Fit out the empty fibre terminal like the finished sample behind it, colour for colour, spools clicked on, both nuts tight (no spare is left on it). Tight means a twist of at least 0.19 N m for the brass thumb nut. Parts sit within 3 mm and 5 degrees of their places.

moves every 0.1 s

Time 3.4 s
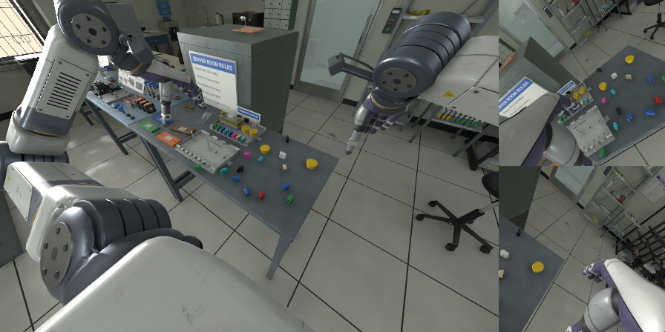C546 R569568335500600500563500578096t515488623i521606624m504606625r487607622l472604602e607530252 L458561353500600500438500422096t515512623i521394624m504394625r487393622l472396602e386568310 E538546

hold
B500502500
B500507500
B500515500
B500523500
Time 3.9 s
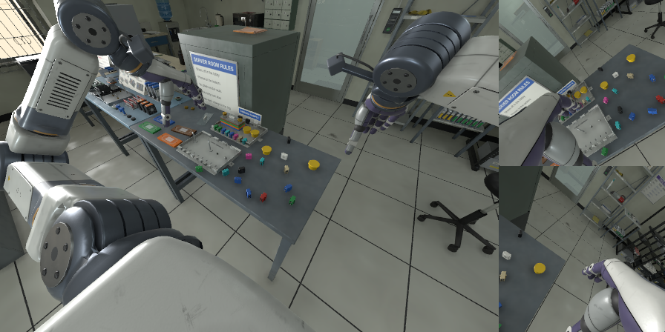C546 R569568335500600500563500578096t515488623i521606624m504606625r487607622l472604602e608530252 L458561353500600500438500422096t515512623i521394624m504394625r487393622l472396602e386568310 E538546

B499530500
B499537500
B500543500
B500549500
B499555500
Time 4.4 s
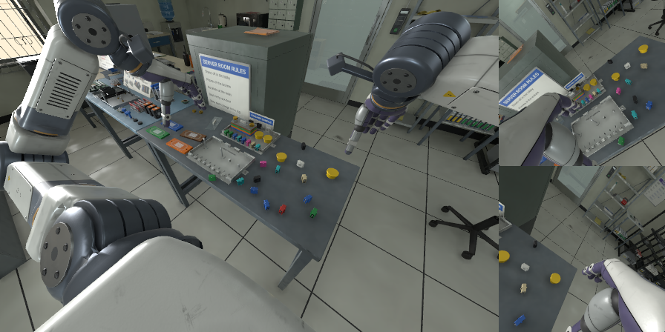C546 R569568335500600500563500578096t515488623i521606624m504606625r487607622l472604602e609530250 L458561353500600500438500422096t515512623i521394624m504394625r487393622l472396602e388567308 E538546

B499559500
B499564500
B499567500
B499569500
B499571500
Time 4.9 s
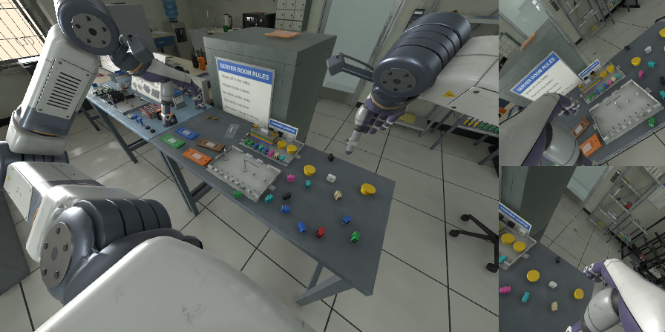C546 R569568335500600500563500578096t515488623i521606624m504606625r487607622l472604602e610530250 L458561353500600500438500422096t515512623i521394624m504394625r487393622l472396602e389567307 E538546

B499572500
B499574500
B499573500
B499571500
B499570500
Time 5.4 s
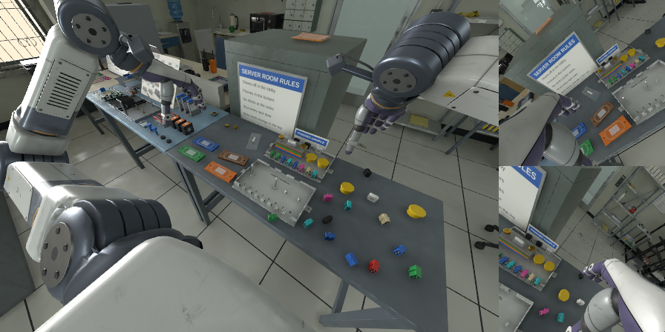C546 R569568335500600500563500578096t515488623i521606624m504606625r487607622l472604602e611530249 L458561353500600500438500422096t515512623i521394624m504394625r487393622l472396602e389567307 E538546

B499566500
B499563500
B499559500
B499553500
B499549500
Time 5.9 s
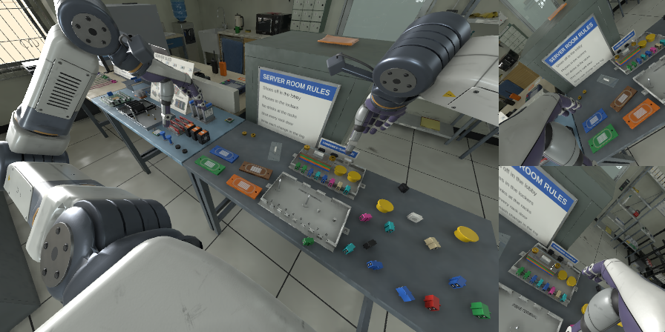C546 R569568335500600500563500578096t515488623i521606624m504606625r487607622l472604602e610530250 L458561353500600500438500422096t515512623i521394624m504394625r487393622l472396602e389567308 E538546

B500542500
B500535500
B499529501
B499523500
B500515500
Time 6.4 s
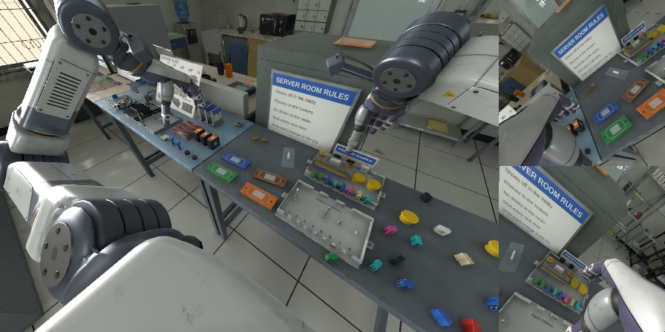C546 R569568335500600500563500578096t515488623i521606624m504606625r487607622l472604602e608530251 L458561353500600500438500422096t515512623i521394624m504394625r487393622l472396602e387568309 E538546

B500507500
hold
hold
hold
hold
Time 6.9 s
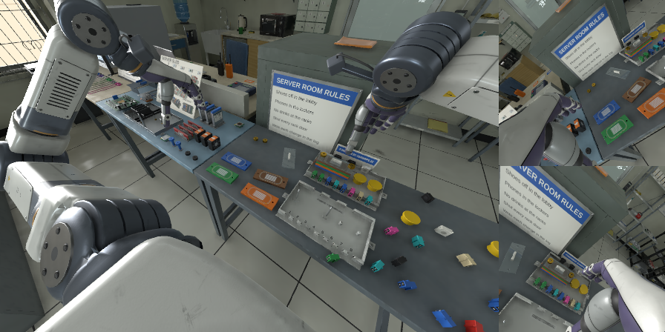C546 R569568335500600500563500578096t515488623i521606624m504606625r487607622l472604602e607530252 L458561353500600500438500422096t515512623i521394624m504394625r487393622l472396602e386568310 E538546

hold
hold
hold
hold
E496501
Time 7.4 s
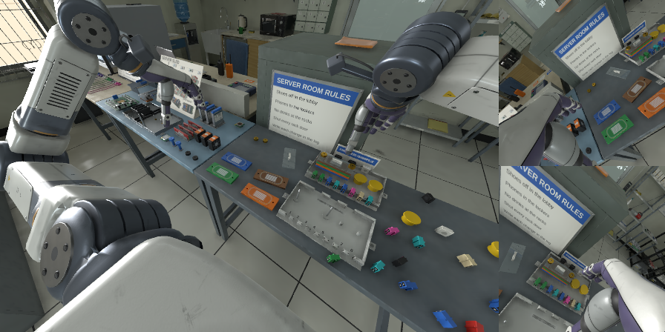C546 R569568335500600500563500578096t515488623i521606624m504606625r487607622l472604602e607530252 L458561353500600500438500422096t515512623i521394624m504394625r487393622l472396602e386568310 E538546

E477508
E446520
E413532
E390539
E385541
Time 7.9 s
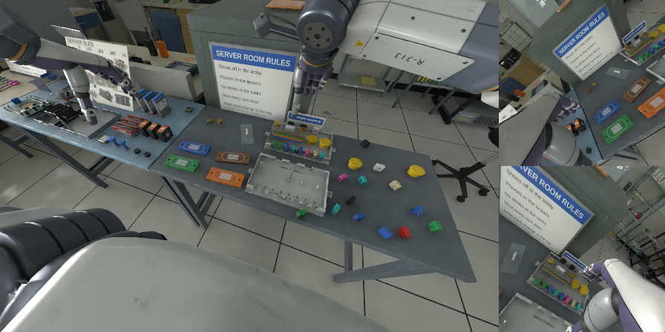C554 R527565353500600500531500595096t515488623i521606624m504606625r487607622l472604602e592527290 L416558330500600500470500405096t515512623i521394624m504394625r487393622l472396602e365565265 E517554

E399536
E431525
hold
hold
hold
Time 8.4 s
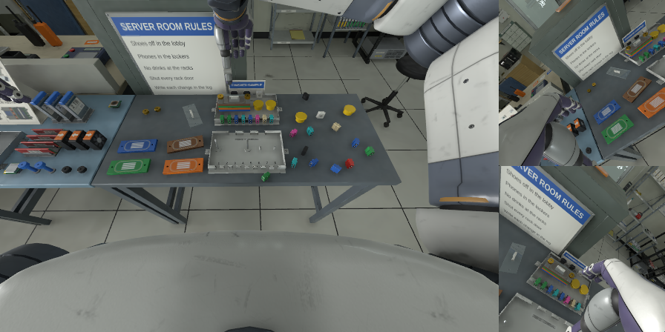C560 R489563357500600500501500600096t515488623i521606624m504606625r487607622l472604602e570525316 L390556302500600500500500400096t515512623i521394624m504394625r487393622l472396602e361563224 E500560

hold
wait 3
R500497500e500497500 L500497500e500497500
R500490500e500490500 L500490500e500490500
R500481500e500481500 L500481500e500481501
R500474500e500475500 L500474500e500476502
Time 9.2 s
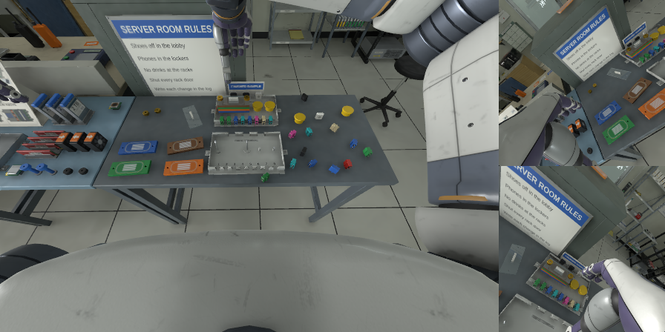C560 R488563357500600500501500600096t515488623i521606624m504606625r487607622l472604602e570525316 L390556302500600500500500400096t515512623i521394624m504394625r487393622l472396602e361563224 E500560

R500472500e500474500 L500472500e500474502
R500473500e500475500 L500474500e500474501
R500479500e500477500 L500479500e500477497
R500487500e501484500 L500487500e501484496
hold
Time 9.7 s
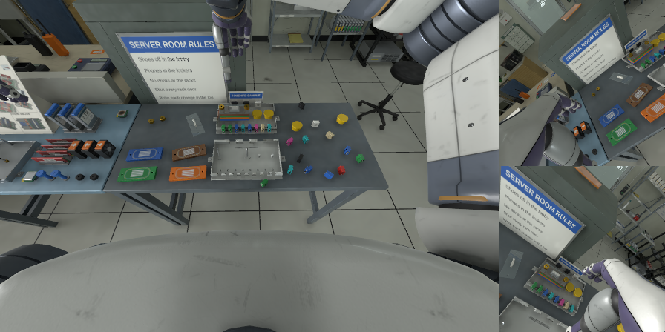C560 R488563357500600500501500600096t515488623i521606624m504606625r487607622l472604602e570525316 L390556302500600500500500400096t515512623i521394624m504394625r487393622l472396602e361562224 E500560

hold
hold
hold
hold
hold
Ri499500500m500493500r500499500
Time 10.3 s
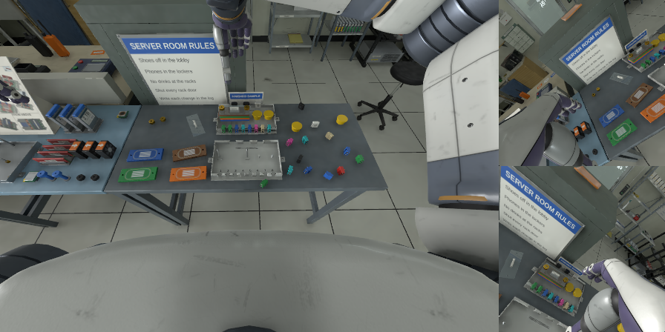C560 R488563357500600500501500600096t515488623i521606624m504606625r487607622l472604602e570525316 L390556302500600500500500400096t515512623i521394624m504394625r487393622l472396602e361563224 E500560

Ri497500500m500467494r500480501l501492504
Ri495500500m501445473r501448487l503463506
Ri495500500m502450457r502438457l507439486
Rm502473461r502459447l506447460
Rl504474456
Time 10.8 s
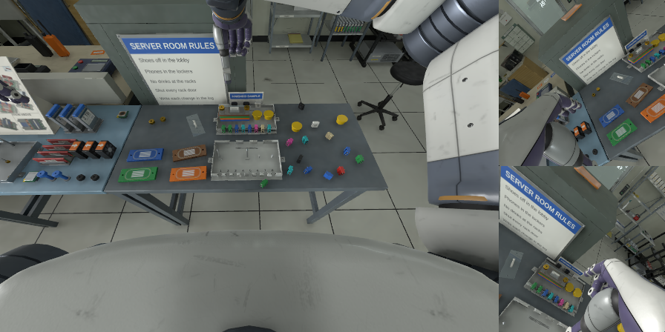C560 R488563357500600500501500600072t515488623i515605624m506544581r489540575l479539579e570525316 L390556302500600500500500400096t515512623i521394624m504394625r487393622l472396602e361563224 E500560

Rm501497492r501499488l500497474
Rm500500495r501500498l500500492
Rm500500496r500500498l501500498
Rr500500496l501500496
R498502498499500501500r500500498l500501497
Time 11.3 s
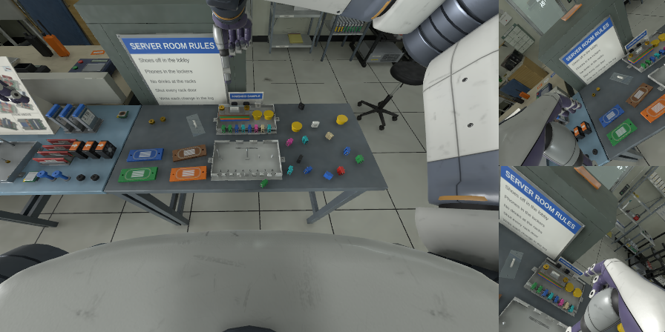C560 R488563357500600500501500600072t515488623i515605624m506543574r490540567l479539561e570525316 L390556302500600500500500400096t515512623i521394624m504394625r487393622l472396602e361563224 E500560

R495504496497500504500r500500499
R491507492494501508500l500500499
R487509489491502512500e504509502
R482511484488503516500e505513503
R478511480484503519500e506515503
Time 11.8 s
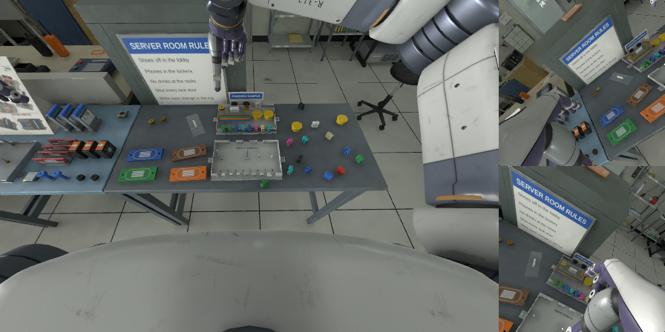C560 R481567351481597486502514599072t515488623i515605624m506543574r490540567l479539560e571529317 L390556302500600500500500400096t515512623i521394624m504394625r487393622l472396602e361563224 E500560

R475510475480505522500e507520504
R472507472477507525500e507522504
R471502469473509528500e508527504
R471496467468511530500e510530503
R473487467463513531500e510532502
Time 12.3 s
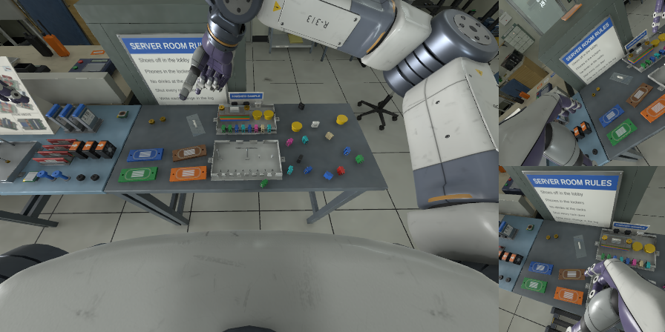C560 R465567334438564455499558582072t515488623i515605624m506543574r490540567l479539560e575541319 L390556302500600500500500400096t515512623i521394624m504394625r487393622l472396602e361563224 E500560

R475478469458515531500e513532500
R479470473452516532500e512537499
R486462480446517531500e513540497
R494456490440518530500e513542495
R503452501435517529500e514544492
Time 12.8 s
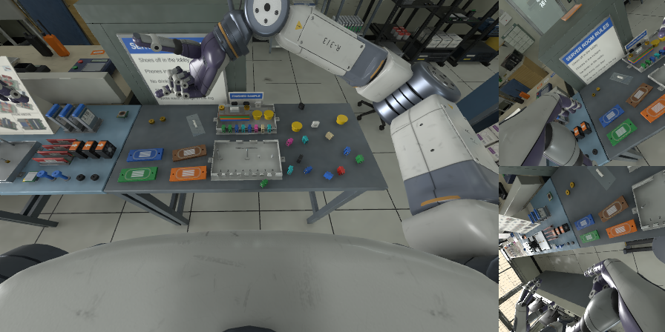C560 R456546325411478461471595511072t515488623i515605624m506543574r490540567l479539560e581558318 L390556302500600500500500400096t515512623i521394624m504394625r487393622l472396602e361562224 E500560

R512453513431516528500e514545489
R517458522429514526500e512541488
R515469523435511522500e509529490
R508479519442509518500e506519493
R503488516446507515500e505512495
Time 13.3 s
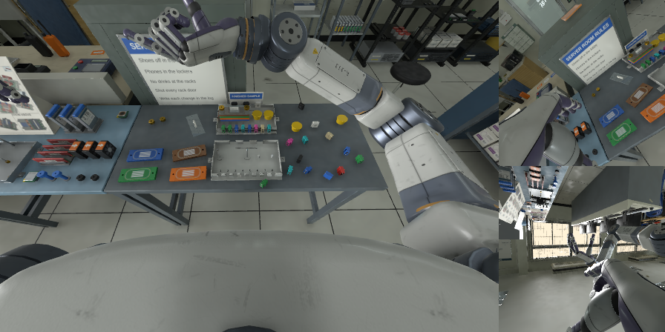C560 R463528337427440533436543437072t515488623i515605624m506543574r490540567l479539559e586574313 L390556302500600500500500400096t515512623i521394624m504394625r487393622l472396602e361563224 E500560

R502497515448507514500
R504506517447507514500
R506514517446506513500
R508522516446506513500
R509529513447507512500e502505497
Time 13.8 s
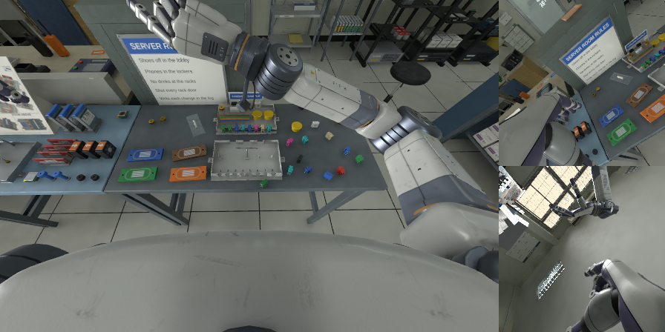C560 R466536347444482581427464441072t515488623i515605624m506543574r490540567l479539559e588578311 L390556302500600500500500400096t515512623i521394624m504394625r487393622l472396602e361563224 E500560

R510537510447509511500e504504497
R512542506448510511500e504503497
R513548501450511510500e503505497
R515551497452513509500e503505497
R518553493454515508500e503504497
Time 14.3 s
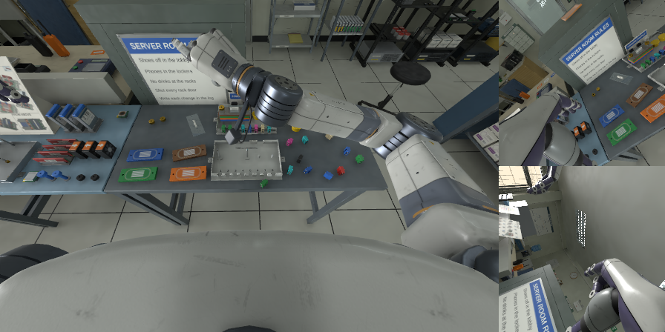C560 R473561348457546578433426507072t515488623i515605624m506543574r490540567l479539559e590580310 L390556302500600500500500400096t515512623i521394624m504394625r487393622l472396602e361563224 E500560

R520554488456517507500e503502498
R522552483459517504500e503503498
R524550479462518502500e502503498
R527548476465519501500e502502498 L500500500
R529545474469520499500e502503498
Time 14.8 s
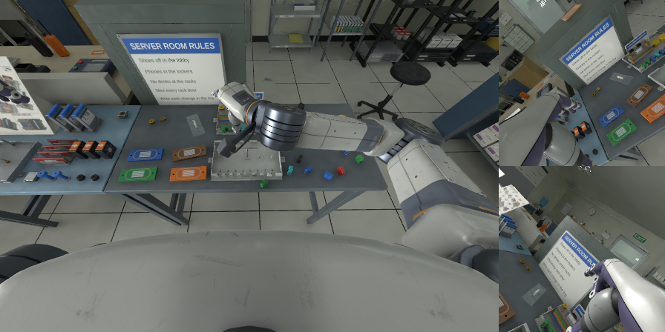C560 R486588337471585543451448570072t515488623i515605624m506543574r490540567l479539559e592582308 L390556302500600500500500400096t515512623i521394624m504394625r487393622l472396602e361563224 E500560

R530540474473520498500e501503498
R530535473476520496500e500500500
R530530474479519495500
R529526475482517494500e500501499
R528522477485516494500e501500500
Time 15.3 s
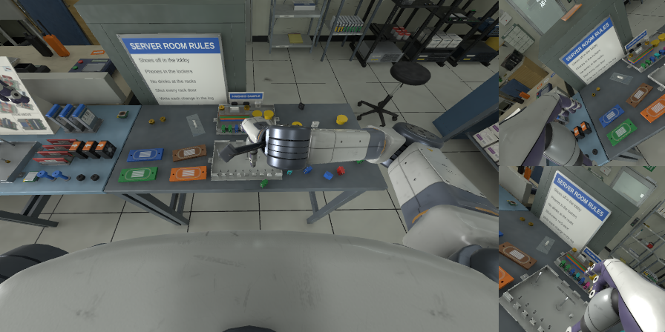C560 R501605322487598515477482596072t515488623i515605624m506543574r490540567l479539559e593585307 L390556302500600500500500400096t515512623i521394624m504394625r487393622l472396602e361563224 E500560

R526517479488515494500e500498501
R524514481490513494500e499501500
R521511484492511494500e499501499
R518509487494509495500e500502499
R514506489496507496500e499501500
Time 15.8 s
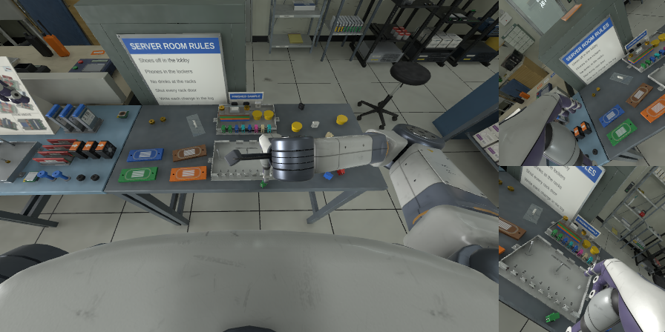C560 R513611313497600503496497600072t515488623i515605624m506543574r490540567l479539559e594585306 L390556302500600500500500400096t515512623i521394624m504394625r487393622l472396602e361563224 E500560

R511504492497505496500e499500501
R507502495498503497500
R503501498
R501500499
hold
hold
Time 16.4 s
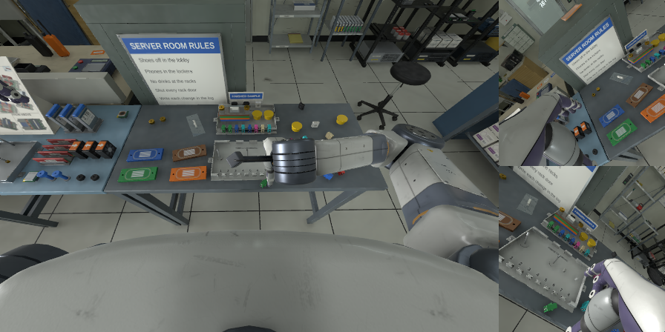C560 R516612311500600500500500600072t515488623i515605624m506543574r490540567l479539559e594585306 L390556302500600500500500400096t515512623i521394624m504394625r487393622l472396602e361563224 E500560

hold
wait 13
R499514500499512500500t500505502i500490502e492486510
R499527501499524500500t500512502i500482502e482471520
R499535502500531500500e473465524
R499535503500532500500t500512500i500489500e469471521
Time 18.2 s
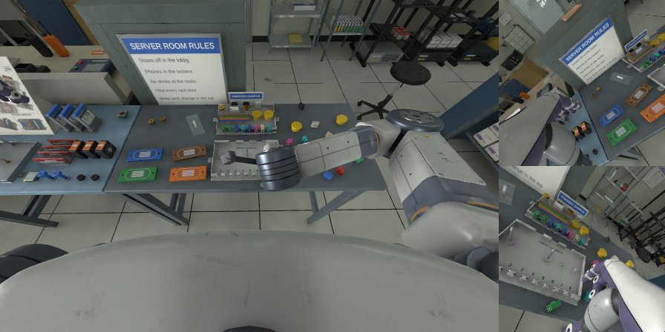C560 R515621311500600500526500597053t515498625i515589626m506543574r490540567l479539559e588576312 L390556302500600500500500400096t515512623i521394624m504394625r487393622l472396602e361563224 E500560

R499534502500532500500t500509500i500490500e467483516
R500533502500532499500t500509500i500491500e469495511
R500532502500529499500t500510500i500496500e474507505
R499529502500523500500t500509500i500498500e482512501
R499519500500513500500t500505500i501491499m500500499r500501499
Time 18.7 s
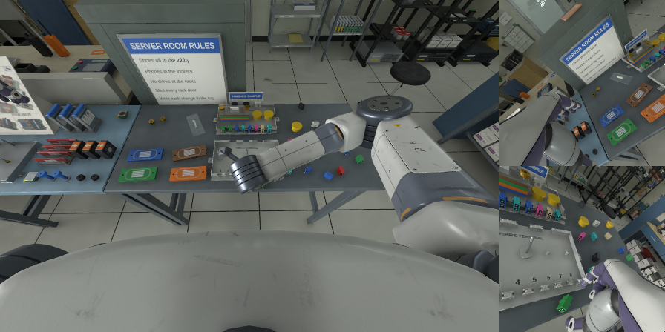C560 R515637312500600500569500572034t515513625i515579626m506543574r490540567l479539559e574575317 L390556302500600500500500400096t515512623i521394624m504394625r487393622l472396602e361563224 E500560

R500507500500505500500t500500499i500499500m500501500
Rt500507499i500493499m500500499r500500499
Rt500501500i500504500m500500501r500499500
R500500500i500503500
R500506501500501500500t500504500i500496500e498498501
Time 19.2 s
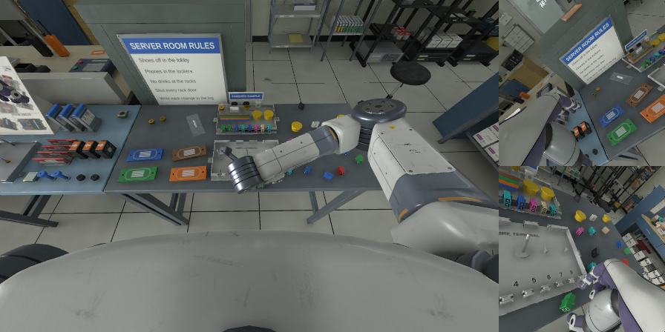C560 R515639313500600500573500569029t515516625i515576625m506543574r490540566l479539559e573576317 L390556302500600500500500400096t515512623i521394624m504394625r487393622l472396602e361563224 E500560

R500517501500502500500i500496500r500501500e495497502
R500521502500503500500t500506500i500495500e494498502
R500518501t500505500i500496500
R500511500t500504500
Rt500504500i500496500
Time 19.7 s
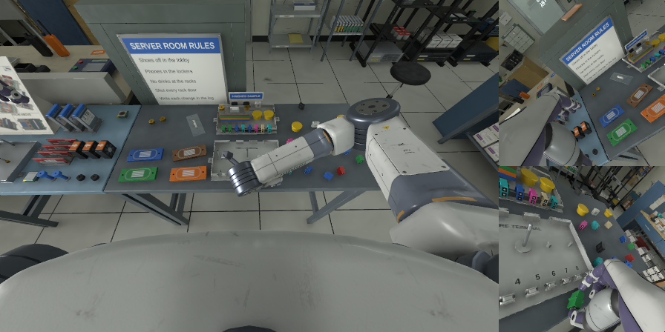C560 R515647313500600500575500567018t515524625i516570625m506543575r490541566l479539559e571576317 L390556302500600500500500400096t515512623i521394624m504394625r487393622l472396602e361563224 E500560

Rt500504500i500496500
Rt500505500i500496500
Rt499505500i499498500
Rt500506498i500494498m500500499
Rt501512496i502487496m500500497r500500497l500500498
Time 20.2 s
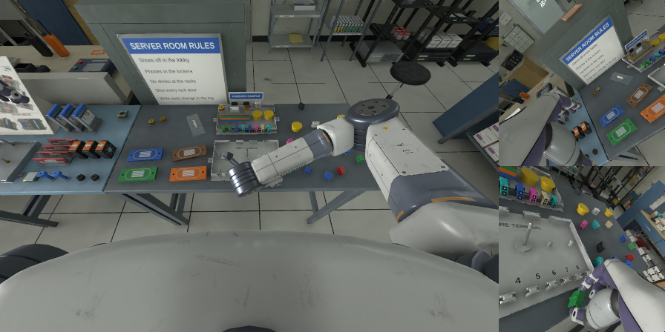C560 R515647313500600500575500567012t515528624i515567625m506544574r490541566l479539559e571576317 L390556302500600500500500400096t515512623i521394624m504394625r487393622l472396602e361563224 E500560

Rt502517494i503481494l501500497
Rm500500497r500500497
R499498501m500500497r500500497l501501497
R498488501500498500500t502517495m500500497
R495476502500494500500m500500497r500500497l500500498
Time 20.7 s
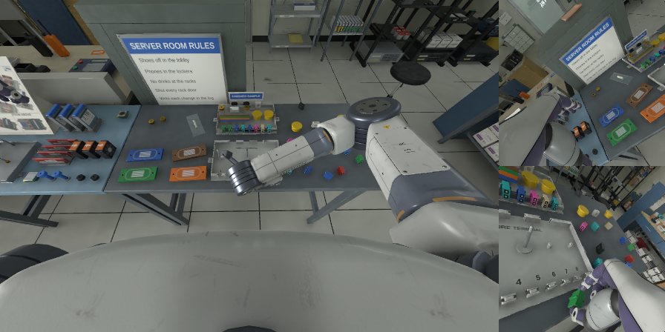C560 R515644313500600500573500568011t515528624i515566625m506544569r490540561l479540555e571576317 L390556302500600500500500400096t515512623i521394624m504394625r487393622l472396602e361563224 E500560

R483470504500485500500m500500497r500500497l500500498
R468473508500476500500e483472509
R455482511500470500500m500500497r500501497l500501498e474474508
R449492513500469500500e472479506
R448499513500469500500m500500497e474485504
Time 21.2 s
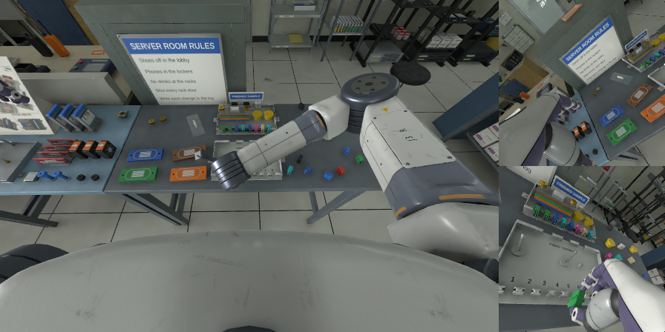C560 R496635318500600500538500593011t515528624i515566625m507544565r491541557l479540552e563564320 L390556302500600500500500400096t515512623i521394624m504394625r487393622l472396602e361563224 E500560

R450503513500469501500m500501498r499501499l500501499e477489502
R458506511500473501500e483493501
R468510508500478501500e487497500
R482514505500485501500
R492516503500491501500
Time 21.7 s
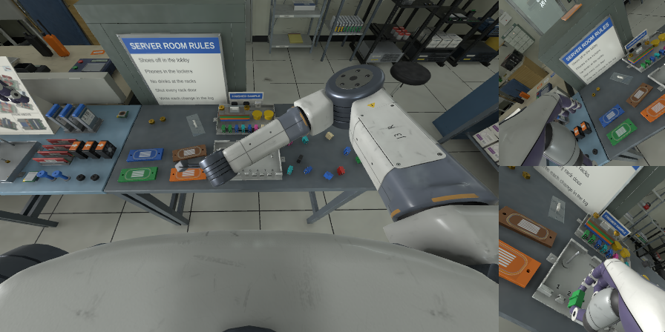C560 R480639322500600500500500600012t515528624i515566625m507545563r490542556l478541551e554561321 L390556302500600500500500400096t515512623i521394624m504394625r487393622l472396602e361563224 E500560

R498511501
R500505500
hold
hold
hold
R501500500
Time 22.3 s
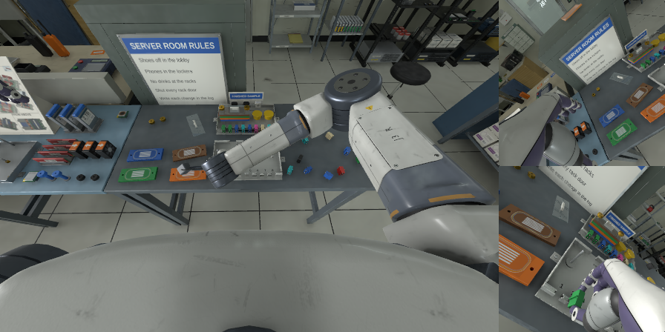C560 R479641322500600500499500600012t515528624i515566625m507545563r490542556l478541551e554563321 L390556302500600500500500400096t515512623i521394624m504394625r487393622l472396602e361563224 E500560

R502500500
R502501500
hold
R500503500500500499500
R500504500
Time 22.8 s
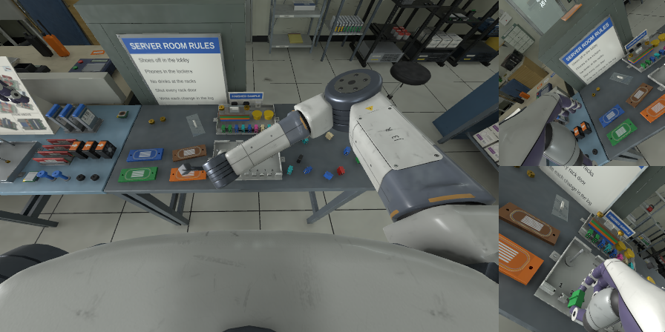C560 R480642322500600500499500600012t515528624i515566625m507545563r490542556l478541551e554563321 L390556302500600500500500400096t515512623i521394624m504394625r487393622l472396602e361563224 E500560

R500506499
R500506500
R500506500
R500507500
R500507500
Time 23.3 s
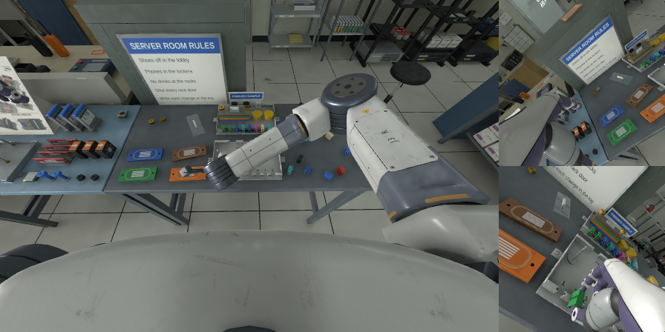C560 R480645322501600500499500600012t515528624i515566625m507545563r490542556l478541551e554565320 L390556302500600500500500400096t515512623i521394624m504394625r487393622l472396602e361563224 E500560

R500507500
R500506500
R500506500
hold
R500500500
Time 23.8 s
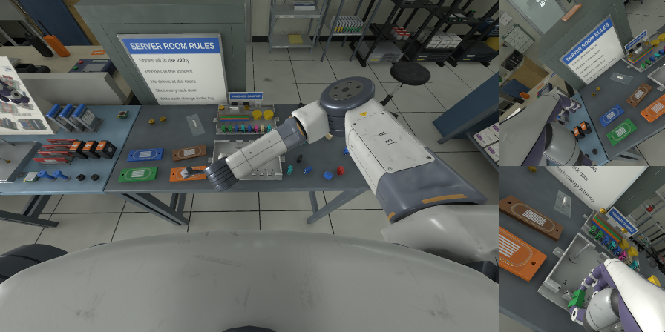C560 R480646323500600500499500600012t515528624i515566625m507545563r490542556l478541551e553567321 L390556302500600500500500400096t515512623i521394624m504394625r487393622l472396602e361563224 E500560

hold
hold
hold
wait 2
R500500500t501514496i502486496r500501499
Rt500505499i501495499
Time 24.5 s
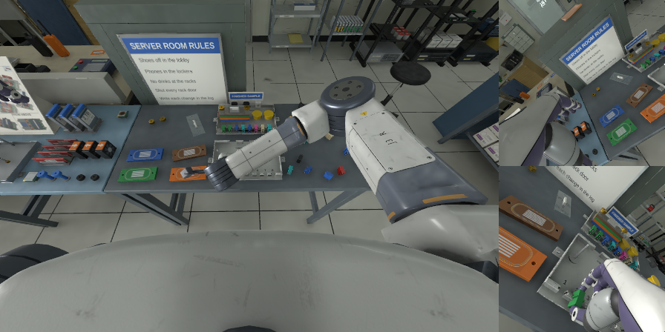C560 R480646322501600500499500600012t515528624i515566625m507545563r490542556l478541551e554566320 L390556302500600500500500400096t515512623i521394624m504394625r487393622l472396602e361563224 E500560

R500498500t500499500i500501500r500499500
R500496500t500497500i500503500r500499500
R500488500t500495500i500504500
R502479501t500483500i500516500m500499505r500499504l501498502
R507466506t500479500i500520500m500500506r500499503l500498505
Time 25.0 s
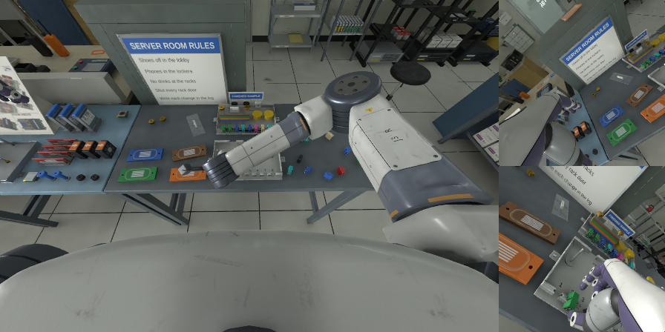C560 R480640323501600500499500600029t515516624i515578625m507544566r490541558l479540552e555564321 L390556302500600500500500400096t515512623i521394624m504394625r487393622l472396602e361563224 E500560

R515460512t500484500m500500506r500499507l500498505e523469503
R529466524i500507500m500500506l500500503
R542479535m500499505r500499503l501500502
R550491541r500500502l501500502
R552497542r500500502e555488488
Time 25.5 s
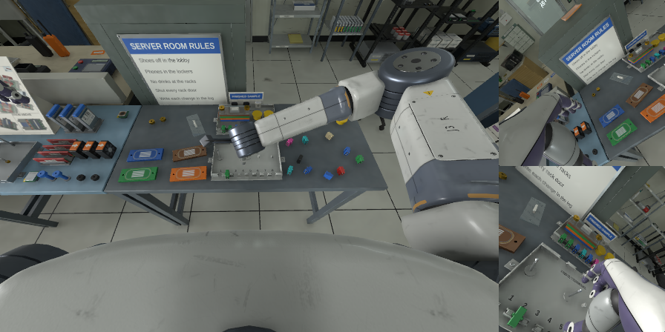C560 R498628337501600500499500600047t515505624i515589625m506543574r490540564l479539558e574553320 L390557302500600500500500400096t515512623i521394624m504394625r487393622l472396602e361563223 E500560

R552500542500501500500l500500502e549488486
R551500542
R551500542r500500501
R552501542m500500501
R553500543e533495482
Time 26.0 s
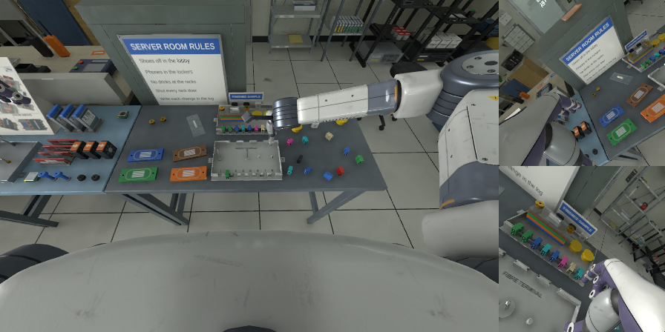C560 R524629358501600499500501600047t515505624i515589625m506543574r490540566l479539559e597550312 L390557302500600500500500400096t515512623i521394624m504394625r487393622l472396602e361563223 E500560

R552500543e528493483
R551499542e523496485
R551501542e518500488
R550506541501501500500e513503491
R546515536e508509495
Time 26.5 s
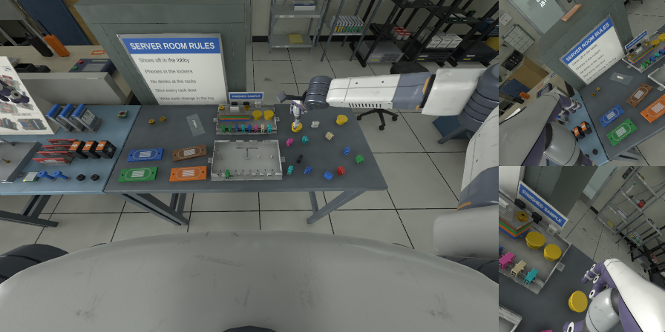C560 R549630379500600500500500600047t515505624i515589625m506543575r490540566l479539559e607548305 L390556302500600500500500400096t515512623i521394624m504394625r487393622l472396602e361562224 E500560

R533525526e502515499
R518529515e497515504
R505522505e496511503
R500507502e498504501
hold
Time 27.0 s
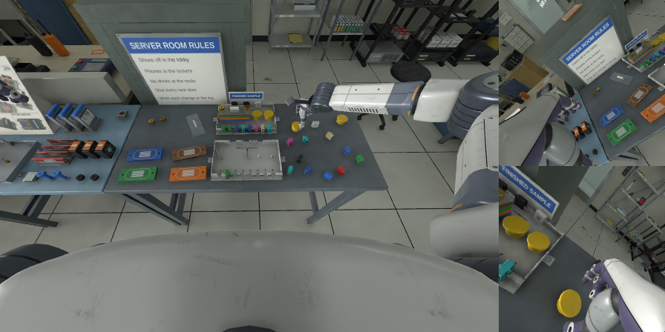C560 R556639384500600500500500600046t515505624i515589625m506543575r490540566l479539559e607553305 L390556302500600500500500400096t515512623i521394624m504394625r487393622l472396602e361563224 E500560

R500500499
hold
R500506500t500505500i500495500
R500515501
R500519501500500501500t500505500i500495500
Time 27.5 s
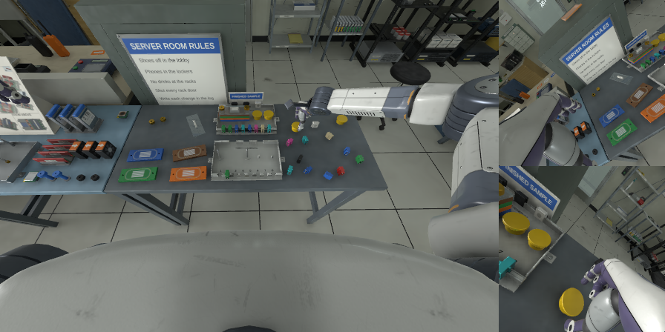C560 R556643385500600500500500600040t515509624i515585625m506543575r490540566l479539559e607555305 L390557302500600500500500400096t515512623i521394624m504394625r487393622l472396602e361563223 E500560

R500516500t500504500i500495500
R501509500t500504500i500495500
R500504500t500504500i500495500
Rt500504500i500495500
Rt500504500i500495500
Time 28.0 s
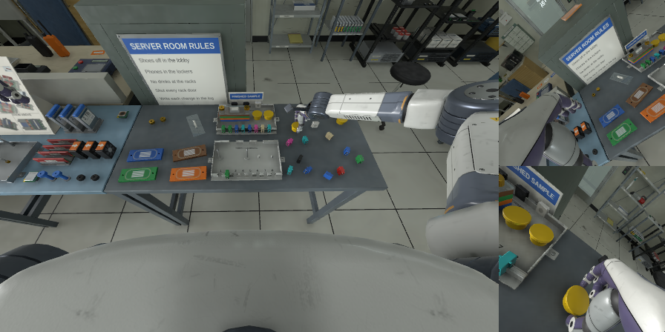C560 R557646385500600500500500600031t515514624i515577625m506543575r490540566l479539559e606558306 L390557302500600500500500400096t515512623i521394624m504394625r487393622l472396602e361563223 E500560

Rt500504500i500495500
Rt500504500i500498500
Rt501506499i501493499m500500499r500501499
Rt501514498i502485497m500500497r500500497l500500498
Rt501521496i502478495l501500497
Rm500500497r500500497
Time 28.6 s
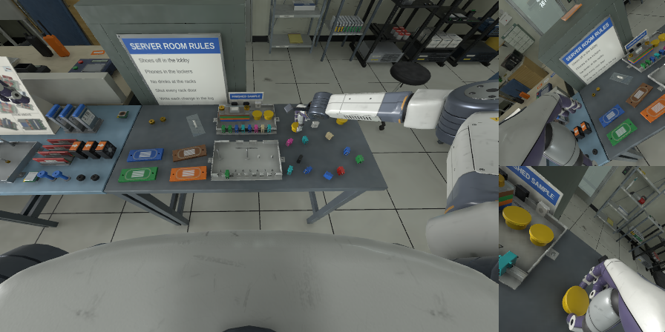C560 R556646385500600500500500600027t515517624i515574625m506543572r490540564l479539558e606558306 L390557302500600500500500400096t515512623i521394624m504394625r487393622l472396602e361563223 E500560

Rt502523496i502479495m500500497r500500497l501501497
Rt502523495m500500497r500500497
Rm500500497r500500497l500500498
R500498500i503479495m500500497r500500497l500500498
R499487499
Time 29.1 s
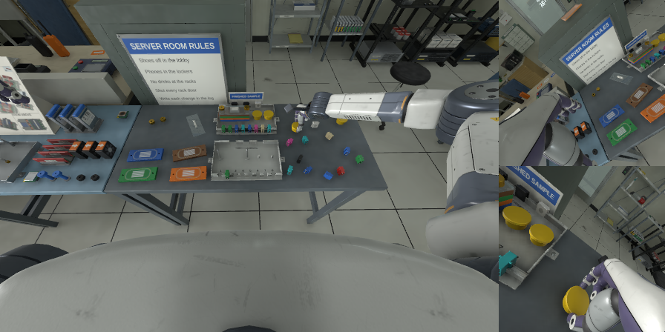C560 R556646385500600500500500600026t515517624i515574625m507543567r490540559l479540554e606558306 L390557302500600500500500400096t515512623i521394624m504394625r487393622l472396602e361563223 E500560

R496475495m500500497r500501498l500501498
R488469484e508481496
R478473470e508482494
R469483460m500501498r499501499l500501499e504489497
R466493456e500497500
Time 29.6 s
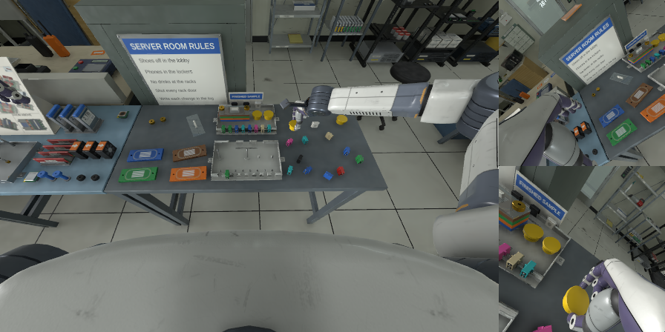C560 R548634374499600501500499600026t515517624i515574625m507544564r490541557l478541552e609551304 L390557302500600500500500400096t515512623i521394624m504394625r487393622l472396602e361563223 E500560

R465499455e496501503
R464501454m500501499r500501499e494504505
R464502454e489506508
R465503456e487505510
R471508464
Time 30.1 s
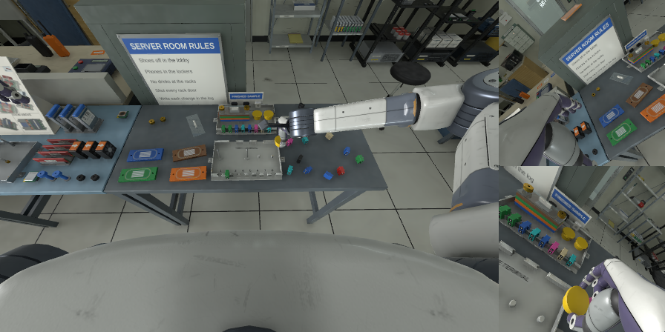C560 R531634352499600501500499600027t515517624i515574625m507545562r490542556l478542551e605553306 L390556302500600500500500400096t515512623i521394624m504394625r487393622l472396602e361563224 E500560

R479513474
R488516485
R495516493
R499511499
hold
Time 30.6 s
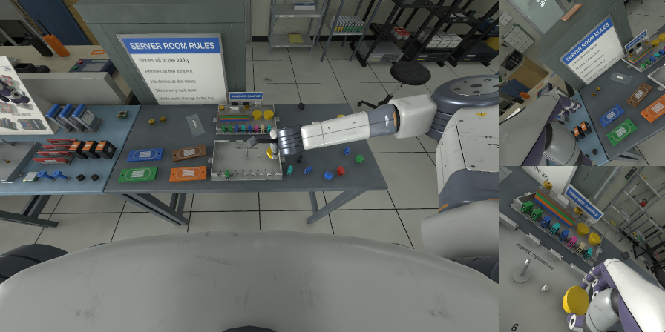C560 R525641344500600500501500600027t515517624i515574625m507545562r490542556l478542551e601558309 L390556302500600500500500400096t515512623i521394624m504394625r487393622l472396602e361563224 E500560

hold
hold
R501500500
R502501501
R502502501
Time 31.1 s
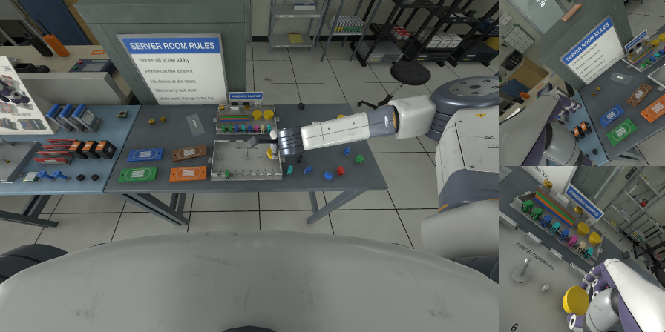C560 R525641345500600500500500600027t515517624i515574625m507545562r490542556l478542551e601559309 L390556302500600500500500400096t515512623i521394624m504394625r487393622l472396602e361563224 E500560

hold
R500503500
R500504500
R500506500
R500506500
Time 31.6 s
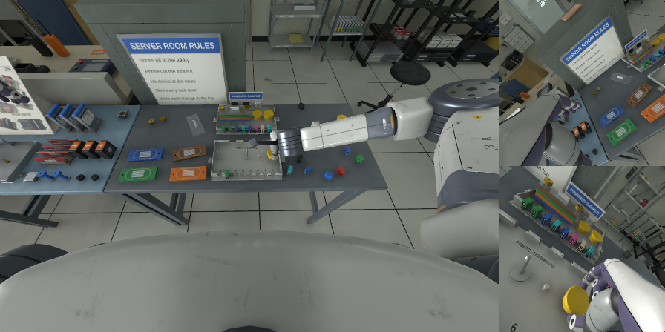C560 R525643345500600500500500600027t515517624i515574625m507545562r490542556l478542551e601560309 L390556302500600500500500400096t515512623i521394624m504394625r487393622l472396602e361563224 E500560

R500507500
R500506500
R500506500
R500506500e498502501
R500506500e498502501
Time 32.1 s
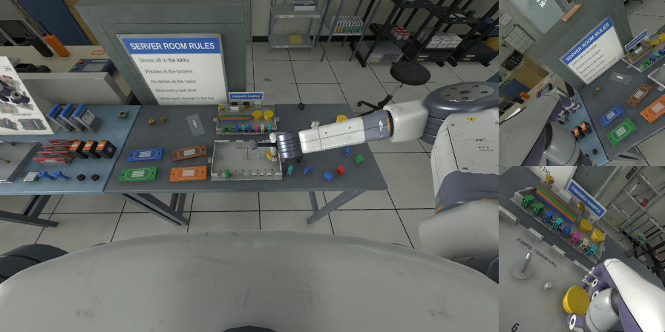C560 R525645345499600501500499600027t515517624i515574625m507545562r490542556l478542551e600561309 L390556302500600500500500400096t515512623i521394624m504394625r487393622l472396602e361563224 E500560

R500500500e500500500
Re502501499
hold
hold
hold
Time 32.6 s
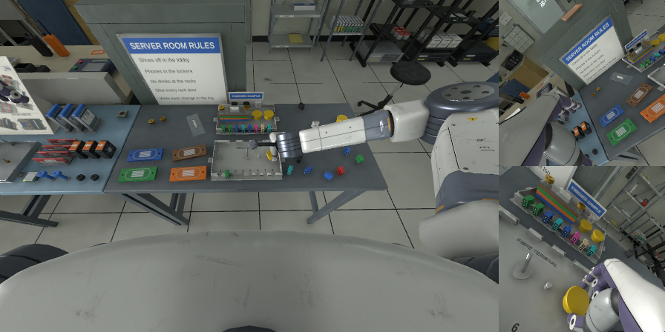C560 R525645345499600500500500600027t515517624i515574625m507545562r490542556l478542551e601561309 L390556302500600500500500400096t515512623i521394624m504394625r487393622l472396602e361563224 E500560

hold
R501500500t502513498i502487497
R501499500t500502500i500498500
Rt500498500i500502500
R500497500t500496500i500504500
R499491499t500494500i500507500m500499502r500499501l500499501
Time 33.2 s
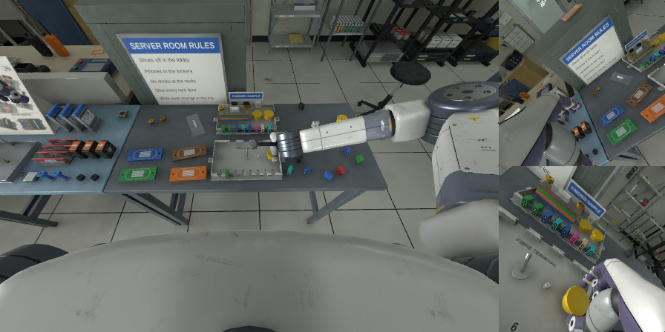C560 R526644345500600500500500600032t515514624i515577625m507545562r490542556l478541551e601561309 L390556302500600500500500400096t515512623i521394624m504394625r487393622l472396602e361563224 E500560

R498487497i500506500m500499505r500497503l500499504
R498490497t500498500m500499506r500499506l500499503
Ri500501500m500500506r500500505l501499506
Rm500500506r500499503l501499504
Rm500500505r500500502l501499504
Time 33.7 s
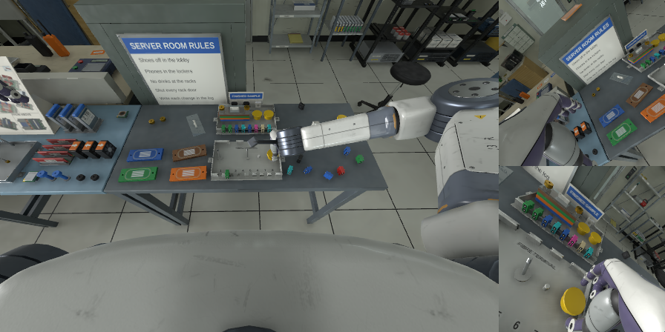C560 R525641344500600500500500600037t515511624i515582625m507544572r490540563l479539558e601559309 L390556302500600500500500400096t515512623i521394624m504394625r487393622l472396602e361563224 E500560

Rr500500502
Rt500512500i500488500m500500502r500501503
R500501500
Rt500511500i500488500
Rt500509500i500488500
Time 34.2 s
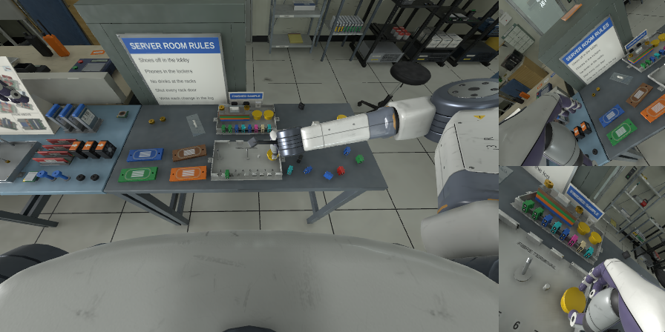C560 R525641344500600500500500600019t515523624i515569626m507544574r490540566l479539559e601559309 L390556302500600500500500400096t515512623i521394624m504394625r487393622l472396602e361563224 E500560

R500501500t500509500i500495500
R500502500t500508500i500494500
R500503500t501503499i501493498m500500499
R500504500t500502500i500497500m499500500
R500506500t501505498i501494498m500500499
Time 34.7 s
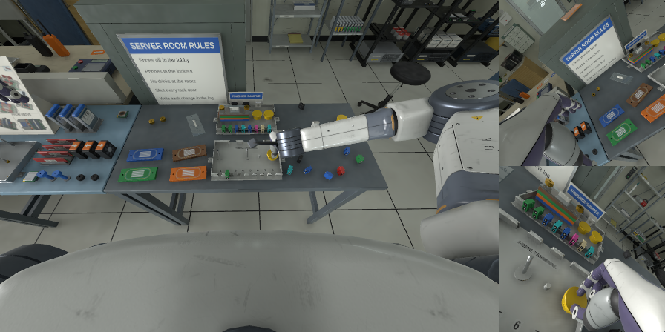C560 R525642344499600500500500600006t515531624i516559625m506544574r490540566l479539559e601560309 L390556302500600500500500400096t515512623i521394624m504394625r487393622l472396602e361563224 E500560

R500507500t501513496i502488496m500500497r500500497l500500498
R500509500t502520493i503482493l501500497
R501511501m500500497r500500497
R501512503t501513496i501493497m500500497r500500497l501501497
R502513502t500493503i498513504m500499503r500500502l500500502
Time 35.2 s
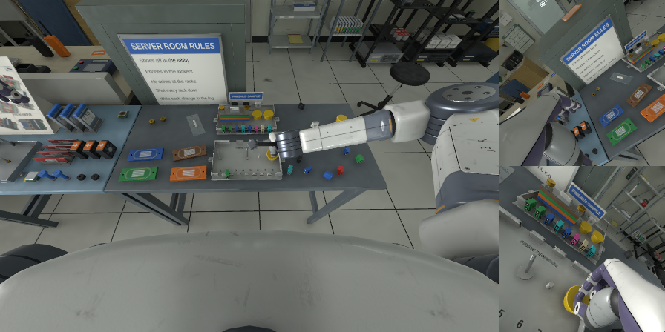C560 R524643344499600501500499600000t515539621i517549622m506544570r490540562l479540556e601561310 L390556302500600500500500400096t515512623i521394624m504394625r487393622l472396602e361563225 E500560

R502514502t500491504r500500502l500500502
Rt500490504
R500502503500500500500t501489504i498510503m500501501r500500502l500500502
Rt501489504i498509503
Rt501489503i498508502
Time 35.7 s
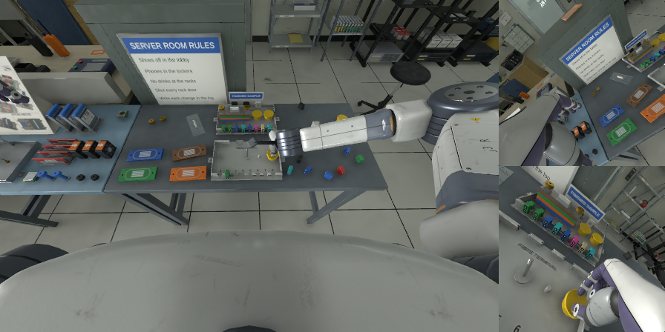C560 R524642345499600501500499600006t514532625i515563626m506544574r490540566l479539559e601561308 L390556302500600500500500400096t515512623i521394624m504394625r487393622l472396602e361563223 E500560

Rt502492502
Rt502493501i500502500
R501505498t502492501
R509498503499500500500t502478500i500512500
R520489510t502463497i500527498
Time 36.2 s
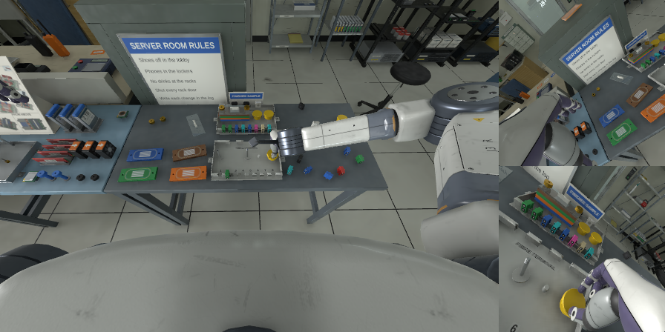C560 R526641345499600500500500600023t516520626i515571626m506544574r490540566l479539560e602561308 L390556302500600500500500400096t515512623i521394624m504394625r487393622l472396602e361563223 E500560

R535486520t501465496i500525498e525483484
R547490527t499488498i500513499e530482479
R554497530t500503501i500502501
R555500532500500499500t500508502i500498501
R554500532t499505501
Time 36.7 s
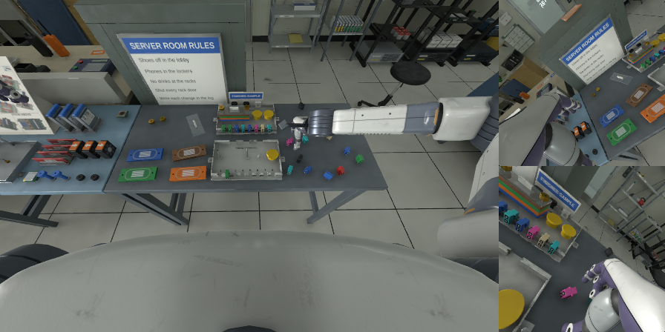C560 R550638359499600500500500600049t517503624i515589626m506544574r490540566l479539560e615554298 L390556302500600500500500400096t515512623i521394624m504394625r487393622l472396602e361563224 E500560

R555500532e517493484
R555500531e512491486
R555500531500500500500
R554500531
R554500532
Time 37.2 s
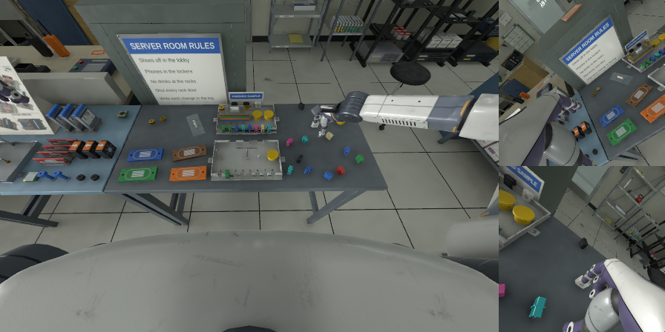C560 R578638375499600500500500600047t515504625i515589626m506544574r490540566l479539560e622551291 L390556302500600500500500400096t515512623i521394624m504394625r487393622l472396602e361563224 E500560

R554500532500501500500
R554500532e499506502
R554500531500500499500e496509505
R553501530e493513508
R547503527
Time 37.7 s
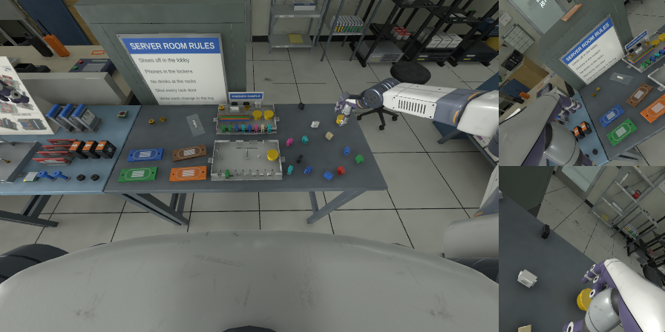C560 R605639391500600499500501600047t515504625i515589626m506544574r490540566l479539560e620554293 L390556302500600500500500400096t515512623i521394624m504394625r487393622l472396602e361563224 E500560

R537507521
R522507513
R510503506
hold
hold
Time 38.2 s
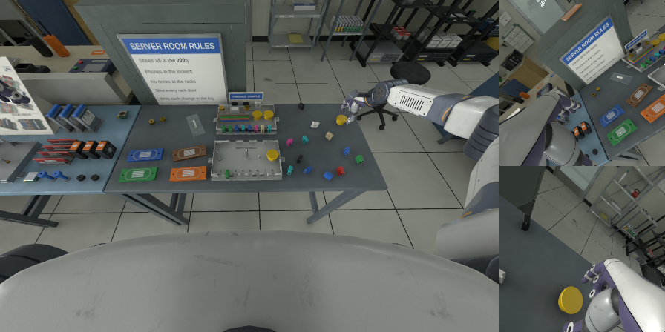C560 R613641395500600499500501600047t515504625i515589626m506544574r490540566l479539560e617560296 L390557302500600500500500400096t515512623i521394624m504394625r487393622l472396602e361563223 E500560

hold
R499508502t500504500i500496500
R499516504
R499517503500501500500t500504500i500496500
R500511502t500504500i500496500
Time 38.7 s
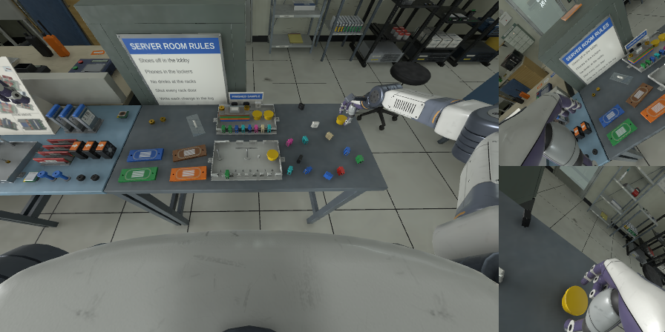C560 R612645396500600500501500600041t515508625i515584626m506544574r490540566l479539560e615563297 L390557302500600500500500400096t515512623i521394624m504394625r487393622l472396602e361563223 E500560

Ri500496500
Rt500504500i500496500
R500500499t500503500i500495500
Rt500503500i500495500
Rt500503500i500495500
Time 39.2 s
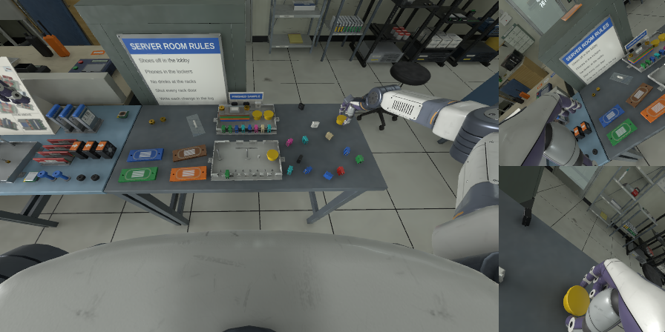C560 R612646396500600500501500600032t515513625i515577626m506544574r490540566l479539560e615564297 L390557302500600500500500400096t515512623i521394624m504394625r487393622l472396602e361563223 E500560

Rt500504500i500495500
Rt500504500i500494500
Rt500501500i500498500
Rt500508499i501491498m500500499r500500499l500500499
Rt501517497i502484496m500500497r500500497l500500497
Rt502523495i503479494l501500497
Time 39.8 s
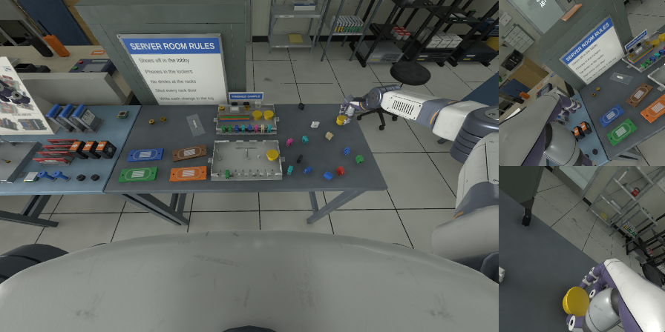C560 R612646396500600500501500600028t515516624i515573625m507544573r490540565l479539558e615564297 L390557302500600500500500400096t515512623i521394624m504394625r487393622l472396602e361563223 E500560

Ri502480495m500500497r500500497
Rt501523495i502478494m500500497r500500497l501501498
R500491500m500500497l500500498
R499476500m500500497r500500497l500500498
R493460497m500500497l500500498
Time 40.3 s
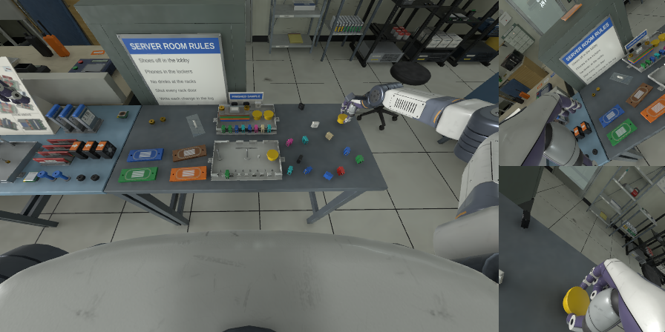C560 R612643396500600500501500600027t515516624i514573625m507544568r490540560l479539555e616562296 L390557302500600500500500400096t515512623i521394624m504394625r487393622l472396602e361563223 E500560

R483450491m500500497r500501497l500501498e515464488
R469456484
R454471477m500500497l500501498
R444488472m500501498r499501498
R442496471
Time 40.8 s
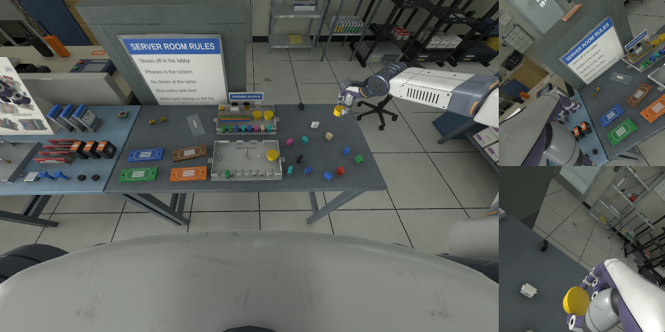C560 R595626388500600500501500600027t515516624i514573625m507544563r490541557l479541552e622548291 L390557302500600500500500400096t515512623i521394624m504394625r487393622l472396602e361563223 E500560

R442500470e499492500
R441501470r500502499l500501499e495493505
R441500470e492497509
R441500470e489498512
R440501470
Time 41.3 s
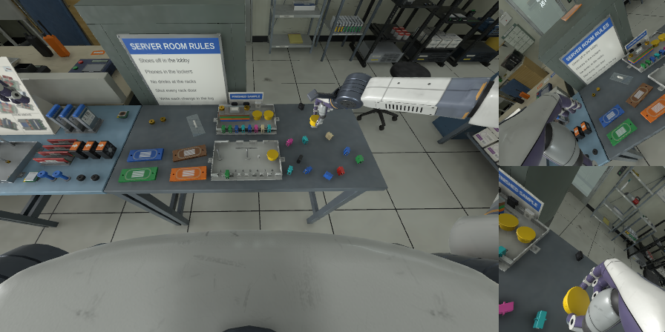C560 R566625373500600500501500600027t515516624i514573625m507545563r490543555l478542551e620545293 L390556302500600500500500400096t515512623i521394624m504394625r487393622l472396602e361563224 E500560

R441500471
R441500471
R441501470e473500524
R442500470e468498526
R442500470t500522496e462500527
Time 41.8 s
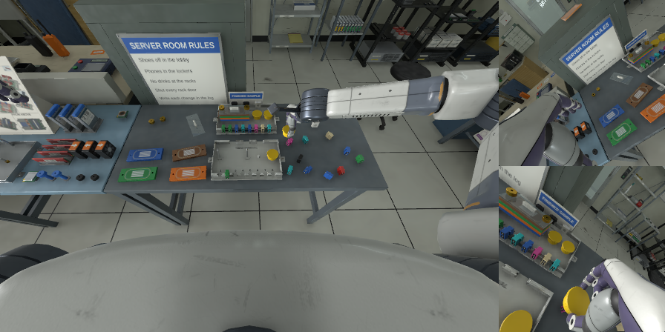C560 R536625358500600500501500600027t515516624i514573625m507545563r490543555l478542551e608545304 L390556302500600500500500400096t515512623i521394624m504394625r487393622l472396602e361563224 E500560

R442505470
R444513472
R454521477
R470531484e468521515
R486533492
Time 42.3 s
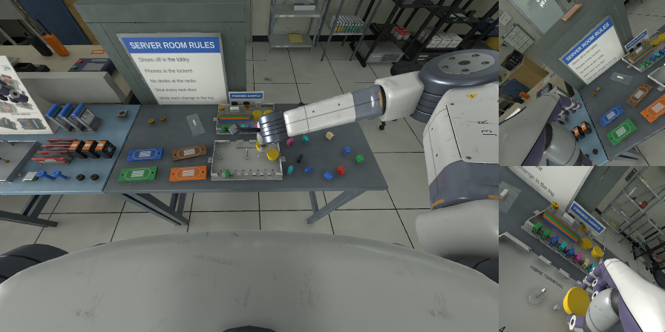C560 R512632345500600500501500600028t514516624i514573625m507545563r490543555l478542551e589552315 L390556302500600500500500400096t515512623i521394624m504394625r487393622l472396602e361562224 E500560

R495529497
R499518499
R500509500
hold
hold
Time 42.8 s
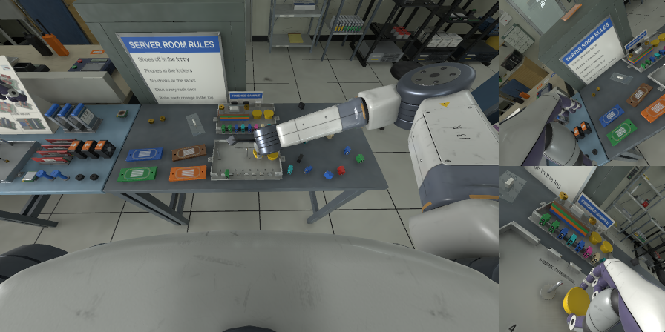C560 R511640345500600500501500600028t514516624i514573625m507545563r490543555l478542551e586557316 L390555302500600500500500400096t515512623i521394624m504394625r487393622l472396602e361562224 E500560

hold
hold
R501500500500499500500
hold
R501502500
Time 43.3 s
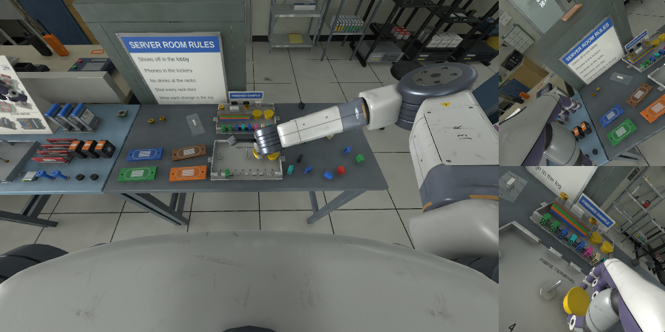C560 R511640345500600500500500600028t514516624i514573625m507545563r490543555l478542551e587557316 L390555302500600500500500400096t515512623i521394624m504394625r487393622l472396602e361562224 E500560

R500505500
R500507500
R500507500
R500506500
R500506500
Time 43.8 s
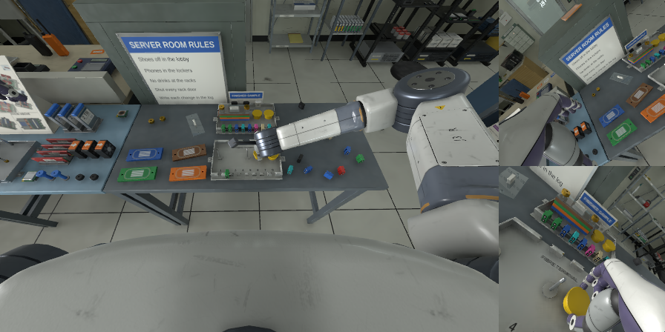C560 R511643345500600500500500600028t514516624i514573625m507545563r490543555l478542551e586559316 L390555302500600500500500400096t515512623i521394624m504394625r487393622l472396602e361562224 E500560

R500506500
R500506500
R500505500
R500500500
hold
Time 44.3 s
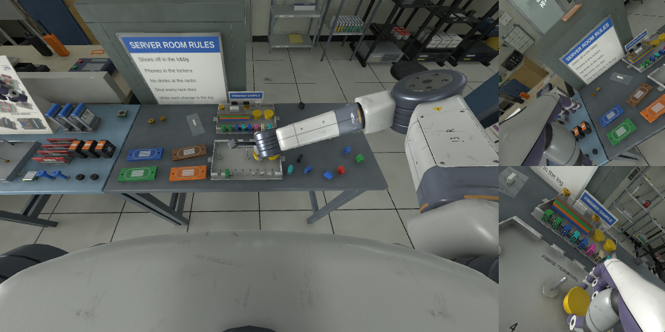C560 R511644345500600500500500600028t514516624i514573625m507545563r490543555l478542551e586560316 L390555302500600500500500400096t515512623i521394624m504394625r487393622l472396602e361562224 E500560

hold
hold
hold
hold
Rt501516497i503485497
R500499500t500505500i501496500
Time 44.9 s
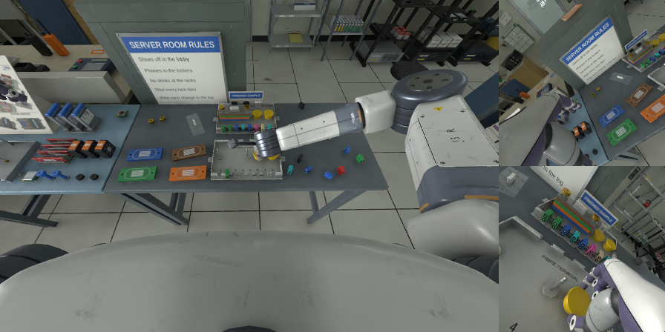C560 R511644345500600500500500600028t514516624i514573625m507545563r490543555l478542551e586560316 L390555302500600500500500400096t515512623i521394624m504394625r487393622l472396602e361562224 E500560

Rt500499500i500501500
R500497500t500496500i499503500
R501491499t500495500i499506500m500500501
R501486497t501494500i500508500m500499505r500499502l500499501
R501489497t501498500i501506500m500498507r500498506l501498505
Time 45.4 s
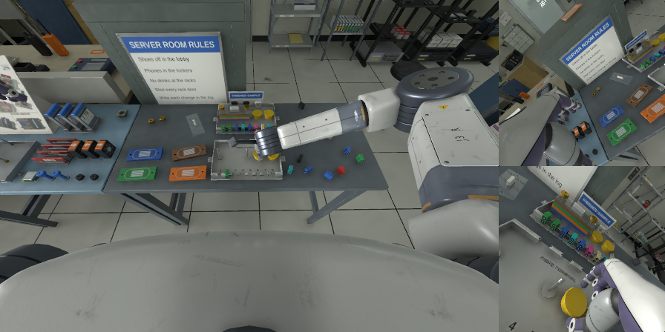C560 R511641344500600500500500600037t514511624i514580625m507545565r490543556l478542551e587558316 L390555302500600500500500400096t515512623i521394624m504394625r487393622l472396602e361562224 E500560

Rm500499507r500498504l500498504
Rm500500506r500498507l501499506
Rt500501500r500499505
Rt500501500l501500504
Rt500512500i500488500m500500501r500500502
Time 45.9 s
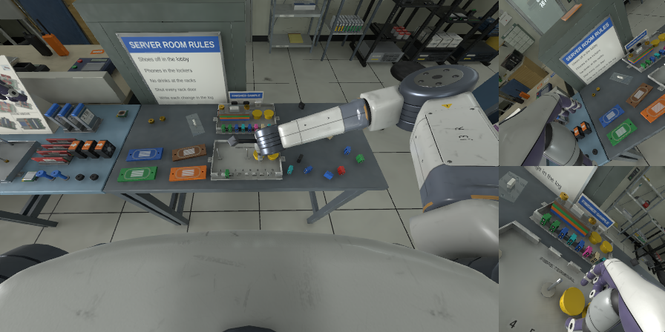C560 R511640344500600500500500600037t515511624i515583625m507544573r490540565l479539558e588558315 L390555302500600500500500400096t515512623i521394624m504394625r487393622l472396602e361562224 E500560

R500501500
Rt500511500i500488500
R500502500t500510500i500488500
R500502500t500509500i500495500
Rt500505500i500494500
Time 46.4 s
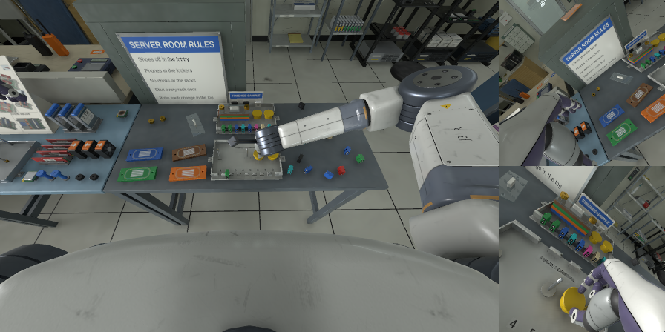C560 R511640344500600500500500600012t515527625i515565626m507544574r490540566l479539559e588558315 L390555302500600500500500400096t515512623i521394624m504394625r487393622l472396602e361562224 E500560

R499502500t500504500
R499504500t500502499i500495499
R500506500t501510497i502489497m500500498r500500498l500500499
R500508499t500503499i500496499m499500500r499500500l500499500
R500510498t500506499i501492498m500500499r500500499l500500499
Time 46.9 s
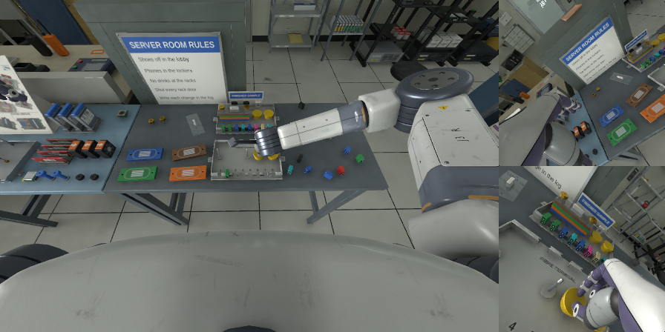C560 R511641345500600501501499600000t515536623i516558624m506544573r490540565l479539559e587559316 L390555302500600500500500400096t515512623i521394624m504394625r487393622l472396602e361562224 E500560

R500511497t501510497i502488496m500500497r500500497l500500497
R501513497t501512496i502486495l501500497
R501515498t501509497i502490496m500500497r500500497l501501497
R501514501t500492503i498511503m500499503r500500502l500500502e495505501
R500502503500500500500t501490504r500500502l500500502
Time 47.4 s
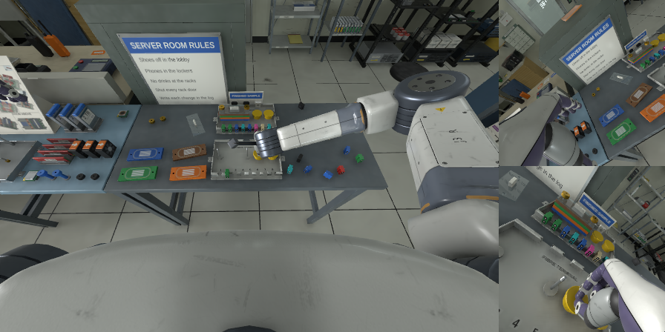C560 R511642345499600500500500600000t514540621i517551622m506543571r490540562l479540556e587560317 L390555302500600500500500400096t515512623i521394624m504394625r487393622l472396602e361562225 E500560

Rt501488505i498511504
Rt501488504i498510503m500501502r500500502l500500502
Rt502490503i499507502
Rt502491502i499506501
Rt502490502
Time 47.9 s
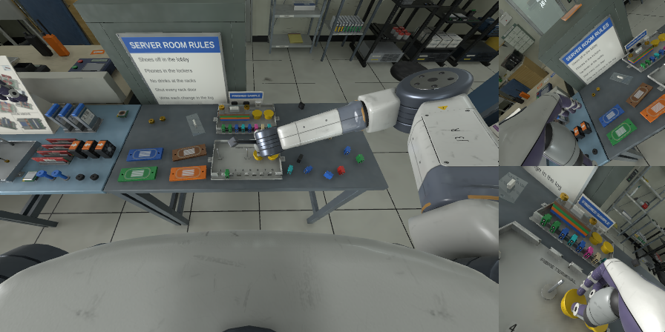C560 R511641345499600501500499600005t515534625i515563626m507544575r490540565l478539559e587559316 L390556302500600500500500400096t515512623i521394624m504394625r487393622l472396602e361562224 E500560

R501499499t502484501i499510500
R506481501499498500500t502471499i500522499
R516464506499497500500t501472498i500518499
R534464514500494500500t499492498i500507499
R550478519500493500500t498505500i500498500e547478474
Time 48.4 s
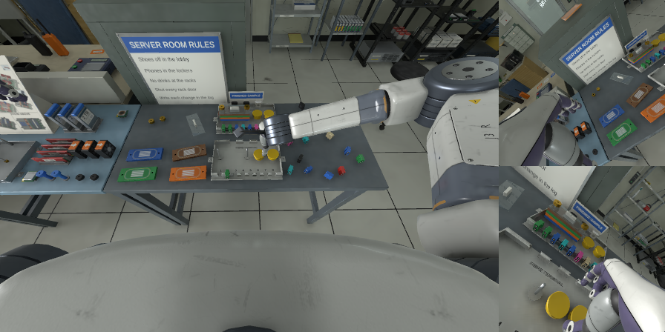C560 R517631347500600500496500600042t517506624i515582625m506544575r490540566l478539560e596552312 L390556302500600500500500400096t515512623i521394624m504394625r487393622l472396602e361562224 E500560

R560491522500492500500t498509500i500496500e550483468
R563497525500492500500
R563500525500491500500t500503500
R561502524499491500500
R559508523500492500500e526496473
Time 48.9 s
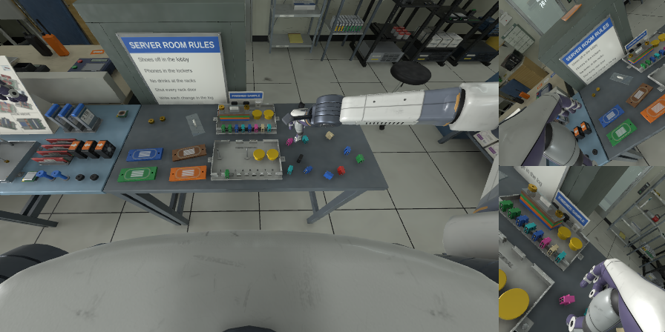C560 R547629359500600499481501598031t515515624i515579625m506544575r490540566l478539560e618547295 L390556302500600500500500400096t515512623i521394624m504394625r487393622l472396602e361562224 E500560

R552517520500492499500
R536526513500494499500
R519529507500496500500
R507519502500498500500
R502507501
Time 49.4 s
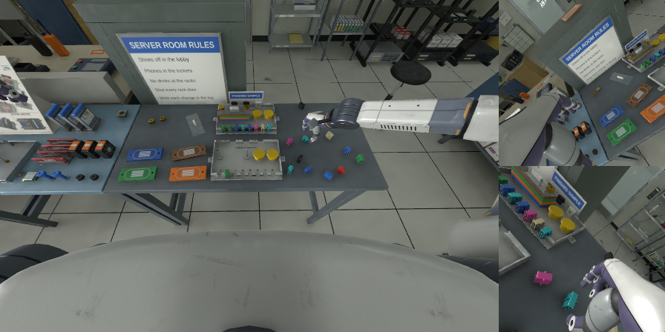C560 R563640364500600499472501596031t515515624i515579625m506544575r490540566l478539560e622550291 L390556302500600500500500400096t515512623i521394624m504394625r487393622l472396602e361562224 E500560

R499500500
hold
Rt500502500i500498500
R499507501t500504500i500495500
R498516502501501500500t500504500
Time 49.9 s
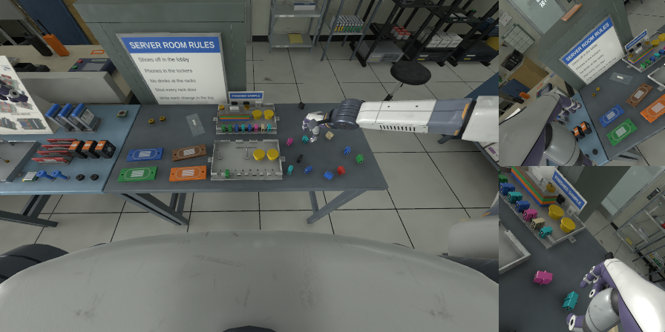C560 R563640365500600499472501596028t515517624i515577625m506544575r490540566l478539560e622551291 L390556302500600500500500400096t515512623i521394624m504394625r487393622l472396602e361562224 E500560

R498518502t500504500i500495500
R499514501t500504500i500495500
R500507501t500504500
Rt500504500i500495500
Rt500504500i500496500
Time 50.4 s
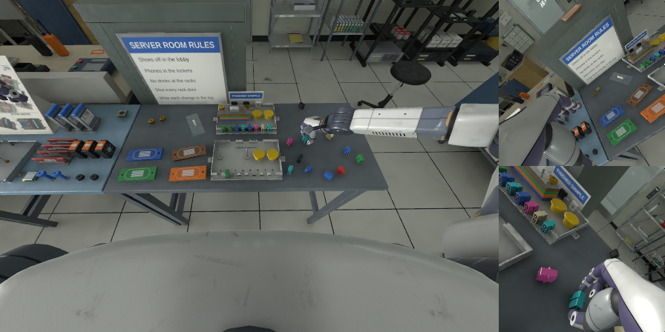C560 R563646365500600500473500596019t515523624i515570625m507544575r490540566l478539560e621555293 L390556302500600500500500400096t515512623i521394624m504394625r487393622l472396602e361562224 E500560

Rt500504500i500495500
Rt500505500i500495500
Ri500495500
Rt500505499i501495499m500500499
Rt501512497i502489497m500500497r500501498l501500498
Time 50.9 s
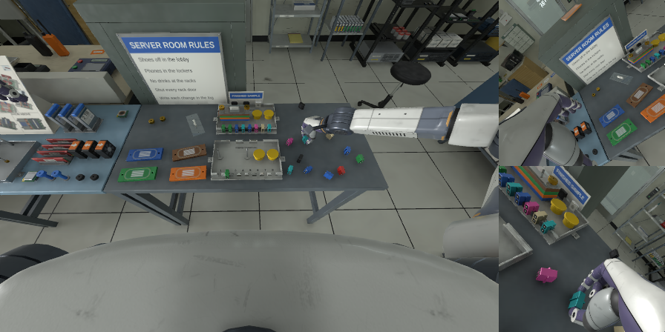C560 R563646365500600500473500596013t515526625i515565626m507544574r490540565l478539559e621555293 L390556302500600500500500400096t515512623i521394624m504394625r487393622l472396602e361562224 E500560

Rt501518494i503483494r500500497
R500497499t501518494i502483494m500500497r500500497l501500497
R498484498500501500500t501519494i502481493m500500497r500500497e502489497 Le500500500
R493472493500502500500i503481494m500500497r500500497l500500498e504485495
R481469480500504500500m500500497r500500497l500500498e505486494
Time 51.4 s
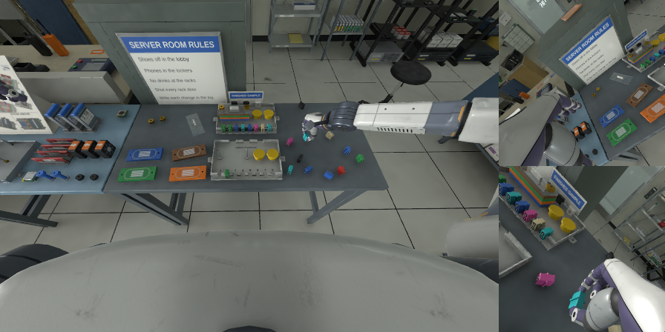C560 R561639363500600500475500597012t515527624i515565625m507544569r490540561l479539556e621551292 L390555302500600500500500400096t515512623i521394624m504394625r487393622l472396602e361562224 E500560

R469475466500506500500e502494497
R461485457500507500500m500500497r500501497l500501498
R459496455500508500500
R458501454500508500500t502519495m500500497l500501498
R457501454500507500500m500500497r499501498l500501498e479512522
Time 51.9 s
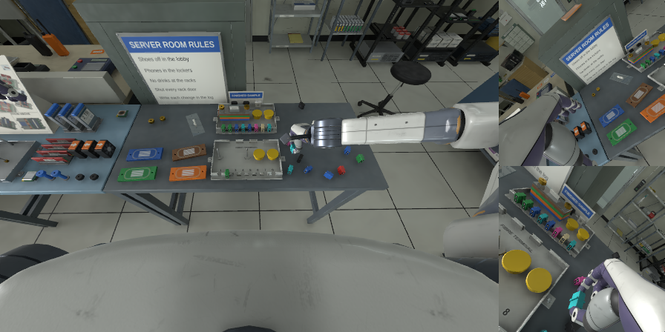C560 R542634342500600501488499599012t515527624i516565625m507544565r490541558l478541553e620553294 L390555302500600500500500400096t515512623i521394624m504394625r487393622l472396602e361562224 E500560

R458501455499507500500e471511527
R459502457499507500500e467514529
R466506463499506500500m500501499r500502499l500501499e465516526
R474511472500505500500
R485515484
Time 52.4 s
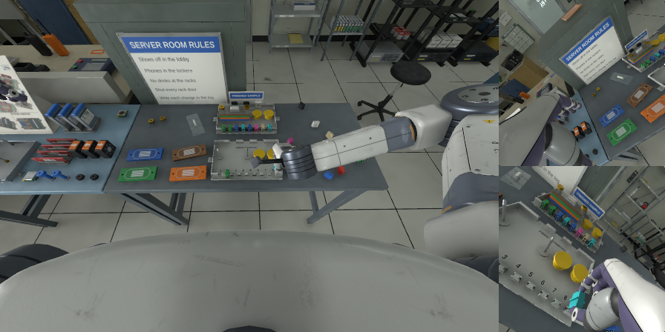C560 R525637324500600501498499600012t515527624i516565625m507545563r490543556l478542551e605560306 L390556302500600500500500400096t515512623i521394624m504394625r487393622l472396602e361562224 E500560

R494516493499502500500
R499510498
hold
Rt503519495
hold
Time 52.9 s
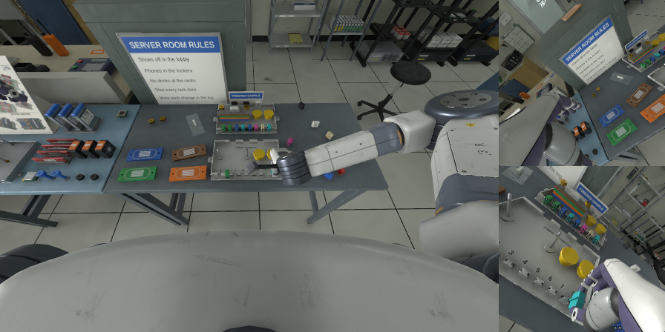C560 R524640323500600500499500600012t515527624i516565625m507545563r490543556l478542551e602564307 L390556302500600500500500400096t515512623i521394624m504394625r487393622l472396602e361562224 E500560

hold
R501500501
R502501502501501500500
hold
R501502500
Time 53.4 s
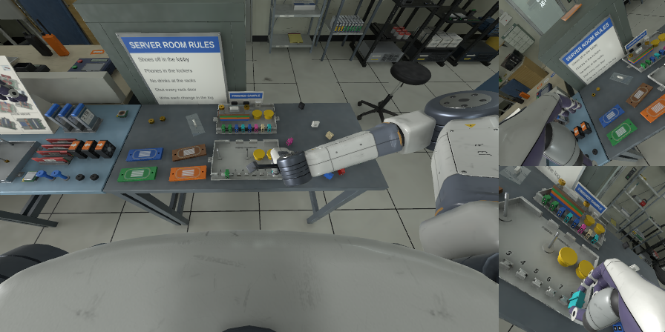C560 R524640323500600501500499600012t516527624i516565625m507545563r490543556l478542551e602564307 L390556302500600500500500400096t515512623i521394624m504394625r487393622l472396602e361562224 E500560

R500503500
R500505500
R500506500
R500506500
R500506500
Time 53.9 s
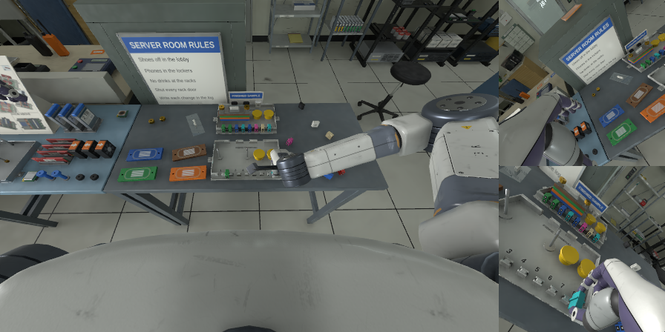C560 R524642323500600501500499600013t516527625i516564625m507545563r490543556l478542551e602566307 L390556302500600500500500400096t515512623i521394624m504394625r487393622l472396602e361562224 E500560

R500508500
R500508500
R500507500
R500506500
R500505500
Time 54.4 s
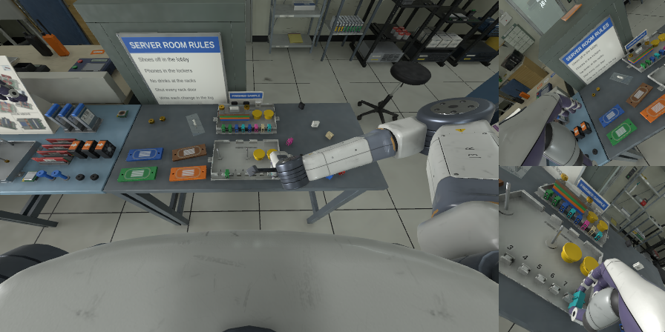C560 R524645324500600501500499600013t516527625i516564625m507545563r490543556l478542551e602568307 L390556302500600500500500400096t515512623i521394624m504394625r487393622l472396602e361562224 E500560

hold
R500500501
hold
hold
hold
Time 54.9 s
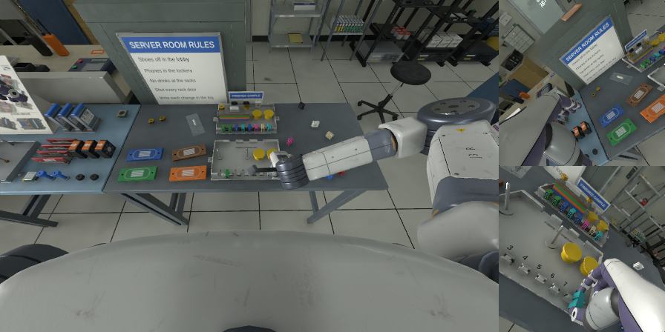C560 R524645323500600500500500600013t516527625i516564625m507545563r490543556l478542551e602568307 L390556302500600500500500400096t515512623i521394624m504394625r487393622l472396602e361562224 E500560

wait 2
Rt502510498i501491498
R500499500t500501500i500500501
Rt500498500i500502500
R500497501t500496500i500504500
R501489501t500490499i500510499m500499503r500499502l500499501
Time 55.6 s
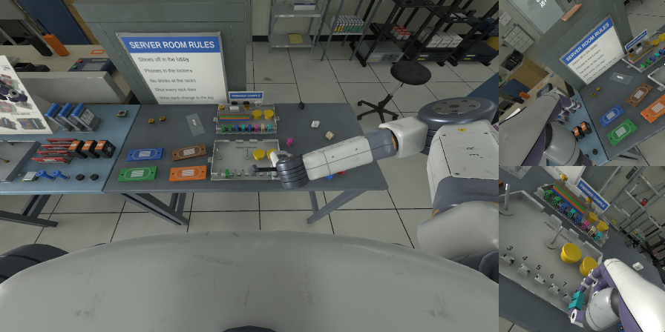C560 R524644323500600500500500600018t516523625i516568626m507545563r490543556l478542551e602568307 L390556302500600500500500400096t515512623i521394624m504394625r487393622l472396602e361562224 E500560

R504480503t500489499i500512499m500499507r500497503l501498505
R516479511500495500500t500493500m500498507r500499505l500499503
R531483522500490500500m499500506r500499503l501498505e538472475
R545490531500486500500i499501500m499500505r500501505l500500503e548470463
R551495536500484500500r500499505e545476458
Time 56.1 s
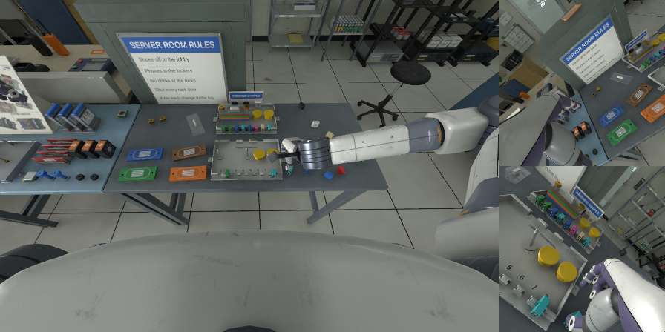C560 R538636333500600500486500599032t516515625i515579625m506543573r490541562l478540557e615557298 L390556302500600500500500400096t515512623i521394624m504394625r487393622l472396602e361562224 E500560

R553499537500483500500m500500502r500499505l500500502e538481459
R554500539500483500500t499501500r500500502
R553500538500484500500r500500501e522490469
R552500537500484500500l501500501e516495476
R547499534500485501500e509495485
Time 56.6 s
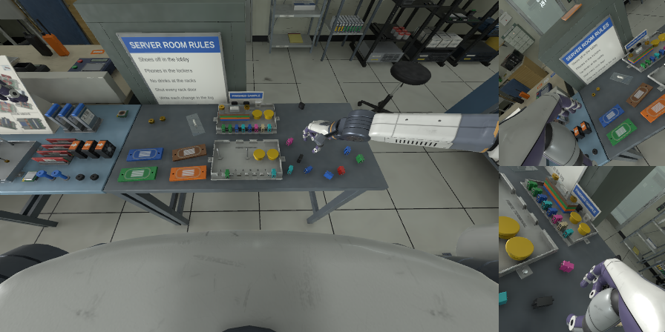C560 R564637351501600500459501591031t515515625i515579625m506543574r490540566l479540559e629551281 L390556302500600500500500400096t515512623i521394624m504394625r487393622l472396602e361563224 E500560

R541499530500487501500l501499501
R537500527501488500500
R535499526501489499500e500504500
R534500525501489499500e503520497
R534502524500489500500e502530497 Le500502502
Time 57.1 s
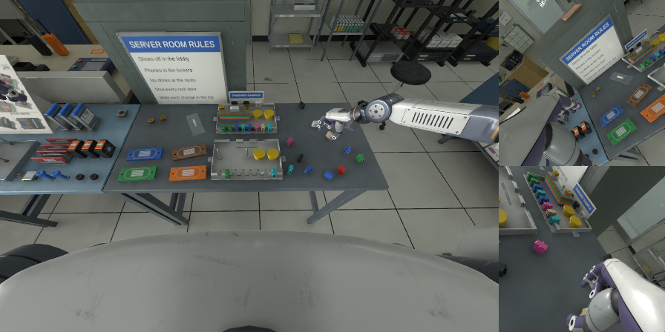C560 R583636365501600501442500581031t515515625i515579625m506543574r490540566l479539560e630550280 L390555302500600500500500400096t515512623i521394624m504394625r487393622l472396602e361562224 E500560

R533504523500490501500e499528500
R528507519500492501500
R516506511500495500500
hold
hold
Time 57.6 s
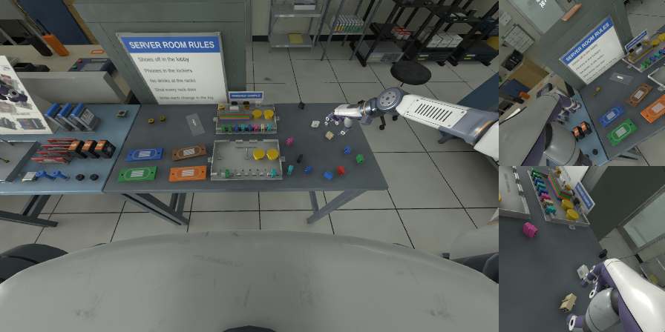C560 R592638371499600500435500576031t515515625i515579625m506543574r490540566l479539560e629560281 L390556302500600500500500400096t515512623i521394624m504394625r487393622l472396602e361563225 E500560

hold
R500502499t500502500i500499501
R500511500500504499500t500505500i500495501
R499521500500508499500t500505500i500495500
R499521500t500505500i500493500
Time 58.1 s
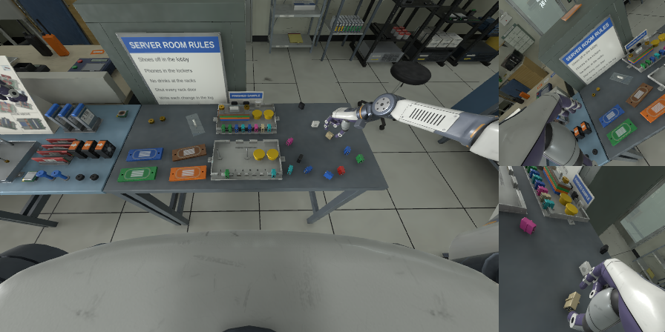C560 R591643371500600500440500580024t515520625i515575626m506543574r490540566l479539560e628561282 L390556302500600500500500400096t515512623i521394624m504394625r487393622l472396602e361563225 E500560

R500515500500503500500t500505500i500493500
R500507500t500505500i500494500
Rt500505500i500493500
Rt500505500i500493500
Rt500505500i500493500
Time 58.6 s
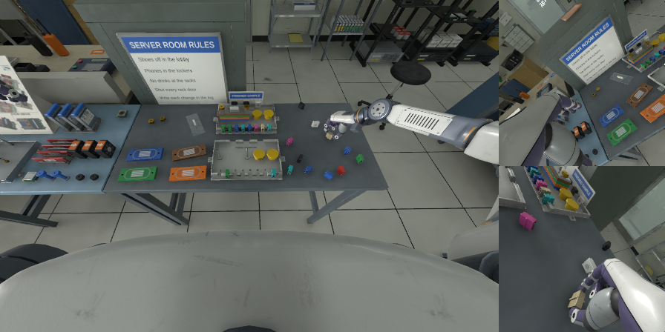C560 R591646371500600500441500580014t515526625i515566626m506543574r490540566l479539560e628562283 L390556302500600500500500400096t515512623i521394624m504394625r487393622l472396602e361563225 E500560

Rt500504499i500495499
Rt501511497i502489496m500500498r500500498l500501498
Rt502518494i503482493m500500497r500500497l500500497
Rt502520494i503481494m500500497r500500497
Rt502520494m500500497r500500497l501500497
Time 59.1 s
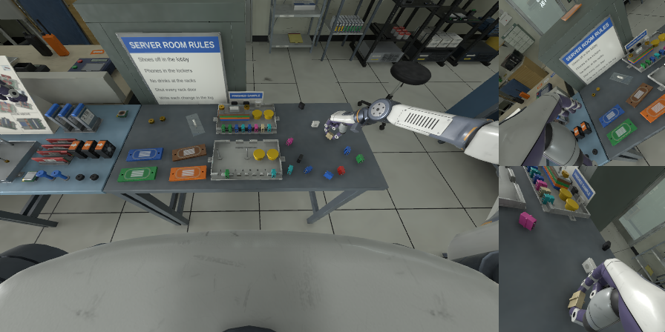C560 R591646371500600500441500580012t515527624i515564625m506544571r490540563l479539557e628562283 L390556302500600500500500400096t515512623i521394624m504394625r487393622l472396602e361563225 E500560

R499492500500501500500i503482494m500500497r500500497
R497477498500502500500m500500497r500500497l501501498
R486469491500504500500i503481493m500500497r500500497l500500498e507476492
R470471480500508500500
R457481471500510500500m500500497r500501497l500500498
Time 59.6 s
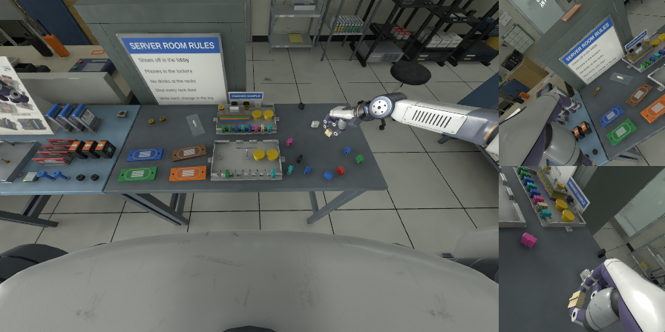C560 R584636366501600500447500585012t515527624i515564625m506544567r490540559l479539553e630555280 L390556302500600500500500400096t515512623i521394624m504394625r487393622l472396602e361563224 E500560

R451491468500511500500e504494493 Le500499500
R451498468500512500500i503482494m500500497l500501499e502507497 Le500499501
R449501467500513500500
R447500466500513500500m500501498r499501499l500501499
R445500465500513500500
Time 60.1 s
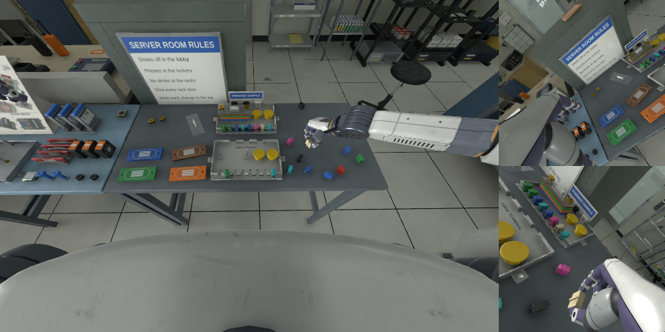C560 R558634349501600500465500594012t515527624i515564625m506544563r490541557l478541552e630556280 L390555302500600500500500400096t515512623i521394624m504394625r487393622l472396602e360562224 E500560

R443500464500513501500
R444500464500513501500r500502499l500501499e476516531
R445501464500512500500e467516538
R445501464500512500500e458519542
R447502465500512500500e452523541
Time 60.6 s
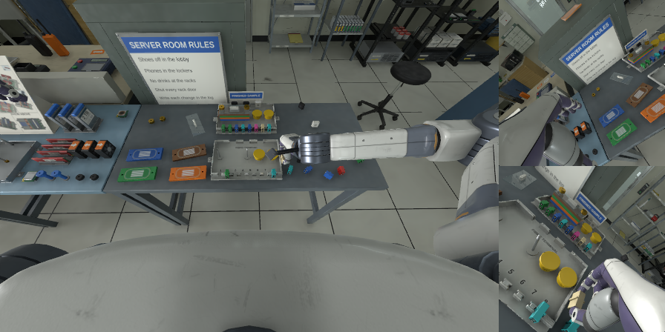C560 R530634331501600501486500599013t515527624i515564625m506545562r490543556l478542551e617564296 L390555302500600500500500400096t515512623i521394624m504394625r487393622l472396602e361562224 E500560

R453505469500511500500e450524536
R463510475500509500500
R478516485499507500500
R490517493
R498512499
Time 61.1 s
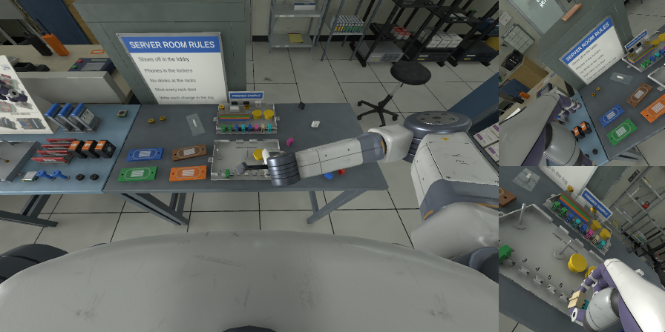C560 R517640322501600500498500600013t515527624i515564625m506545562r490543556l478542550e599575307 L390556302500600500500500400096t515512623i521394624m504394625r487393622l472396602e361562224 E500560

R500504500500500500500
hold
hold
hold
R500500501
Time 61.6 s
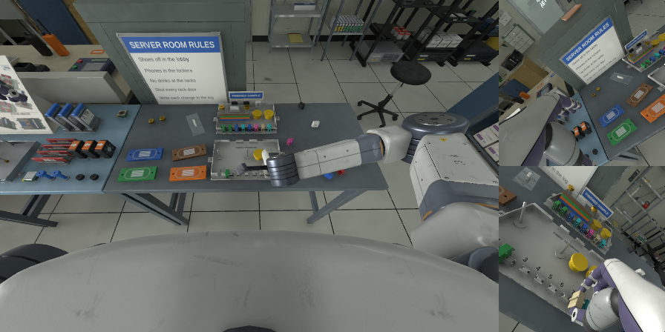C560 R517641322501600500498500600013t515527624i515564625m506545562r490543556l478542550e599576307 L390556302500600500500500400096t515512623i521394624m504394625r487393622l472396602e361562224 E500560

R500499503
hold
R500500502
R500503501
R500505500
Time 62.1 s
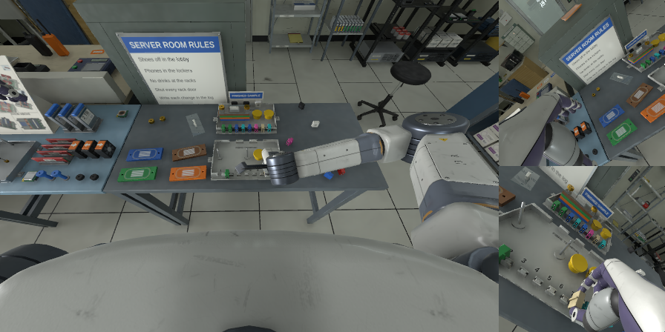C560 R517641323501600500498500600013t515527624i515564625m506545562r490543556l478542550e599576307 L390555302500600500500500400096t515512623i521394624m504394625r487393622l472396602e361562224 E500560

R500506499
R500506499
R500506500
R500506500
R500506500
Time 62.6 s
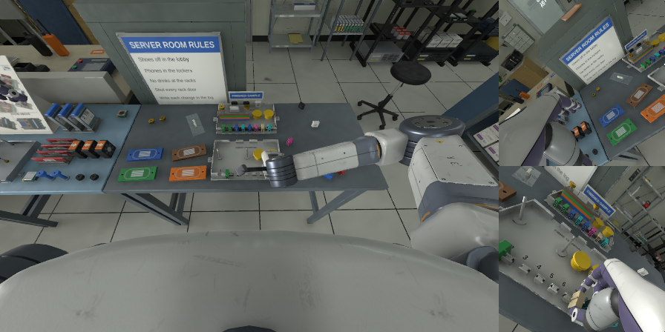C560 R517644323501600500498500600013t515527624i515564625m506545562r490543556l478542550e599578306 L390555302500600500500500400096t515512623i521394624m504394625r487393622l472396602e361562224 E500560

R500507500e498500501
R500507500e497500501
R500505500e499501500
R500505500
R500500500
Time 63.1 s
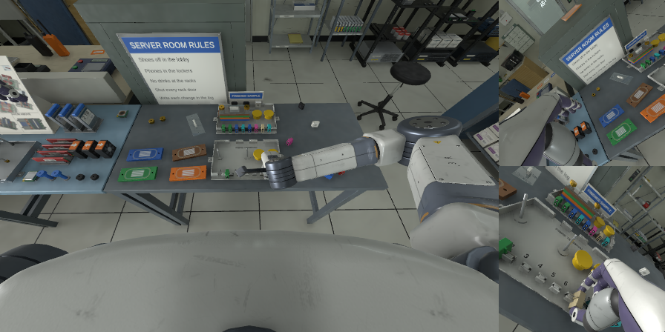C560 R517646324500600500498500600012t515527624i515564625m506545562r490543556l478542550e598578307 L390556302500600500500500400096t515512623i521394624m504394625r487393622l472396602e361563225 E500560

hold
hold
hold
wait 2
R500500500t501513497i502488497
R500499500t500503499i500497499
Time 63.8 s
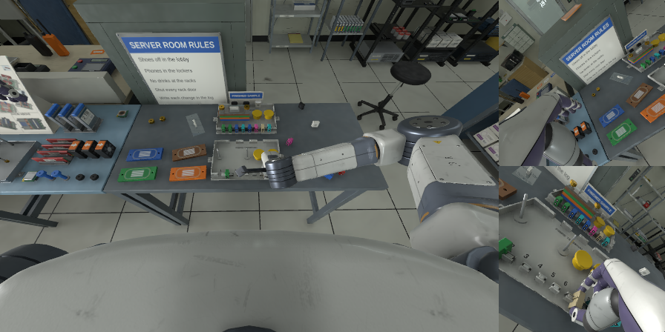C560 R517645323501600500498500600013t515527624i515564625m506545562r490543556l478542550e598578306 L390556302500600500500500400096t515512623i521394624m504394625r487393622l472396602e361563224 E500560

R500498500t500498500i500501500
R500496500t500496500i500503500
R500490500t500494500i500507500m500500501r500499501l500500501
R502483502500502500500t500488500i500514500m500499506r500498504l500498504
R509480512500508500500t500492500i500511500r500499503l501497504
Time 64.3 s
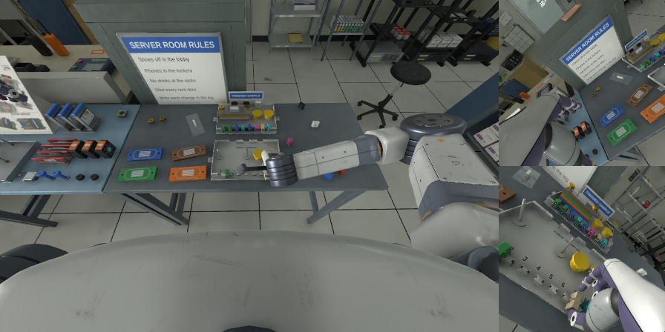C560 R517642323501600500499500600024t515519624i515573626m506544564r490542557l478541552e599576307 L390556302500600500500500400096t515512623i521394624m504394625r487393622l472396602e361563224 E500560

R517482523500516500500i500505500m500500506r500499506l500499504e505487501
R526488536500523500500m500500506l501500502
R532494544500527500500m500500505
R535498548500530500500r500500502l500500502
R535500548500530500500m500500502r500500502l500500502e500499500
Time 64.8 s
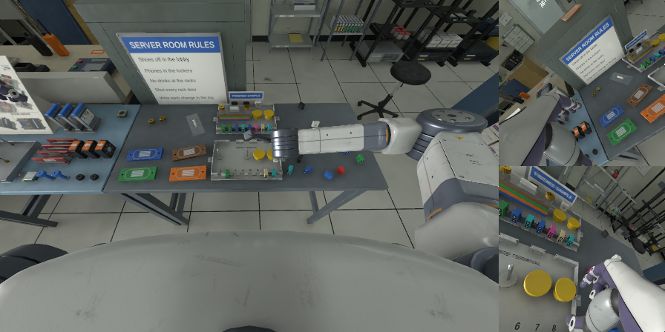C560 R530636341500600500537500593031t515515624i515578626m506544573r490541563l479540556e602573306 L390556302500600500500500400096t515512623i521394624m504394625r487393622l472396602e361562224 E500560

R534501546500529499500r500500502e496498503
R533501545501528499500l500500502e494499504
R527504538501522500500r500499501e493501504
R520506528501516500500
R511505515l501499501
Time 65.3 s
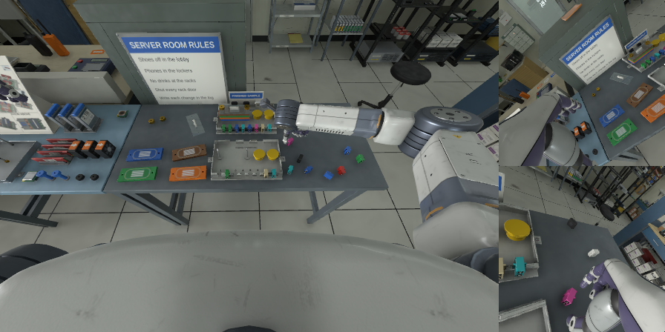C560 R545638361500600500572500570031t515515624i515578626m506544574r490540566l478540559e600573307 L390556302500600500500500400096t515512623i521394624m504394625r487393622l472396602e361563224 E500560

hold
R500500500500500500500
hold
hold
R500512501t500505500i500494500
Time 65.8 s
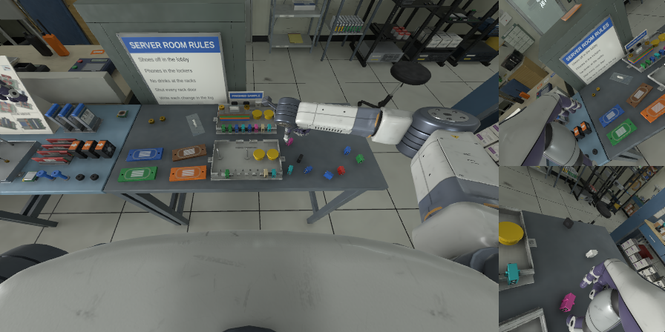C560 R546638362500600500574500568031t515515624i515578626m506544574r490540566l479539560e599573307 L390556302500600500500500400096t515512623i521394624m504394625r487393622l472396602e361563224 E500560

R500522502
R500522501t500505500i500494500
R500513501t500504500i500494500
R500507500t500504500i500493500
Rt500504500i500493500
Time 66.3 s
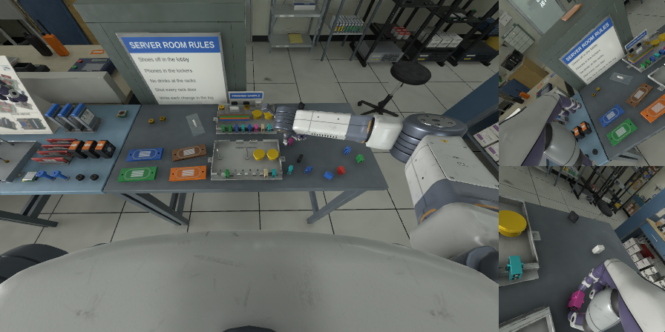C560 R546646363500600500573500568020t515522624i515569626m506544574r490540566l479539560e598577307 L390556302500600500500500400096t515512623i521394624m504394625r487393622l472396602e361563224 E500560

Rt500504500i500493500
Rt500504500i500493500
Rt500501500i500497499
Rt501508498i502491497m500500499r500500499l500500499
Rt501515496i502485495m500500497r500500497l500500497
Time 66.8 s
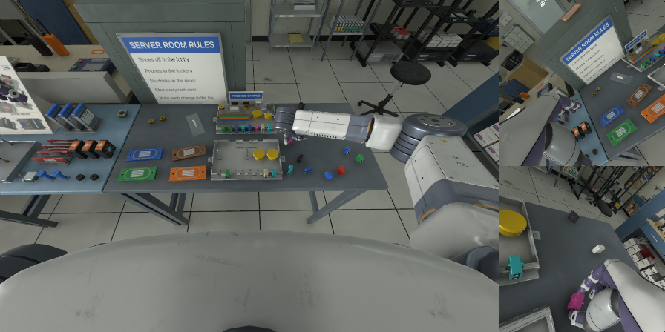C560 R546646363500600500573500568015t515523625i515563626m506544574r490540566l479539559e598577307 L390556302500600500500500400096t515512623i521394624m504394625r487393622l472396602e361563224 E500560

Rt502520494i503482493l501500497
Rt502519495m500500497r500500497l501501497
R500493499t501519495i503481493m500500497r500500497l501501497
R498480498500498500500t502519495m500500497
R491471490501492500500t502520495i503482494m500500497r500500497l500500498
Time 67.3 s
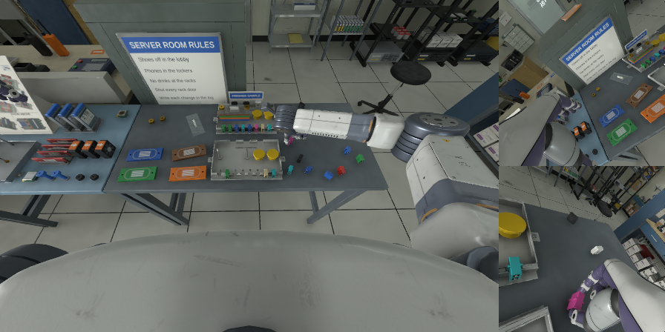C560 R545643362500600500573500568013t515525624i515562625m507544569r490540561l479540555e599576307 L390556302500600500500500400096t515512623i521394624m504394625r487393622l472396602e361563224 E500560

R479470478500484500500e508484500
R469478466500479500500m500500497r500501497l500500498e505487501
R462489459500476500500e500494502
R459498456500475500500t502519495m500500497l500501498e494502503
R459500456499475500500m500500497r499501499e490503505
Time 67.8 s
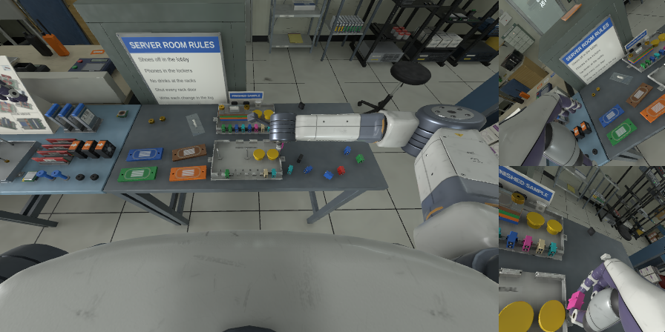C560 R530634346500600501545499589013t515525624i515563626m507544566r490541557l479540552e600572307 L390556302500600500500500400096t515512623i521394624m504394625r487393622l472396602e361563224 E500560

R460501456499476500500e487505506
R460501457500476500500e484504508
R464504461500478500500m500501499r500501499l500501499e482504508
R471508469499482500500
R480513478499486500500
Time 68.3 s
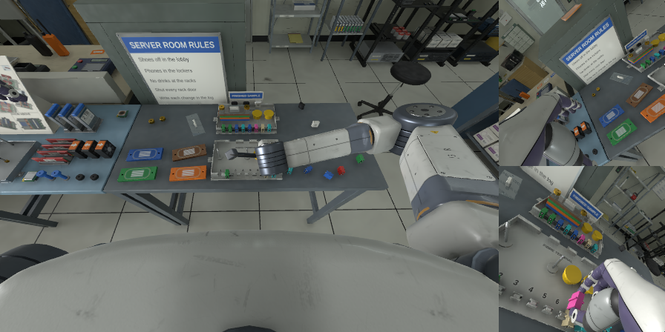C560 R512635326501600501508499600013t515525624i515563626m507545563r490542556l478541551e592574311 L390556302500600500500500400096t515512623i521394624m504394625r487393622l472396602e361562224 E500560

R490516489500491500500
R497514496500495500500
R500508499
hold
hold
hold
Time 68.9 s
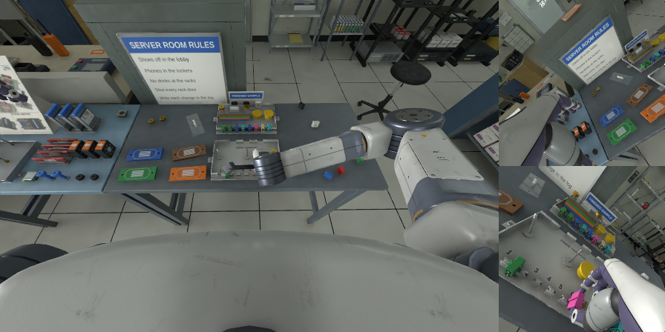C560 R509641323501600501499499600014t515525624i515563626m507545563r490542556l478542551e590577311 L390556302500600500500500400096t515512623i521394624m504394625r487393622l472396602e361563224 E500560

R500500500499499501500
R501501501
R501503501
R501505500
R500506500
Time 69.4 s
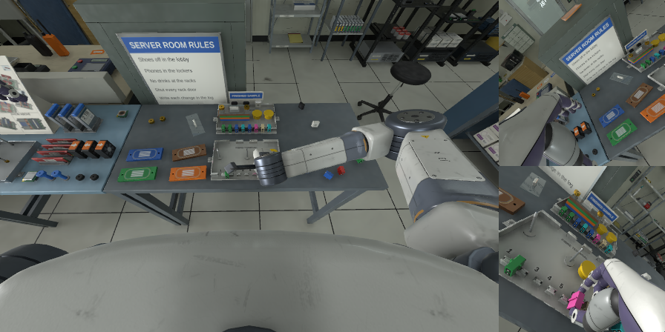C560 R510642323500600500498500600014t515525624i515563626m507545563r490542556l478542551e591577310 L390556302500600500500500400096t515512623i521394624m504394625r487393622l472396602e361563224 E500560

R500507500
R500507500
R500507499
R500506500
R500506500
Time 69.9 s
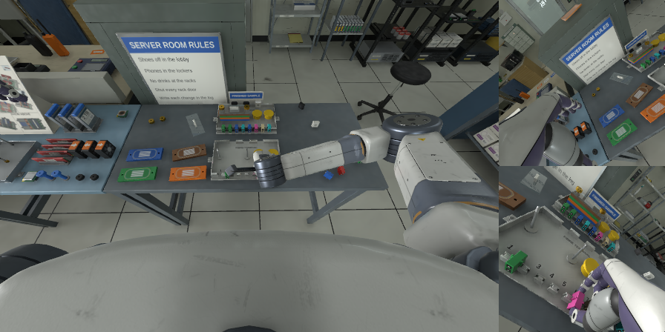C560 R510645323500600500498500600014t515525624i515563626m507545563r490542556l478542551e591579309 L390556302500600500500500400096t515512623i521394624m504394625r487393622l472396602e361563224 E500560

R500506500
R500505499
R500500500
hold
hold
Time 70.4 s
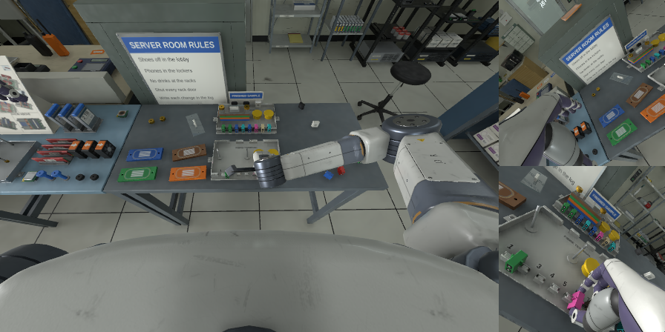C560 R510645323500600500498500600014t515525624i515563626m507545563r490542556l478542551e591580309 L390556302500600500500500400096t515512623i521394624m504394625r487393622l472396602e361563224 E500560

hold
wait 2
Rt502518495r500501500
R500500500t501509498i502491497
R500499500t500499500i500501500r500499500
R500498500t500498500i500502500r500499500
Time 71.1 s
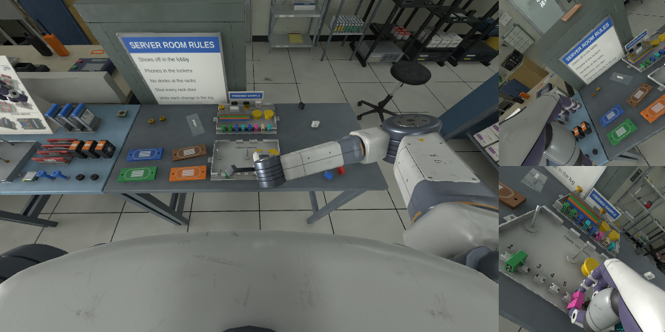C560 R510645323500600500498500600015t515525624i516564626m507545563r490542556l478542551e591580309 L390556302500600500500500400096t515512623i521394624m504394625r487393622l472396602e361563224 E500560

R500496500t500496500i499504500
R501489500t500489500i499514500m500499503r500499502l500499502
R504482500500498500500t500489500i500514500m500500504r500499503l501498505
R519479499500492500500t500495500i500509500m500500506r500499507l500499504
R537483499500485500500m499500506l501499506e551473478
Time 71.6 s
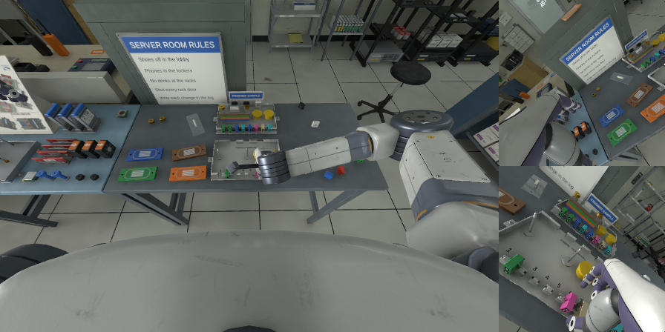C560 R513639323500600500494500600033t515514624i515578626m507545567r490540560l478540554e596576308 L390556302500600500500500400096t515512623i521394624m504394625r487393622l472396602e361563224 E500560

R553490498500480500500m499500506r500500504e570468461
R562496498500477501500m500499505r500500502l501499504e575467444
R565499497500476501500m500499503r500500502e570469432
R565500497500475500500r500500502l500500501e560471426
R561500497500477500500e545473430
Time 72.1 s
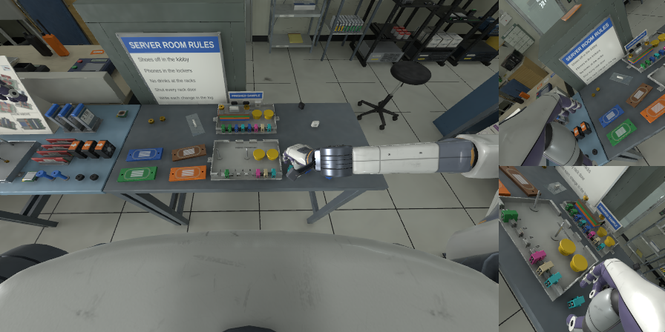C560 R541637322500600500457500590031t515515624i515579626m506543574r490540565l479539560e629560281 L390555302500600500500500400096t515512623i521394624m504394625r487393622l472396602e360563224 E500560

R559501498499478500500
R553500499500480501500
R545500499500483501500
R541501499500484500500
R537503499500485500500
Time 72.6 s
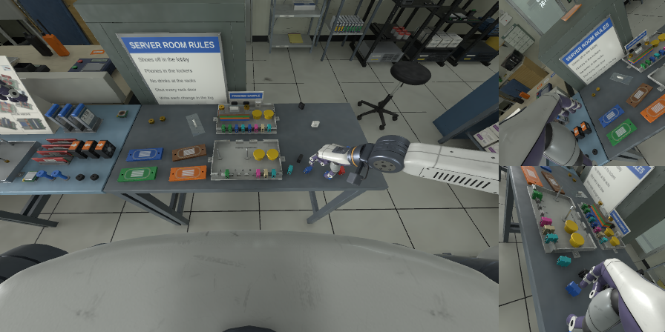C560 R567637321500600500430500572031t515515624i515579626m506543574r490540566l479539560e640553255 L390556302500600500500500400096t515512623i521394624m504394625r487393622l472396602e361563224 E500560

R536505500500487500500e504505476
R527506499500490500500e502506483
R514504499
hold
R500500500
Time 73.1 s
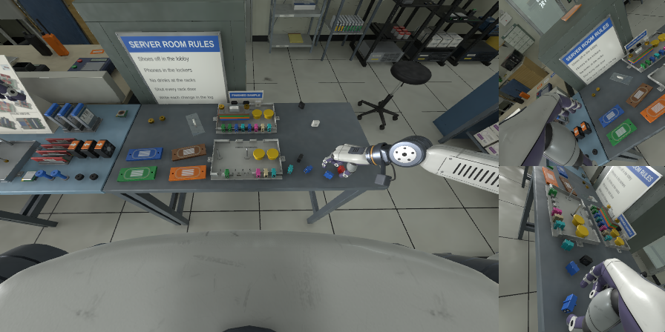C560 R578638321499600500421499561031t515515624i515579626m506543574r490540566l479539560e641554248 L390555302500600500500500400096t515512623i521394624m504394625r487393622l472396602e360562225 E500560

R500500500500500500500
hold
hold
hold
hold
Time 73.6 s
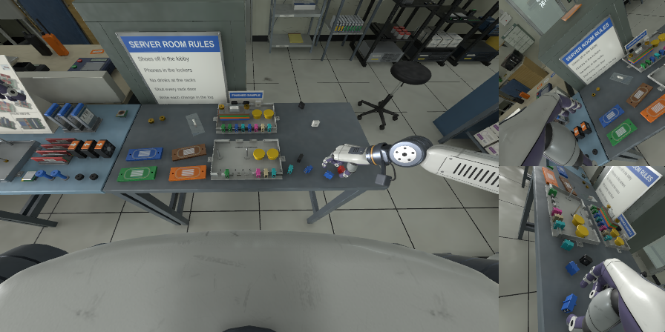C560 R578638321499600500421499561031t515515624i515579626m506543574r490540566l479539560e641554248 L390555302500600500500500400096t515512623i521394624m504394625r487393622l472396602e360562225 E500560

R499511500t500505500i500494500
R500521500500501499500
R500522500t500505500i500493500
R501514501t500504500i500493500e499505505 Le501500500
R500506500t500504500i500493500
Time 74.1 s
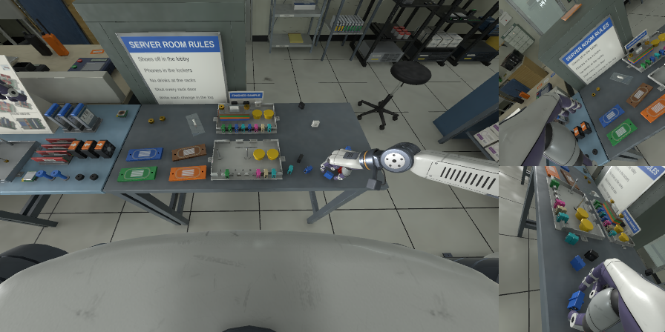C560 R578646321500600500422500562021t515521624i515570626m506543574r490540566l479539560e640556252 L390556302500600500500500400096t515512623i521394624m504394625r487393622l472396602e361563225 E500560

Rt500504500i500493500
R500500500t500504500i500493500
Rt500504500i501493500
Rt500501500i500496499
Rt500508498i501491497m500500499r500500499l500500499
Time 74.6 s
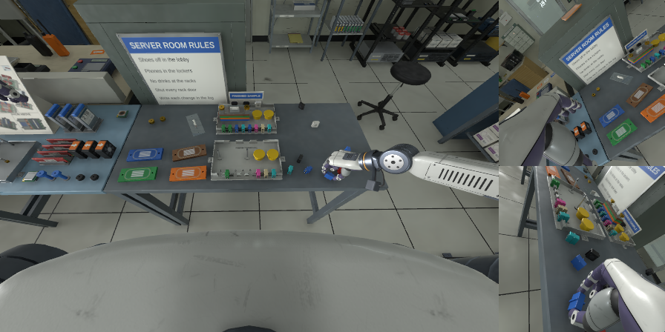C560 R578647321500600500422500562015t515523625i515563626m506543574r490540566l479539560e641556252 L390556302500600500500500400096t515512623i521394624m504394625r487393622l472396602e361563225 E500560

Rt501515496i502485495m500500497r500500497l500500497
Rt502520494i503482493l501500497
Rm500500497r500500497
R498492501500502500500t502520495i503481493m500500497r500500497l501501497
R495477501500503500500m500500497
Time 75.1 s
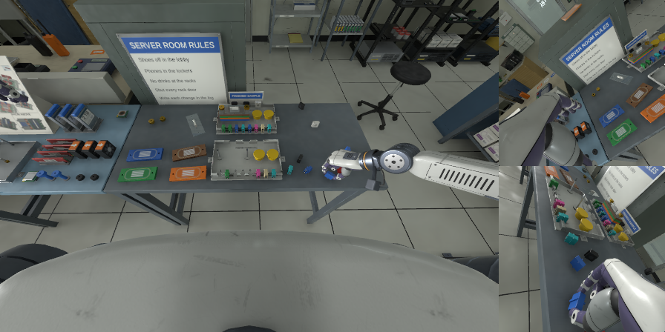C560 R578645321500600500423500563013t515525624i515562625m506544569r490540561l479540555e640556251 L390556302500600500500500400096t515512623i521394624m504394625r487393622l472396602e361563225 E500560

R485469500500507500500m500500497r500500497l500500498
R470473500500511500500t502519495m500500497r500500497l500500498
R458482500500514500500e496504518
R449490501499516500500m500500497r500501498l500501498e492513532
R443496501499518500500e486522545 Le500499497
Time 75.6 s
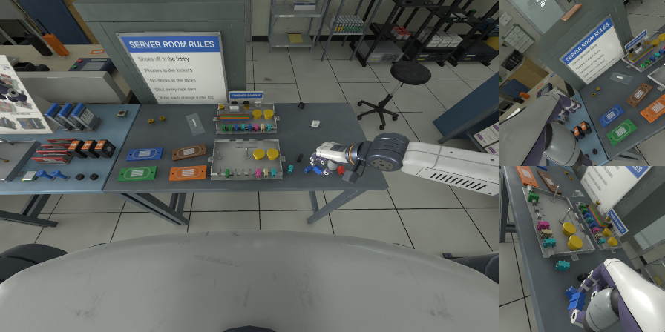C560 R560634321501600499437501578013t515525624i515562625m506544565r491541558l479540552e640556256 L390555302500600500500500400096t515512623i521394624m504394625r487393622l472396602e361563225 E500560

R437499502500520500500
R434499502501521500500t502520495m500501498r499501499l500501499
R433499502501522501500
R432500501501522501500
R432501501500521500500r500501499e430536567
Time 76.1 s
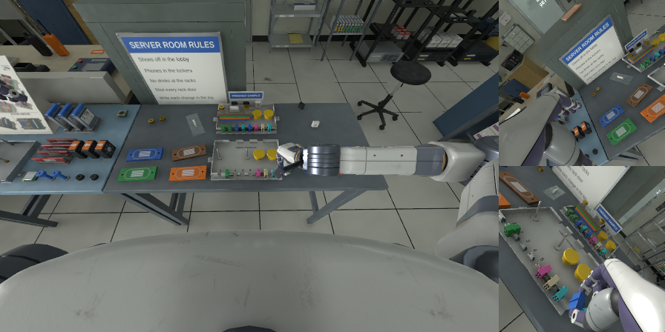C560 R527634322500600499469500595014t515525624i515562625m506545563r490542557l478542551e622573287 L390556302500600500500500400096t515512623i521394624m504394625r487393622l472396602e361562224 E500560

R433501501500521499500e420533560
R439503501500519499500e422528546
R449508499500516500500e432519532
R466514499500512500500
R484517500501508499500
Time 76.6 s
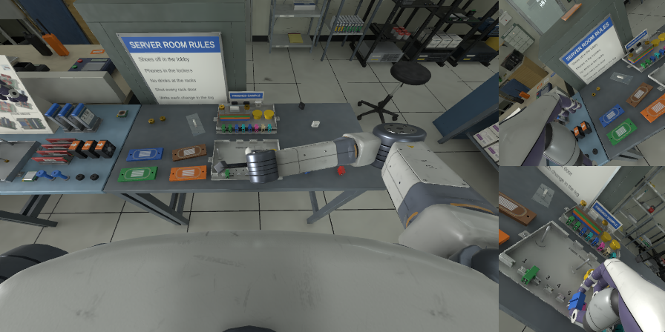C560 R503638322500600499496501600014t515525624i515562625m506545563r490542556l478542551e588586308 L390556302500600500500500400096t515512623i521394624m504394625r487393622l472396602e361562224 E500560

R496515500
R499507500500501500500
hold
hold
R500500500
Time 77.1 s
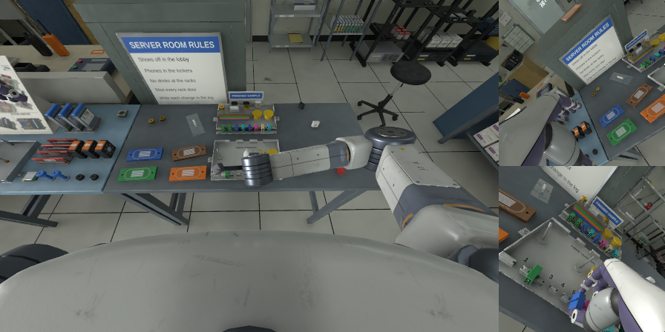C560 R502641322500600499498501600014t515525624i515562625m506545563r490542556l478542551e585588308 L390556302500600500500500400096t515512623i521394624m504394625r487393622l472396602e361562224 E500560

hold
R501500503
R500500504501500501500
R500500504
R500502501
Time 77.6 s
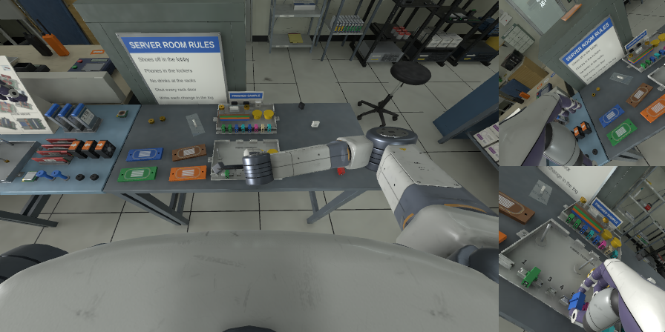C560 R502641323500600500498500600014t515525624i515562625m506545563r490542556l478542551e585588308 L390556302500600500500500400096t515512623i521394624m504394625r487393622l472396602e361562224 E500560

R500504500
R500506500
R500506500
R500506500
R500506500
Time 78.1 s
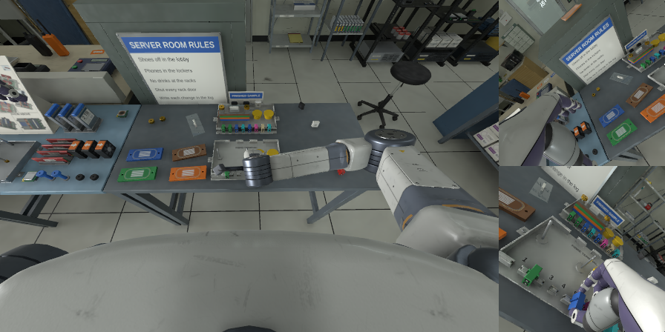C560 R502644323500600500498500600014t515525624i515562625m506545563r490542556l478542551e585589308 L390556302500600500500500400096t515512623i521394624m504394625r487393622l472396602e361562224 E500560

R500506500
R500506500
R500506500
R500506500e499500500
R500506500e499499501
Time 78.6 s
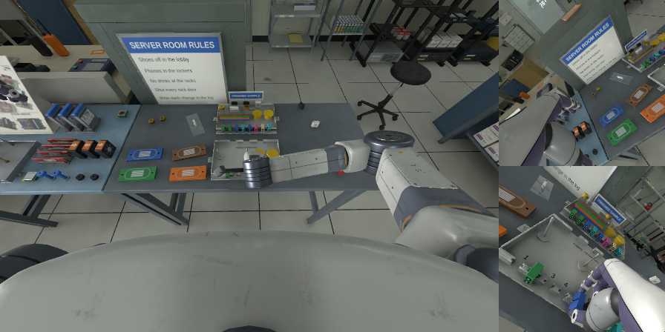C560 R501646324499600501498499600014t515525624i515562625m506545563r490542556l478542551e585591307 L390556302500600500500500400096t515512623i521394624m504394625r487393622l472396602e361563224 E500560

R500500500e500501500
hold
hold
hold
hold
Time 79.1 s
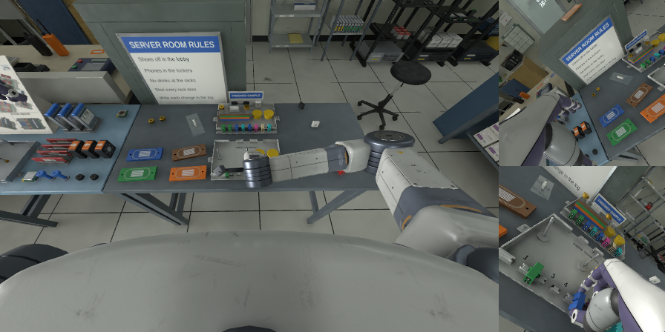C560 R502645324500600500498500600014t515525624i515562625m506545563r490542556l478542551e585590307 L390555302500600500500500400096t515512623i521394624m504394625r487393622l472396602e361562224 E500560

hold
R500500500t502514497i502487496
R500499500t501504499i501496499
R500498500t500499500i500501500
R500496500t500497500i500503500
R501489500t500495500i500506500m500500501r500500501
R504482500500501500500t500487500i500516500m500500502r500498503l501498503
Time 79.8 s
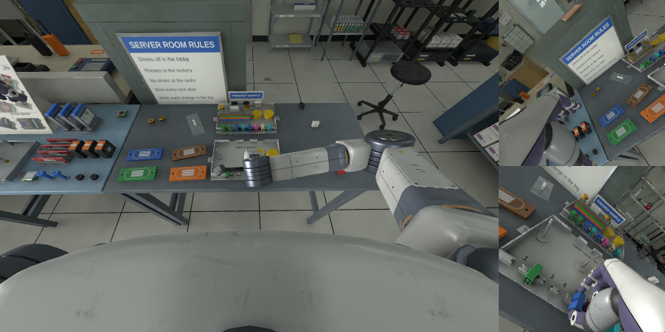C560 R502643323500600500498500600019t515522624i515566626m506545563r490542556l478542551e586590307 L390555302500600500500500400096t515512623i521394624m504394625r487393622l472396602e361562224 E500560

R517479502500505500500t500491500i500513500m500499507r500498506l501498506
R533482503500509500500t500497500i500508500m500498508r500499504
R549489505500511500500i500501500m500499507r500500503l500500502e539488485
R558495506500513500500m500500505r500500502l500500502e547486479
R562500506499514500500r500500502e549486474
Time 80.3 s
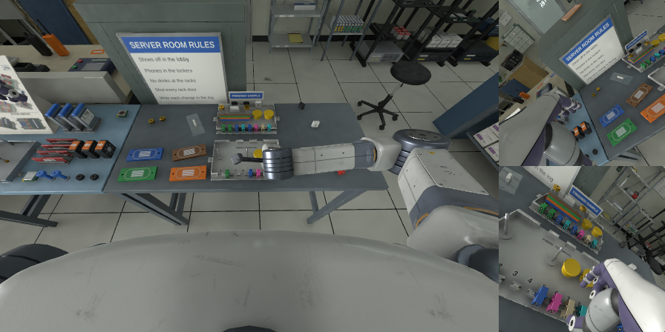C560 R519636325499600501513499599031t515515624i515579626m506543573r490540562l479540557e600585302 L390556302500600500500500400096t515512623i521394624m504394625r487393622l472396602e361562224 E500560

R559502505499513500500r500500502e545487471
R549504504500511499500r500500502l500500502
R537506504500508499500r500500502
R520505502r500500502
R508503501500501500500
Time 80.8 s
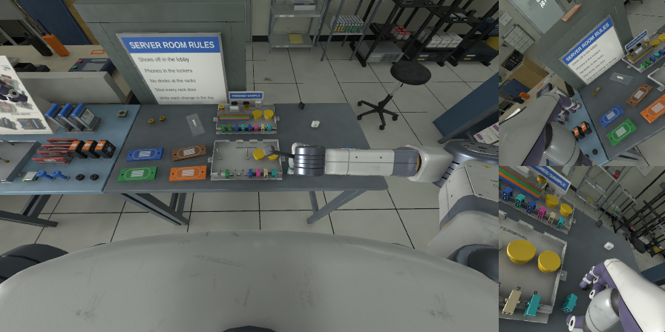C560 R541638327500600500529500596031t515515624i515578626m506544574r490540565l478539559e616580290 L390556302500600500500500400096t515512623i521394624m504394625r487393622l472396602e361562224 E500560

hold
hold
hold
R499510500500504500500t500505500i500494500
R499520501500507499500
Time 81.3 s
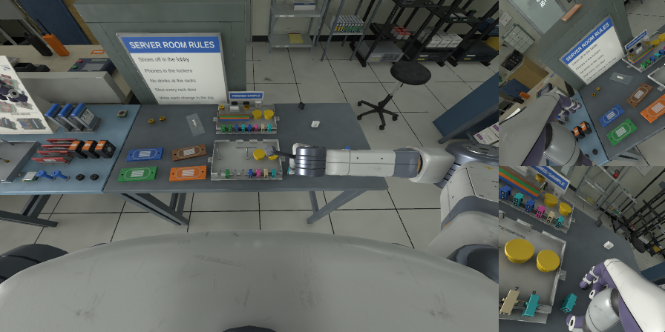C560 R542640327500600500531500595029t515516624i515577626m506544574r490540566l478539560e616581290 L390556302500600500500500400096t515512623i521394624m504394625r487393622l472396602e361562224 E500560

R499521501500506499500t500505500i500494500
R499515501t500504500i500494500
R501507500t500504500i500494500
Rt500504500i500493500
Rt500505500i500493500
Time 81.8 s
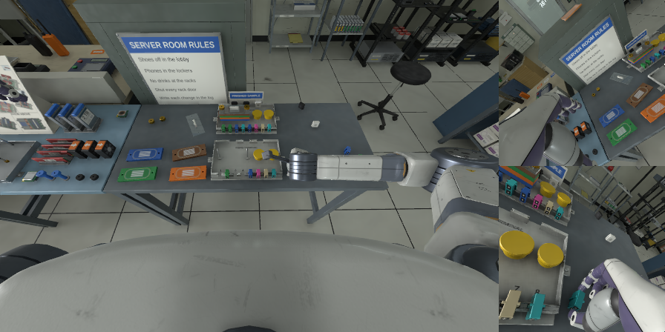C560 R542646327500600500536500593017t515523625i515567626m506543574r490540566l478539560e614585290 L390556302500600500500500400096t515512623i521394624m504394625r487393622l472396602e361562224 E500560

Rt500505500i500493500
Rt500501500i500497499
Rt500508498i501491497m500500499r500500499l500500499
Rt501515496i502485495m500500497r500500497l501500497
Rt502520494i503481493
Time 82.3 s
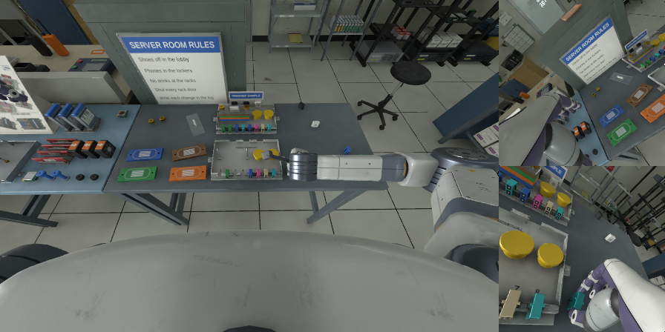C560 R542646327500600500536500593014t515525624i515563626m506544573r490540565l479539558e614585290 L390556302500600500500500400096t515512623i521394624m504394625r487393622l472396602e361562224 E500560

Rm500500497r500500497
R498492500t502520494i504480493m500500497r500500497l500500498
R496478500500498500500m500500497l500500498e500489506
R483469499500495500500t502519495i503481493m500500497r500500497l500501498e493489514
R465471497500491500500m500500497r500500497l501501498e477495524
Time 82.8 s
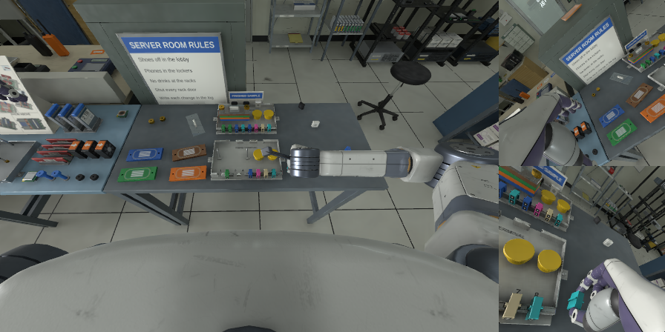C560 R539639327500600500533500594013t515526624i517563626m507544568r490540560l479540555e613582293 L390556302500600500500500400096t515512623i521394624m504394625r487393622l472396602e361562224 E500560

R446480495500488500500e461503532
R438491494500487500500m500500497r500501497l500501498e451508532
R436498494500487500500e447510529
R436501493500487500500e445510525
R442503494500488500500m500501498r499501499l500501499e450508519
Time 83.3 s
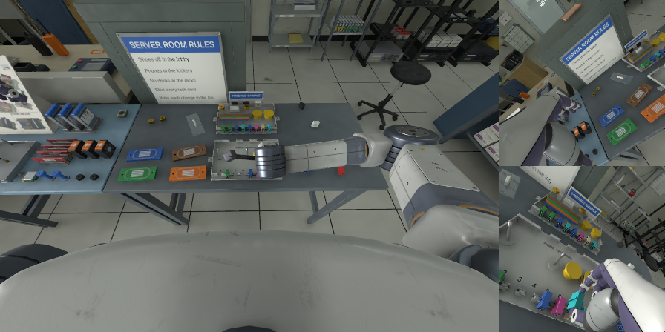C560 R510634324501600500512500599013t515526624i516563625m507544564r490541557l479541552e590586307 L390556302500600500500500400096t515512623i521394624m504394625r487393622l472396602e361562224 E500560

R451507495500490500500e458507512
R465512496500492500500
R482516498500495500500r500502499l500500499
R494514499500497501500
R499508500
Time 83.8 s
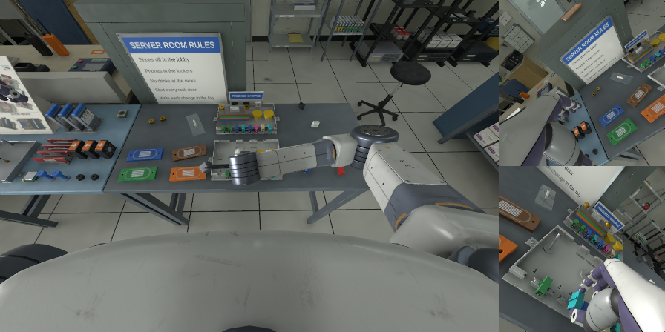C560 R495640323501600500500500600013t515526624i516563625m507545563r490543556l478542551e577590310 L390556302500600500500500400096t515512623i521394624m504394625r487393622l472396602e361563224 E500560

hold
hold
hold
hold
R501500501500501500500
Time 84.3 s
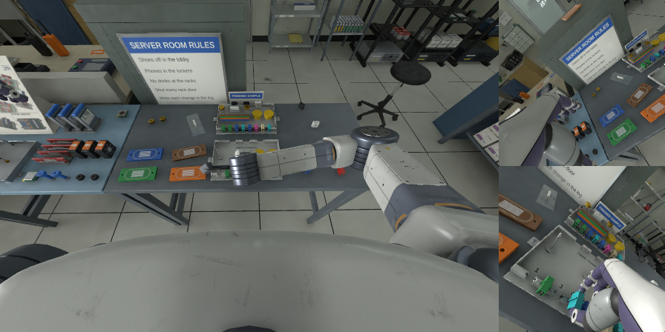C560 R494641323500600500499500600013t515526624i516563625m507545563r490543556l478542551e577590310 L390556302500600500500500400096t515512623i521394624m504394625r487393622l472396602e361563224 E500560

R501500502
hold
R500502500
R500505500
R500506500
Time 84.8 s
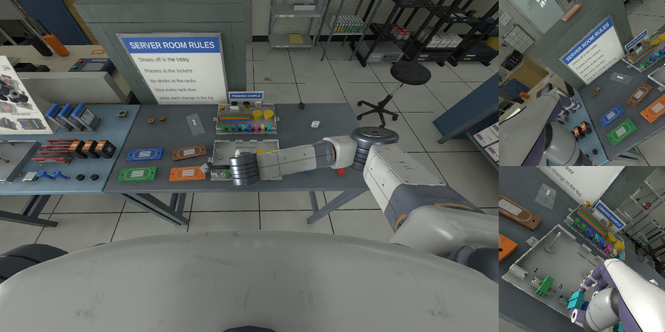C560 R495641323500600500500500600013t515526624i516563625m507545563r490543556l478542551e577590310 L390556302500600500500500400096t515512623i521394624m504394625r487393622l472396602e361563224 E500560

R500506500
R500506500
R500507500
R500506500
R501506500
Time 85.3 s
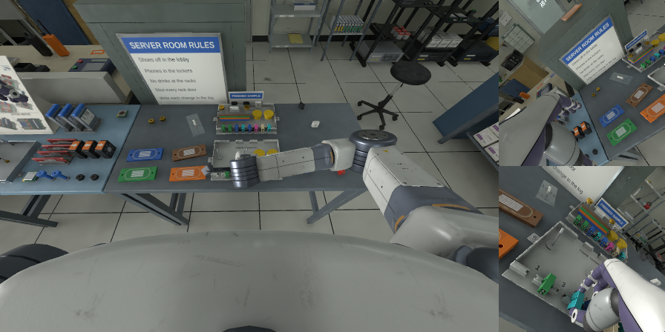C560 R495645323500600500500500600013t515526624i516563625m507545563r490543556l478542551e577592309 L390556302500600500500500400096t515512623i521394624m504394625r487393622l472396602e361563224 E500560

R501506500
R500506500
R500505500
R500500500
hold
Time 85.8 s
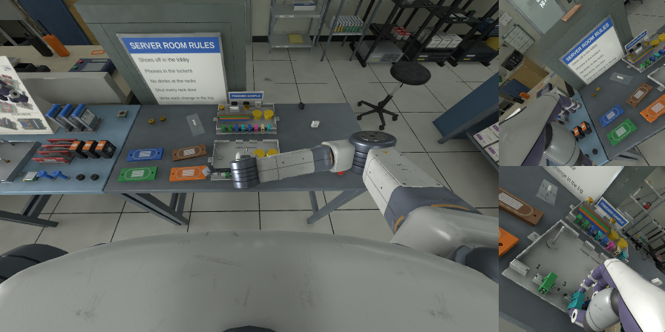C560 R495646324500600500500500600013t515526624i516563625m507545563r490543556l478542551e577593309 L390556302500600500500500400096t515512623i521394624m504394625r487393622l472396602e361563224 E500560

hold
hold
hold
hold
Rt503519495i502482494
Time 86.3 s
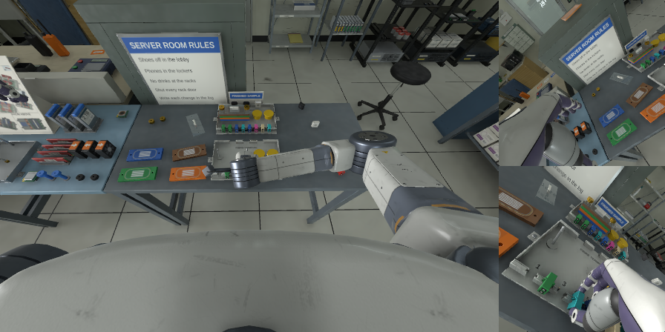C560 R495646323500600500500500600013t515526624i516563625m507545563r490543556l478542551e577592309 L390556302500600500500500400096t515512623i521394624m504394625r487393622l472396602e361563224 E500560

Rt501509498i501491498
R500499500t500499500i501500500
Rt500497500i501502500
R500497500t500496500i500504500
R500489500t500489500i500514500m500499503r500498502l500499502
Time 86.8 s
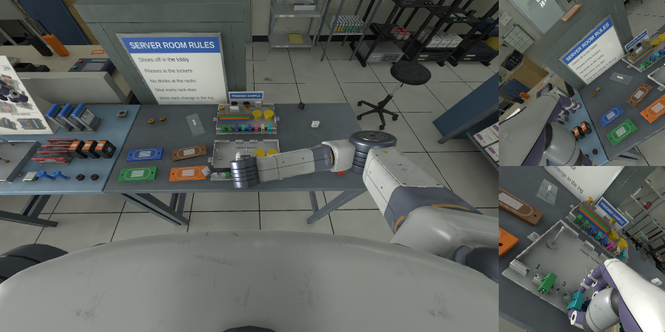C560 R495645323500600500500500600018t515522624i516566626m507545563r490543556l478542551e577592309 L390556302500600500500500400096t515512623i521394624m504394625r487393622l472396602e361563224 E500560

R503481500500502500500i499514500m500499506r500499504l500499503
R517479501500509500500t500495500i500509500r500498507l501498506
R534483502500517500500m500500506l501499504e519495497
R549490503500523500500m499500506r500500504e528498491
R558495504500527500500t500501500r500500502l500500502e534500486
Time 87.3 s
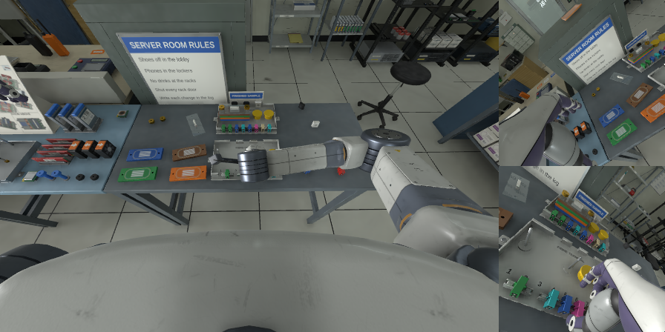C560 R506637324500600500520500598031t515515624i516578626m506544572r490541563l478540556e584590308 L390556302500600500500500400096t515512623i521394624m504394625r487393622l472396602e361562224 E500560

R561499504500529500500r500500502e536503481
R562500504500530499500m500500501l500500502e537500481
R562501503500529499500r500500502e537488485
R562500504500529500500r500499501e537474489
R561500504500528500500r500499501l501499501e536465491
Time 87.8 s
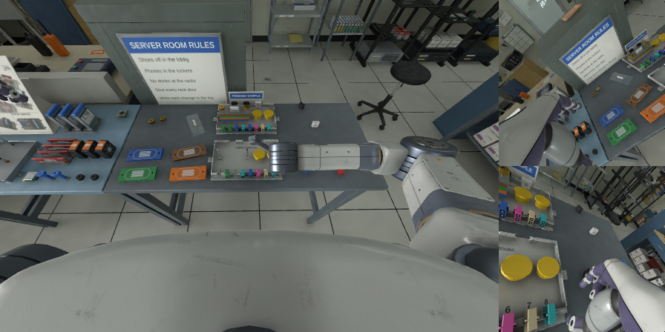C560 R537637326500600501565500576031t515515624i516578626m506544574r490541566l478540559e603586299 L390556302500600500500500400096t515512623i521394624m504394625r487393622l472396602e361563224 E500560

R559501504500528500500e533466489
R549504503499522499500e526478487
R537506503499516499500e518490487
R521505501500509500500
hold
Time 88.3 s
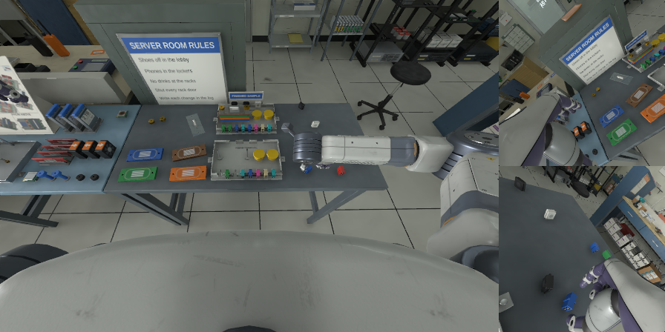C560 R559639327500600500586500550031t515515624i516578626m506544574r490540566l479539559e615577293 L390556302500600500500500400096t515512623i521394624m504394625r487393622l472396602e361563224 E500560

hold
hold
hold
R499511501499498499500t500505500i499494500
R499522502499496499500
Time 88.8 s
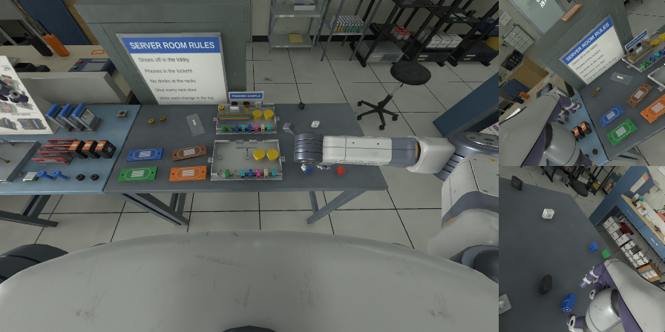C560 R559640327500600500586500550029t515516624i515577626m506544574r490540566l479539559e615577293 L390556302500600500500500400096t515512623i521394624m504394625r487393622l472396602e361563224 E500560

R499523501t500505500i500494500
R500515500t500504500i500493500
R500506500t500504500i500493500
Rt500504500i500493499
Rt500504500i500492499
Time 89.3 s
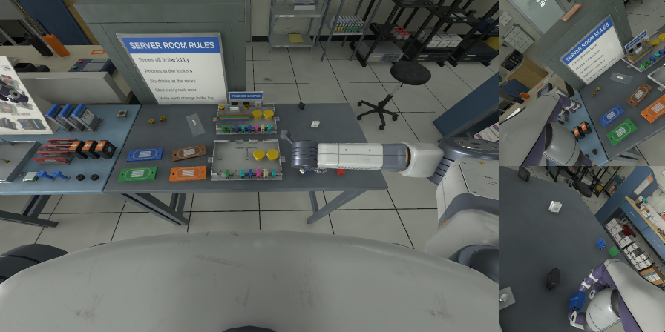C560 R559646327501600500585500553017t515523624i515567626m506544574r490540566l479539559e614580293 L390556302500600500500500400096t515512623i521394624m504394625r487393622l472396602e361563224 E500560

Rt500504500
Rt500501500i500499500
Rt500508498i501494498m500500499r500500499l500500499
Rt501515496i502487496m500500497r500500497l500500497
Rt502519495i503482494
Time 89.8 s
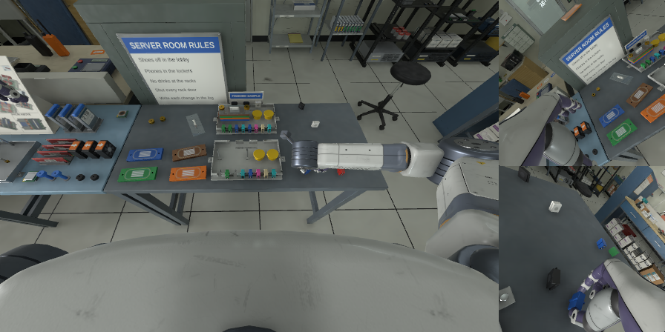C560 R559646327501600500585500553013t515526624i515564625m506544573r490540565l479539558e614580293 L390556302500600500500500400096t515512623i521394624m504394625r487393622l472396602e361563224 E500560

Rm500500497r500500497l501500497
R499493500500498500500t501519495i503482494m500500497r500500497l501501498
R496479500500496500500m500500497r500500497l501501498e501488504
R484469499500492500500m500500497r500500497l500500498
R465470498500484500500t502519495m500500497r500500497l500500498
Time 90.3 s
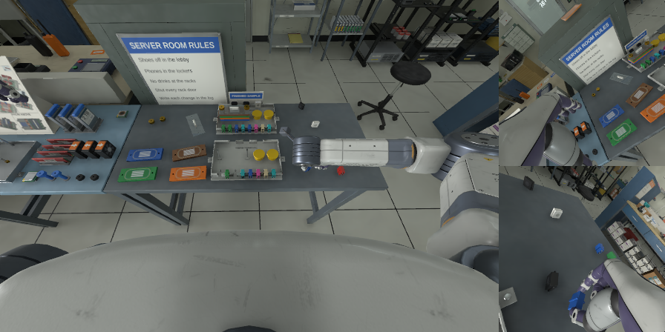C560 R557640327501600500582500557013t515526624i516563625m506544568r490540560l479540554e614577294 L390556302500600500500500400096t515512623i521394624m504394625r487393622l472396602e361563224 E500560

R447480497500478500500e470487531
R439491496500476500500m500500497r500501498l500501498e460489535
R437497496500476500500e455495532
R436500496499476500500e455503526
R436501496499476500500m500501498r499501499l500501499e453503523
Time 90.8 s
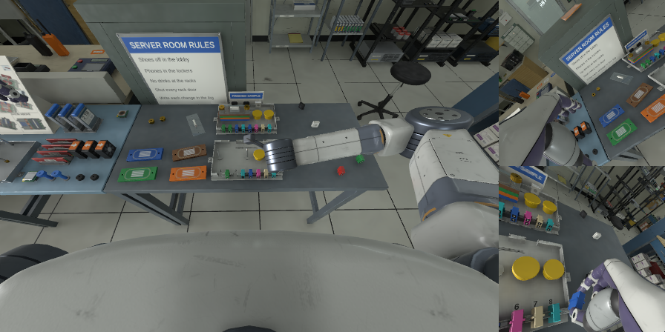C560 R528634325501600500553500585013t515526624i516563625m506544564r490541558l479541552e595574309 L390556302500600500500500400096t515512623i521394624m504394625r487393622l472396602e361562224 E500560

R437500495500476500500e453501520
R436500495500475501500e454501516
R436500496500475501500t503518495r500501499e455499513
R441504496500477501500e460499510
R452508497500481500500e467507504
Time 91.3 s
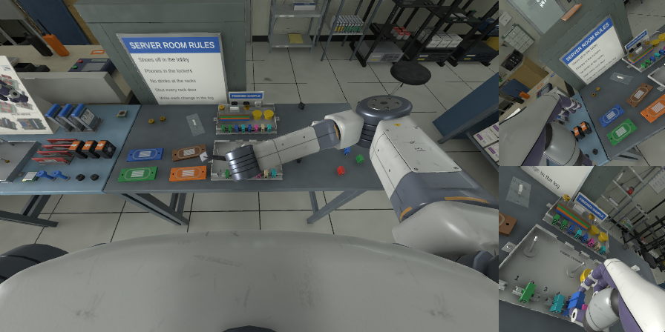C560 R496635323501600500514500599013t516526624i516563625m506545563r490542556l478542551e572574317 L390556302500600500500500400096t515512623i521394624m504394625r487393622l472396602e361562224 E500560

R466512497500486500500
R482516499500491501500
R495514500500495501500
R500509500
hold
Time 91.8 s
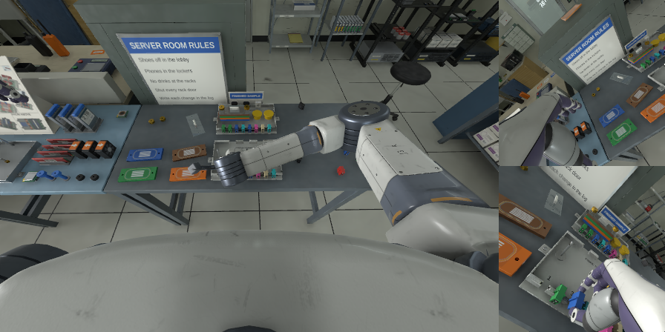C560 R487641323502600500499500600013t516526624i516563625m506545563r490542556l478542551e566578317 L390556302500600500500500400096t515512623i521394624m504394625r487393622l472396602e361563224 E500560

hold
hold
hold
R500500501501500501500
R500501501
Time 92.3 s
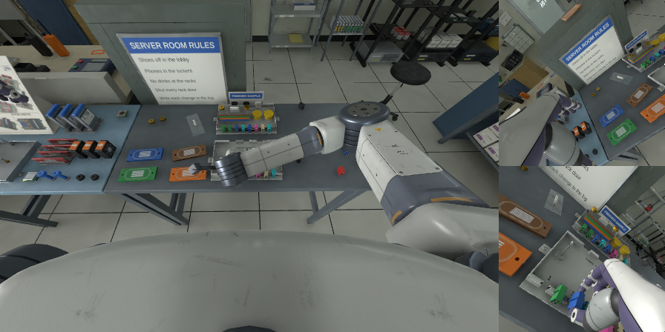C560 R487641323501600500499500600013t516526624i516563625m506545563r490542556l478542551e567578317 L390556302500600500500500400096t515512623i521394624m504394625r487393622l472396602e361563224 E500560

R500504500
R500505500
R500506500
R500506500
R500507500
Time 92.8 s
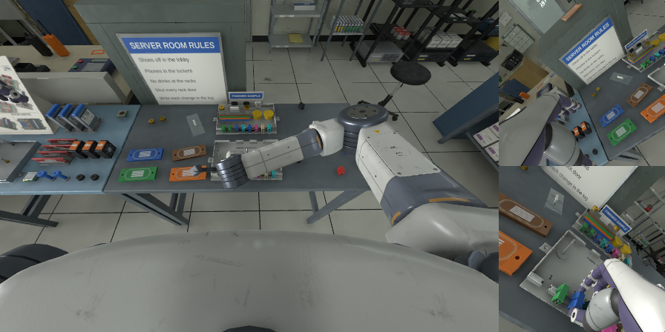C560 R487644323500600501499499600013t516526624i516563625m506545563r490542556l478542551e567580316 L390556302500600500500500400096t515512623i521394624m504394625r487393622l472396602e361563224 E500560

R500506500
R500506500
R500506500
R500506500
R500505500
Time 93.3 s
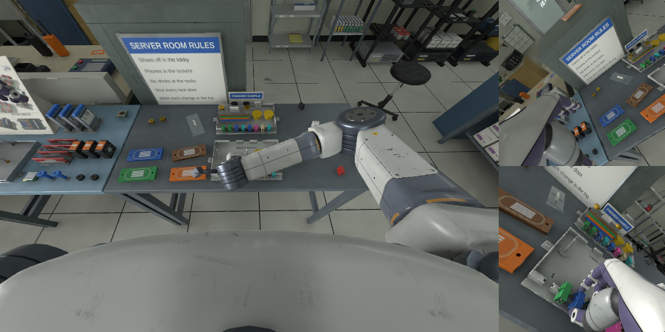C560 R487646323500600501499499600013t516526624i516563625m506545563r490542556l478542551e567581316 L390556302500600500500500400096t515512623i521394624m504394625r487393622l472396602e361563224 E500560

R500500500
hold
hold
hold
hold
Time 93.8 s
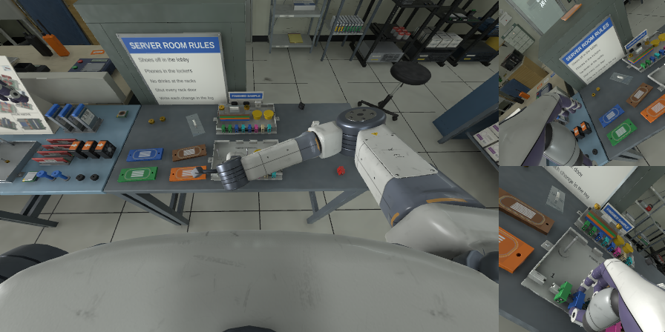C560 R487646323500600501499499600013t516526624i516563625m506545563r490542556l478542551e567581316 L390556302500600500500500400096t515512623i521394624m504394625r487393622l472396602e361563224 E500560

hold
R500500501t501514497i502486496r500501500
Rt500505499i500495499
R500498500t500499500i500501500r500499500
R500496500t500497500i500503500r500499500
R501489500t500495500i500505500
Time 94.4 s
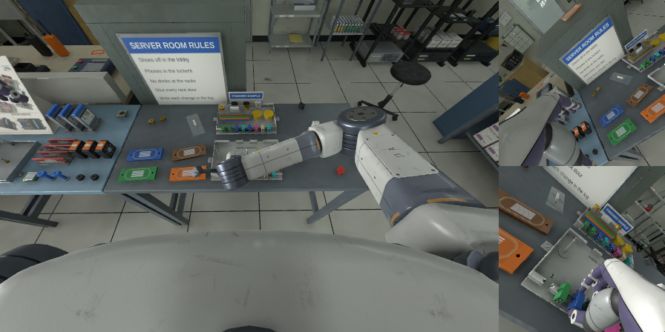C560 R487645323500600501499499600017t515524624i516566626m506545563r490542556l478542551e567581316 L390556302500600500500500400096t515512623i521394624m504394625r487393622l472396602e361563224 E500560

R504482501t500488500i500514500m500499505r500500503l500500503
R518480503t500492500i500512500m500499506r500499504l500499503
R535483505i500507500m500500506r500499507l501498506e537484498
R551489507500499500500m500500506l500499503e553482492
R559495507m500500505r500500504l500500503e562483485
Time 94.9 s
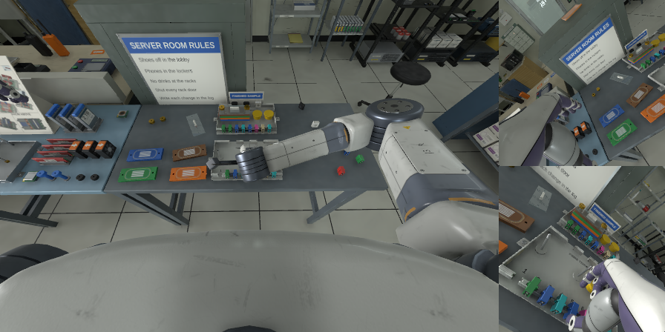C560 R502637325500600501498499600031t515515624i515578626m506544571r490540564l478540557e580575315 L390556302500600500500500400096t515512623i521394624m504394625r487393622l472396602e361563224 E500560

R563499508499499500500r500500502l500500502e565485477
R563500508m500500502r500500502e566484471
R563500508500499500500e562483465
R562500508l500500501e559482460
R563500508e556483454
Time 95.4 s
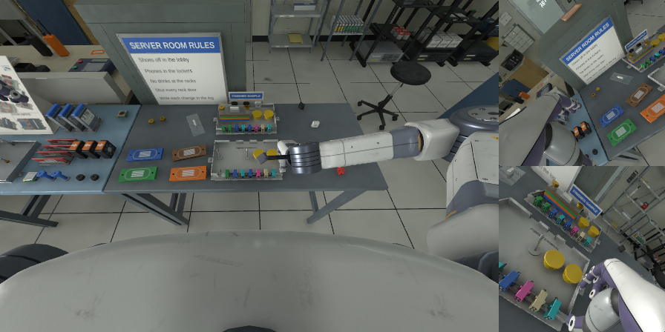C560 R533637329500600501497499600031t515515624i515578626m506544574r490540566l478540559e612566300 L390556302500600500500500400096t515512623i521394624m504394625r487393622l472396602e361563224 E500560

R563500508500499500500e551484449
R563501508l501499501e544485447
R563500509e538485446
R563501508
R563500508500499500500
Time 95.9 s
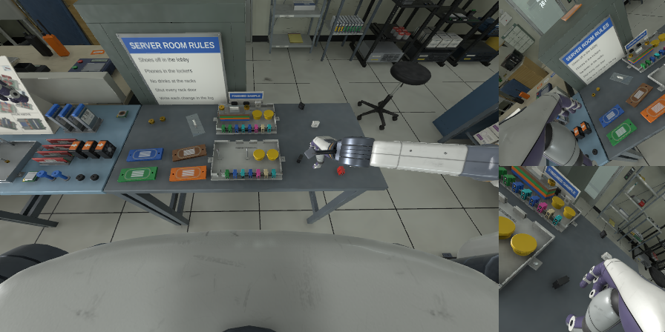C560 R565637333500600500496500600031t515515624i515578626m506544574r490540566l479539560e633559273 L390556302500600500500500400096t515512623i521394624m504394625r487393622l472396602e361563224 E500560

R563500508
R563500509500499500500
R563500509
R563500508
R562500508500499500500
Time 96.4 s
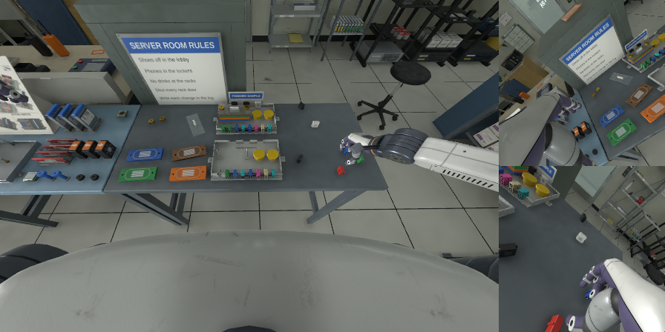C560 R596637337500600500494500600031t515515624i515578626m506544574r490540566l479539560e641556251 L390556302500600500500500400096t515512623i521394624m504394625r487393622l472396602e361563224 E500560

R560501508
R551504507
R538507505
R521506503
hold
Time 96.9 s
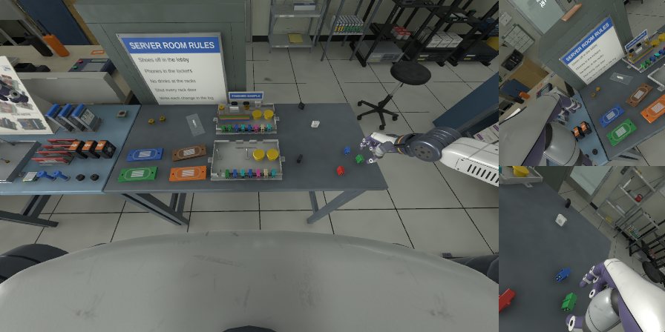C560 R615639340500600500494500600031t515515624i515578626m506544574r490540566l479539560e641555245 L390556302500600500500500400096t515512623i521394624m504394625r487393622l472396602e361563224 E500560

hold
hold
R500500500
R500502500t500505500i500495500
R500511501500499500500
R499519501t500505500i500495500
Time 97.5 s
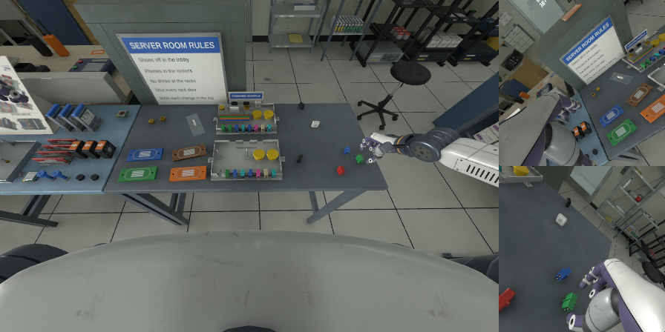C560 R616640340500600500493500600026t515518624i515574626m506544574r490540566l479539560e641555245 L390556302500600500500500400096t515512623i521394624m504394625r487393622l472396602e361563224 E500560

R499520501t500504500i500494500
R499514501t500504500i500494500
Rt499504500i499494500
R500502499t500504500i500494500
Rt500504500i500494500
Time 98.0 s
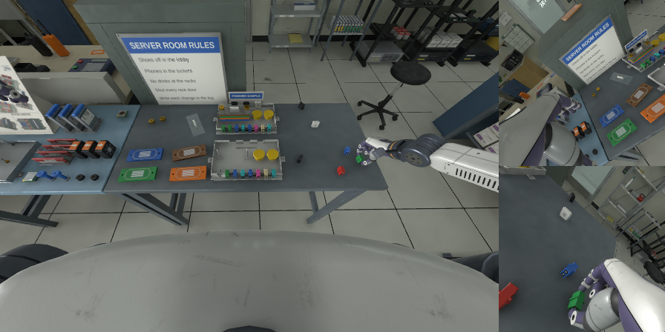C560 R615647340500600500493500600016t515524625i515566626m506544574r490540566l479539560e641556248 L390556302500600500500500400096t515512623i521394624m504394625r487393622l472396602e361563224 E500560

Rt500505500i501493500
Rt500504499i500495498
Rt501511497i502488496m500500498r500500498l500501498
Rt502518495i503483494m500500497r500500497l500500497
Rt502520495i503482494m500500497l501500497
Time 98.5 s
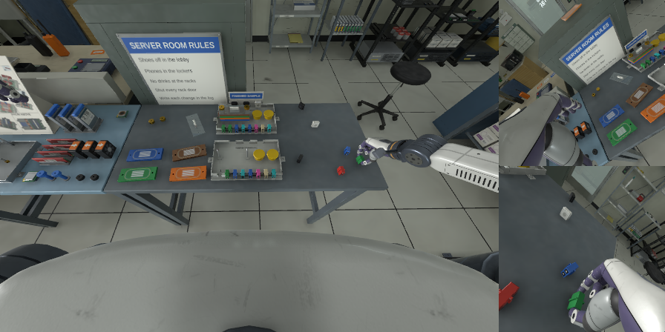C560 R615647340500600500493500600013t515525624i516563625m506544573r490540564l479539558e641556248 L390556302500600500500500400096t515512623i521394624m504394625r487393622l472396602e361563224 E500560

Rt501520495i502481494m500500497r500500497l501500497
R498492500m500500497r500500497
R495477500m500500497r500500497l500500498
R482468499i503481493m500500497r500500497l500500498
R462470495
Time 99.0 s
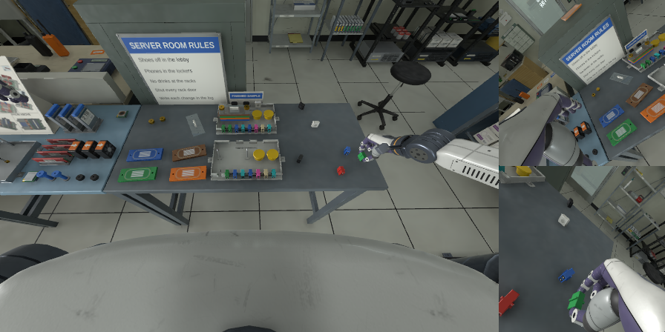C560 R613639339500600500493500600013t515526624i515563626m507544568r490540560l479539554e641555245 L390556302500600500500500400096t515512623i521394624m504394625r487393622l472396602e361563224 E500560

R445480493t502519494m500500497r500501497l500501498e500497510
R436491492499501500500e498498523
R434498493m500500497l500501498e494500533
R433501492500501500500t502519495m500500497r499501499e491503540
R433500491e487505545
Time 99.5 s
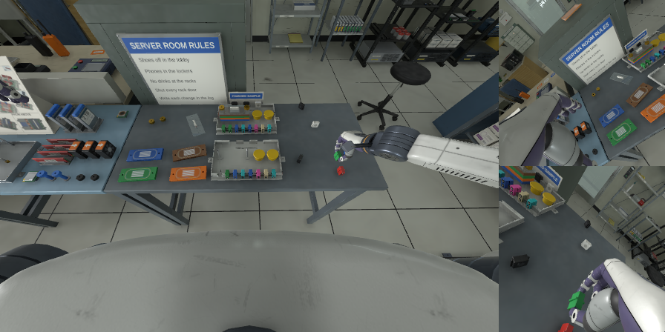C560 R582634336500600500494500600013t515525624i515563626m507544564r490541557l479541552e639555257 L390556302500600500500500400096t515512623i521394624m504394625r487393622l472396602e361563224 E500560

R434500491e483505550
R433500492500501501500m500501500r500501499l500501499
R433500491
R434500491499501500500e463512559
R434500492e455511560
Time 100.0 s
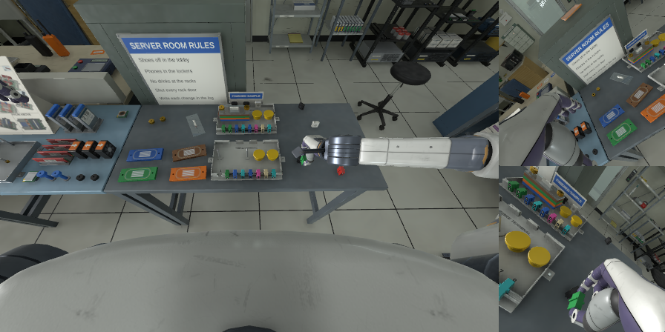C560 R549634331500600500495500600014t515525624i515562625m507545563r490542556l478542551e627560284 L390556302500600500500500400096t515512623i521394624m504394625r487393622l472396602e361563224 E500560

R434500492e447513557
R433500491500501500500e443516552
R433500491e436516547
R433500491e435516540
R433500491500501500500e432516533
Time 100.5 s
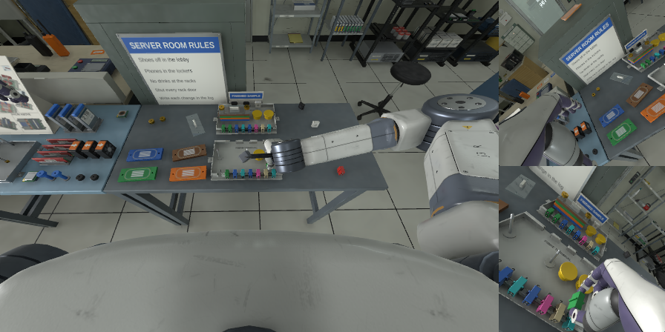C560 R515634327500600500497500600014t515525624i515562625m507545563r490542556l478542551e598567310 L390556302500600500500500400096t515512623i521394624m504394625r487393622l472396602e361562224 E500560

R434500491e432514526
R433500491e429514519
R434500492e431513512
R439503492e436512506
R447507493500501500500e445511501
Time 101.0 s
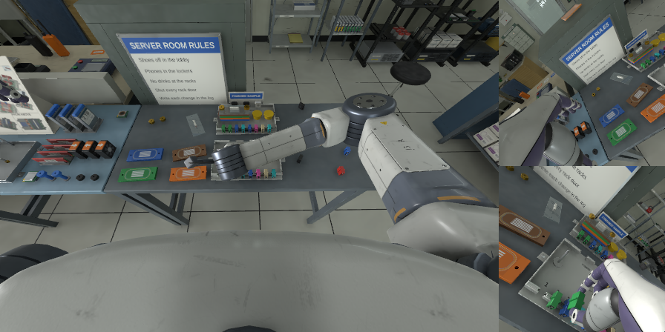C560 R483635323500600500498500600014t515525624i515562625m507545563r490542556l478542550e564574318 L390556302500600500500500400096t515512623i521394624m504394625r487393622l472396602e361563224 E500560

R462512494e460510498
R480516497
R493515499501500501500
R499508500
R500502500t503520495i503482494r500501500
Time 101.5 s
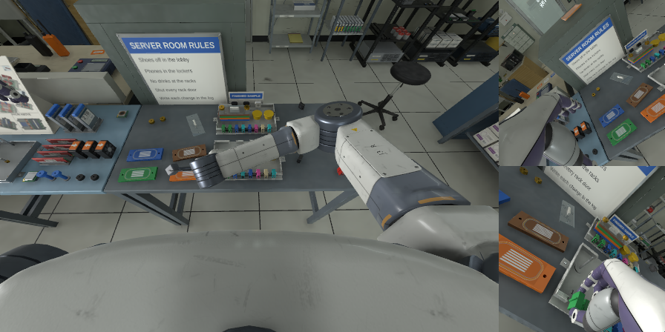C560 R472641322500600500499500600014t515525624i515562625m507545563r490542556l478542550e552578317 L390556302500600500500500400096t515512623i521394624m504394625r487393622l472396602e361563224 E500560

hold
hold
R500500501
R499501504
R499501504
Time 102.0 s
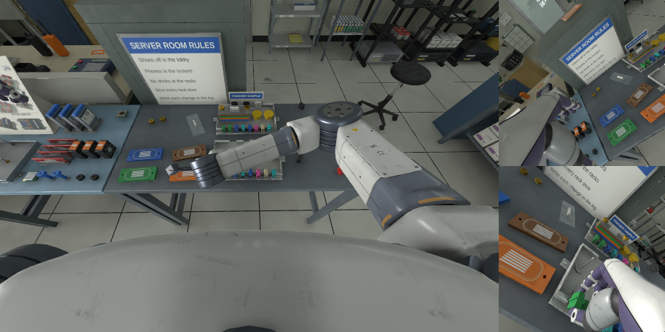C560 R472641322500600500499500600013t516526624i515563626m507545563r490543556l478542550e552578317 L390556302500600500500500400096t515512623i521394624m504394625r487393622l472396602e361563224 E500560

R499502502
R500503500
R500504500
R500505500
R500506500
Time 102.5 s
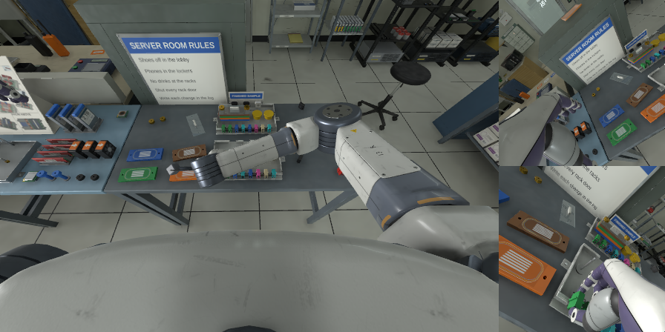C560 R472642323500600500499500600013t516526624i515563626m507545563r490543556l478542550e552579317 L390556302500600500500500400096t515512623i521394624m504394625r487393622l472396602e361563224 E500560

R500507500
R500508500
R499507500
R499506500
R500506500
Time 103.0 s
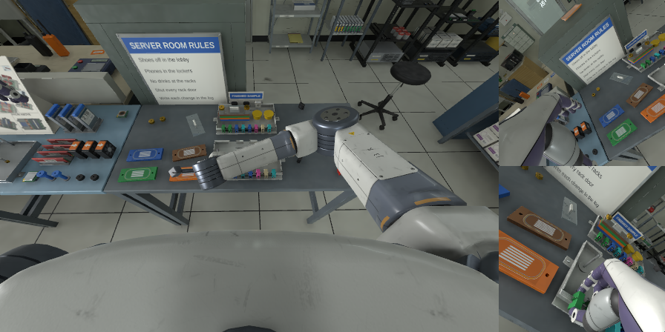C560 R472646323500600500499500600013t515526624i515563626m507545563r490543556l478542550e552581316 L390556302500600500500500400096t515512623i521394624m504394625r487393622l472396602e361563224 E500560

R500506500
hold
R500500500
hold
hold
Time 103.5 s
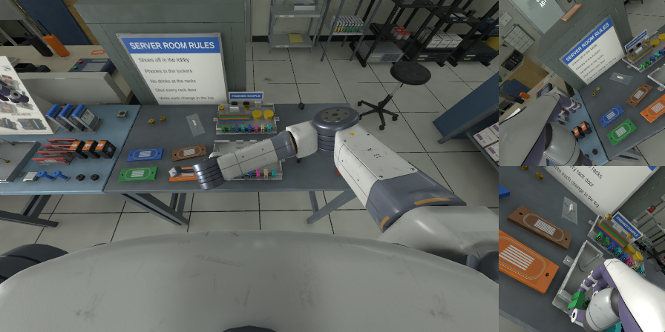C560 R472646323500600500499500600013t515526624i515563626m507545563r490543556l478542550e552581316 L390556302500600500500500400096t515512623i521394624m504394625r487393622l472396602e361563224 E500560

hold
hold
hold
R499500500t501512497i502489496
Rt500502500i500498500
R500498500t500498500i500502500
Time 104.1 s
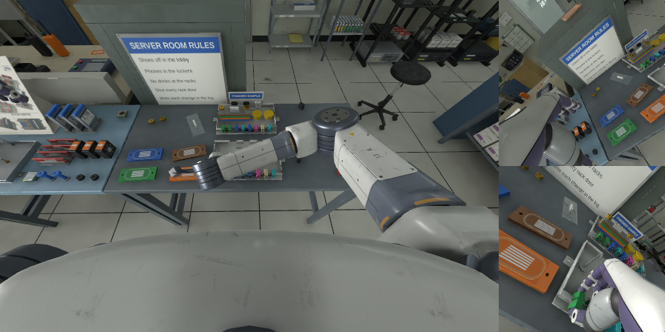C560 R472646323500600500499500600015t515525625i515564626m507545563r490543556l478542550e552581316 L390556302500600500500500400096t515512623i521394624m504394625r487393622l472396602e361563224 E500560

R500497500t501496500i500503500
R500495500t500493499i500509499m500499502r500499501l500499501
R500491500t500490499i500513499m500501504r500500503l501497503
R500477500t500495500i500509500m500498507r500498506l500499504
R500465501t500499500m500499508r500499504l500499503
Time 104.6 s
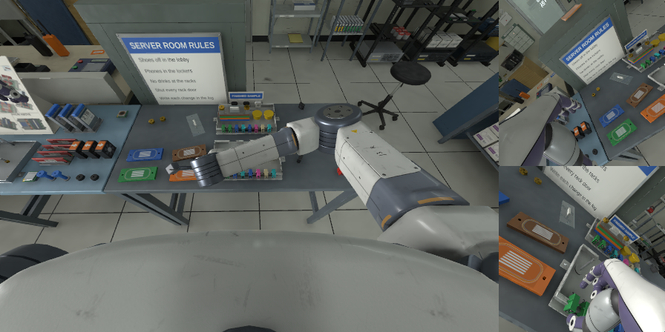C560 R472639323500600500499500600030t515516624i515577625m507544569r490542560l478540554e553579317 L390556302500600500500500400096t515512623i521394624m504394625r487393622l472396602e361563224 E500560

R500472500r500497504l500500505e500484505
R500488500500500499500m499500504r500498503e499490503
Rr500499503l501500504e498499500
Rr500500502
hold
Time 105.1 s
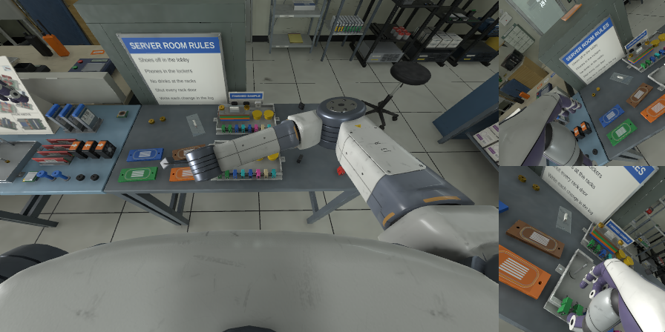C560 R472634323500600500499500600028t515517624i515577626m506543574r490540565l479539559e552576318 L390556302500600500500500400096t515512623i521394624m504394625r487393622l472396602e361563224 E500560

Rt500499501i500501500m500500501r500500501
Rt500493501i501508501m500501509
Rt500483502i501518501m499514535
Rt500477499i505521500m499537547
Rt500479497i505516498m499557537r500501501
Ri507511498m501543516
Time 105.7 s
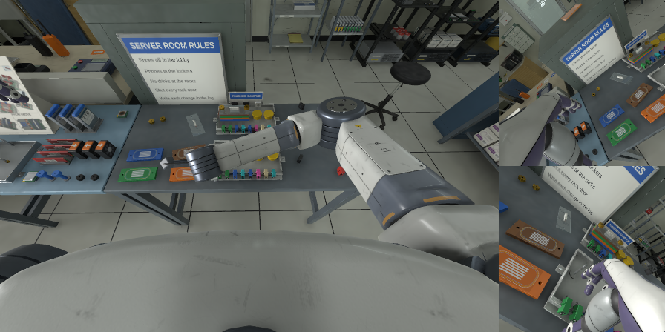C560 R472634323500600500499500600080t515494624i519599626m505578623r490540566l479539559e552576318 L390556302500600500500500400096t515512623i521394624m504394625r487393622l472396602e361563224 E500560

Rm502525501
Rm502512500
Rm501507500
hold
hold
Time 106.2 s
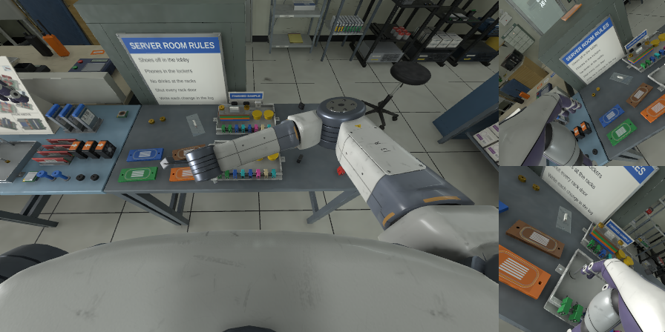C560 R472634323500600500499500600096t515488623i524605624m507606625r490540566l479539559e552576318 L390556302500600500500500400096t515512623i521394624m504394625r487393622l472396602e361563224 E500560

R512489507t500515502i500488501m500491500
R525480515500501500500t500518502i500485501m500488500
R541482525i500487500m500488500e545483503
R550493530t500511500i500489500m500488500e554485499
R555498534500501500500t500512500i500488500m500488500e559487494
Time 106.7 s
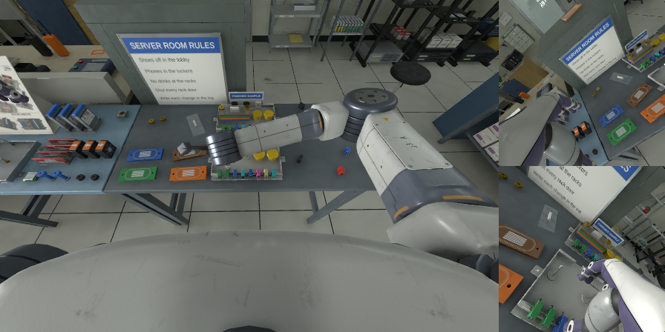C560 R486628331500600500500500600068t515506625i524588625m507591625r490540566l479539559e568570319 L390556302500600500500500400096t515512623i521394624m504394625r487393622l472396602e361563224 E500560

R556500534t500512500i500488500m500488500e559490489
R555500534500501500500t500511500i500488500m500488500e554489486
R555500534500501500500t500508500i500495500m500488500e552489483
R555499534500501500500t500502500i500495500m500495500e549490480
R555500534500501500500i500499500e543491479
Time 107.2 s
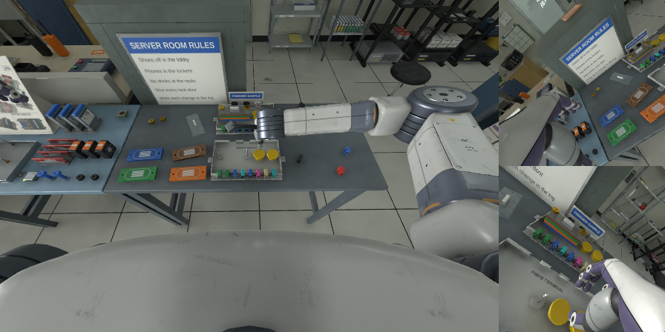C560 R514628348500600500501500600037t515521625i524573626m506573625r490540566l479539559e595565311 L390556302500600500500500400096t515512623i521394624m504394625r487393622l472396602e361563224 E500560

R555500534500502500500t500505499i500495499m500498499r500500499e540491478
R555500533t500501500i500499500m500499500
R556500534t501507498i499496499m500496499l500500499
R555500533500501500500t500499500i500501500m500499500l500500501
R556500534l500500501e522493482
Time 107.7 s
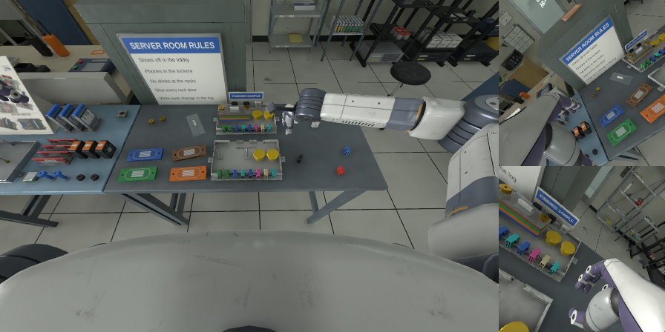C560 R541628365500600500503500600030t515525624i523569625m506571625r490540566l479539559e612562300 L390556302500600500500500400096t515512623i521394624m504394625r487393622l472396602e361563224 E500560

R555500534500501500500r500500501e517494485
R555500534e514495487
R554501533500501500500e511498489
R554506532501502500500e507500493
R549513530e502502498
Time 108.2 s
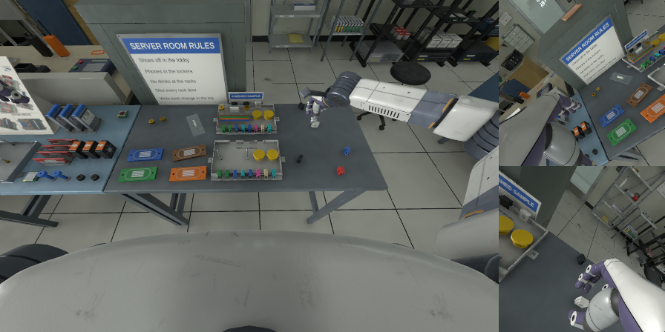C560 R569629382500600499505501600034t515522624i524571625m506571625r490540566l479539560e619560295 L390556302500600500500500400096t515512623i521394624m504394625r487393622l472396602e361563224 E500560

R536523522e498508501
R520527513
R507520504
R501508501
hold
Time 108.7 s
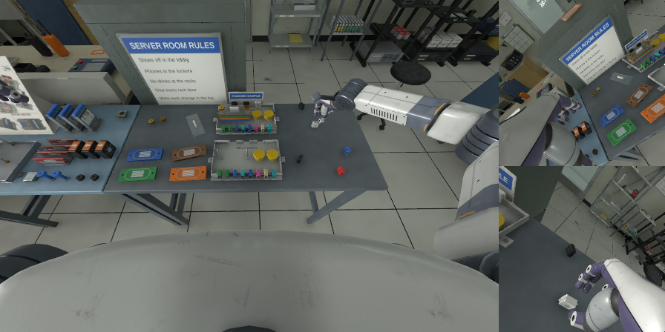C560 R579638388500600500505500600034t515522624i524571625m506571625r490540566l479539560e617564295 L390556302500600500500500400096t515512623i521394624m504394625r487393622l472396602e361563224 E500560

hold
hold
R499512500502497500500t500505500i500496500m500496500
R499521501504493500500
R499523500t500505500i500496500m500496500
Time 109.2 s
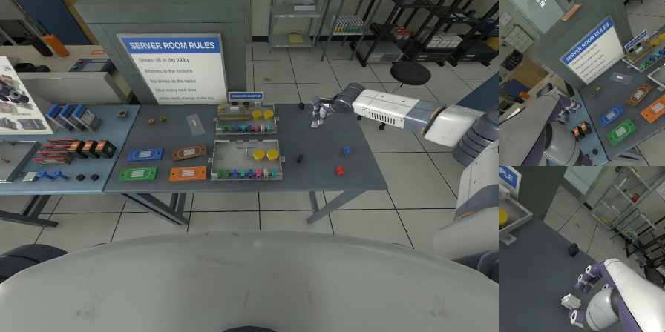C560 R579642388500600503501497600027t515526624i524568625m506568625r490540566l479539560e617566295 L390556302500600500500500400096t515512623i521394624m504394625r487393622l472396602e361563224 E500560

R500514501502498500500t500504500i500496500m500496500
R500507500t500504500i500496500m500496500
R500502500t500504500i500496500m500496500
Rt500504500i500496500m500496500
Rt500504500i500496500m500496500
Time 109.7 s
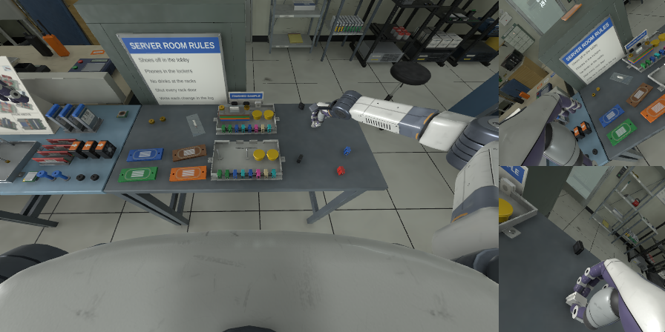C560 R579646389500600504499496600016t515532624i524562625m506563625r490540566l479539560e617568295 L390556302500600500500500400096t515512623i521394624m504394625r487393622l472396602e361563224 E500560

Rt500504500i500496500m500495500
Rt500504500i500496500m500495500
Rt500502499i499500500m500499500l500500499
Rt500507497i499498499m500498498r500500498l500500498
Rt501512496i499496498m499496497r500500497l501500497
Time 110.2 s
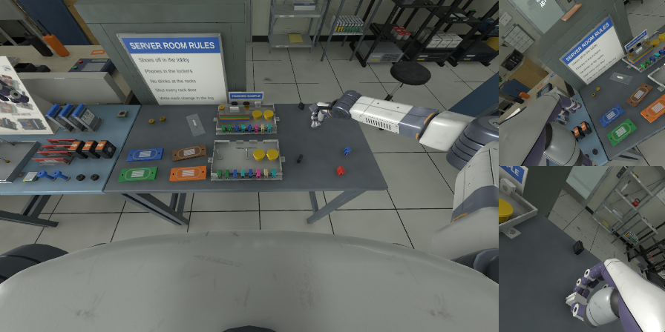C560 R579646389500600504499496600011t515534624i523560625m507560625r490540566l478539559e617568295 L390556302500600500500500400096t515512623i521394624m504394625r487393622l472396602e361563224 E500560

R500498500t501513496i499494498m499495497
R500493500r500500497l501501497
R500487500r500500497
R500483500l500500498
R500485500r500500497l500500498
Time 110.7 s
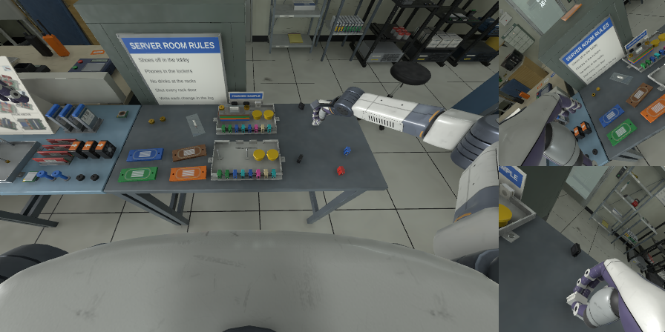C560 R579642388500600504499496600010t515535624i523560625m506560625r491540561l479540555e618566294 L390556302500600500500500400096t515512623i521394624m504394625r487393622l472396602e361563224 E500560

R500492500
Rr500500497l500501498
hold
Rr499501498l500501498
R499498500
R494490498
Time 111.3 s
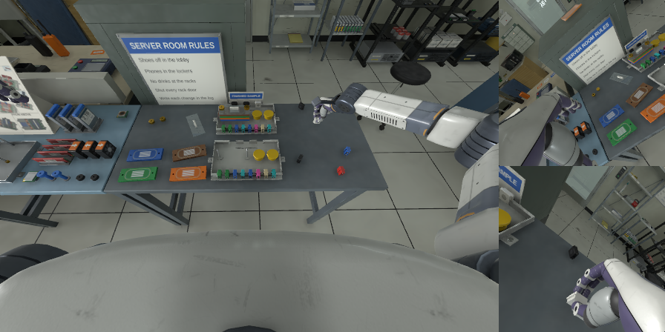C560 R579640388500600504499496600010t515535624i523560625m506560625r490541557l478541552e618565294 L390556302500600500500500400096t515512623i521394624m504394625r487393622l472396602e361563224 E500560

R486482495t500511497r500501499l500501499e501490501
R470483488e498492504
R454491482e493497508
R445497479m500495498r500502499e489502511
R443499479e485504514
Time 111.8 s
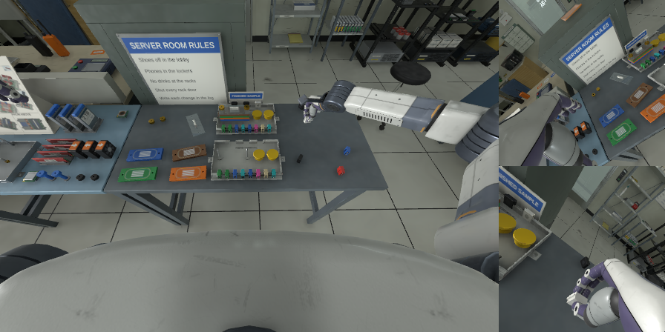C560 R562633382500600504499496600010t515535624i523560625m506560625r490542556l478542551e616563296 L390556302500600500500500400096t515512623i521394624m504394625r487393622l472396602e361563224 E500560

R444500479500500500500e482507515
R443500478e479506517
R444500478e476507518
R443501478500500500500e471508520
R443501479e468508520
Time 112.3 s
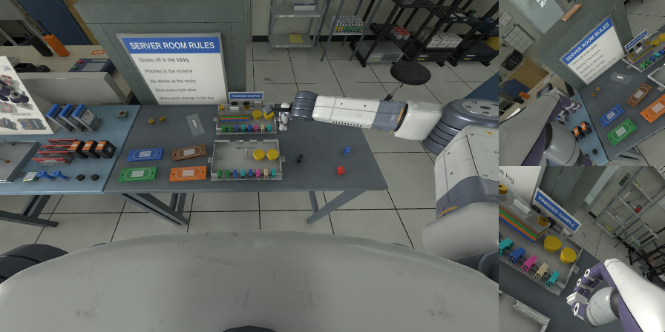C560 R534634372500600505500495600010t515535624i523560625m506560625r490543556l478542551e605566305 L390556302500600500500500400096t515512623i521394624m504394625r487393622l472396602e361563224 E500560

R446502480e467508519
R453505482500500500500e468510516
R465510486e474511511
R479514492e482510506
R491516496
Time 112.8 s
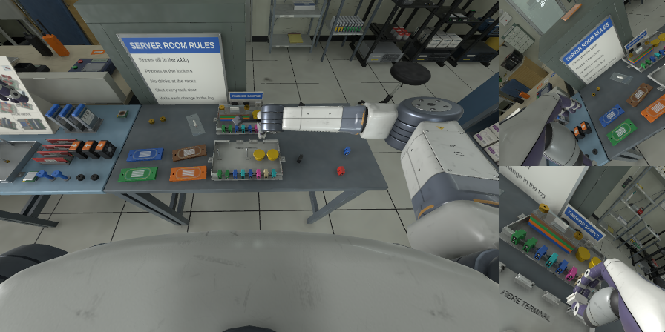C560 R513637364500600505500495600010t515535624i523560625m506560625r490543556l478542551e592571312 L390556302500600500500500400096t515512623i521394624m504394625r487393622l472396602e361563224 E500560

R498511499
hold
hold
hold
R500501500501501500500
R500502499501502500500
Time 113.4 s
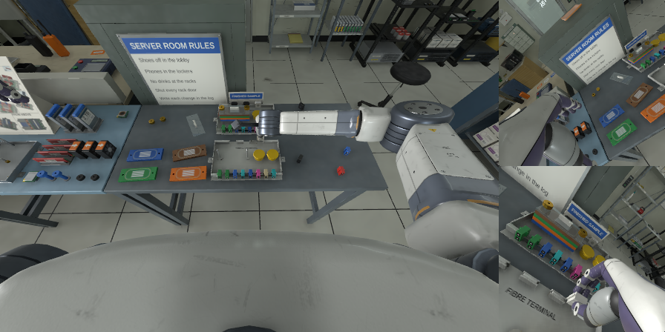C560 R513640364500600505500495600010t515535624i523560625m506560625r490543556l478542551e590573312 L390556302500600500500500400096t515512623i521394624m504394625r487393622l472396602e361563224 E500560

R500503499500502500500
R501504500
R500505500
R500506499
R500507500
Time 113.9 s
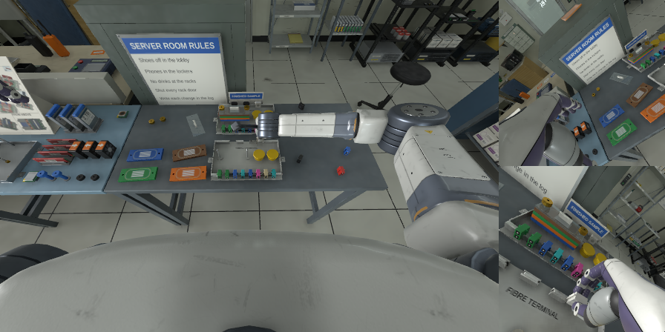C560 R512642363500600505502495600010t514535624i523559625m506560625r490543556l478542551e590575312 L390556302500600500500500400096t515512623i521394624m504394625r487393622l472396602e361563224 E500560

R500507500
R500507500
R500506500
R500506500
R500505500
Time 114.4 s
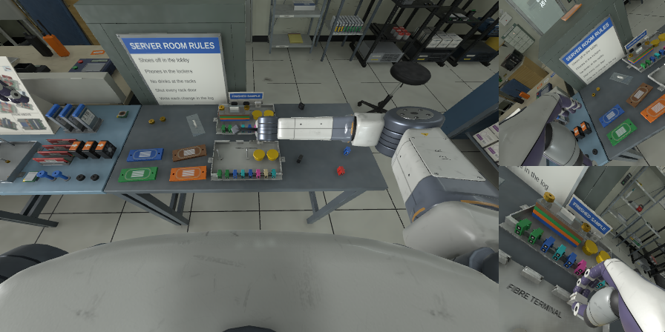C560 R513645363500600506502494600010t514535624i523559625m506560625r490543556l478542551e589576311 L390556302500600500500500400096t515512623i521394624m504394625r487393622l472396602e361563224 E500560

hold
R500500500
hold
hold
hold
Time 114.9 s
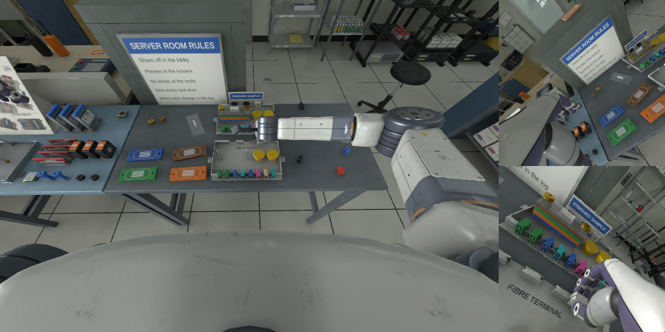C560 R512645363500600505502495600010t514535624i523559625m506560625r490543556l478542551e589577311 L390556302500600500500500400096t515512623i521394624m504394625r487393622l472396602e361563224 E500560

hold
hold
Rt502509497m500496498
R500499500t501504499i500498499m500498499
Rt500499500i500501500m500501500
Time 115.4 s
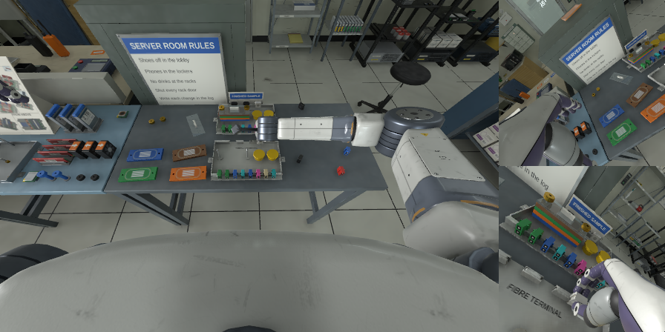C560 R513645363500600505502495600010t515535624i523560625m506560625r490543556l478542551e589576311 L390556302500600500500500400096t515512623i521394624m504394625r487393622l472396602e361563224 E500560

R500496501t500497500i500503500m500503500
R501489501t500496500i500505500m500505500
R503482503501501500500t500488500i500511500m500511500r500498504l501498502
R514481512502507502500t500490500i500509500m500508500l500499503
R525485524503513504500r500498507l501498506
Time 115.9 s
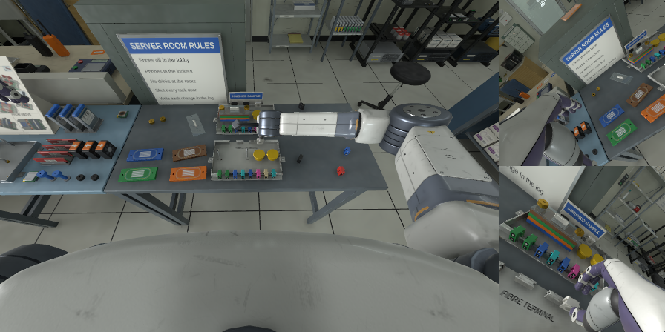C560 R515639365500600507505493600031t514524624i523570625m506570625r490541559l478541553e591574311 L390556302500600500500500400096t515512623i521394624m504394625r487393622l472396602e361563224 E500560

R536491535504518506500l500499504e513496495
R543496541504520506500
R545499544504520507500r500500502l500500502
R546500544504521507500t501500500r500500502
R544501543504521508500r500500502l500500502e502503498
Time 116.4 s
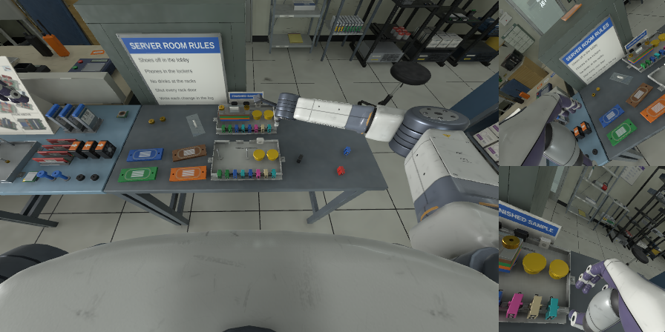C560 R535637385492599514538490592034t515522624i523571625m506571625r490541564l478540558e596574308 L390556302500600500500500400096t515512623i521394624m504394625r487393622l472396602e361563224 E500560

R545500543504521508500e499501500
R545500544504521509500e495500503
R544500543503521509500l501499501e491504503
R544500543502520509500e485504507
R542501541501519509500e480503508
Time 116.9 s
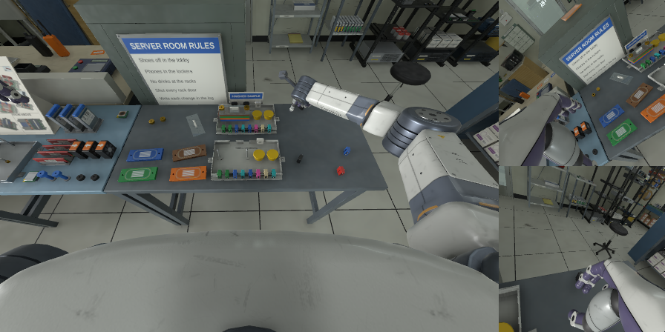C560 R557637407484596523570494572034t515522624i523571625m506571625r490541566l479539560e593576310 L390556302500600500500500400096t515512623i521394624m504394625r487393622l472396602e361563224 E500560

R536503535502516508500e478502510
R527504527501511506500
R515503515501506503500
R505501506
hold
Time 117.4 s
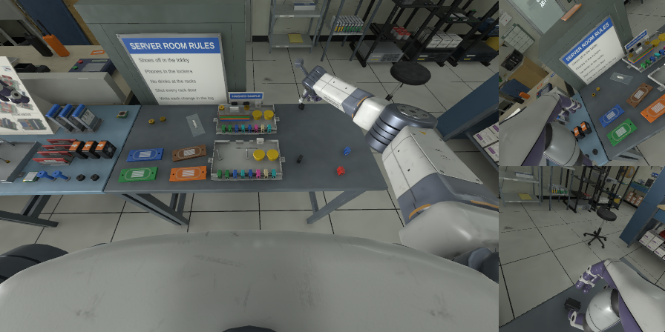C560 R568638419479594528581501558034t515522624i523571625m506571625r490541566l479539560e585576313 L390556302500600500500500400096t515512623i521394624m504394625r487393622l472396602e361563224 E500560

hold
hold
R499512501501499497500t500505500i500496500m500496500
R498522502502499496500
R498523502502499497500i500496500m500496500
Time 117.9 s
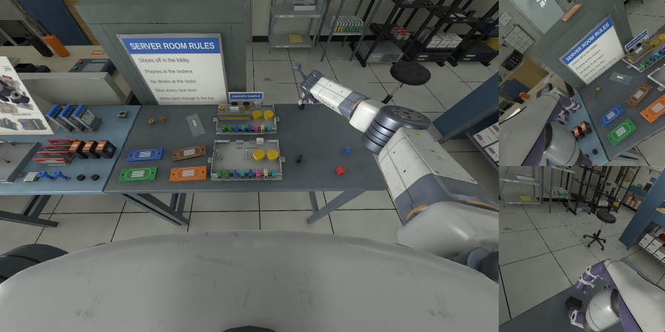C560 R568643419482594529581497559028t515526624i523569625m506568625r490541566l479539560e583578313 L390556302500600500500500400096t515512623i521394624m504394625r487393622l472396602e361563224 E500560

R499514502501500498500t500504500i500496500m500496500
R500507500i500496500m500496500
Rt500504500i500496500m500496500
Rt500504500i500496500m500496500
Ri500496500m500496500
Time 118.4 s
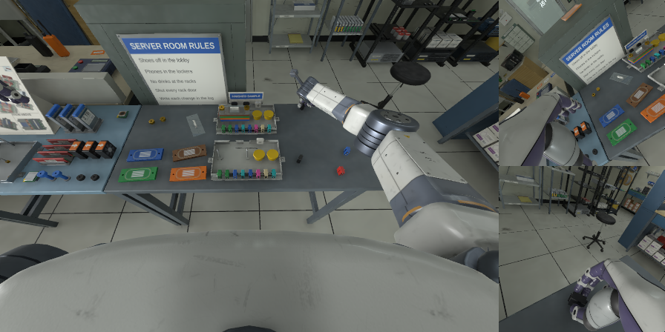C560 R568646419484594530580495559017t515531624i523563625m506562625r490541566l479539560e580580313 L390556302500600500500500400096t515512623i521394624m504394625r487393622l472396602e361563224 E500560

Rt500504500i500496500m500496500
Rt500504500i500496500m500496500
R500500500t499499500i500496500m500496500
Rt500503499i500499500m500499500
Rt500509497i499498498m500498498r500500498l500501498
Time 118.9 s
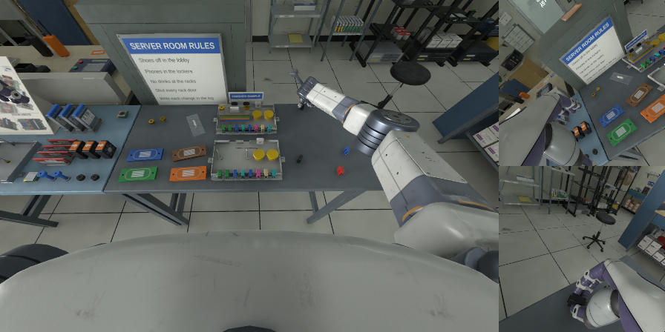C560 R568646419484594530580495559012t515531625i524558626m506558625r490541566l479539560e580580313 L390556302500600500500500400096t515512623i521394624m504394625r487393622l472396602e361563224 E500560

R500498500t501515495i499496498m500497497r500500497l500500497
R500493500t501513496m500495497l501500497
R500487500r500500497l501500497
R500484500i499494498m499494498r500500497
R500486500l500500498
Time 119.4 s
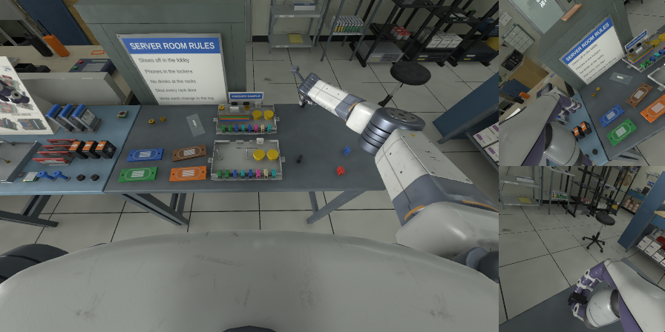C560 R568642419484594530580495559010t515535624i523559625m507559625r490540561l479539555e582579313 L390556302500600500500500400096t515512623i521394624m504394625r487393622l472396602e361563224 E500560

Rr500500497l500500498
R500498500
Rr500501497l500501498
hold
R499498500
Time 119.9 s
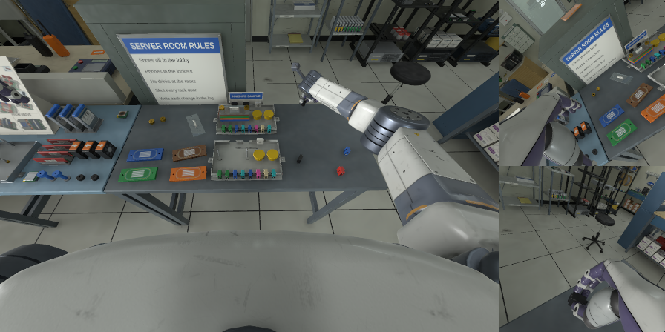C560 R568640419484594530580495559010t515535624i523559625m506559625r491541557l479540552e583578313 L390556302500600500500500400096t515512623i521394624m504394625r487393622l472396602e361563224 E500560

R494489496500498500500r499501499l500501499
R487481489500494500500
R473483477500489500500e528492491
R461491467500484500500r500501499l500501499e528494490
R453498461500482500500e524498489
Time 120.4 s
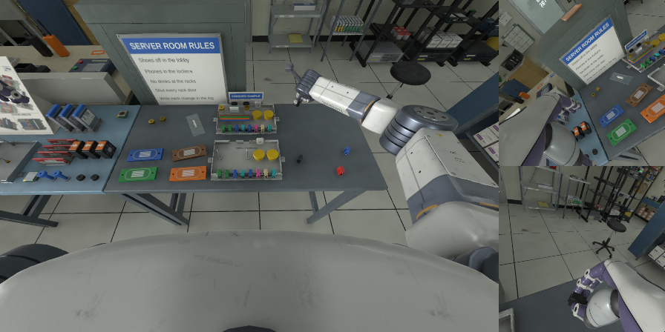C560 R556634409479594527569495572010t515535624i523559625m506559625r490542556l478542551e592575310 L390556302500600500500500400096t515512623i521394624m504394625r487393622l472396602e361563224 E500560

R451500460500481500500e518502490
R450501460500481501500e513503492
R450501460500481501500e509500495
R451501460500481500500
R450501460499481500500
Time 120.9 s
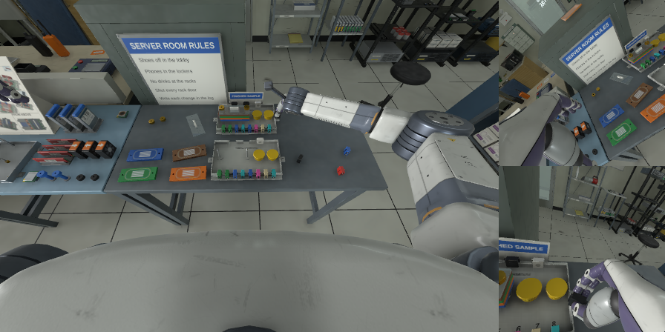C560 R530634389472594520543494590010t515535624i523559625m506559625r490543556l478542551e599575307 L390556302500600500500500400096t515512623i521394624m504394625r487393622l472396602e361563224 E500560

R451501461499481500500
R450501461500481500500
R450500460500481500500e492502504
R452502461500481500500e490501505
R459505467500484500500e489502505
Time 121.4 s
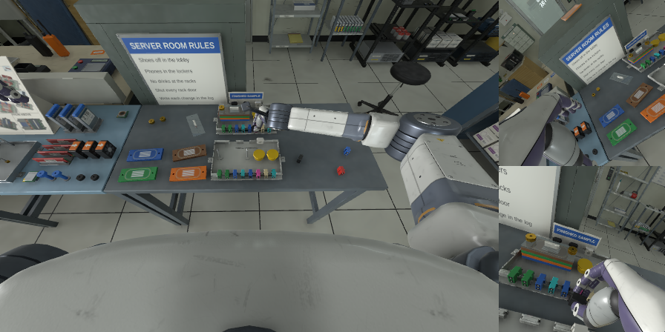C560 R506635369468594510512494599010t515535624i523559625m506559625r490543556l478542551e596577308 L390556302500600500500500400096t515512623i521394624m504394625r487393622l472396602e361563224 E500560

R467510473500487500500
R480514484499491500500
R491517493499494500500
R498512498
hold
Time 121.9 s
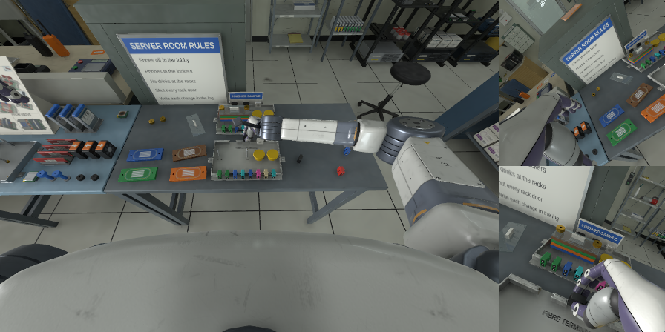C560 R499641363467594505500494600010t515535624i523559625m506559625r490543556l478542551e592581308 L390556302500600500500500400096t515512623i521394624m504394625r487393622l472396602e361563224 E500560

R500500500
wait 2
R500499501500497500500
R500499501501493501500
R500499501501493501500
R500500501
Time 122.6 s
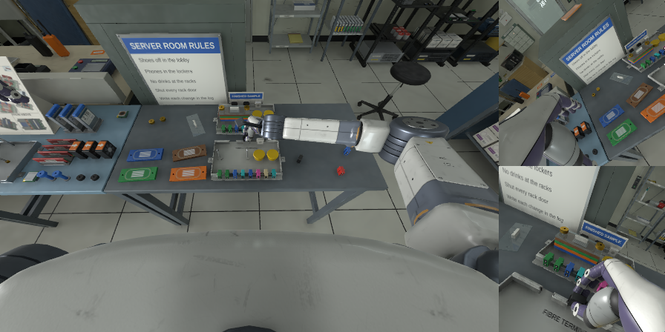C560 R499641363466594504494494600010t515535624i523559625m506559625r490543556l478542551e593580308 L390556302500600500500500400096t515512623i521394624m504394625r487393622l472396602e361563224 E500560

R499502501
R499504500
R500506500
R500506500
R501507500
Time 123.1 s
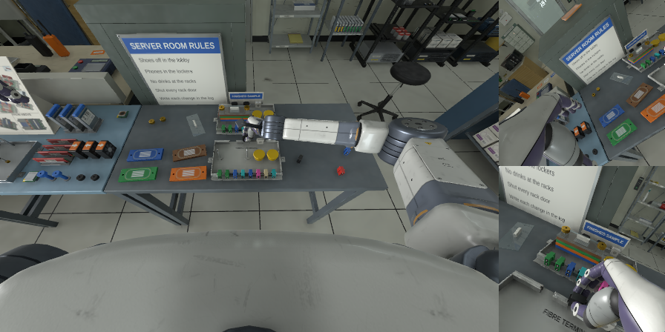C560 R498642364466594504493493600009t516535624i523559625m506559625r490543556l478542551e593581308 L390556302500600500500500400096t515512623i521394624m504394625r487393622l472396602e361563224 E500560

R500500500500500500500
hold
hold
hold
hold
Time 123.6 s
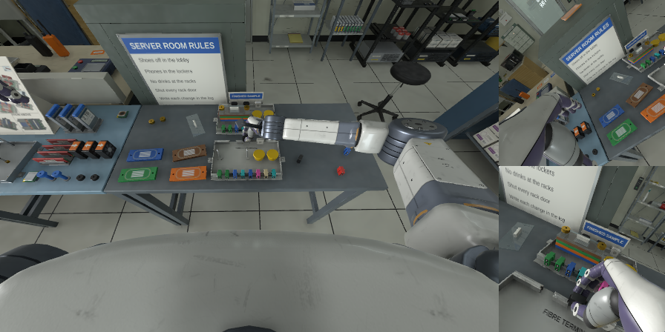C560 R498642363466594504493493600009t516534624i523559625m506558625r490543556l478542551e593581308 L390556302500600500500500400096t515512623i521394624m504394625r487393622l472396602e361563224 E500560

hold
R501499500
R501498500
R501496500
R500496500
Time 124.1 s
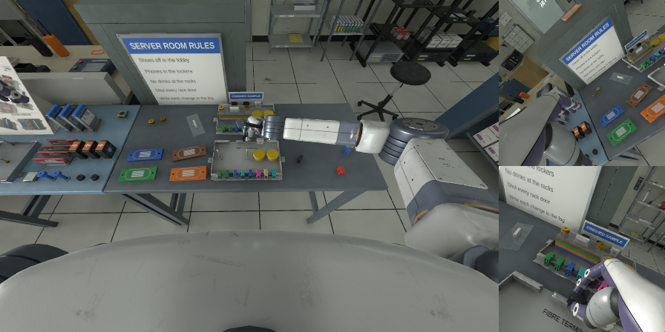C560 R499641363466594504493493600010t516534624i523559625m506559625r490543556l478542551e594581308 L390556302500600500500500400096t515512623i521394624m504394625r487393622l472396602e361563224 E500560

hold
hold
hold
R499499499499499499500
R499498498
R499497498499499499500
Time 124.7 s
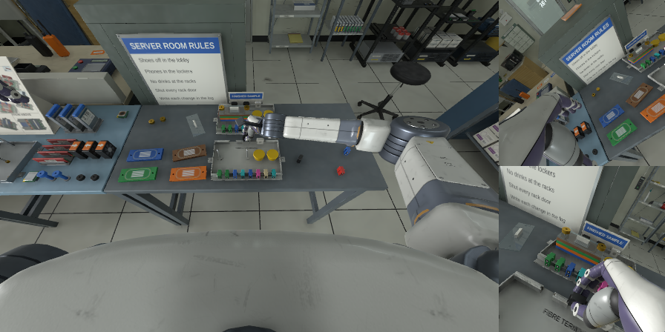C560 R498640363466594503492494600010t516534624i523559625m506559625r490543556l478542551e593580308 L390556302500600500500500400096t515512623i521394624m504394625r487393622l472396602e361563224 E500560

R500499499
R500502500
R500505500
R500506500
R500506500
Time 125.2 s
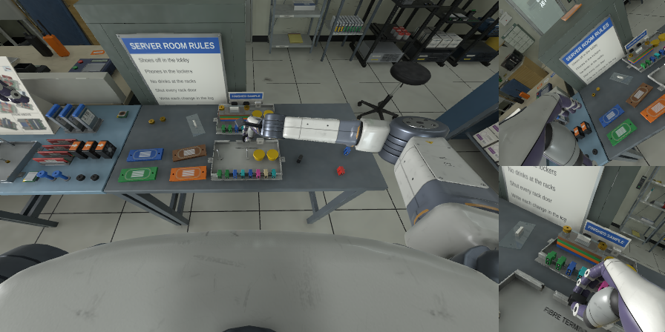C560 R498641363467594502492495599010t516534624i523559625m506559625r490543556l478542551e593580308 L390556302500600500500500400096t515512623i521394624m504394625r487393622l472396602e361563224 E500560

R500506500
R500507499t500510497
R500509499
R500500501
R499499500
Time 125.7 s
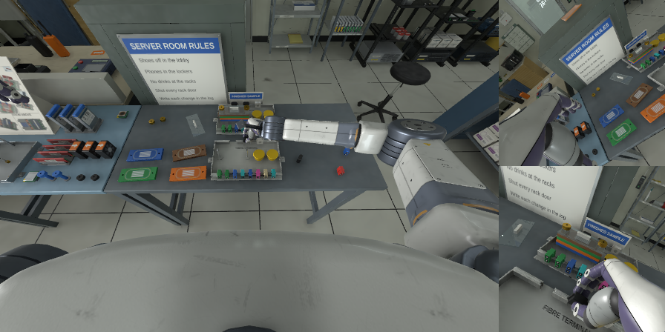C560 R499643363467594502492495600010t515534624i523559625m506558625r490543556l478542551e593582308 L390556302500600500500500400096t515512623i521394624m504394625r487393622l472396602e361563224 E500560

hold
R499500499
hold
hold
R500499500
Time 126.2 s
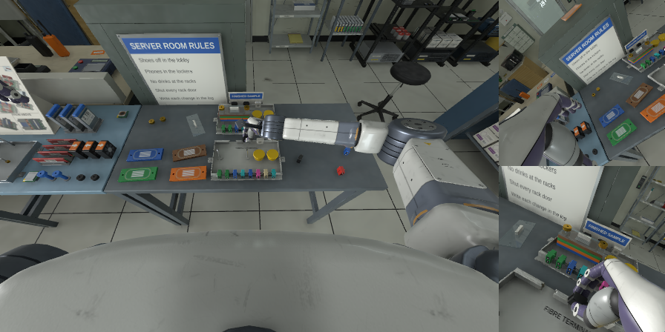C560 R498642363467594502492495599010t515534624i523559625m506558625r490543556l478542551e593581308 L390556302500600500500500400096t515512623i521394624m504394625r487393622l472396602e361563224 E500560

R500497500
R500493500
R500492500
R500494500
hold
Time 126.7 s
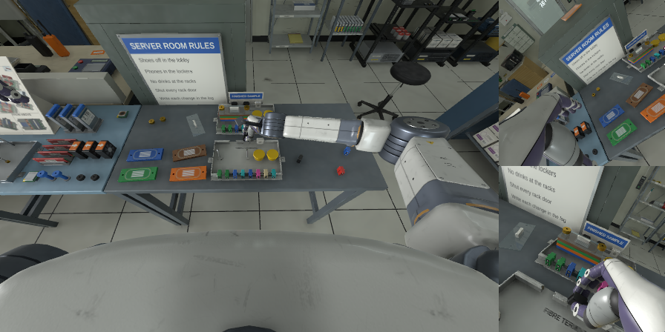C560 R498640363467594502492495600010t515534624i523559625m506558625r490543556l478542551e593580308 L390556302500600500500500400096t515512623i521394624m504394625r487393622l472396602e361563224 E500560

hold
hold
R508490499500500499500
R519482497500500498500
R538483495501501497500e530481489
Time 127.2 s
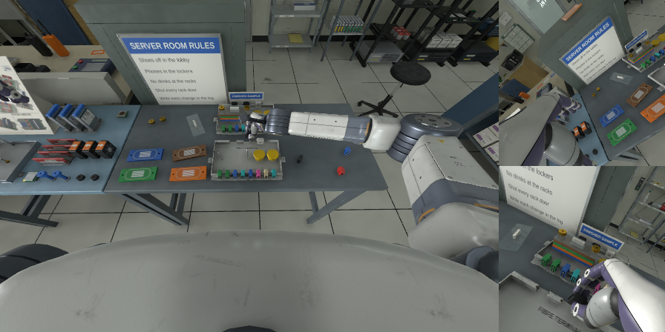C560 R503635362468595502492495600010t515534624i523559625m506558625r490543556l478542551e597578307 L390556302500600500500500400096t515512623i521394624m504394625r487393622l472396602e361563224 E500560

R554492493500501495500
R564497493500501494500
R565499492500501494500
R563501492500501494500e538485469
R561503492500501493500e535486468
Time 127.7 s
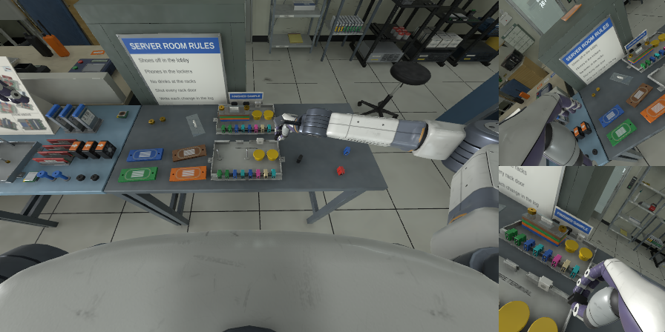C560 R534634358478597504493495600010t515534624i523559625m506558625r490543556l478542551e616570294 L390556302500600500500500400096t515512623i521394624m504394625r487393622l472396602e361563224 E500560

R552510493500501494500e526491473
R539518494500501495500e517498480
R522521497
R509520500500501498500
R502513500
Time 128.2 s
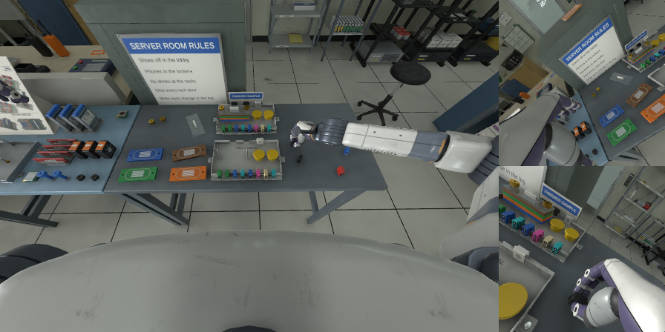C560 R549643356484599504495495600010t515534624i523559625m506558625r490543556l478542551e624569286 L390556302500600500500500400096t515512623i521394624m504394625r487393622l472396602e361563224 E500560

hold
hold
R500500500
hold
R500502501
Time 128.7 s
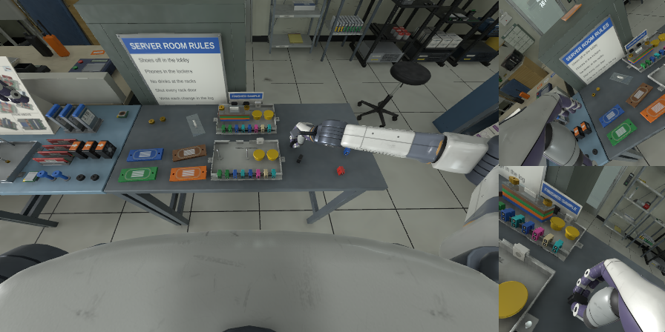C560 R549643356484599504495495600010t515534624i523559625m506558625r490543556l478542551e624570286 L390556302500600500500500400096t515512623i521394624m504394625r487393622l472396602e361563224 E500560

R500504500
R499505500
R499506500
R500506500
R500506500
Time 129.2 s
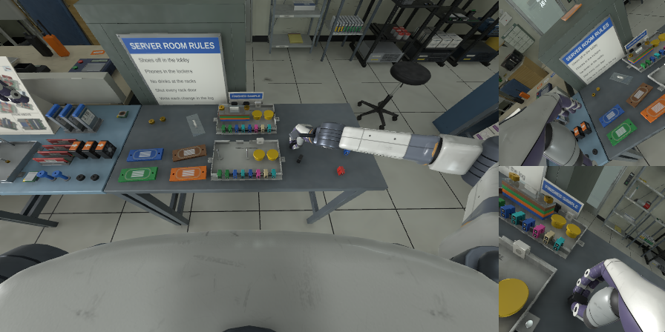C560 R549646356484599504495495600010t515534624i523559625m506558625r490543556l478542551e623571286 L390556302500600500500500400096t515512623i521394624m504394625r487393622l472396602e361563224 E500560

R500504500
hold
hold
R500499500t501508498m500496498
Rt500503499i500498499m500498499
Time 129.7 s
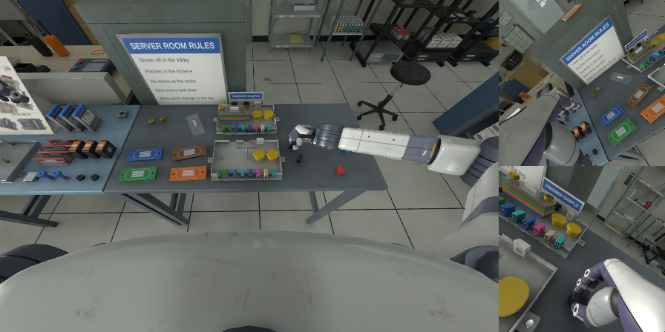C560 R549646356484599504495495600010t515534624i523559625m506558625r490543556l478542551e623572286 L390556302500600500500500400096t515512623i521394624m504394625r487393622l472396602e361563224 E500560

R500498500t500499500i500501500m500501500
R500497500t500497500i500503500m500503500
R501493500t500496500i500505500m500505500
R501489500t500488500i500512500m500513500r500498503l500499501
R502483499r500498506l501498505
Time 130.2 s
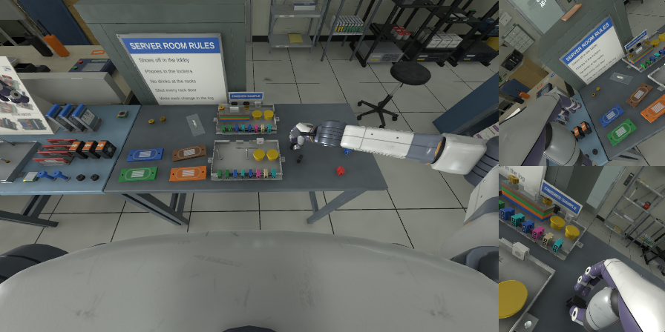C560 R549643356484599504495495600028t515525624i523568625m506568625r490541558l478541551e624571286 L390556302500600500500500400096t515512623i521394624m504394625r487393622l472396602e361563224 E500560

R502479499r500498506l500498504
R502484500r500500503l501498506
Ri500501500r500500502
Rr500500502l501500504
Rr500500502l500500502
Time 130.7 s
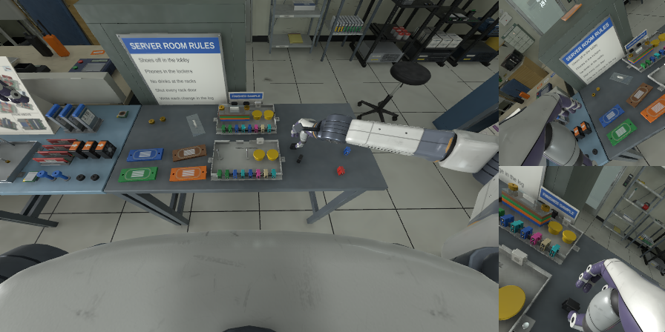C560 R549638356484599504495495600038t515520624i523573625m506573625r490540564l479539559e625568285 L390556302500600500500500400096t515512623i521394624m504394625r487393622l472396602e361563224 E500560

Rr500500502
R499500501499501495500t500503500r500500502
R497500502496505487500t501507499i500498500m500498500r499500500l500500499e484495522
R496499502495506485500t500502500i500500501m500500501r500500501l501500500
R497499502t500505499i500497500m500497500r500500499l501500499
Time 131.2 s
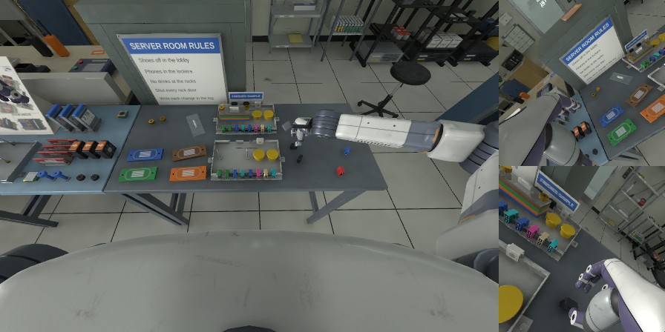C560 R549638357499600500500500600033t515524624i523572626m506572625r490540565l479539559e620567291 L390556302500600500500500400096t515512623i521394624m504394625r487393622l472396602e361563224 E500560

R500501500499501497500t500501500i500499500m500499500r500500501l501500500
R501500500t500498501r500500501
Rl500500501
R500502500t500503500i500496500m500496500
R500511499502500500500t500505500
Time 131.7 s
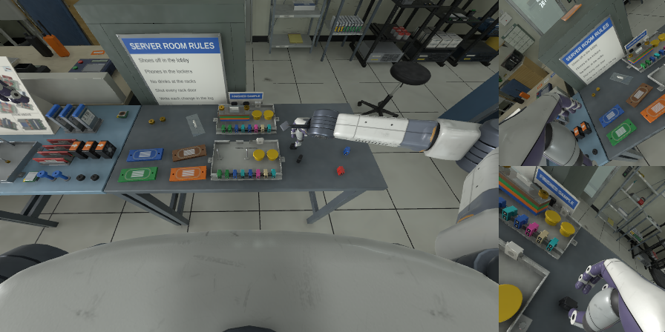C560 R549639357500600500500500600029t515525624i523569625m506569625r490540566l479539560e619567292 L390556302500600500500500400096t515512623i521394624m504394625r487393622l472396602e361563224 E500560

R500521498504499500500t500505500i500496500m500495500
R501521498504499500500t500504500i500496500m500495500
R501514499t500504500i500496500m500496500
R501507500t500504500i500495500m500495500
Rt500504500i500495500m500495500
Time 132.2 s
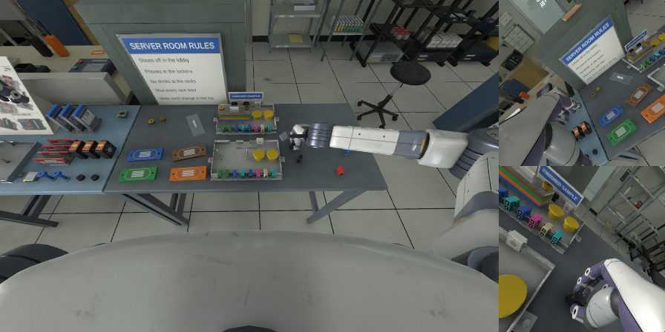C560 R549646356500600504499496600015t515532624i523562625m506562625r490540566l479539560e619572291 L390556302500600500500500400096t515512623i521394624m504394625r487393622l472396602e361563224 E500560

Rt500504500i500495500m500495500
Rt500504500i500495500m500495500
R500500500t500501500i500499500m500499500
Rt500506498i500498499m500498499r500500499l500500499
Rt501511496i499496498m500496497r500500497l500500497
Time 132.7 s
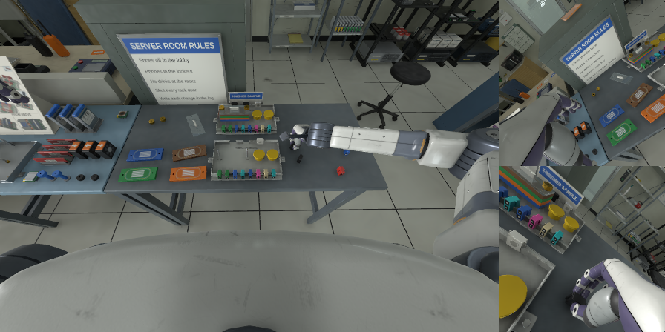C560 R550646356500600504499496600011t515533625i524559625m506559626r490540566l479539559e619572291 L390556302500600500500500400096t515512623i521394624m504394625r487393622l472396602e361563224 E500560

Rt501514495i499494498m500494497l501500497
Rr500500497
R500497500r500500497l501501497
R500492500i499493498
R500487500r500500497l500500498
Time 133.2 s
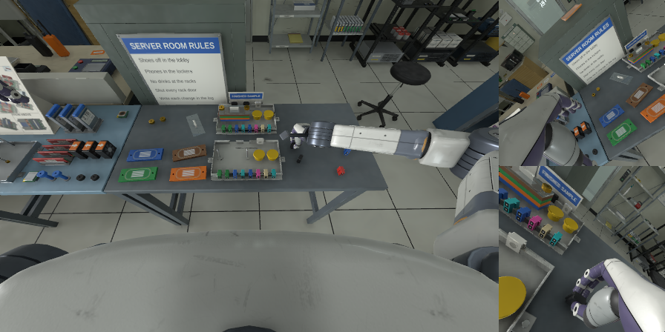C560 R550644356500600504499496600009t516534624i524559625m507559625r490540561l479540555e619571291 L390556302500600500500500400096t515512623i521394624m504394625r487393622l472396602e361563224 E500560

R500484500r500500497l500500498
R500486500
R500492500
Rr500501498l500501498
hold
hold
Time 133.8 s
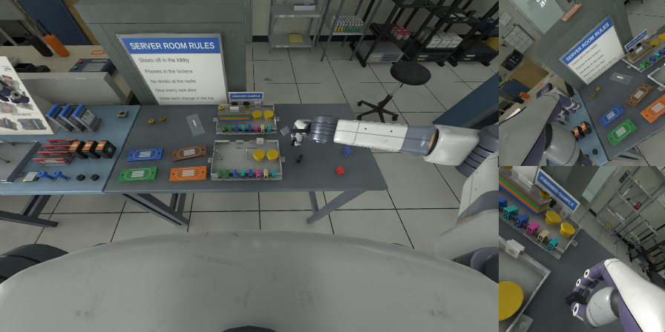C560 R549640356500600504499496600009t516534624i524559625m507559625r490541557l478541552e620569291 L390556302500600500500500400096t515512623i521394624m504394625r487393622l472396602e361563224 E500560

R492490501r499501499l500501499e495494507
R481481503e491491513
R462481505e477495525
R447491507t501512497r500502499e463505533
R436497508e451509538
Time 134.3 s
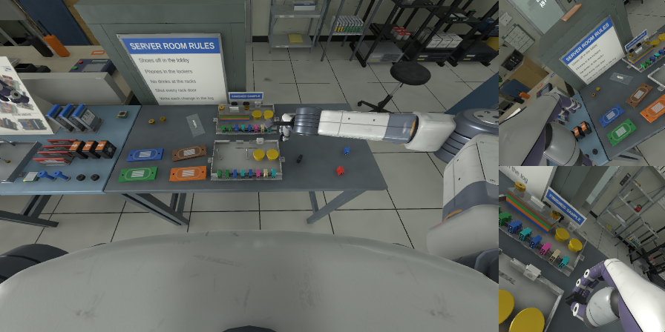C560 R533634359500600504499496600010t515534624i524559625m507559625r490542556l478542551e612568299 L390556302500600500500500400096t515512623i521394624m504394625r487393622l472396602e361563224 E500560

R435500508501500500500e448510535
R435500508e446509531
R438501508e445508526
R445505507e448509520
R456510505e457510513
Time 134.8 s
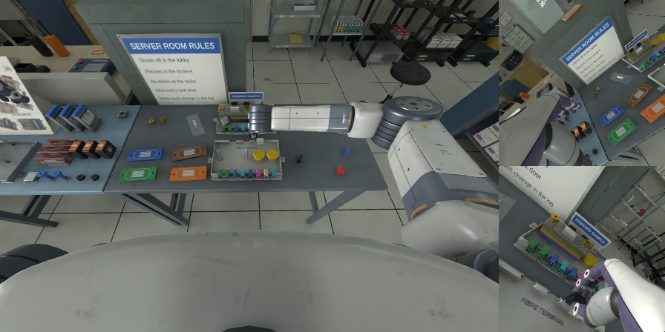C560 R503635363500600505499495600010t515534624i524559625m507559625r490543556l478542551e586572314 L390556302500600500500500400096t515512623i521394624m504394625r487393622l472396602e361563224 E500560

R473514503
R488516501
R498512500
R500505500501499500500
hold
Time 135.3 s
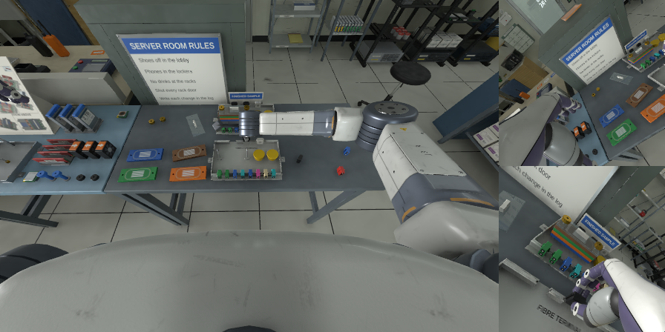C560 R498640363500600506499494600010t515534624i524559625m507559625r490543556l478542551e578576315 L390556302500600500500500400096t515512623i521394624m504394625r487393622l472396602e361563224 E500560

hold
hold
R500501500500499500500
R501502501500498500500
R501504501500498500500
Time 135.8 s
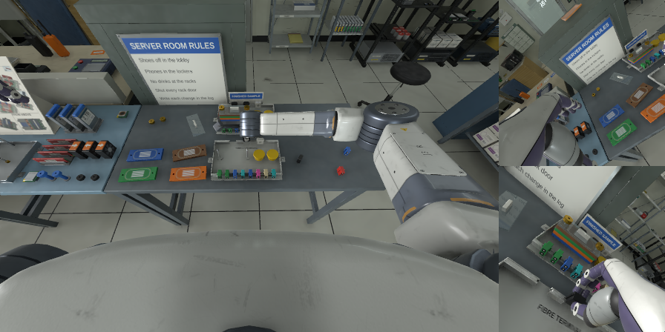C560 R498641363500600506497494600010t515534624i524559625m507559625r490543556l478542551e578576315 L390556302500600500500500400096t515512623i521394624m504394625r487393622l472396602e361563224 E500560

R501505500
R500506500
R500507500
R500508500
R500499501
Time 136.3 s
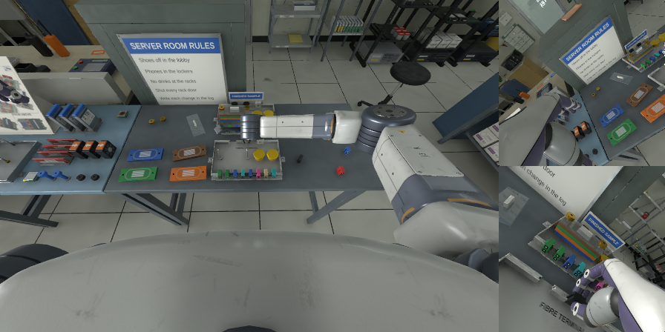C560 R498644363500600506496494600010t516534624i524559625m507559625r490543556l478542551e578578315 L390556302500600500500500400096t515512623i521394624m504394625r487393622l472396602e361563224 E500560

R500494501
Rt502512496
hold
hold
hold
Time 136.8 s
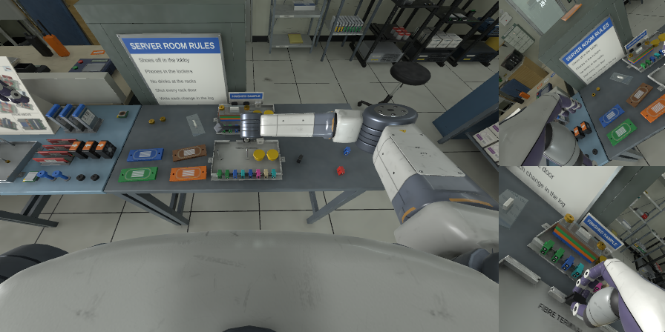C560 R498642363500600506496494600010t516534624i524559625m507558625r490543556l478542551e578577315 L390556302500600500500500400096t515512623i521394624m504394625r487393622l472396602e361563224 E500560

R500499500
R500497500
R500495500
R500495500
hold
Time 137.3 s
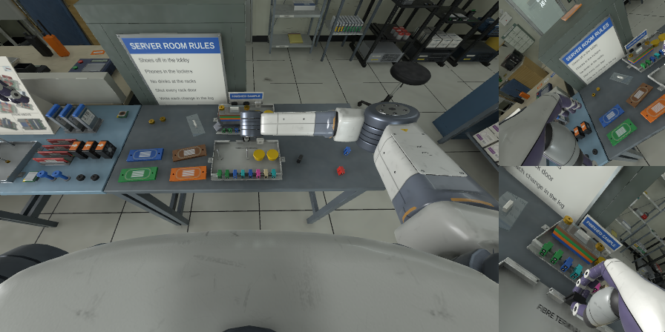C560 R498640363500600506496494600010t516534624i524559625m507558625r490543556l478542551e579577315 L390556302500600500500500400096t515512623i521394624m504394625r487393622l472396602e361563224 E500560

hold
hold
R500500500499500500500
R500500499
R500501499
R500504499
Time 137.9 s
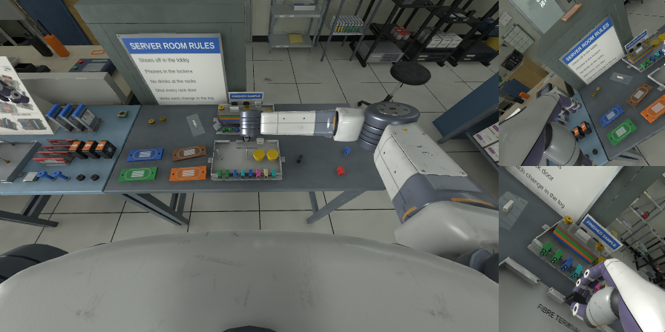C560 R498640363500600505496495600010t516534624i524559625m507558625r490543556l478542551e579576315 L390556302500600500500500400096t515512623i521394624m504394625r487393622l472396602e361563224 E500560

R500506500
R500506500
R500506500
R500507499
R500507499
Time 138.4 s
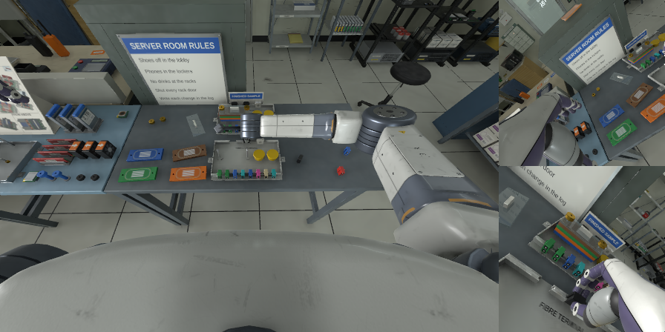C560 R498643363500600505496495600010t516534624i524559625m507558625r490543556l478542551e578578315 L390556302500600500500500400096t515512623i521394624m504394625r487393622l472396602e361563224 E500560

R500506500
R500506500
R500505499
R500503499
hold
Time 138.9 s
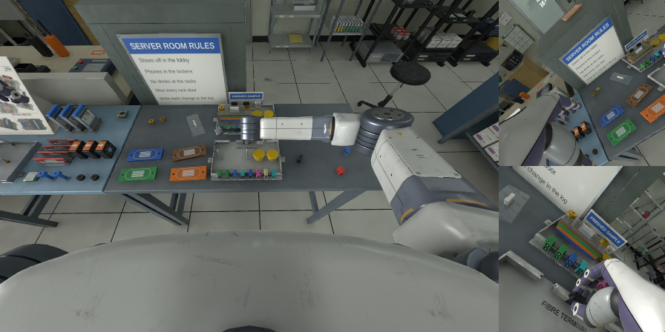C560 R498645363500600505496495600010t516534624i524559626m507559625r490543556l478542551e578579314 L390556302500600500500500400096t515512623i521394624m504394625r487393622l472396602e361563224 E500560

hold
R500502500t501507498i499496499m500496499
R500501500t500501500i500499500m500499500
R500500500t500498500i500502500m500502500
R500497500t500496500i500504500m500504500
R500491500t500492500i500508500m500508500r500499501l500499501
R503483499500499501500t500490500i500511500m500511500r500499502e506488502
R513481494500492500500i500508500r500498506l500499504
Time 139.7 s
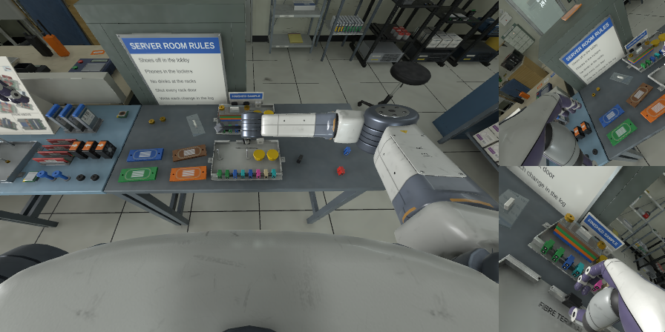C560 R499641363499600505495495600030t516525624i524569626m507569625r490542557l478541552e579578315 L390556302500600500500500400096t515512623i521394624m504394625r487393622l472396602e361563224 E500560

R527482489500484499500r500499504
R542489484499477499500t499499500m500501500r500497504l501499506
R551494480499473499500r500498503e564480473
R555499478498470499500r500499503l501499504e565477466
R554500477498470499500e557474464
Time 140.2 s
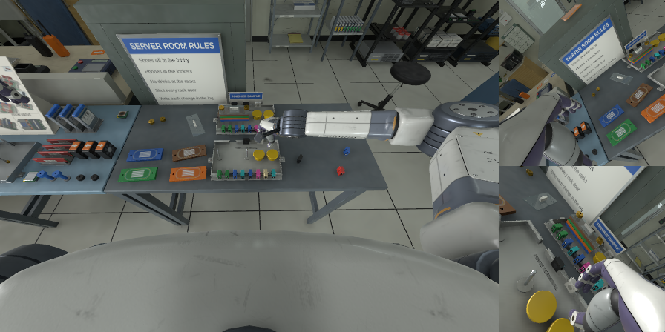C560 R521637353500600504453497588034t515522624i524572626m507572625r490539564l479539559e605568305 L390556302500600500500500400096t515512623i521394624m504394625r487393622l472396602e361563224 E500560

R554500478498470500500r500500502
R552500478498471500500r500501502
R548500481498473500500e532469469
R541500483498477500500e521471478
R537501487498481500500e515479481 Le500499500
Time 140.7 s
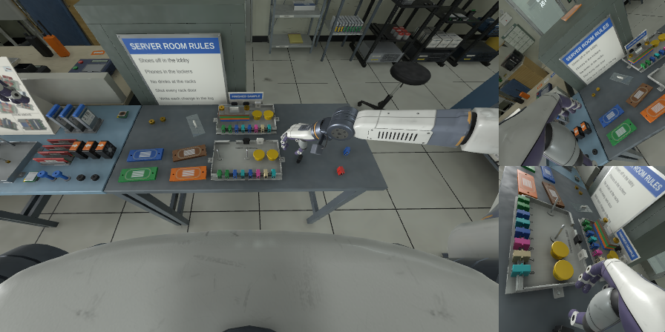C560 R544637343499600501419499559034t515523624i524572626m507572625r490540566l479539559e624554288 L390556302500600500500500400096t515512623i521394624m504394625r487393622l472396602e361563224 E500560

R533503488498484500500
R527504490499487500500
R515503494
hold
R500500500
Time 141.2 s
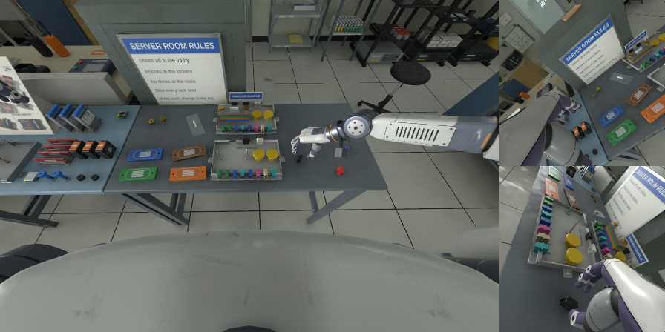C560 R553638340499600500412499547034t515523624i524572626m507572625r490540566l479539559e629553281 L390556302500600500500500400096t515512623i521394624m504394625r487393622l472396602e361563224 E500560

hold
R500500500t500503500i500496500m500497500
R501508500501502501500t500505500i500494500m500495500
R500519500502504502500t500505500i500494500m500495500
R500523500502504502500t500505500i500494500m500495500
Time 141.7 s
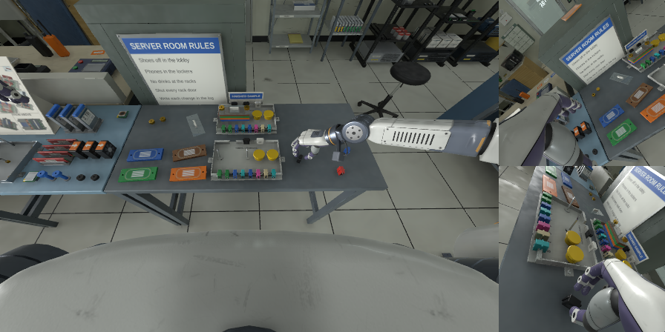C560 R553643340498600501413497550024t515527624i524566626m507567625r490540566l479539559e629554281 L390556302500600500500500400096t515512623i521394624m504394625r487393622l472396602e361563224 E500560

R500518500t500504500i500494500m500495500
R500509500t500504500i500493500m500495500
Rt500504500i500493500m500495500
Rt500504500i500493500m500495500
Rt500505500m500494500
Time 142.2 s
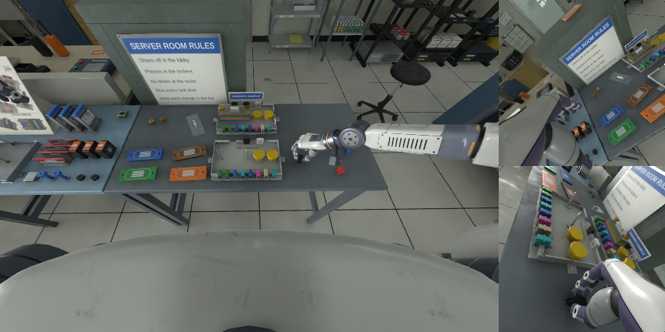C560 R553646340497600502414496551012t515532625i525557627m507559626r490540566l479539559e628556282 L390556302500600500500500400096t515512623i521394624m504394625r487393622l472396602e361563224 E500560

Rt500501500i499497499m500499500
Rt501507498i499495498m499498498
Rt501512496i498493497m499496497r500500497l500500498
Rt502515495i498492497m499494497l501500497
Rr500500497
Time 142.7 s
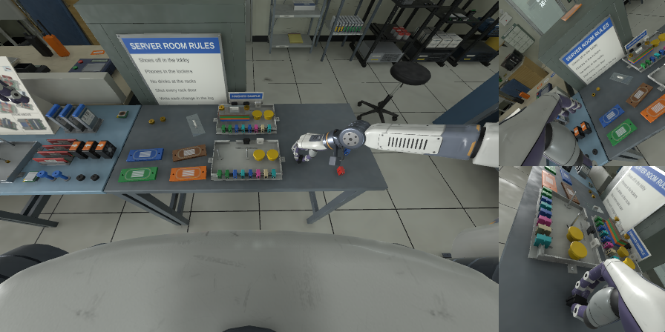C560 R553646340497600502414497551010t514533624i524556626m506558625r490540563l479539557e628556282 L390556302500600500500500400096t515512623i521394624m504394625r487393622l472396602e361563224 E500560

R500499500r500500497l501501497
R500495500r500500497
R500489500r500500497l500500498
R500484500r500500497l500500498e503492496
R499484500e502490498
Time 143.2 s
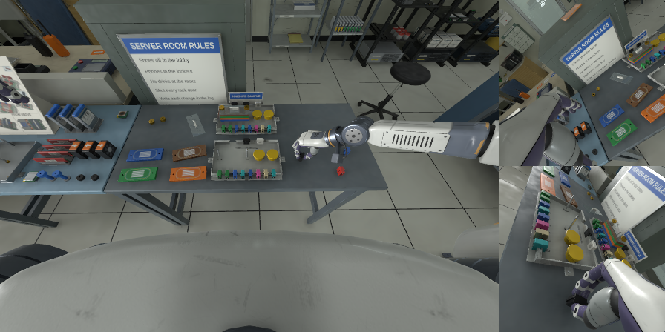C560 R553642340497600502414496551009t514533624i524556626m506558625r490540559l479540554e629555281 L390556302500600500500500400096t515512623i521394624m504394625r487393622l472396602e361563224 E500560

R499490500m500495498r500501498l500501498e502494497
Re501498499
hold
Rr499501499l500501499
hold
R499490500500501500500
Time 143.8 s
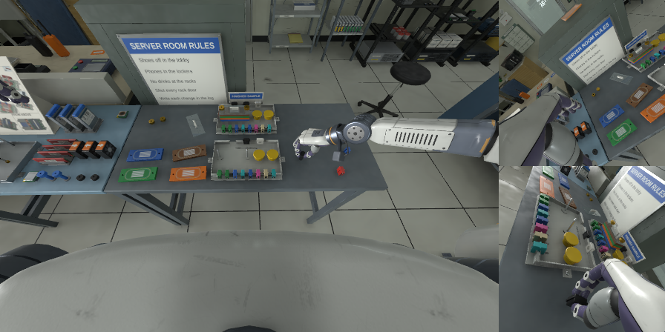C560 R553640340497600502414497551009t514533624i524556626m506558625r490541557l478541552e629553281 L390556302500600500500500400096t515512623i521394624m504394625r487393622l472396602e361563223 E500560

R497476501500503500500r500501499
R486466504500508501500e501492498
R473466508500513500500e495493509
R459474513500517500500
R448486518500520500500
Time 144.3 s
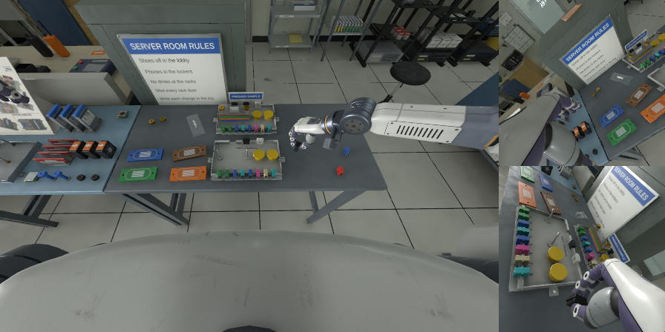C560 R544627343497600503423496564009t514533624i524556626m506558625r490542556l478541551e627551284 L390557302500600500500500400096t515512623i521394624m504394625r487393622l472396602e361563224 E500560

R441497518500522500500
R439500519500522500500
R440500519501522500500e448514547
R440500519501521500500
R439500519501521500500
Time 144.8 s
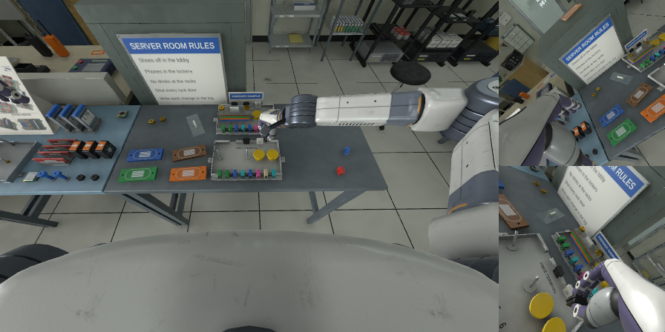C560 R514625353499600504451496587009t514533624i524556626m506558625r490542556l478541551e605556307 L390556302500600500500500400096t515512623i521394624m504394625r487393622l472396602e361562224 E500560

R439500519500522500500
R441505518500522500500e430514528
R444513517501521500500e428515521
R455523513501519500500e438519512
R470530508501516500500e452521505
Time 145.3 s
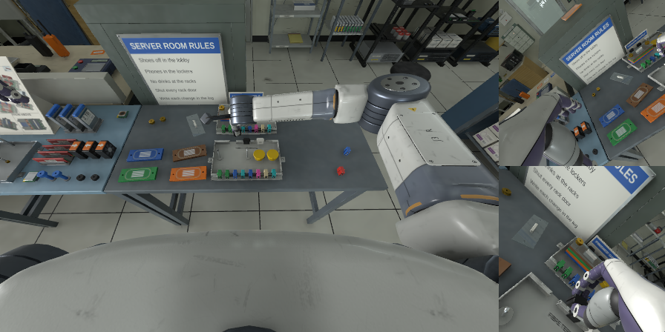C560 R487630361500600504485496599009t514533624i524556626m506558625r490542556l478541551e571564319 L390556302500600500500500400096t515512623i521394624m504394625r487393622l472396602e361563223 E500560

R486532504500512499500
R496527502500508500500
R500517501500504500500
R501508500
hold
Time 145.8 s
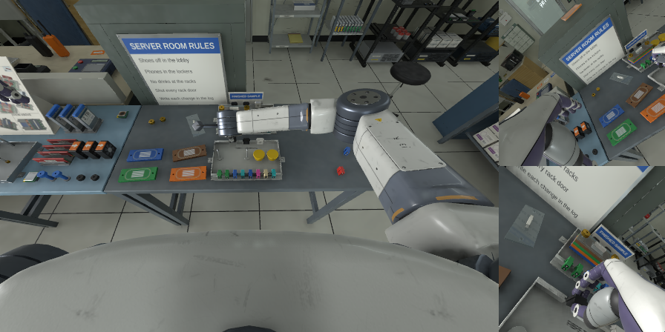C560 R483641362501600504498496600009t514533624i524556626m506558625r490542556l478541551e562572319 L390556302500600500500500400096t515512623i521394624m504394625r487393622l472396602e361563223 E500560

R501501499501500500500
hold
hold
R500500501500501500500
R499499503500506500500
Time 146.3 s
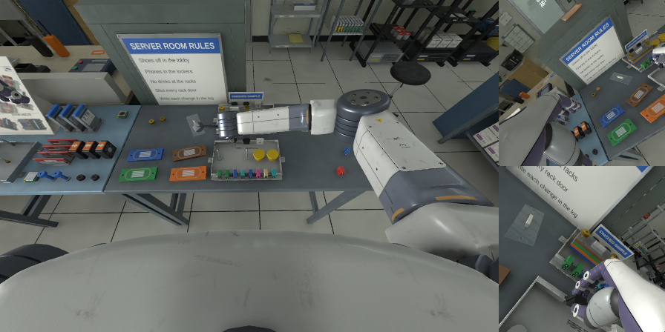C560 R483641362501600505498495600009t514533624i524556626m506558625r490542556l478541551e562572319 L390556302500600500500500400096t515512623i521394624m504394625r487393622l472396602e361563223 E500560

R499499504500510500500
R499500503500508500500
R500501501
R500503500500501500500
R501505500
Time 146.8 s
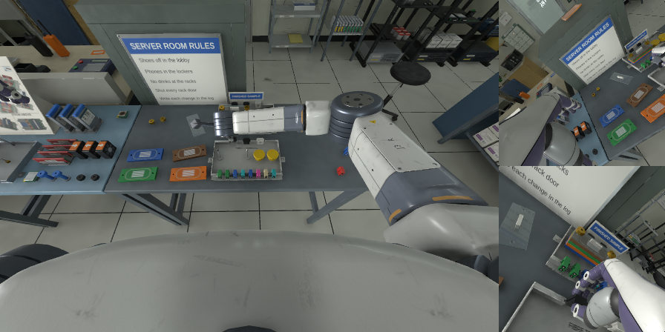C560 R483641363501600505508495600009t514533624i524556626m506558625r490542556l478541551e560573319 L390556302500600500500500400096t515512623i521394624m504394625r487393622l472396602e361563223 E500560

R500506500
R500507500
R501508500
R500507500
R500506500
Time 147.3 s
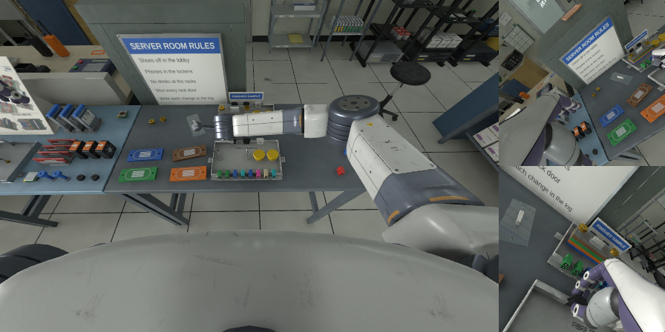C560 R483644363501600505508495600009t515533624i524556626m506558625r490542556l478541551e559575318 L390556302500600500500500400096t515512623i521394624m504394625r487393622l472396602e361563223 E500560

R500506500
R500506500e499500500
R501505500
R500500500
hold
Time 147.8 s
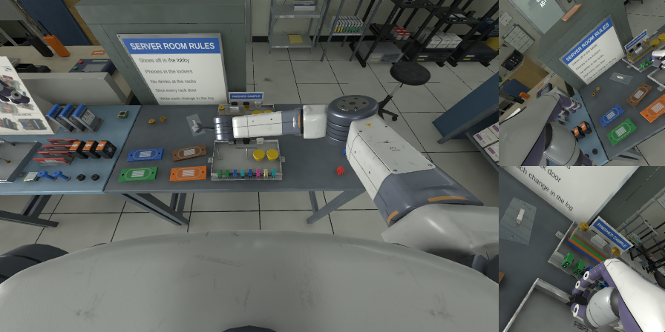C560 R483645364501600505508495600009t515533624i524556626m506558625r490542556l478541551e559575319 L390556302500600500500500400096t515512623i521394624m504394625r487393622l472396602e361563224 E500560

hold
hold
hold
hold
hold
Lr500501500
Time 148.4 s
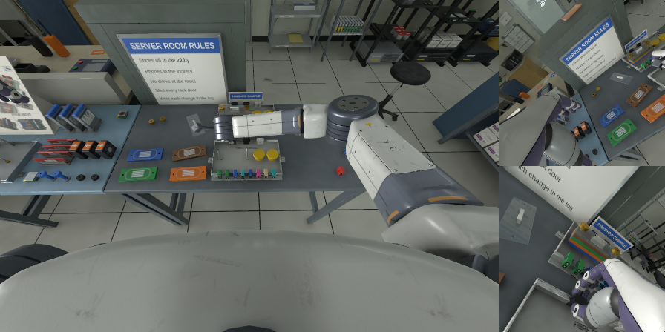C560 R483645363501600505508495600009t515533624i524556626m506558625r490542556l478541551e559575318 L390556302500600500500500400096t515512623i521394624m504394625r487393622l472396602e361563224 E500560

Li501500500m501500500r500518501l500505503
Li502500500r501547490l503533506
Li502500500m502500500r502562461l507560489
Lr502543450l507557460
Lr501517458l502528455
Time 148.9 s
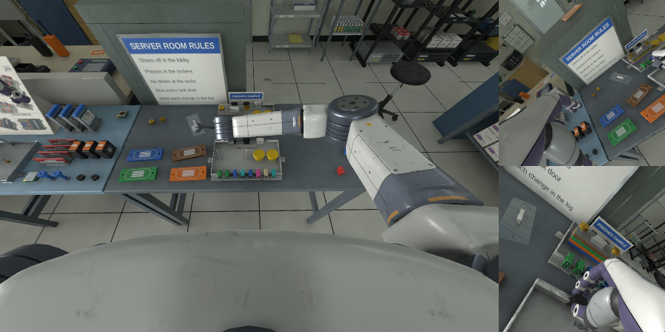C560 R483645363501600505508495600009t515533624i524556626m506558625r490542556l478541551e559575318 L390556302500600500500500400096t515512623i523394624m506394625r489459578l478462579e361563224 E500560

Rt501513496r500501499
Lr501500494l500498489
Rt501511497i499493498m500496499 Lr501500498
Rt500504499i500497499m500499499
R500500501t500499500i500501500m500501500r500499500 Lr500500499
R500499501t500497500i500503500m500503500
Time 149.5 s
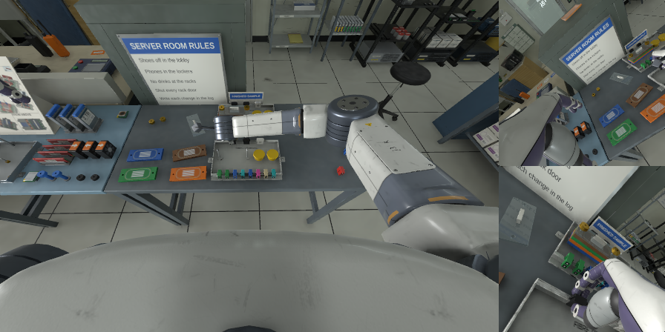C560 R483645364501600505508495600011t514532624i525557626m506559625r490543556l478541551e559575319 L390556302500600500500500400096t515512623i523394624m506394625r490460566l478461560e361563224 E500560

R500497500t500495500i500505500m500505500
R501489500t501485500i499519499m500514500r500499504l500499503
R501480500t501487500i499518499m500515500
R502467500r500499507l501497504
R504456500t500498500i500504500l501499505
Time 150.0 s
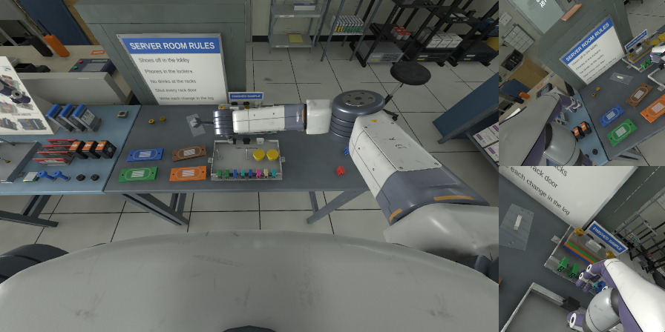C560 R483638364501600505508495600043t515518624i524576625m506575625r490541561l478540555e560571319 L390556302500600500500500400096t515512623i523394624m506394625r490460566l478461560e361563223 E500560

R511447498499500500500m500501500r500500504
R520445496r500500502e527469502
R535457492r500500502l500500502e540473498
R549474489499500500500e552483492
R560489487e559491486
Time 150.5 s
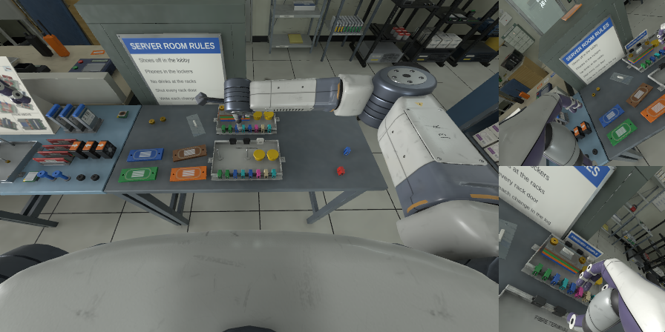C560 R496616361501600504508496600044t515517625i524577626m506576625r490540566l479539559e576560319 L390557302500600500500500400096t515512623i523394624m506394625r490460566l478461560e361563223 E500560

R562497486498500500500e560494481
R562500486e559496476
R562501485e560498470
R562500486499500500500e558496465
R561501485e554497461
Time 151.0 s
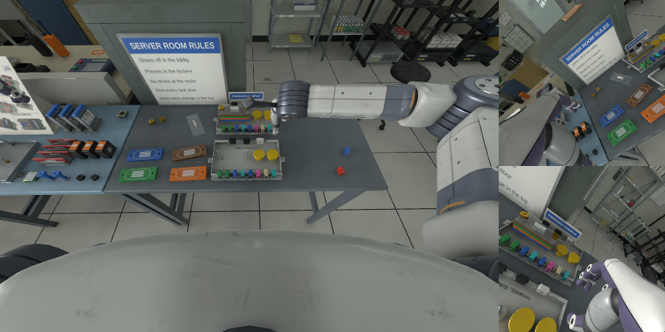C560 R527615353500600503508497600044t515517625i524577626m506576625r490541566l479539560e606557306 L390556302500600500500500400096t515512623i523394624m506394625r490460566l478461560e361563223 E500560

R562501486499500500500e552495456
R562501486499500500500
R562500486499500500500
R561500485
R562500485499500500500
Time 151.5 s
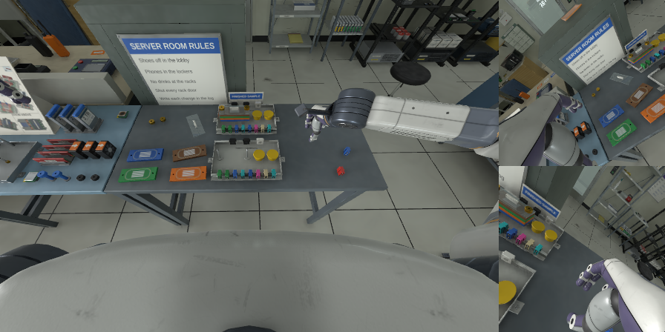C560 R558615346500600501508499600044t515517625i524577626m506576625r490541566l479539560e629556281 L390557302500600500500500400096t515512623i523394624m506394625r490460566l478461560e361563223 E500560

R561500486
R556500488499500500500
R547500490
R529500494
hold
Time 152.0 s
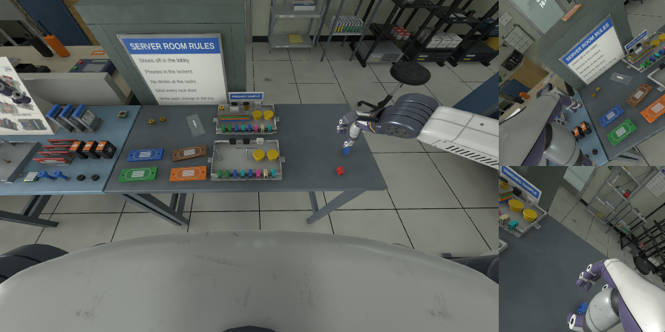C560 R583615340500600500508500600044t515517625i524577626m506576625r490541566l479539560e639555257 L390556302500600500500500400096t515512623i523394624m506394625r490460566l478461560e361563224 E500560

R501500500
hold
hold
hold
L499501500
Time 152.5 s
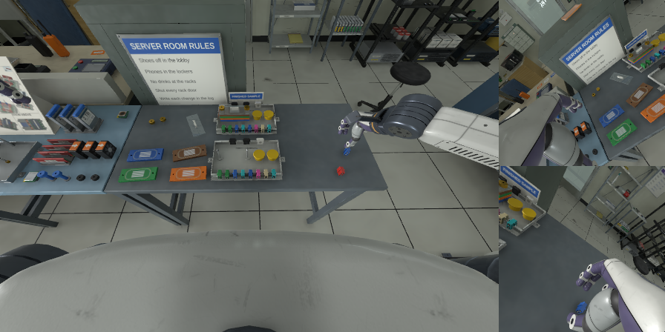C560 R583615340500600500508500600044t515517625i524577626m506576625r490541566l479539560e640555256 L390557302500600500500500400096t515512623i523394624m506394625r490460566l478461560e361563223 E500560

L496503502500499499500
L493506505500497499500e500507500
L490509507501496499500e501510500
L488512509501496498500e502511500
L486515510501495498500e502513498
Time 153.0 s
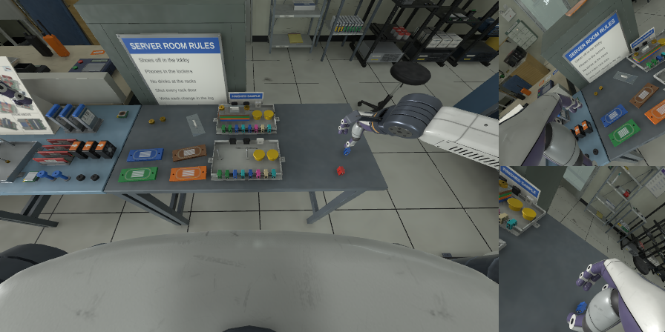C560 R583615340500600500508500600044t515517625i524577626m506576625r490541566l479539560e640555256 L387560304502600500504500400096t515512623i523394624m506394625r490460566l478461560e361566223 E500560

Re500497501 L484519512501495498500e503515500
L483523513500494498500e503518501
L483526516500494497500e504519503
L484530517500494497500e505522504
L487532519501495498500e506524507
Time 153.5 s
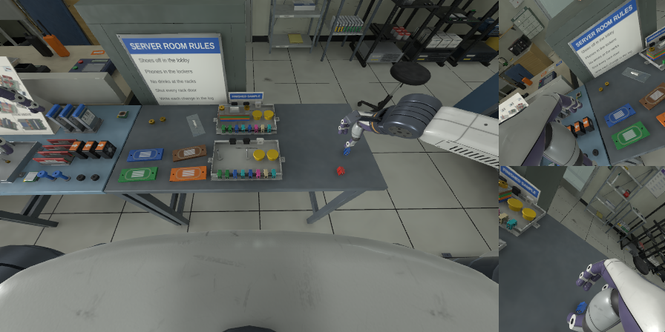C560 R583615340500600500508500600044t515517625i524577626m506576625r490541566l479539560e640554256 L379572311507600501514500401096t515512623i523394624m506394625r490460566l478461560e363575224 E500560

L490535521500496499500e506524509
L493537523500497499500e507525512
L497538525500498499500e508524514
L501539526e509525516
L505538527500500501500e509523518
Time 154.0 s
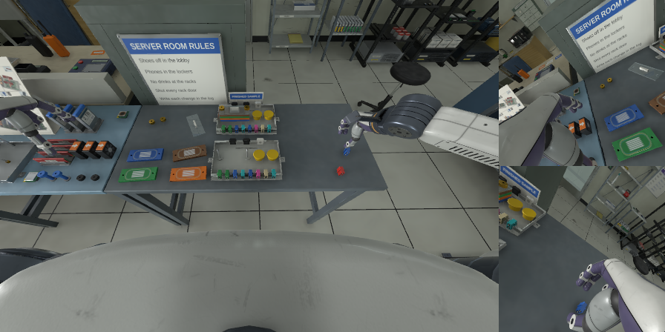C560 R583615340500600500508500600044t515517625i524577626m506576625r490541566l479539560e640554256 L376590323509600501518499402096t515512623i523394624m506394625r490460566l478461560e367587230 E500560

L509536528499501501500e508520520
L513533528499502502500e509519521
L516530527500503502500e509518521
L518527525501504503500e510516520
L518523524501504503500e509513519
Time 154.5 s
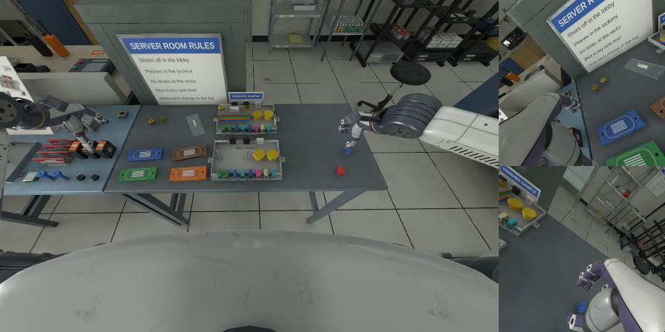C560 R583615340500600500508500600044t515517625i524577626m506576625r490541566l479539560e640554256 L383606337506600499514498401096t515512623i523394624m506394625r490460566l478461560e371595241 E500560

L518519522501504503500e508510518
L517516519500504503500e507509516
L514513515501503503500
L512509512501503502500
L509506508
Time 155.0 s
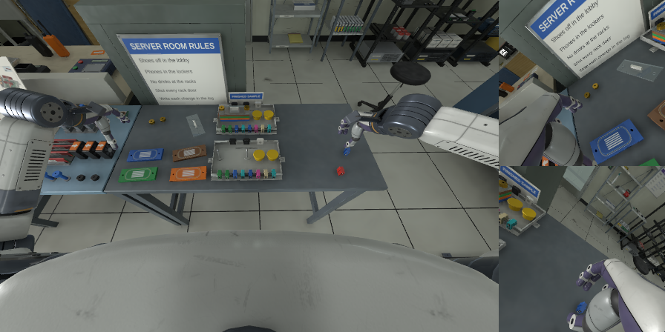C560 R583615340500600500508500600044t515517625i524577626m506576625r490541566l479539560e640554256 L390614346501600500508500400096t515512623i523394624m506394625r490460566l478461560e374599248 E500560

L505503505500501501500
hold
hold
hold
L500519500t500494501i500508501m500507500
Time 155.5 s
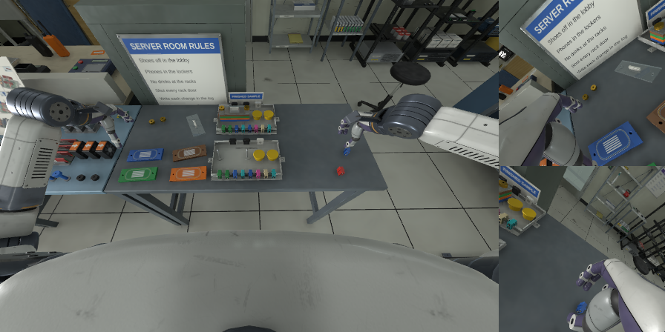C560 R583615340500600500508500600044t515517625i524577626m506576625r490541566l479539560e640554256 L391615347500600500507500400096t515512623i523394624m506394625r490460566l478461560e374600249 E500560

L500538500t500488501m500512500
L500553499t500492501i501507501m500512500
L499553500501500500500t500494500i501505500m500505500
L500547500t500496500i500502500
L500537500t500485501i499507501m500506500r500500498l501500498
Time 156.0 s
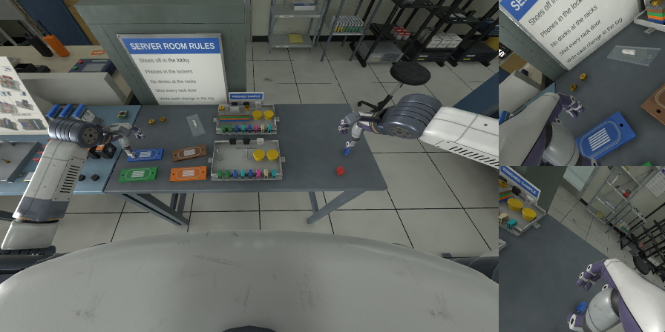C560 R583615340500600500508500600044t515517625i524577626m506576625r490541566l479539560e640554256 L391637347500600500507500400079t515500624i524406626m506406625r490460566l478461560e380607243 E500560

L500521500t500494501i500502500m500503500r500500499l501500499
Lt500502500m501500500r500500501
Lt500507499m500497500r500500501l500500501
Lm500498500
hold
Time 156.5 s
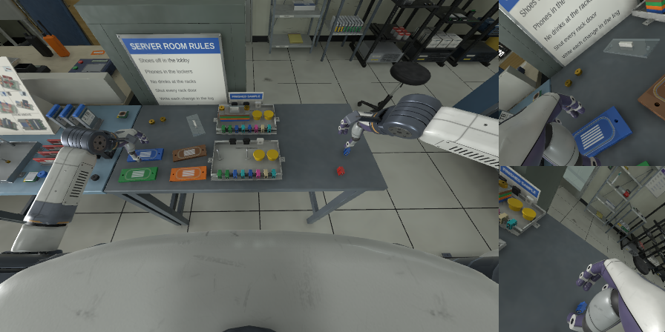C560 R583615340500600500508500600044t515517625i524577626m506576625r490541566l479539560e640554256 L391643347500600500507500400076t515498624i524408626m506407625r490460566l479461560e381609242 E500560

L499505501t500495500i500504500m500505500
L498516502498500500500
L498521502t500494500i500504500m500505500
L498518502t500495500i500504500m500505500
L499510501t500495500i500504500m500505500
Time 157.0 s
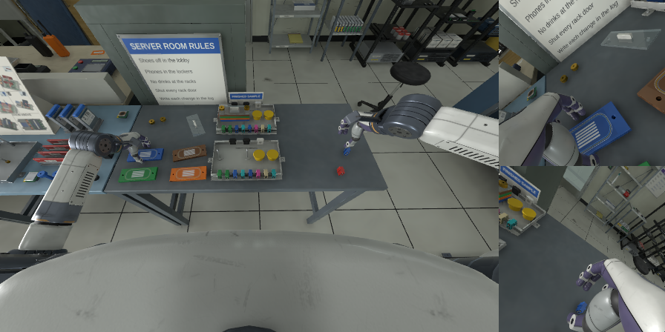C560 R583615340500600500508500600044t515517625i524577626m506576625r490541566l479539560e640554256 L391649348500600498507498400064t515492624i524413626m506413625r490460566l479461560e382611243 E500560

Lt500495500i500504500m500505500
L501501499t500496500i500504500m500505500
Lt500496500i500505500m500505500
Lt500496500i500505500m500505500
Lt500501500i500505500m501500500
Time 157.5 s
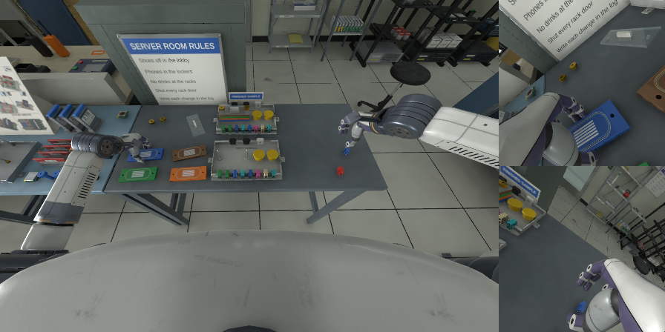C560 R583615340500600500508500600044t515517625i524577626m506576625r490541566l479539560e640554256 L391650348500600499507499400054t515488624i524420626m506420625r490460566l479461560e383611243 E500560

Lt500496500i500501500m500502500
Lt501488499i499504500m500505499r500500498l500500498
Lt501479497i499507499m499509498r500500497
Lt501479497i499509499m500510498l501500497
Lt501479496i499511498m500512497r500500497
Lr500500497l501499498
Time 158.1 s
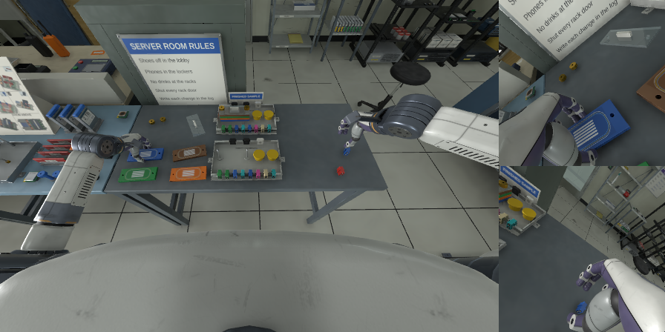C560 R583615340500600500508500600044t515517625i524577626m506576625r490541566l479539560e640554256 L391650348500600499507499400051t515486624i524420625m506420625r490460562l479461557e383611243 E500560

Ll500500498
L500498500t501479497r500500497l500500498
L500485500
L503468501m499511498r500500497l500499498
L512453501500501500500
L524449499r499499498l500499498
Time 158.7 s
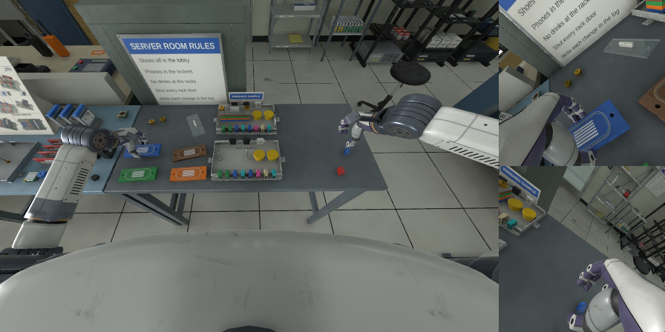C560 R583615340500600500508500600044t515517625i524577626m506576625r490541566l479539560e640554256 L393640348500600499507499400051t515486624i523421625m506421625r491460558l479460553e380608245 E500560

L540461498
L554478498500501500500
L563492498500502500500r500499499l500499499
L565498498
L565500498
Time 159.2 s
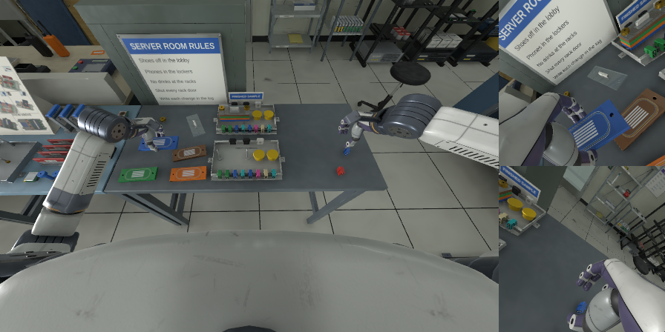C560 R583615340500600500508500600044t515517625i524577626m506576625r490541566l479539560e640554256 L418629346500600499505499400051t515486624i523421625m506421625r490459556l478458551e385612254 E500560

L565500498500501499500r500498499
L566500497500502499500
L566500497
L565500498499502500500
L565500498
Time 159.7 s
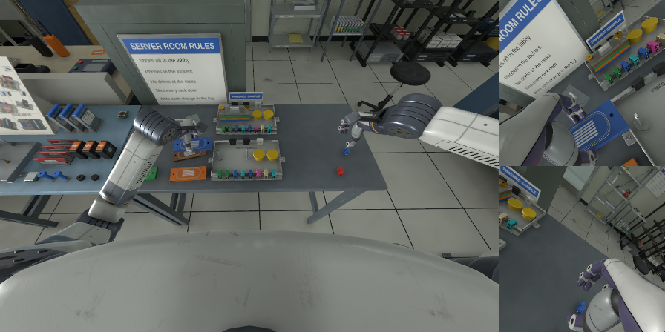C560 R583615340500600500508500600044t515517625i524577626m506576625r490541566l479539560e640554256 L451629345500600499503499400051t515486624i523421625m506421625r490457556l478458551e403620267 E500560

L564500498500501500500
L563500497
L556501498500501500500
L546503498500502500500
L530507499
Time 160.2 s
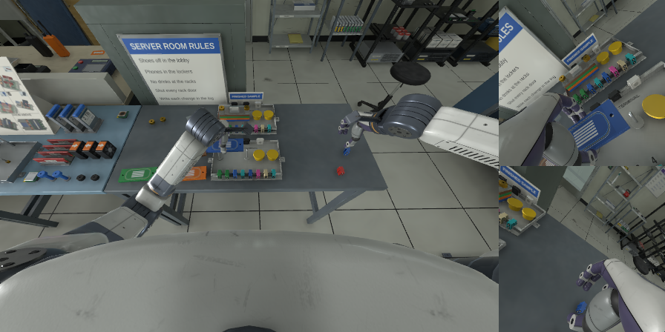C560 R583615340500600500508500600044t515517625i524577626m506576625r490541566l479539560e639554256 L480629344500600499501499400051t515486624i523421625m506421625r490457556l478458551e423624278 E500560

L516510499
L506509499
hold
hold
hold
L500500501
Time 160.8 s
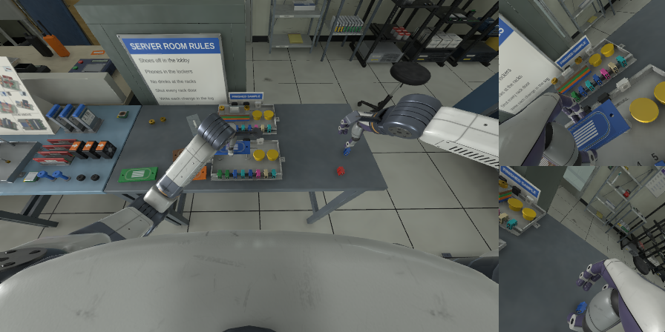C560 R583615340500600500508500600044t515517625i524577626m506576625r490541566l479539560e640554256 L484632344500600499500499400051t515486624i523421625m506421625r490457556l478458551e426625277 E500560

L501501502500500501500
hold
L501501501
L500503500
L500505500499501500500
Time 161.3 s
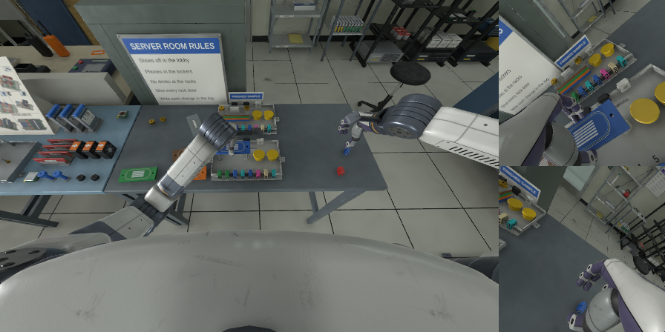C560 R583615340500600500508500600044t515517625i524577626m506576625r490541566l479539560e640554256 L485633344499600499500499400051t515486624i523421625m506421625r490457556l478458551e426625278 E500560

L500505499
L500503500500500500500
hold
hold
hold
L500502500
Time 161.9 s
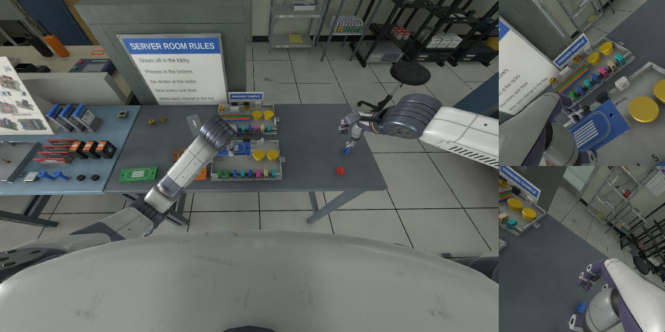C560 R583615340500600500508500600044t515517625i524577626m506576625r490541566l479539560e640554256 L485634344499600498500498400051t515486624i523421625m506421625r490457556l478458551e426625277 E500560

L500504500
L500506499499500501500
L500505500
Lt500478496i500510499
L500501501
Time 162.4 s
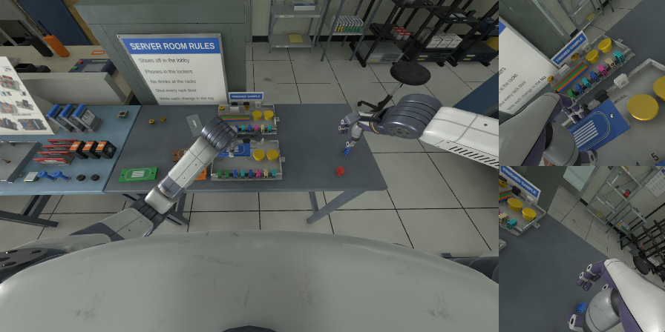C560 R583615340500600500508500600044t515517625i524577626m506576625r490541566l479539560e640554256 L485636344498600498500498400051t515486624i523421625m506421625r490457556l478458551e426626276 E500560

hold
L499501499
hold
L500501499
L501500499
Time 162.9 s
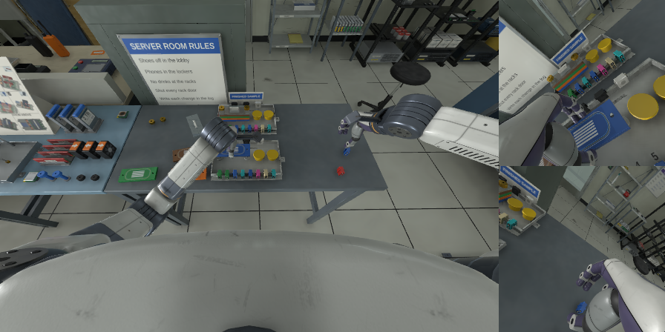C560 R583615340500600500508500600044t515517625i524577626m506576625r490541566l479539560e640554256 L484637344498600498500498400051t515486624i524420625m506420625r490457556l478458551e426626276 E500560

L502500499
L502500500
L501500501
L500500502
L499501501
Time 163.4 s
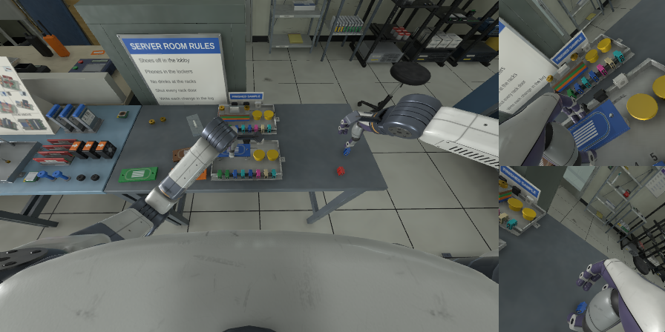C560 R583615340500600500508500600044t515517625i524577626m506576625r490541566l479539560e640554256 L485637344498600498500498400051t514486624i524420625m506420625r490457556l478458551e426626276 E500560

hold
L500503499
L500504499
L500506500
L500506500
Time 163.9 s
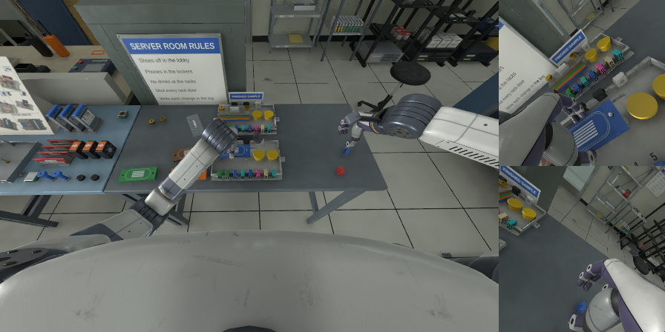C560 R583615340500600500508500600044t515517625i524577626m506576625r490541566l479539560e640554256 L485638344498600498500498400051t514486624i524420625m506420625r490457556l478458551e426626275 E500560

L500506500
L500506500
L500506500
L499506500
L500506500
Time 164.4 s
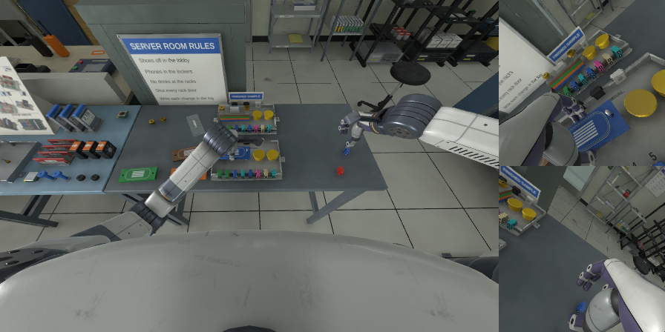C560 R583615340500600500508500600044t515517625i524577626m506576625r490541566l479539560e640554256 L485641344498600498500498400051t514486624i524420625m506420625r490457556l478458551e425627274 E500560

L500506500
L500506500
L500507500t502479496
L500507500
L500506500
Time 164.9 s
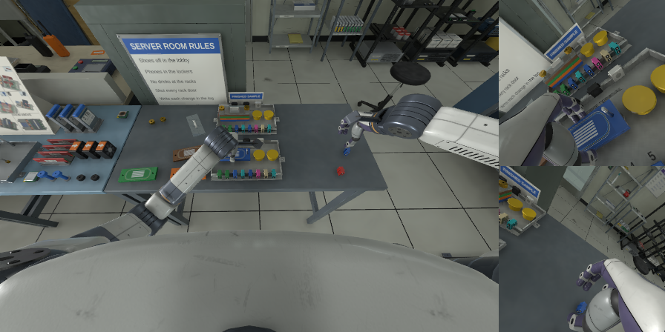C560 R583615340500600500508500600044t515517625i524577626m506576625r490541566l479539560e640554256 L485645344498600497500497400051t515486624i524420625m506420625r490457556l478458551e425627272 E500560

L500506500
L500506500
L500506500
L500506500
L500506500
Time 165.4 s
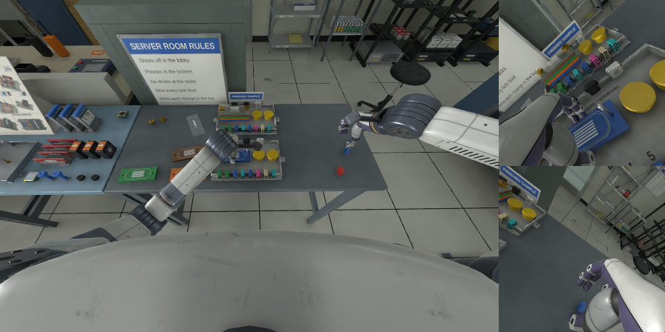C560 R583615340500600500508500600044t515517625i524577626m506576625r490541566l479539560e640554256 L485648344498600498500498400051t515486624i524420625m506420625r490457556l478458551e425628271 E500560

L500505500
L500500500
hold
hold
hold
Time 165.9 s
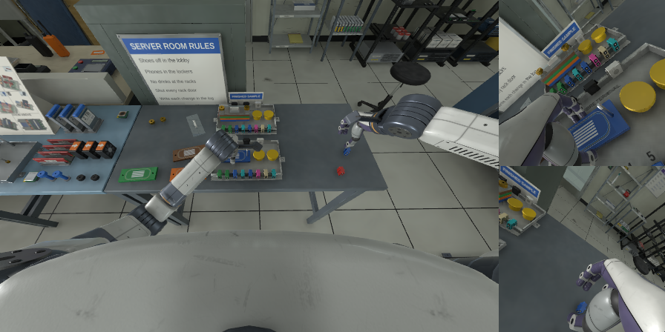C560 R583615340500600500508500600044t515517625i524577626m506576625r490541566l479539560e640554256 L485648344498600498500498400051t515486624i524421625m506421625r490457556l478458551e425628271 E500560

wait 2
Lt501480497i499510499m500510498
L500500500t501490499i499505500m500505499
L500499500t500501500i500499500m500499500
L500498500t500502500i500498500m500498500
L500496500t500504500i500496500m500496500
L500489500t500511500i500489500m500489500r500502502l500501502
L499480500t500512500i500489500m500488500r500501504l501502503
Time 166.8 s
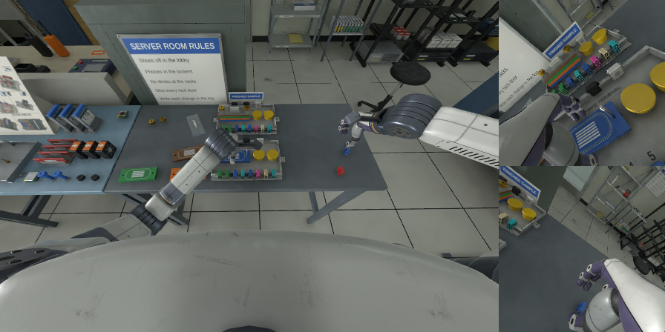C560 R583615340500600500508500600044t515517625i524577626m506576625r490541566l479539560e640554256 L485645344498600498500498400068t515495624i524412626m506412625r490458557l478459552e425628272 E500560

L495468498t500508500m500492500r500503504l501502506
L488461495500499500500t500502500r500501506l500500504
L473464488r500501503l500500503
L458473481501498500500r500500502l500500502
L448486476501498499500r500500502
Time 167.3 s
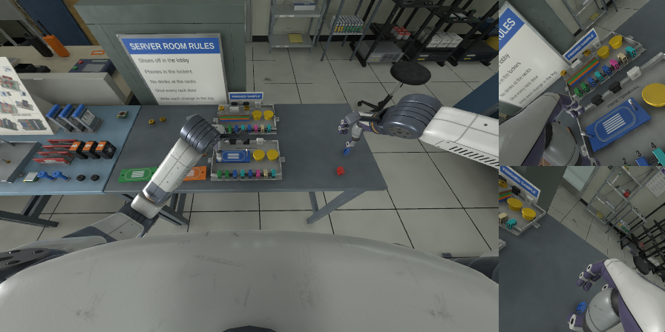C560 R583615340500600500508500600044t515517625i524577626m506576625r490541566l479539560e639554256 L472629338499600499502499400077t515499624i524407625m506407625r490460563l478460558e419625273 E500560

L445495475500498499500e453495466
L443500475500498500500r500500502l500500501
L444504476500497500500r500500502
L451516478
L459529482500498500500l501501501
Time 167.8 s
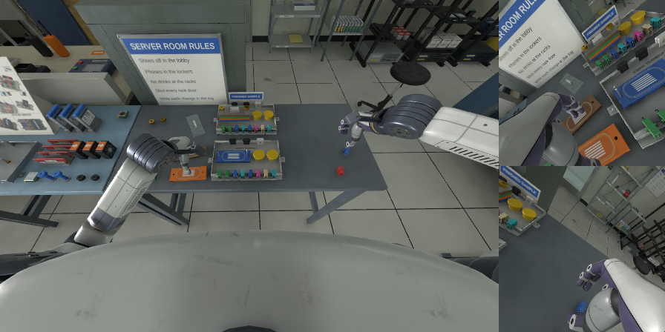C560 R583615340500600500508500600044t515517625i524577626m506576625r490541566l479539560e640554256 L446633327500600499506499400077t515499624i524407625m506407625r490460566l478460559e397621252 E500560

L475535488501498500500
L488533495
L497521499
hold
L500501500
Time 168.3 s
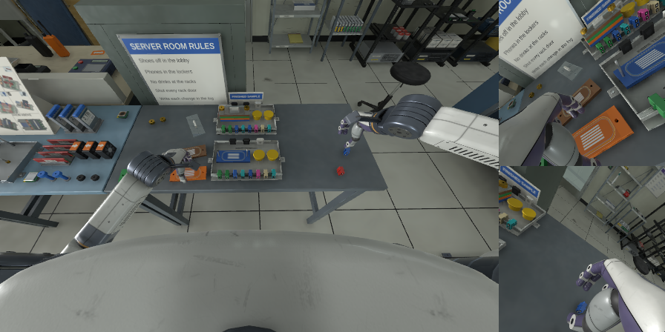C560 R583616340500600500508500600044t515517625i524577626m506576625r490541566l479539560e639554256 L441644325500600500507500400077t515499624i524407625m506407625r490460566l479461560e392620238 E500560

hold
hold
L499509500499499500500t500495500i500505500m500505500
L498518501498499500500
L499519501t500495500i500505500m500505500
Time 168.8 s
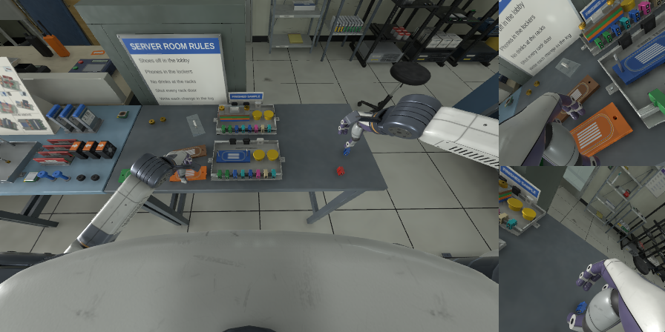C560 R583615340500600500508500600044t515517625i524577626m506576625r490541566l479539560e640554256 L440648325500600498508498400069t515495624i524412625m506411625r490460566l479461560e392620238 E500560

L499513500t500495500i500505500m500505500
L500506500t500495500i500505500m500505500
Lt500495500i500505500m500505500
Lt500496500i500505500m500505500
Lt500496500i500505500m500505500
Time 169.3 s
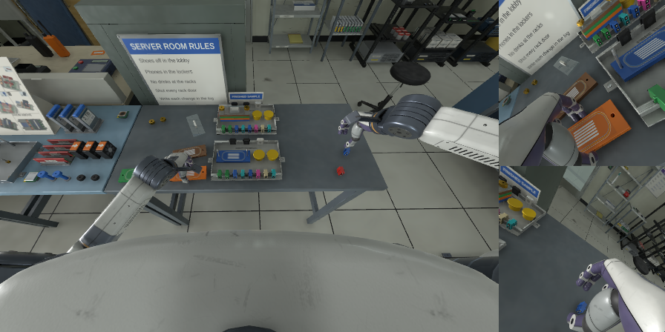C560 R583615340500600500508500600044t515517625i524577626m506576625r490541566l479539560e640554256 L440650325500600499508499400056t515489624i524419625m506417625r490460566l479461560e393620237 E500560

Lt500496500i500505500m500505500
Lt500501500i500501500m500505500
Lt500499500m501500500
Lt501491500i500504500m500502500r500500499l500500499
Lt501482498i499508499m500506499r500500497l500500497
Lt501479497i499511499m500509498l501500497
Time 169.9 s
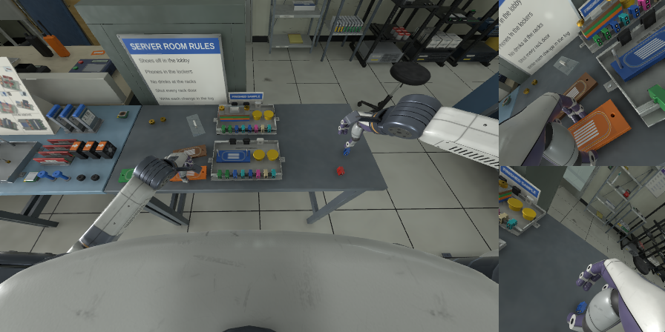C560 R583615340500600500508500600044t515517625i524577626m506576625r490541566l479539560e640554256 L440650325500600499508499400052t515487625i524420625m506420625r490460565l479461559e393620237 E500560

Lr500500497
Lt501480497i499513499m500511498r500500497l501499497
hold
L500494499r500500497l500500498
L501481500i499512498r500500497l500500498
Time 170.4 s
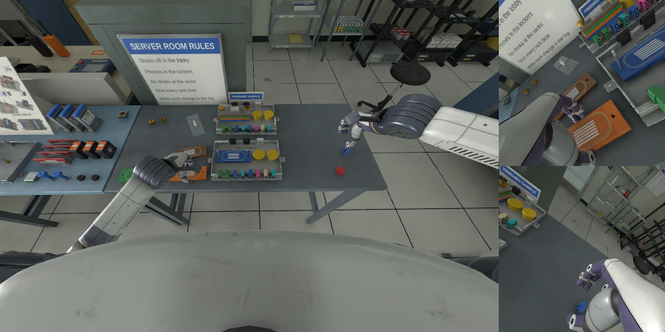C560 R583615340500600500508500600044t515517625i524577626m506576625r490541566l479539560e640554256 L440649325500600499508499400051t515486625i524421626m507420625r491460560l479460554e393620237 E500560

L505464503
L512453506499501500500
L524455511500502500500r499499498l500499498
L538468517500502500500
L548483522500502500500
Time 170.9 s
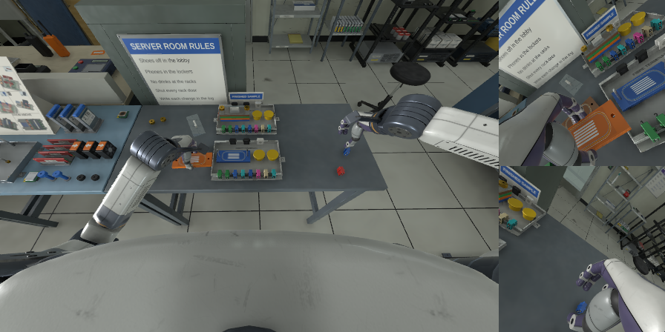C560 R583615340500600500508500600044t515517625i524577626m506576625r490541566l479539560e640554256 L452630330500600499506499400051t515486625i524421625m507421625r490459557l479459551e399622254 E500560

L553493524500502500500m499510498r500498499l500499499e541508549
L555498524500503500500
L554499524
L549500522500502500500
L541502518
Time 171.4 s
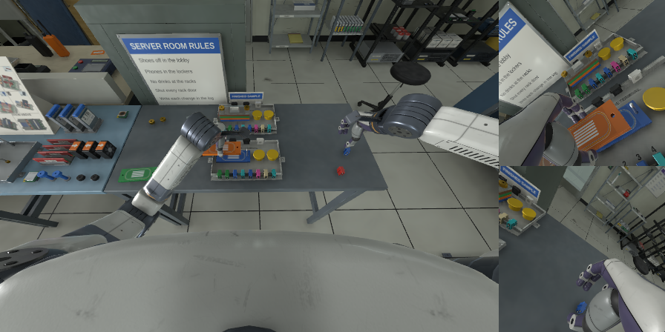C560 R583615340500600500508500600044t515517625i524577626m506576625r490541566l479539560e639554256 L477629341499600498502498400051t515486625i524421625m506421625r490458556l478458551e420625275 E500560

L530505513
L517509507501501499500
L507509503
L502506500
hold
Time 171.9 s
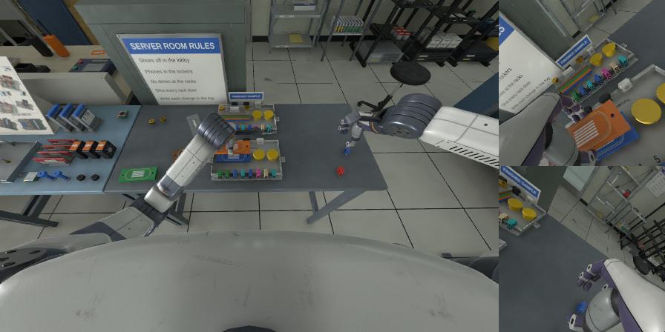C560 R583615340500600500508500600044t515517625i524577626m506576625r490541566l479539560e640554256 L484632344500600499501499400051t515486625i524421625m506421625r490458556l478458551e427625277 E500560

hold
hold
L501500500
hold
L501500499499500501500
L501501500
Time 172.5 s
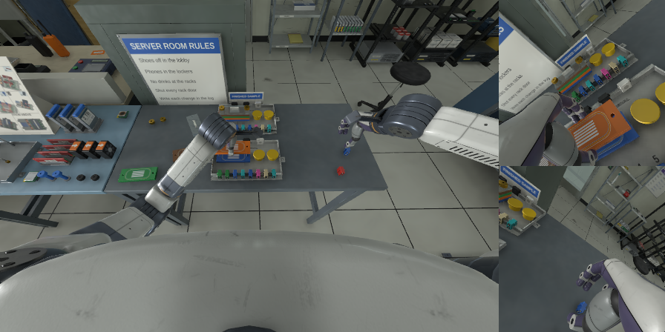C560 R583615340500600500508500600044t515517625i524577626m506576625r490541566l479539560e640554256 L485632344499600498501498400051t515486625i524421625m506421625r490458556l478458551e427625277 E500560

L501503500
L500505500
L499505500
hold
L500501500
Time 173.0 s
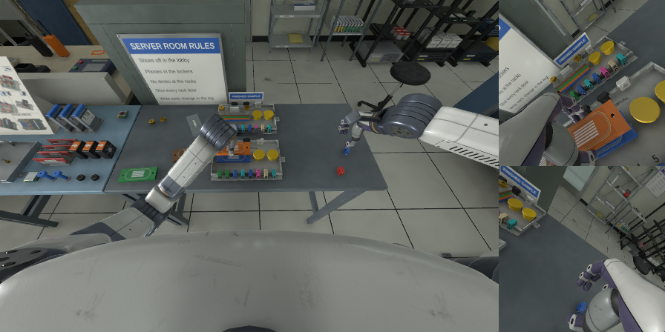C560 R583615340500600500508500600044t515517625i524577626m506576625r490541566l479539560e640554256 L485634344499600498501498400051t515486625i524421625m506421625r490458556l478458551e427626277 E500560

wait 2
L500501499
L500504499
L500506499500501499500
L500506500
L500503501
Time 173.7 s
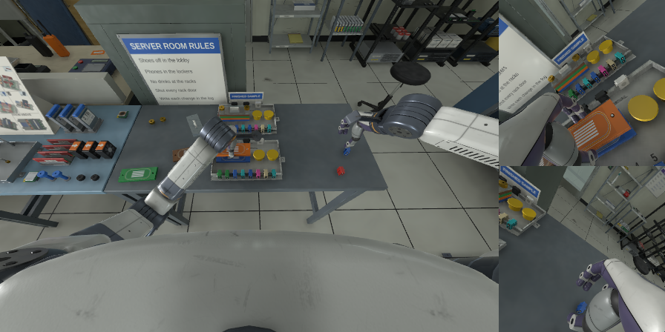C560 R583615340500600500508500600044t515517625i524577626m506576625r490541566l479539560e640554256 L485636344500600498501498400051t515486625i524421625m506421625r490458556l478458551e426626276 E500560

L500501501
L499500500
hold
L499500499
L500500498
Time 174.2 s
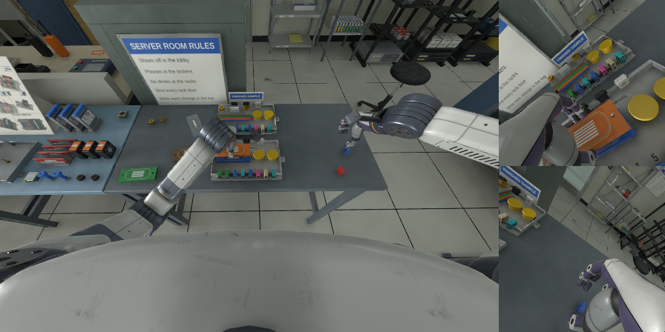C560 R583615340500600500508500600044t515517625i524577626m506576625r490541566l479539560e640554256 L484636344500600498501498400051t515486625i524421625m506421625r490458556l478458551e426626275 E500560

L501500499
L502501499
L502501500
L501500501
hold
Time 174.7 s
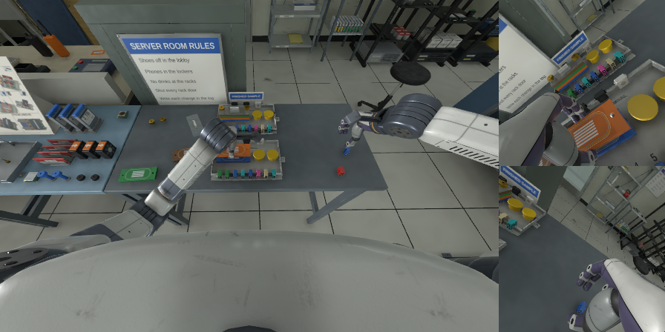C560 R583615340500600500508500600044t515517625i524577626m506576625r490541566l479539560e640554256 L485637344500600498501498400051t515486625i523421625m506421625r490458556l478458551e426626275 E500560

L500501501
hold
L500503500r500499500
L500504499
L500506499
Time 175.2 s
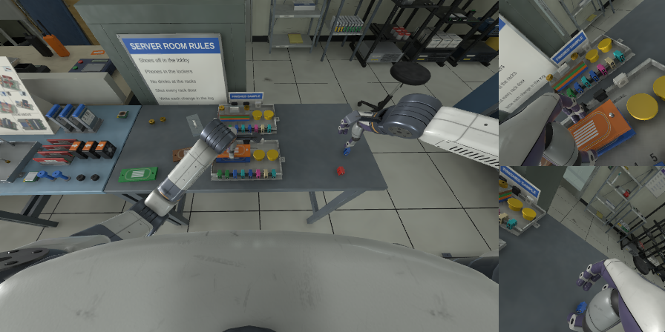C560 R583615340500600500508500600044t515517625i524577626m506576625r490541566l479539560e640554256 L485638344500600498501498400051t515486625i523421625m506421625r490457556l478458551e426627275 E500560

L500506500
L500506500
L500506500
L500507499
L500507500
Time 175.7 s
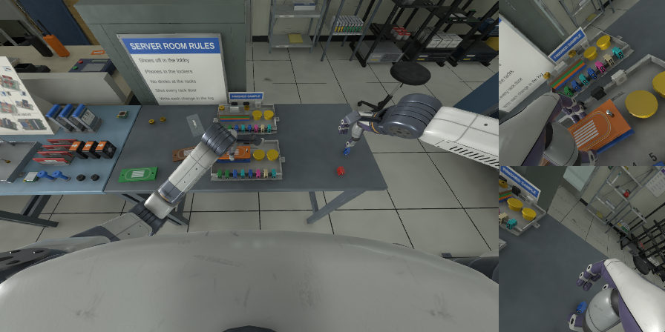C560 R583615340500600500508500600044t515517625i524577626m506576625r490541566l479539560e640554256 L485641344500600498501498400051t515486625i524421625m506421625r490457556l478458551e425627273 E500560

L500506500
L500506500
L500506500
L500506500
L500506500
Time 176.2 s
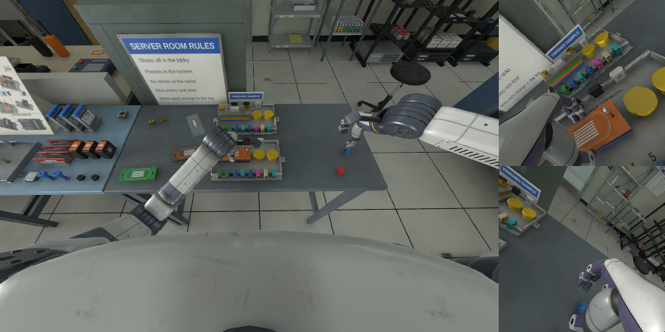C560 R583615340500600500508500600044t515517625i524577626m506576625r490541566l479539560e640554256 L485644344500600498501498400051t515486625i524421625m506421625r490457556l478458551e425628272 E500560

L500506500
L500506500
L500505500
L500504499t502478496i499511499
L500500500
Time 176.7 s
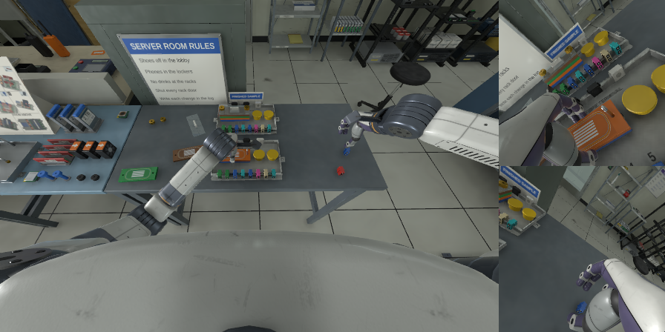C560 R583615340500600500508500600044t515517625i524577626m506576625r490541566l479539560e640554256 L485645344500600499501499400050t515486624i523421625m506421625r490457556l478458551e425628271 E500560

hold
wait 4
L500500500t501489499i500506500m500505499
L500499500t500499500i500500501m500501500
L500498500t500502500i500498500m500498500
L500496500t500504500i500496500m500496500
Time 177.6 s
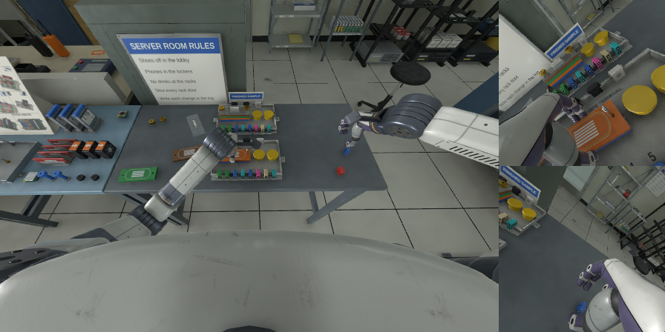C560 R583615340500600500508500600044t515517625i524577626m506576625r490541566l479539560e640554256 L485645344500600498501498400054t515488625i524419626m506419625r490457556l478458551e425628271 E500560

L500488500t500510500i500490499m500490500r500501502l500501501
L498479499t500512500i500488500m500488500r500500504l500502505
L490468498501499500500t500508500i500492500m500492500r500501504l500501504
L479462496i500497500r500503504l501502504
L461470492500499500500r500502504l501501504
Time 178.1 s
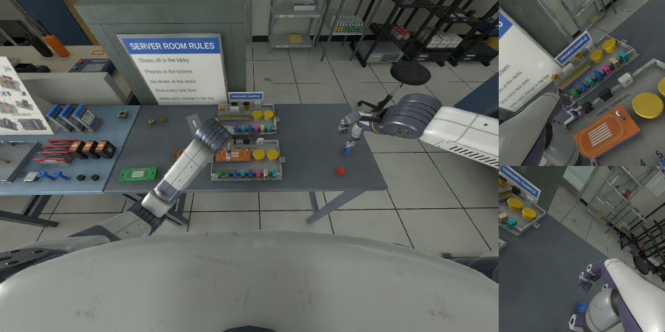C560 R583615340500600500508500600044t515517625i524577626m506576625r490541566l479539560e639554256 L480633343500600499502499400077t515500625i524407626m506407625r490459561l478460555e424626274 E500560

L446483488r500501505l501501504
L437494486500499500500
L435498486
L436500486500499500500e449486463
L436500486
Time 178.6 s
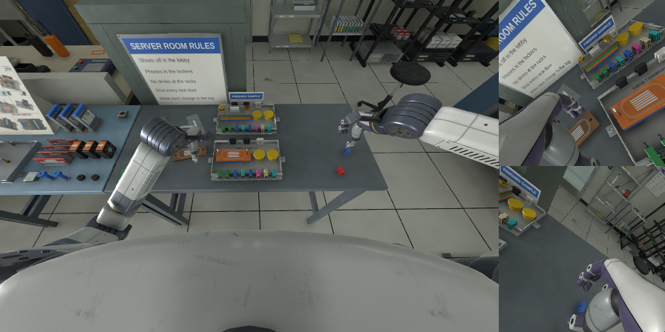C560 R583615340500600500508500600044t515517625i524577626m506576625r490541566l479539560e640554256 L451629337500600499503499400077t515500625i524407626m506407625r490460566l479461559e402622261 E500560

L435500486500498501500
L436500486
L436500486500499500500
L436500486500499500500
L435501486
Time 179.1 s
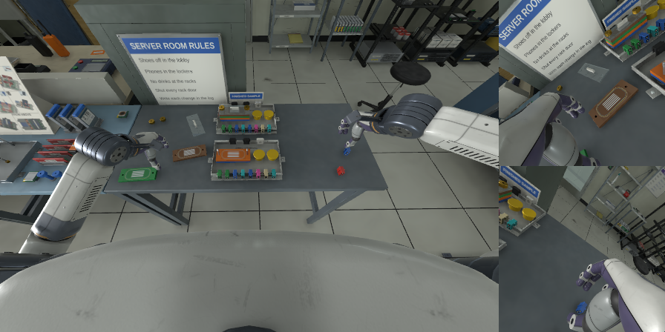C560 R583615340500600500508500600044t515517625i524577626m506576625r490541566l479539560e640554256 L419629330500600499505499400077t515500625i524407626m506407625r490460566l479461559e381610238 E500560

L437503486500499500500e488482457
L443514488501499500500e499492461
L451527490501498500500
L467536493
L484534496
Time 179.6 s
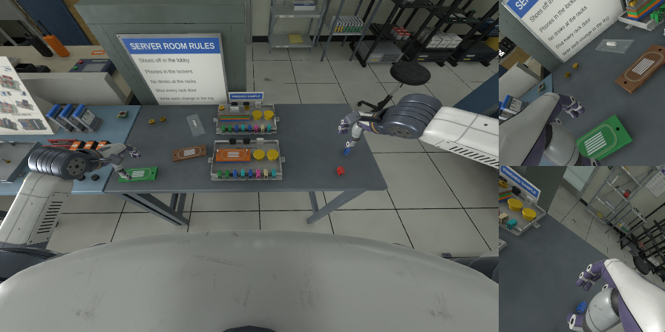C560 R583615340500600500508500600044t515517625i524577626m506576625r490541566l479539560e640554256 L393638325501600500507500400077t515500625i524407626m506407625r490460566l479461559e380606220 E500560

L495523499
hold
L501501500
hold
hold
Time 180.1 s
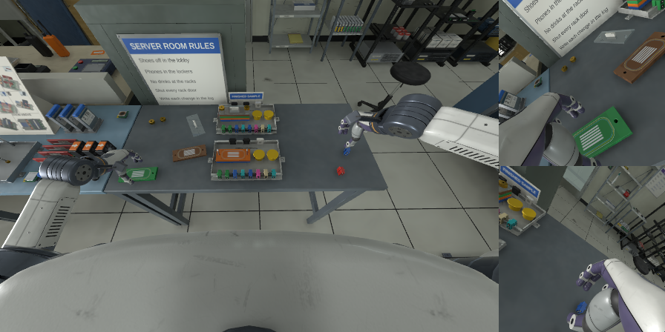C560 R583615340500600500508500600044t515517625i524577626m506576625r490541566l479539560e640554256 L391643324501600500507500400077t515500625i524407626m506407625r490460566l479461559e381607219 E500560

L498509500499499501500t500496500i500503500m500505500
L497518501498499501500
L498519501t500496500i500504500m500505500
L499512500499500500500t500496500i500504500m500505500
L500505500t500496500m500505500
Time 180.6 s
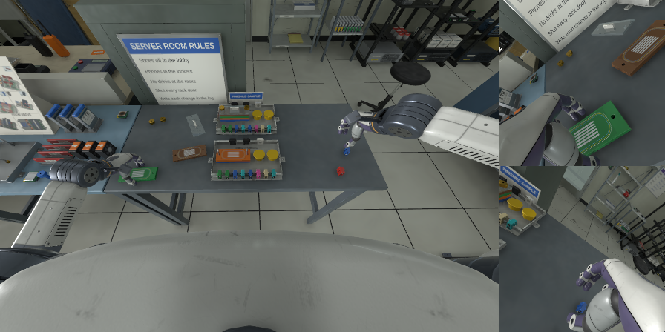C560 R583615340500600500508500600044t515517625i524577626m506576625r490541566l479539560e640554256 L391650324500600498508498400067t515495625i524412626m506413625r490460566l479461559e383609219 E500560

L500502500t500496500i500504500m500505500
Lt500496500i500504500m500505500
Lt500496500i500504500m500505500
Lt500496500i500504500m500505500
Lt500496500i500504500m500505500
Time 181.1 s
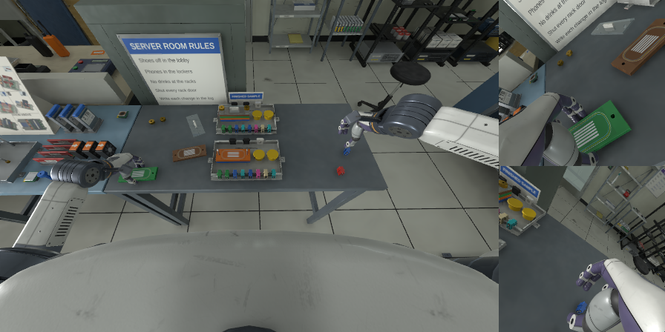C560 R583615340500600500508500600044t515517625i524577626m506576625r490541566l479539560e640554256 L390650324500600499508499400056t515490625i524416626m506420625r490460566l479461559e383609219 E500560

Lt500501500i500505500m501500500
Li500505500
Li500505500
Li500505500
Li500505500
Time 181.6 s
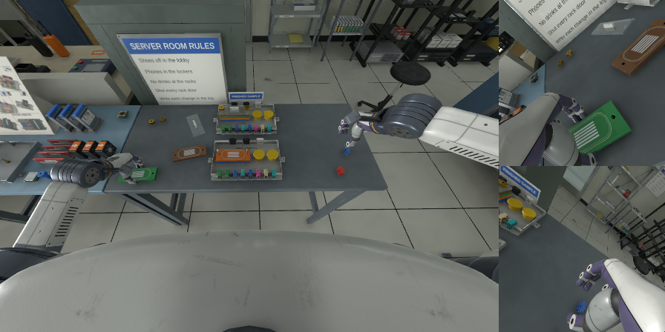C560 R583615340500600500508500600044t515517625i524577626m506576625r490541566l479539560e640554256 L390650324500600499508499400055t515491625i524422626m507420625r490460566l479461559e383609219 E500560

Lt500493499i500503499m499504499
Lt501484499i499506499m499507499r500500497l500499498
L500492499t501478497i499509498m499510497l501500497
L501477500i499510499m500509498r500500497l501500497
L507460503t501479497i499513498m500511497r500500497l501500497
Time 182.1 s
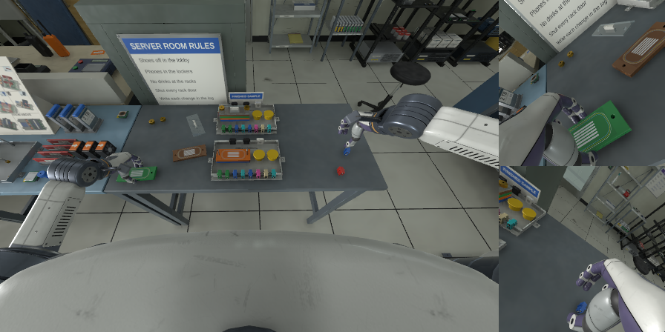C560 R583615340500600500508500600044t515517625i524577626m506576625r490541566l479539560e640554256 L391646324500600498508498400051t515488624i524422625m506422625r490460563l479461557e382608219 E500560

L518449505500501500500m500511498
L534455508i499512498r500500497l500500498
L549471511r500500497l500500498
L560488513499501500500
L564496514
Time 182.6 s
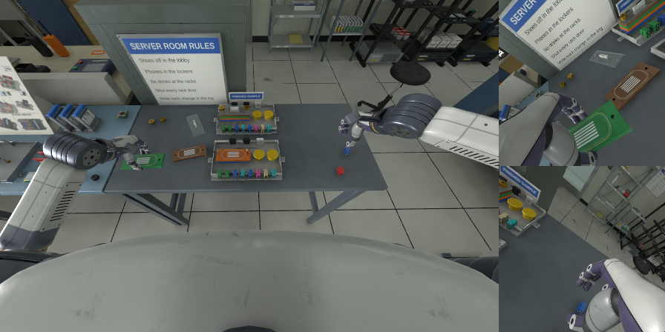C560 R583615340500600500508500600044t515517625i524577626m506576625r490541566l479539560e640554256 L409629328499600498507498400051t515488624i524423625m506422625r491460558l479461553e378606233 E500560

L564499515500502500500r499499498l500499499
L565500515
L564500514500502499500
L565500514r500499499l500499499
L564500514
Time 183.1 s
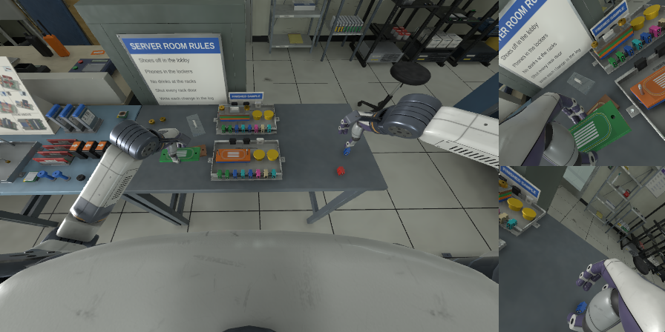C560 R583615340500600500508500600044t515517625i524577626m506576625r490541566l479539560e640554256 L441629335500600498504498400051t515488624i524423625m506422625r490459557l479460552e393617256 E500560

L565500515501501500500
L564500514501502500500r500498499l500499499
L565500514
L560501513
L552502512500501500500
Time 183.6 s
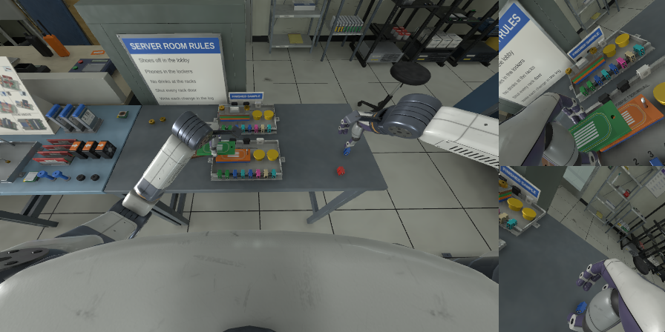C560 R583615340500600500508500600044t515517625i524577626m506576625r490541566l479539560e640554256 L473629342499600498502499400051t515488624i524423625m506422625r490457556l478458550e417624275 E500560

L538505508
L523509505
L511510502
hold
hold
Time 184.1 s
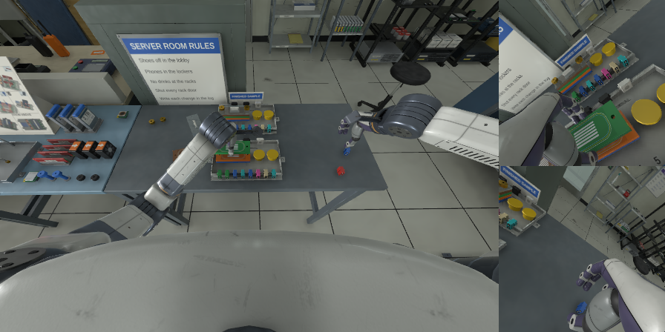C560 R583615340500600500508500600044t515517625i524577626m506576625r490541566l479539560e640554256 L484632345499600498502498400051t515488624i524423625m506422625r490457556l478458550e426625279 E500560

hold
hold
L500500499
L500501499
L500503499500500501500
L501505500
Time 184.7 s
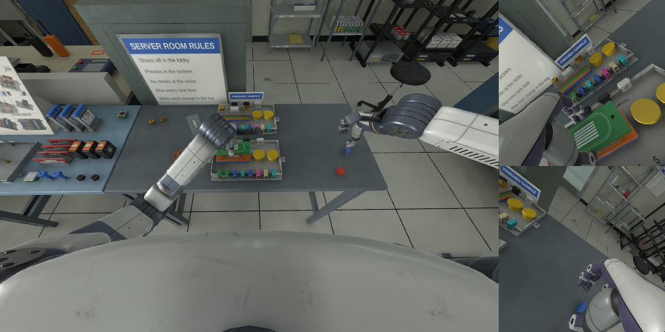C560 R583615340500600500508500600044t515517625i524577626m506576625r490541566l479539560e640554256 L484633344499600499502499400051t515488624i524423625m506422625r490457556l478458550e426625278 E500560

L501505500
hold
hold
hold
L499501500
L499503500
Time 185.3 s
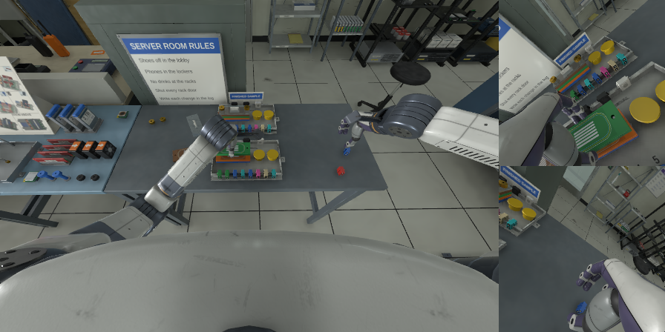C560 R583615340500600500508500600044t515517625i524577626m506576625r490541566l479539560e640554256 L484635344498600498502499400051t515488624i524423625m506422625r490457556l478458550e426625278 E500560

L499505500
L500505500
L500503501
hold
L499500500
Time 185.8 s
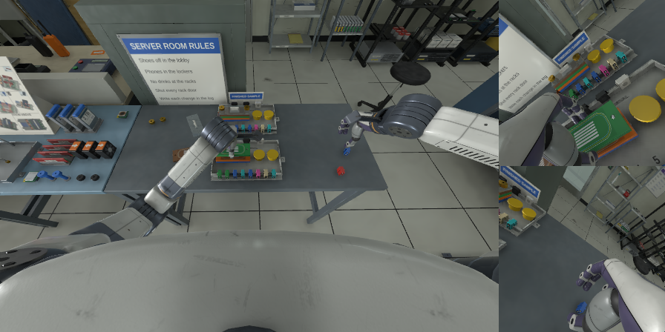C560 R583615340500600500508500600044t515517625i524577626m506576625r490541566l479539560e640554256 L484636345498600498502499400051t515488624i524423625m506422625r490457556l478458550e426625277 E500560

hold
L499500498
L500501498
L501501499
hold
L501500501
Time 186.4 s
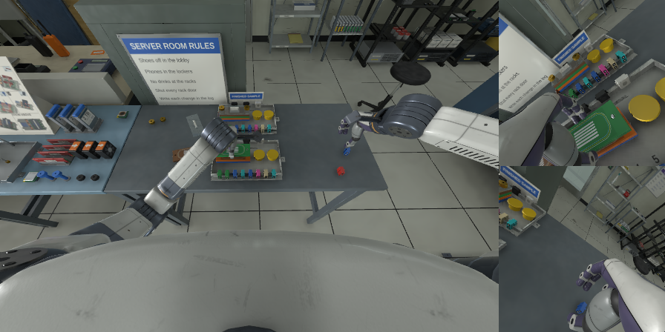C560 R583615340500600500508500600044t515517625i524577626m506576625r490541566l479539560e640554256 L484636344498600499502499400051t515488624i524423625m506422625r490457556l478458550e426626276 E500560

L501500501
L500500501
L499501501
L499501500
L500503499
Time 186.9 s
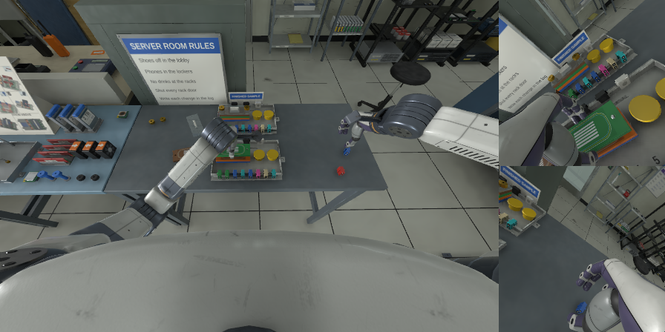C560 R583615340500600500508500600044t515517625i524577626m506576625r490541566l479539560e640554256 L484637345498600498502498400051t515488624i524423625m506423625r490457556l478458550e426626276 E500560

L500504499
L500506500
L500506500
L500507500
L500506500
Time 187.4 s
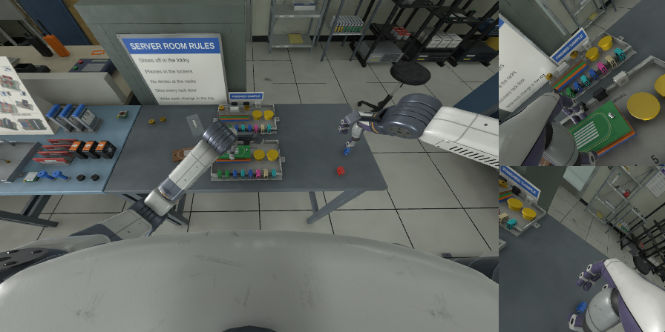C560 R583615340500600500508500600044t515517625i524577626m506576625r490541566l479539560e640554256 L485640344498600498502498400051t515488624i524423625m506423625r490457556l478458550e425626275 E500560

L500506500
L500506500
L500506500
L500506500
L500506500
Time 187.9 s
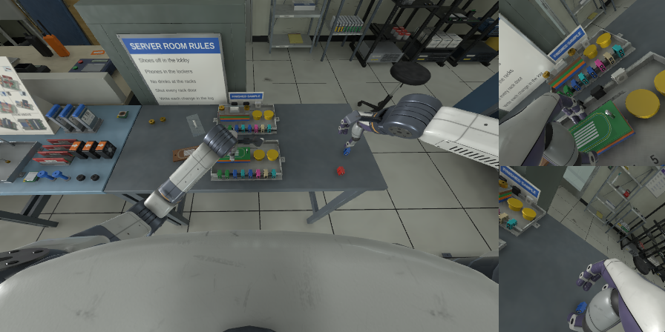C560 R583615340500600500508500600044t515517625i524577626m506576625r490541566l479539560e640554256 L484643345499600499502499400051t515488624i524423625m506423625r490457556l478458550e425627274 E500560

L500505499
L500500500
hold
hold
hold
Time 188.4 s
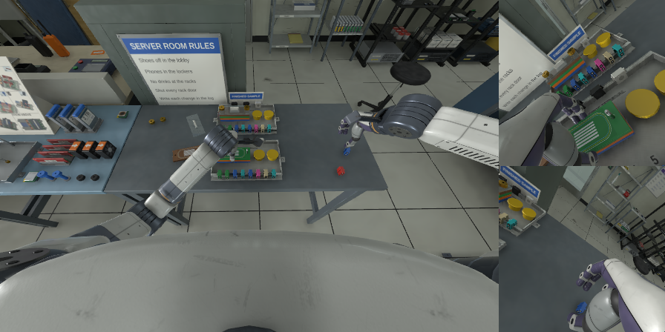C560 R583615340500600500508500600044t515517625i524577626m506576625r490541566l479539560e640554256 L485643345498600499502499400051t515488624i524423625m506423625r490457556l478458550e425627274 E500560

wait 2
L500500499t501481498i499510499m500510498
L500499499t500491499i499504499m500504499
L500498500t500501500i500499500m500499500
L500496500t500503500i500498500m500498500
L500489500t500504500i500496500m500496500
L498482500t500512500i500486500m500486500r500501502l500501501
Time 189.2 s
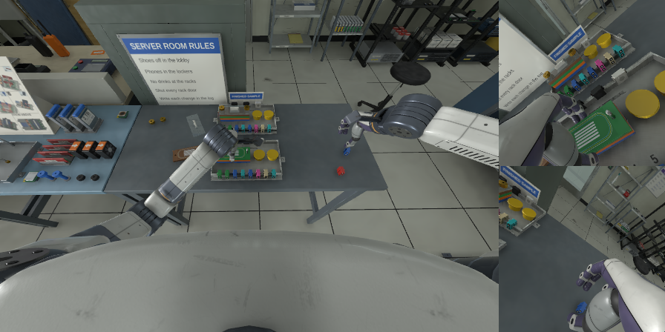C560 R583615340500600500508500600044t515517625i524577626m506576625r490541566l479539560e640554256 L484641344498600498502498400056t515491624i524420625m506420625r490457556l478458550e425627274 E500560

L492473501500498500500t500509500i500486500m500486500r500502506l501502505
L482470502500497500500t500505500i500491500m500491500r500501504l500502504
L466475504500495500500r500503504l500500504
L451485505500494500500r500502504l500501504
L443493506500494499500l501501504
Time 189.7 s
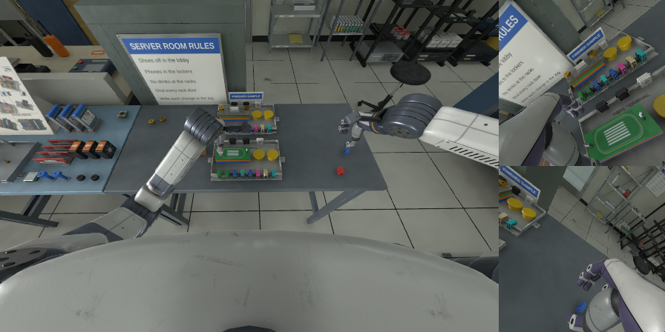C560 R583615340500600500508500600044t515517625i524577626m506576625r490541566l479539560e639554256 L472629346499600499508499400078t515500625i524407625m506407625r490460562l478460556e419624276 E500560

L442498506501494499500e462493483
L440502506501494500500r500500502l501500502
L443505505501494500500
L450517505500494500500r500499501
L461529504500494500500r500499501
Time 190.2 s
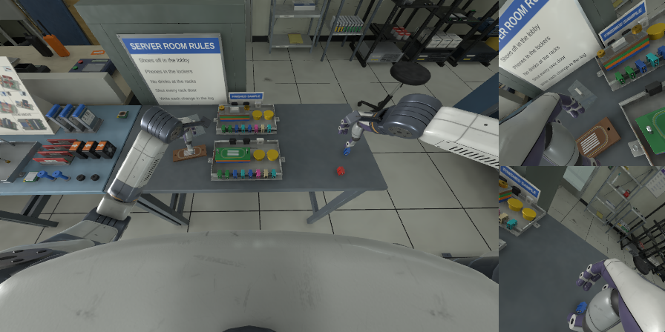C560 R583615340500600500508500600044t515517625i524577626m506576625r490541566l479539560e640554256 L444631349500600500518500402078t515500625i524407625m506407625r490460565l479461560e403621266 E500560

L475535502500495500500
L488531501501496500500
L497519500
L500508500
hold
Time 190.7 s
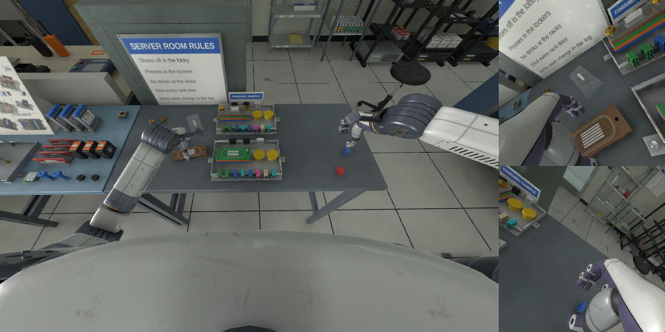C560 R583615340500600500508500600044t515517625i524577626m506576625r490541566l479539560e640554256 L437643349500600500523500403078t515500625i524407625m506407625r490460566l479461560e401622259 E500560

hold
L499509501499500500500t500496500i500505500m500505500
L499517502498500500500
L499519502t500496500i500505500m500505500
L500513501t500496500i500505500m500505500
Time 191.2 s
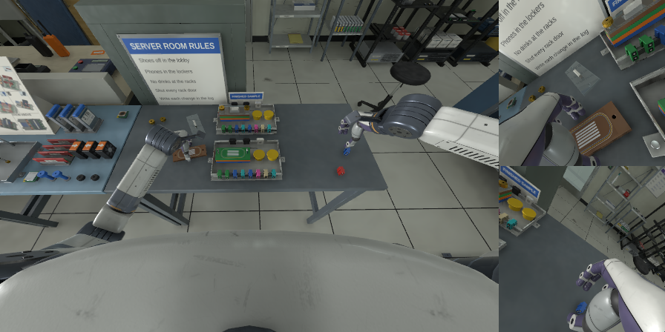C560 R583615340500600500508500600044t515517625i524577626m506576625r490541566l479539560e640554256 L437649350500600498524498403068t515496625i524412625m506412625r490460566l479461560e401623258 E500560

Lt500496500i500505500m500505500
L500502500t500496500i500505500m500505500
Lt500496500i500505500m500505500
Lt500496500i500505500m500505500
Lt500496500i500505500m500505500
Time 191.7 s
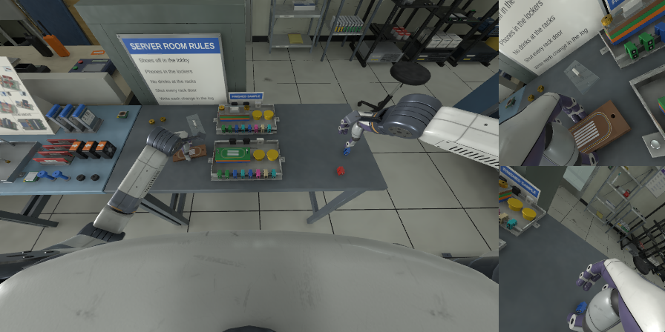C560 R583615340500600500508500600044t515517625i524577626m506576625r490541566l479539560e640554256 L437650350500600499524499403055t515490625i524420625m506419625r490460566l479461560e401623258 E500560

Lt500496500i500505500m500505500
Lt500501500i500499500m500505500
Lt500497500i500502500m500501500
Lt501488499i500505499m500504499r500500498l500500498
Lt501479498i499509499m500507498r500500497l500500497
Lt501478497i499510499m500509498l501500497
Lt501478497i499512499m499511498r500500497l501500497
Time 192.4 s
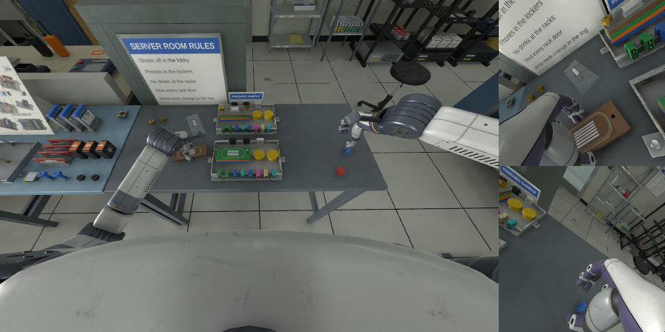C560 R583615340500600500508500600044t515517625i524577626m506576625r490541566l479539560e640554256 L437650350500600498523498403051t515488624i524422625m507422625r490460563l479461557e401623258 E500560

Lr500500497
L500493500i499512498l500500498
L501480500m500511497r500500497l500500498
L505464500500501500500
L513453499500504500500i499511498r500499497l500499498
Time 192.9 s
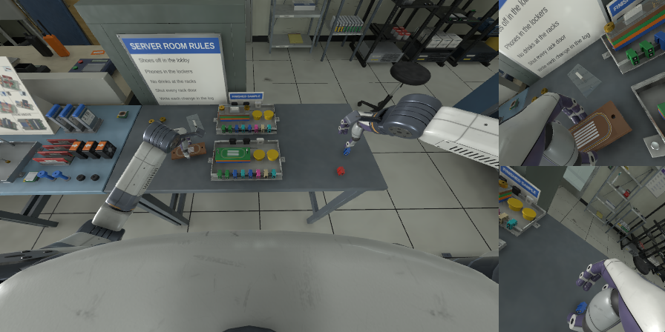C560 R583615340500600500508500600044t515517625i524577626m506576625r490541566l479539560e640554256 L438643350500600498523498403050t515488625i524423626m506423625r491460559l479461554e401622260 E500560

L526455497500506500500
L541467495500507500500e516497528
L553483494499507500500r499499499l500499499e524502526
L558493494499507500500
L559499494500507500500
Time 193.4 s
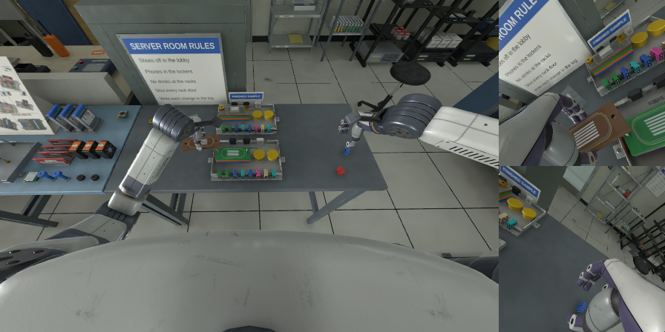C560 R583615340500600500508500600044t515517625i524577626m506576625r490541566l479539560e640554256 L458629348500600498512498401050t515488625i524423625m506423625r490459557l479459552e410622273 E500560

L559500493500507500500r500499499l500499499
L553501494500507500500
L545502495500506499500
L532505496500504499500
L519509497
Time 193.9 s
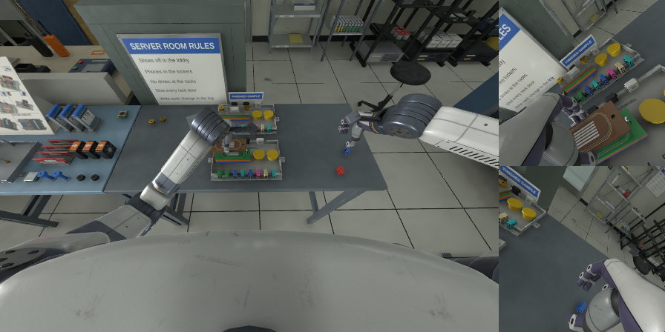C560 R583615340500600500508500600044t515517625i524577626m506576625r490541566l479539560e639554256 L482630345500600498502498400050t515488625i524423625m506423625r490458556l478458551e425624279 E500560

L508509499500501500500
L503506499500501500500
hold
L500500500
hold
hold
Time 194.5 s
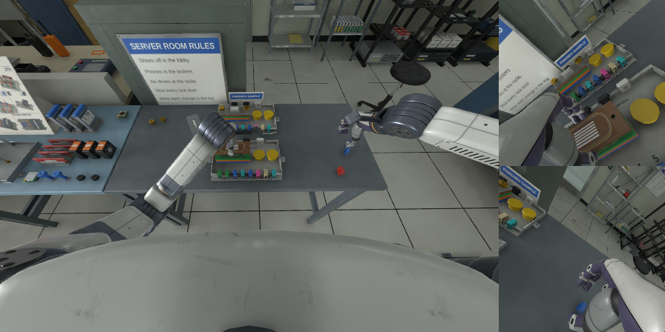C560 R583615340500600500508500600044t515517625i524577626m506576625r490541566l479539560e640554256 L484632344500600498500498400050t515488625i524423625m506423625r490458556l478458551e426625278 E500560

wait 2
L499501501
L500502501500499500500
L500504501
L500505500
L500504500
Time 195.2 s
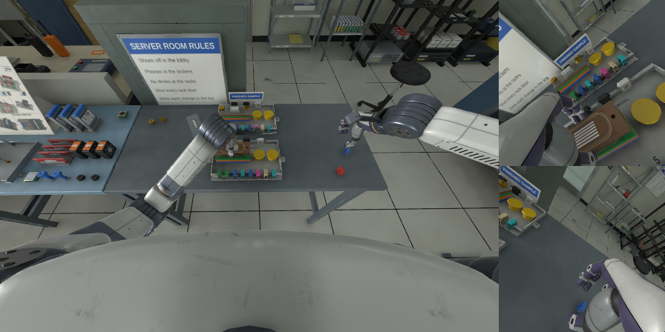C560 R583615340500600500508500600044t515517625i524577626m506576625r490541566l479539560e640554256 L484634345500600498501498400050t515488625i524423625m506423625r490458556l478458551e426625277 E500560

hold
L500500500
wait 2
L500501500
L500503499
L500506499
L501506500
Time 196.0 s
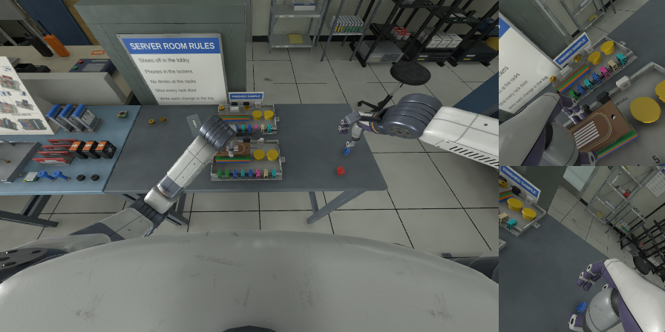C560 R583615340500600500508500600044t515517625i524577626m506576625r490541566l479539560e640554256 L484635344500600498501498400050t515488625i524423625m506423625r490458556l478458551e426626276 E500560

hold
L500501501
L499501500
hold
L499500498t503478497r500499499
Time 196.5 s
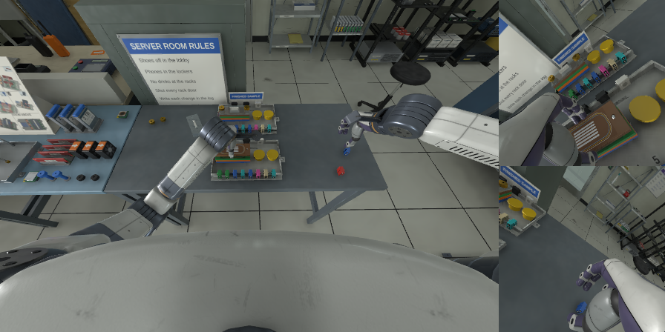C560 R583615340500600500508500600044t515517625i524577626m506576625r490541566l479539560e640554256 L484636345500600498501498400050t515488625i524423625m506423625r490458556l478458551e426626276 E500560

L500500498
L501500499
hold
L502500500
L501501501
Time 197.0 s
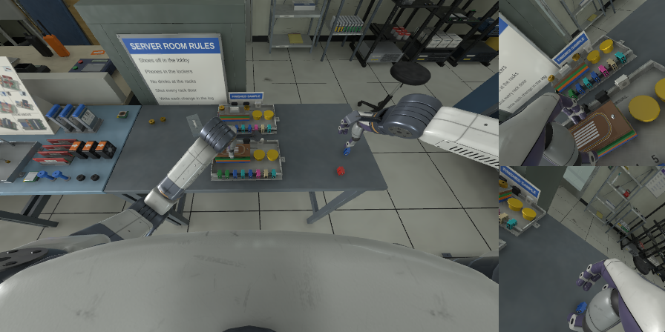C560 R583615340500600500508500600044t515517625i524577626m506576625r490541566l479539560e640554256 L485636344500600498501498400050t515488625i524423625m506423625r490457556l478458551e426626276 E500560

hold
L499501501
L499502501
L500503500
L500505499
L500500500
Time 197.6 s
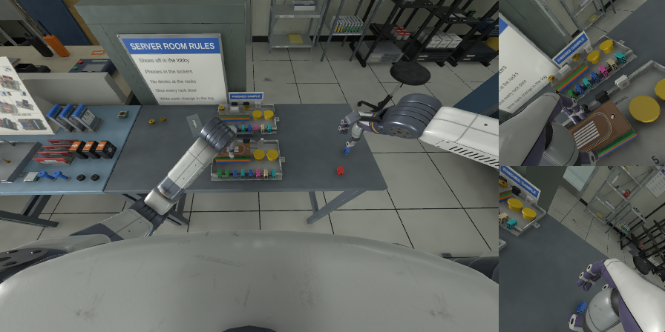C560 R583615340500600500508500600044t515517625i524577626m506576625r490541566l479539560e640554256 L484636345500600499501499400050t515488625i524423625m506423625r490457556l478458551e426626276 E500560

hold
hold
Lt501478497m500509498
hold
hold
L500499500499501499500
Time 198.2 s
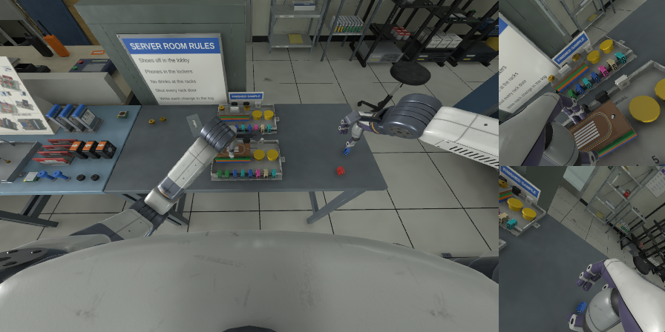C560 R583615340500600500508500600044t515517625i524577626m506576625r490541566l479539560e640554256 L484636345500600498501498400051t515488625i524423625m507423625r490457556l478458551e426626276 E500560

L500497500
L499495500
L499494500500501500500
hold
hold
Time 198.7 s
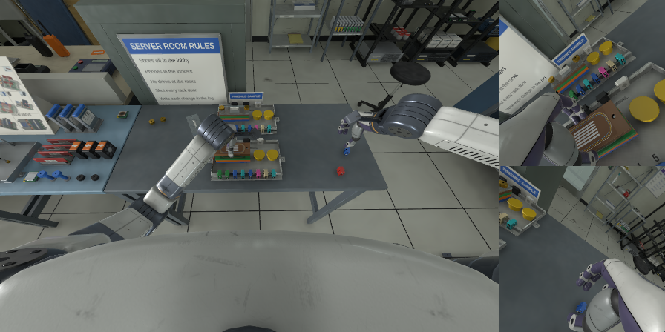C560 R583615340500600500508500600044t515517625i524577626m506576625r490541566l479539560e640554256 L484634344501600497500497400051t515488625i524423625m507423625r490457556l478458551e426626277 E500560

hold
hold
L501502500
L501505500
L501505500500499500500
L500503501
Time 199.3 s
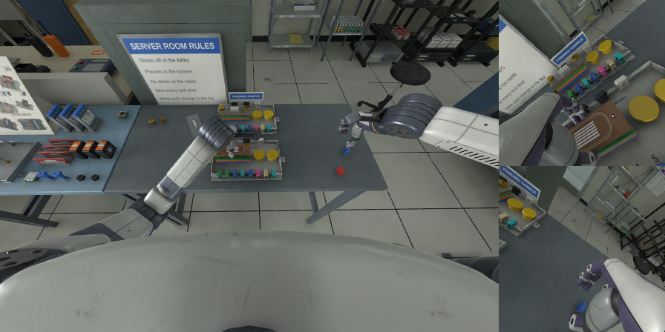C560 R583615340500600500508500600044t515517625i524577626m506576625r490541566l479539560e640554256 L485636345501600497500497400051t515488625i524423625m507423625r490457556l478458551e426626276 E500560

L499501501
hold
L498500499
L499500498
L501501498
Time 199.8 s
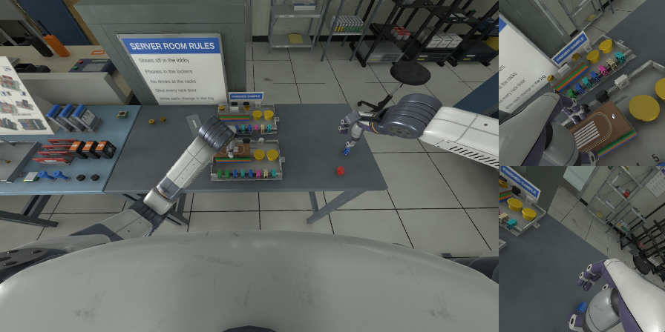C560 R583615340500600500508500600044t515517625i524577626m506576625r490541566l479539560e640554256 L484636344501600497500497400051t515488625i524423625m507423625r490457556l478458551e426626276 E500560

hold
L502500499
L502500500
L501500501
L500500501
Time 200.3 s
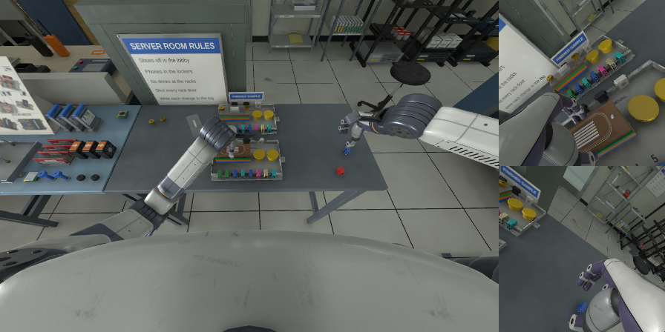C560 R583615340500600500508500600044t515517625i524577626m506576625r490541566l479539560e640554256 L485636344501600497500497400051t515488625i524423625m507423625r490457556l478458551e426626276 E500560

L499501501
L500502500
L500503499
L500504499
L500505500
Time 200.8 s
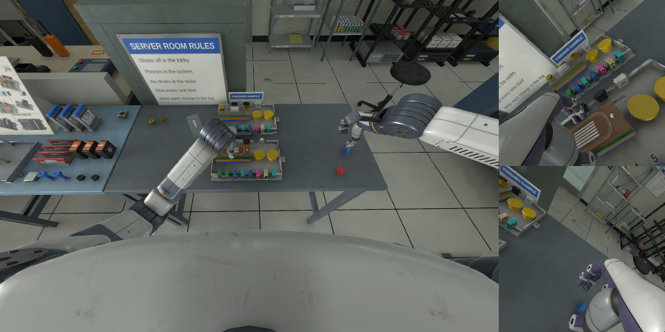C560 R583615340500600500508500600044t515517625i524577626m506576625r490541566l479539560e640554256 L484638344501600497500497400051t515488625i524423625m507422625r490457556l478458551e426626275 E500560

L500507500
L500507500
L500506500
L500506500
L500505500
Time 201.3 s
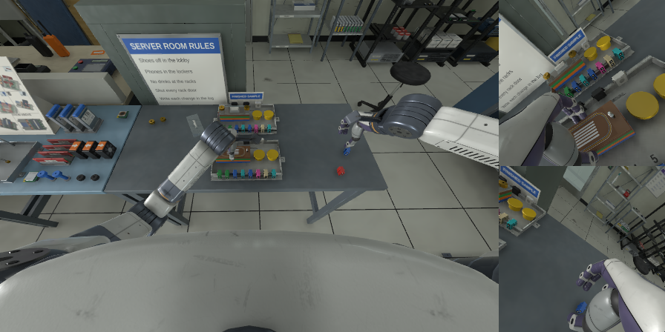C560 R583615340500600500508500600044t515517625i524577626m506576625r490541566l479539560e640554256 L485640345501600498500498400051t515488625i524423625m507423625r490457556l478458551e425627274 E500560

L500500500
hold
L500500500t500478497m499510498
hold
hold
hold
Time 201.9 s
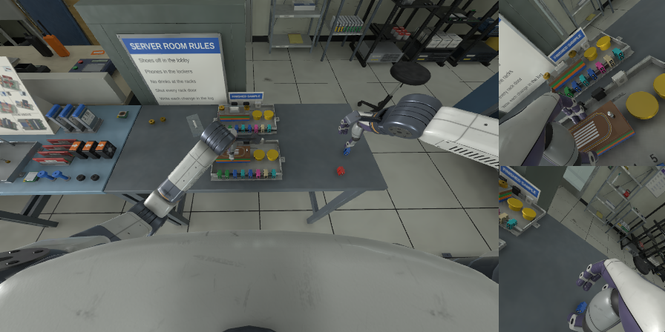C560 R583615340500600500508500600044t515517625i524577626m506576625r490541566l479539560e640554256 L484640344501600498500498400051t515488625i524423625m506423625r490457556l478458551e425627274 E500560

Lt501481497i500509499m500509498
L500499500t500492499i500504499m500504499
L500498500t500501500i500499500m500499500
L500497500t500503500i500497500m500497500
L500495500t500504500i500495500m500495500
L500492500t500510500i500488500m500487500r500502504l500501503
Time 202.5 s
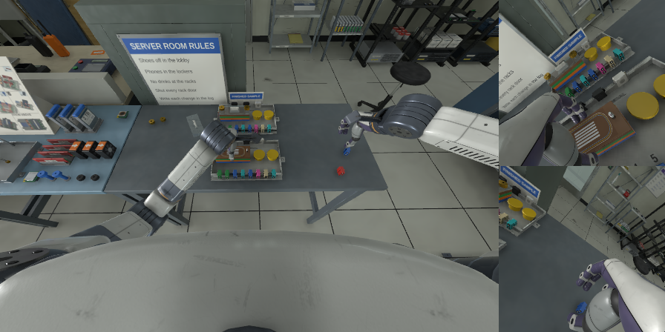C560 R583615340500600500508500600044t515517625i524577626m506576625r490541566l479539560e640554256 L484639344501600497500497400057t515491624i524419625m506419625r490457556l478458551e426627274 E500560

L500488500t500507500i500490500m500490500
L500486500t500503500r500502507l501502506
L500490500m500499500l500501503
L500496500r500500504l500500503
Lr500500502l500500502
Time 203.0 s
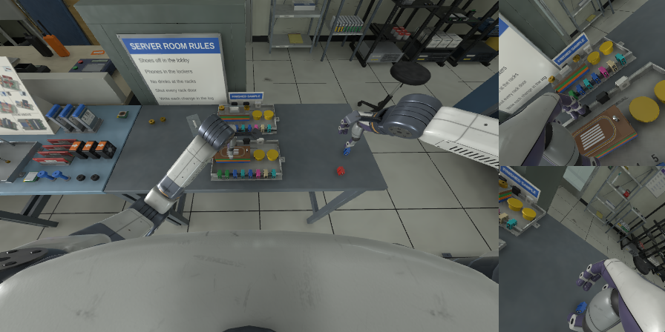C560 R583615340500600500508500600044t515517625i524577626m506576625r490541566l479539560e640554256 L484634344501600497500497400073t515497625i524410625m506409625r490459564l478460557e426626276 E500560

Lr500500502
Lr500500502
L496494504501503500500t500489500i500512500m500512500l501501502
L488484512501508500500
L476481523500516500500t500489500i500512500m500512500
L464488534500522500500t500490500i500512500m500512500
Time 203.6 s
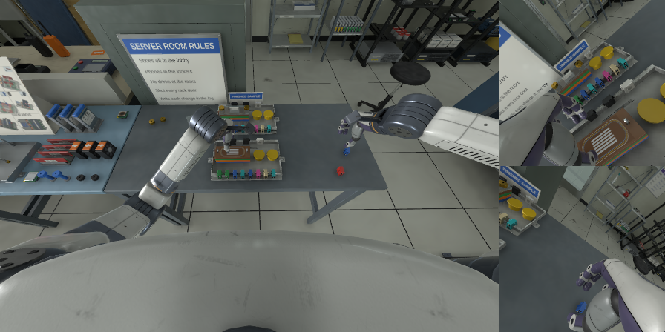C560 R583615340500600500508500600044t515517625i524577626m506576625r490541566l479539560e639554256 L480630349500600498489498401050t515487625i524421625m506421626r490459566l479461560e422623280 E500560

L457496540500526500500t500491500i500510500m500507500
L455499542500528499500t500491500i500505500m500506500
L455499543501529499500t500499500i500502500
L456499543502528499500t501493498i499505499m500507498r500500498l500499498
L456499542502527499500t500497499i500502499m500502499r500501500l500500499
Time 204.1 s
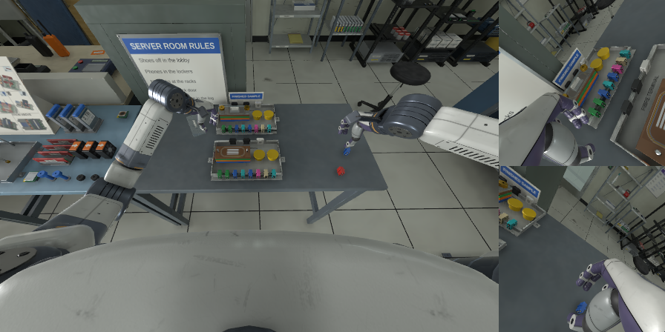C560 R583615340500600500508500600044t515517625i524577626m506576625r490541566l479539560e640554256 L459629369499600498445498416030t515477624i524432625m506432625r490459566l479461559e406611286 E500560

L455500543501528499500t501490498i499504499m500504499r500500499l500500499
L458506541501528499500t500500501i500500501m500500501r500500501l500500501
L462515537501526500500t501494499i500503500m500503499r500499499l500500499
L471524528501523500500t499504501i500497501m500497501r500500501l500500501
L483529516501518500500
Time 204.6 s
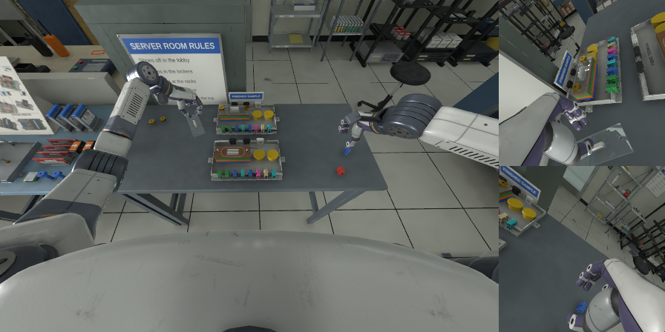C560 R583615340500600500508500600044t515517625i524577626m506576625r490541566l479539560e640554256 L440633388501600499414500449020t516470623i523435625m506435624r490459565l479461559e408597300 E500560

L492527507501512501500
L496516502501506501500
Lt500501500
hold
hold
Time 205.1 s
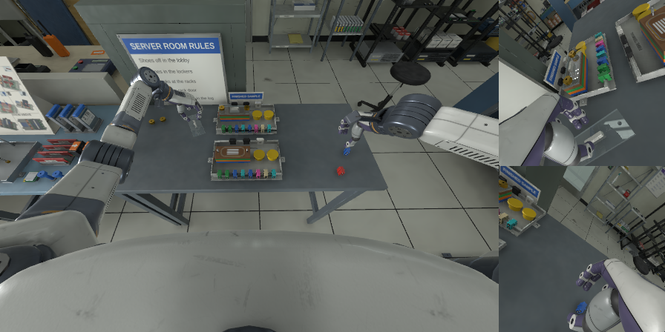C560 R583615340500600500508500600044t515517625i524577626m506576625r490541566l479539560e640554256 L437640390500600500409500459028t515475624i523432626m506432625r490460566l479461560e411595303 E500560

L499511501501499498500t500495500i500506500m500505500
L498521502502499496500t500496500
L499522501502499497500t500496501i500506500m500506500
L499514501t500496501i500506500m500506500
Lt500496500i500506500m500506500
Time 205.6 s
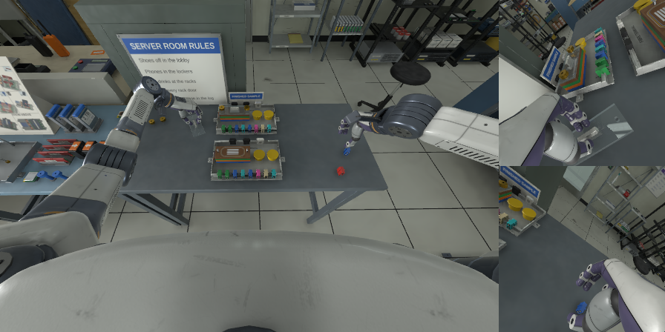C560 R583615340500600500508500600044t515517625i524577626m506576625r490541566l479539560e640554256 L437648391504600502409504458016t515470625i523439626m506438626r490460566l479461560e413597302 E500560

Lt500493500i500507500m500506500
Lt500493499i500507499m500506499
L500501500t500494500i500507500m500506500
Lt500498499i500502499m500501499
Lt501493498i499503499m500502499r500500499l500500499
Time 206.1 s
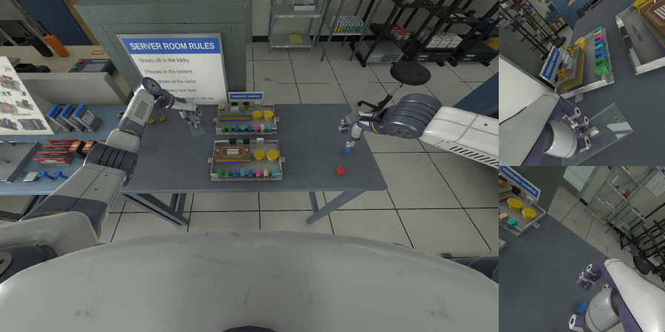C560 R583615340500600500508500600044t515517625i524577626m506576625r490541566l479539560e640554256 L437648391504600502409504458005t515465625i524446626m506445626r490460566l479461560e413597302 E500560

Lt501488496i499505498m500503498r500500497l501500497
Lt501488496i499506498m500504498
Lt501488496i499507497m499505497r500500497l501499497
Lr500500497l501500497
Lm499505498l500500498
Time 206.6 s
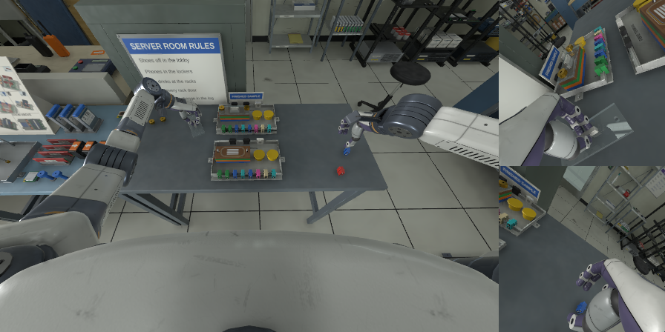C560 R583615340500600500508500600044t515517625i524577626m506576625r490541566l479539560e640554256 L437648391504600502409504458003t515464624i525446626m506445625r491460561l479461555e413597302 E500560

L501492499r500500497l500500498
L501477499500499500500
L504462496500493500500r499500497l500499498
L510453490500484500500
L520456480500478500500
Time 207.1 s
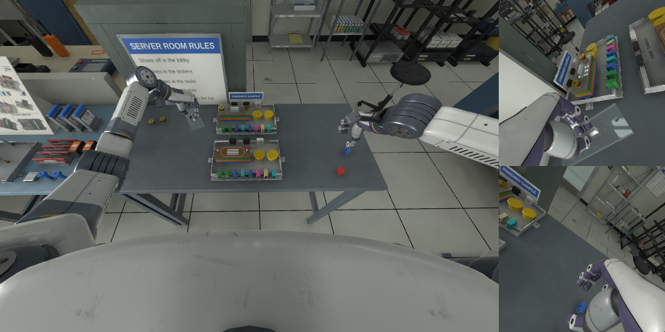C560 R583615340500600500508500600044t515517625i524577626m506576625r490541566l479539560e640554256 L440633388503600503416504446003t515464624i525446626m506445625r490460558l479460553e408598298 E500560

L532469468500474500500r500499499l500499499
L542484460500472499500
L547495456500472499500
L548498455500472499500t502488497r500499499l500499499
L548499455500472499500
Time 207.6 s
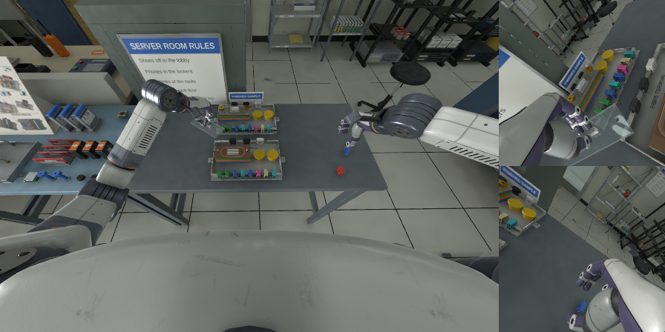C560 R583615340500600500508500600044t515517625i524577626m506576625r490541566l479539560e640554256 L460627368501600504451504413003t515464625i525446626m506445625r490459557l478458551e403611284 E500560

L548499455500472499500e529528486
L547500456499472500500t502488496i498507498r500499499
L545501458499474500500
L539502464499477500500
L529504472500482500500
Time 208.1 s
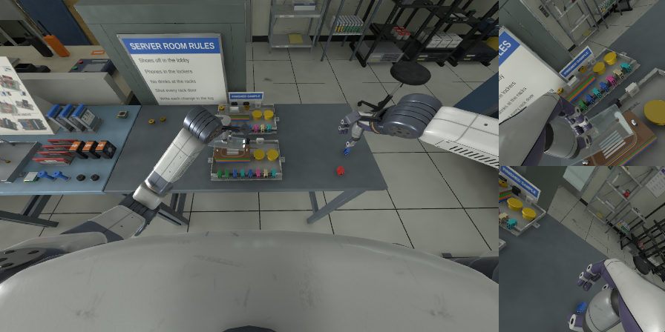C560 R583615340500600500508500600044t515517625i524577626m506576625r490541566l479539560e639554256 L481627347500600505492505400003t515464625i524446626m506445625r490458556l478458551e420623278 E500560

L518509483500488501500
L510511491499493501500
L504508497
hold
hold
L500500500500500500500
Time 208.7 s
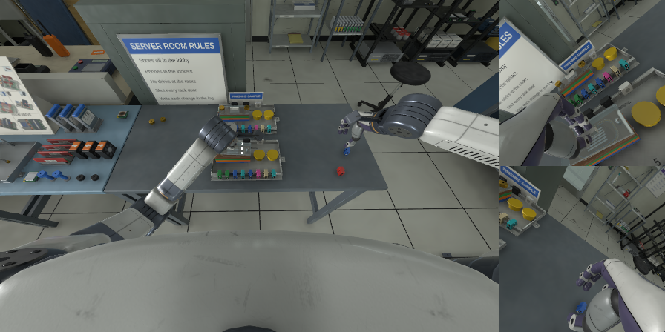C560 R583615340500600500508500600044t515517625i524577626m506576625r490541566l479539560e640554256 L485631344499600504501504400003t515464625i524446626m506445625r490458556l478458551e427626276 E500560

hold
L499500500501497500500
L498500501501495499500
L498500501501495499500
L499501501
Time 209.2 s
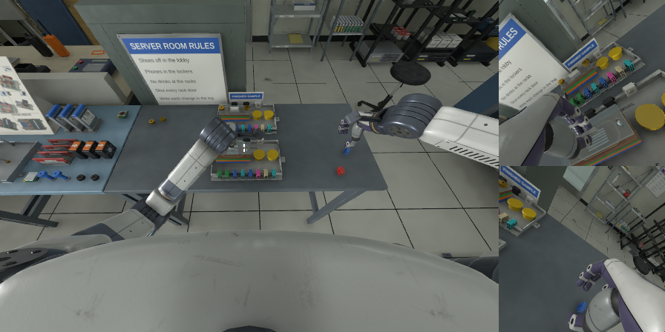C560 R583615340500600500508500600044t515517625i524577626m506576625r490541566l479539560e640554256 L484631344500600506507506400003t515464625i524446626m506445625r490458556l478458551e427626276 E500560

L500503500
L500505500
L500505500
hold
hold
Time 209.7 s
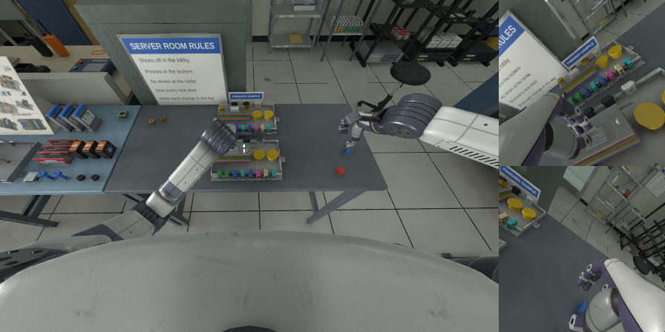C560 R583615340500600500508500600044t515517625i524577626m506576625r490541566l479539560e640554256 L484633344500600506507506400003t515464625i524446626m506445625r490458556l478458551e427627275 E500560

hold
L499500500
L499503500
L500505500
L500506500
hold
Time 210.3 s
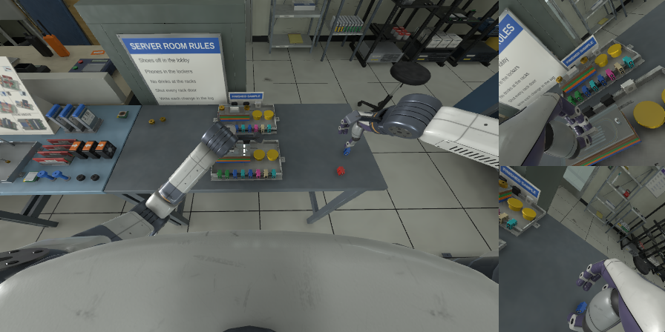C560 R583615340500600500508500600044t515517625i524577626m506576625r490541566l479539560e640554256 L484634344500600506507506400003t515464625i524446626m506445625r490458556l478458551e427627274 E500560

L500502501
L499501501
L499500500
L499500499
L500500498
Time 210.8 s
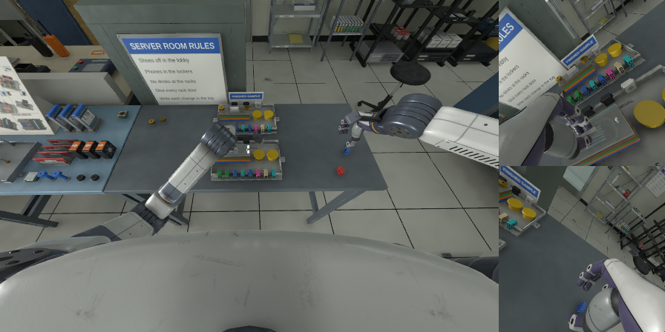C560 R583615340500600500508500600044t515517625i524577626m506576625r490541566l479539560e640554256 L484635344500600506507506400003t515464625i524446626m506445625r490458556l478458551e426627274 E500560

L501500498
L502500499
L502501501
hold
L500500502t503488497i498508497r499499500
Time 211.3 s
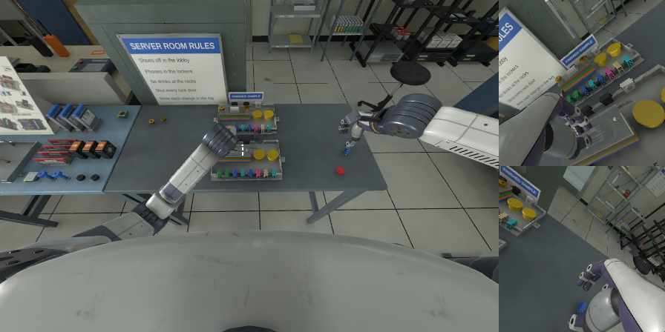C560 R583615340500600500508500600044t515517625i524577626m506576625r490541566l479539560e640554256 L484635344500600506507506400003t515464625i524446626m506445625r490458556l478458551e427627274 E500560

L499500501
hold
L499502499
L500504499
L500506500
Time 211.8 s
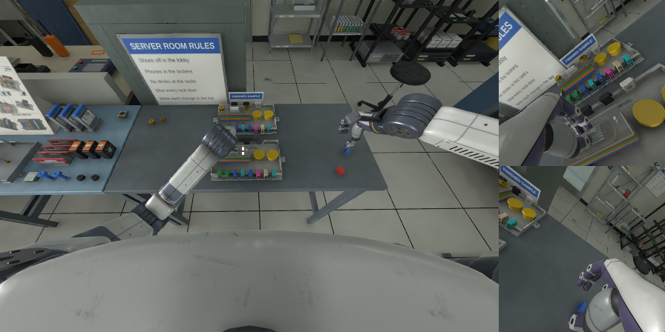C560 R583615340500600500508500600044t515517625i524577626m506576625r490541566l479539560e640554256 L484636344500600506507506400003t515464625i524447626m506445625r489457556l478458551e426628273 E500560

L500505500
L500500500
hold
hold
hold
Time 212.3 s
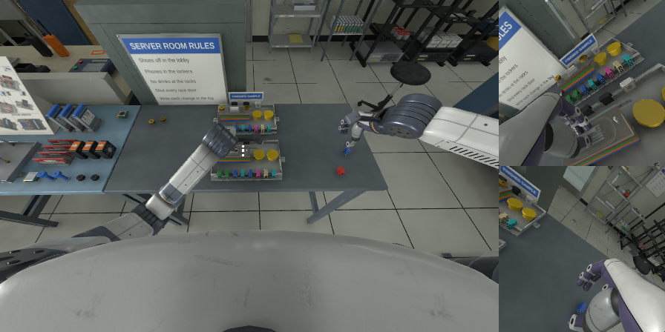C560 R583615340500600500508500600044t515517625i524577626m506576625r490541566l479539560e640554256 L484636344500600506507506400003t515464625i524447626m506445625r489457556l478458551e427628273 E500560

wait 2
L500500500t502492497i498505498m500503498
L500499500t500498500i500501500m500501500
L500498500t500502500i500498500m500498500
L500496500t500503500i500497500m500496500
L499489501t500506499i500492499m500493499r500500501l500500501
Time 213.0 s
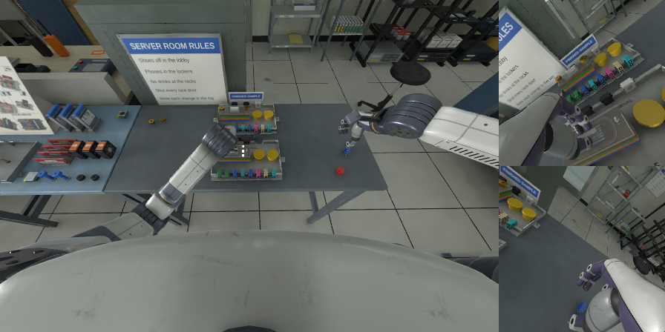C560 R583615340500600500508500600044t515517625i524577626m506576625r490541566l479539560e640554256 L484635344500600506507506400009t515467625i524444626m506442625r489457556l478458551e427627273 E500560

L495482502t500516499i500481499m500483500r500502503l501502503
L481483509500498500500t500514499r501503504l501503504
L466489517500496500500t500509500r500502507l500501503
L452494524499494500500i499496500l500500502
L445498527499493500500r500500504l500500502
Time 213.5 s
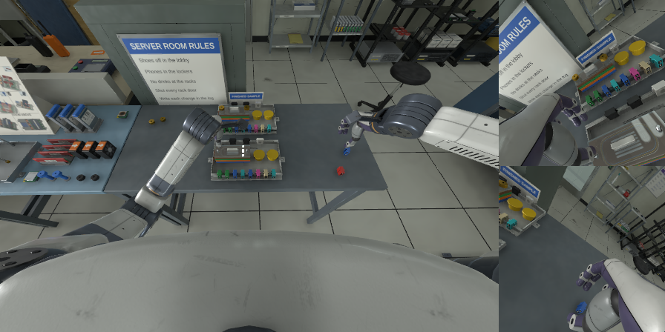C560 R583615340500600500508500600044t515517625i524577626m506576625r490541566l479539560e640554256 L470629352499600505513505401040t515481625i524426625m506426626r490460564l478460555e422625276 E500560

L443499529499493500500r500500502
L443500529500493500500r500500502l500500502e473488501
L443499529500493500500e474487502
L443500528500493500500l501500502
L443500528499493499500
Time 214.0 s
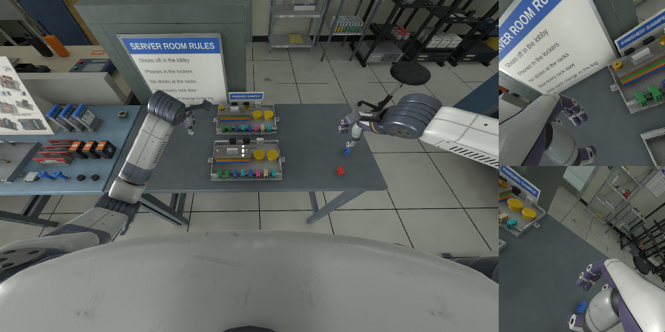C560 R583615340500600500508500600044t515517625i524577626m506576625r490541566l479539560e640554256 L441629366499600503525504403041t515481625i523425625m506426626r490460566l478460558e409619277 E500560

L443500528499493499500
L443499529500493500500l500501501
L443499528500493500500
L443500528500493500500
L443500528500493500500
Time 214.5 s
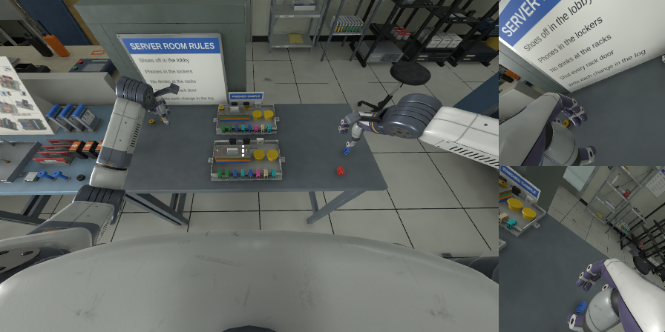C560 R583615340500600500508500600044t515517625i524577626m506576625r490541566l479539560e640554256 L412629380500600502536502407041t515481625i523425625m506426626r490460566l478461559e402612281 E500560

L443500529500493500500
L444502528500493500500
L448513526499493501500
L455524523499493501500
L471532515500494501500
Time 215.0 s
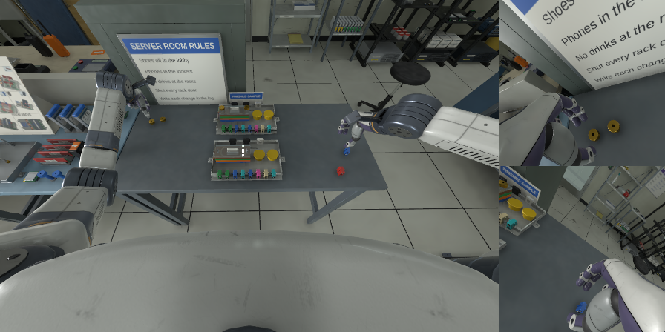C560 R583615340500600500508500600044t515517625i524577626m506576625r490541566l479539560e640554256 L387635393501600500547499412041t515481625i523425625m506426626r490460566l478461559e401603290 E500560

L486532508501496500500
L497523502
L500509500500499501500
L501501500
hold
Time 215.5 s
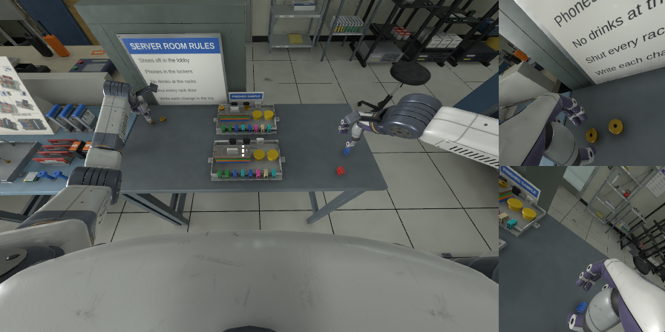C560 R583615340500600500508500600044t515517625i524577626m506576625r490541566l479539560e640554256 L385642394500600500550500413041t515481625i523425625m506426626r490460566l478461559e402604291 E500560

hold
hold
L498511501t500494500i500504500m500506500
L496520501
L497522501t500494500i500505500m500506500
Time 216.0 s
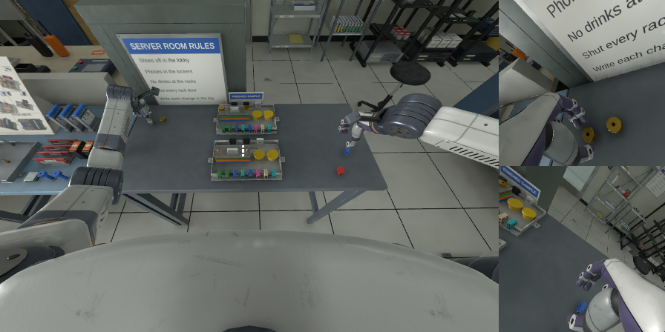C560 R583615340500600500508500600044t515517625i524577626m506576625r490541566l479539560e640554256 L384647395500600500550500413031t515476625i523429625m506431626r490460566l478461559e403604291 E500560

L498514501t500495500i500504500m500506500
L500507500t500495500i500504500m500506500
Lt500495500i500504500m500506500
Lt500495500i500504500m500506500
Lt500500499i500504500m500501499
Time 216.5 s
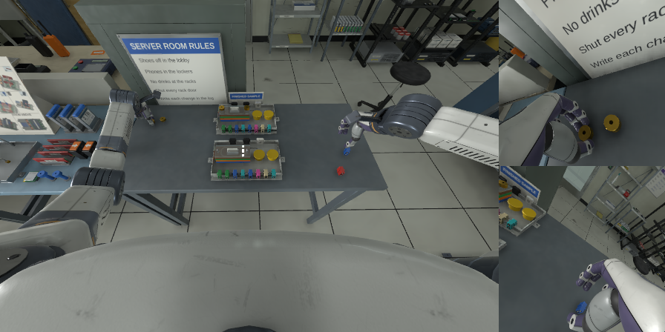C560 R583615340500600500508500600044t515517625i524577626m506576625r490541566l479539560e640554256 L384649395500600500550500413020t515471625i523435625m506438627r490460566l478461559e404605291 E500560

Lt500500499i500505500
Li500505500
Li500501500
L500500500t501492498i500502499m500504499r500500499
Lt501485496i499504498m500506498r500500497l501499498
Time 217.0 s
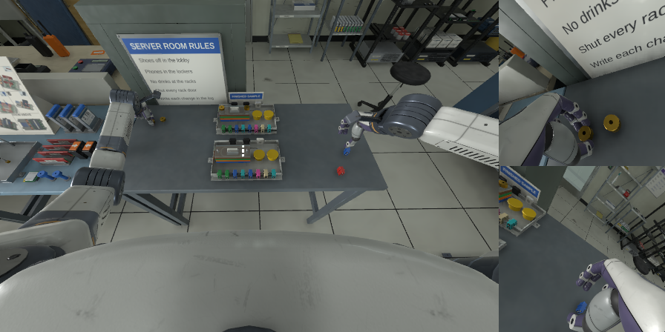C560 R583615340500600500508500600044t515517625i524577626m506576625r490541566l479539560e640554256 L384650395500600500550500413018t515471624i524438625m506438625r490460566l478461559e404605291 E500560

Lt502482495i499507497m500508497
Lt501489497i499505498m500506498r500500497l501499497
L500497500r500500497
L500492500l501500498
L500487500r500500497l500500498
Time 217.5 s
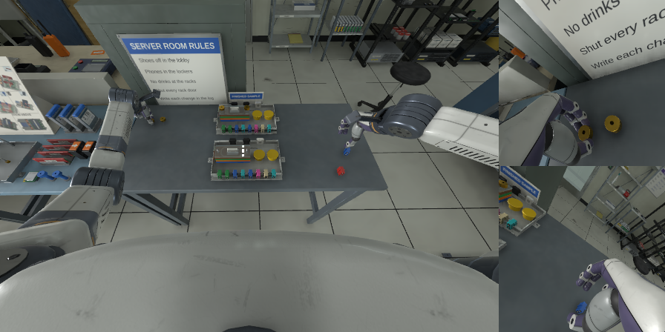C560 R583615340500600500508500600044t515517625i524577626m506576625r490541566l479539560e640554256 L384648395500600500550500413017t515470624i524438625m506438625r490460561l479460555e404604291 E500560

L500483500
L500485500r500499497l500500498
hold
Li499505499r500499498l500499498
hold
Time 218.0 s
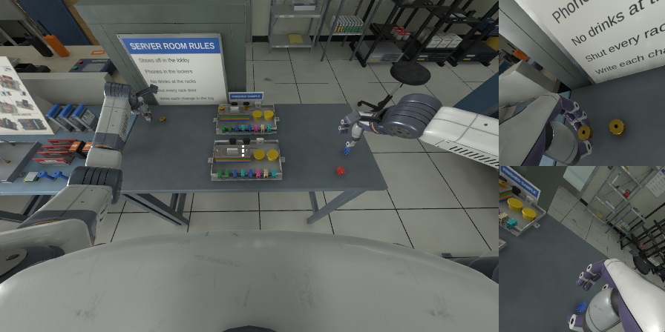C560 R583615340500600500508500600044t515517625i524577626m506576625r490541566l479539560e640554256 L384643395500600500550500413017t515470624i524438625m506438625r490459558l478459553e403604291 E500560

hold
L501484500m500506497r500499499l500499499
L505469498e492494499
L520461491501501500500t501489497i499506498r500499499l500499499
L537466483500502500500r500499499
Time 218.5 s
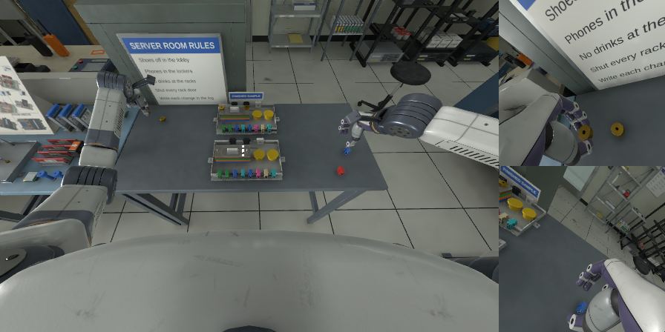C560 R583615340500600500508500600044t515517625i524577626m506576625r490541566l479539560e640554256 L389632392500600501549501413017t515470624i524438625m506438625r490458556l478458551e401602290 E500560

L550479478
L557491476499502499500t501487496m500507497
L560500474t501485496i499507498m500508497
L561501474t501484496
L560501474500502500500
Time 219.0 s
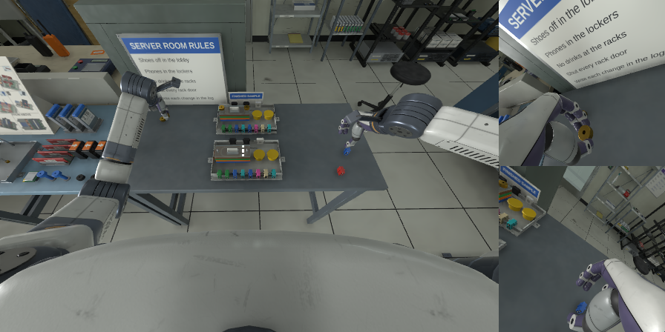C560 R583615340500600500508500600044t515517625i524577626m506576625r490541566l479539560e640554256 L417628380500600501547501412016t515470624i524438625m507438625r490457556l478458551e405611285 E500560

L562501474
L560501474499502500500
L561501474e523512499
L561501474499502500500e524511500
L560500474e527510501
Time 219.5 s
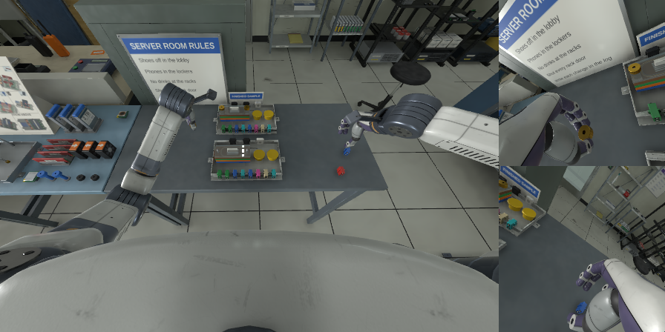C560 R583615340500600500508500600044t515517625i524577626m506576625r490541566l479539560e640554256 L447628367499600501544501410016t515470624i524438625m507438625r490457556l478458551e416618283 E500560

L560500474e530510501
L561500474500502499500e532509502
L560501474e533508502
L560501474499502500500
L560500474t502487496i498506498
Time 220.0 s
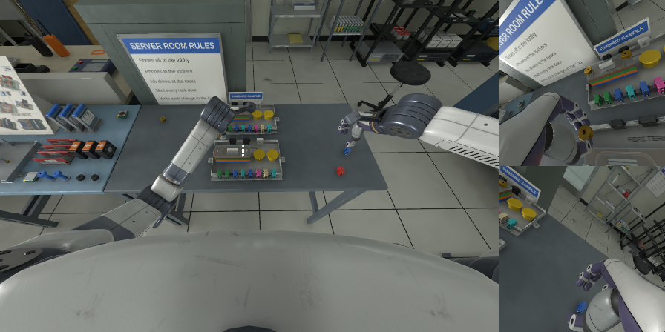C560 R583615340500600500508500600044t515517625i524577626m506576625r490541566l479539560e640554256 L477628354500600501542501409016t515470624i524438625m507438625r490457556l478458551e432623283 E500560

L559500475499502500500t502486496i498507498
L552501478t502487496i499506498
L541503482500501500500t501485496i499507498
L527507488t501485495
L515511494t501486496
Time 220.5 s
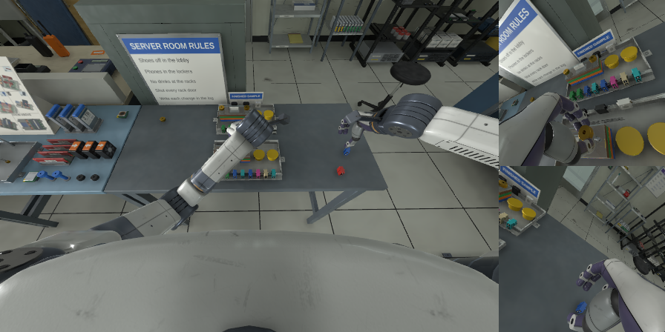C560 R583615340500600500508500600044t515517625i524577626m506576625r490541566l479539560e639554256 L497630345499600501541501409016t516470624i524438625m507438625r490457556l478458551e447624283 E500560

L506509498t500490497i499505498m499506497
L502504499500501499500
hold
Lm500505498
hold
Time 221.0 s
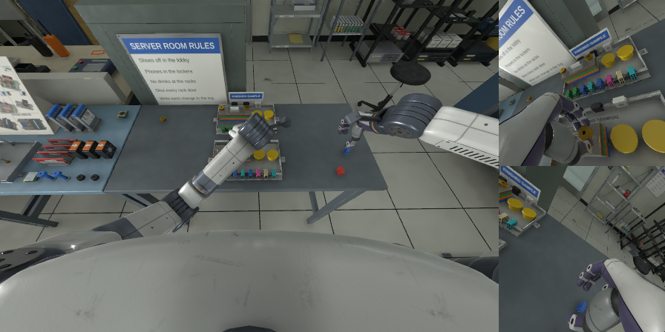C560 R583615340500600500508500600044t515517625i524577626m506576625r490541566l479539560e640554256 L499632344500600501540501408017t515470624i524438625m506439624r490457556l478458551e448625281 E500560

hold
L500501499499500501500
L500502499
L501504499
L500505500
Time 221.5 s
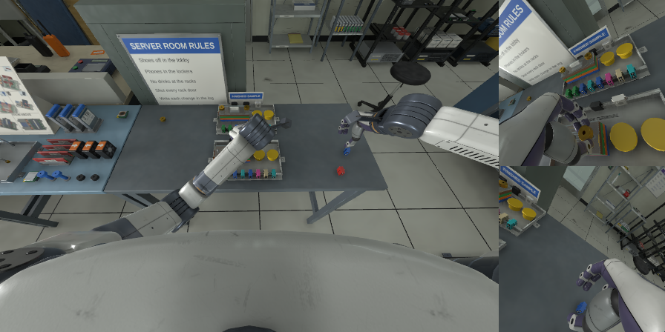C560 R583615340500600500508500600044t515517625i524577626m506576625r490541566l479539560e640554256 L499633344499600500540500408017t515470624i524438625m506439625r490457556l478458551e448625281 E500560

L500506500
L499506500e496500499
L500506500e496500499
L500504500
hold
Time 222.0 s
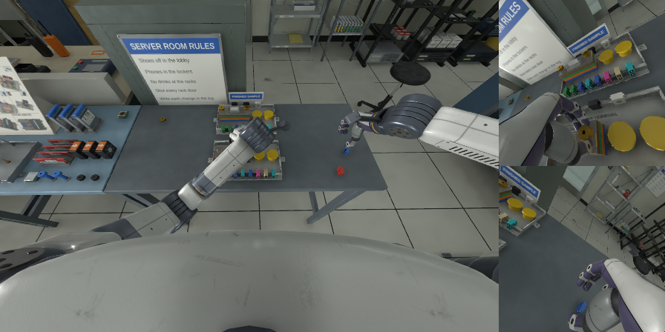C560 R583615340500600500508500600044t515517625i524577626m506576625r490541566l479539560e640554256 L499635344500600500540500408017t515470624i524438625m506439624r490457556l478458551e447626280 E500560

L500500500t501487497m500506498
Li499506499
hold
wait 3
L499501500500523500500t500490497i499505498m500505498
L499500501500546500500e452497502
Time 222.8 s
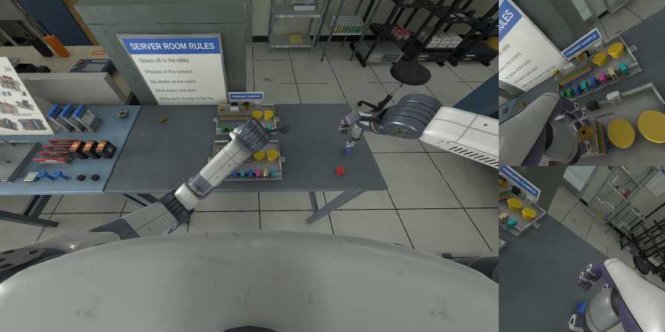C560 R583615340500600500508500600044t515517625i524577626m506576625r490541566l479539560e639554256 L498635344499600500522500402017t515470624i524438625m506439625r490457556l478458551e444626280 E500560

L499500500500559500500t501488497m500506498e437489506
L499500500499561499500t501487496i499506498m500507497
L500500500499562499500t500485495i498507498
L500500500500558499500t500485495i498508498m500508497
L500499500500537499500
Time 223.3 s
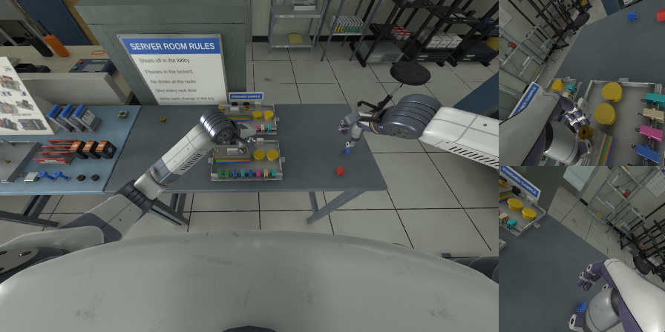C560 R583616340500600500508500600044t515517625i524577626m506576625r490541566l479539560e640554256 L499636344499600500430499428016t516469624i524437625m506439625r490457556l478458551e419618285 E500560

L499499499500516499500
L500500499
Lt499487496m500507497
Lt499486495m500508496
Lt500493498i499504499m500504498
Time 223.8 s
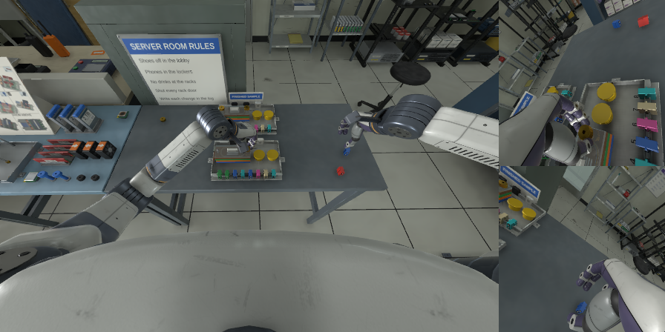C560 R583616340500600500508500600044t515517625i524577626m506576625r490541566l479539560e640554256 L499636344499600500426500433016t515469624i524437625m506438625r490457556l478458551e416616286 E500560

Lt501500500i500499500m500501500
L501500499500487500500t501502500i500498500m500498500
L501500499500465500500t500504500i500496500m500496500
L501500499500448500500t500506500i500494500m500493500r500501502l500501501
L500499500500441500500t500504500i500494500m500493500r500503503l501502505e541515496
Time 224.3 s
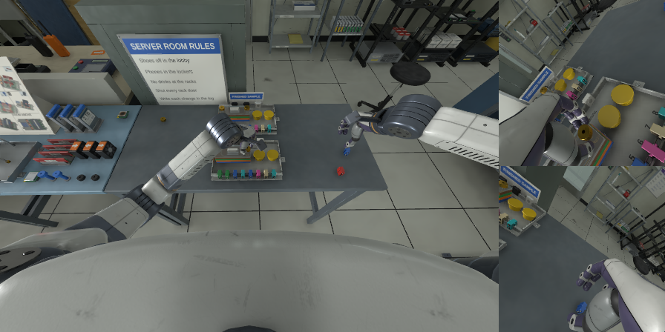C560 R583615340500600500508500600044t515517625i524577626m506576625r490541566l479539560e640554256 L499636344500600499466499406028t516475624i524431625m506432625r490458557l478459552e423621283 E500560

L495499496501452500500t500502500i500497500m500496500r500502506l500501503e526506502
L485499489501473501500m500499500r500501504l501502505e501502498
L492500487t499501500i500501500l501501504e497501497
L518500491r500500502e517501503
L532501504499500500500i499507499r500500502e529498511
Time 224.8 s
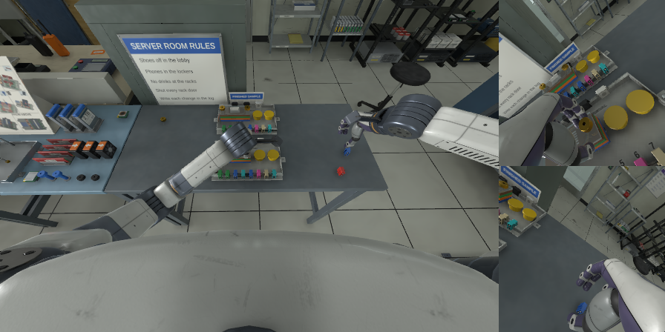C560 R584615340500600500508500600044t515517625i524577626m506576625r490541566l479539560e641554256 L500635341499600500500500400035t515476624i524425626m505426626r490460563l479461558e431623283 E500560

L526501520i499510498r500500502l500500502e523494515
L502500525i500504499m501505499r500500502
L472499517i500499500r500500502
L463500498
L473500478t495497500
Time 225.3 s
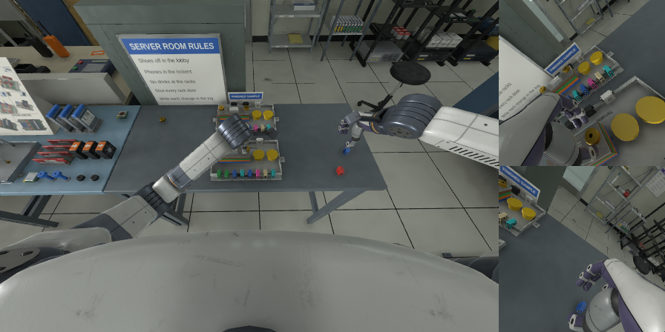C560 R583615340500600500508500600044t515517625i524577626m506576625r490541566l479539560e640554256 L494635346500600500500500400034t516479624i524430625m506430625r490460565l479461560e429621285 E500560

L501500474t495494499
L530500483t499498500
L539500503
L529501520t501500500i501508499e522492517
L501500524500501500500
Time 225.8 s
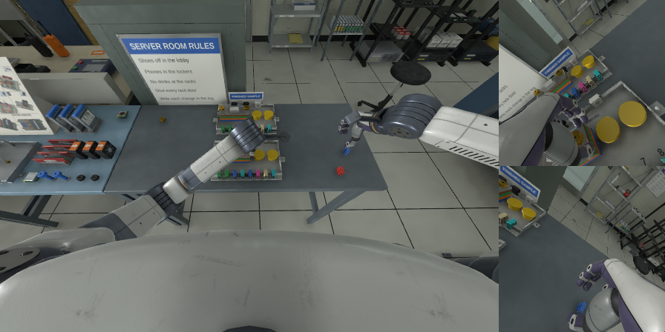C560 R583616340500600500508500600044t515517625i524577626m506576625r490541566l479539560e639554256 L504635345499600499500499400031t515476624i524430625m506430625r490460566l479461560e435622285 E500560

L470499516i500501500
L462500498
L473500479
L502501474t495495499
L531501483t499499500
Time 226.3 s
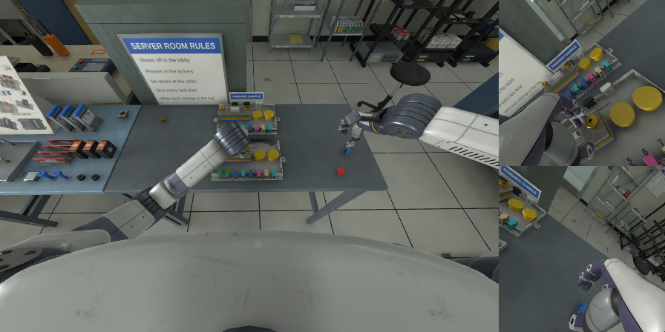C560 R584615340500600500508500600044t515517625i524577626m506576625r490541566l479539560e640554256 L496635341500600500500500400033t515476624i523427626m506430625r490460566l479461560e428623282 E500560

L539500503
L529500520
L501500524e501491513
L471499517
L462500498
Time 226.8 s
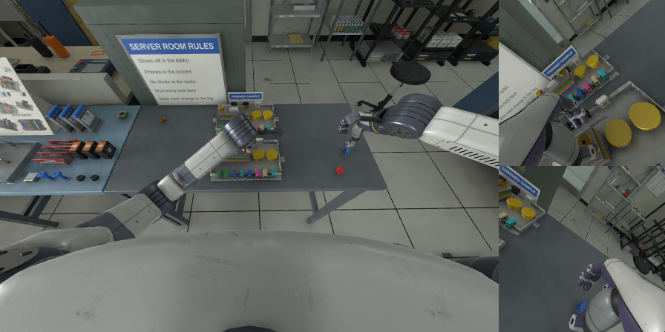C560 R583615340500600500508500600044t515517625i524577626m506576625r490541566l479539560e639554256 L497635347500600499499499400037t521482625i524430625m506430625r490460566l479461560e432621286 E500560

L474500479
L502501474t496494499
L531500484t499498500
L539500503
L529501520
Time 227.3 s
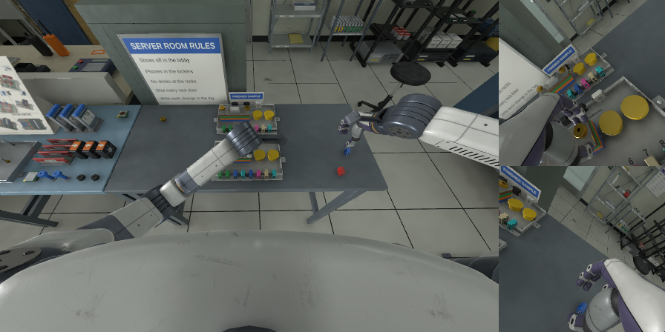C560 R583615340500600500508500600044t515517625i524577626m506576625r490541566l479539560e640554256 L503635342500600500500500400032t515476624i524429625m506427626r490460566l479461560e434623283 E500560

L501500524
L470499516e476495502
L462500497
L473500479
L501501475t495495499
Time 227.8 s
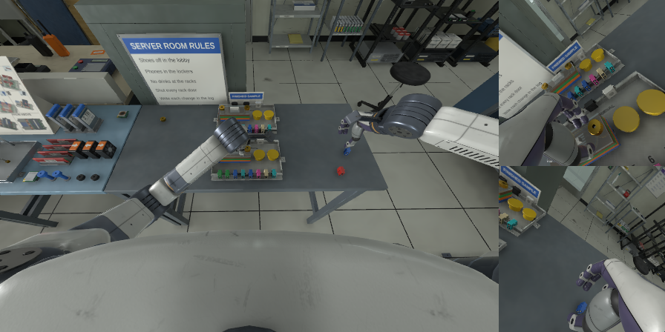C560 R584615340500600500508500600044t515517625i524577626m506576625r490541566l479539560e640554256 L494635342500600500500500400031t515477625i524430625m506430625r490460566l479461560e428622283 E500560

L530501483t499499499
L539500502
L529500520t501500500
L501500524
L470499516e476495501
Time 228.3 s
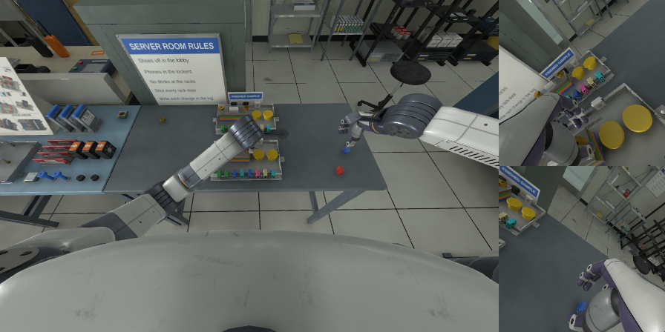C560 R583615340500600500508500600044t515517625i524577626m506576625r490541566l479539560e639554256 L501635347499600499499499400031t516476624i524430625m506430625r490460566l479461560e435622286 E500560

L462500497e467500491
L474500479
L491501475t495495499
L500500484t499499500
L502500495
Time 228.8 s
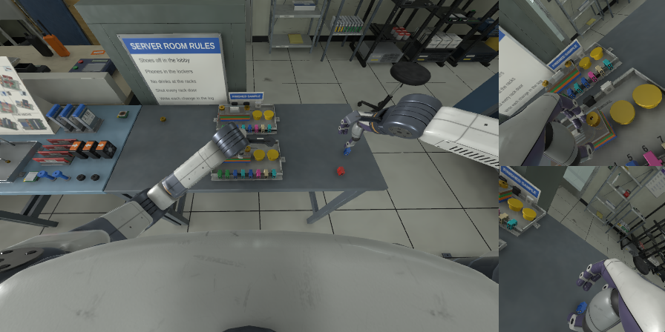C560 R583615340500600500508500600044t515517625i524577626m506576625r490541566l479539560e640554256 L493635340500600500500500400032t514476624i524428626m506430625r490460566l479461560e426623281 E500560

hold
hold
L522500499
L539500502i500503500
L538500514i501505500
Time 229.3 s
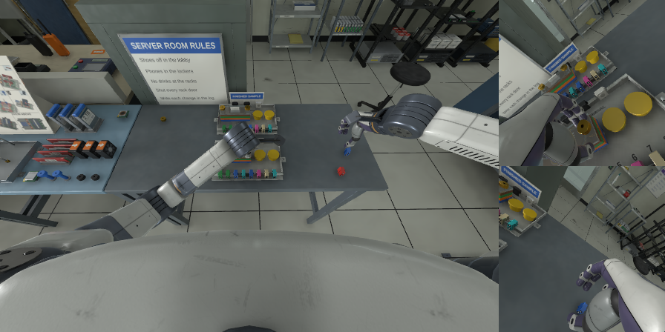C560 R584615340500600500508500600044t515517625i524577626m506576625r490541566l479539560e641554256 L502635341500600500500500400034t515476624i523428626m506426626r490460566l479461560e433623283 E500560

L517501524i501509499
L485500521i500501500
L463500508e469497496
L466500487i500498500
L484500475t493495499
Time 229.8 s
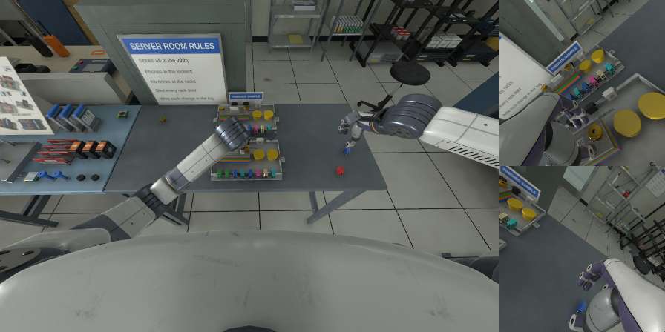C560 R584615340500600500508500600044t515517625i524577626m506576625r490541566l479539560e640554256 L494636344500600500500500400032t516478625i524431625m506430625r490460566l479461560e429622284 E500560

L517500477
L538500492t500499500
L536500512
L517500524i500507499
L484500522i500502500
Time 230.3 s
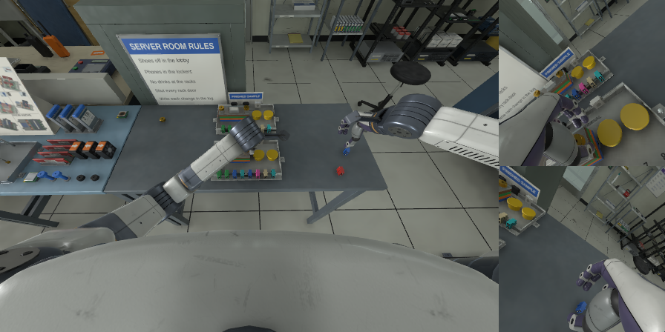C560 R583616340500600500508500600044t515517625i524577626m506576625r490541566l479539560e639554256 L503635346499600500500500400031t515476624i524431625m506430625r490460566l479461560e435622285 E500560

L463500508e470498496
L467500487i500499500e469503487
L485500474t492494499
L518501477
L538501492t500499500
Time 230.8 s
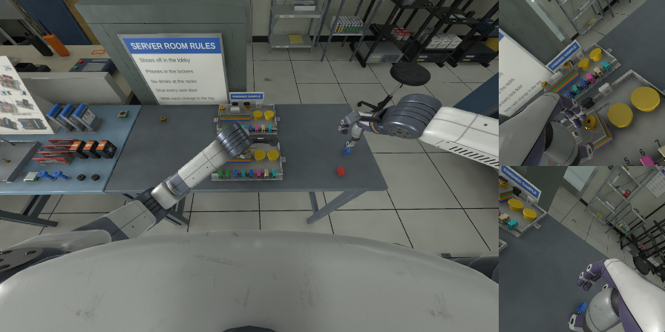C560 R584615340500600500508500600044t515517625i524577626m506576625r490541566l479539560e641554256 L498636341500600500500500400034t514476624i523423626m506430625r490460566l479461560e429623282 E500560

L536500512i500504500
L516500524i500507499
L484499522i500502500
L462500508e469498496
L467500487t499500500e469503487
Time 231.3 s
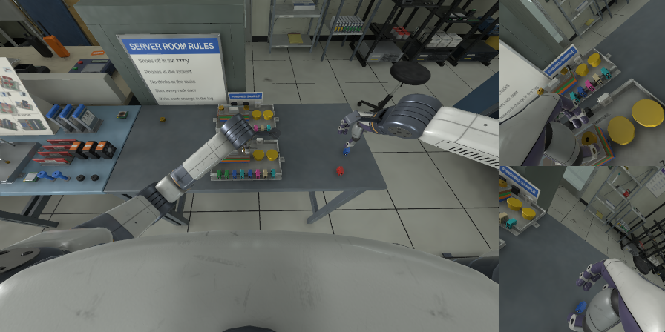C560 R583615340500600500508500600044t515517625i524577626m506576625r490541566l479539560e639554256 L495635347500600500500500400035t520481625i524431625m506430625r490460566l479461560e431621285 E500560

L484501475t492495499
L518501477
L538501492
L536500512
L516500524t501500500i500507499
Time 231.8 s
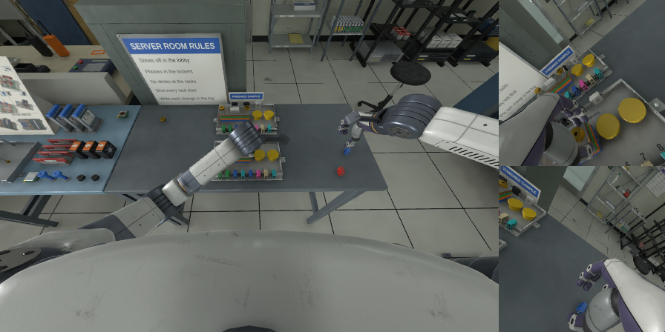C560 R583616340500600500508500600044t515517625i524577626m506576625r490541566l479539560e639554256 L503636343500600500500500400031t514476624i524430626m506429625r490460566l479461560e435623284 E500560

L484499521i500501499
L463499508e470498496
L467500487t499500500i500499500e469503488
L484501475t492495499
L517501477
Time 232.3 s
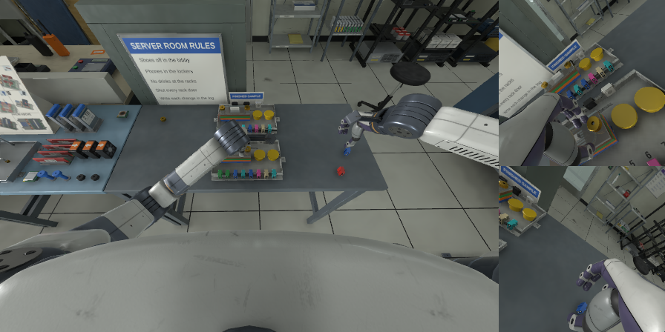C560 R584615340500600500508500600044t515517625i524577626m506576625r490541566l479539560e640554256 L495636341500600500500500400032t515477624i524430625m506430625r490460566l479461560e428623282 E500560

L537500492t500499500
L536500512
L517500524i500507499
L484500522i500502500
L463500508
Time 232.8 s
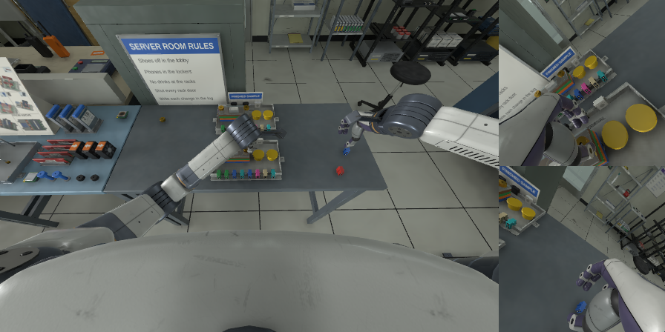C560 R583615340500600500508500600044t515517625i524577626m506576625r490541566l479539560e639554256 L500635347500600499499499400033t521479625i524431625m506430625r490460566l479461560e434622286 E500560

L467500487i500499500e470503487
L484500474t492495499
L517501477t497497499
L538501492t499499500
L536500512i501504500
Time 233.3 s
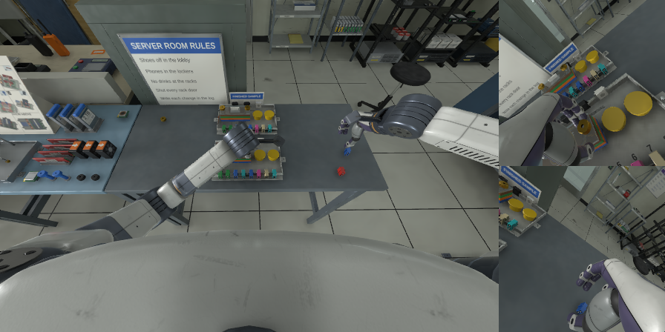C560 R584615340500600500508500600044t515517625i524577626m506576625r490541566l479539560e640554256 L502636341500600500501500400035t515476624i523427626m505426626r490460566l479461560e433623282 E500560

L517500524i501508499
L485500522i500502500
L463500508e470497496
L466500487
L481500475
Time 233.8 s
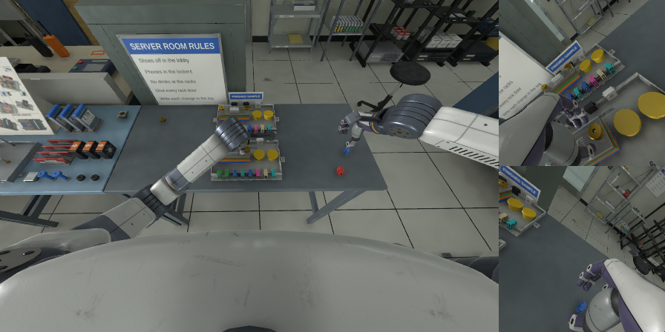C560 R584615340500600500508500600044t515517625i524577626m506576625r490541566l479539560e640554256 L494636344500600500500500400032t515477625i524430625m506430625r490460566l479461560e429622283 E500560

L497500477
hold
hold
hold
hold
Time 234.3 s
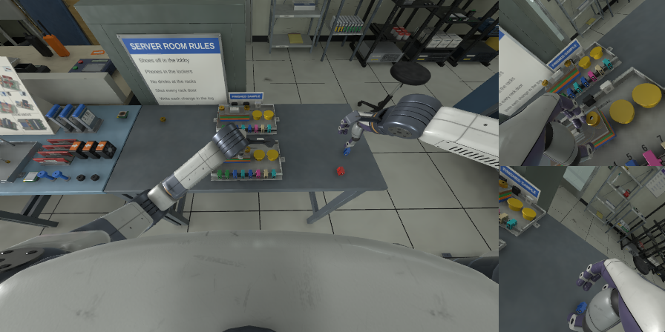C560 R583615340500600500508500600044t515517625i524577626m506576625r490541566l479539560e640554256 L493636340500600500500500400031t515476625i523429626m506430625r490460566l479461560e427624280 E500560

L522500499
L539500502
L539500514
L520500525i502509499
L487500521i501502500e488493507
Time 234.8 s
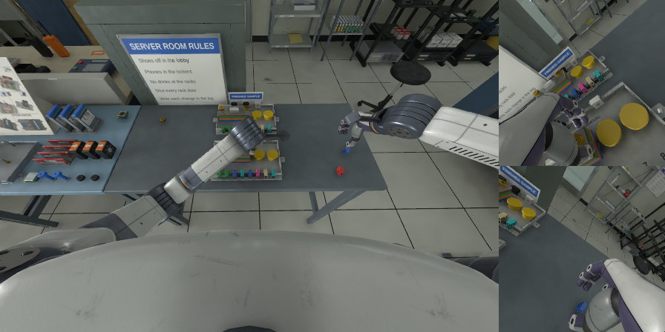C560 R583616340500600500508500600044t515517625i524577626m506576625r490541566l479539560e638554256 L503636347499600500500500400030t515476625i524431625m506430625r490460566l479461560e436622285 E500560

L463499508
L465500487i500499500
L483501475
L517501477t497497499
L538500492t500499500
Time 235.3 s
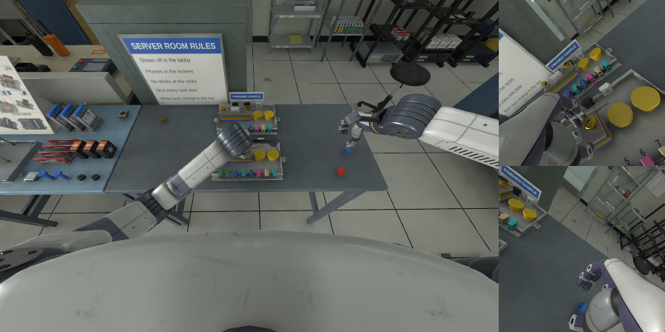C560 R584615340500600500508500600044t515517625i524577626m506576625r490541566l479539560e641554256 L498636341500600500501500400034t514476624i523424626m506430625r490460566l479461560e430624281 E500560

L536500512
L517500524i500507499
L484500522e488493508
L464499510i500501500e470497498
L476500495i500499500
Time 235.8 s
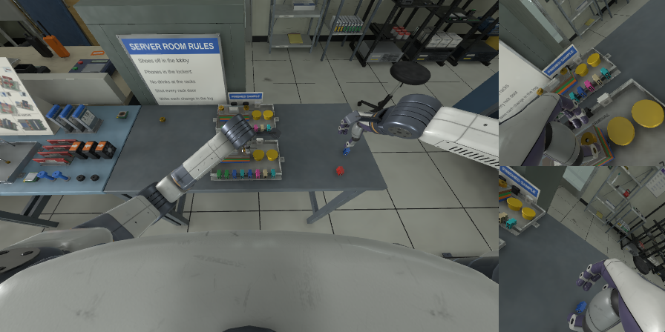C560 R583615340500600500508500600044t515517625i524577626m506576625r490541566l479539560e639554256 L496636347500600499499499400036t522482625i524431625m506430625r490460566l479461560e431622285 E500560

L499500488t492495499i500499500
L512500489t495494498
Lt499499499
hold
hold
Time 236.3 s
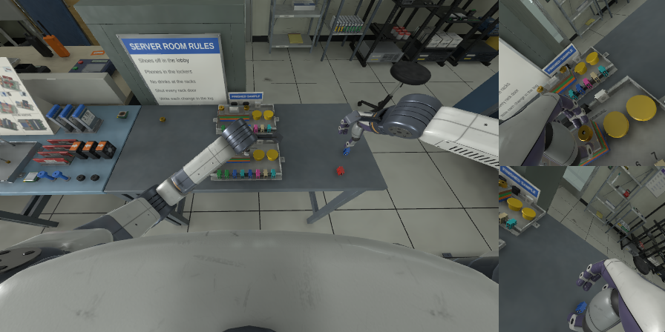C560 R583615340500600500508500600044t515517625i524577626m506576625r490541566l479539560e639554256 L499636344500600500500500400031t515476624i524430625m506430625r490460566l479461560e431623284 E500560

hold
hold
Lt500497500i500505500m500504500
L502500500
L501500500500502500500i500505500m500504500
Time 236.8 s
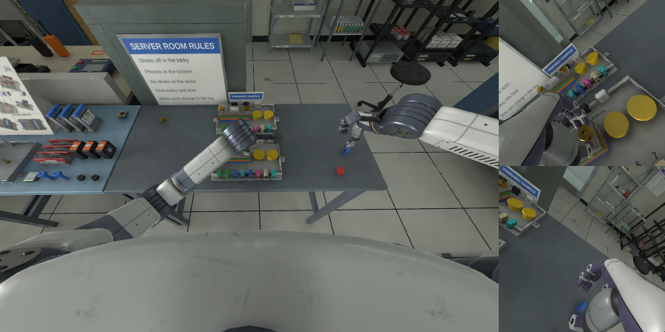C560 R583615340500600500508500600044t515517625i524577626m506576625r490541566l479539560e639554256 L499636344500600500499500400024t515474624i524434625m506434625r490460566l479461560e432623284 E500560

L500500500500503500500t500497500i500505500m500504500
L499499501500504500500i500505500m500504500
L500500500500507500500t500497501i500501500m500505500
L500500500500514500500t500497501i500499500m500505500
L500500499500522500500t501495499i499505499m500502499
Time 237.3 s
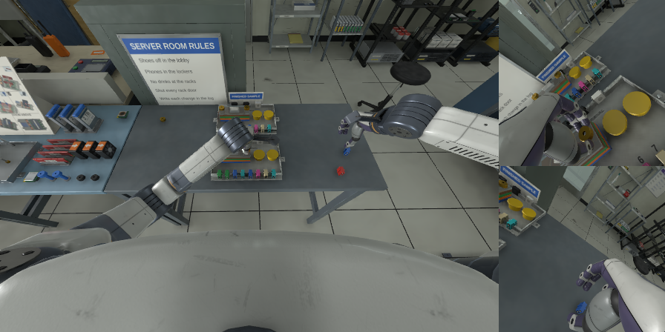C560 R583615340500600500508500600044t515517625i524577626m506576625r490541566l479539560e640554256 L499636344499600500484500401019t515471625i524436626m506438626r490460566l479461560e429622284 E500560

L500500499500527500500t501485495i498510497m500507497r500499498l500500497
L501500499500528499500m500507496r500500497l501500497
L501500500500528499500t499483494i498510497m500508496
L501499500500528499500t498480493i498512496m500510496r500500497l501499497
L500499500500528500500t498477491i498513495m500511495r500500497
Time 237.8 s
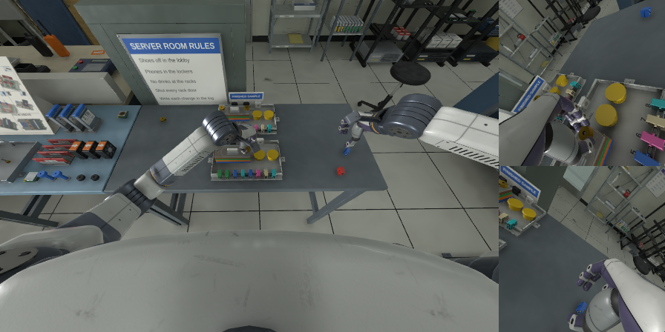C560 R583615340500600500508500600044t515517625i524577626m506576625r490541566l479539560e640554256 L499636344500600500440500420015t520469624i523438625m506440625r491460562l479460556e418617285 E500560

L500499500500527500500t497474489i498515494m500512494l500500498
L500499499500528499500t496471487i498517494m499512494r499500497l500500498
L501499499500526499500t494470486i498517493m499513493l500500498
L501499499500517500500i498518493m500513494r500499497l500499498
L501499500500508500500t492471487r500499498l500499498
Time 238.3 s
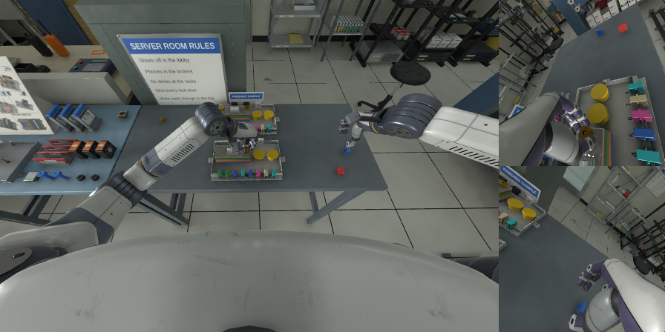C560 R583615340500600500508500600044t515517625i524577626m506576625r490541566l479539560e640554256 L499636344500600500415500448014t522468623i524438625m506440624r490459558l479459553e413612289 E500560

hold
hold
Lt491470487i497517494m499512494r500499499l500499499
hold
Lt490470486r500498499
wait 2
Lt495485495i499509497m500506497
Lt501500500i500501500m500501500r500501500
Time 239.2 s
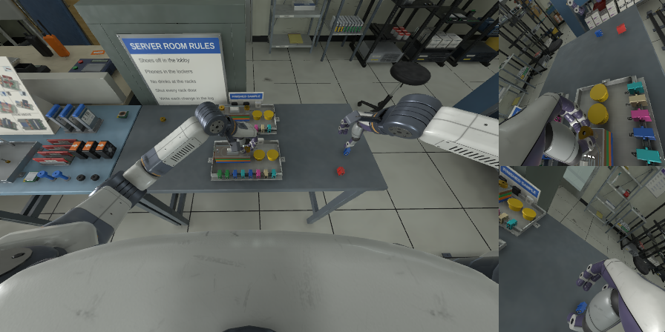C560 R583615340500600500508500600044t515517625i524577626m506576625r490541566l479539560e640554256 L499636344500600500414500448015t521469624i524438626m506440624r490457556l478458551e413612289 E500560

Lt500502500i500498500m500498500
L500499499t499503500i500496500m500495500
Lt497507500i500491500m500491500r500501502l500501501
Lt495507500m501491500r500501506l501503503
Lt495504501i500496500m501494501r500500505l500501504
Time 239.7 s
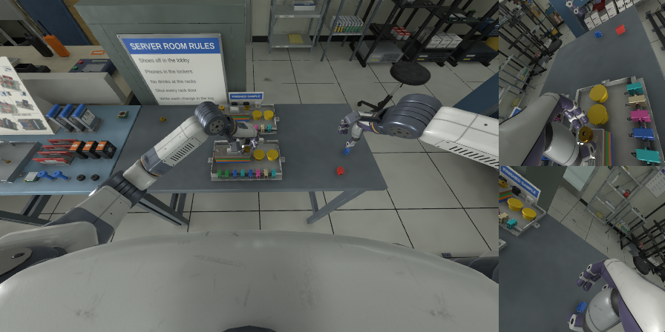C560 R583615340500600500508500600044t515517625i524577626m506576625r490541566l479539560e640554256 L499636344500600500414500449032t518477624i524430626m506430625r490459560l478460553e413612289 E500560

Lt497501500r500501503l500501503
Lt498499500r500500502l500499504
Lm500501500l501501504
Lr500500502l501501504
Lr500500502
hold
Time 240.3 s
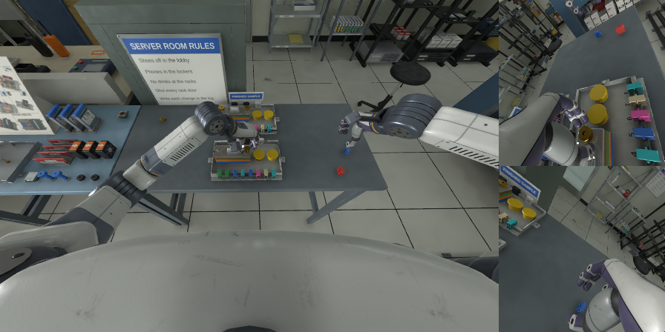C560 R583615340500600500508500600044t515517625i524577626m506576625r490541566l479539560e640554256 L499636344500600500414500449032t515477624i524430626m507430625r491459564l479461559e413612289 E500560

L498498501500499500500t500504500i500496500m500496500r499500502
L490488505500498500500
L479477511500496500500
L464480519500493500500
L452491525500490500500
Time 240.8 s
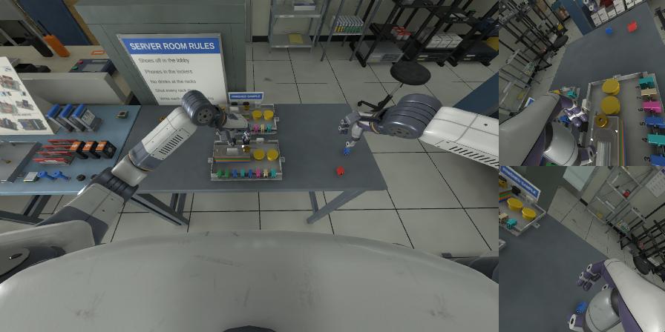C560 R583615340500600500508500600044t515517625i524577626m506576625r490541566l479539560e639554256 L489629349500600500418500443040t515481624i524426626m507426625r490459565l479461560e408608290 E500560

L446498528500489500500
L445499528500489500500
L445500529500489500500
L445500529500488500500
L446500528500489500500
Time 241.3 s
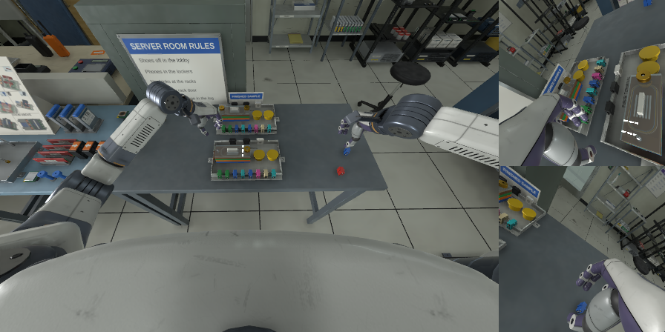C560 R583615340500600500508500600044t515517625i524577626m506576625r490541566l479539560e640554256 L461629364500600500431500428040t515481624i524426626m507426625r490459565l479461560e396603285 E500560

L445500529500489500500
L445500529500489500500
L445500529500488501500
L446500528500489501500
L445500528500489500500
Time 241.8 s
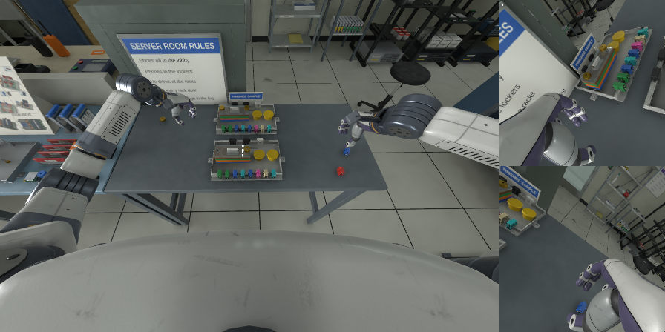C560 R583615340500600500508500600044t515517625i524577626m506576625r490541566l479539560e640554256 L434629378500600499446499416040t515481624i524426626m507426625r490459565l479461560e391598285 E500560

L445500528501489500500
L446500529501489500500
L446501528500489501500
L446503528500488501500
L452513526501488501500
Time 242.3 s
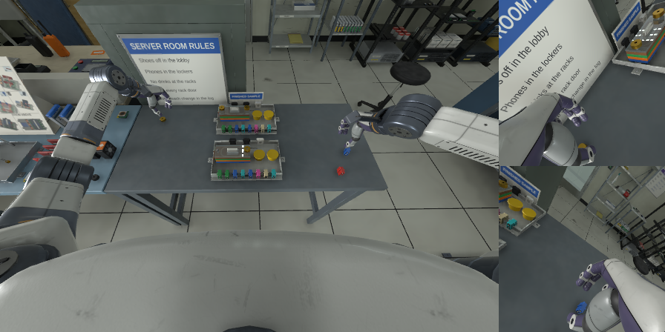C560 R583615340500600500508500600044t515517625i524577626m506576625r490541566l479539560e640554256 L406630393500600499463500407040t515481624i524426626m507426625r490459565l479461560e391593290 E500560

L460525522501490501500
L474532514500492501500
L486532507500494501500
L496521502
L500509500
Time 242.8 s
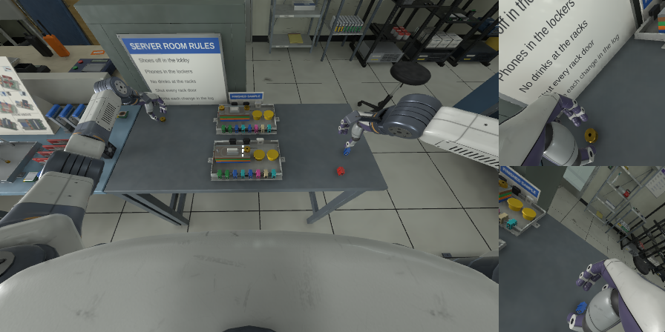C560 R583615340500600500508500600044t515517625i524577626m506576625r490541566l479539560e640554256 L397642397500600499473499404040t515481624i524426626m507426625r490459565l479461560e396593294 E500560

L501501500
hold
hold
L499511504t500494500i500506500m500505500
L498520506501499499500
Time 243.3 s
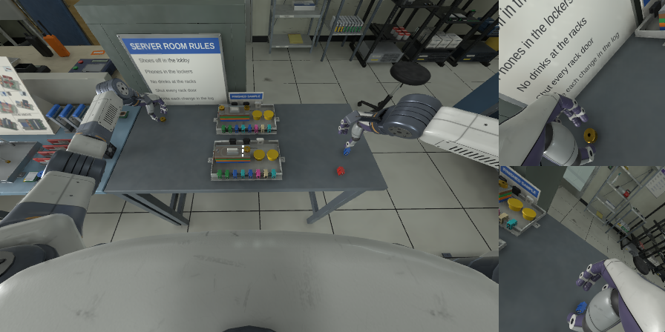C560 R583615340500600500508500600044t515517625i524577626m506576625r490541566l479539560e640554256 L397645398500600500473500404034t515478624i524429626m507428626r490459565l479461560e397593295 E500560

L499520505i500507500m500505500
L499513502t500496500i500507500m500506500
L500506501t500496500i500507500m500505500
Li500507500m500506500
Lt500496500i500507500m500506500
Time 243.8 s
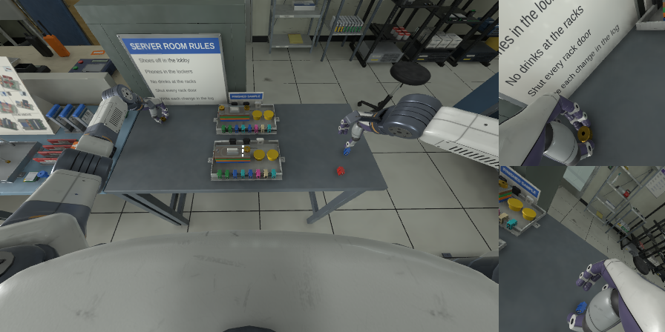C560 R583615340500600500508500600044t515517625i524577626m506576625r490541566l479539560e640554256 L397650399501600501474501403020t515473624i524439626m507437626r490459565l479461560e400594296 E500560

Lt500499500i500507499m500506500
Lt500497499i499503499m500502499
Lt501489497i498504498m499503498r500500499l500500498
Lt501482495i498506498m499505497r500500497
Lt501481495i498508497m500507497l501500497
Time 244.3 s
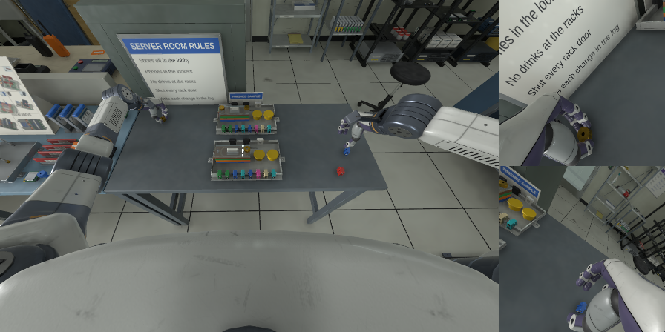C560 R583615340500600500508500600044t515517625i524577626m506576625r490541566l479539560e640554256 L397650399501600500474501403016t515471624i524441626m506438625r490459563l478461558e400594296 E500560

Li499510497m500509497r500500497
Lm500509496r500500497l501499497
hold
L500497500r500499497l500500498
L500493500l500500498
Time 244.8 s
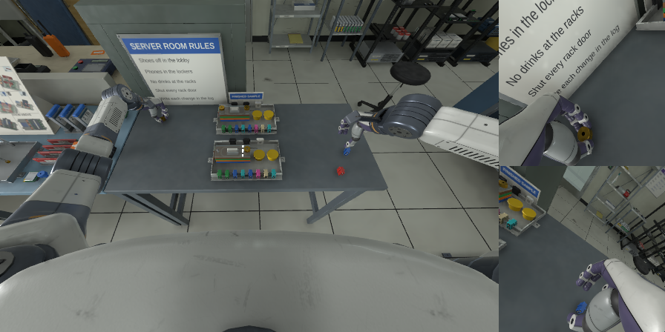C560 R583615340500600500508500600044t515517625i524577626m506576625r490541566l479539560e640554256 L397649399501600500474501403015t515471624i525442626m506439625r490459559l479460554e399594296 E500560

L500487500
L500484500r500499497l500499498
L500485500
hold
L500497500t502482495r500499499l500499499
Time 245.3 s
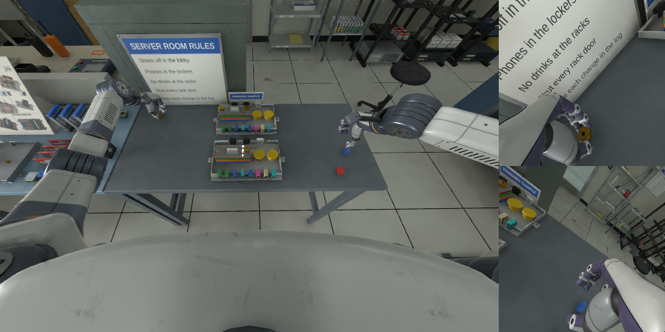C560 R583615340500600500508500600044t515517625i524577626m506576625r490541566l479539560e640554256 L396643399500600501474501403015t515471624i525442626m506439625r490458556l478459552e398593296 E500560

hold
hold
L501486499e493494498
L504472497500498500500
L514462489500494500500
L528466479500491500500
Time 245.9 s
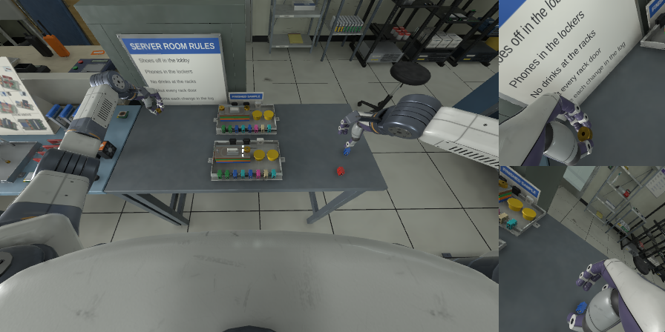C560 R583615340500600500508500600044t515517625i524577626m506576625r490541566l479539560e640554256 L399635398501600501478501403015t515471624i525442626m506439625r490457556l478459551e393591293 E500560

L540477470500489500500
L546490466499488500500
L550499463499487499500
L550500464500487499500
L550501464500488500500
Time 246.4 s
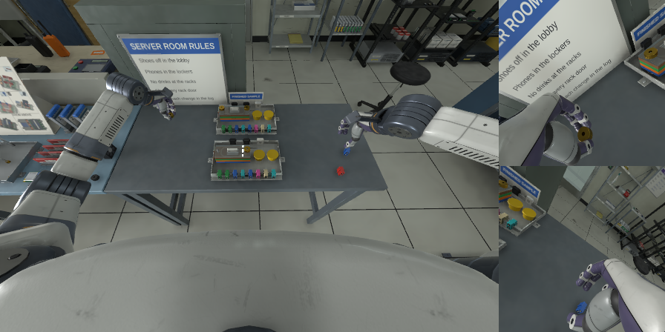C560 R583615340500600500508500600044t515517625i524577626m506576625r490541566l479539560e640554256 L421628381500600501499501400015t515471624i525442626m506439625r490457556l478459551e388598282 E500560

L550500464499488500500
L550500464499488500500
L551501464499488499500
L550501464499488500500
L550501464499488500500
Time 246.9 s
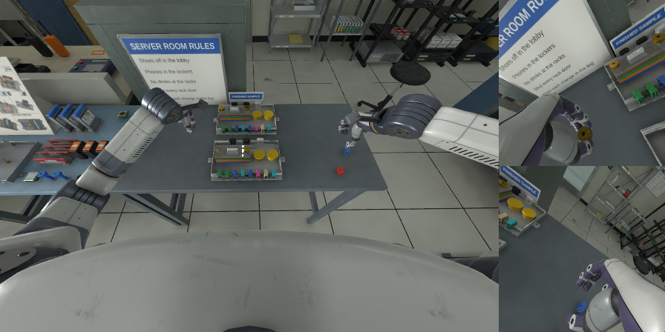C560 R583615340500600500508500600044t515517625i524577626m506576625r490541566l479539560e640554256 L445629363500600501520501402015t515471624i525442626m506439625r490457556l478459551e395607280 E500560

L550500465500488500500e531517509
L549501465499488500500e534517510
L542502470499490500500e533515509
L534504476499492500500e530514506
L523508484499494500500e520510502
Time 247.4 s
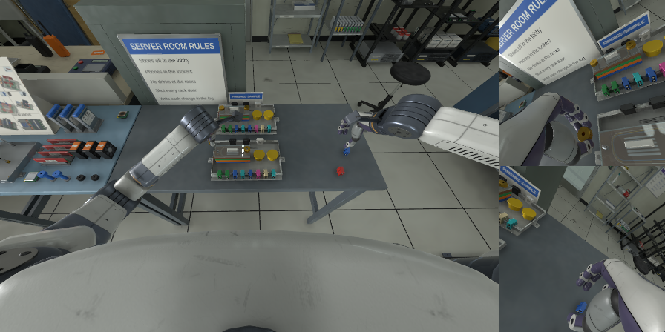C560 R583615340500600500508500600044t515517625i524577626m506576625r490541566l479539560e639554256 L467629347501600502537501407015t515471624i525442626m506439625r490457556l478459551e410615284 E500560

L512511491499496500500t503482494i497510496
L504509497
L501504500
hold
hold
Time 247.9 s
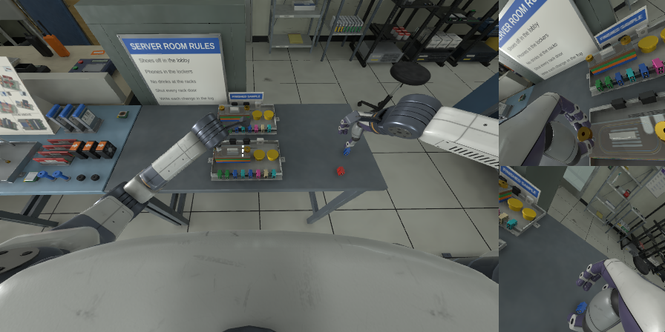C560 R583615340500600500508500600044t515517625i524577626m506576625r490541566l479539560e640554256 L470632345500600501541501409015t516471624i524442626m506439625r490457556l478459551e413617283 E500560

hold
L500500499
L500501498
L500501498500501501500
L500501499
L500502500
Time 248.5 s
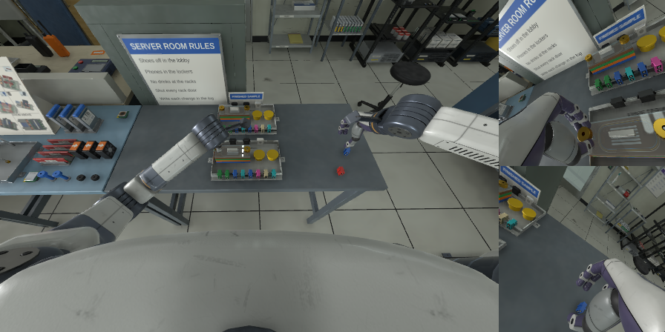C560 R583615340500600500508500600044t515517625i524577626m506576625r490541566l479539560e640554256 L470632344500600501540501408015t516471624i524442626m506439625r490457556l478459551e413617283 E500560

L500505500
L500506500
L500506500
L500506500
L500506500t501482495i498509497m500507497
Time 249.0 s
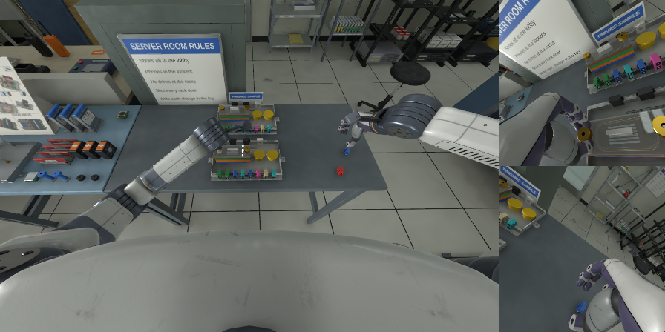C560 R583615340500600500508500600044t515517625i524577626m506576625r490541566l479539560e640554256 L470635344500600501540501408015t516471624i524442626m506439625r490457556l478459551e413618282 E500560

L500504500
L500500500
hold
hold
hold
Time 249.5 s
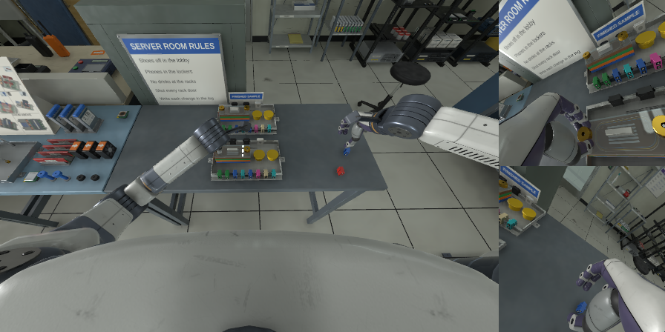C560 R583615340500600500508500600044t515517625i524577626m506576625r490541566l479539560e640554256 L470635344500600501540501408016t516471624i524441626m507438625r490457556l478459551e413618282 E500560

hold
hold
L500500500500523500500
L500500500499546500500
L499500500500560500500
L499500500500560500500
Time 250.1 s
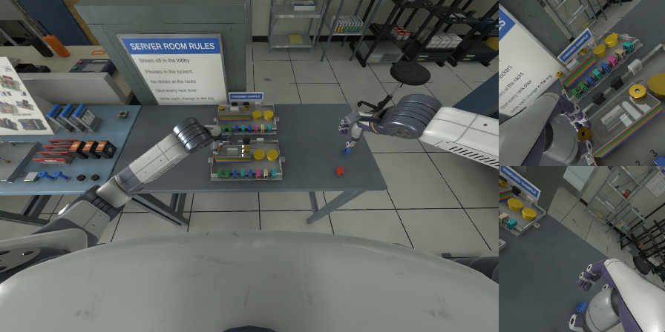C560 R583615340500600500508500600044t515517625i524577626m506576625r490541566l479539560e640554256 L470635344499600500480500402016t516471624i524441626m507439625r490457556l478459551e400612278 E500560

L499500500500559500500
L499500501500556500500
L499500501501538499500t499483494i498510496m499508497
hold
hold
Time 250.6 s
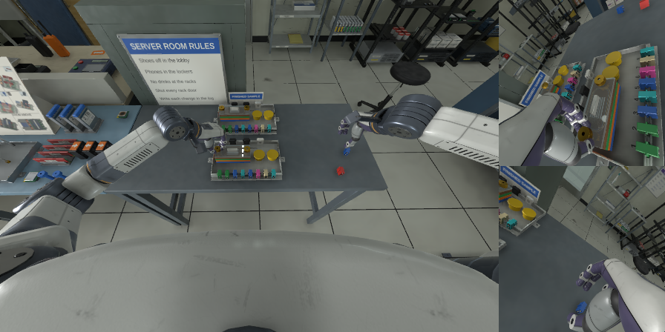C560 R583615340500600500508500600044t515517625i524577626m506576625r490541566l479539560e640554256 L470635344500600501426500433015t517471624i524441626m506439625r490457556l478459551e388601278 E500560

hold
L499499501499500500500t499486496i499508497m500506498
L499499500499497500500t499495499i499503499m500502499
L499499499499477500500t500501500i500499500m500499500
L499500499500456500500t500503500i499497500m500497500e519524494
L499500500500443500500t501505500i500496500m500496500
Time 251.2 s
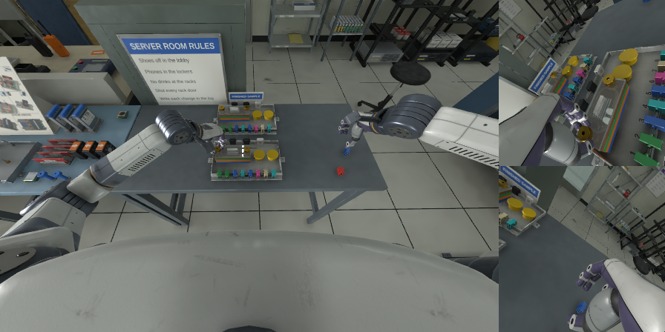C560 R583615340500600500508500600044t515517625i524577626m506576625r490541566l479539560e640554256 L470635344500600500448500415020t516472624i524438626m506436626r490457556l478459551e390605277 E500560

L498500499500444500500t500507500i500490499m500493499r500502503l500501501
L490499493501462500500t499503500i499490499r500502506l501502505
L486500486i499494499m500497500r500500505l501501504
L504500488500497501500t499499500i500499500r500500503l500501503
L528500496t499499500i500504500r500500502l500500502
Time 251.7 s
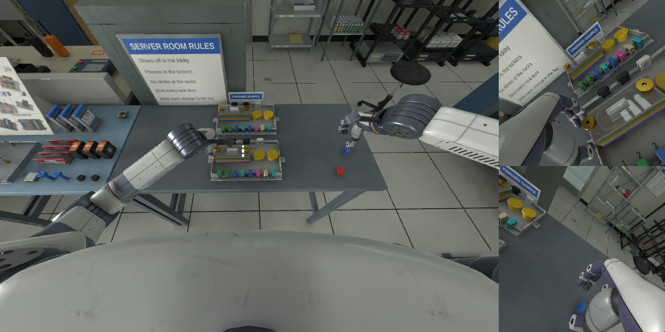C560 R583616340500600500508500600044t515517625i524577626m506576625r490541566l479539560e640554256 L467635340500600501500501400035t516477624i524423626m506430625r490458562l478460555e398613275 E500560

L532501513i500508500r500500502
L517501525i499508499r500500502l501500502
L486500522i500502500m500504499r500500502
L464499508m500501500l500500502e472488490
L467500486500500500500i500499500r500500502l500500502e470491482
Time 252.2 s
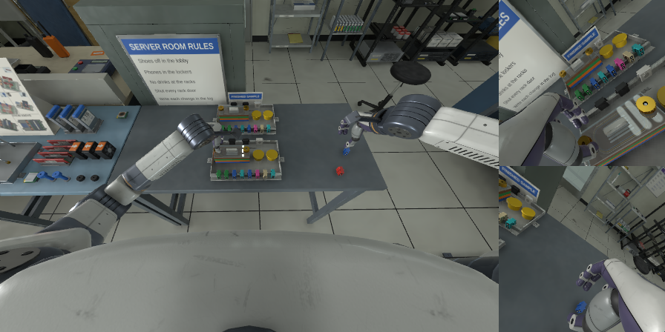C560 R583616340500600500508500600044t515517625i524577626m506576625r490541566l479539560e639554256 L469635347500600500499500400035t524481625i524431625m506430625r490459564l479461558e401613279 E500560

L483501474i500499500r500501501
L517501477t496496500r500501501
L538500493t499499500
L536500512
L517500524i500507499
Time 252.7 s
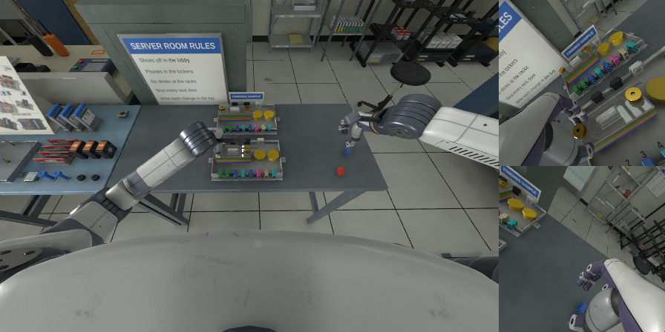C560 R583615340500600500508500600044t515517625i524577626m506576625r490541566l479539560e640554256 L474635342500600500500500400033t514476624i524429626m506427626r490460566l479461560e405615279 E500560

L484500521i500502500
L463500508
L466500487i500499500
L484501475t492495499e480497482
L517501477
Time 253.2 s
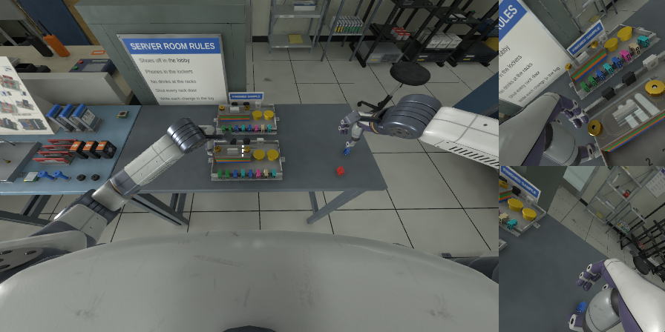C560 R584615340500600500508500600044t515517625i524577626m506576625r490541566l479539560e640554256 L465635342500600500499500400032t515477624i524430625m506430626r490460566l479461560e398613275 E500560

L537500492t500499500
L536500512
L517500525i500507499
L484500522i500502500
L463500508
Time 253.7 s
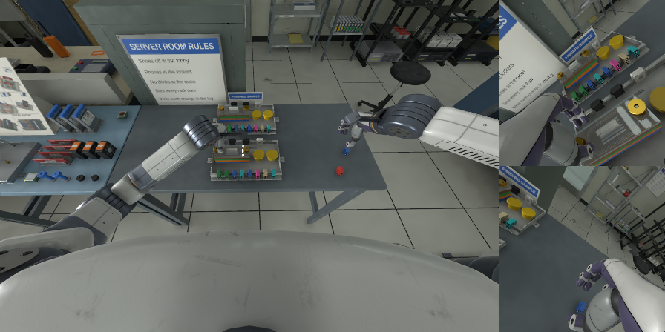C560 R583616340500600500508500600044t515517625i524577626m506576625r490541566l479539560e639554256 L472635347499600500499500400031t516476625i524431625m506430626r490460566l479461560e404614281 E500560

L466500486i500499500
L483501474e480497482
L517501477t497497499
L537500493t499499500
L536500512i501505500
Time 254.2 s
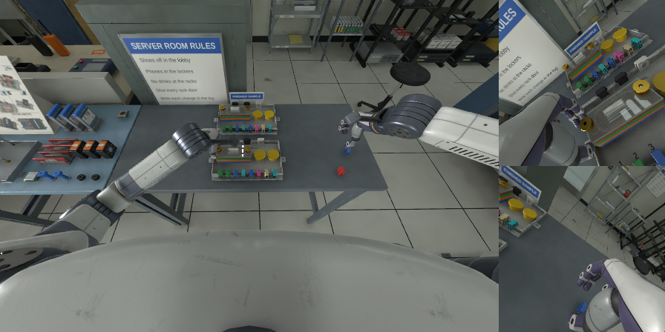C560 R584615340500600500508500600044t515517625i524577626m506576625r490541566l479539560e640554256 L471635340500600501500501400035t515476624i524425626m506427626r490460566l479461560e403614277 E500560

L517500525i500507499
L484500522i500502500
L463499508
L466500486i500499500
L483501474
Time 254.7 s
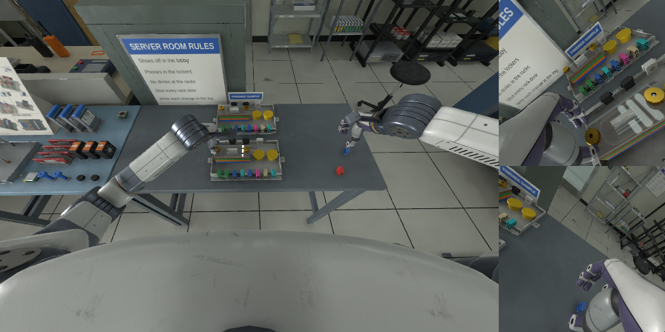C560 R583615340500600500508500600044t515517625i524577626m506576625r490541566l479539560e639554256 L465635346500600500500500400033t517479625i524431625m506430626r490460566l479461560e399613277 E500560

L517501478t497497499e506506498
L537500493t500499499e526509515
L536500512e529505522
L516500524i500507499
L484500522i500502500
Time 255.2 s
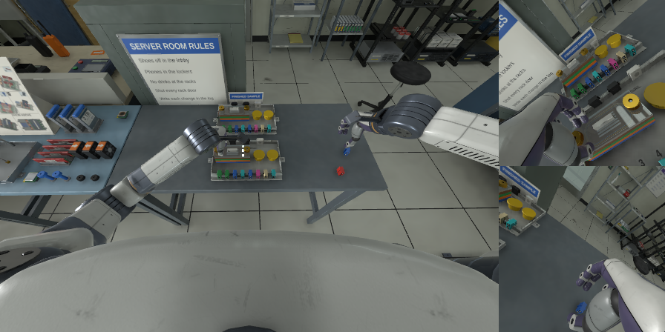C560 R583616340500600500508500600044t515517625i524577626m506576625r490541566l479539560e639554256 L475635345499600500499500400031t515476624i524430625m506430626r490460566l479461560e405615281 E500560

L462500508
L467500486i500499500
L480501474t492495500
L497501477t497497500
hold
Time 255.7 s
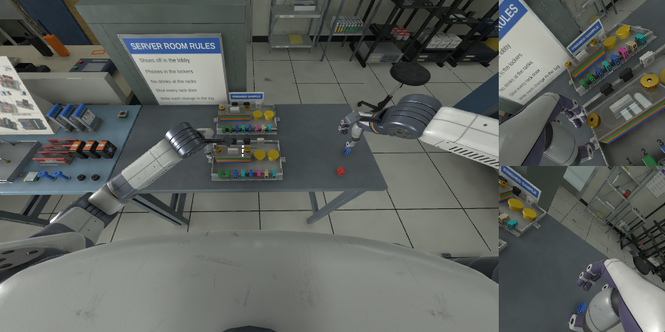C560 R584615340500600500508500600044t515517625i524577626m506576625r490541566l479539560e640554256 L465636340500600500499500400032t515476624i524429625m506430626r490460566l479461560e397613273 E500560

hold
Li500503500
Li500504500
L512500499
L532500499i500505499
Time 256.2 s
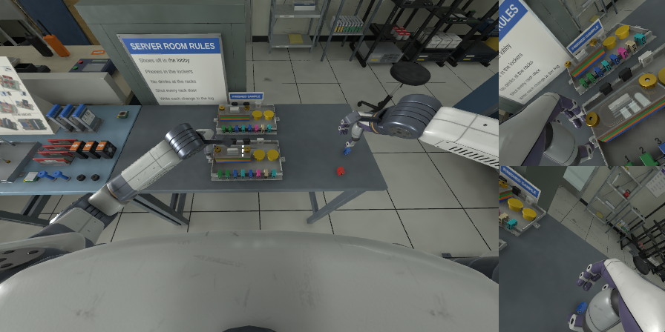C560 R584615340500600500508500600044t515517625i524577626m506576625r490541566l479539560e640554256 L465635340500600500500500400032t515476624i523428626m506430626r490460566l479461560e398613274 E500560

L539500507i501505499
L529501520i501510499
L501500524e503493513
L471499516i500499500
L462499497
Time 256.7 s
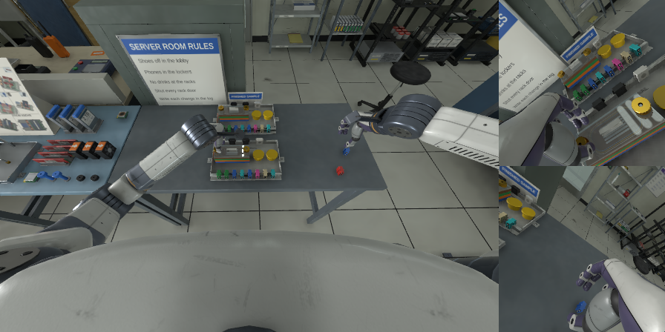C560 R583616340500600500508500600044t515517625i524577626m506576625r490541566l479539560e639554256 L471635347500600500499500400032t520478625i524433625m506430626r490460566l479461560e403613280 E500560

L472500479i500497500
L501501475t494494499
L530501484t499499500
L539500502
L529500520t501500500i501508499
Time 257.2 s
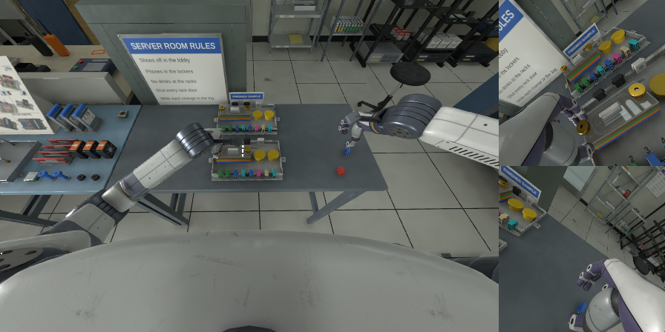C560 R584615340500600500508500600044t515517625i524577626m506576625r490541566l479539560e640554256 L473636341500600500500500400035t514476624i524427626m506425627r490460566l479461560e404615277 E500560

L501500525
L470499516i500501500m500502499
L462500497e468489483
L473500478e472494479
L501500475t494494499
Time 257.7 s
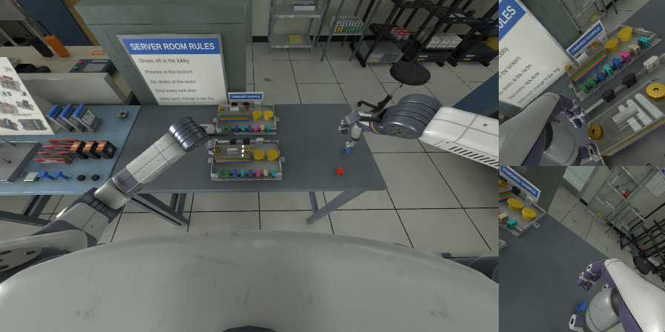C560 R583615340500600500508500600044t515517625i524577626m506576625r490541566l479539560e640554256 L465635344500600500499500400032t516477624i524431625m506431625r490460566l479461560e398612276 E500560

L530501484t499498500m500499500
L539500503
L529501520t501500500
L501500524m501505499
L470499516
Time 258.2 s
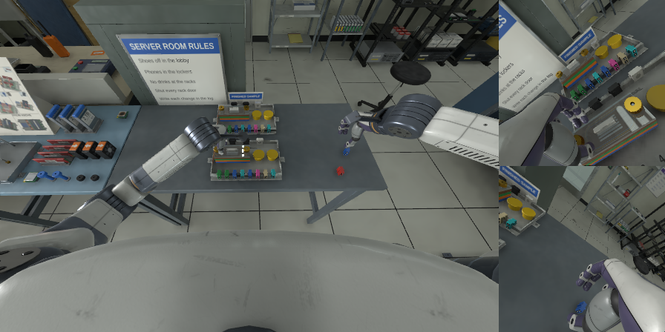C560 R583616340500600500508500600044t515517625i524577626m506576625r490541566l479539560e639554256 L474636346499600500499500400031t515476624i524430625m506429625r490460566l479461560e406615281 E500560

L462500497
L473500479t494498500e472494479
L501500475t493494499
L530500483t498499500
L538500503
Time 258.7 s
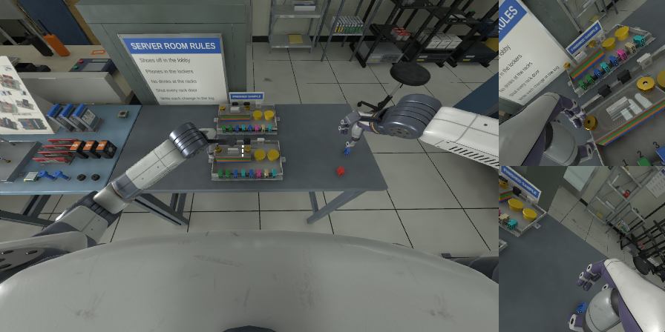C560 R584615340500600500508500600044t515517625i524577626m506576625r490541566l479539560e641554256 L469635340500600501500501400034t514476624i523423626m506430625r490460566l479461560e401614276 E500560

L528501520t501500500
L501500524t501500500
L471499516
L462500497
L473500478
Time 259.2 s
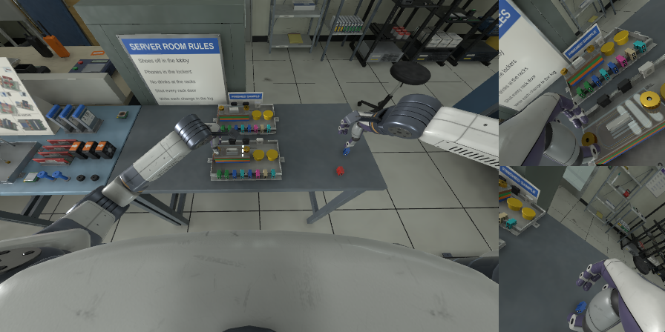C560 R583615340500600500508500600044t515517625i524577626m506576625r490541566l479539560e639554256 L467636346500600500499500400036t520481625i524430625m506430625r490460566l479461560e400613278 E500560

L501500475t494494499
L530500484t499498500e518509507
L538500503e529507520
L529501520t501500500i501508499
L501500524
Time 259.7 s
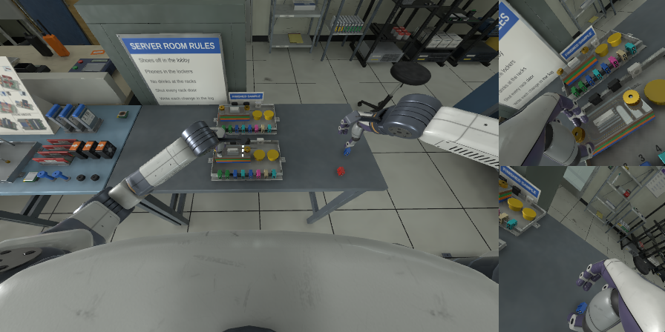C560 R583615340500600500508500600044t515517625i524577626m506576625r490541566l479539560e639554256 L475636343500600500500500400031t515476625i524430625m506429625r490460566l479461560e406615279 E500560

L471499516i500501500
L462500497i500499500
L473500479t494498499
L501500475t493494499
L531501483t498499500
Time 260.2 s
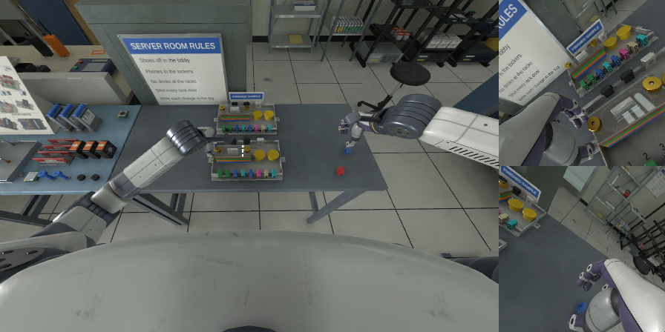C560 R584615340500600500508500600044t515517625i524577626m506576625r490541566l479539560e640554256 L466636341500600500500500400031t515476624i524429625m506430625r490460566l479461560e399614274 E500560

L539500503t500500501i500501500
L528501520t501500500i500508499
L500500524t501500500e503493512
L470499516i500501500e478488497
L461500498
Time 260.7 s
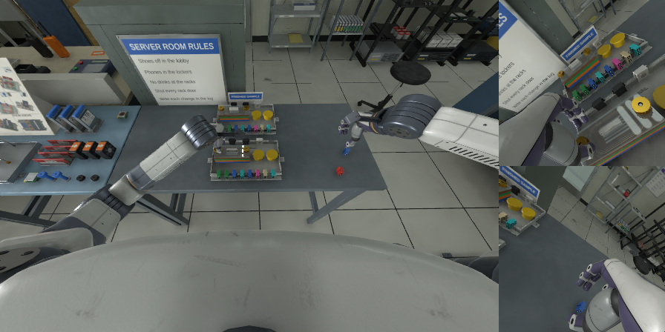C560 R583616340500600500508500600044t515517625i524577626m506576625r490541566l479539560e639554256 L471636347500600500499500400033t520478625i524431625m506430625r490460566l479461560e403614280 E500560

L473500479
L490500475t493494499
L500500483t499498499
hold
Lt501500500
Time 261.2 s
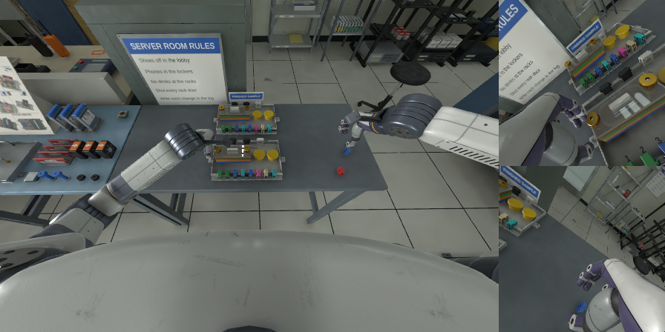C560 R583615340500600500508500600044t515517625i524577626m506576625r490541566l479539560e640554256 L464635340500600500500500400031t515476624i524429626m506430625r490460566l479461560e397613273 E500560

hold
L505500499
L522500499
L539501502i500503499
L538500514
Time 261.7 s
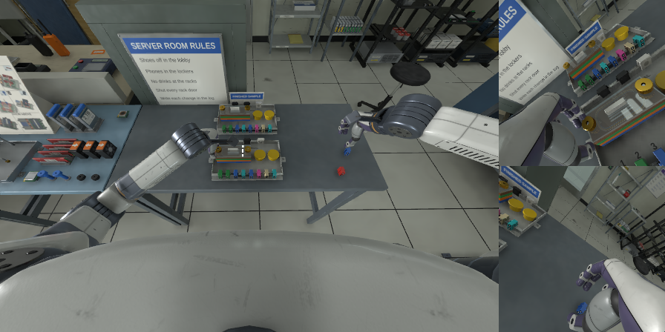C560 R584615340500600500508500600044t515517625i524577626m506576625r490541566l479539560e641554256 L471636341500600500501500400034t515476624i523424626m506428625r490460566l479461560e404615276 E500560

L519500524i501509499
L486499521i500501500
L463500507e471488489
L466500487t499500500i500498500
L483500475
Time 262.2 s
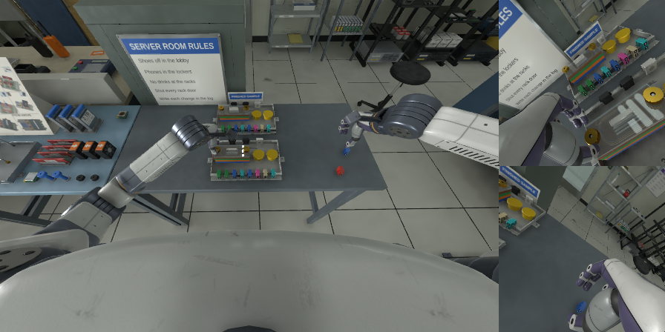C560 R583615340500600500508500600044t515517625i524577626m506576625r490541566l479539560e639554256 L465635346499600500500500400033t518479625i524431625m506430625r490460566l479461560e399613277 E500560

L517501477t496497499
L537500492t499499500
L536500512i501504500
L518500524i500507500
L484499522i500502500
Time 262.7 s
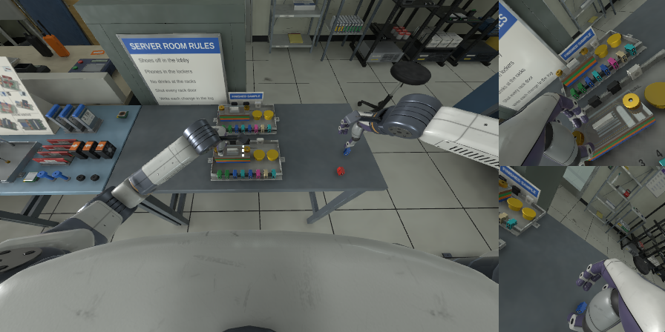C560 R583615340500600500508500600044t515517625i524577626m506576625r490541566l479539560e639554256 L475636345499600500499500400031t514476624i524430625m506430625r490460566l479461560e406616280 E500560

L464500509e473488490
L476500494i500499500
L499500488i500499500
L512501490t495494499
Lt499499500
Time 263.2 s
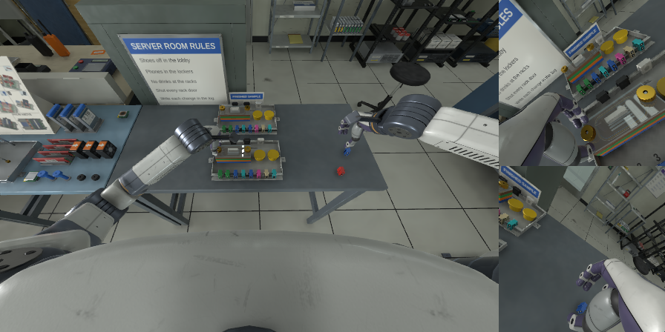C560 R584615340500600500508500600044t515517625i524577626m506576625r490541566l479539560e640554256 L470636344500600500499500400031t514476624i524430625m506430625r490460566l479461560e403614277 E500560

L502500499t501500500
hold
hold
L500500500
hold
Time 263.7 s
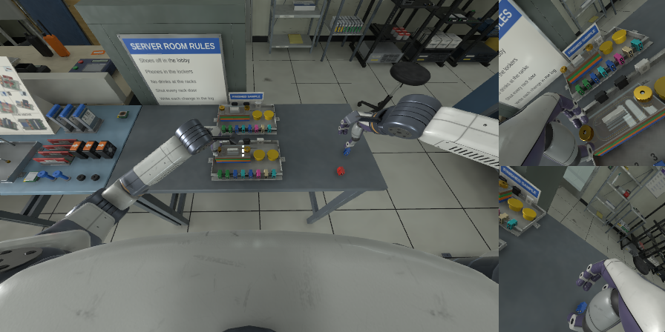C560 R583615340500600500508500600044t515517625i524577626m506576625r490541566l479539560e640554256 L470636344500600500499500400031t515476624i524430625m506430625r490460566l479461560e403614277 E500560

L502500500
hold
hold
hold
Lt500495500i500505500m500504500
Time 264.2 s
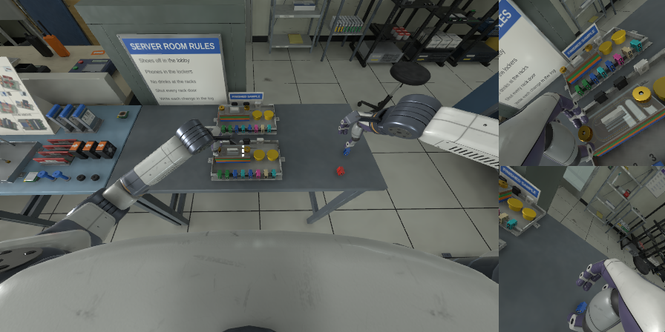C560 R583615340500600500508500600044t515517625i524577626m506576625r490541566l479539560e640554256 L470636344500600500499500400031t515476624i524430625m506430625r490460566l479461560e403615277 E500560

L499499501500501500500
L499499500500502500500t500495500i500505500m500505500
L499500500500503500500t500495500i500505500m500505500
L500500500500504500500t500501500i500505500m500505500
L500500500500506500500t500501500i500501500m500505500
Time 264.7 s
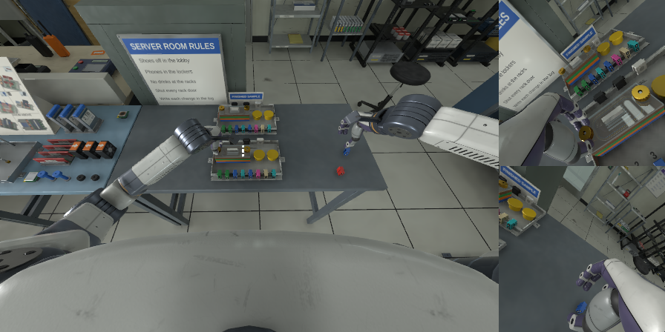C560 R583615340500600500508500600044t515517625i524577626m506576625r490541566l479539560e640554256 L470636344500600500495500400019t515471625i524437626m507437625r490460566l479461560e401614277 E500560

L500500500500514499500t500491498i499504499m500502499
L500500499500522499500t502477493i498510497m499508496r500500497l500500498
L499500499500527500500t502473491i498512496m499510495l501500497
L500500500500528500500t501476491i498512495r500500497
L500500501500528500500i498514495m500512495r500500497l501499498
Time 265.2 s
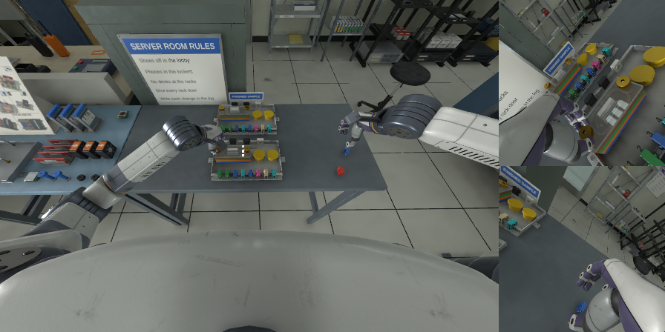C560 R583615340500600500508500600044t515517625i524577626m506576625r490541566l479539560e640554256 L470636344500600500461500408015t519468624i524437625m505439625r490460563l479461557e394609276 E500560

L501500500500528499500t498474489i498516494m500513494r500500497l500500498
L501499500500528499500t496471488i498517494m500513494r500500497l500500498
L501499499500527500500t495467485i497519493m500514493r500500497l500500498
L501499500500521500500l500499498
L501499500500514500500t494468485r500499497l500499498
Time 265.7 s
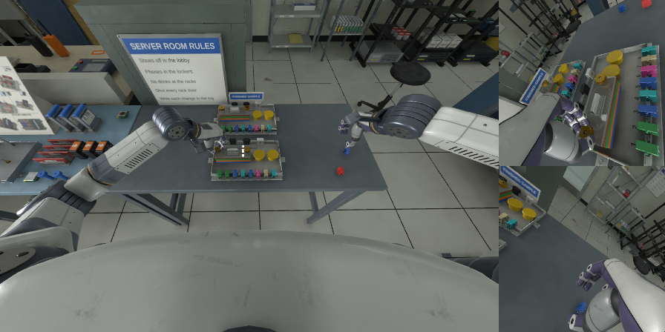C560 R583615340500600500508500600044t515517625i524577626m506576625r490541566l479539560e640554256 L470636344500600500425500434013t521468624i524438625m505440624r490460559l479460554e388602278 E500560

L501499499500510499500l500499498
L501499499500510500500
L501499499500510500500t492468485r499499499l500499499
L501499500500509500500
L501499500500506500500t491468485r499498499
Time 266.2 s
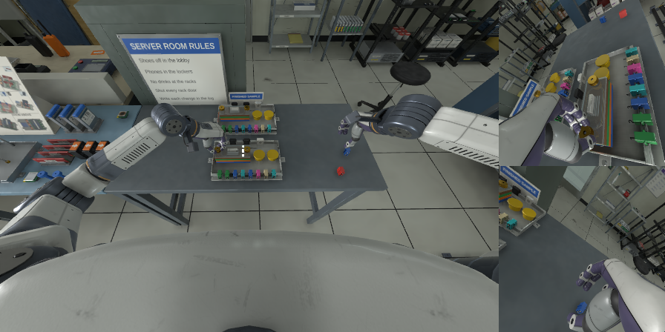C560 R583615340500600500508500600044t515517625i524577626m506576625r490541566l479539560e640554256 L470636344500600500415500447013t522467624i523438625m505440624r490458556l478458551e388600279 E500560

hold
Lt489468485i498518493
hold
hold
Lt488468484i496517493
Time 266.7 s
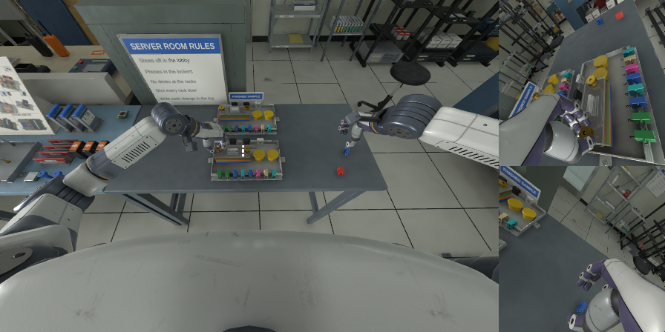C560 R583615340500600500508500600044t515517625i524577626m506576625r490541566l479539560e640554256 L470636344500600500414500448013t521468624i525439625m505440624r490457556l478458551e388600279 E500560

hold
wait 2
Lt495475490i499513495m501511495
Lt496491498i500504499m501504499
Lt500501500i500499500m500499500
L500500500t499503500i499497500m499497500
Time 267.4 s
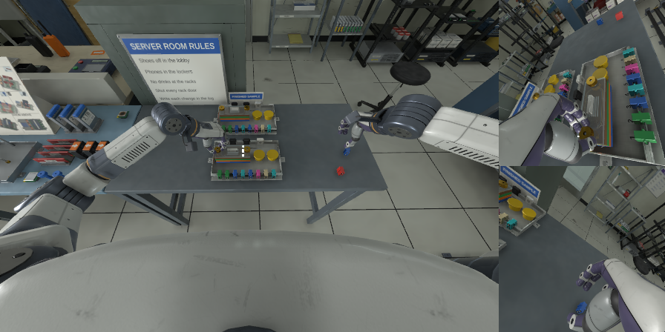C560 R583615340500600500508500600044t515517625i524577626m506576625r490541566l479539560e640554256 L470636344500600500414500449017t521470625i523437625m505439625r490457556l478458551e388600279 E500560

Lt499504500i499495500m499495500
Lt496508500i500491500m500490500r500502504l500502503
Lt494507499i501494500m501493500r500501504l500501503
Lt496504500r500502507l500501504
Lt498500500m501499500
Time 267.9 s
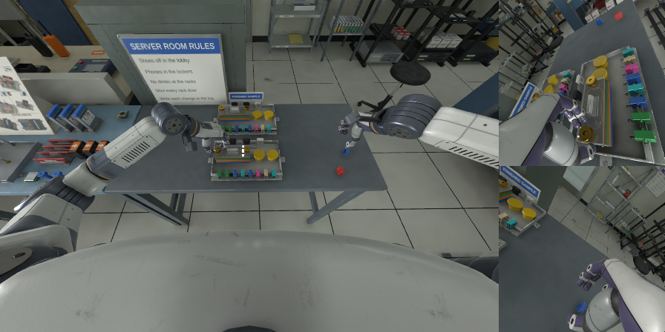C560 R583615340500600500508500600044t515517625i524577626m506576625r490541566l479539560e640554256 L470636344500600500414500449033t516478624i524430625m505430625r490459562l478460555e388600279 E500560

Lt499499500r500500504
Lr500500502l501500502
Lr500500502
hold
Lr500500501l500500501
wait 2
L499500500l501501501
hold
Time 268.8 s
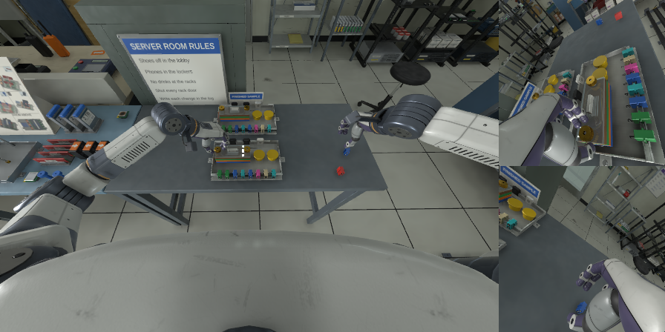C560 R583615340500600500508500600044t515517625i524577626m506576625r490541566l479539560e640554256 L470636344500600500414500449032t515477624i524430625m506430625r490460566l478460559e388600279 E500560

hold
L500500499l500500501
hold
hold
L500492500t500506500i500494500m501494500
L499482500
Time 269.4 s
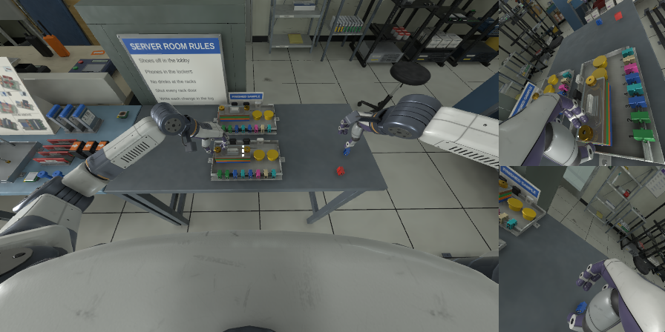C560 R583615340500600500508500600044t515517625i524577626m506576625r490541566l479539560e640554256 L470635343500600500414500449035t515478624i524428625m506428625r490460566l478461560e388600279 E500560

L497469500
L492462499
L479460498
L464465496
L451477495
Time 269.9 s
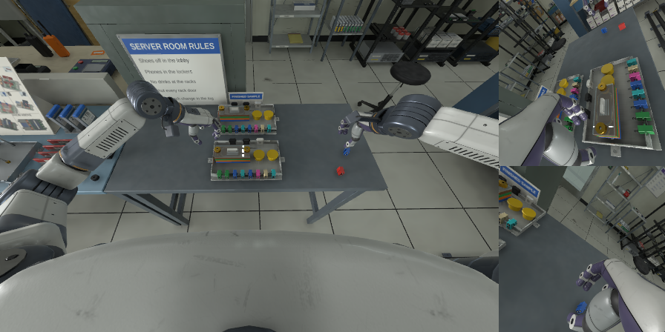C560 R583616340500600500508500600044t515517625i524577626m506576625r490541566l479539560e639554256 L461618343500600500414500449044t515483624i524424625m507424625r490460566l478461560e381592279 E500560

L445491494
L441499493
L440500494
L441500494
L443500494
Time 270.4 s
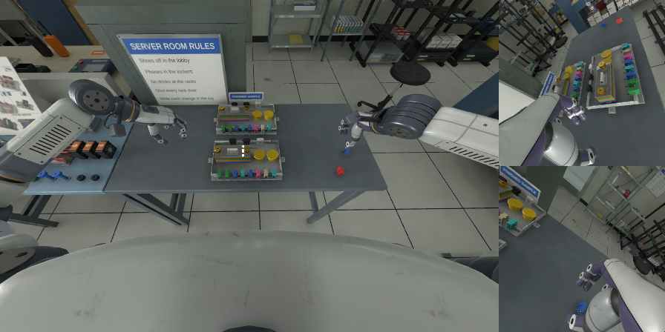C560 R583615340500600500508500600044t515517625i524577626m506576625r490541566l479539560e640554256 L433615340500600500414500449044t515483624i524424625m507424625r490460566l478461560e368580262 E500560

L448500495e484472473
L457500495
L474500497
hold
hold
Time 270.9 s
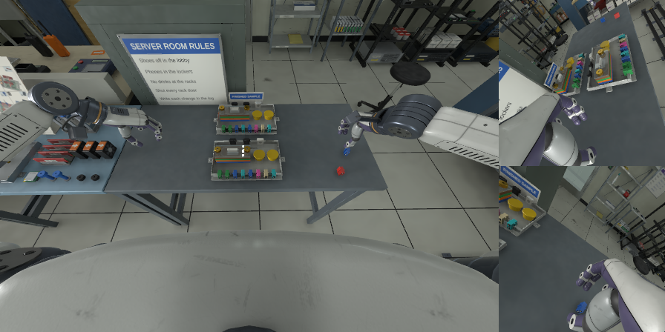C560 R583615340500600500508500600044t515517625i524577626m506576625r490541566l479539560e640554256 L416615338500600500414500449044t515483624i524424625m507424625r490460566l478461560e363570253 E500560

hold
L500500500
hold
hold
hold
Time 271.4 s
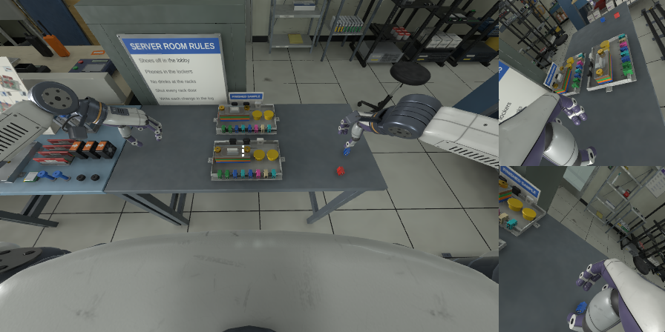C560 R583615340500600500508500600044t515517625i524577626m506576625r490541566l479539560e640554256 L416615338500600500414500449044t515483624i524424625m507424625r490460566l478461560e363571253 E500560

hold
hold
hold
hold
hold
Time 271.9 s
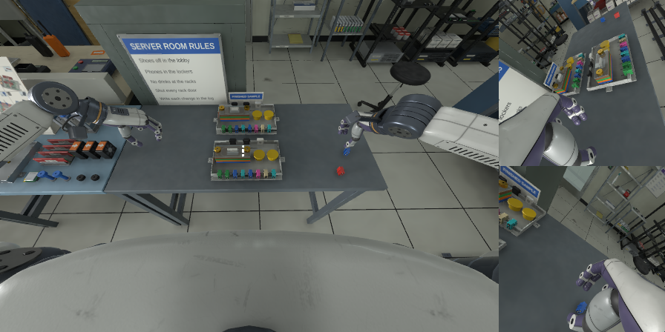C560 R583615340500600500508500600044t515517625i524577626m506576625r490541566l479539560e640554256 L416615338500600500414500449044t515483624i524424625m507424625r490460566l478461560e363571253 E500560

done
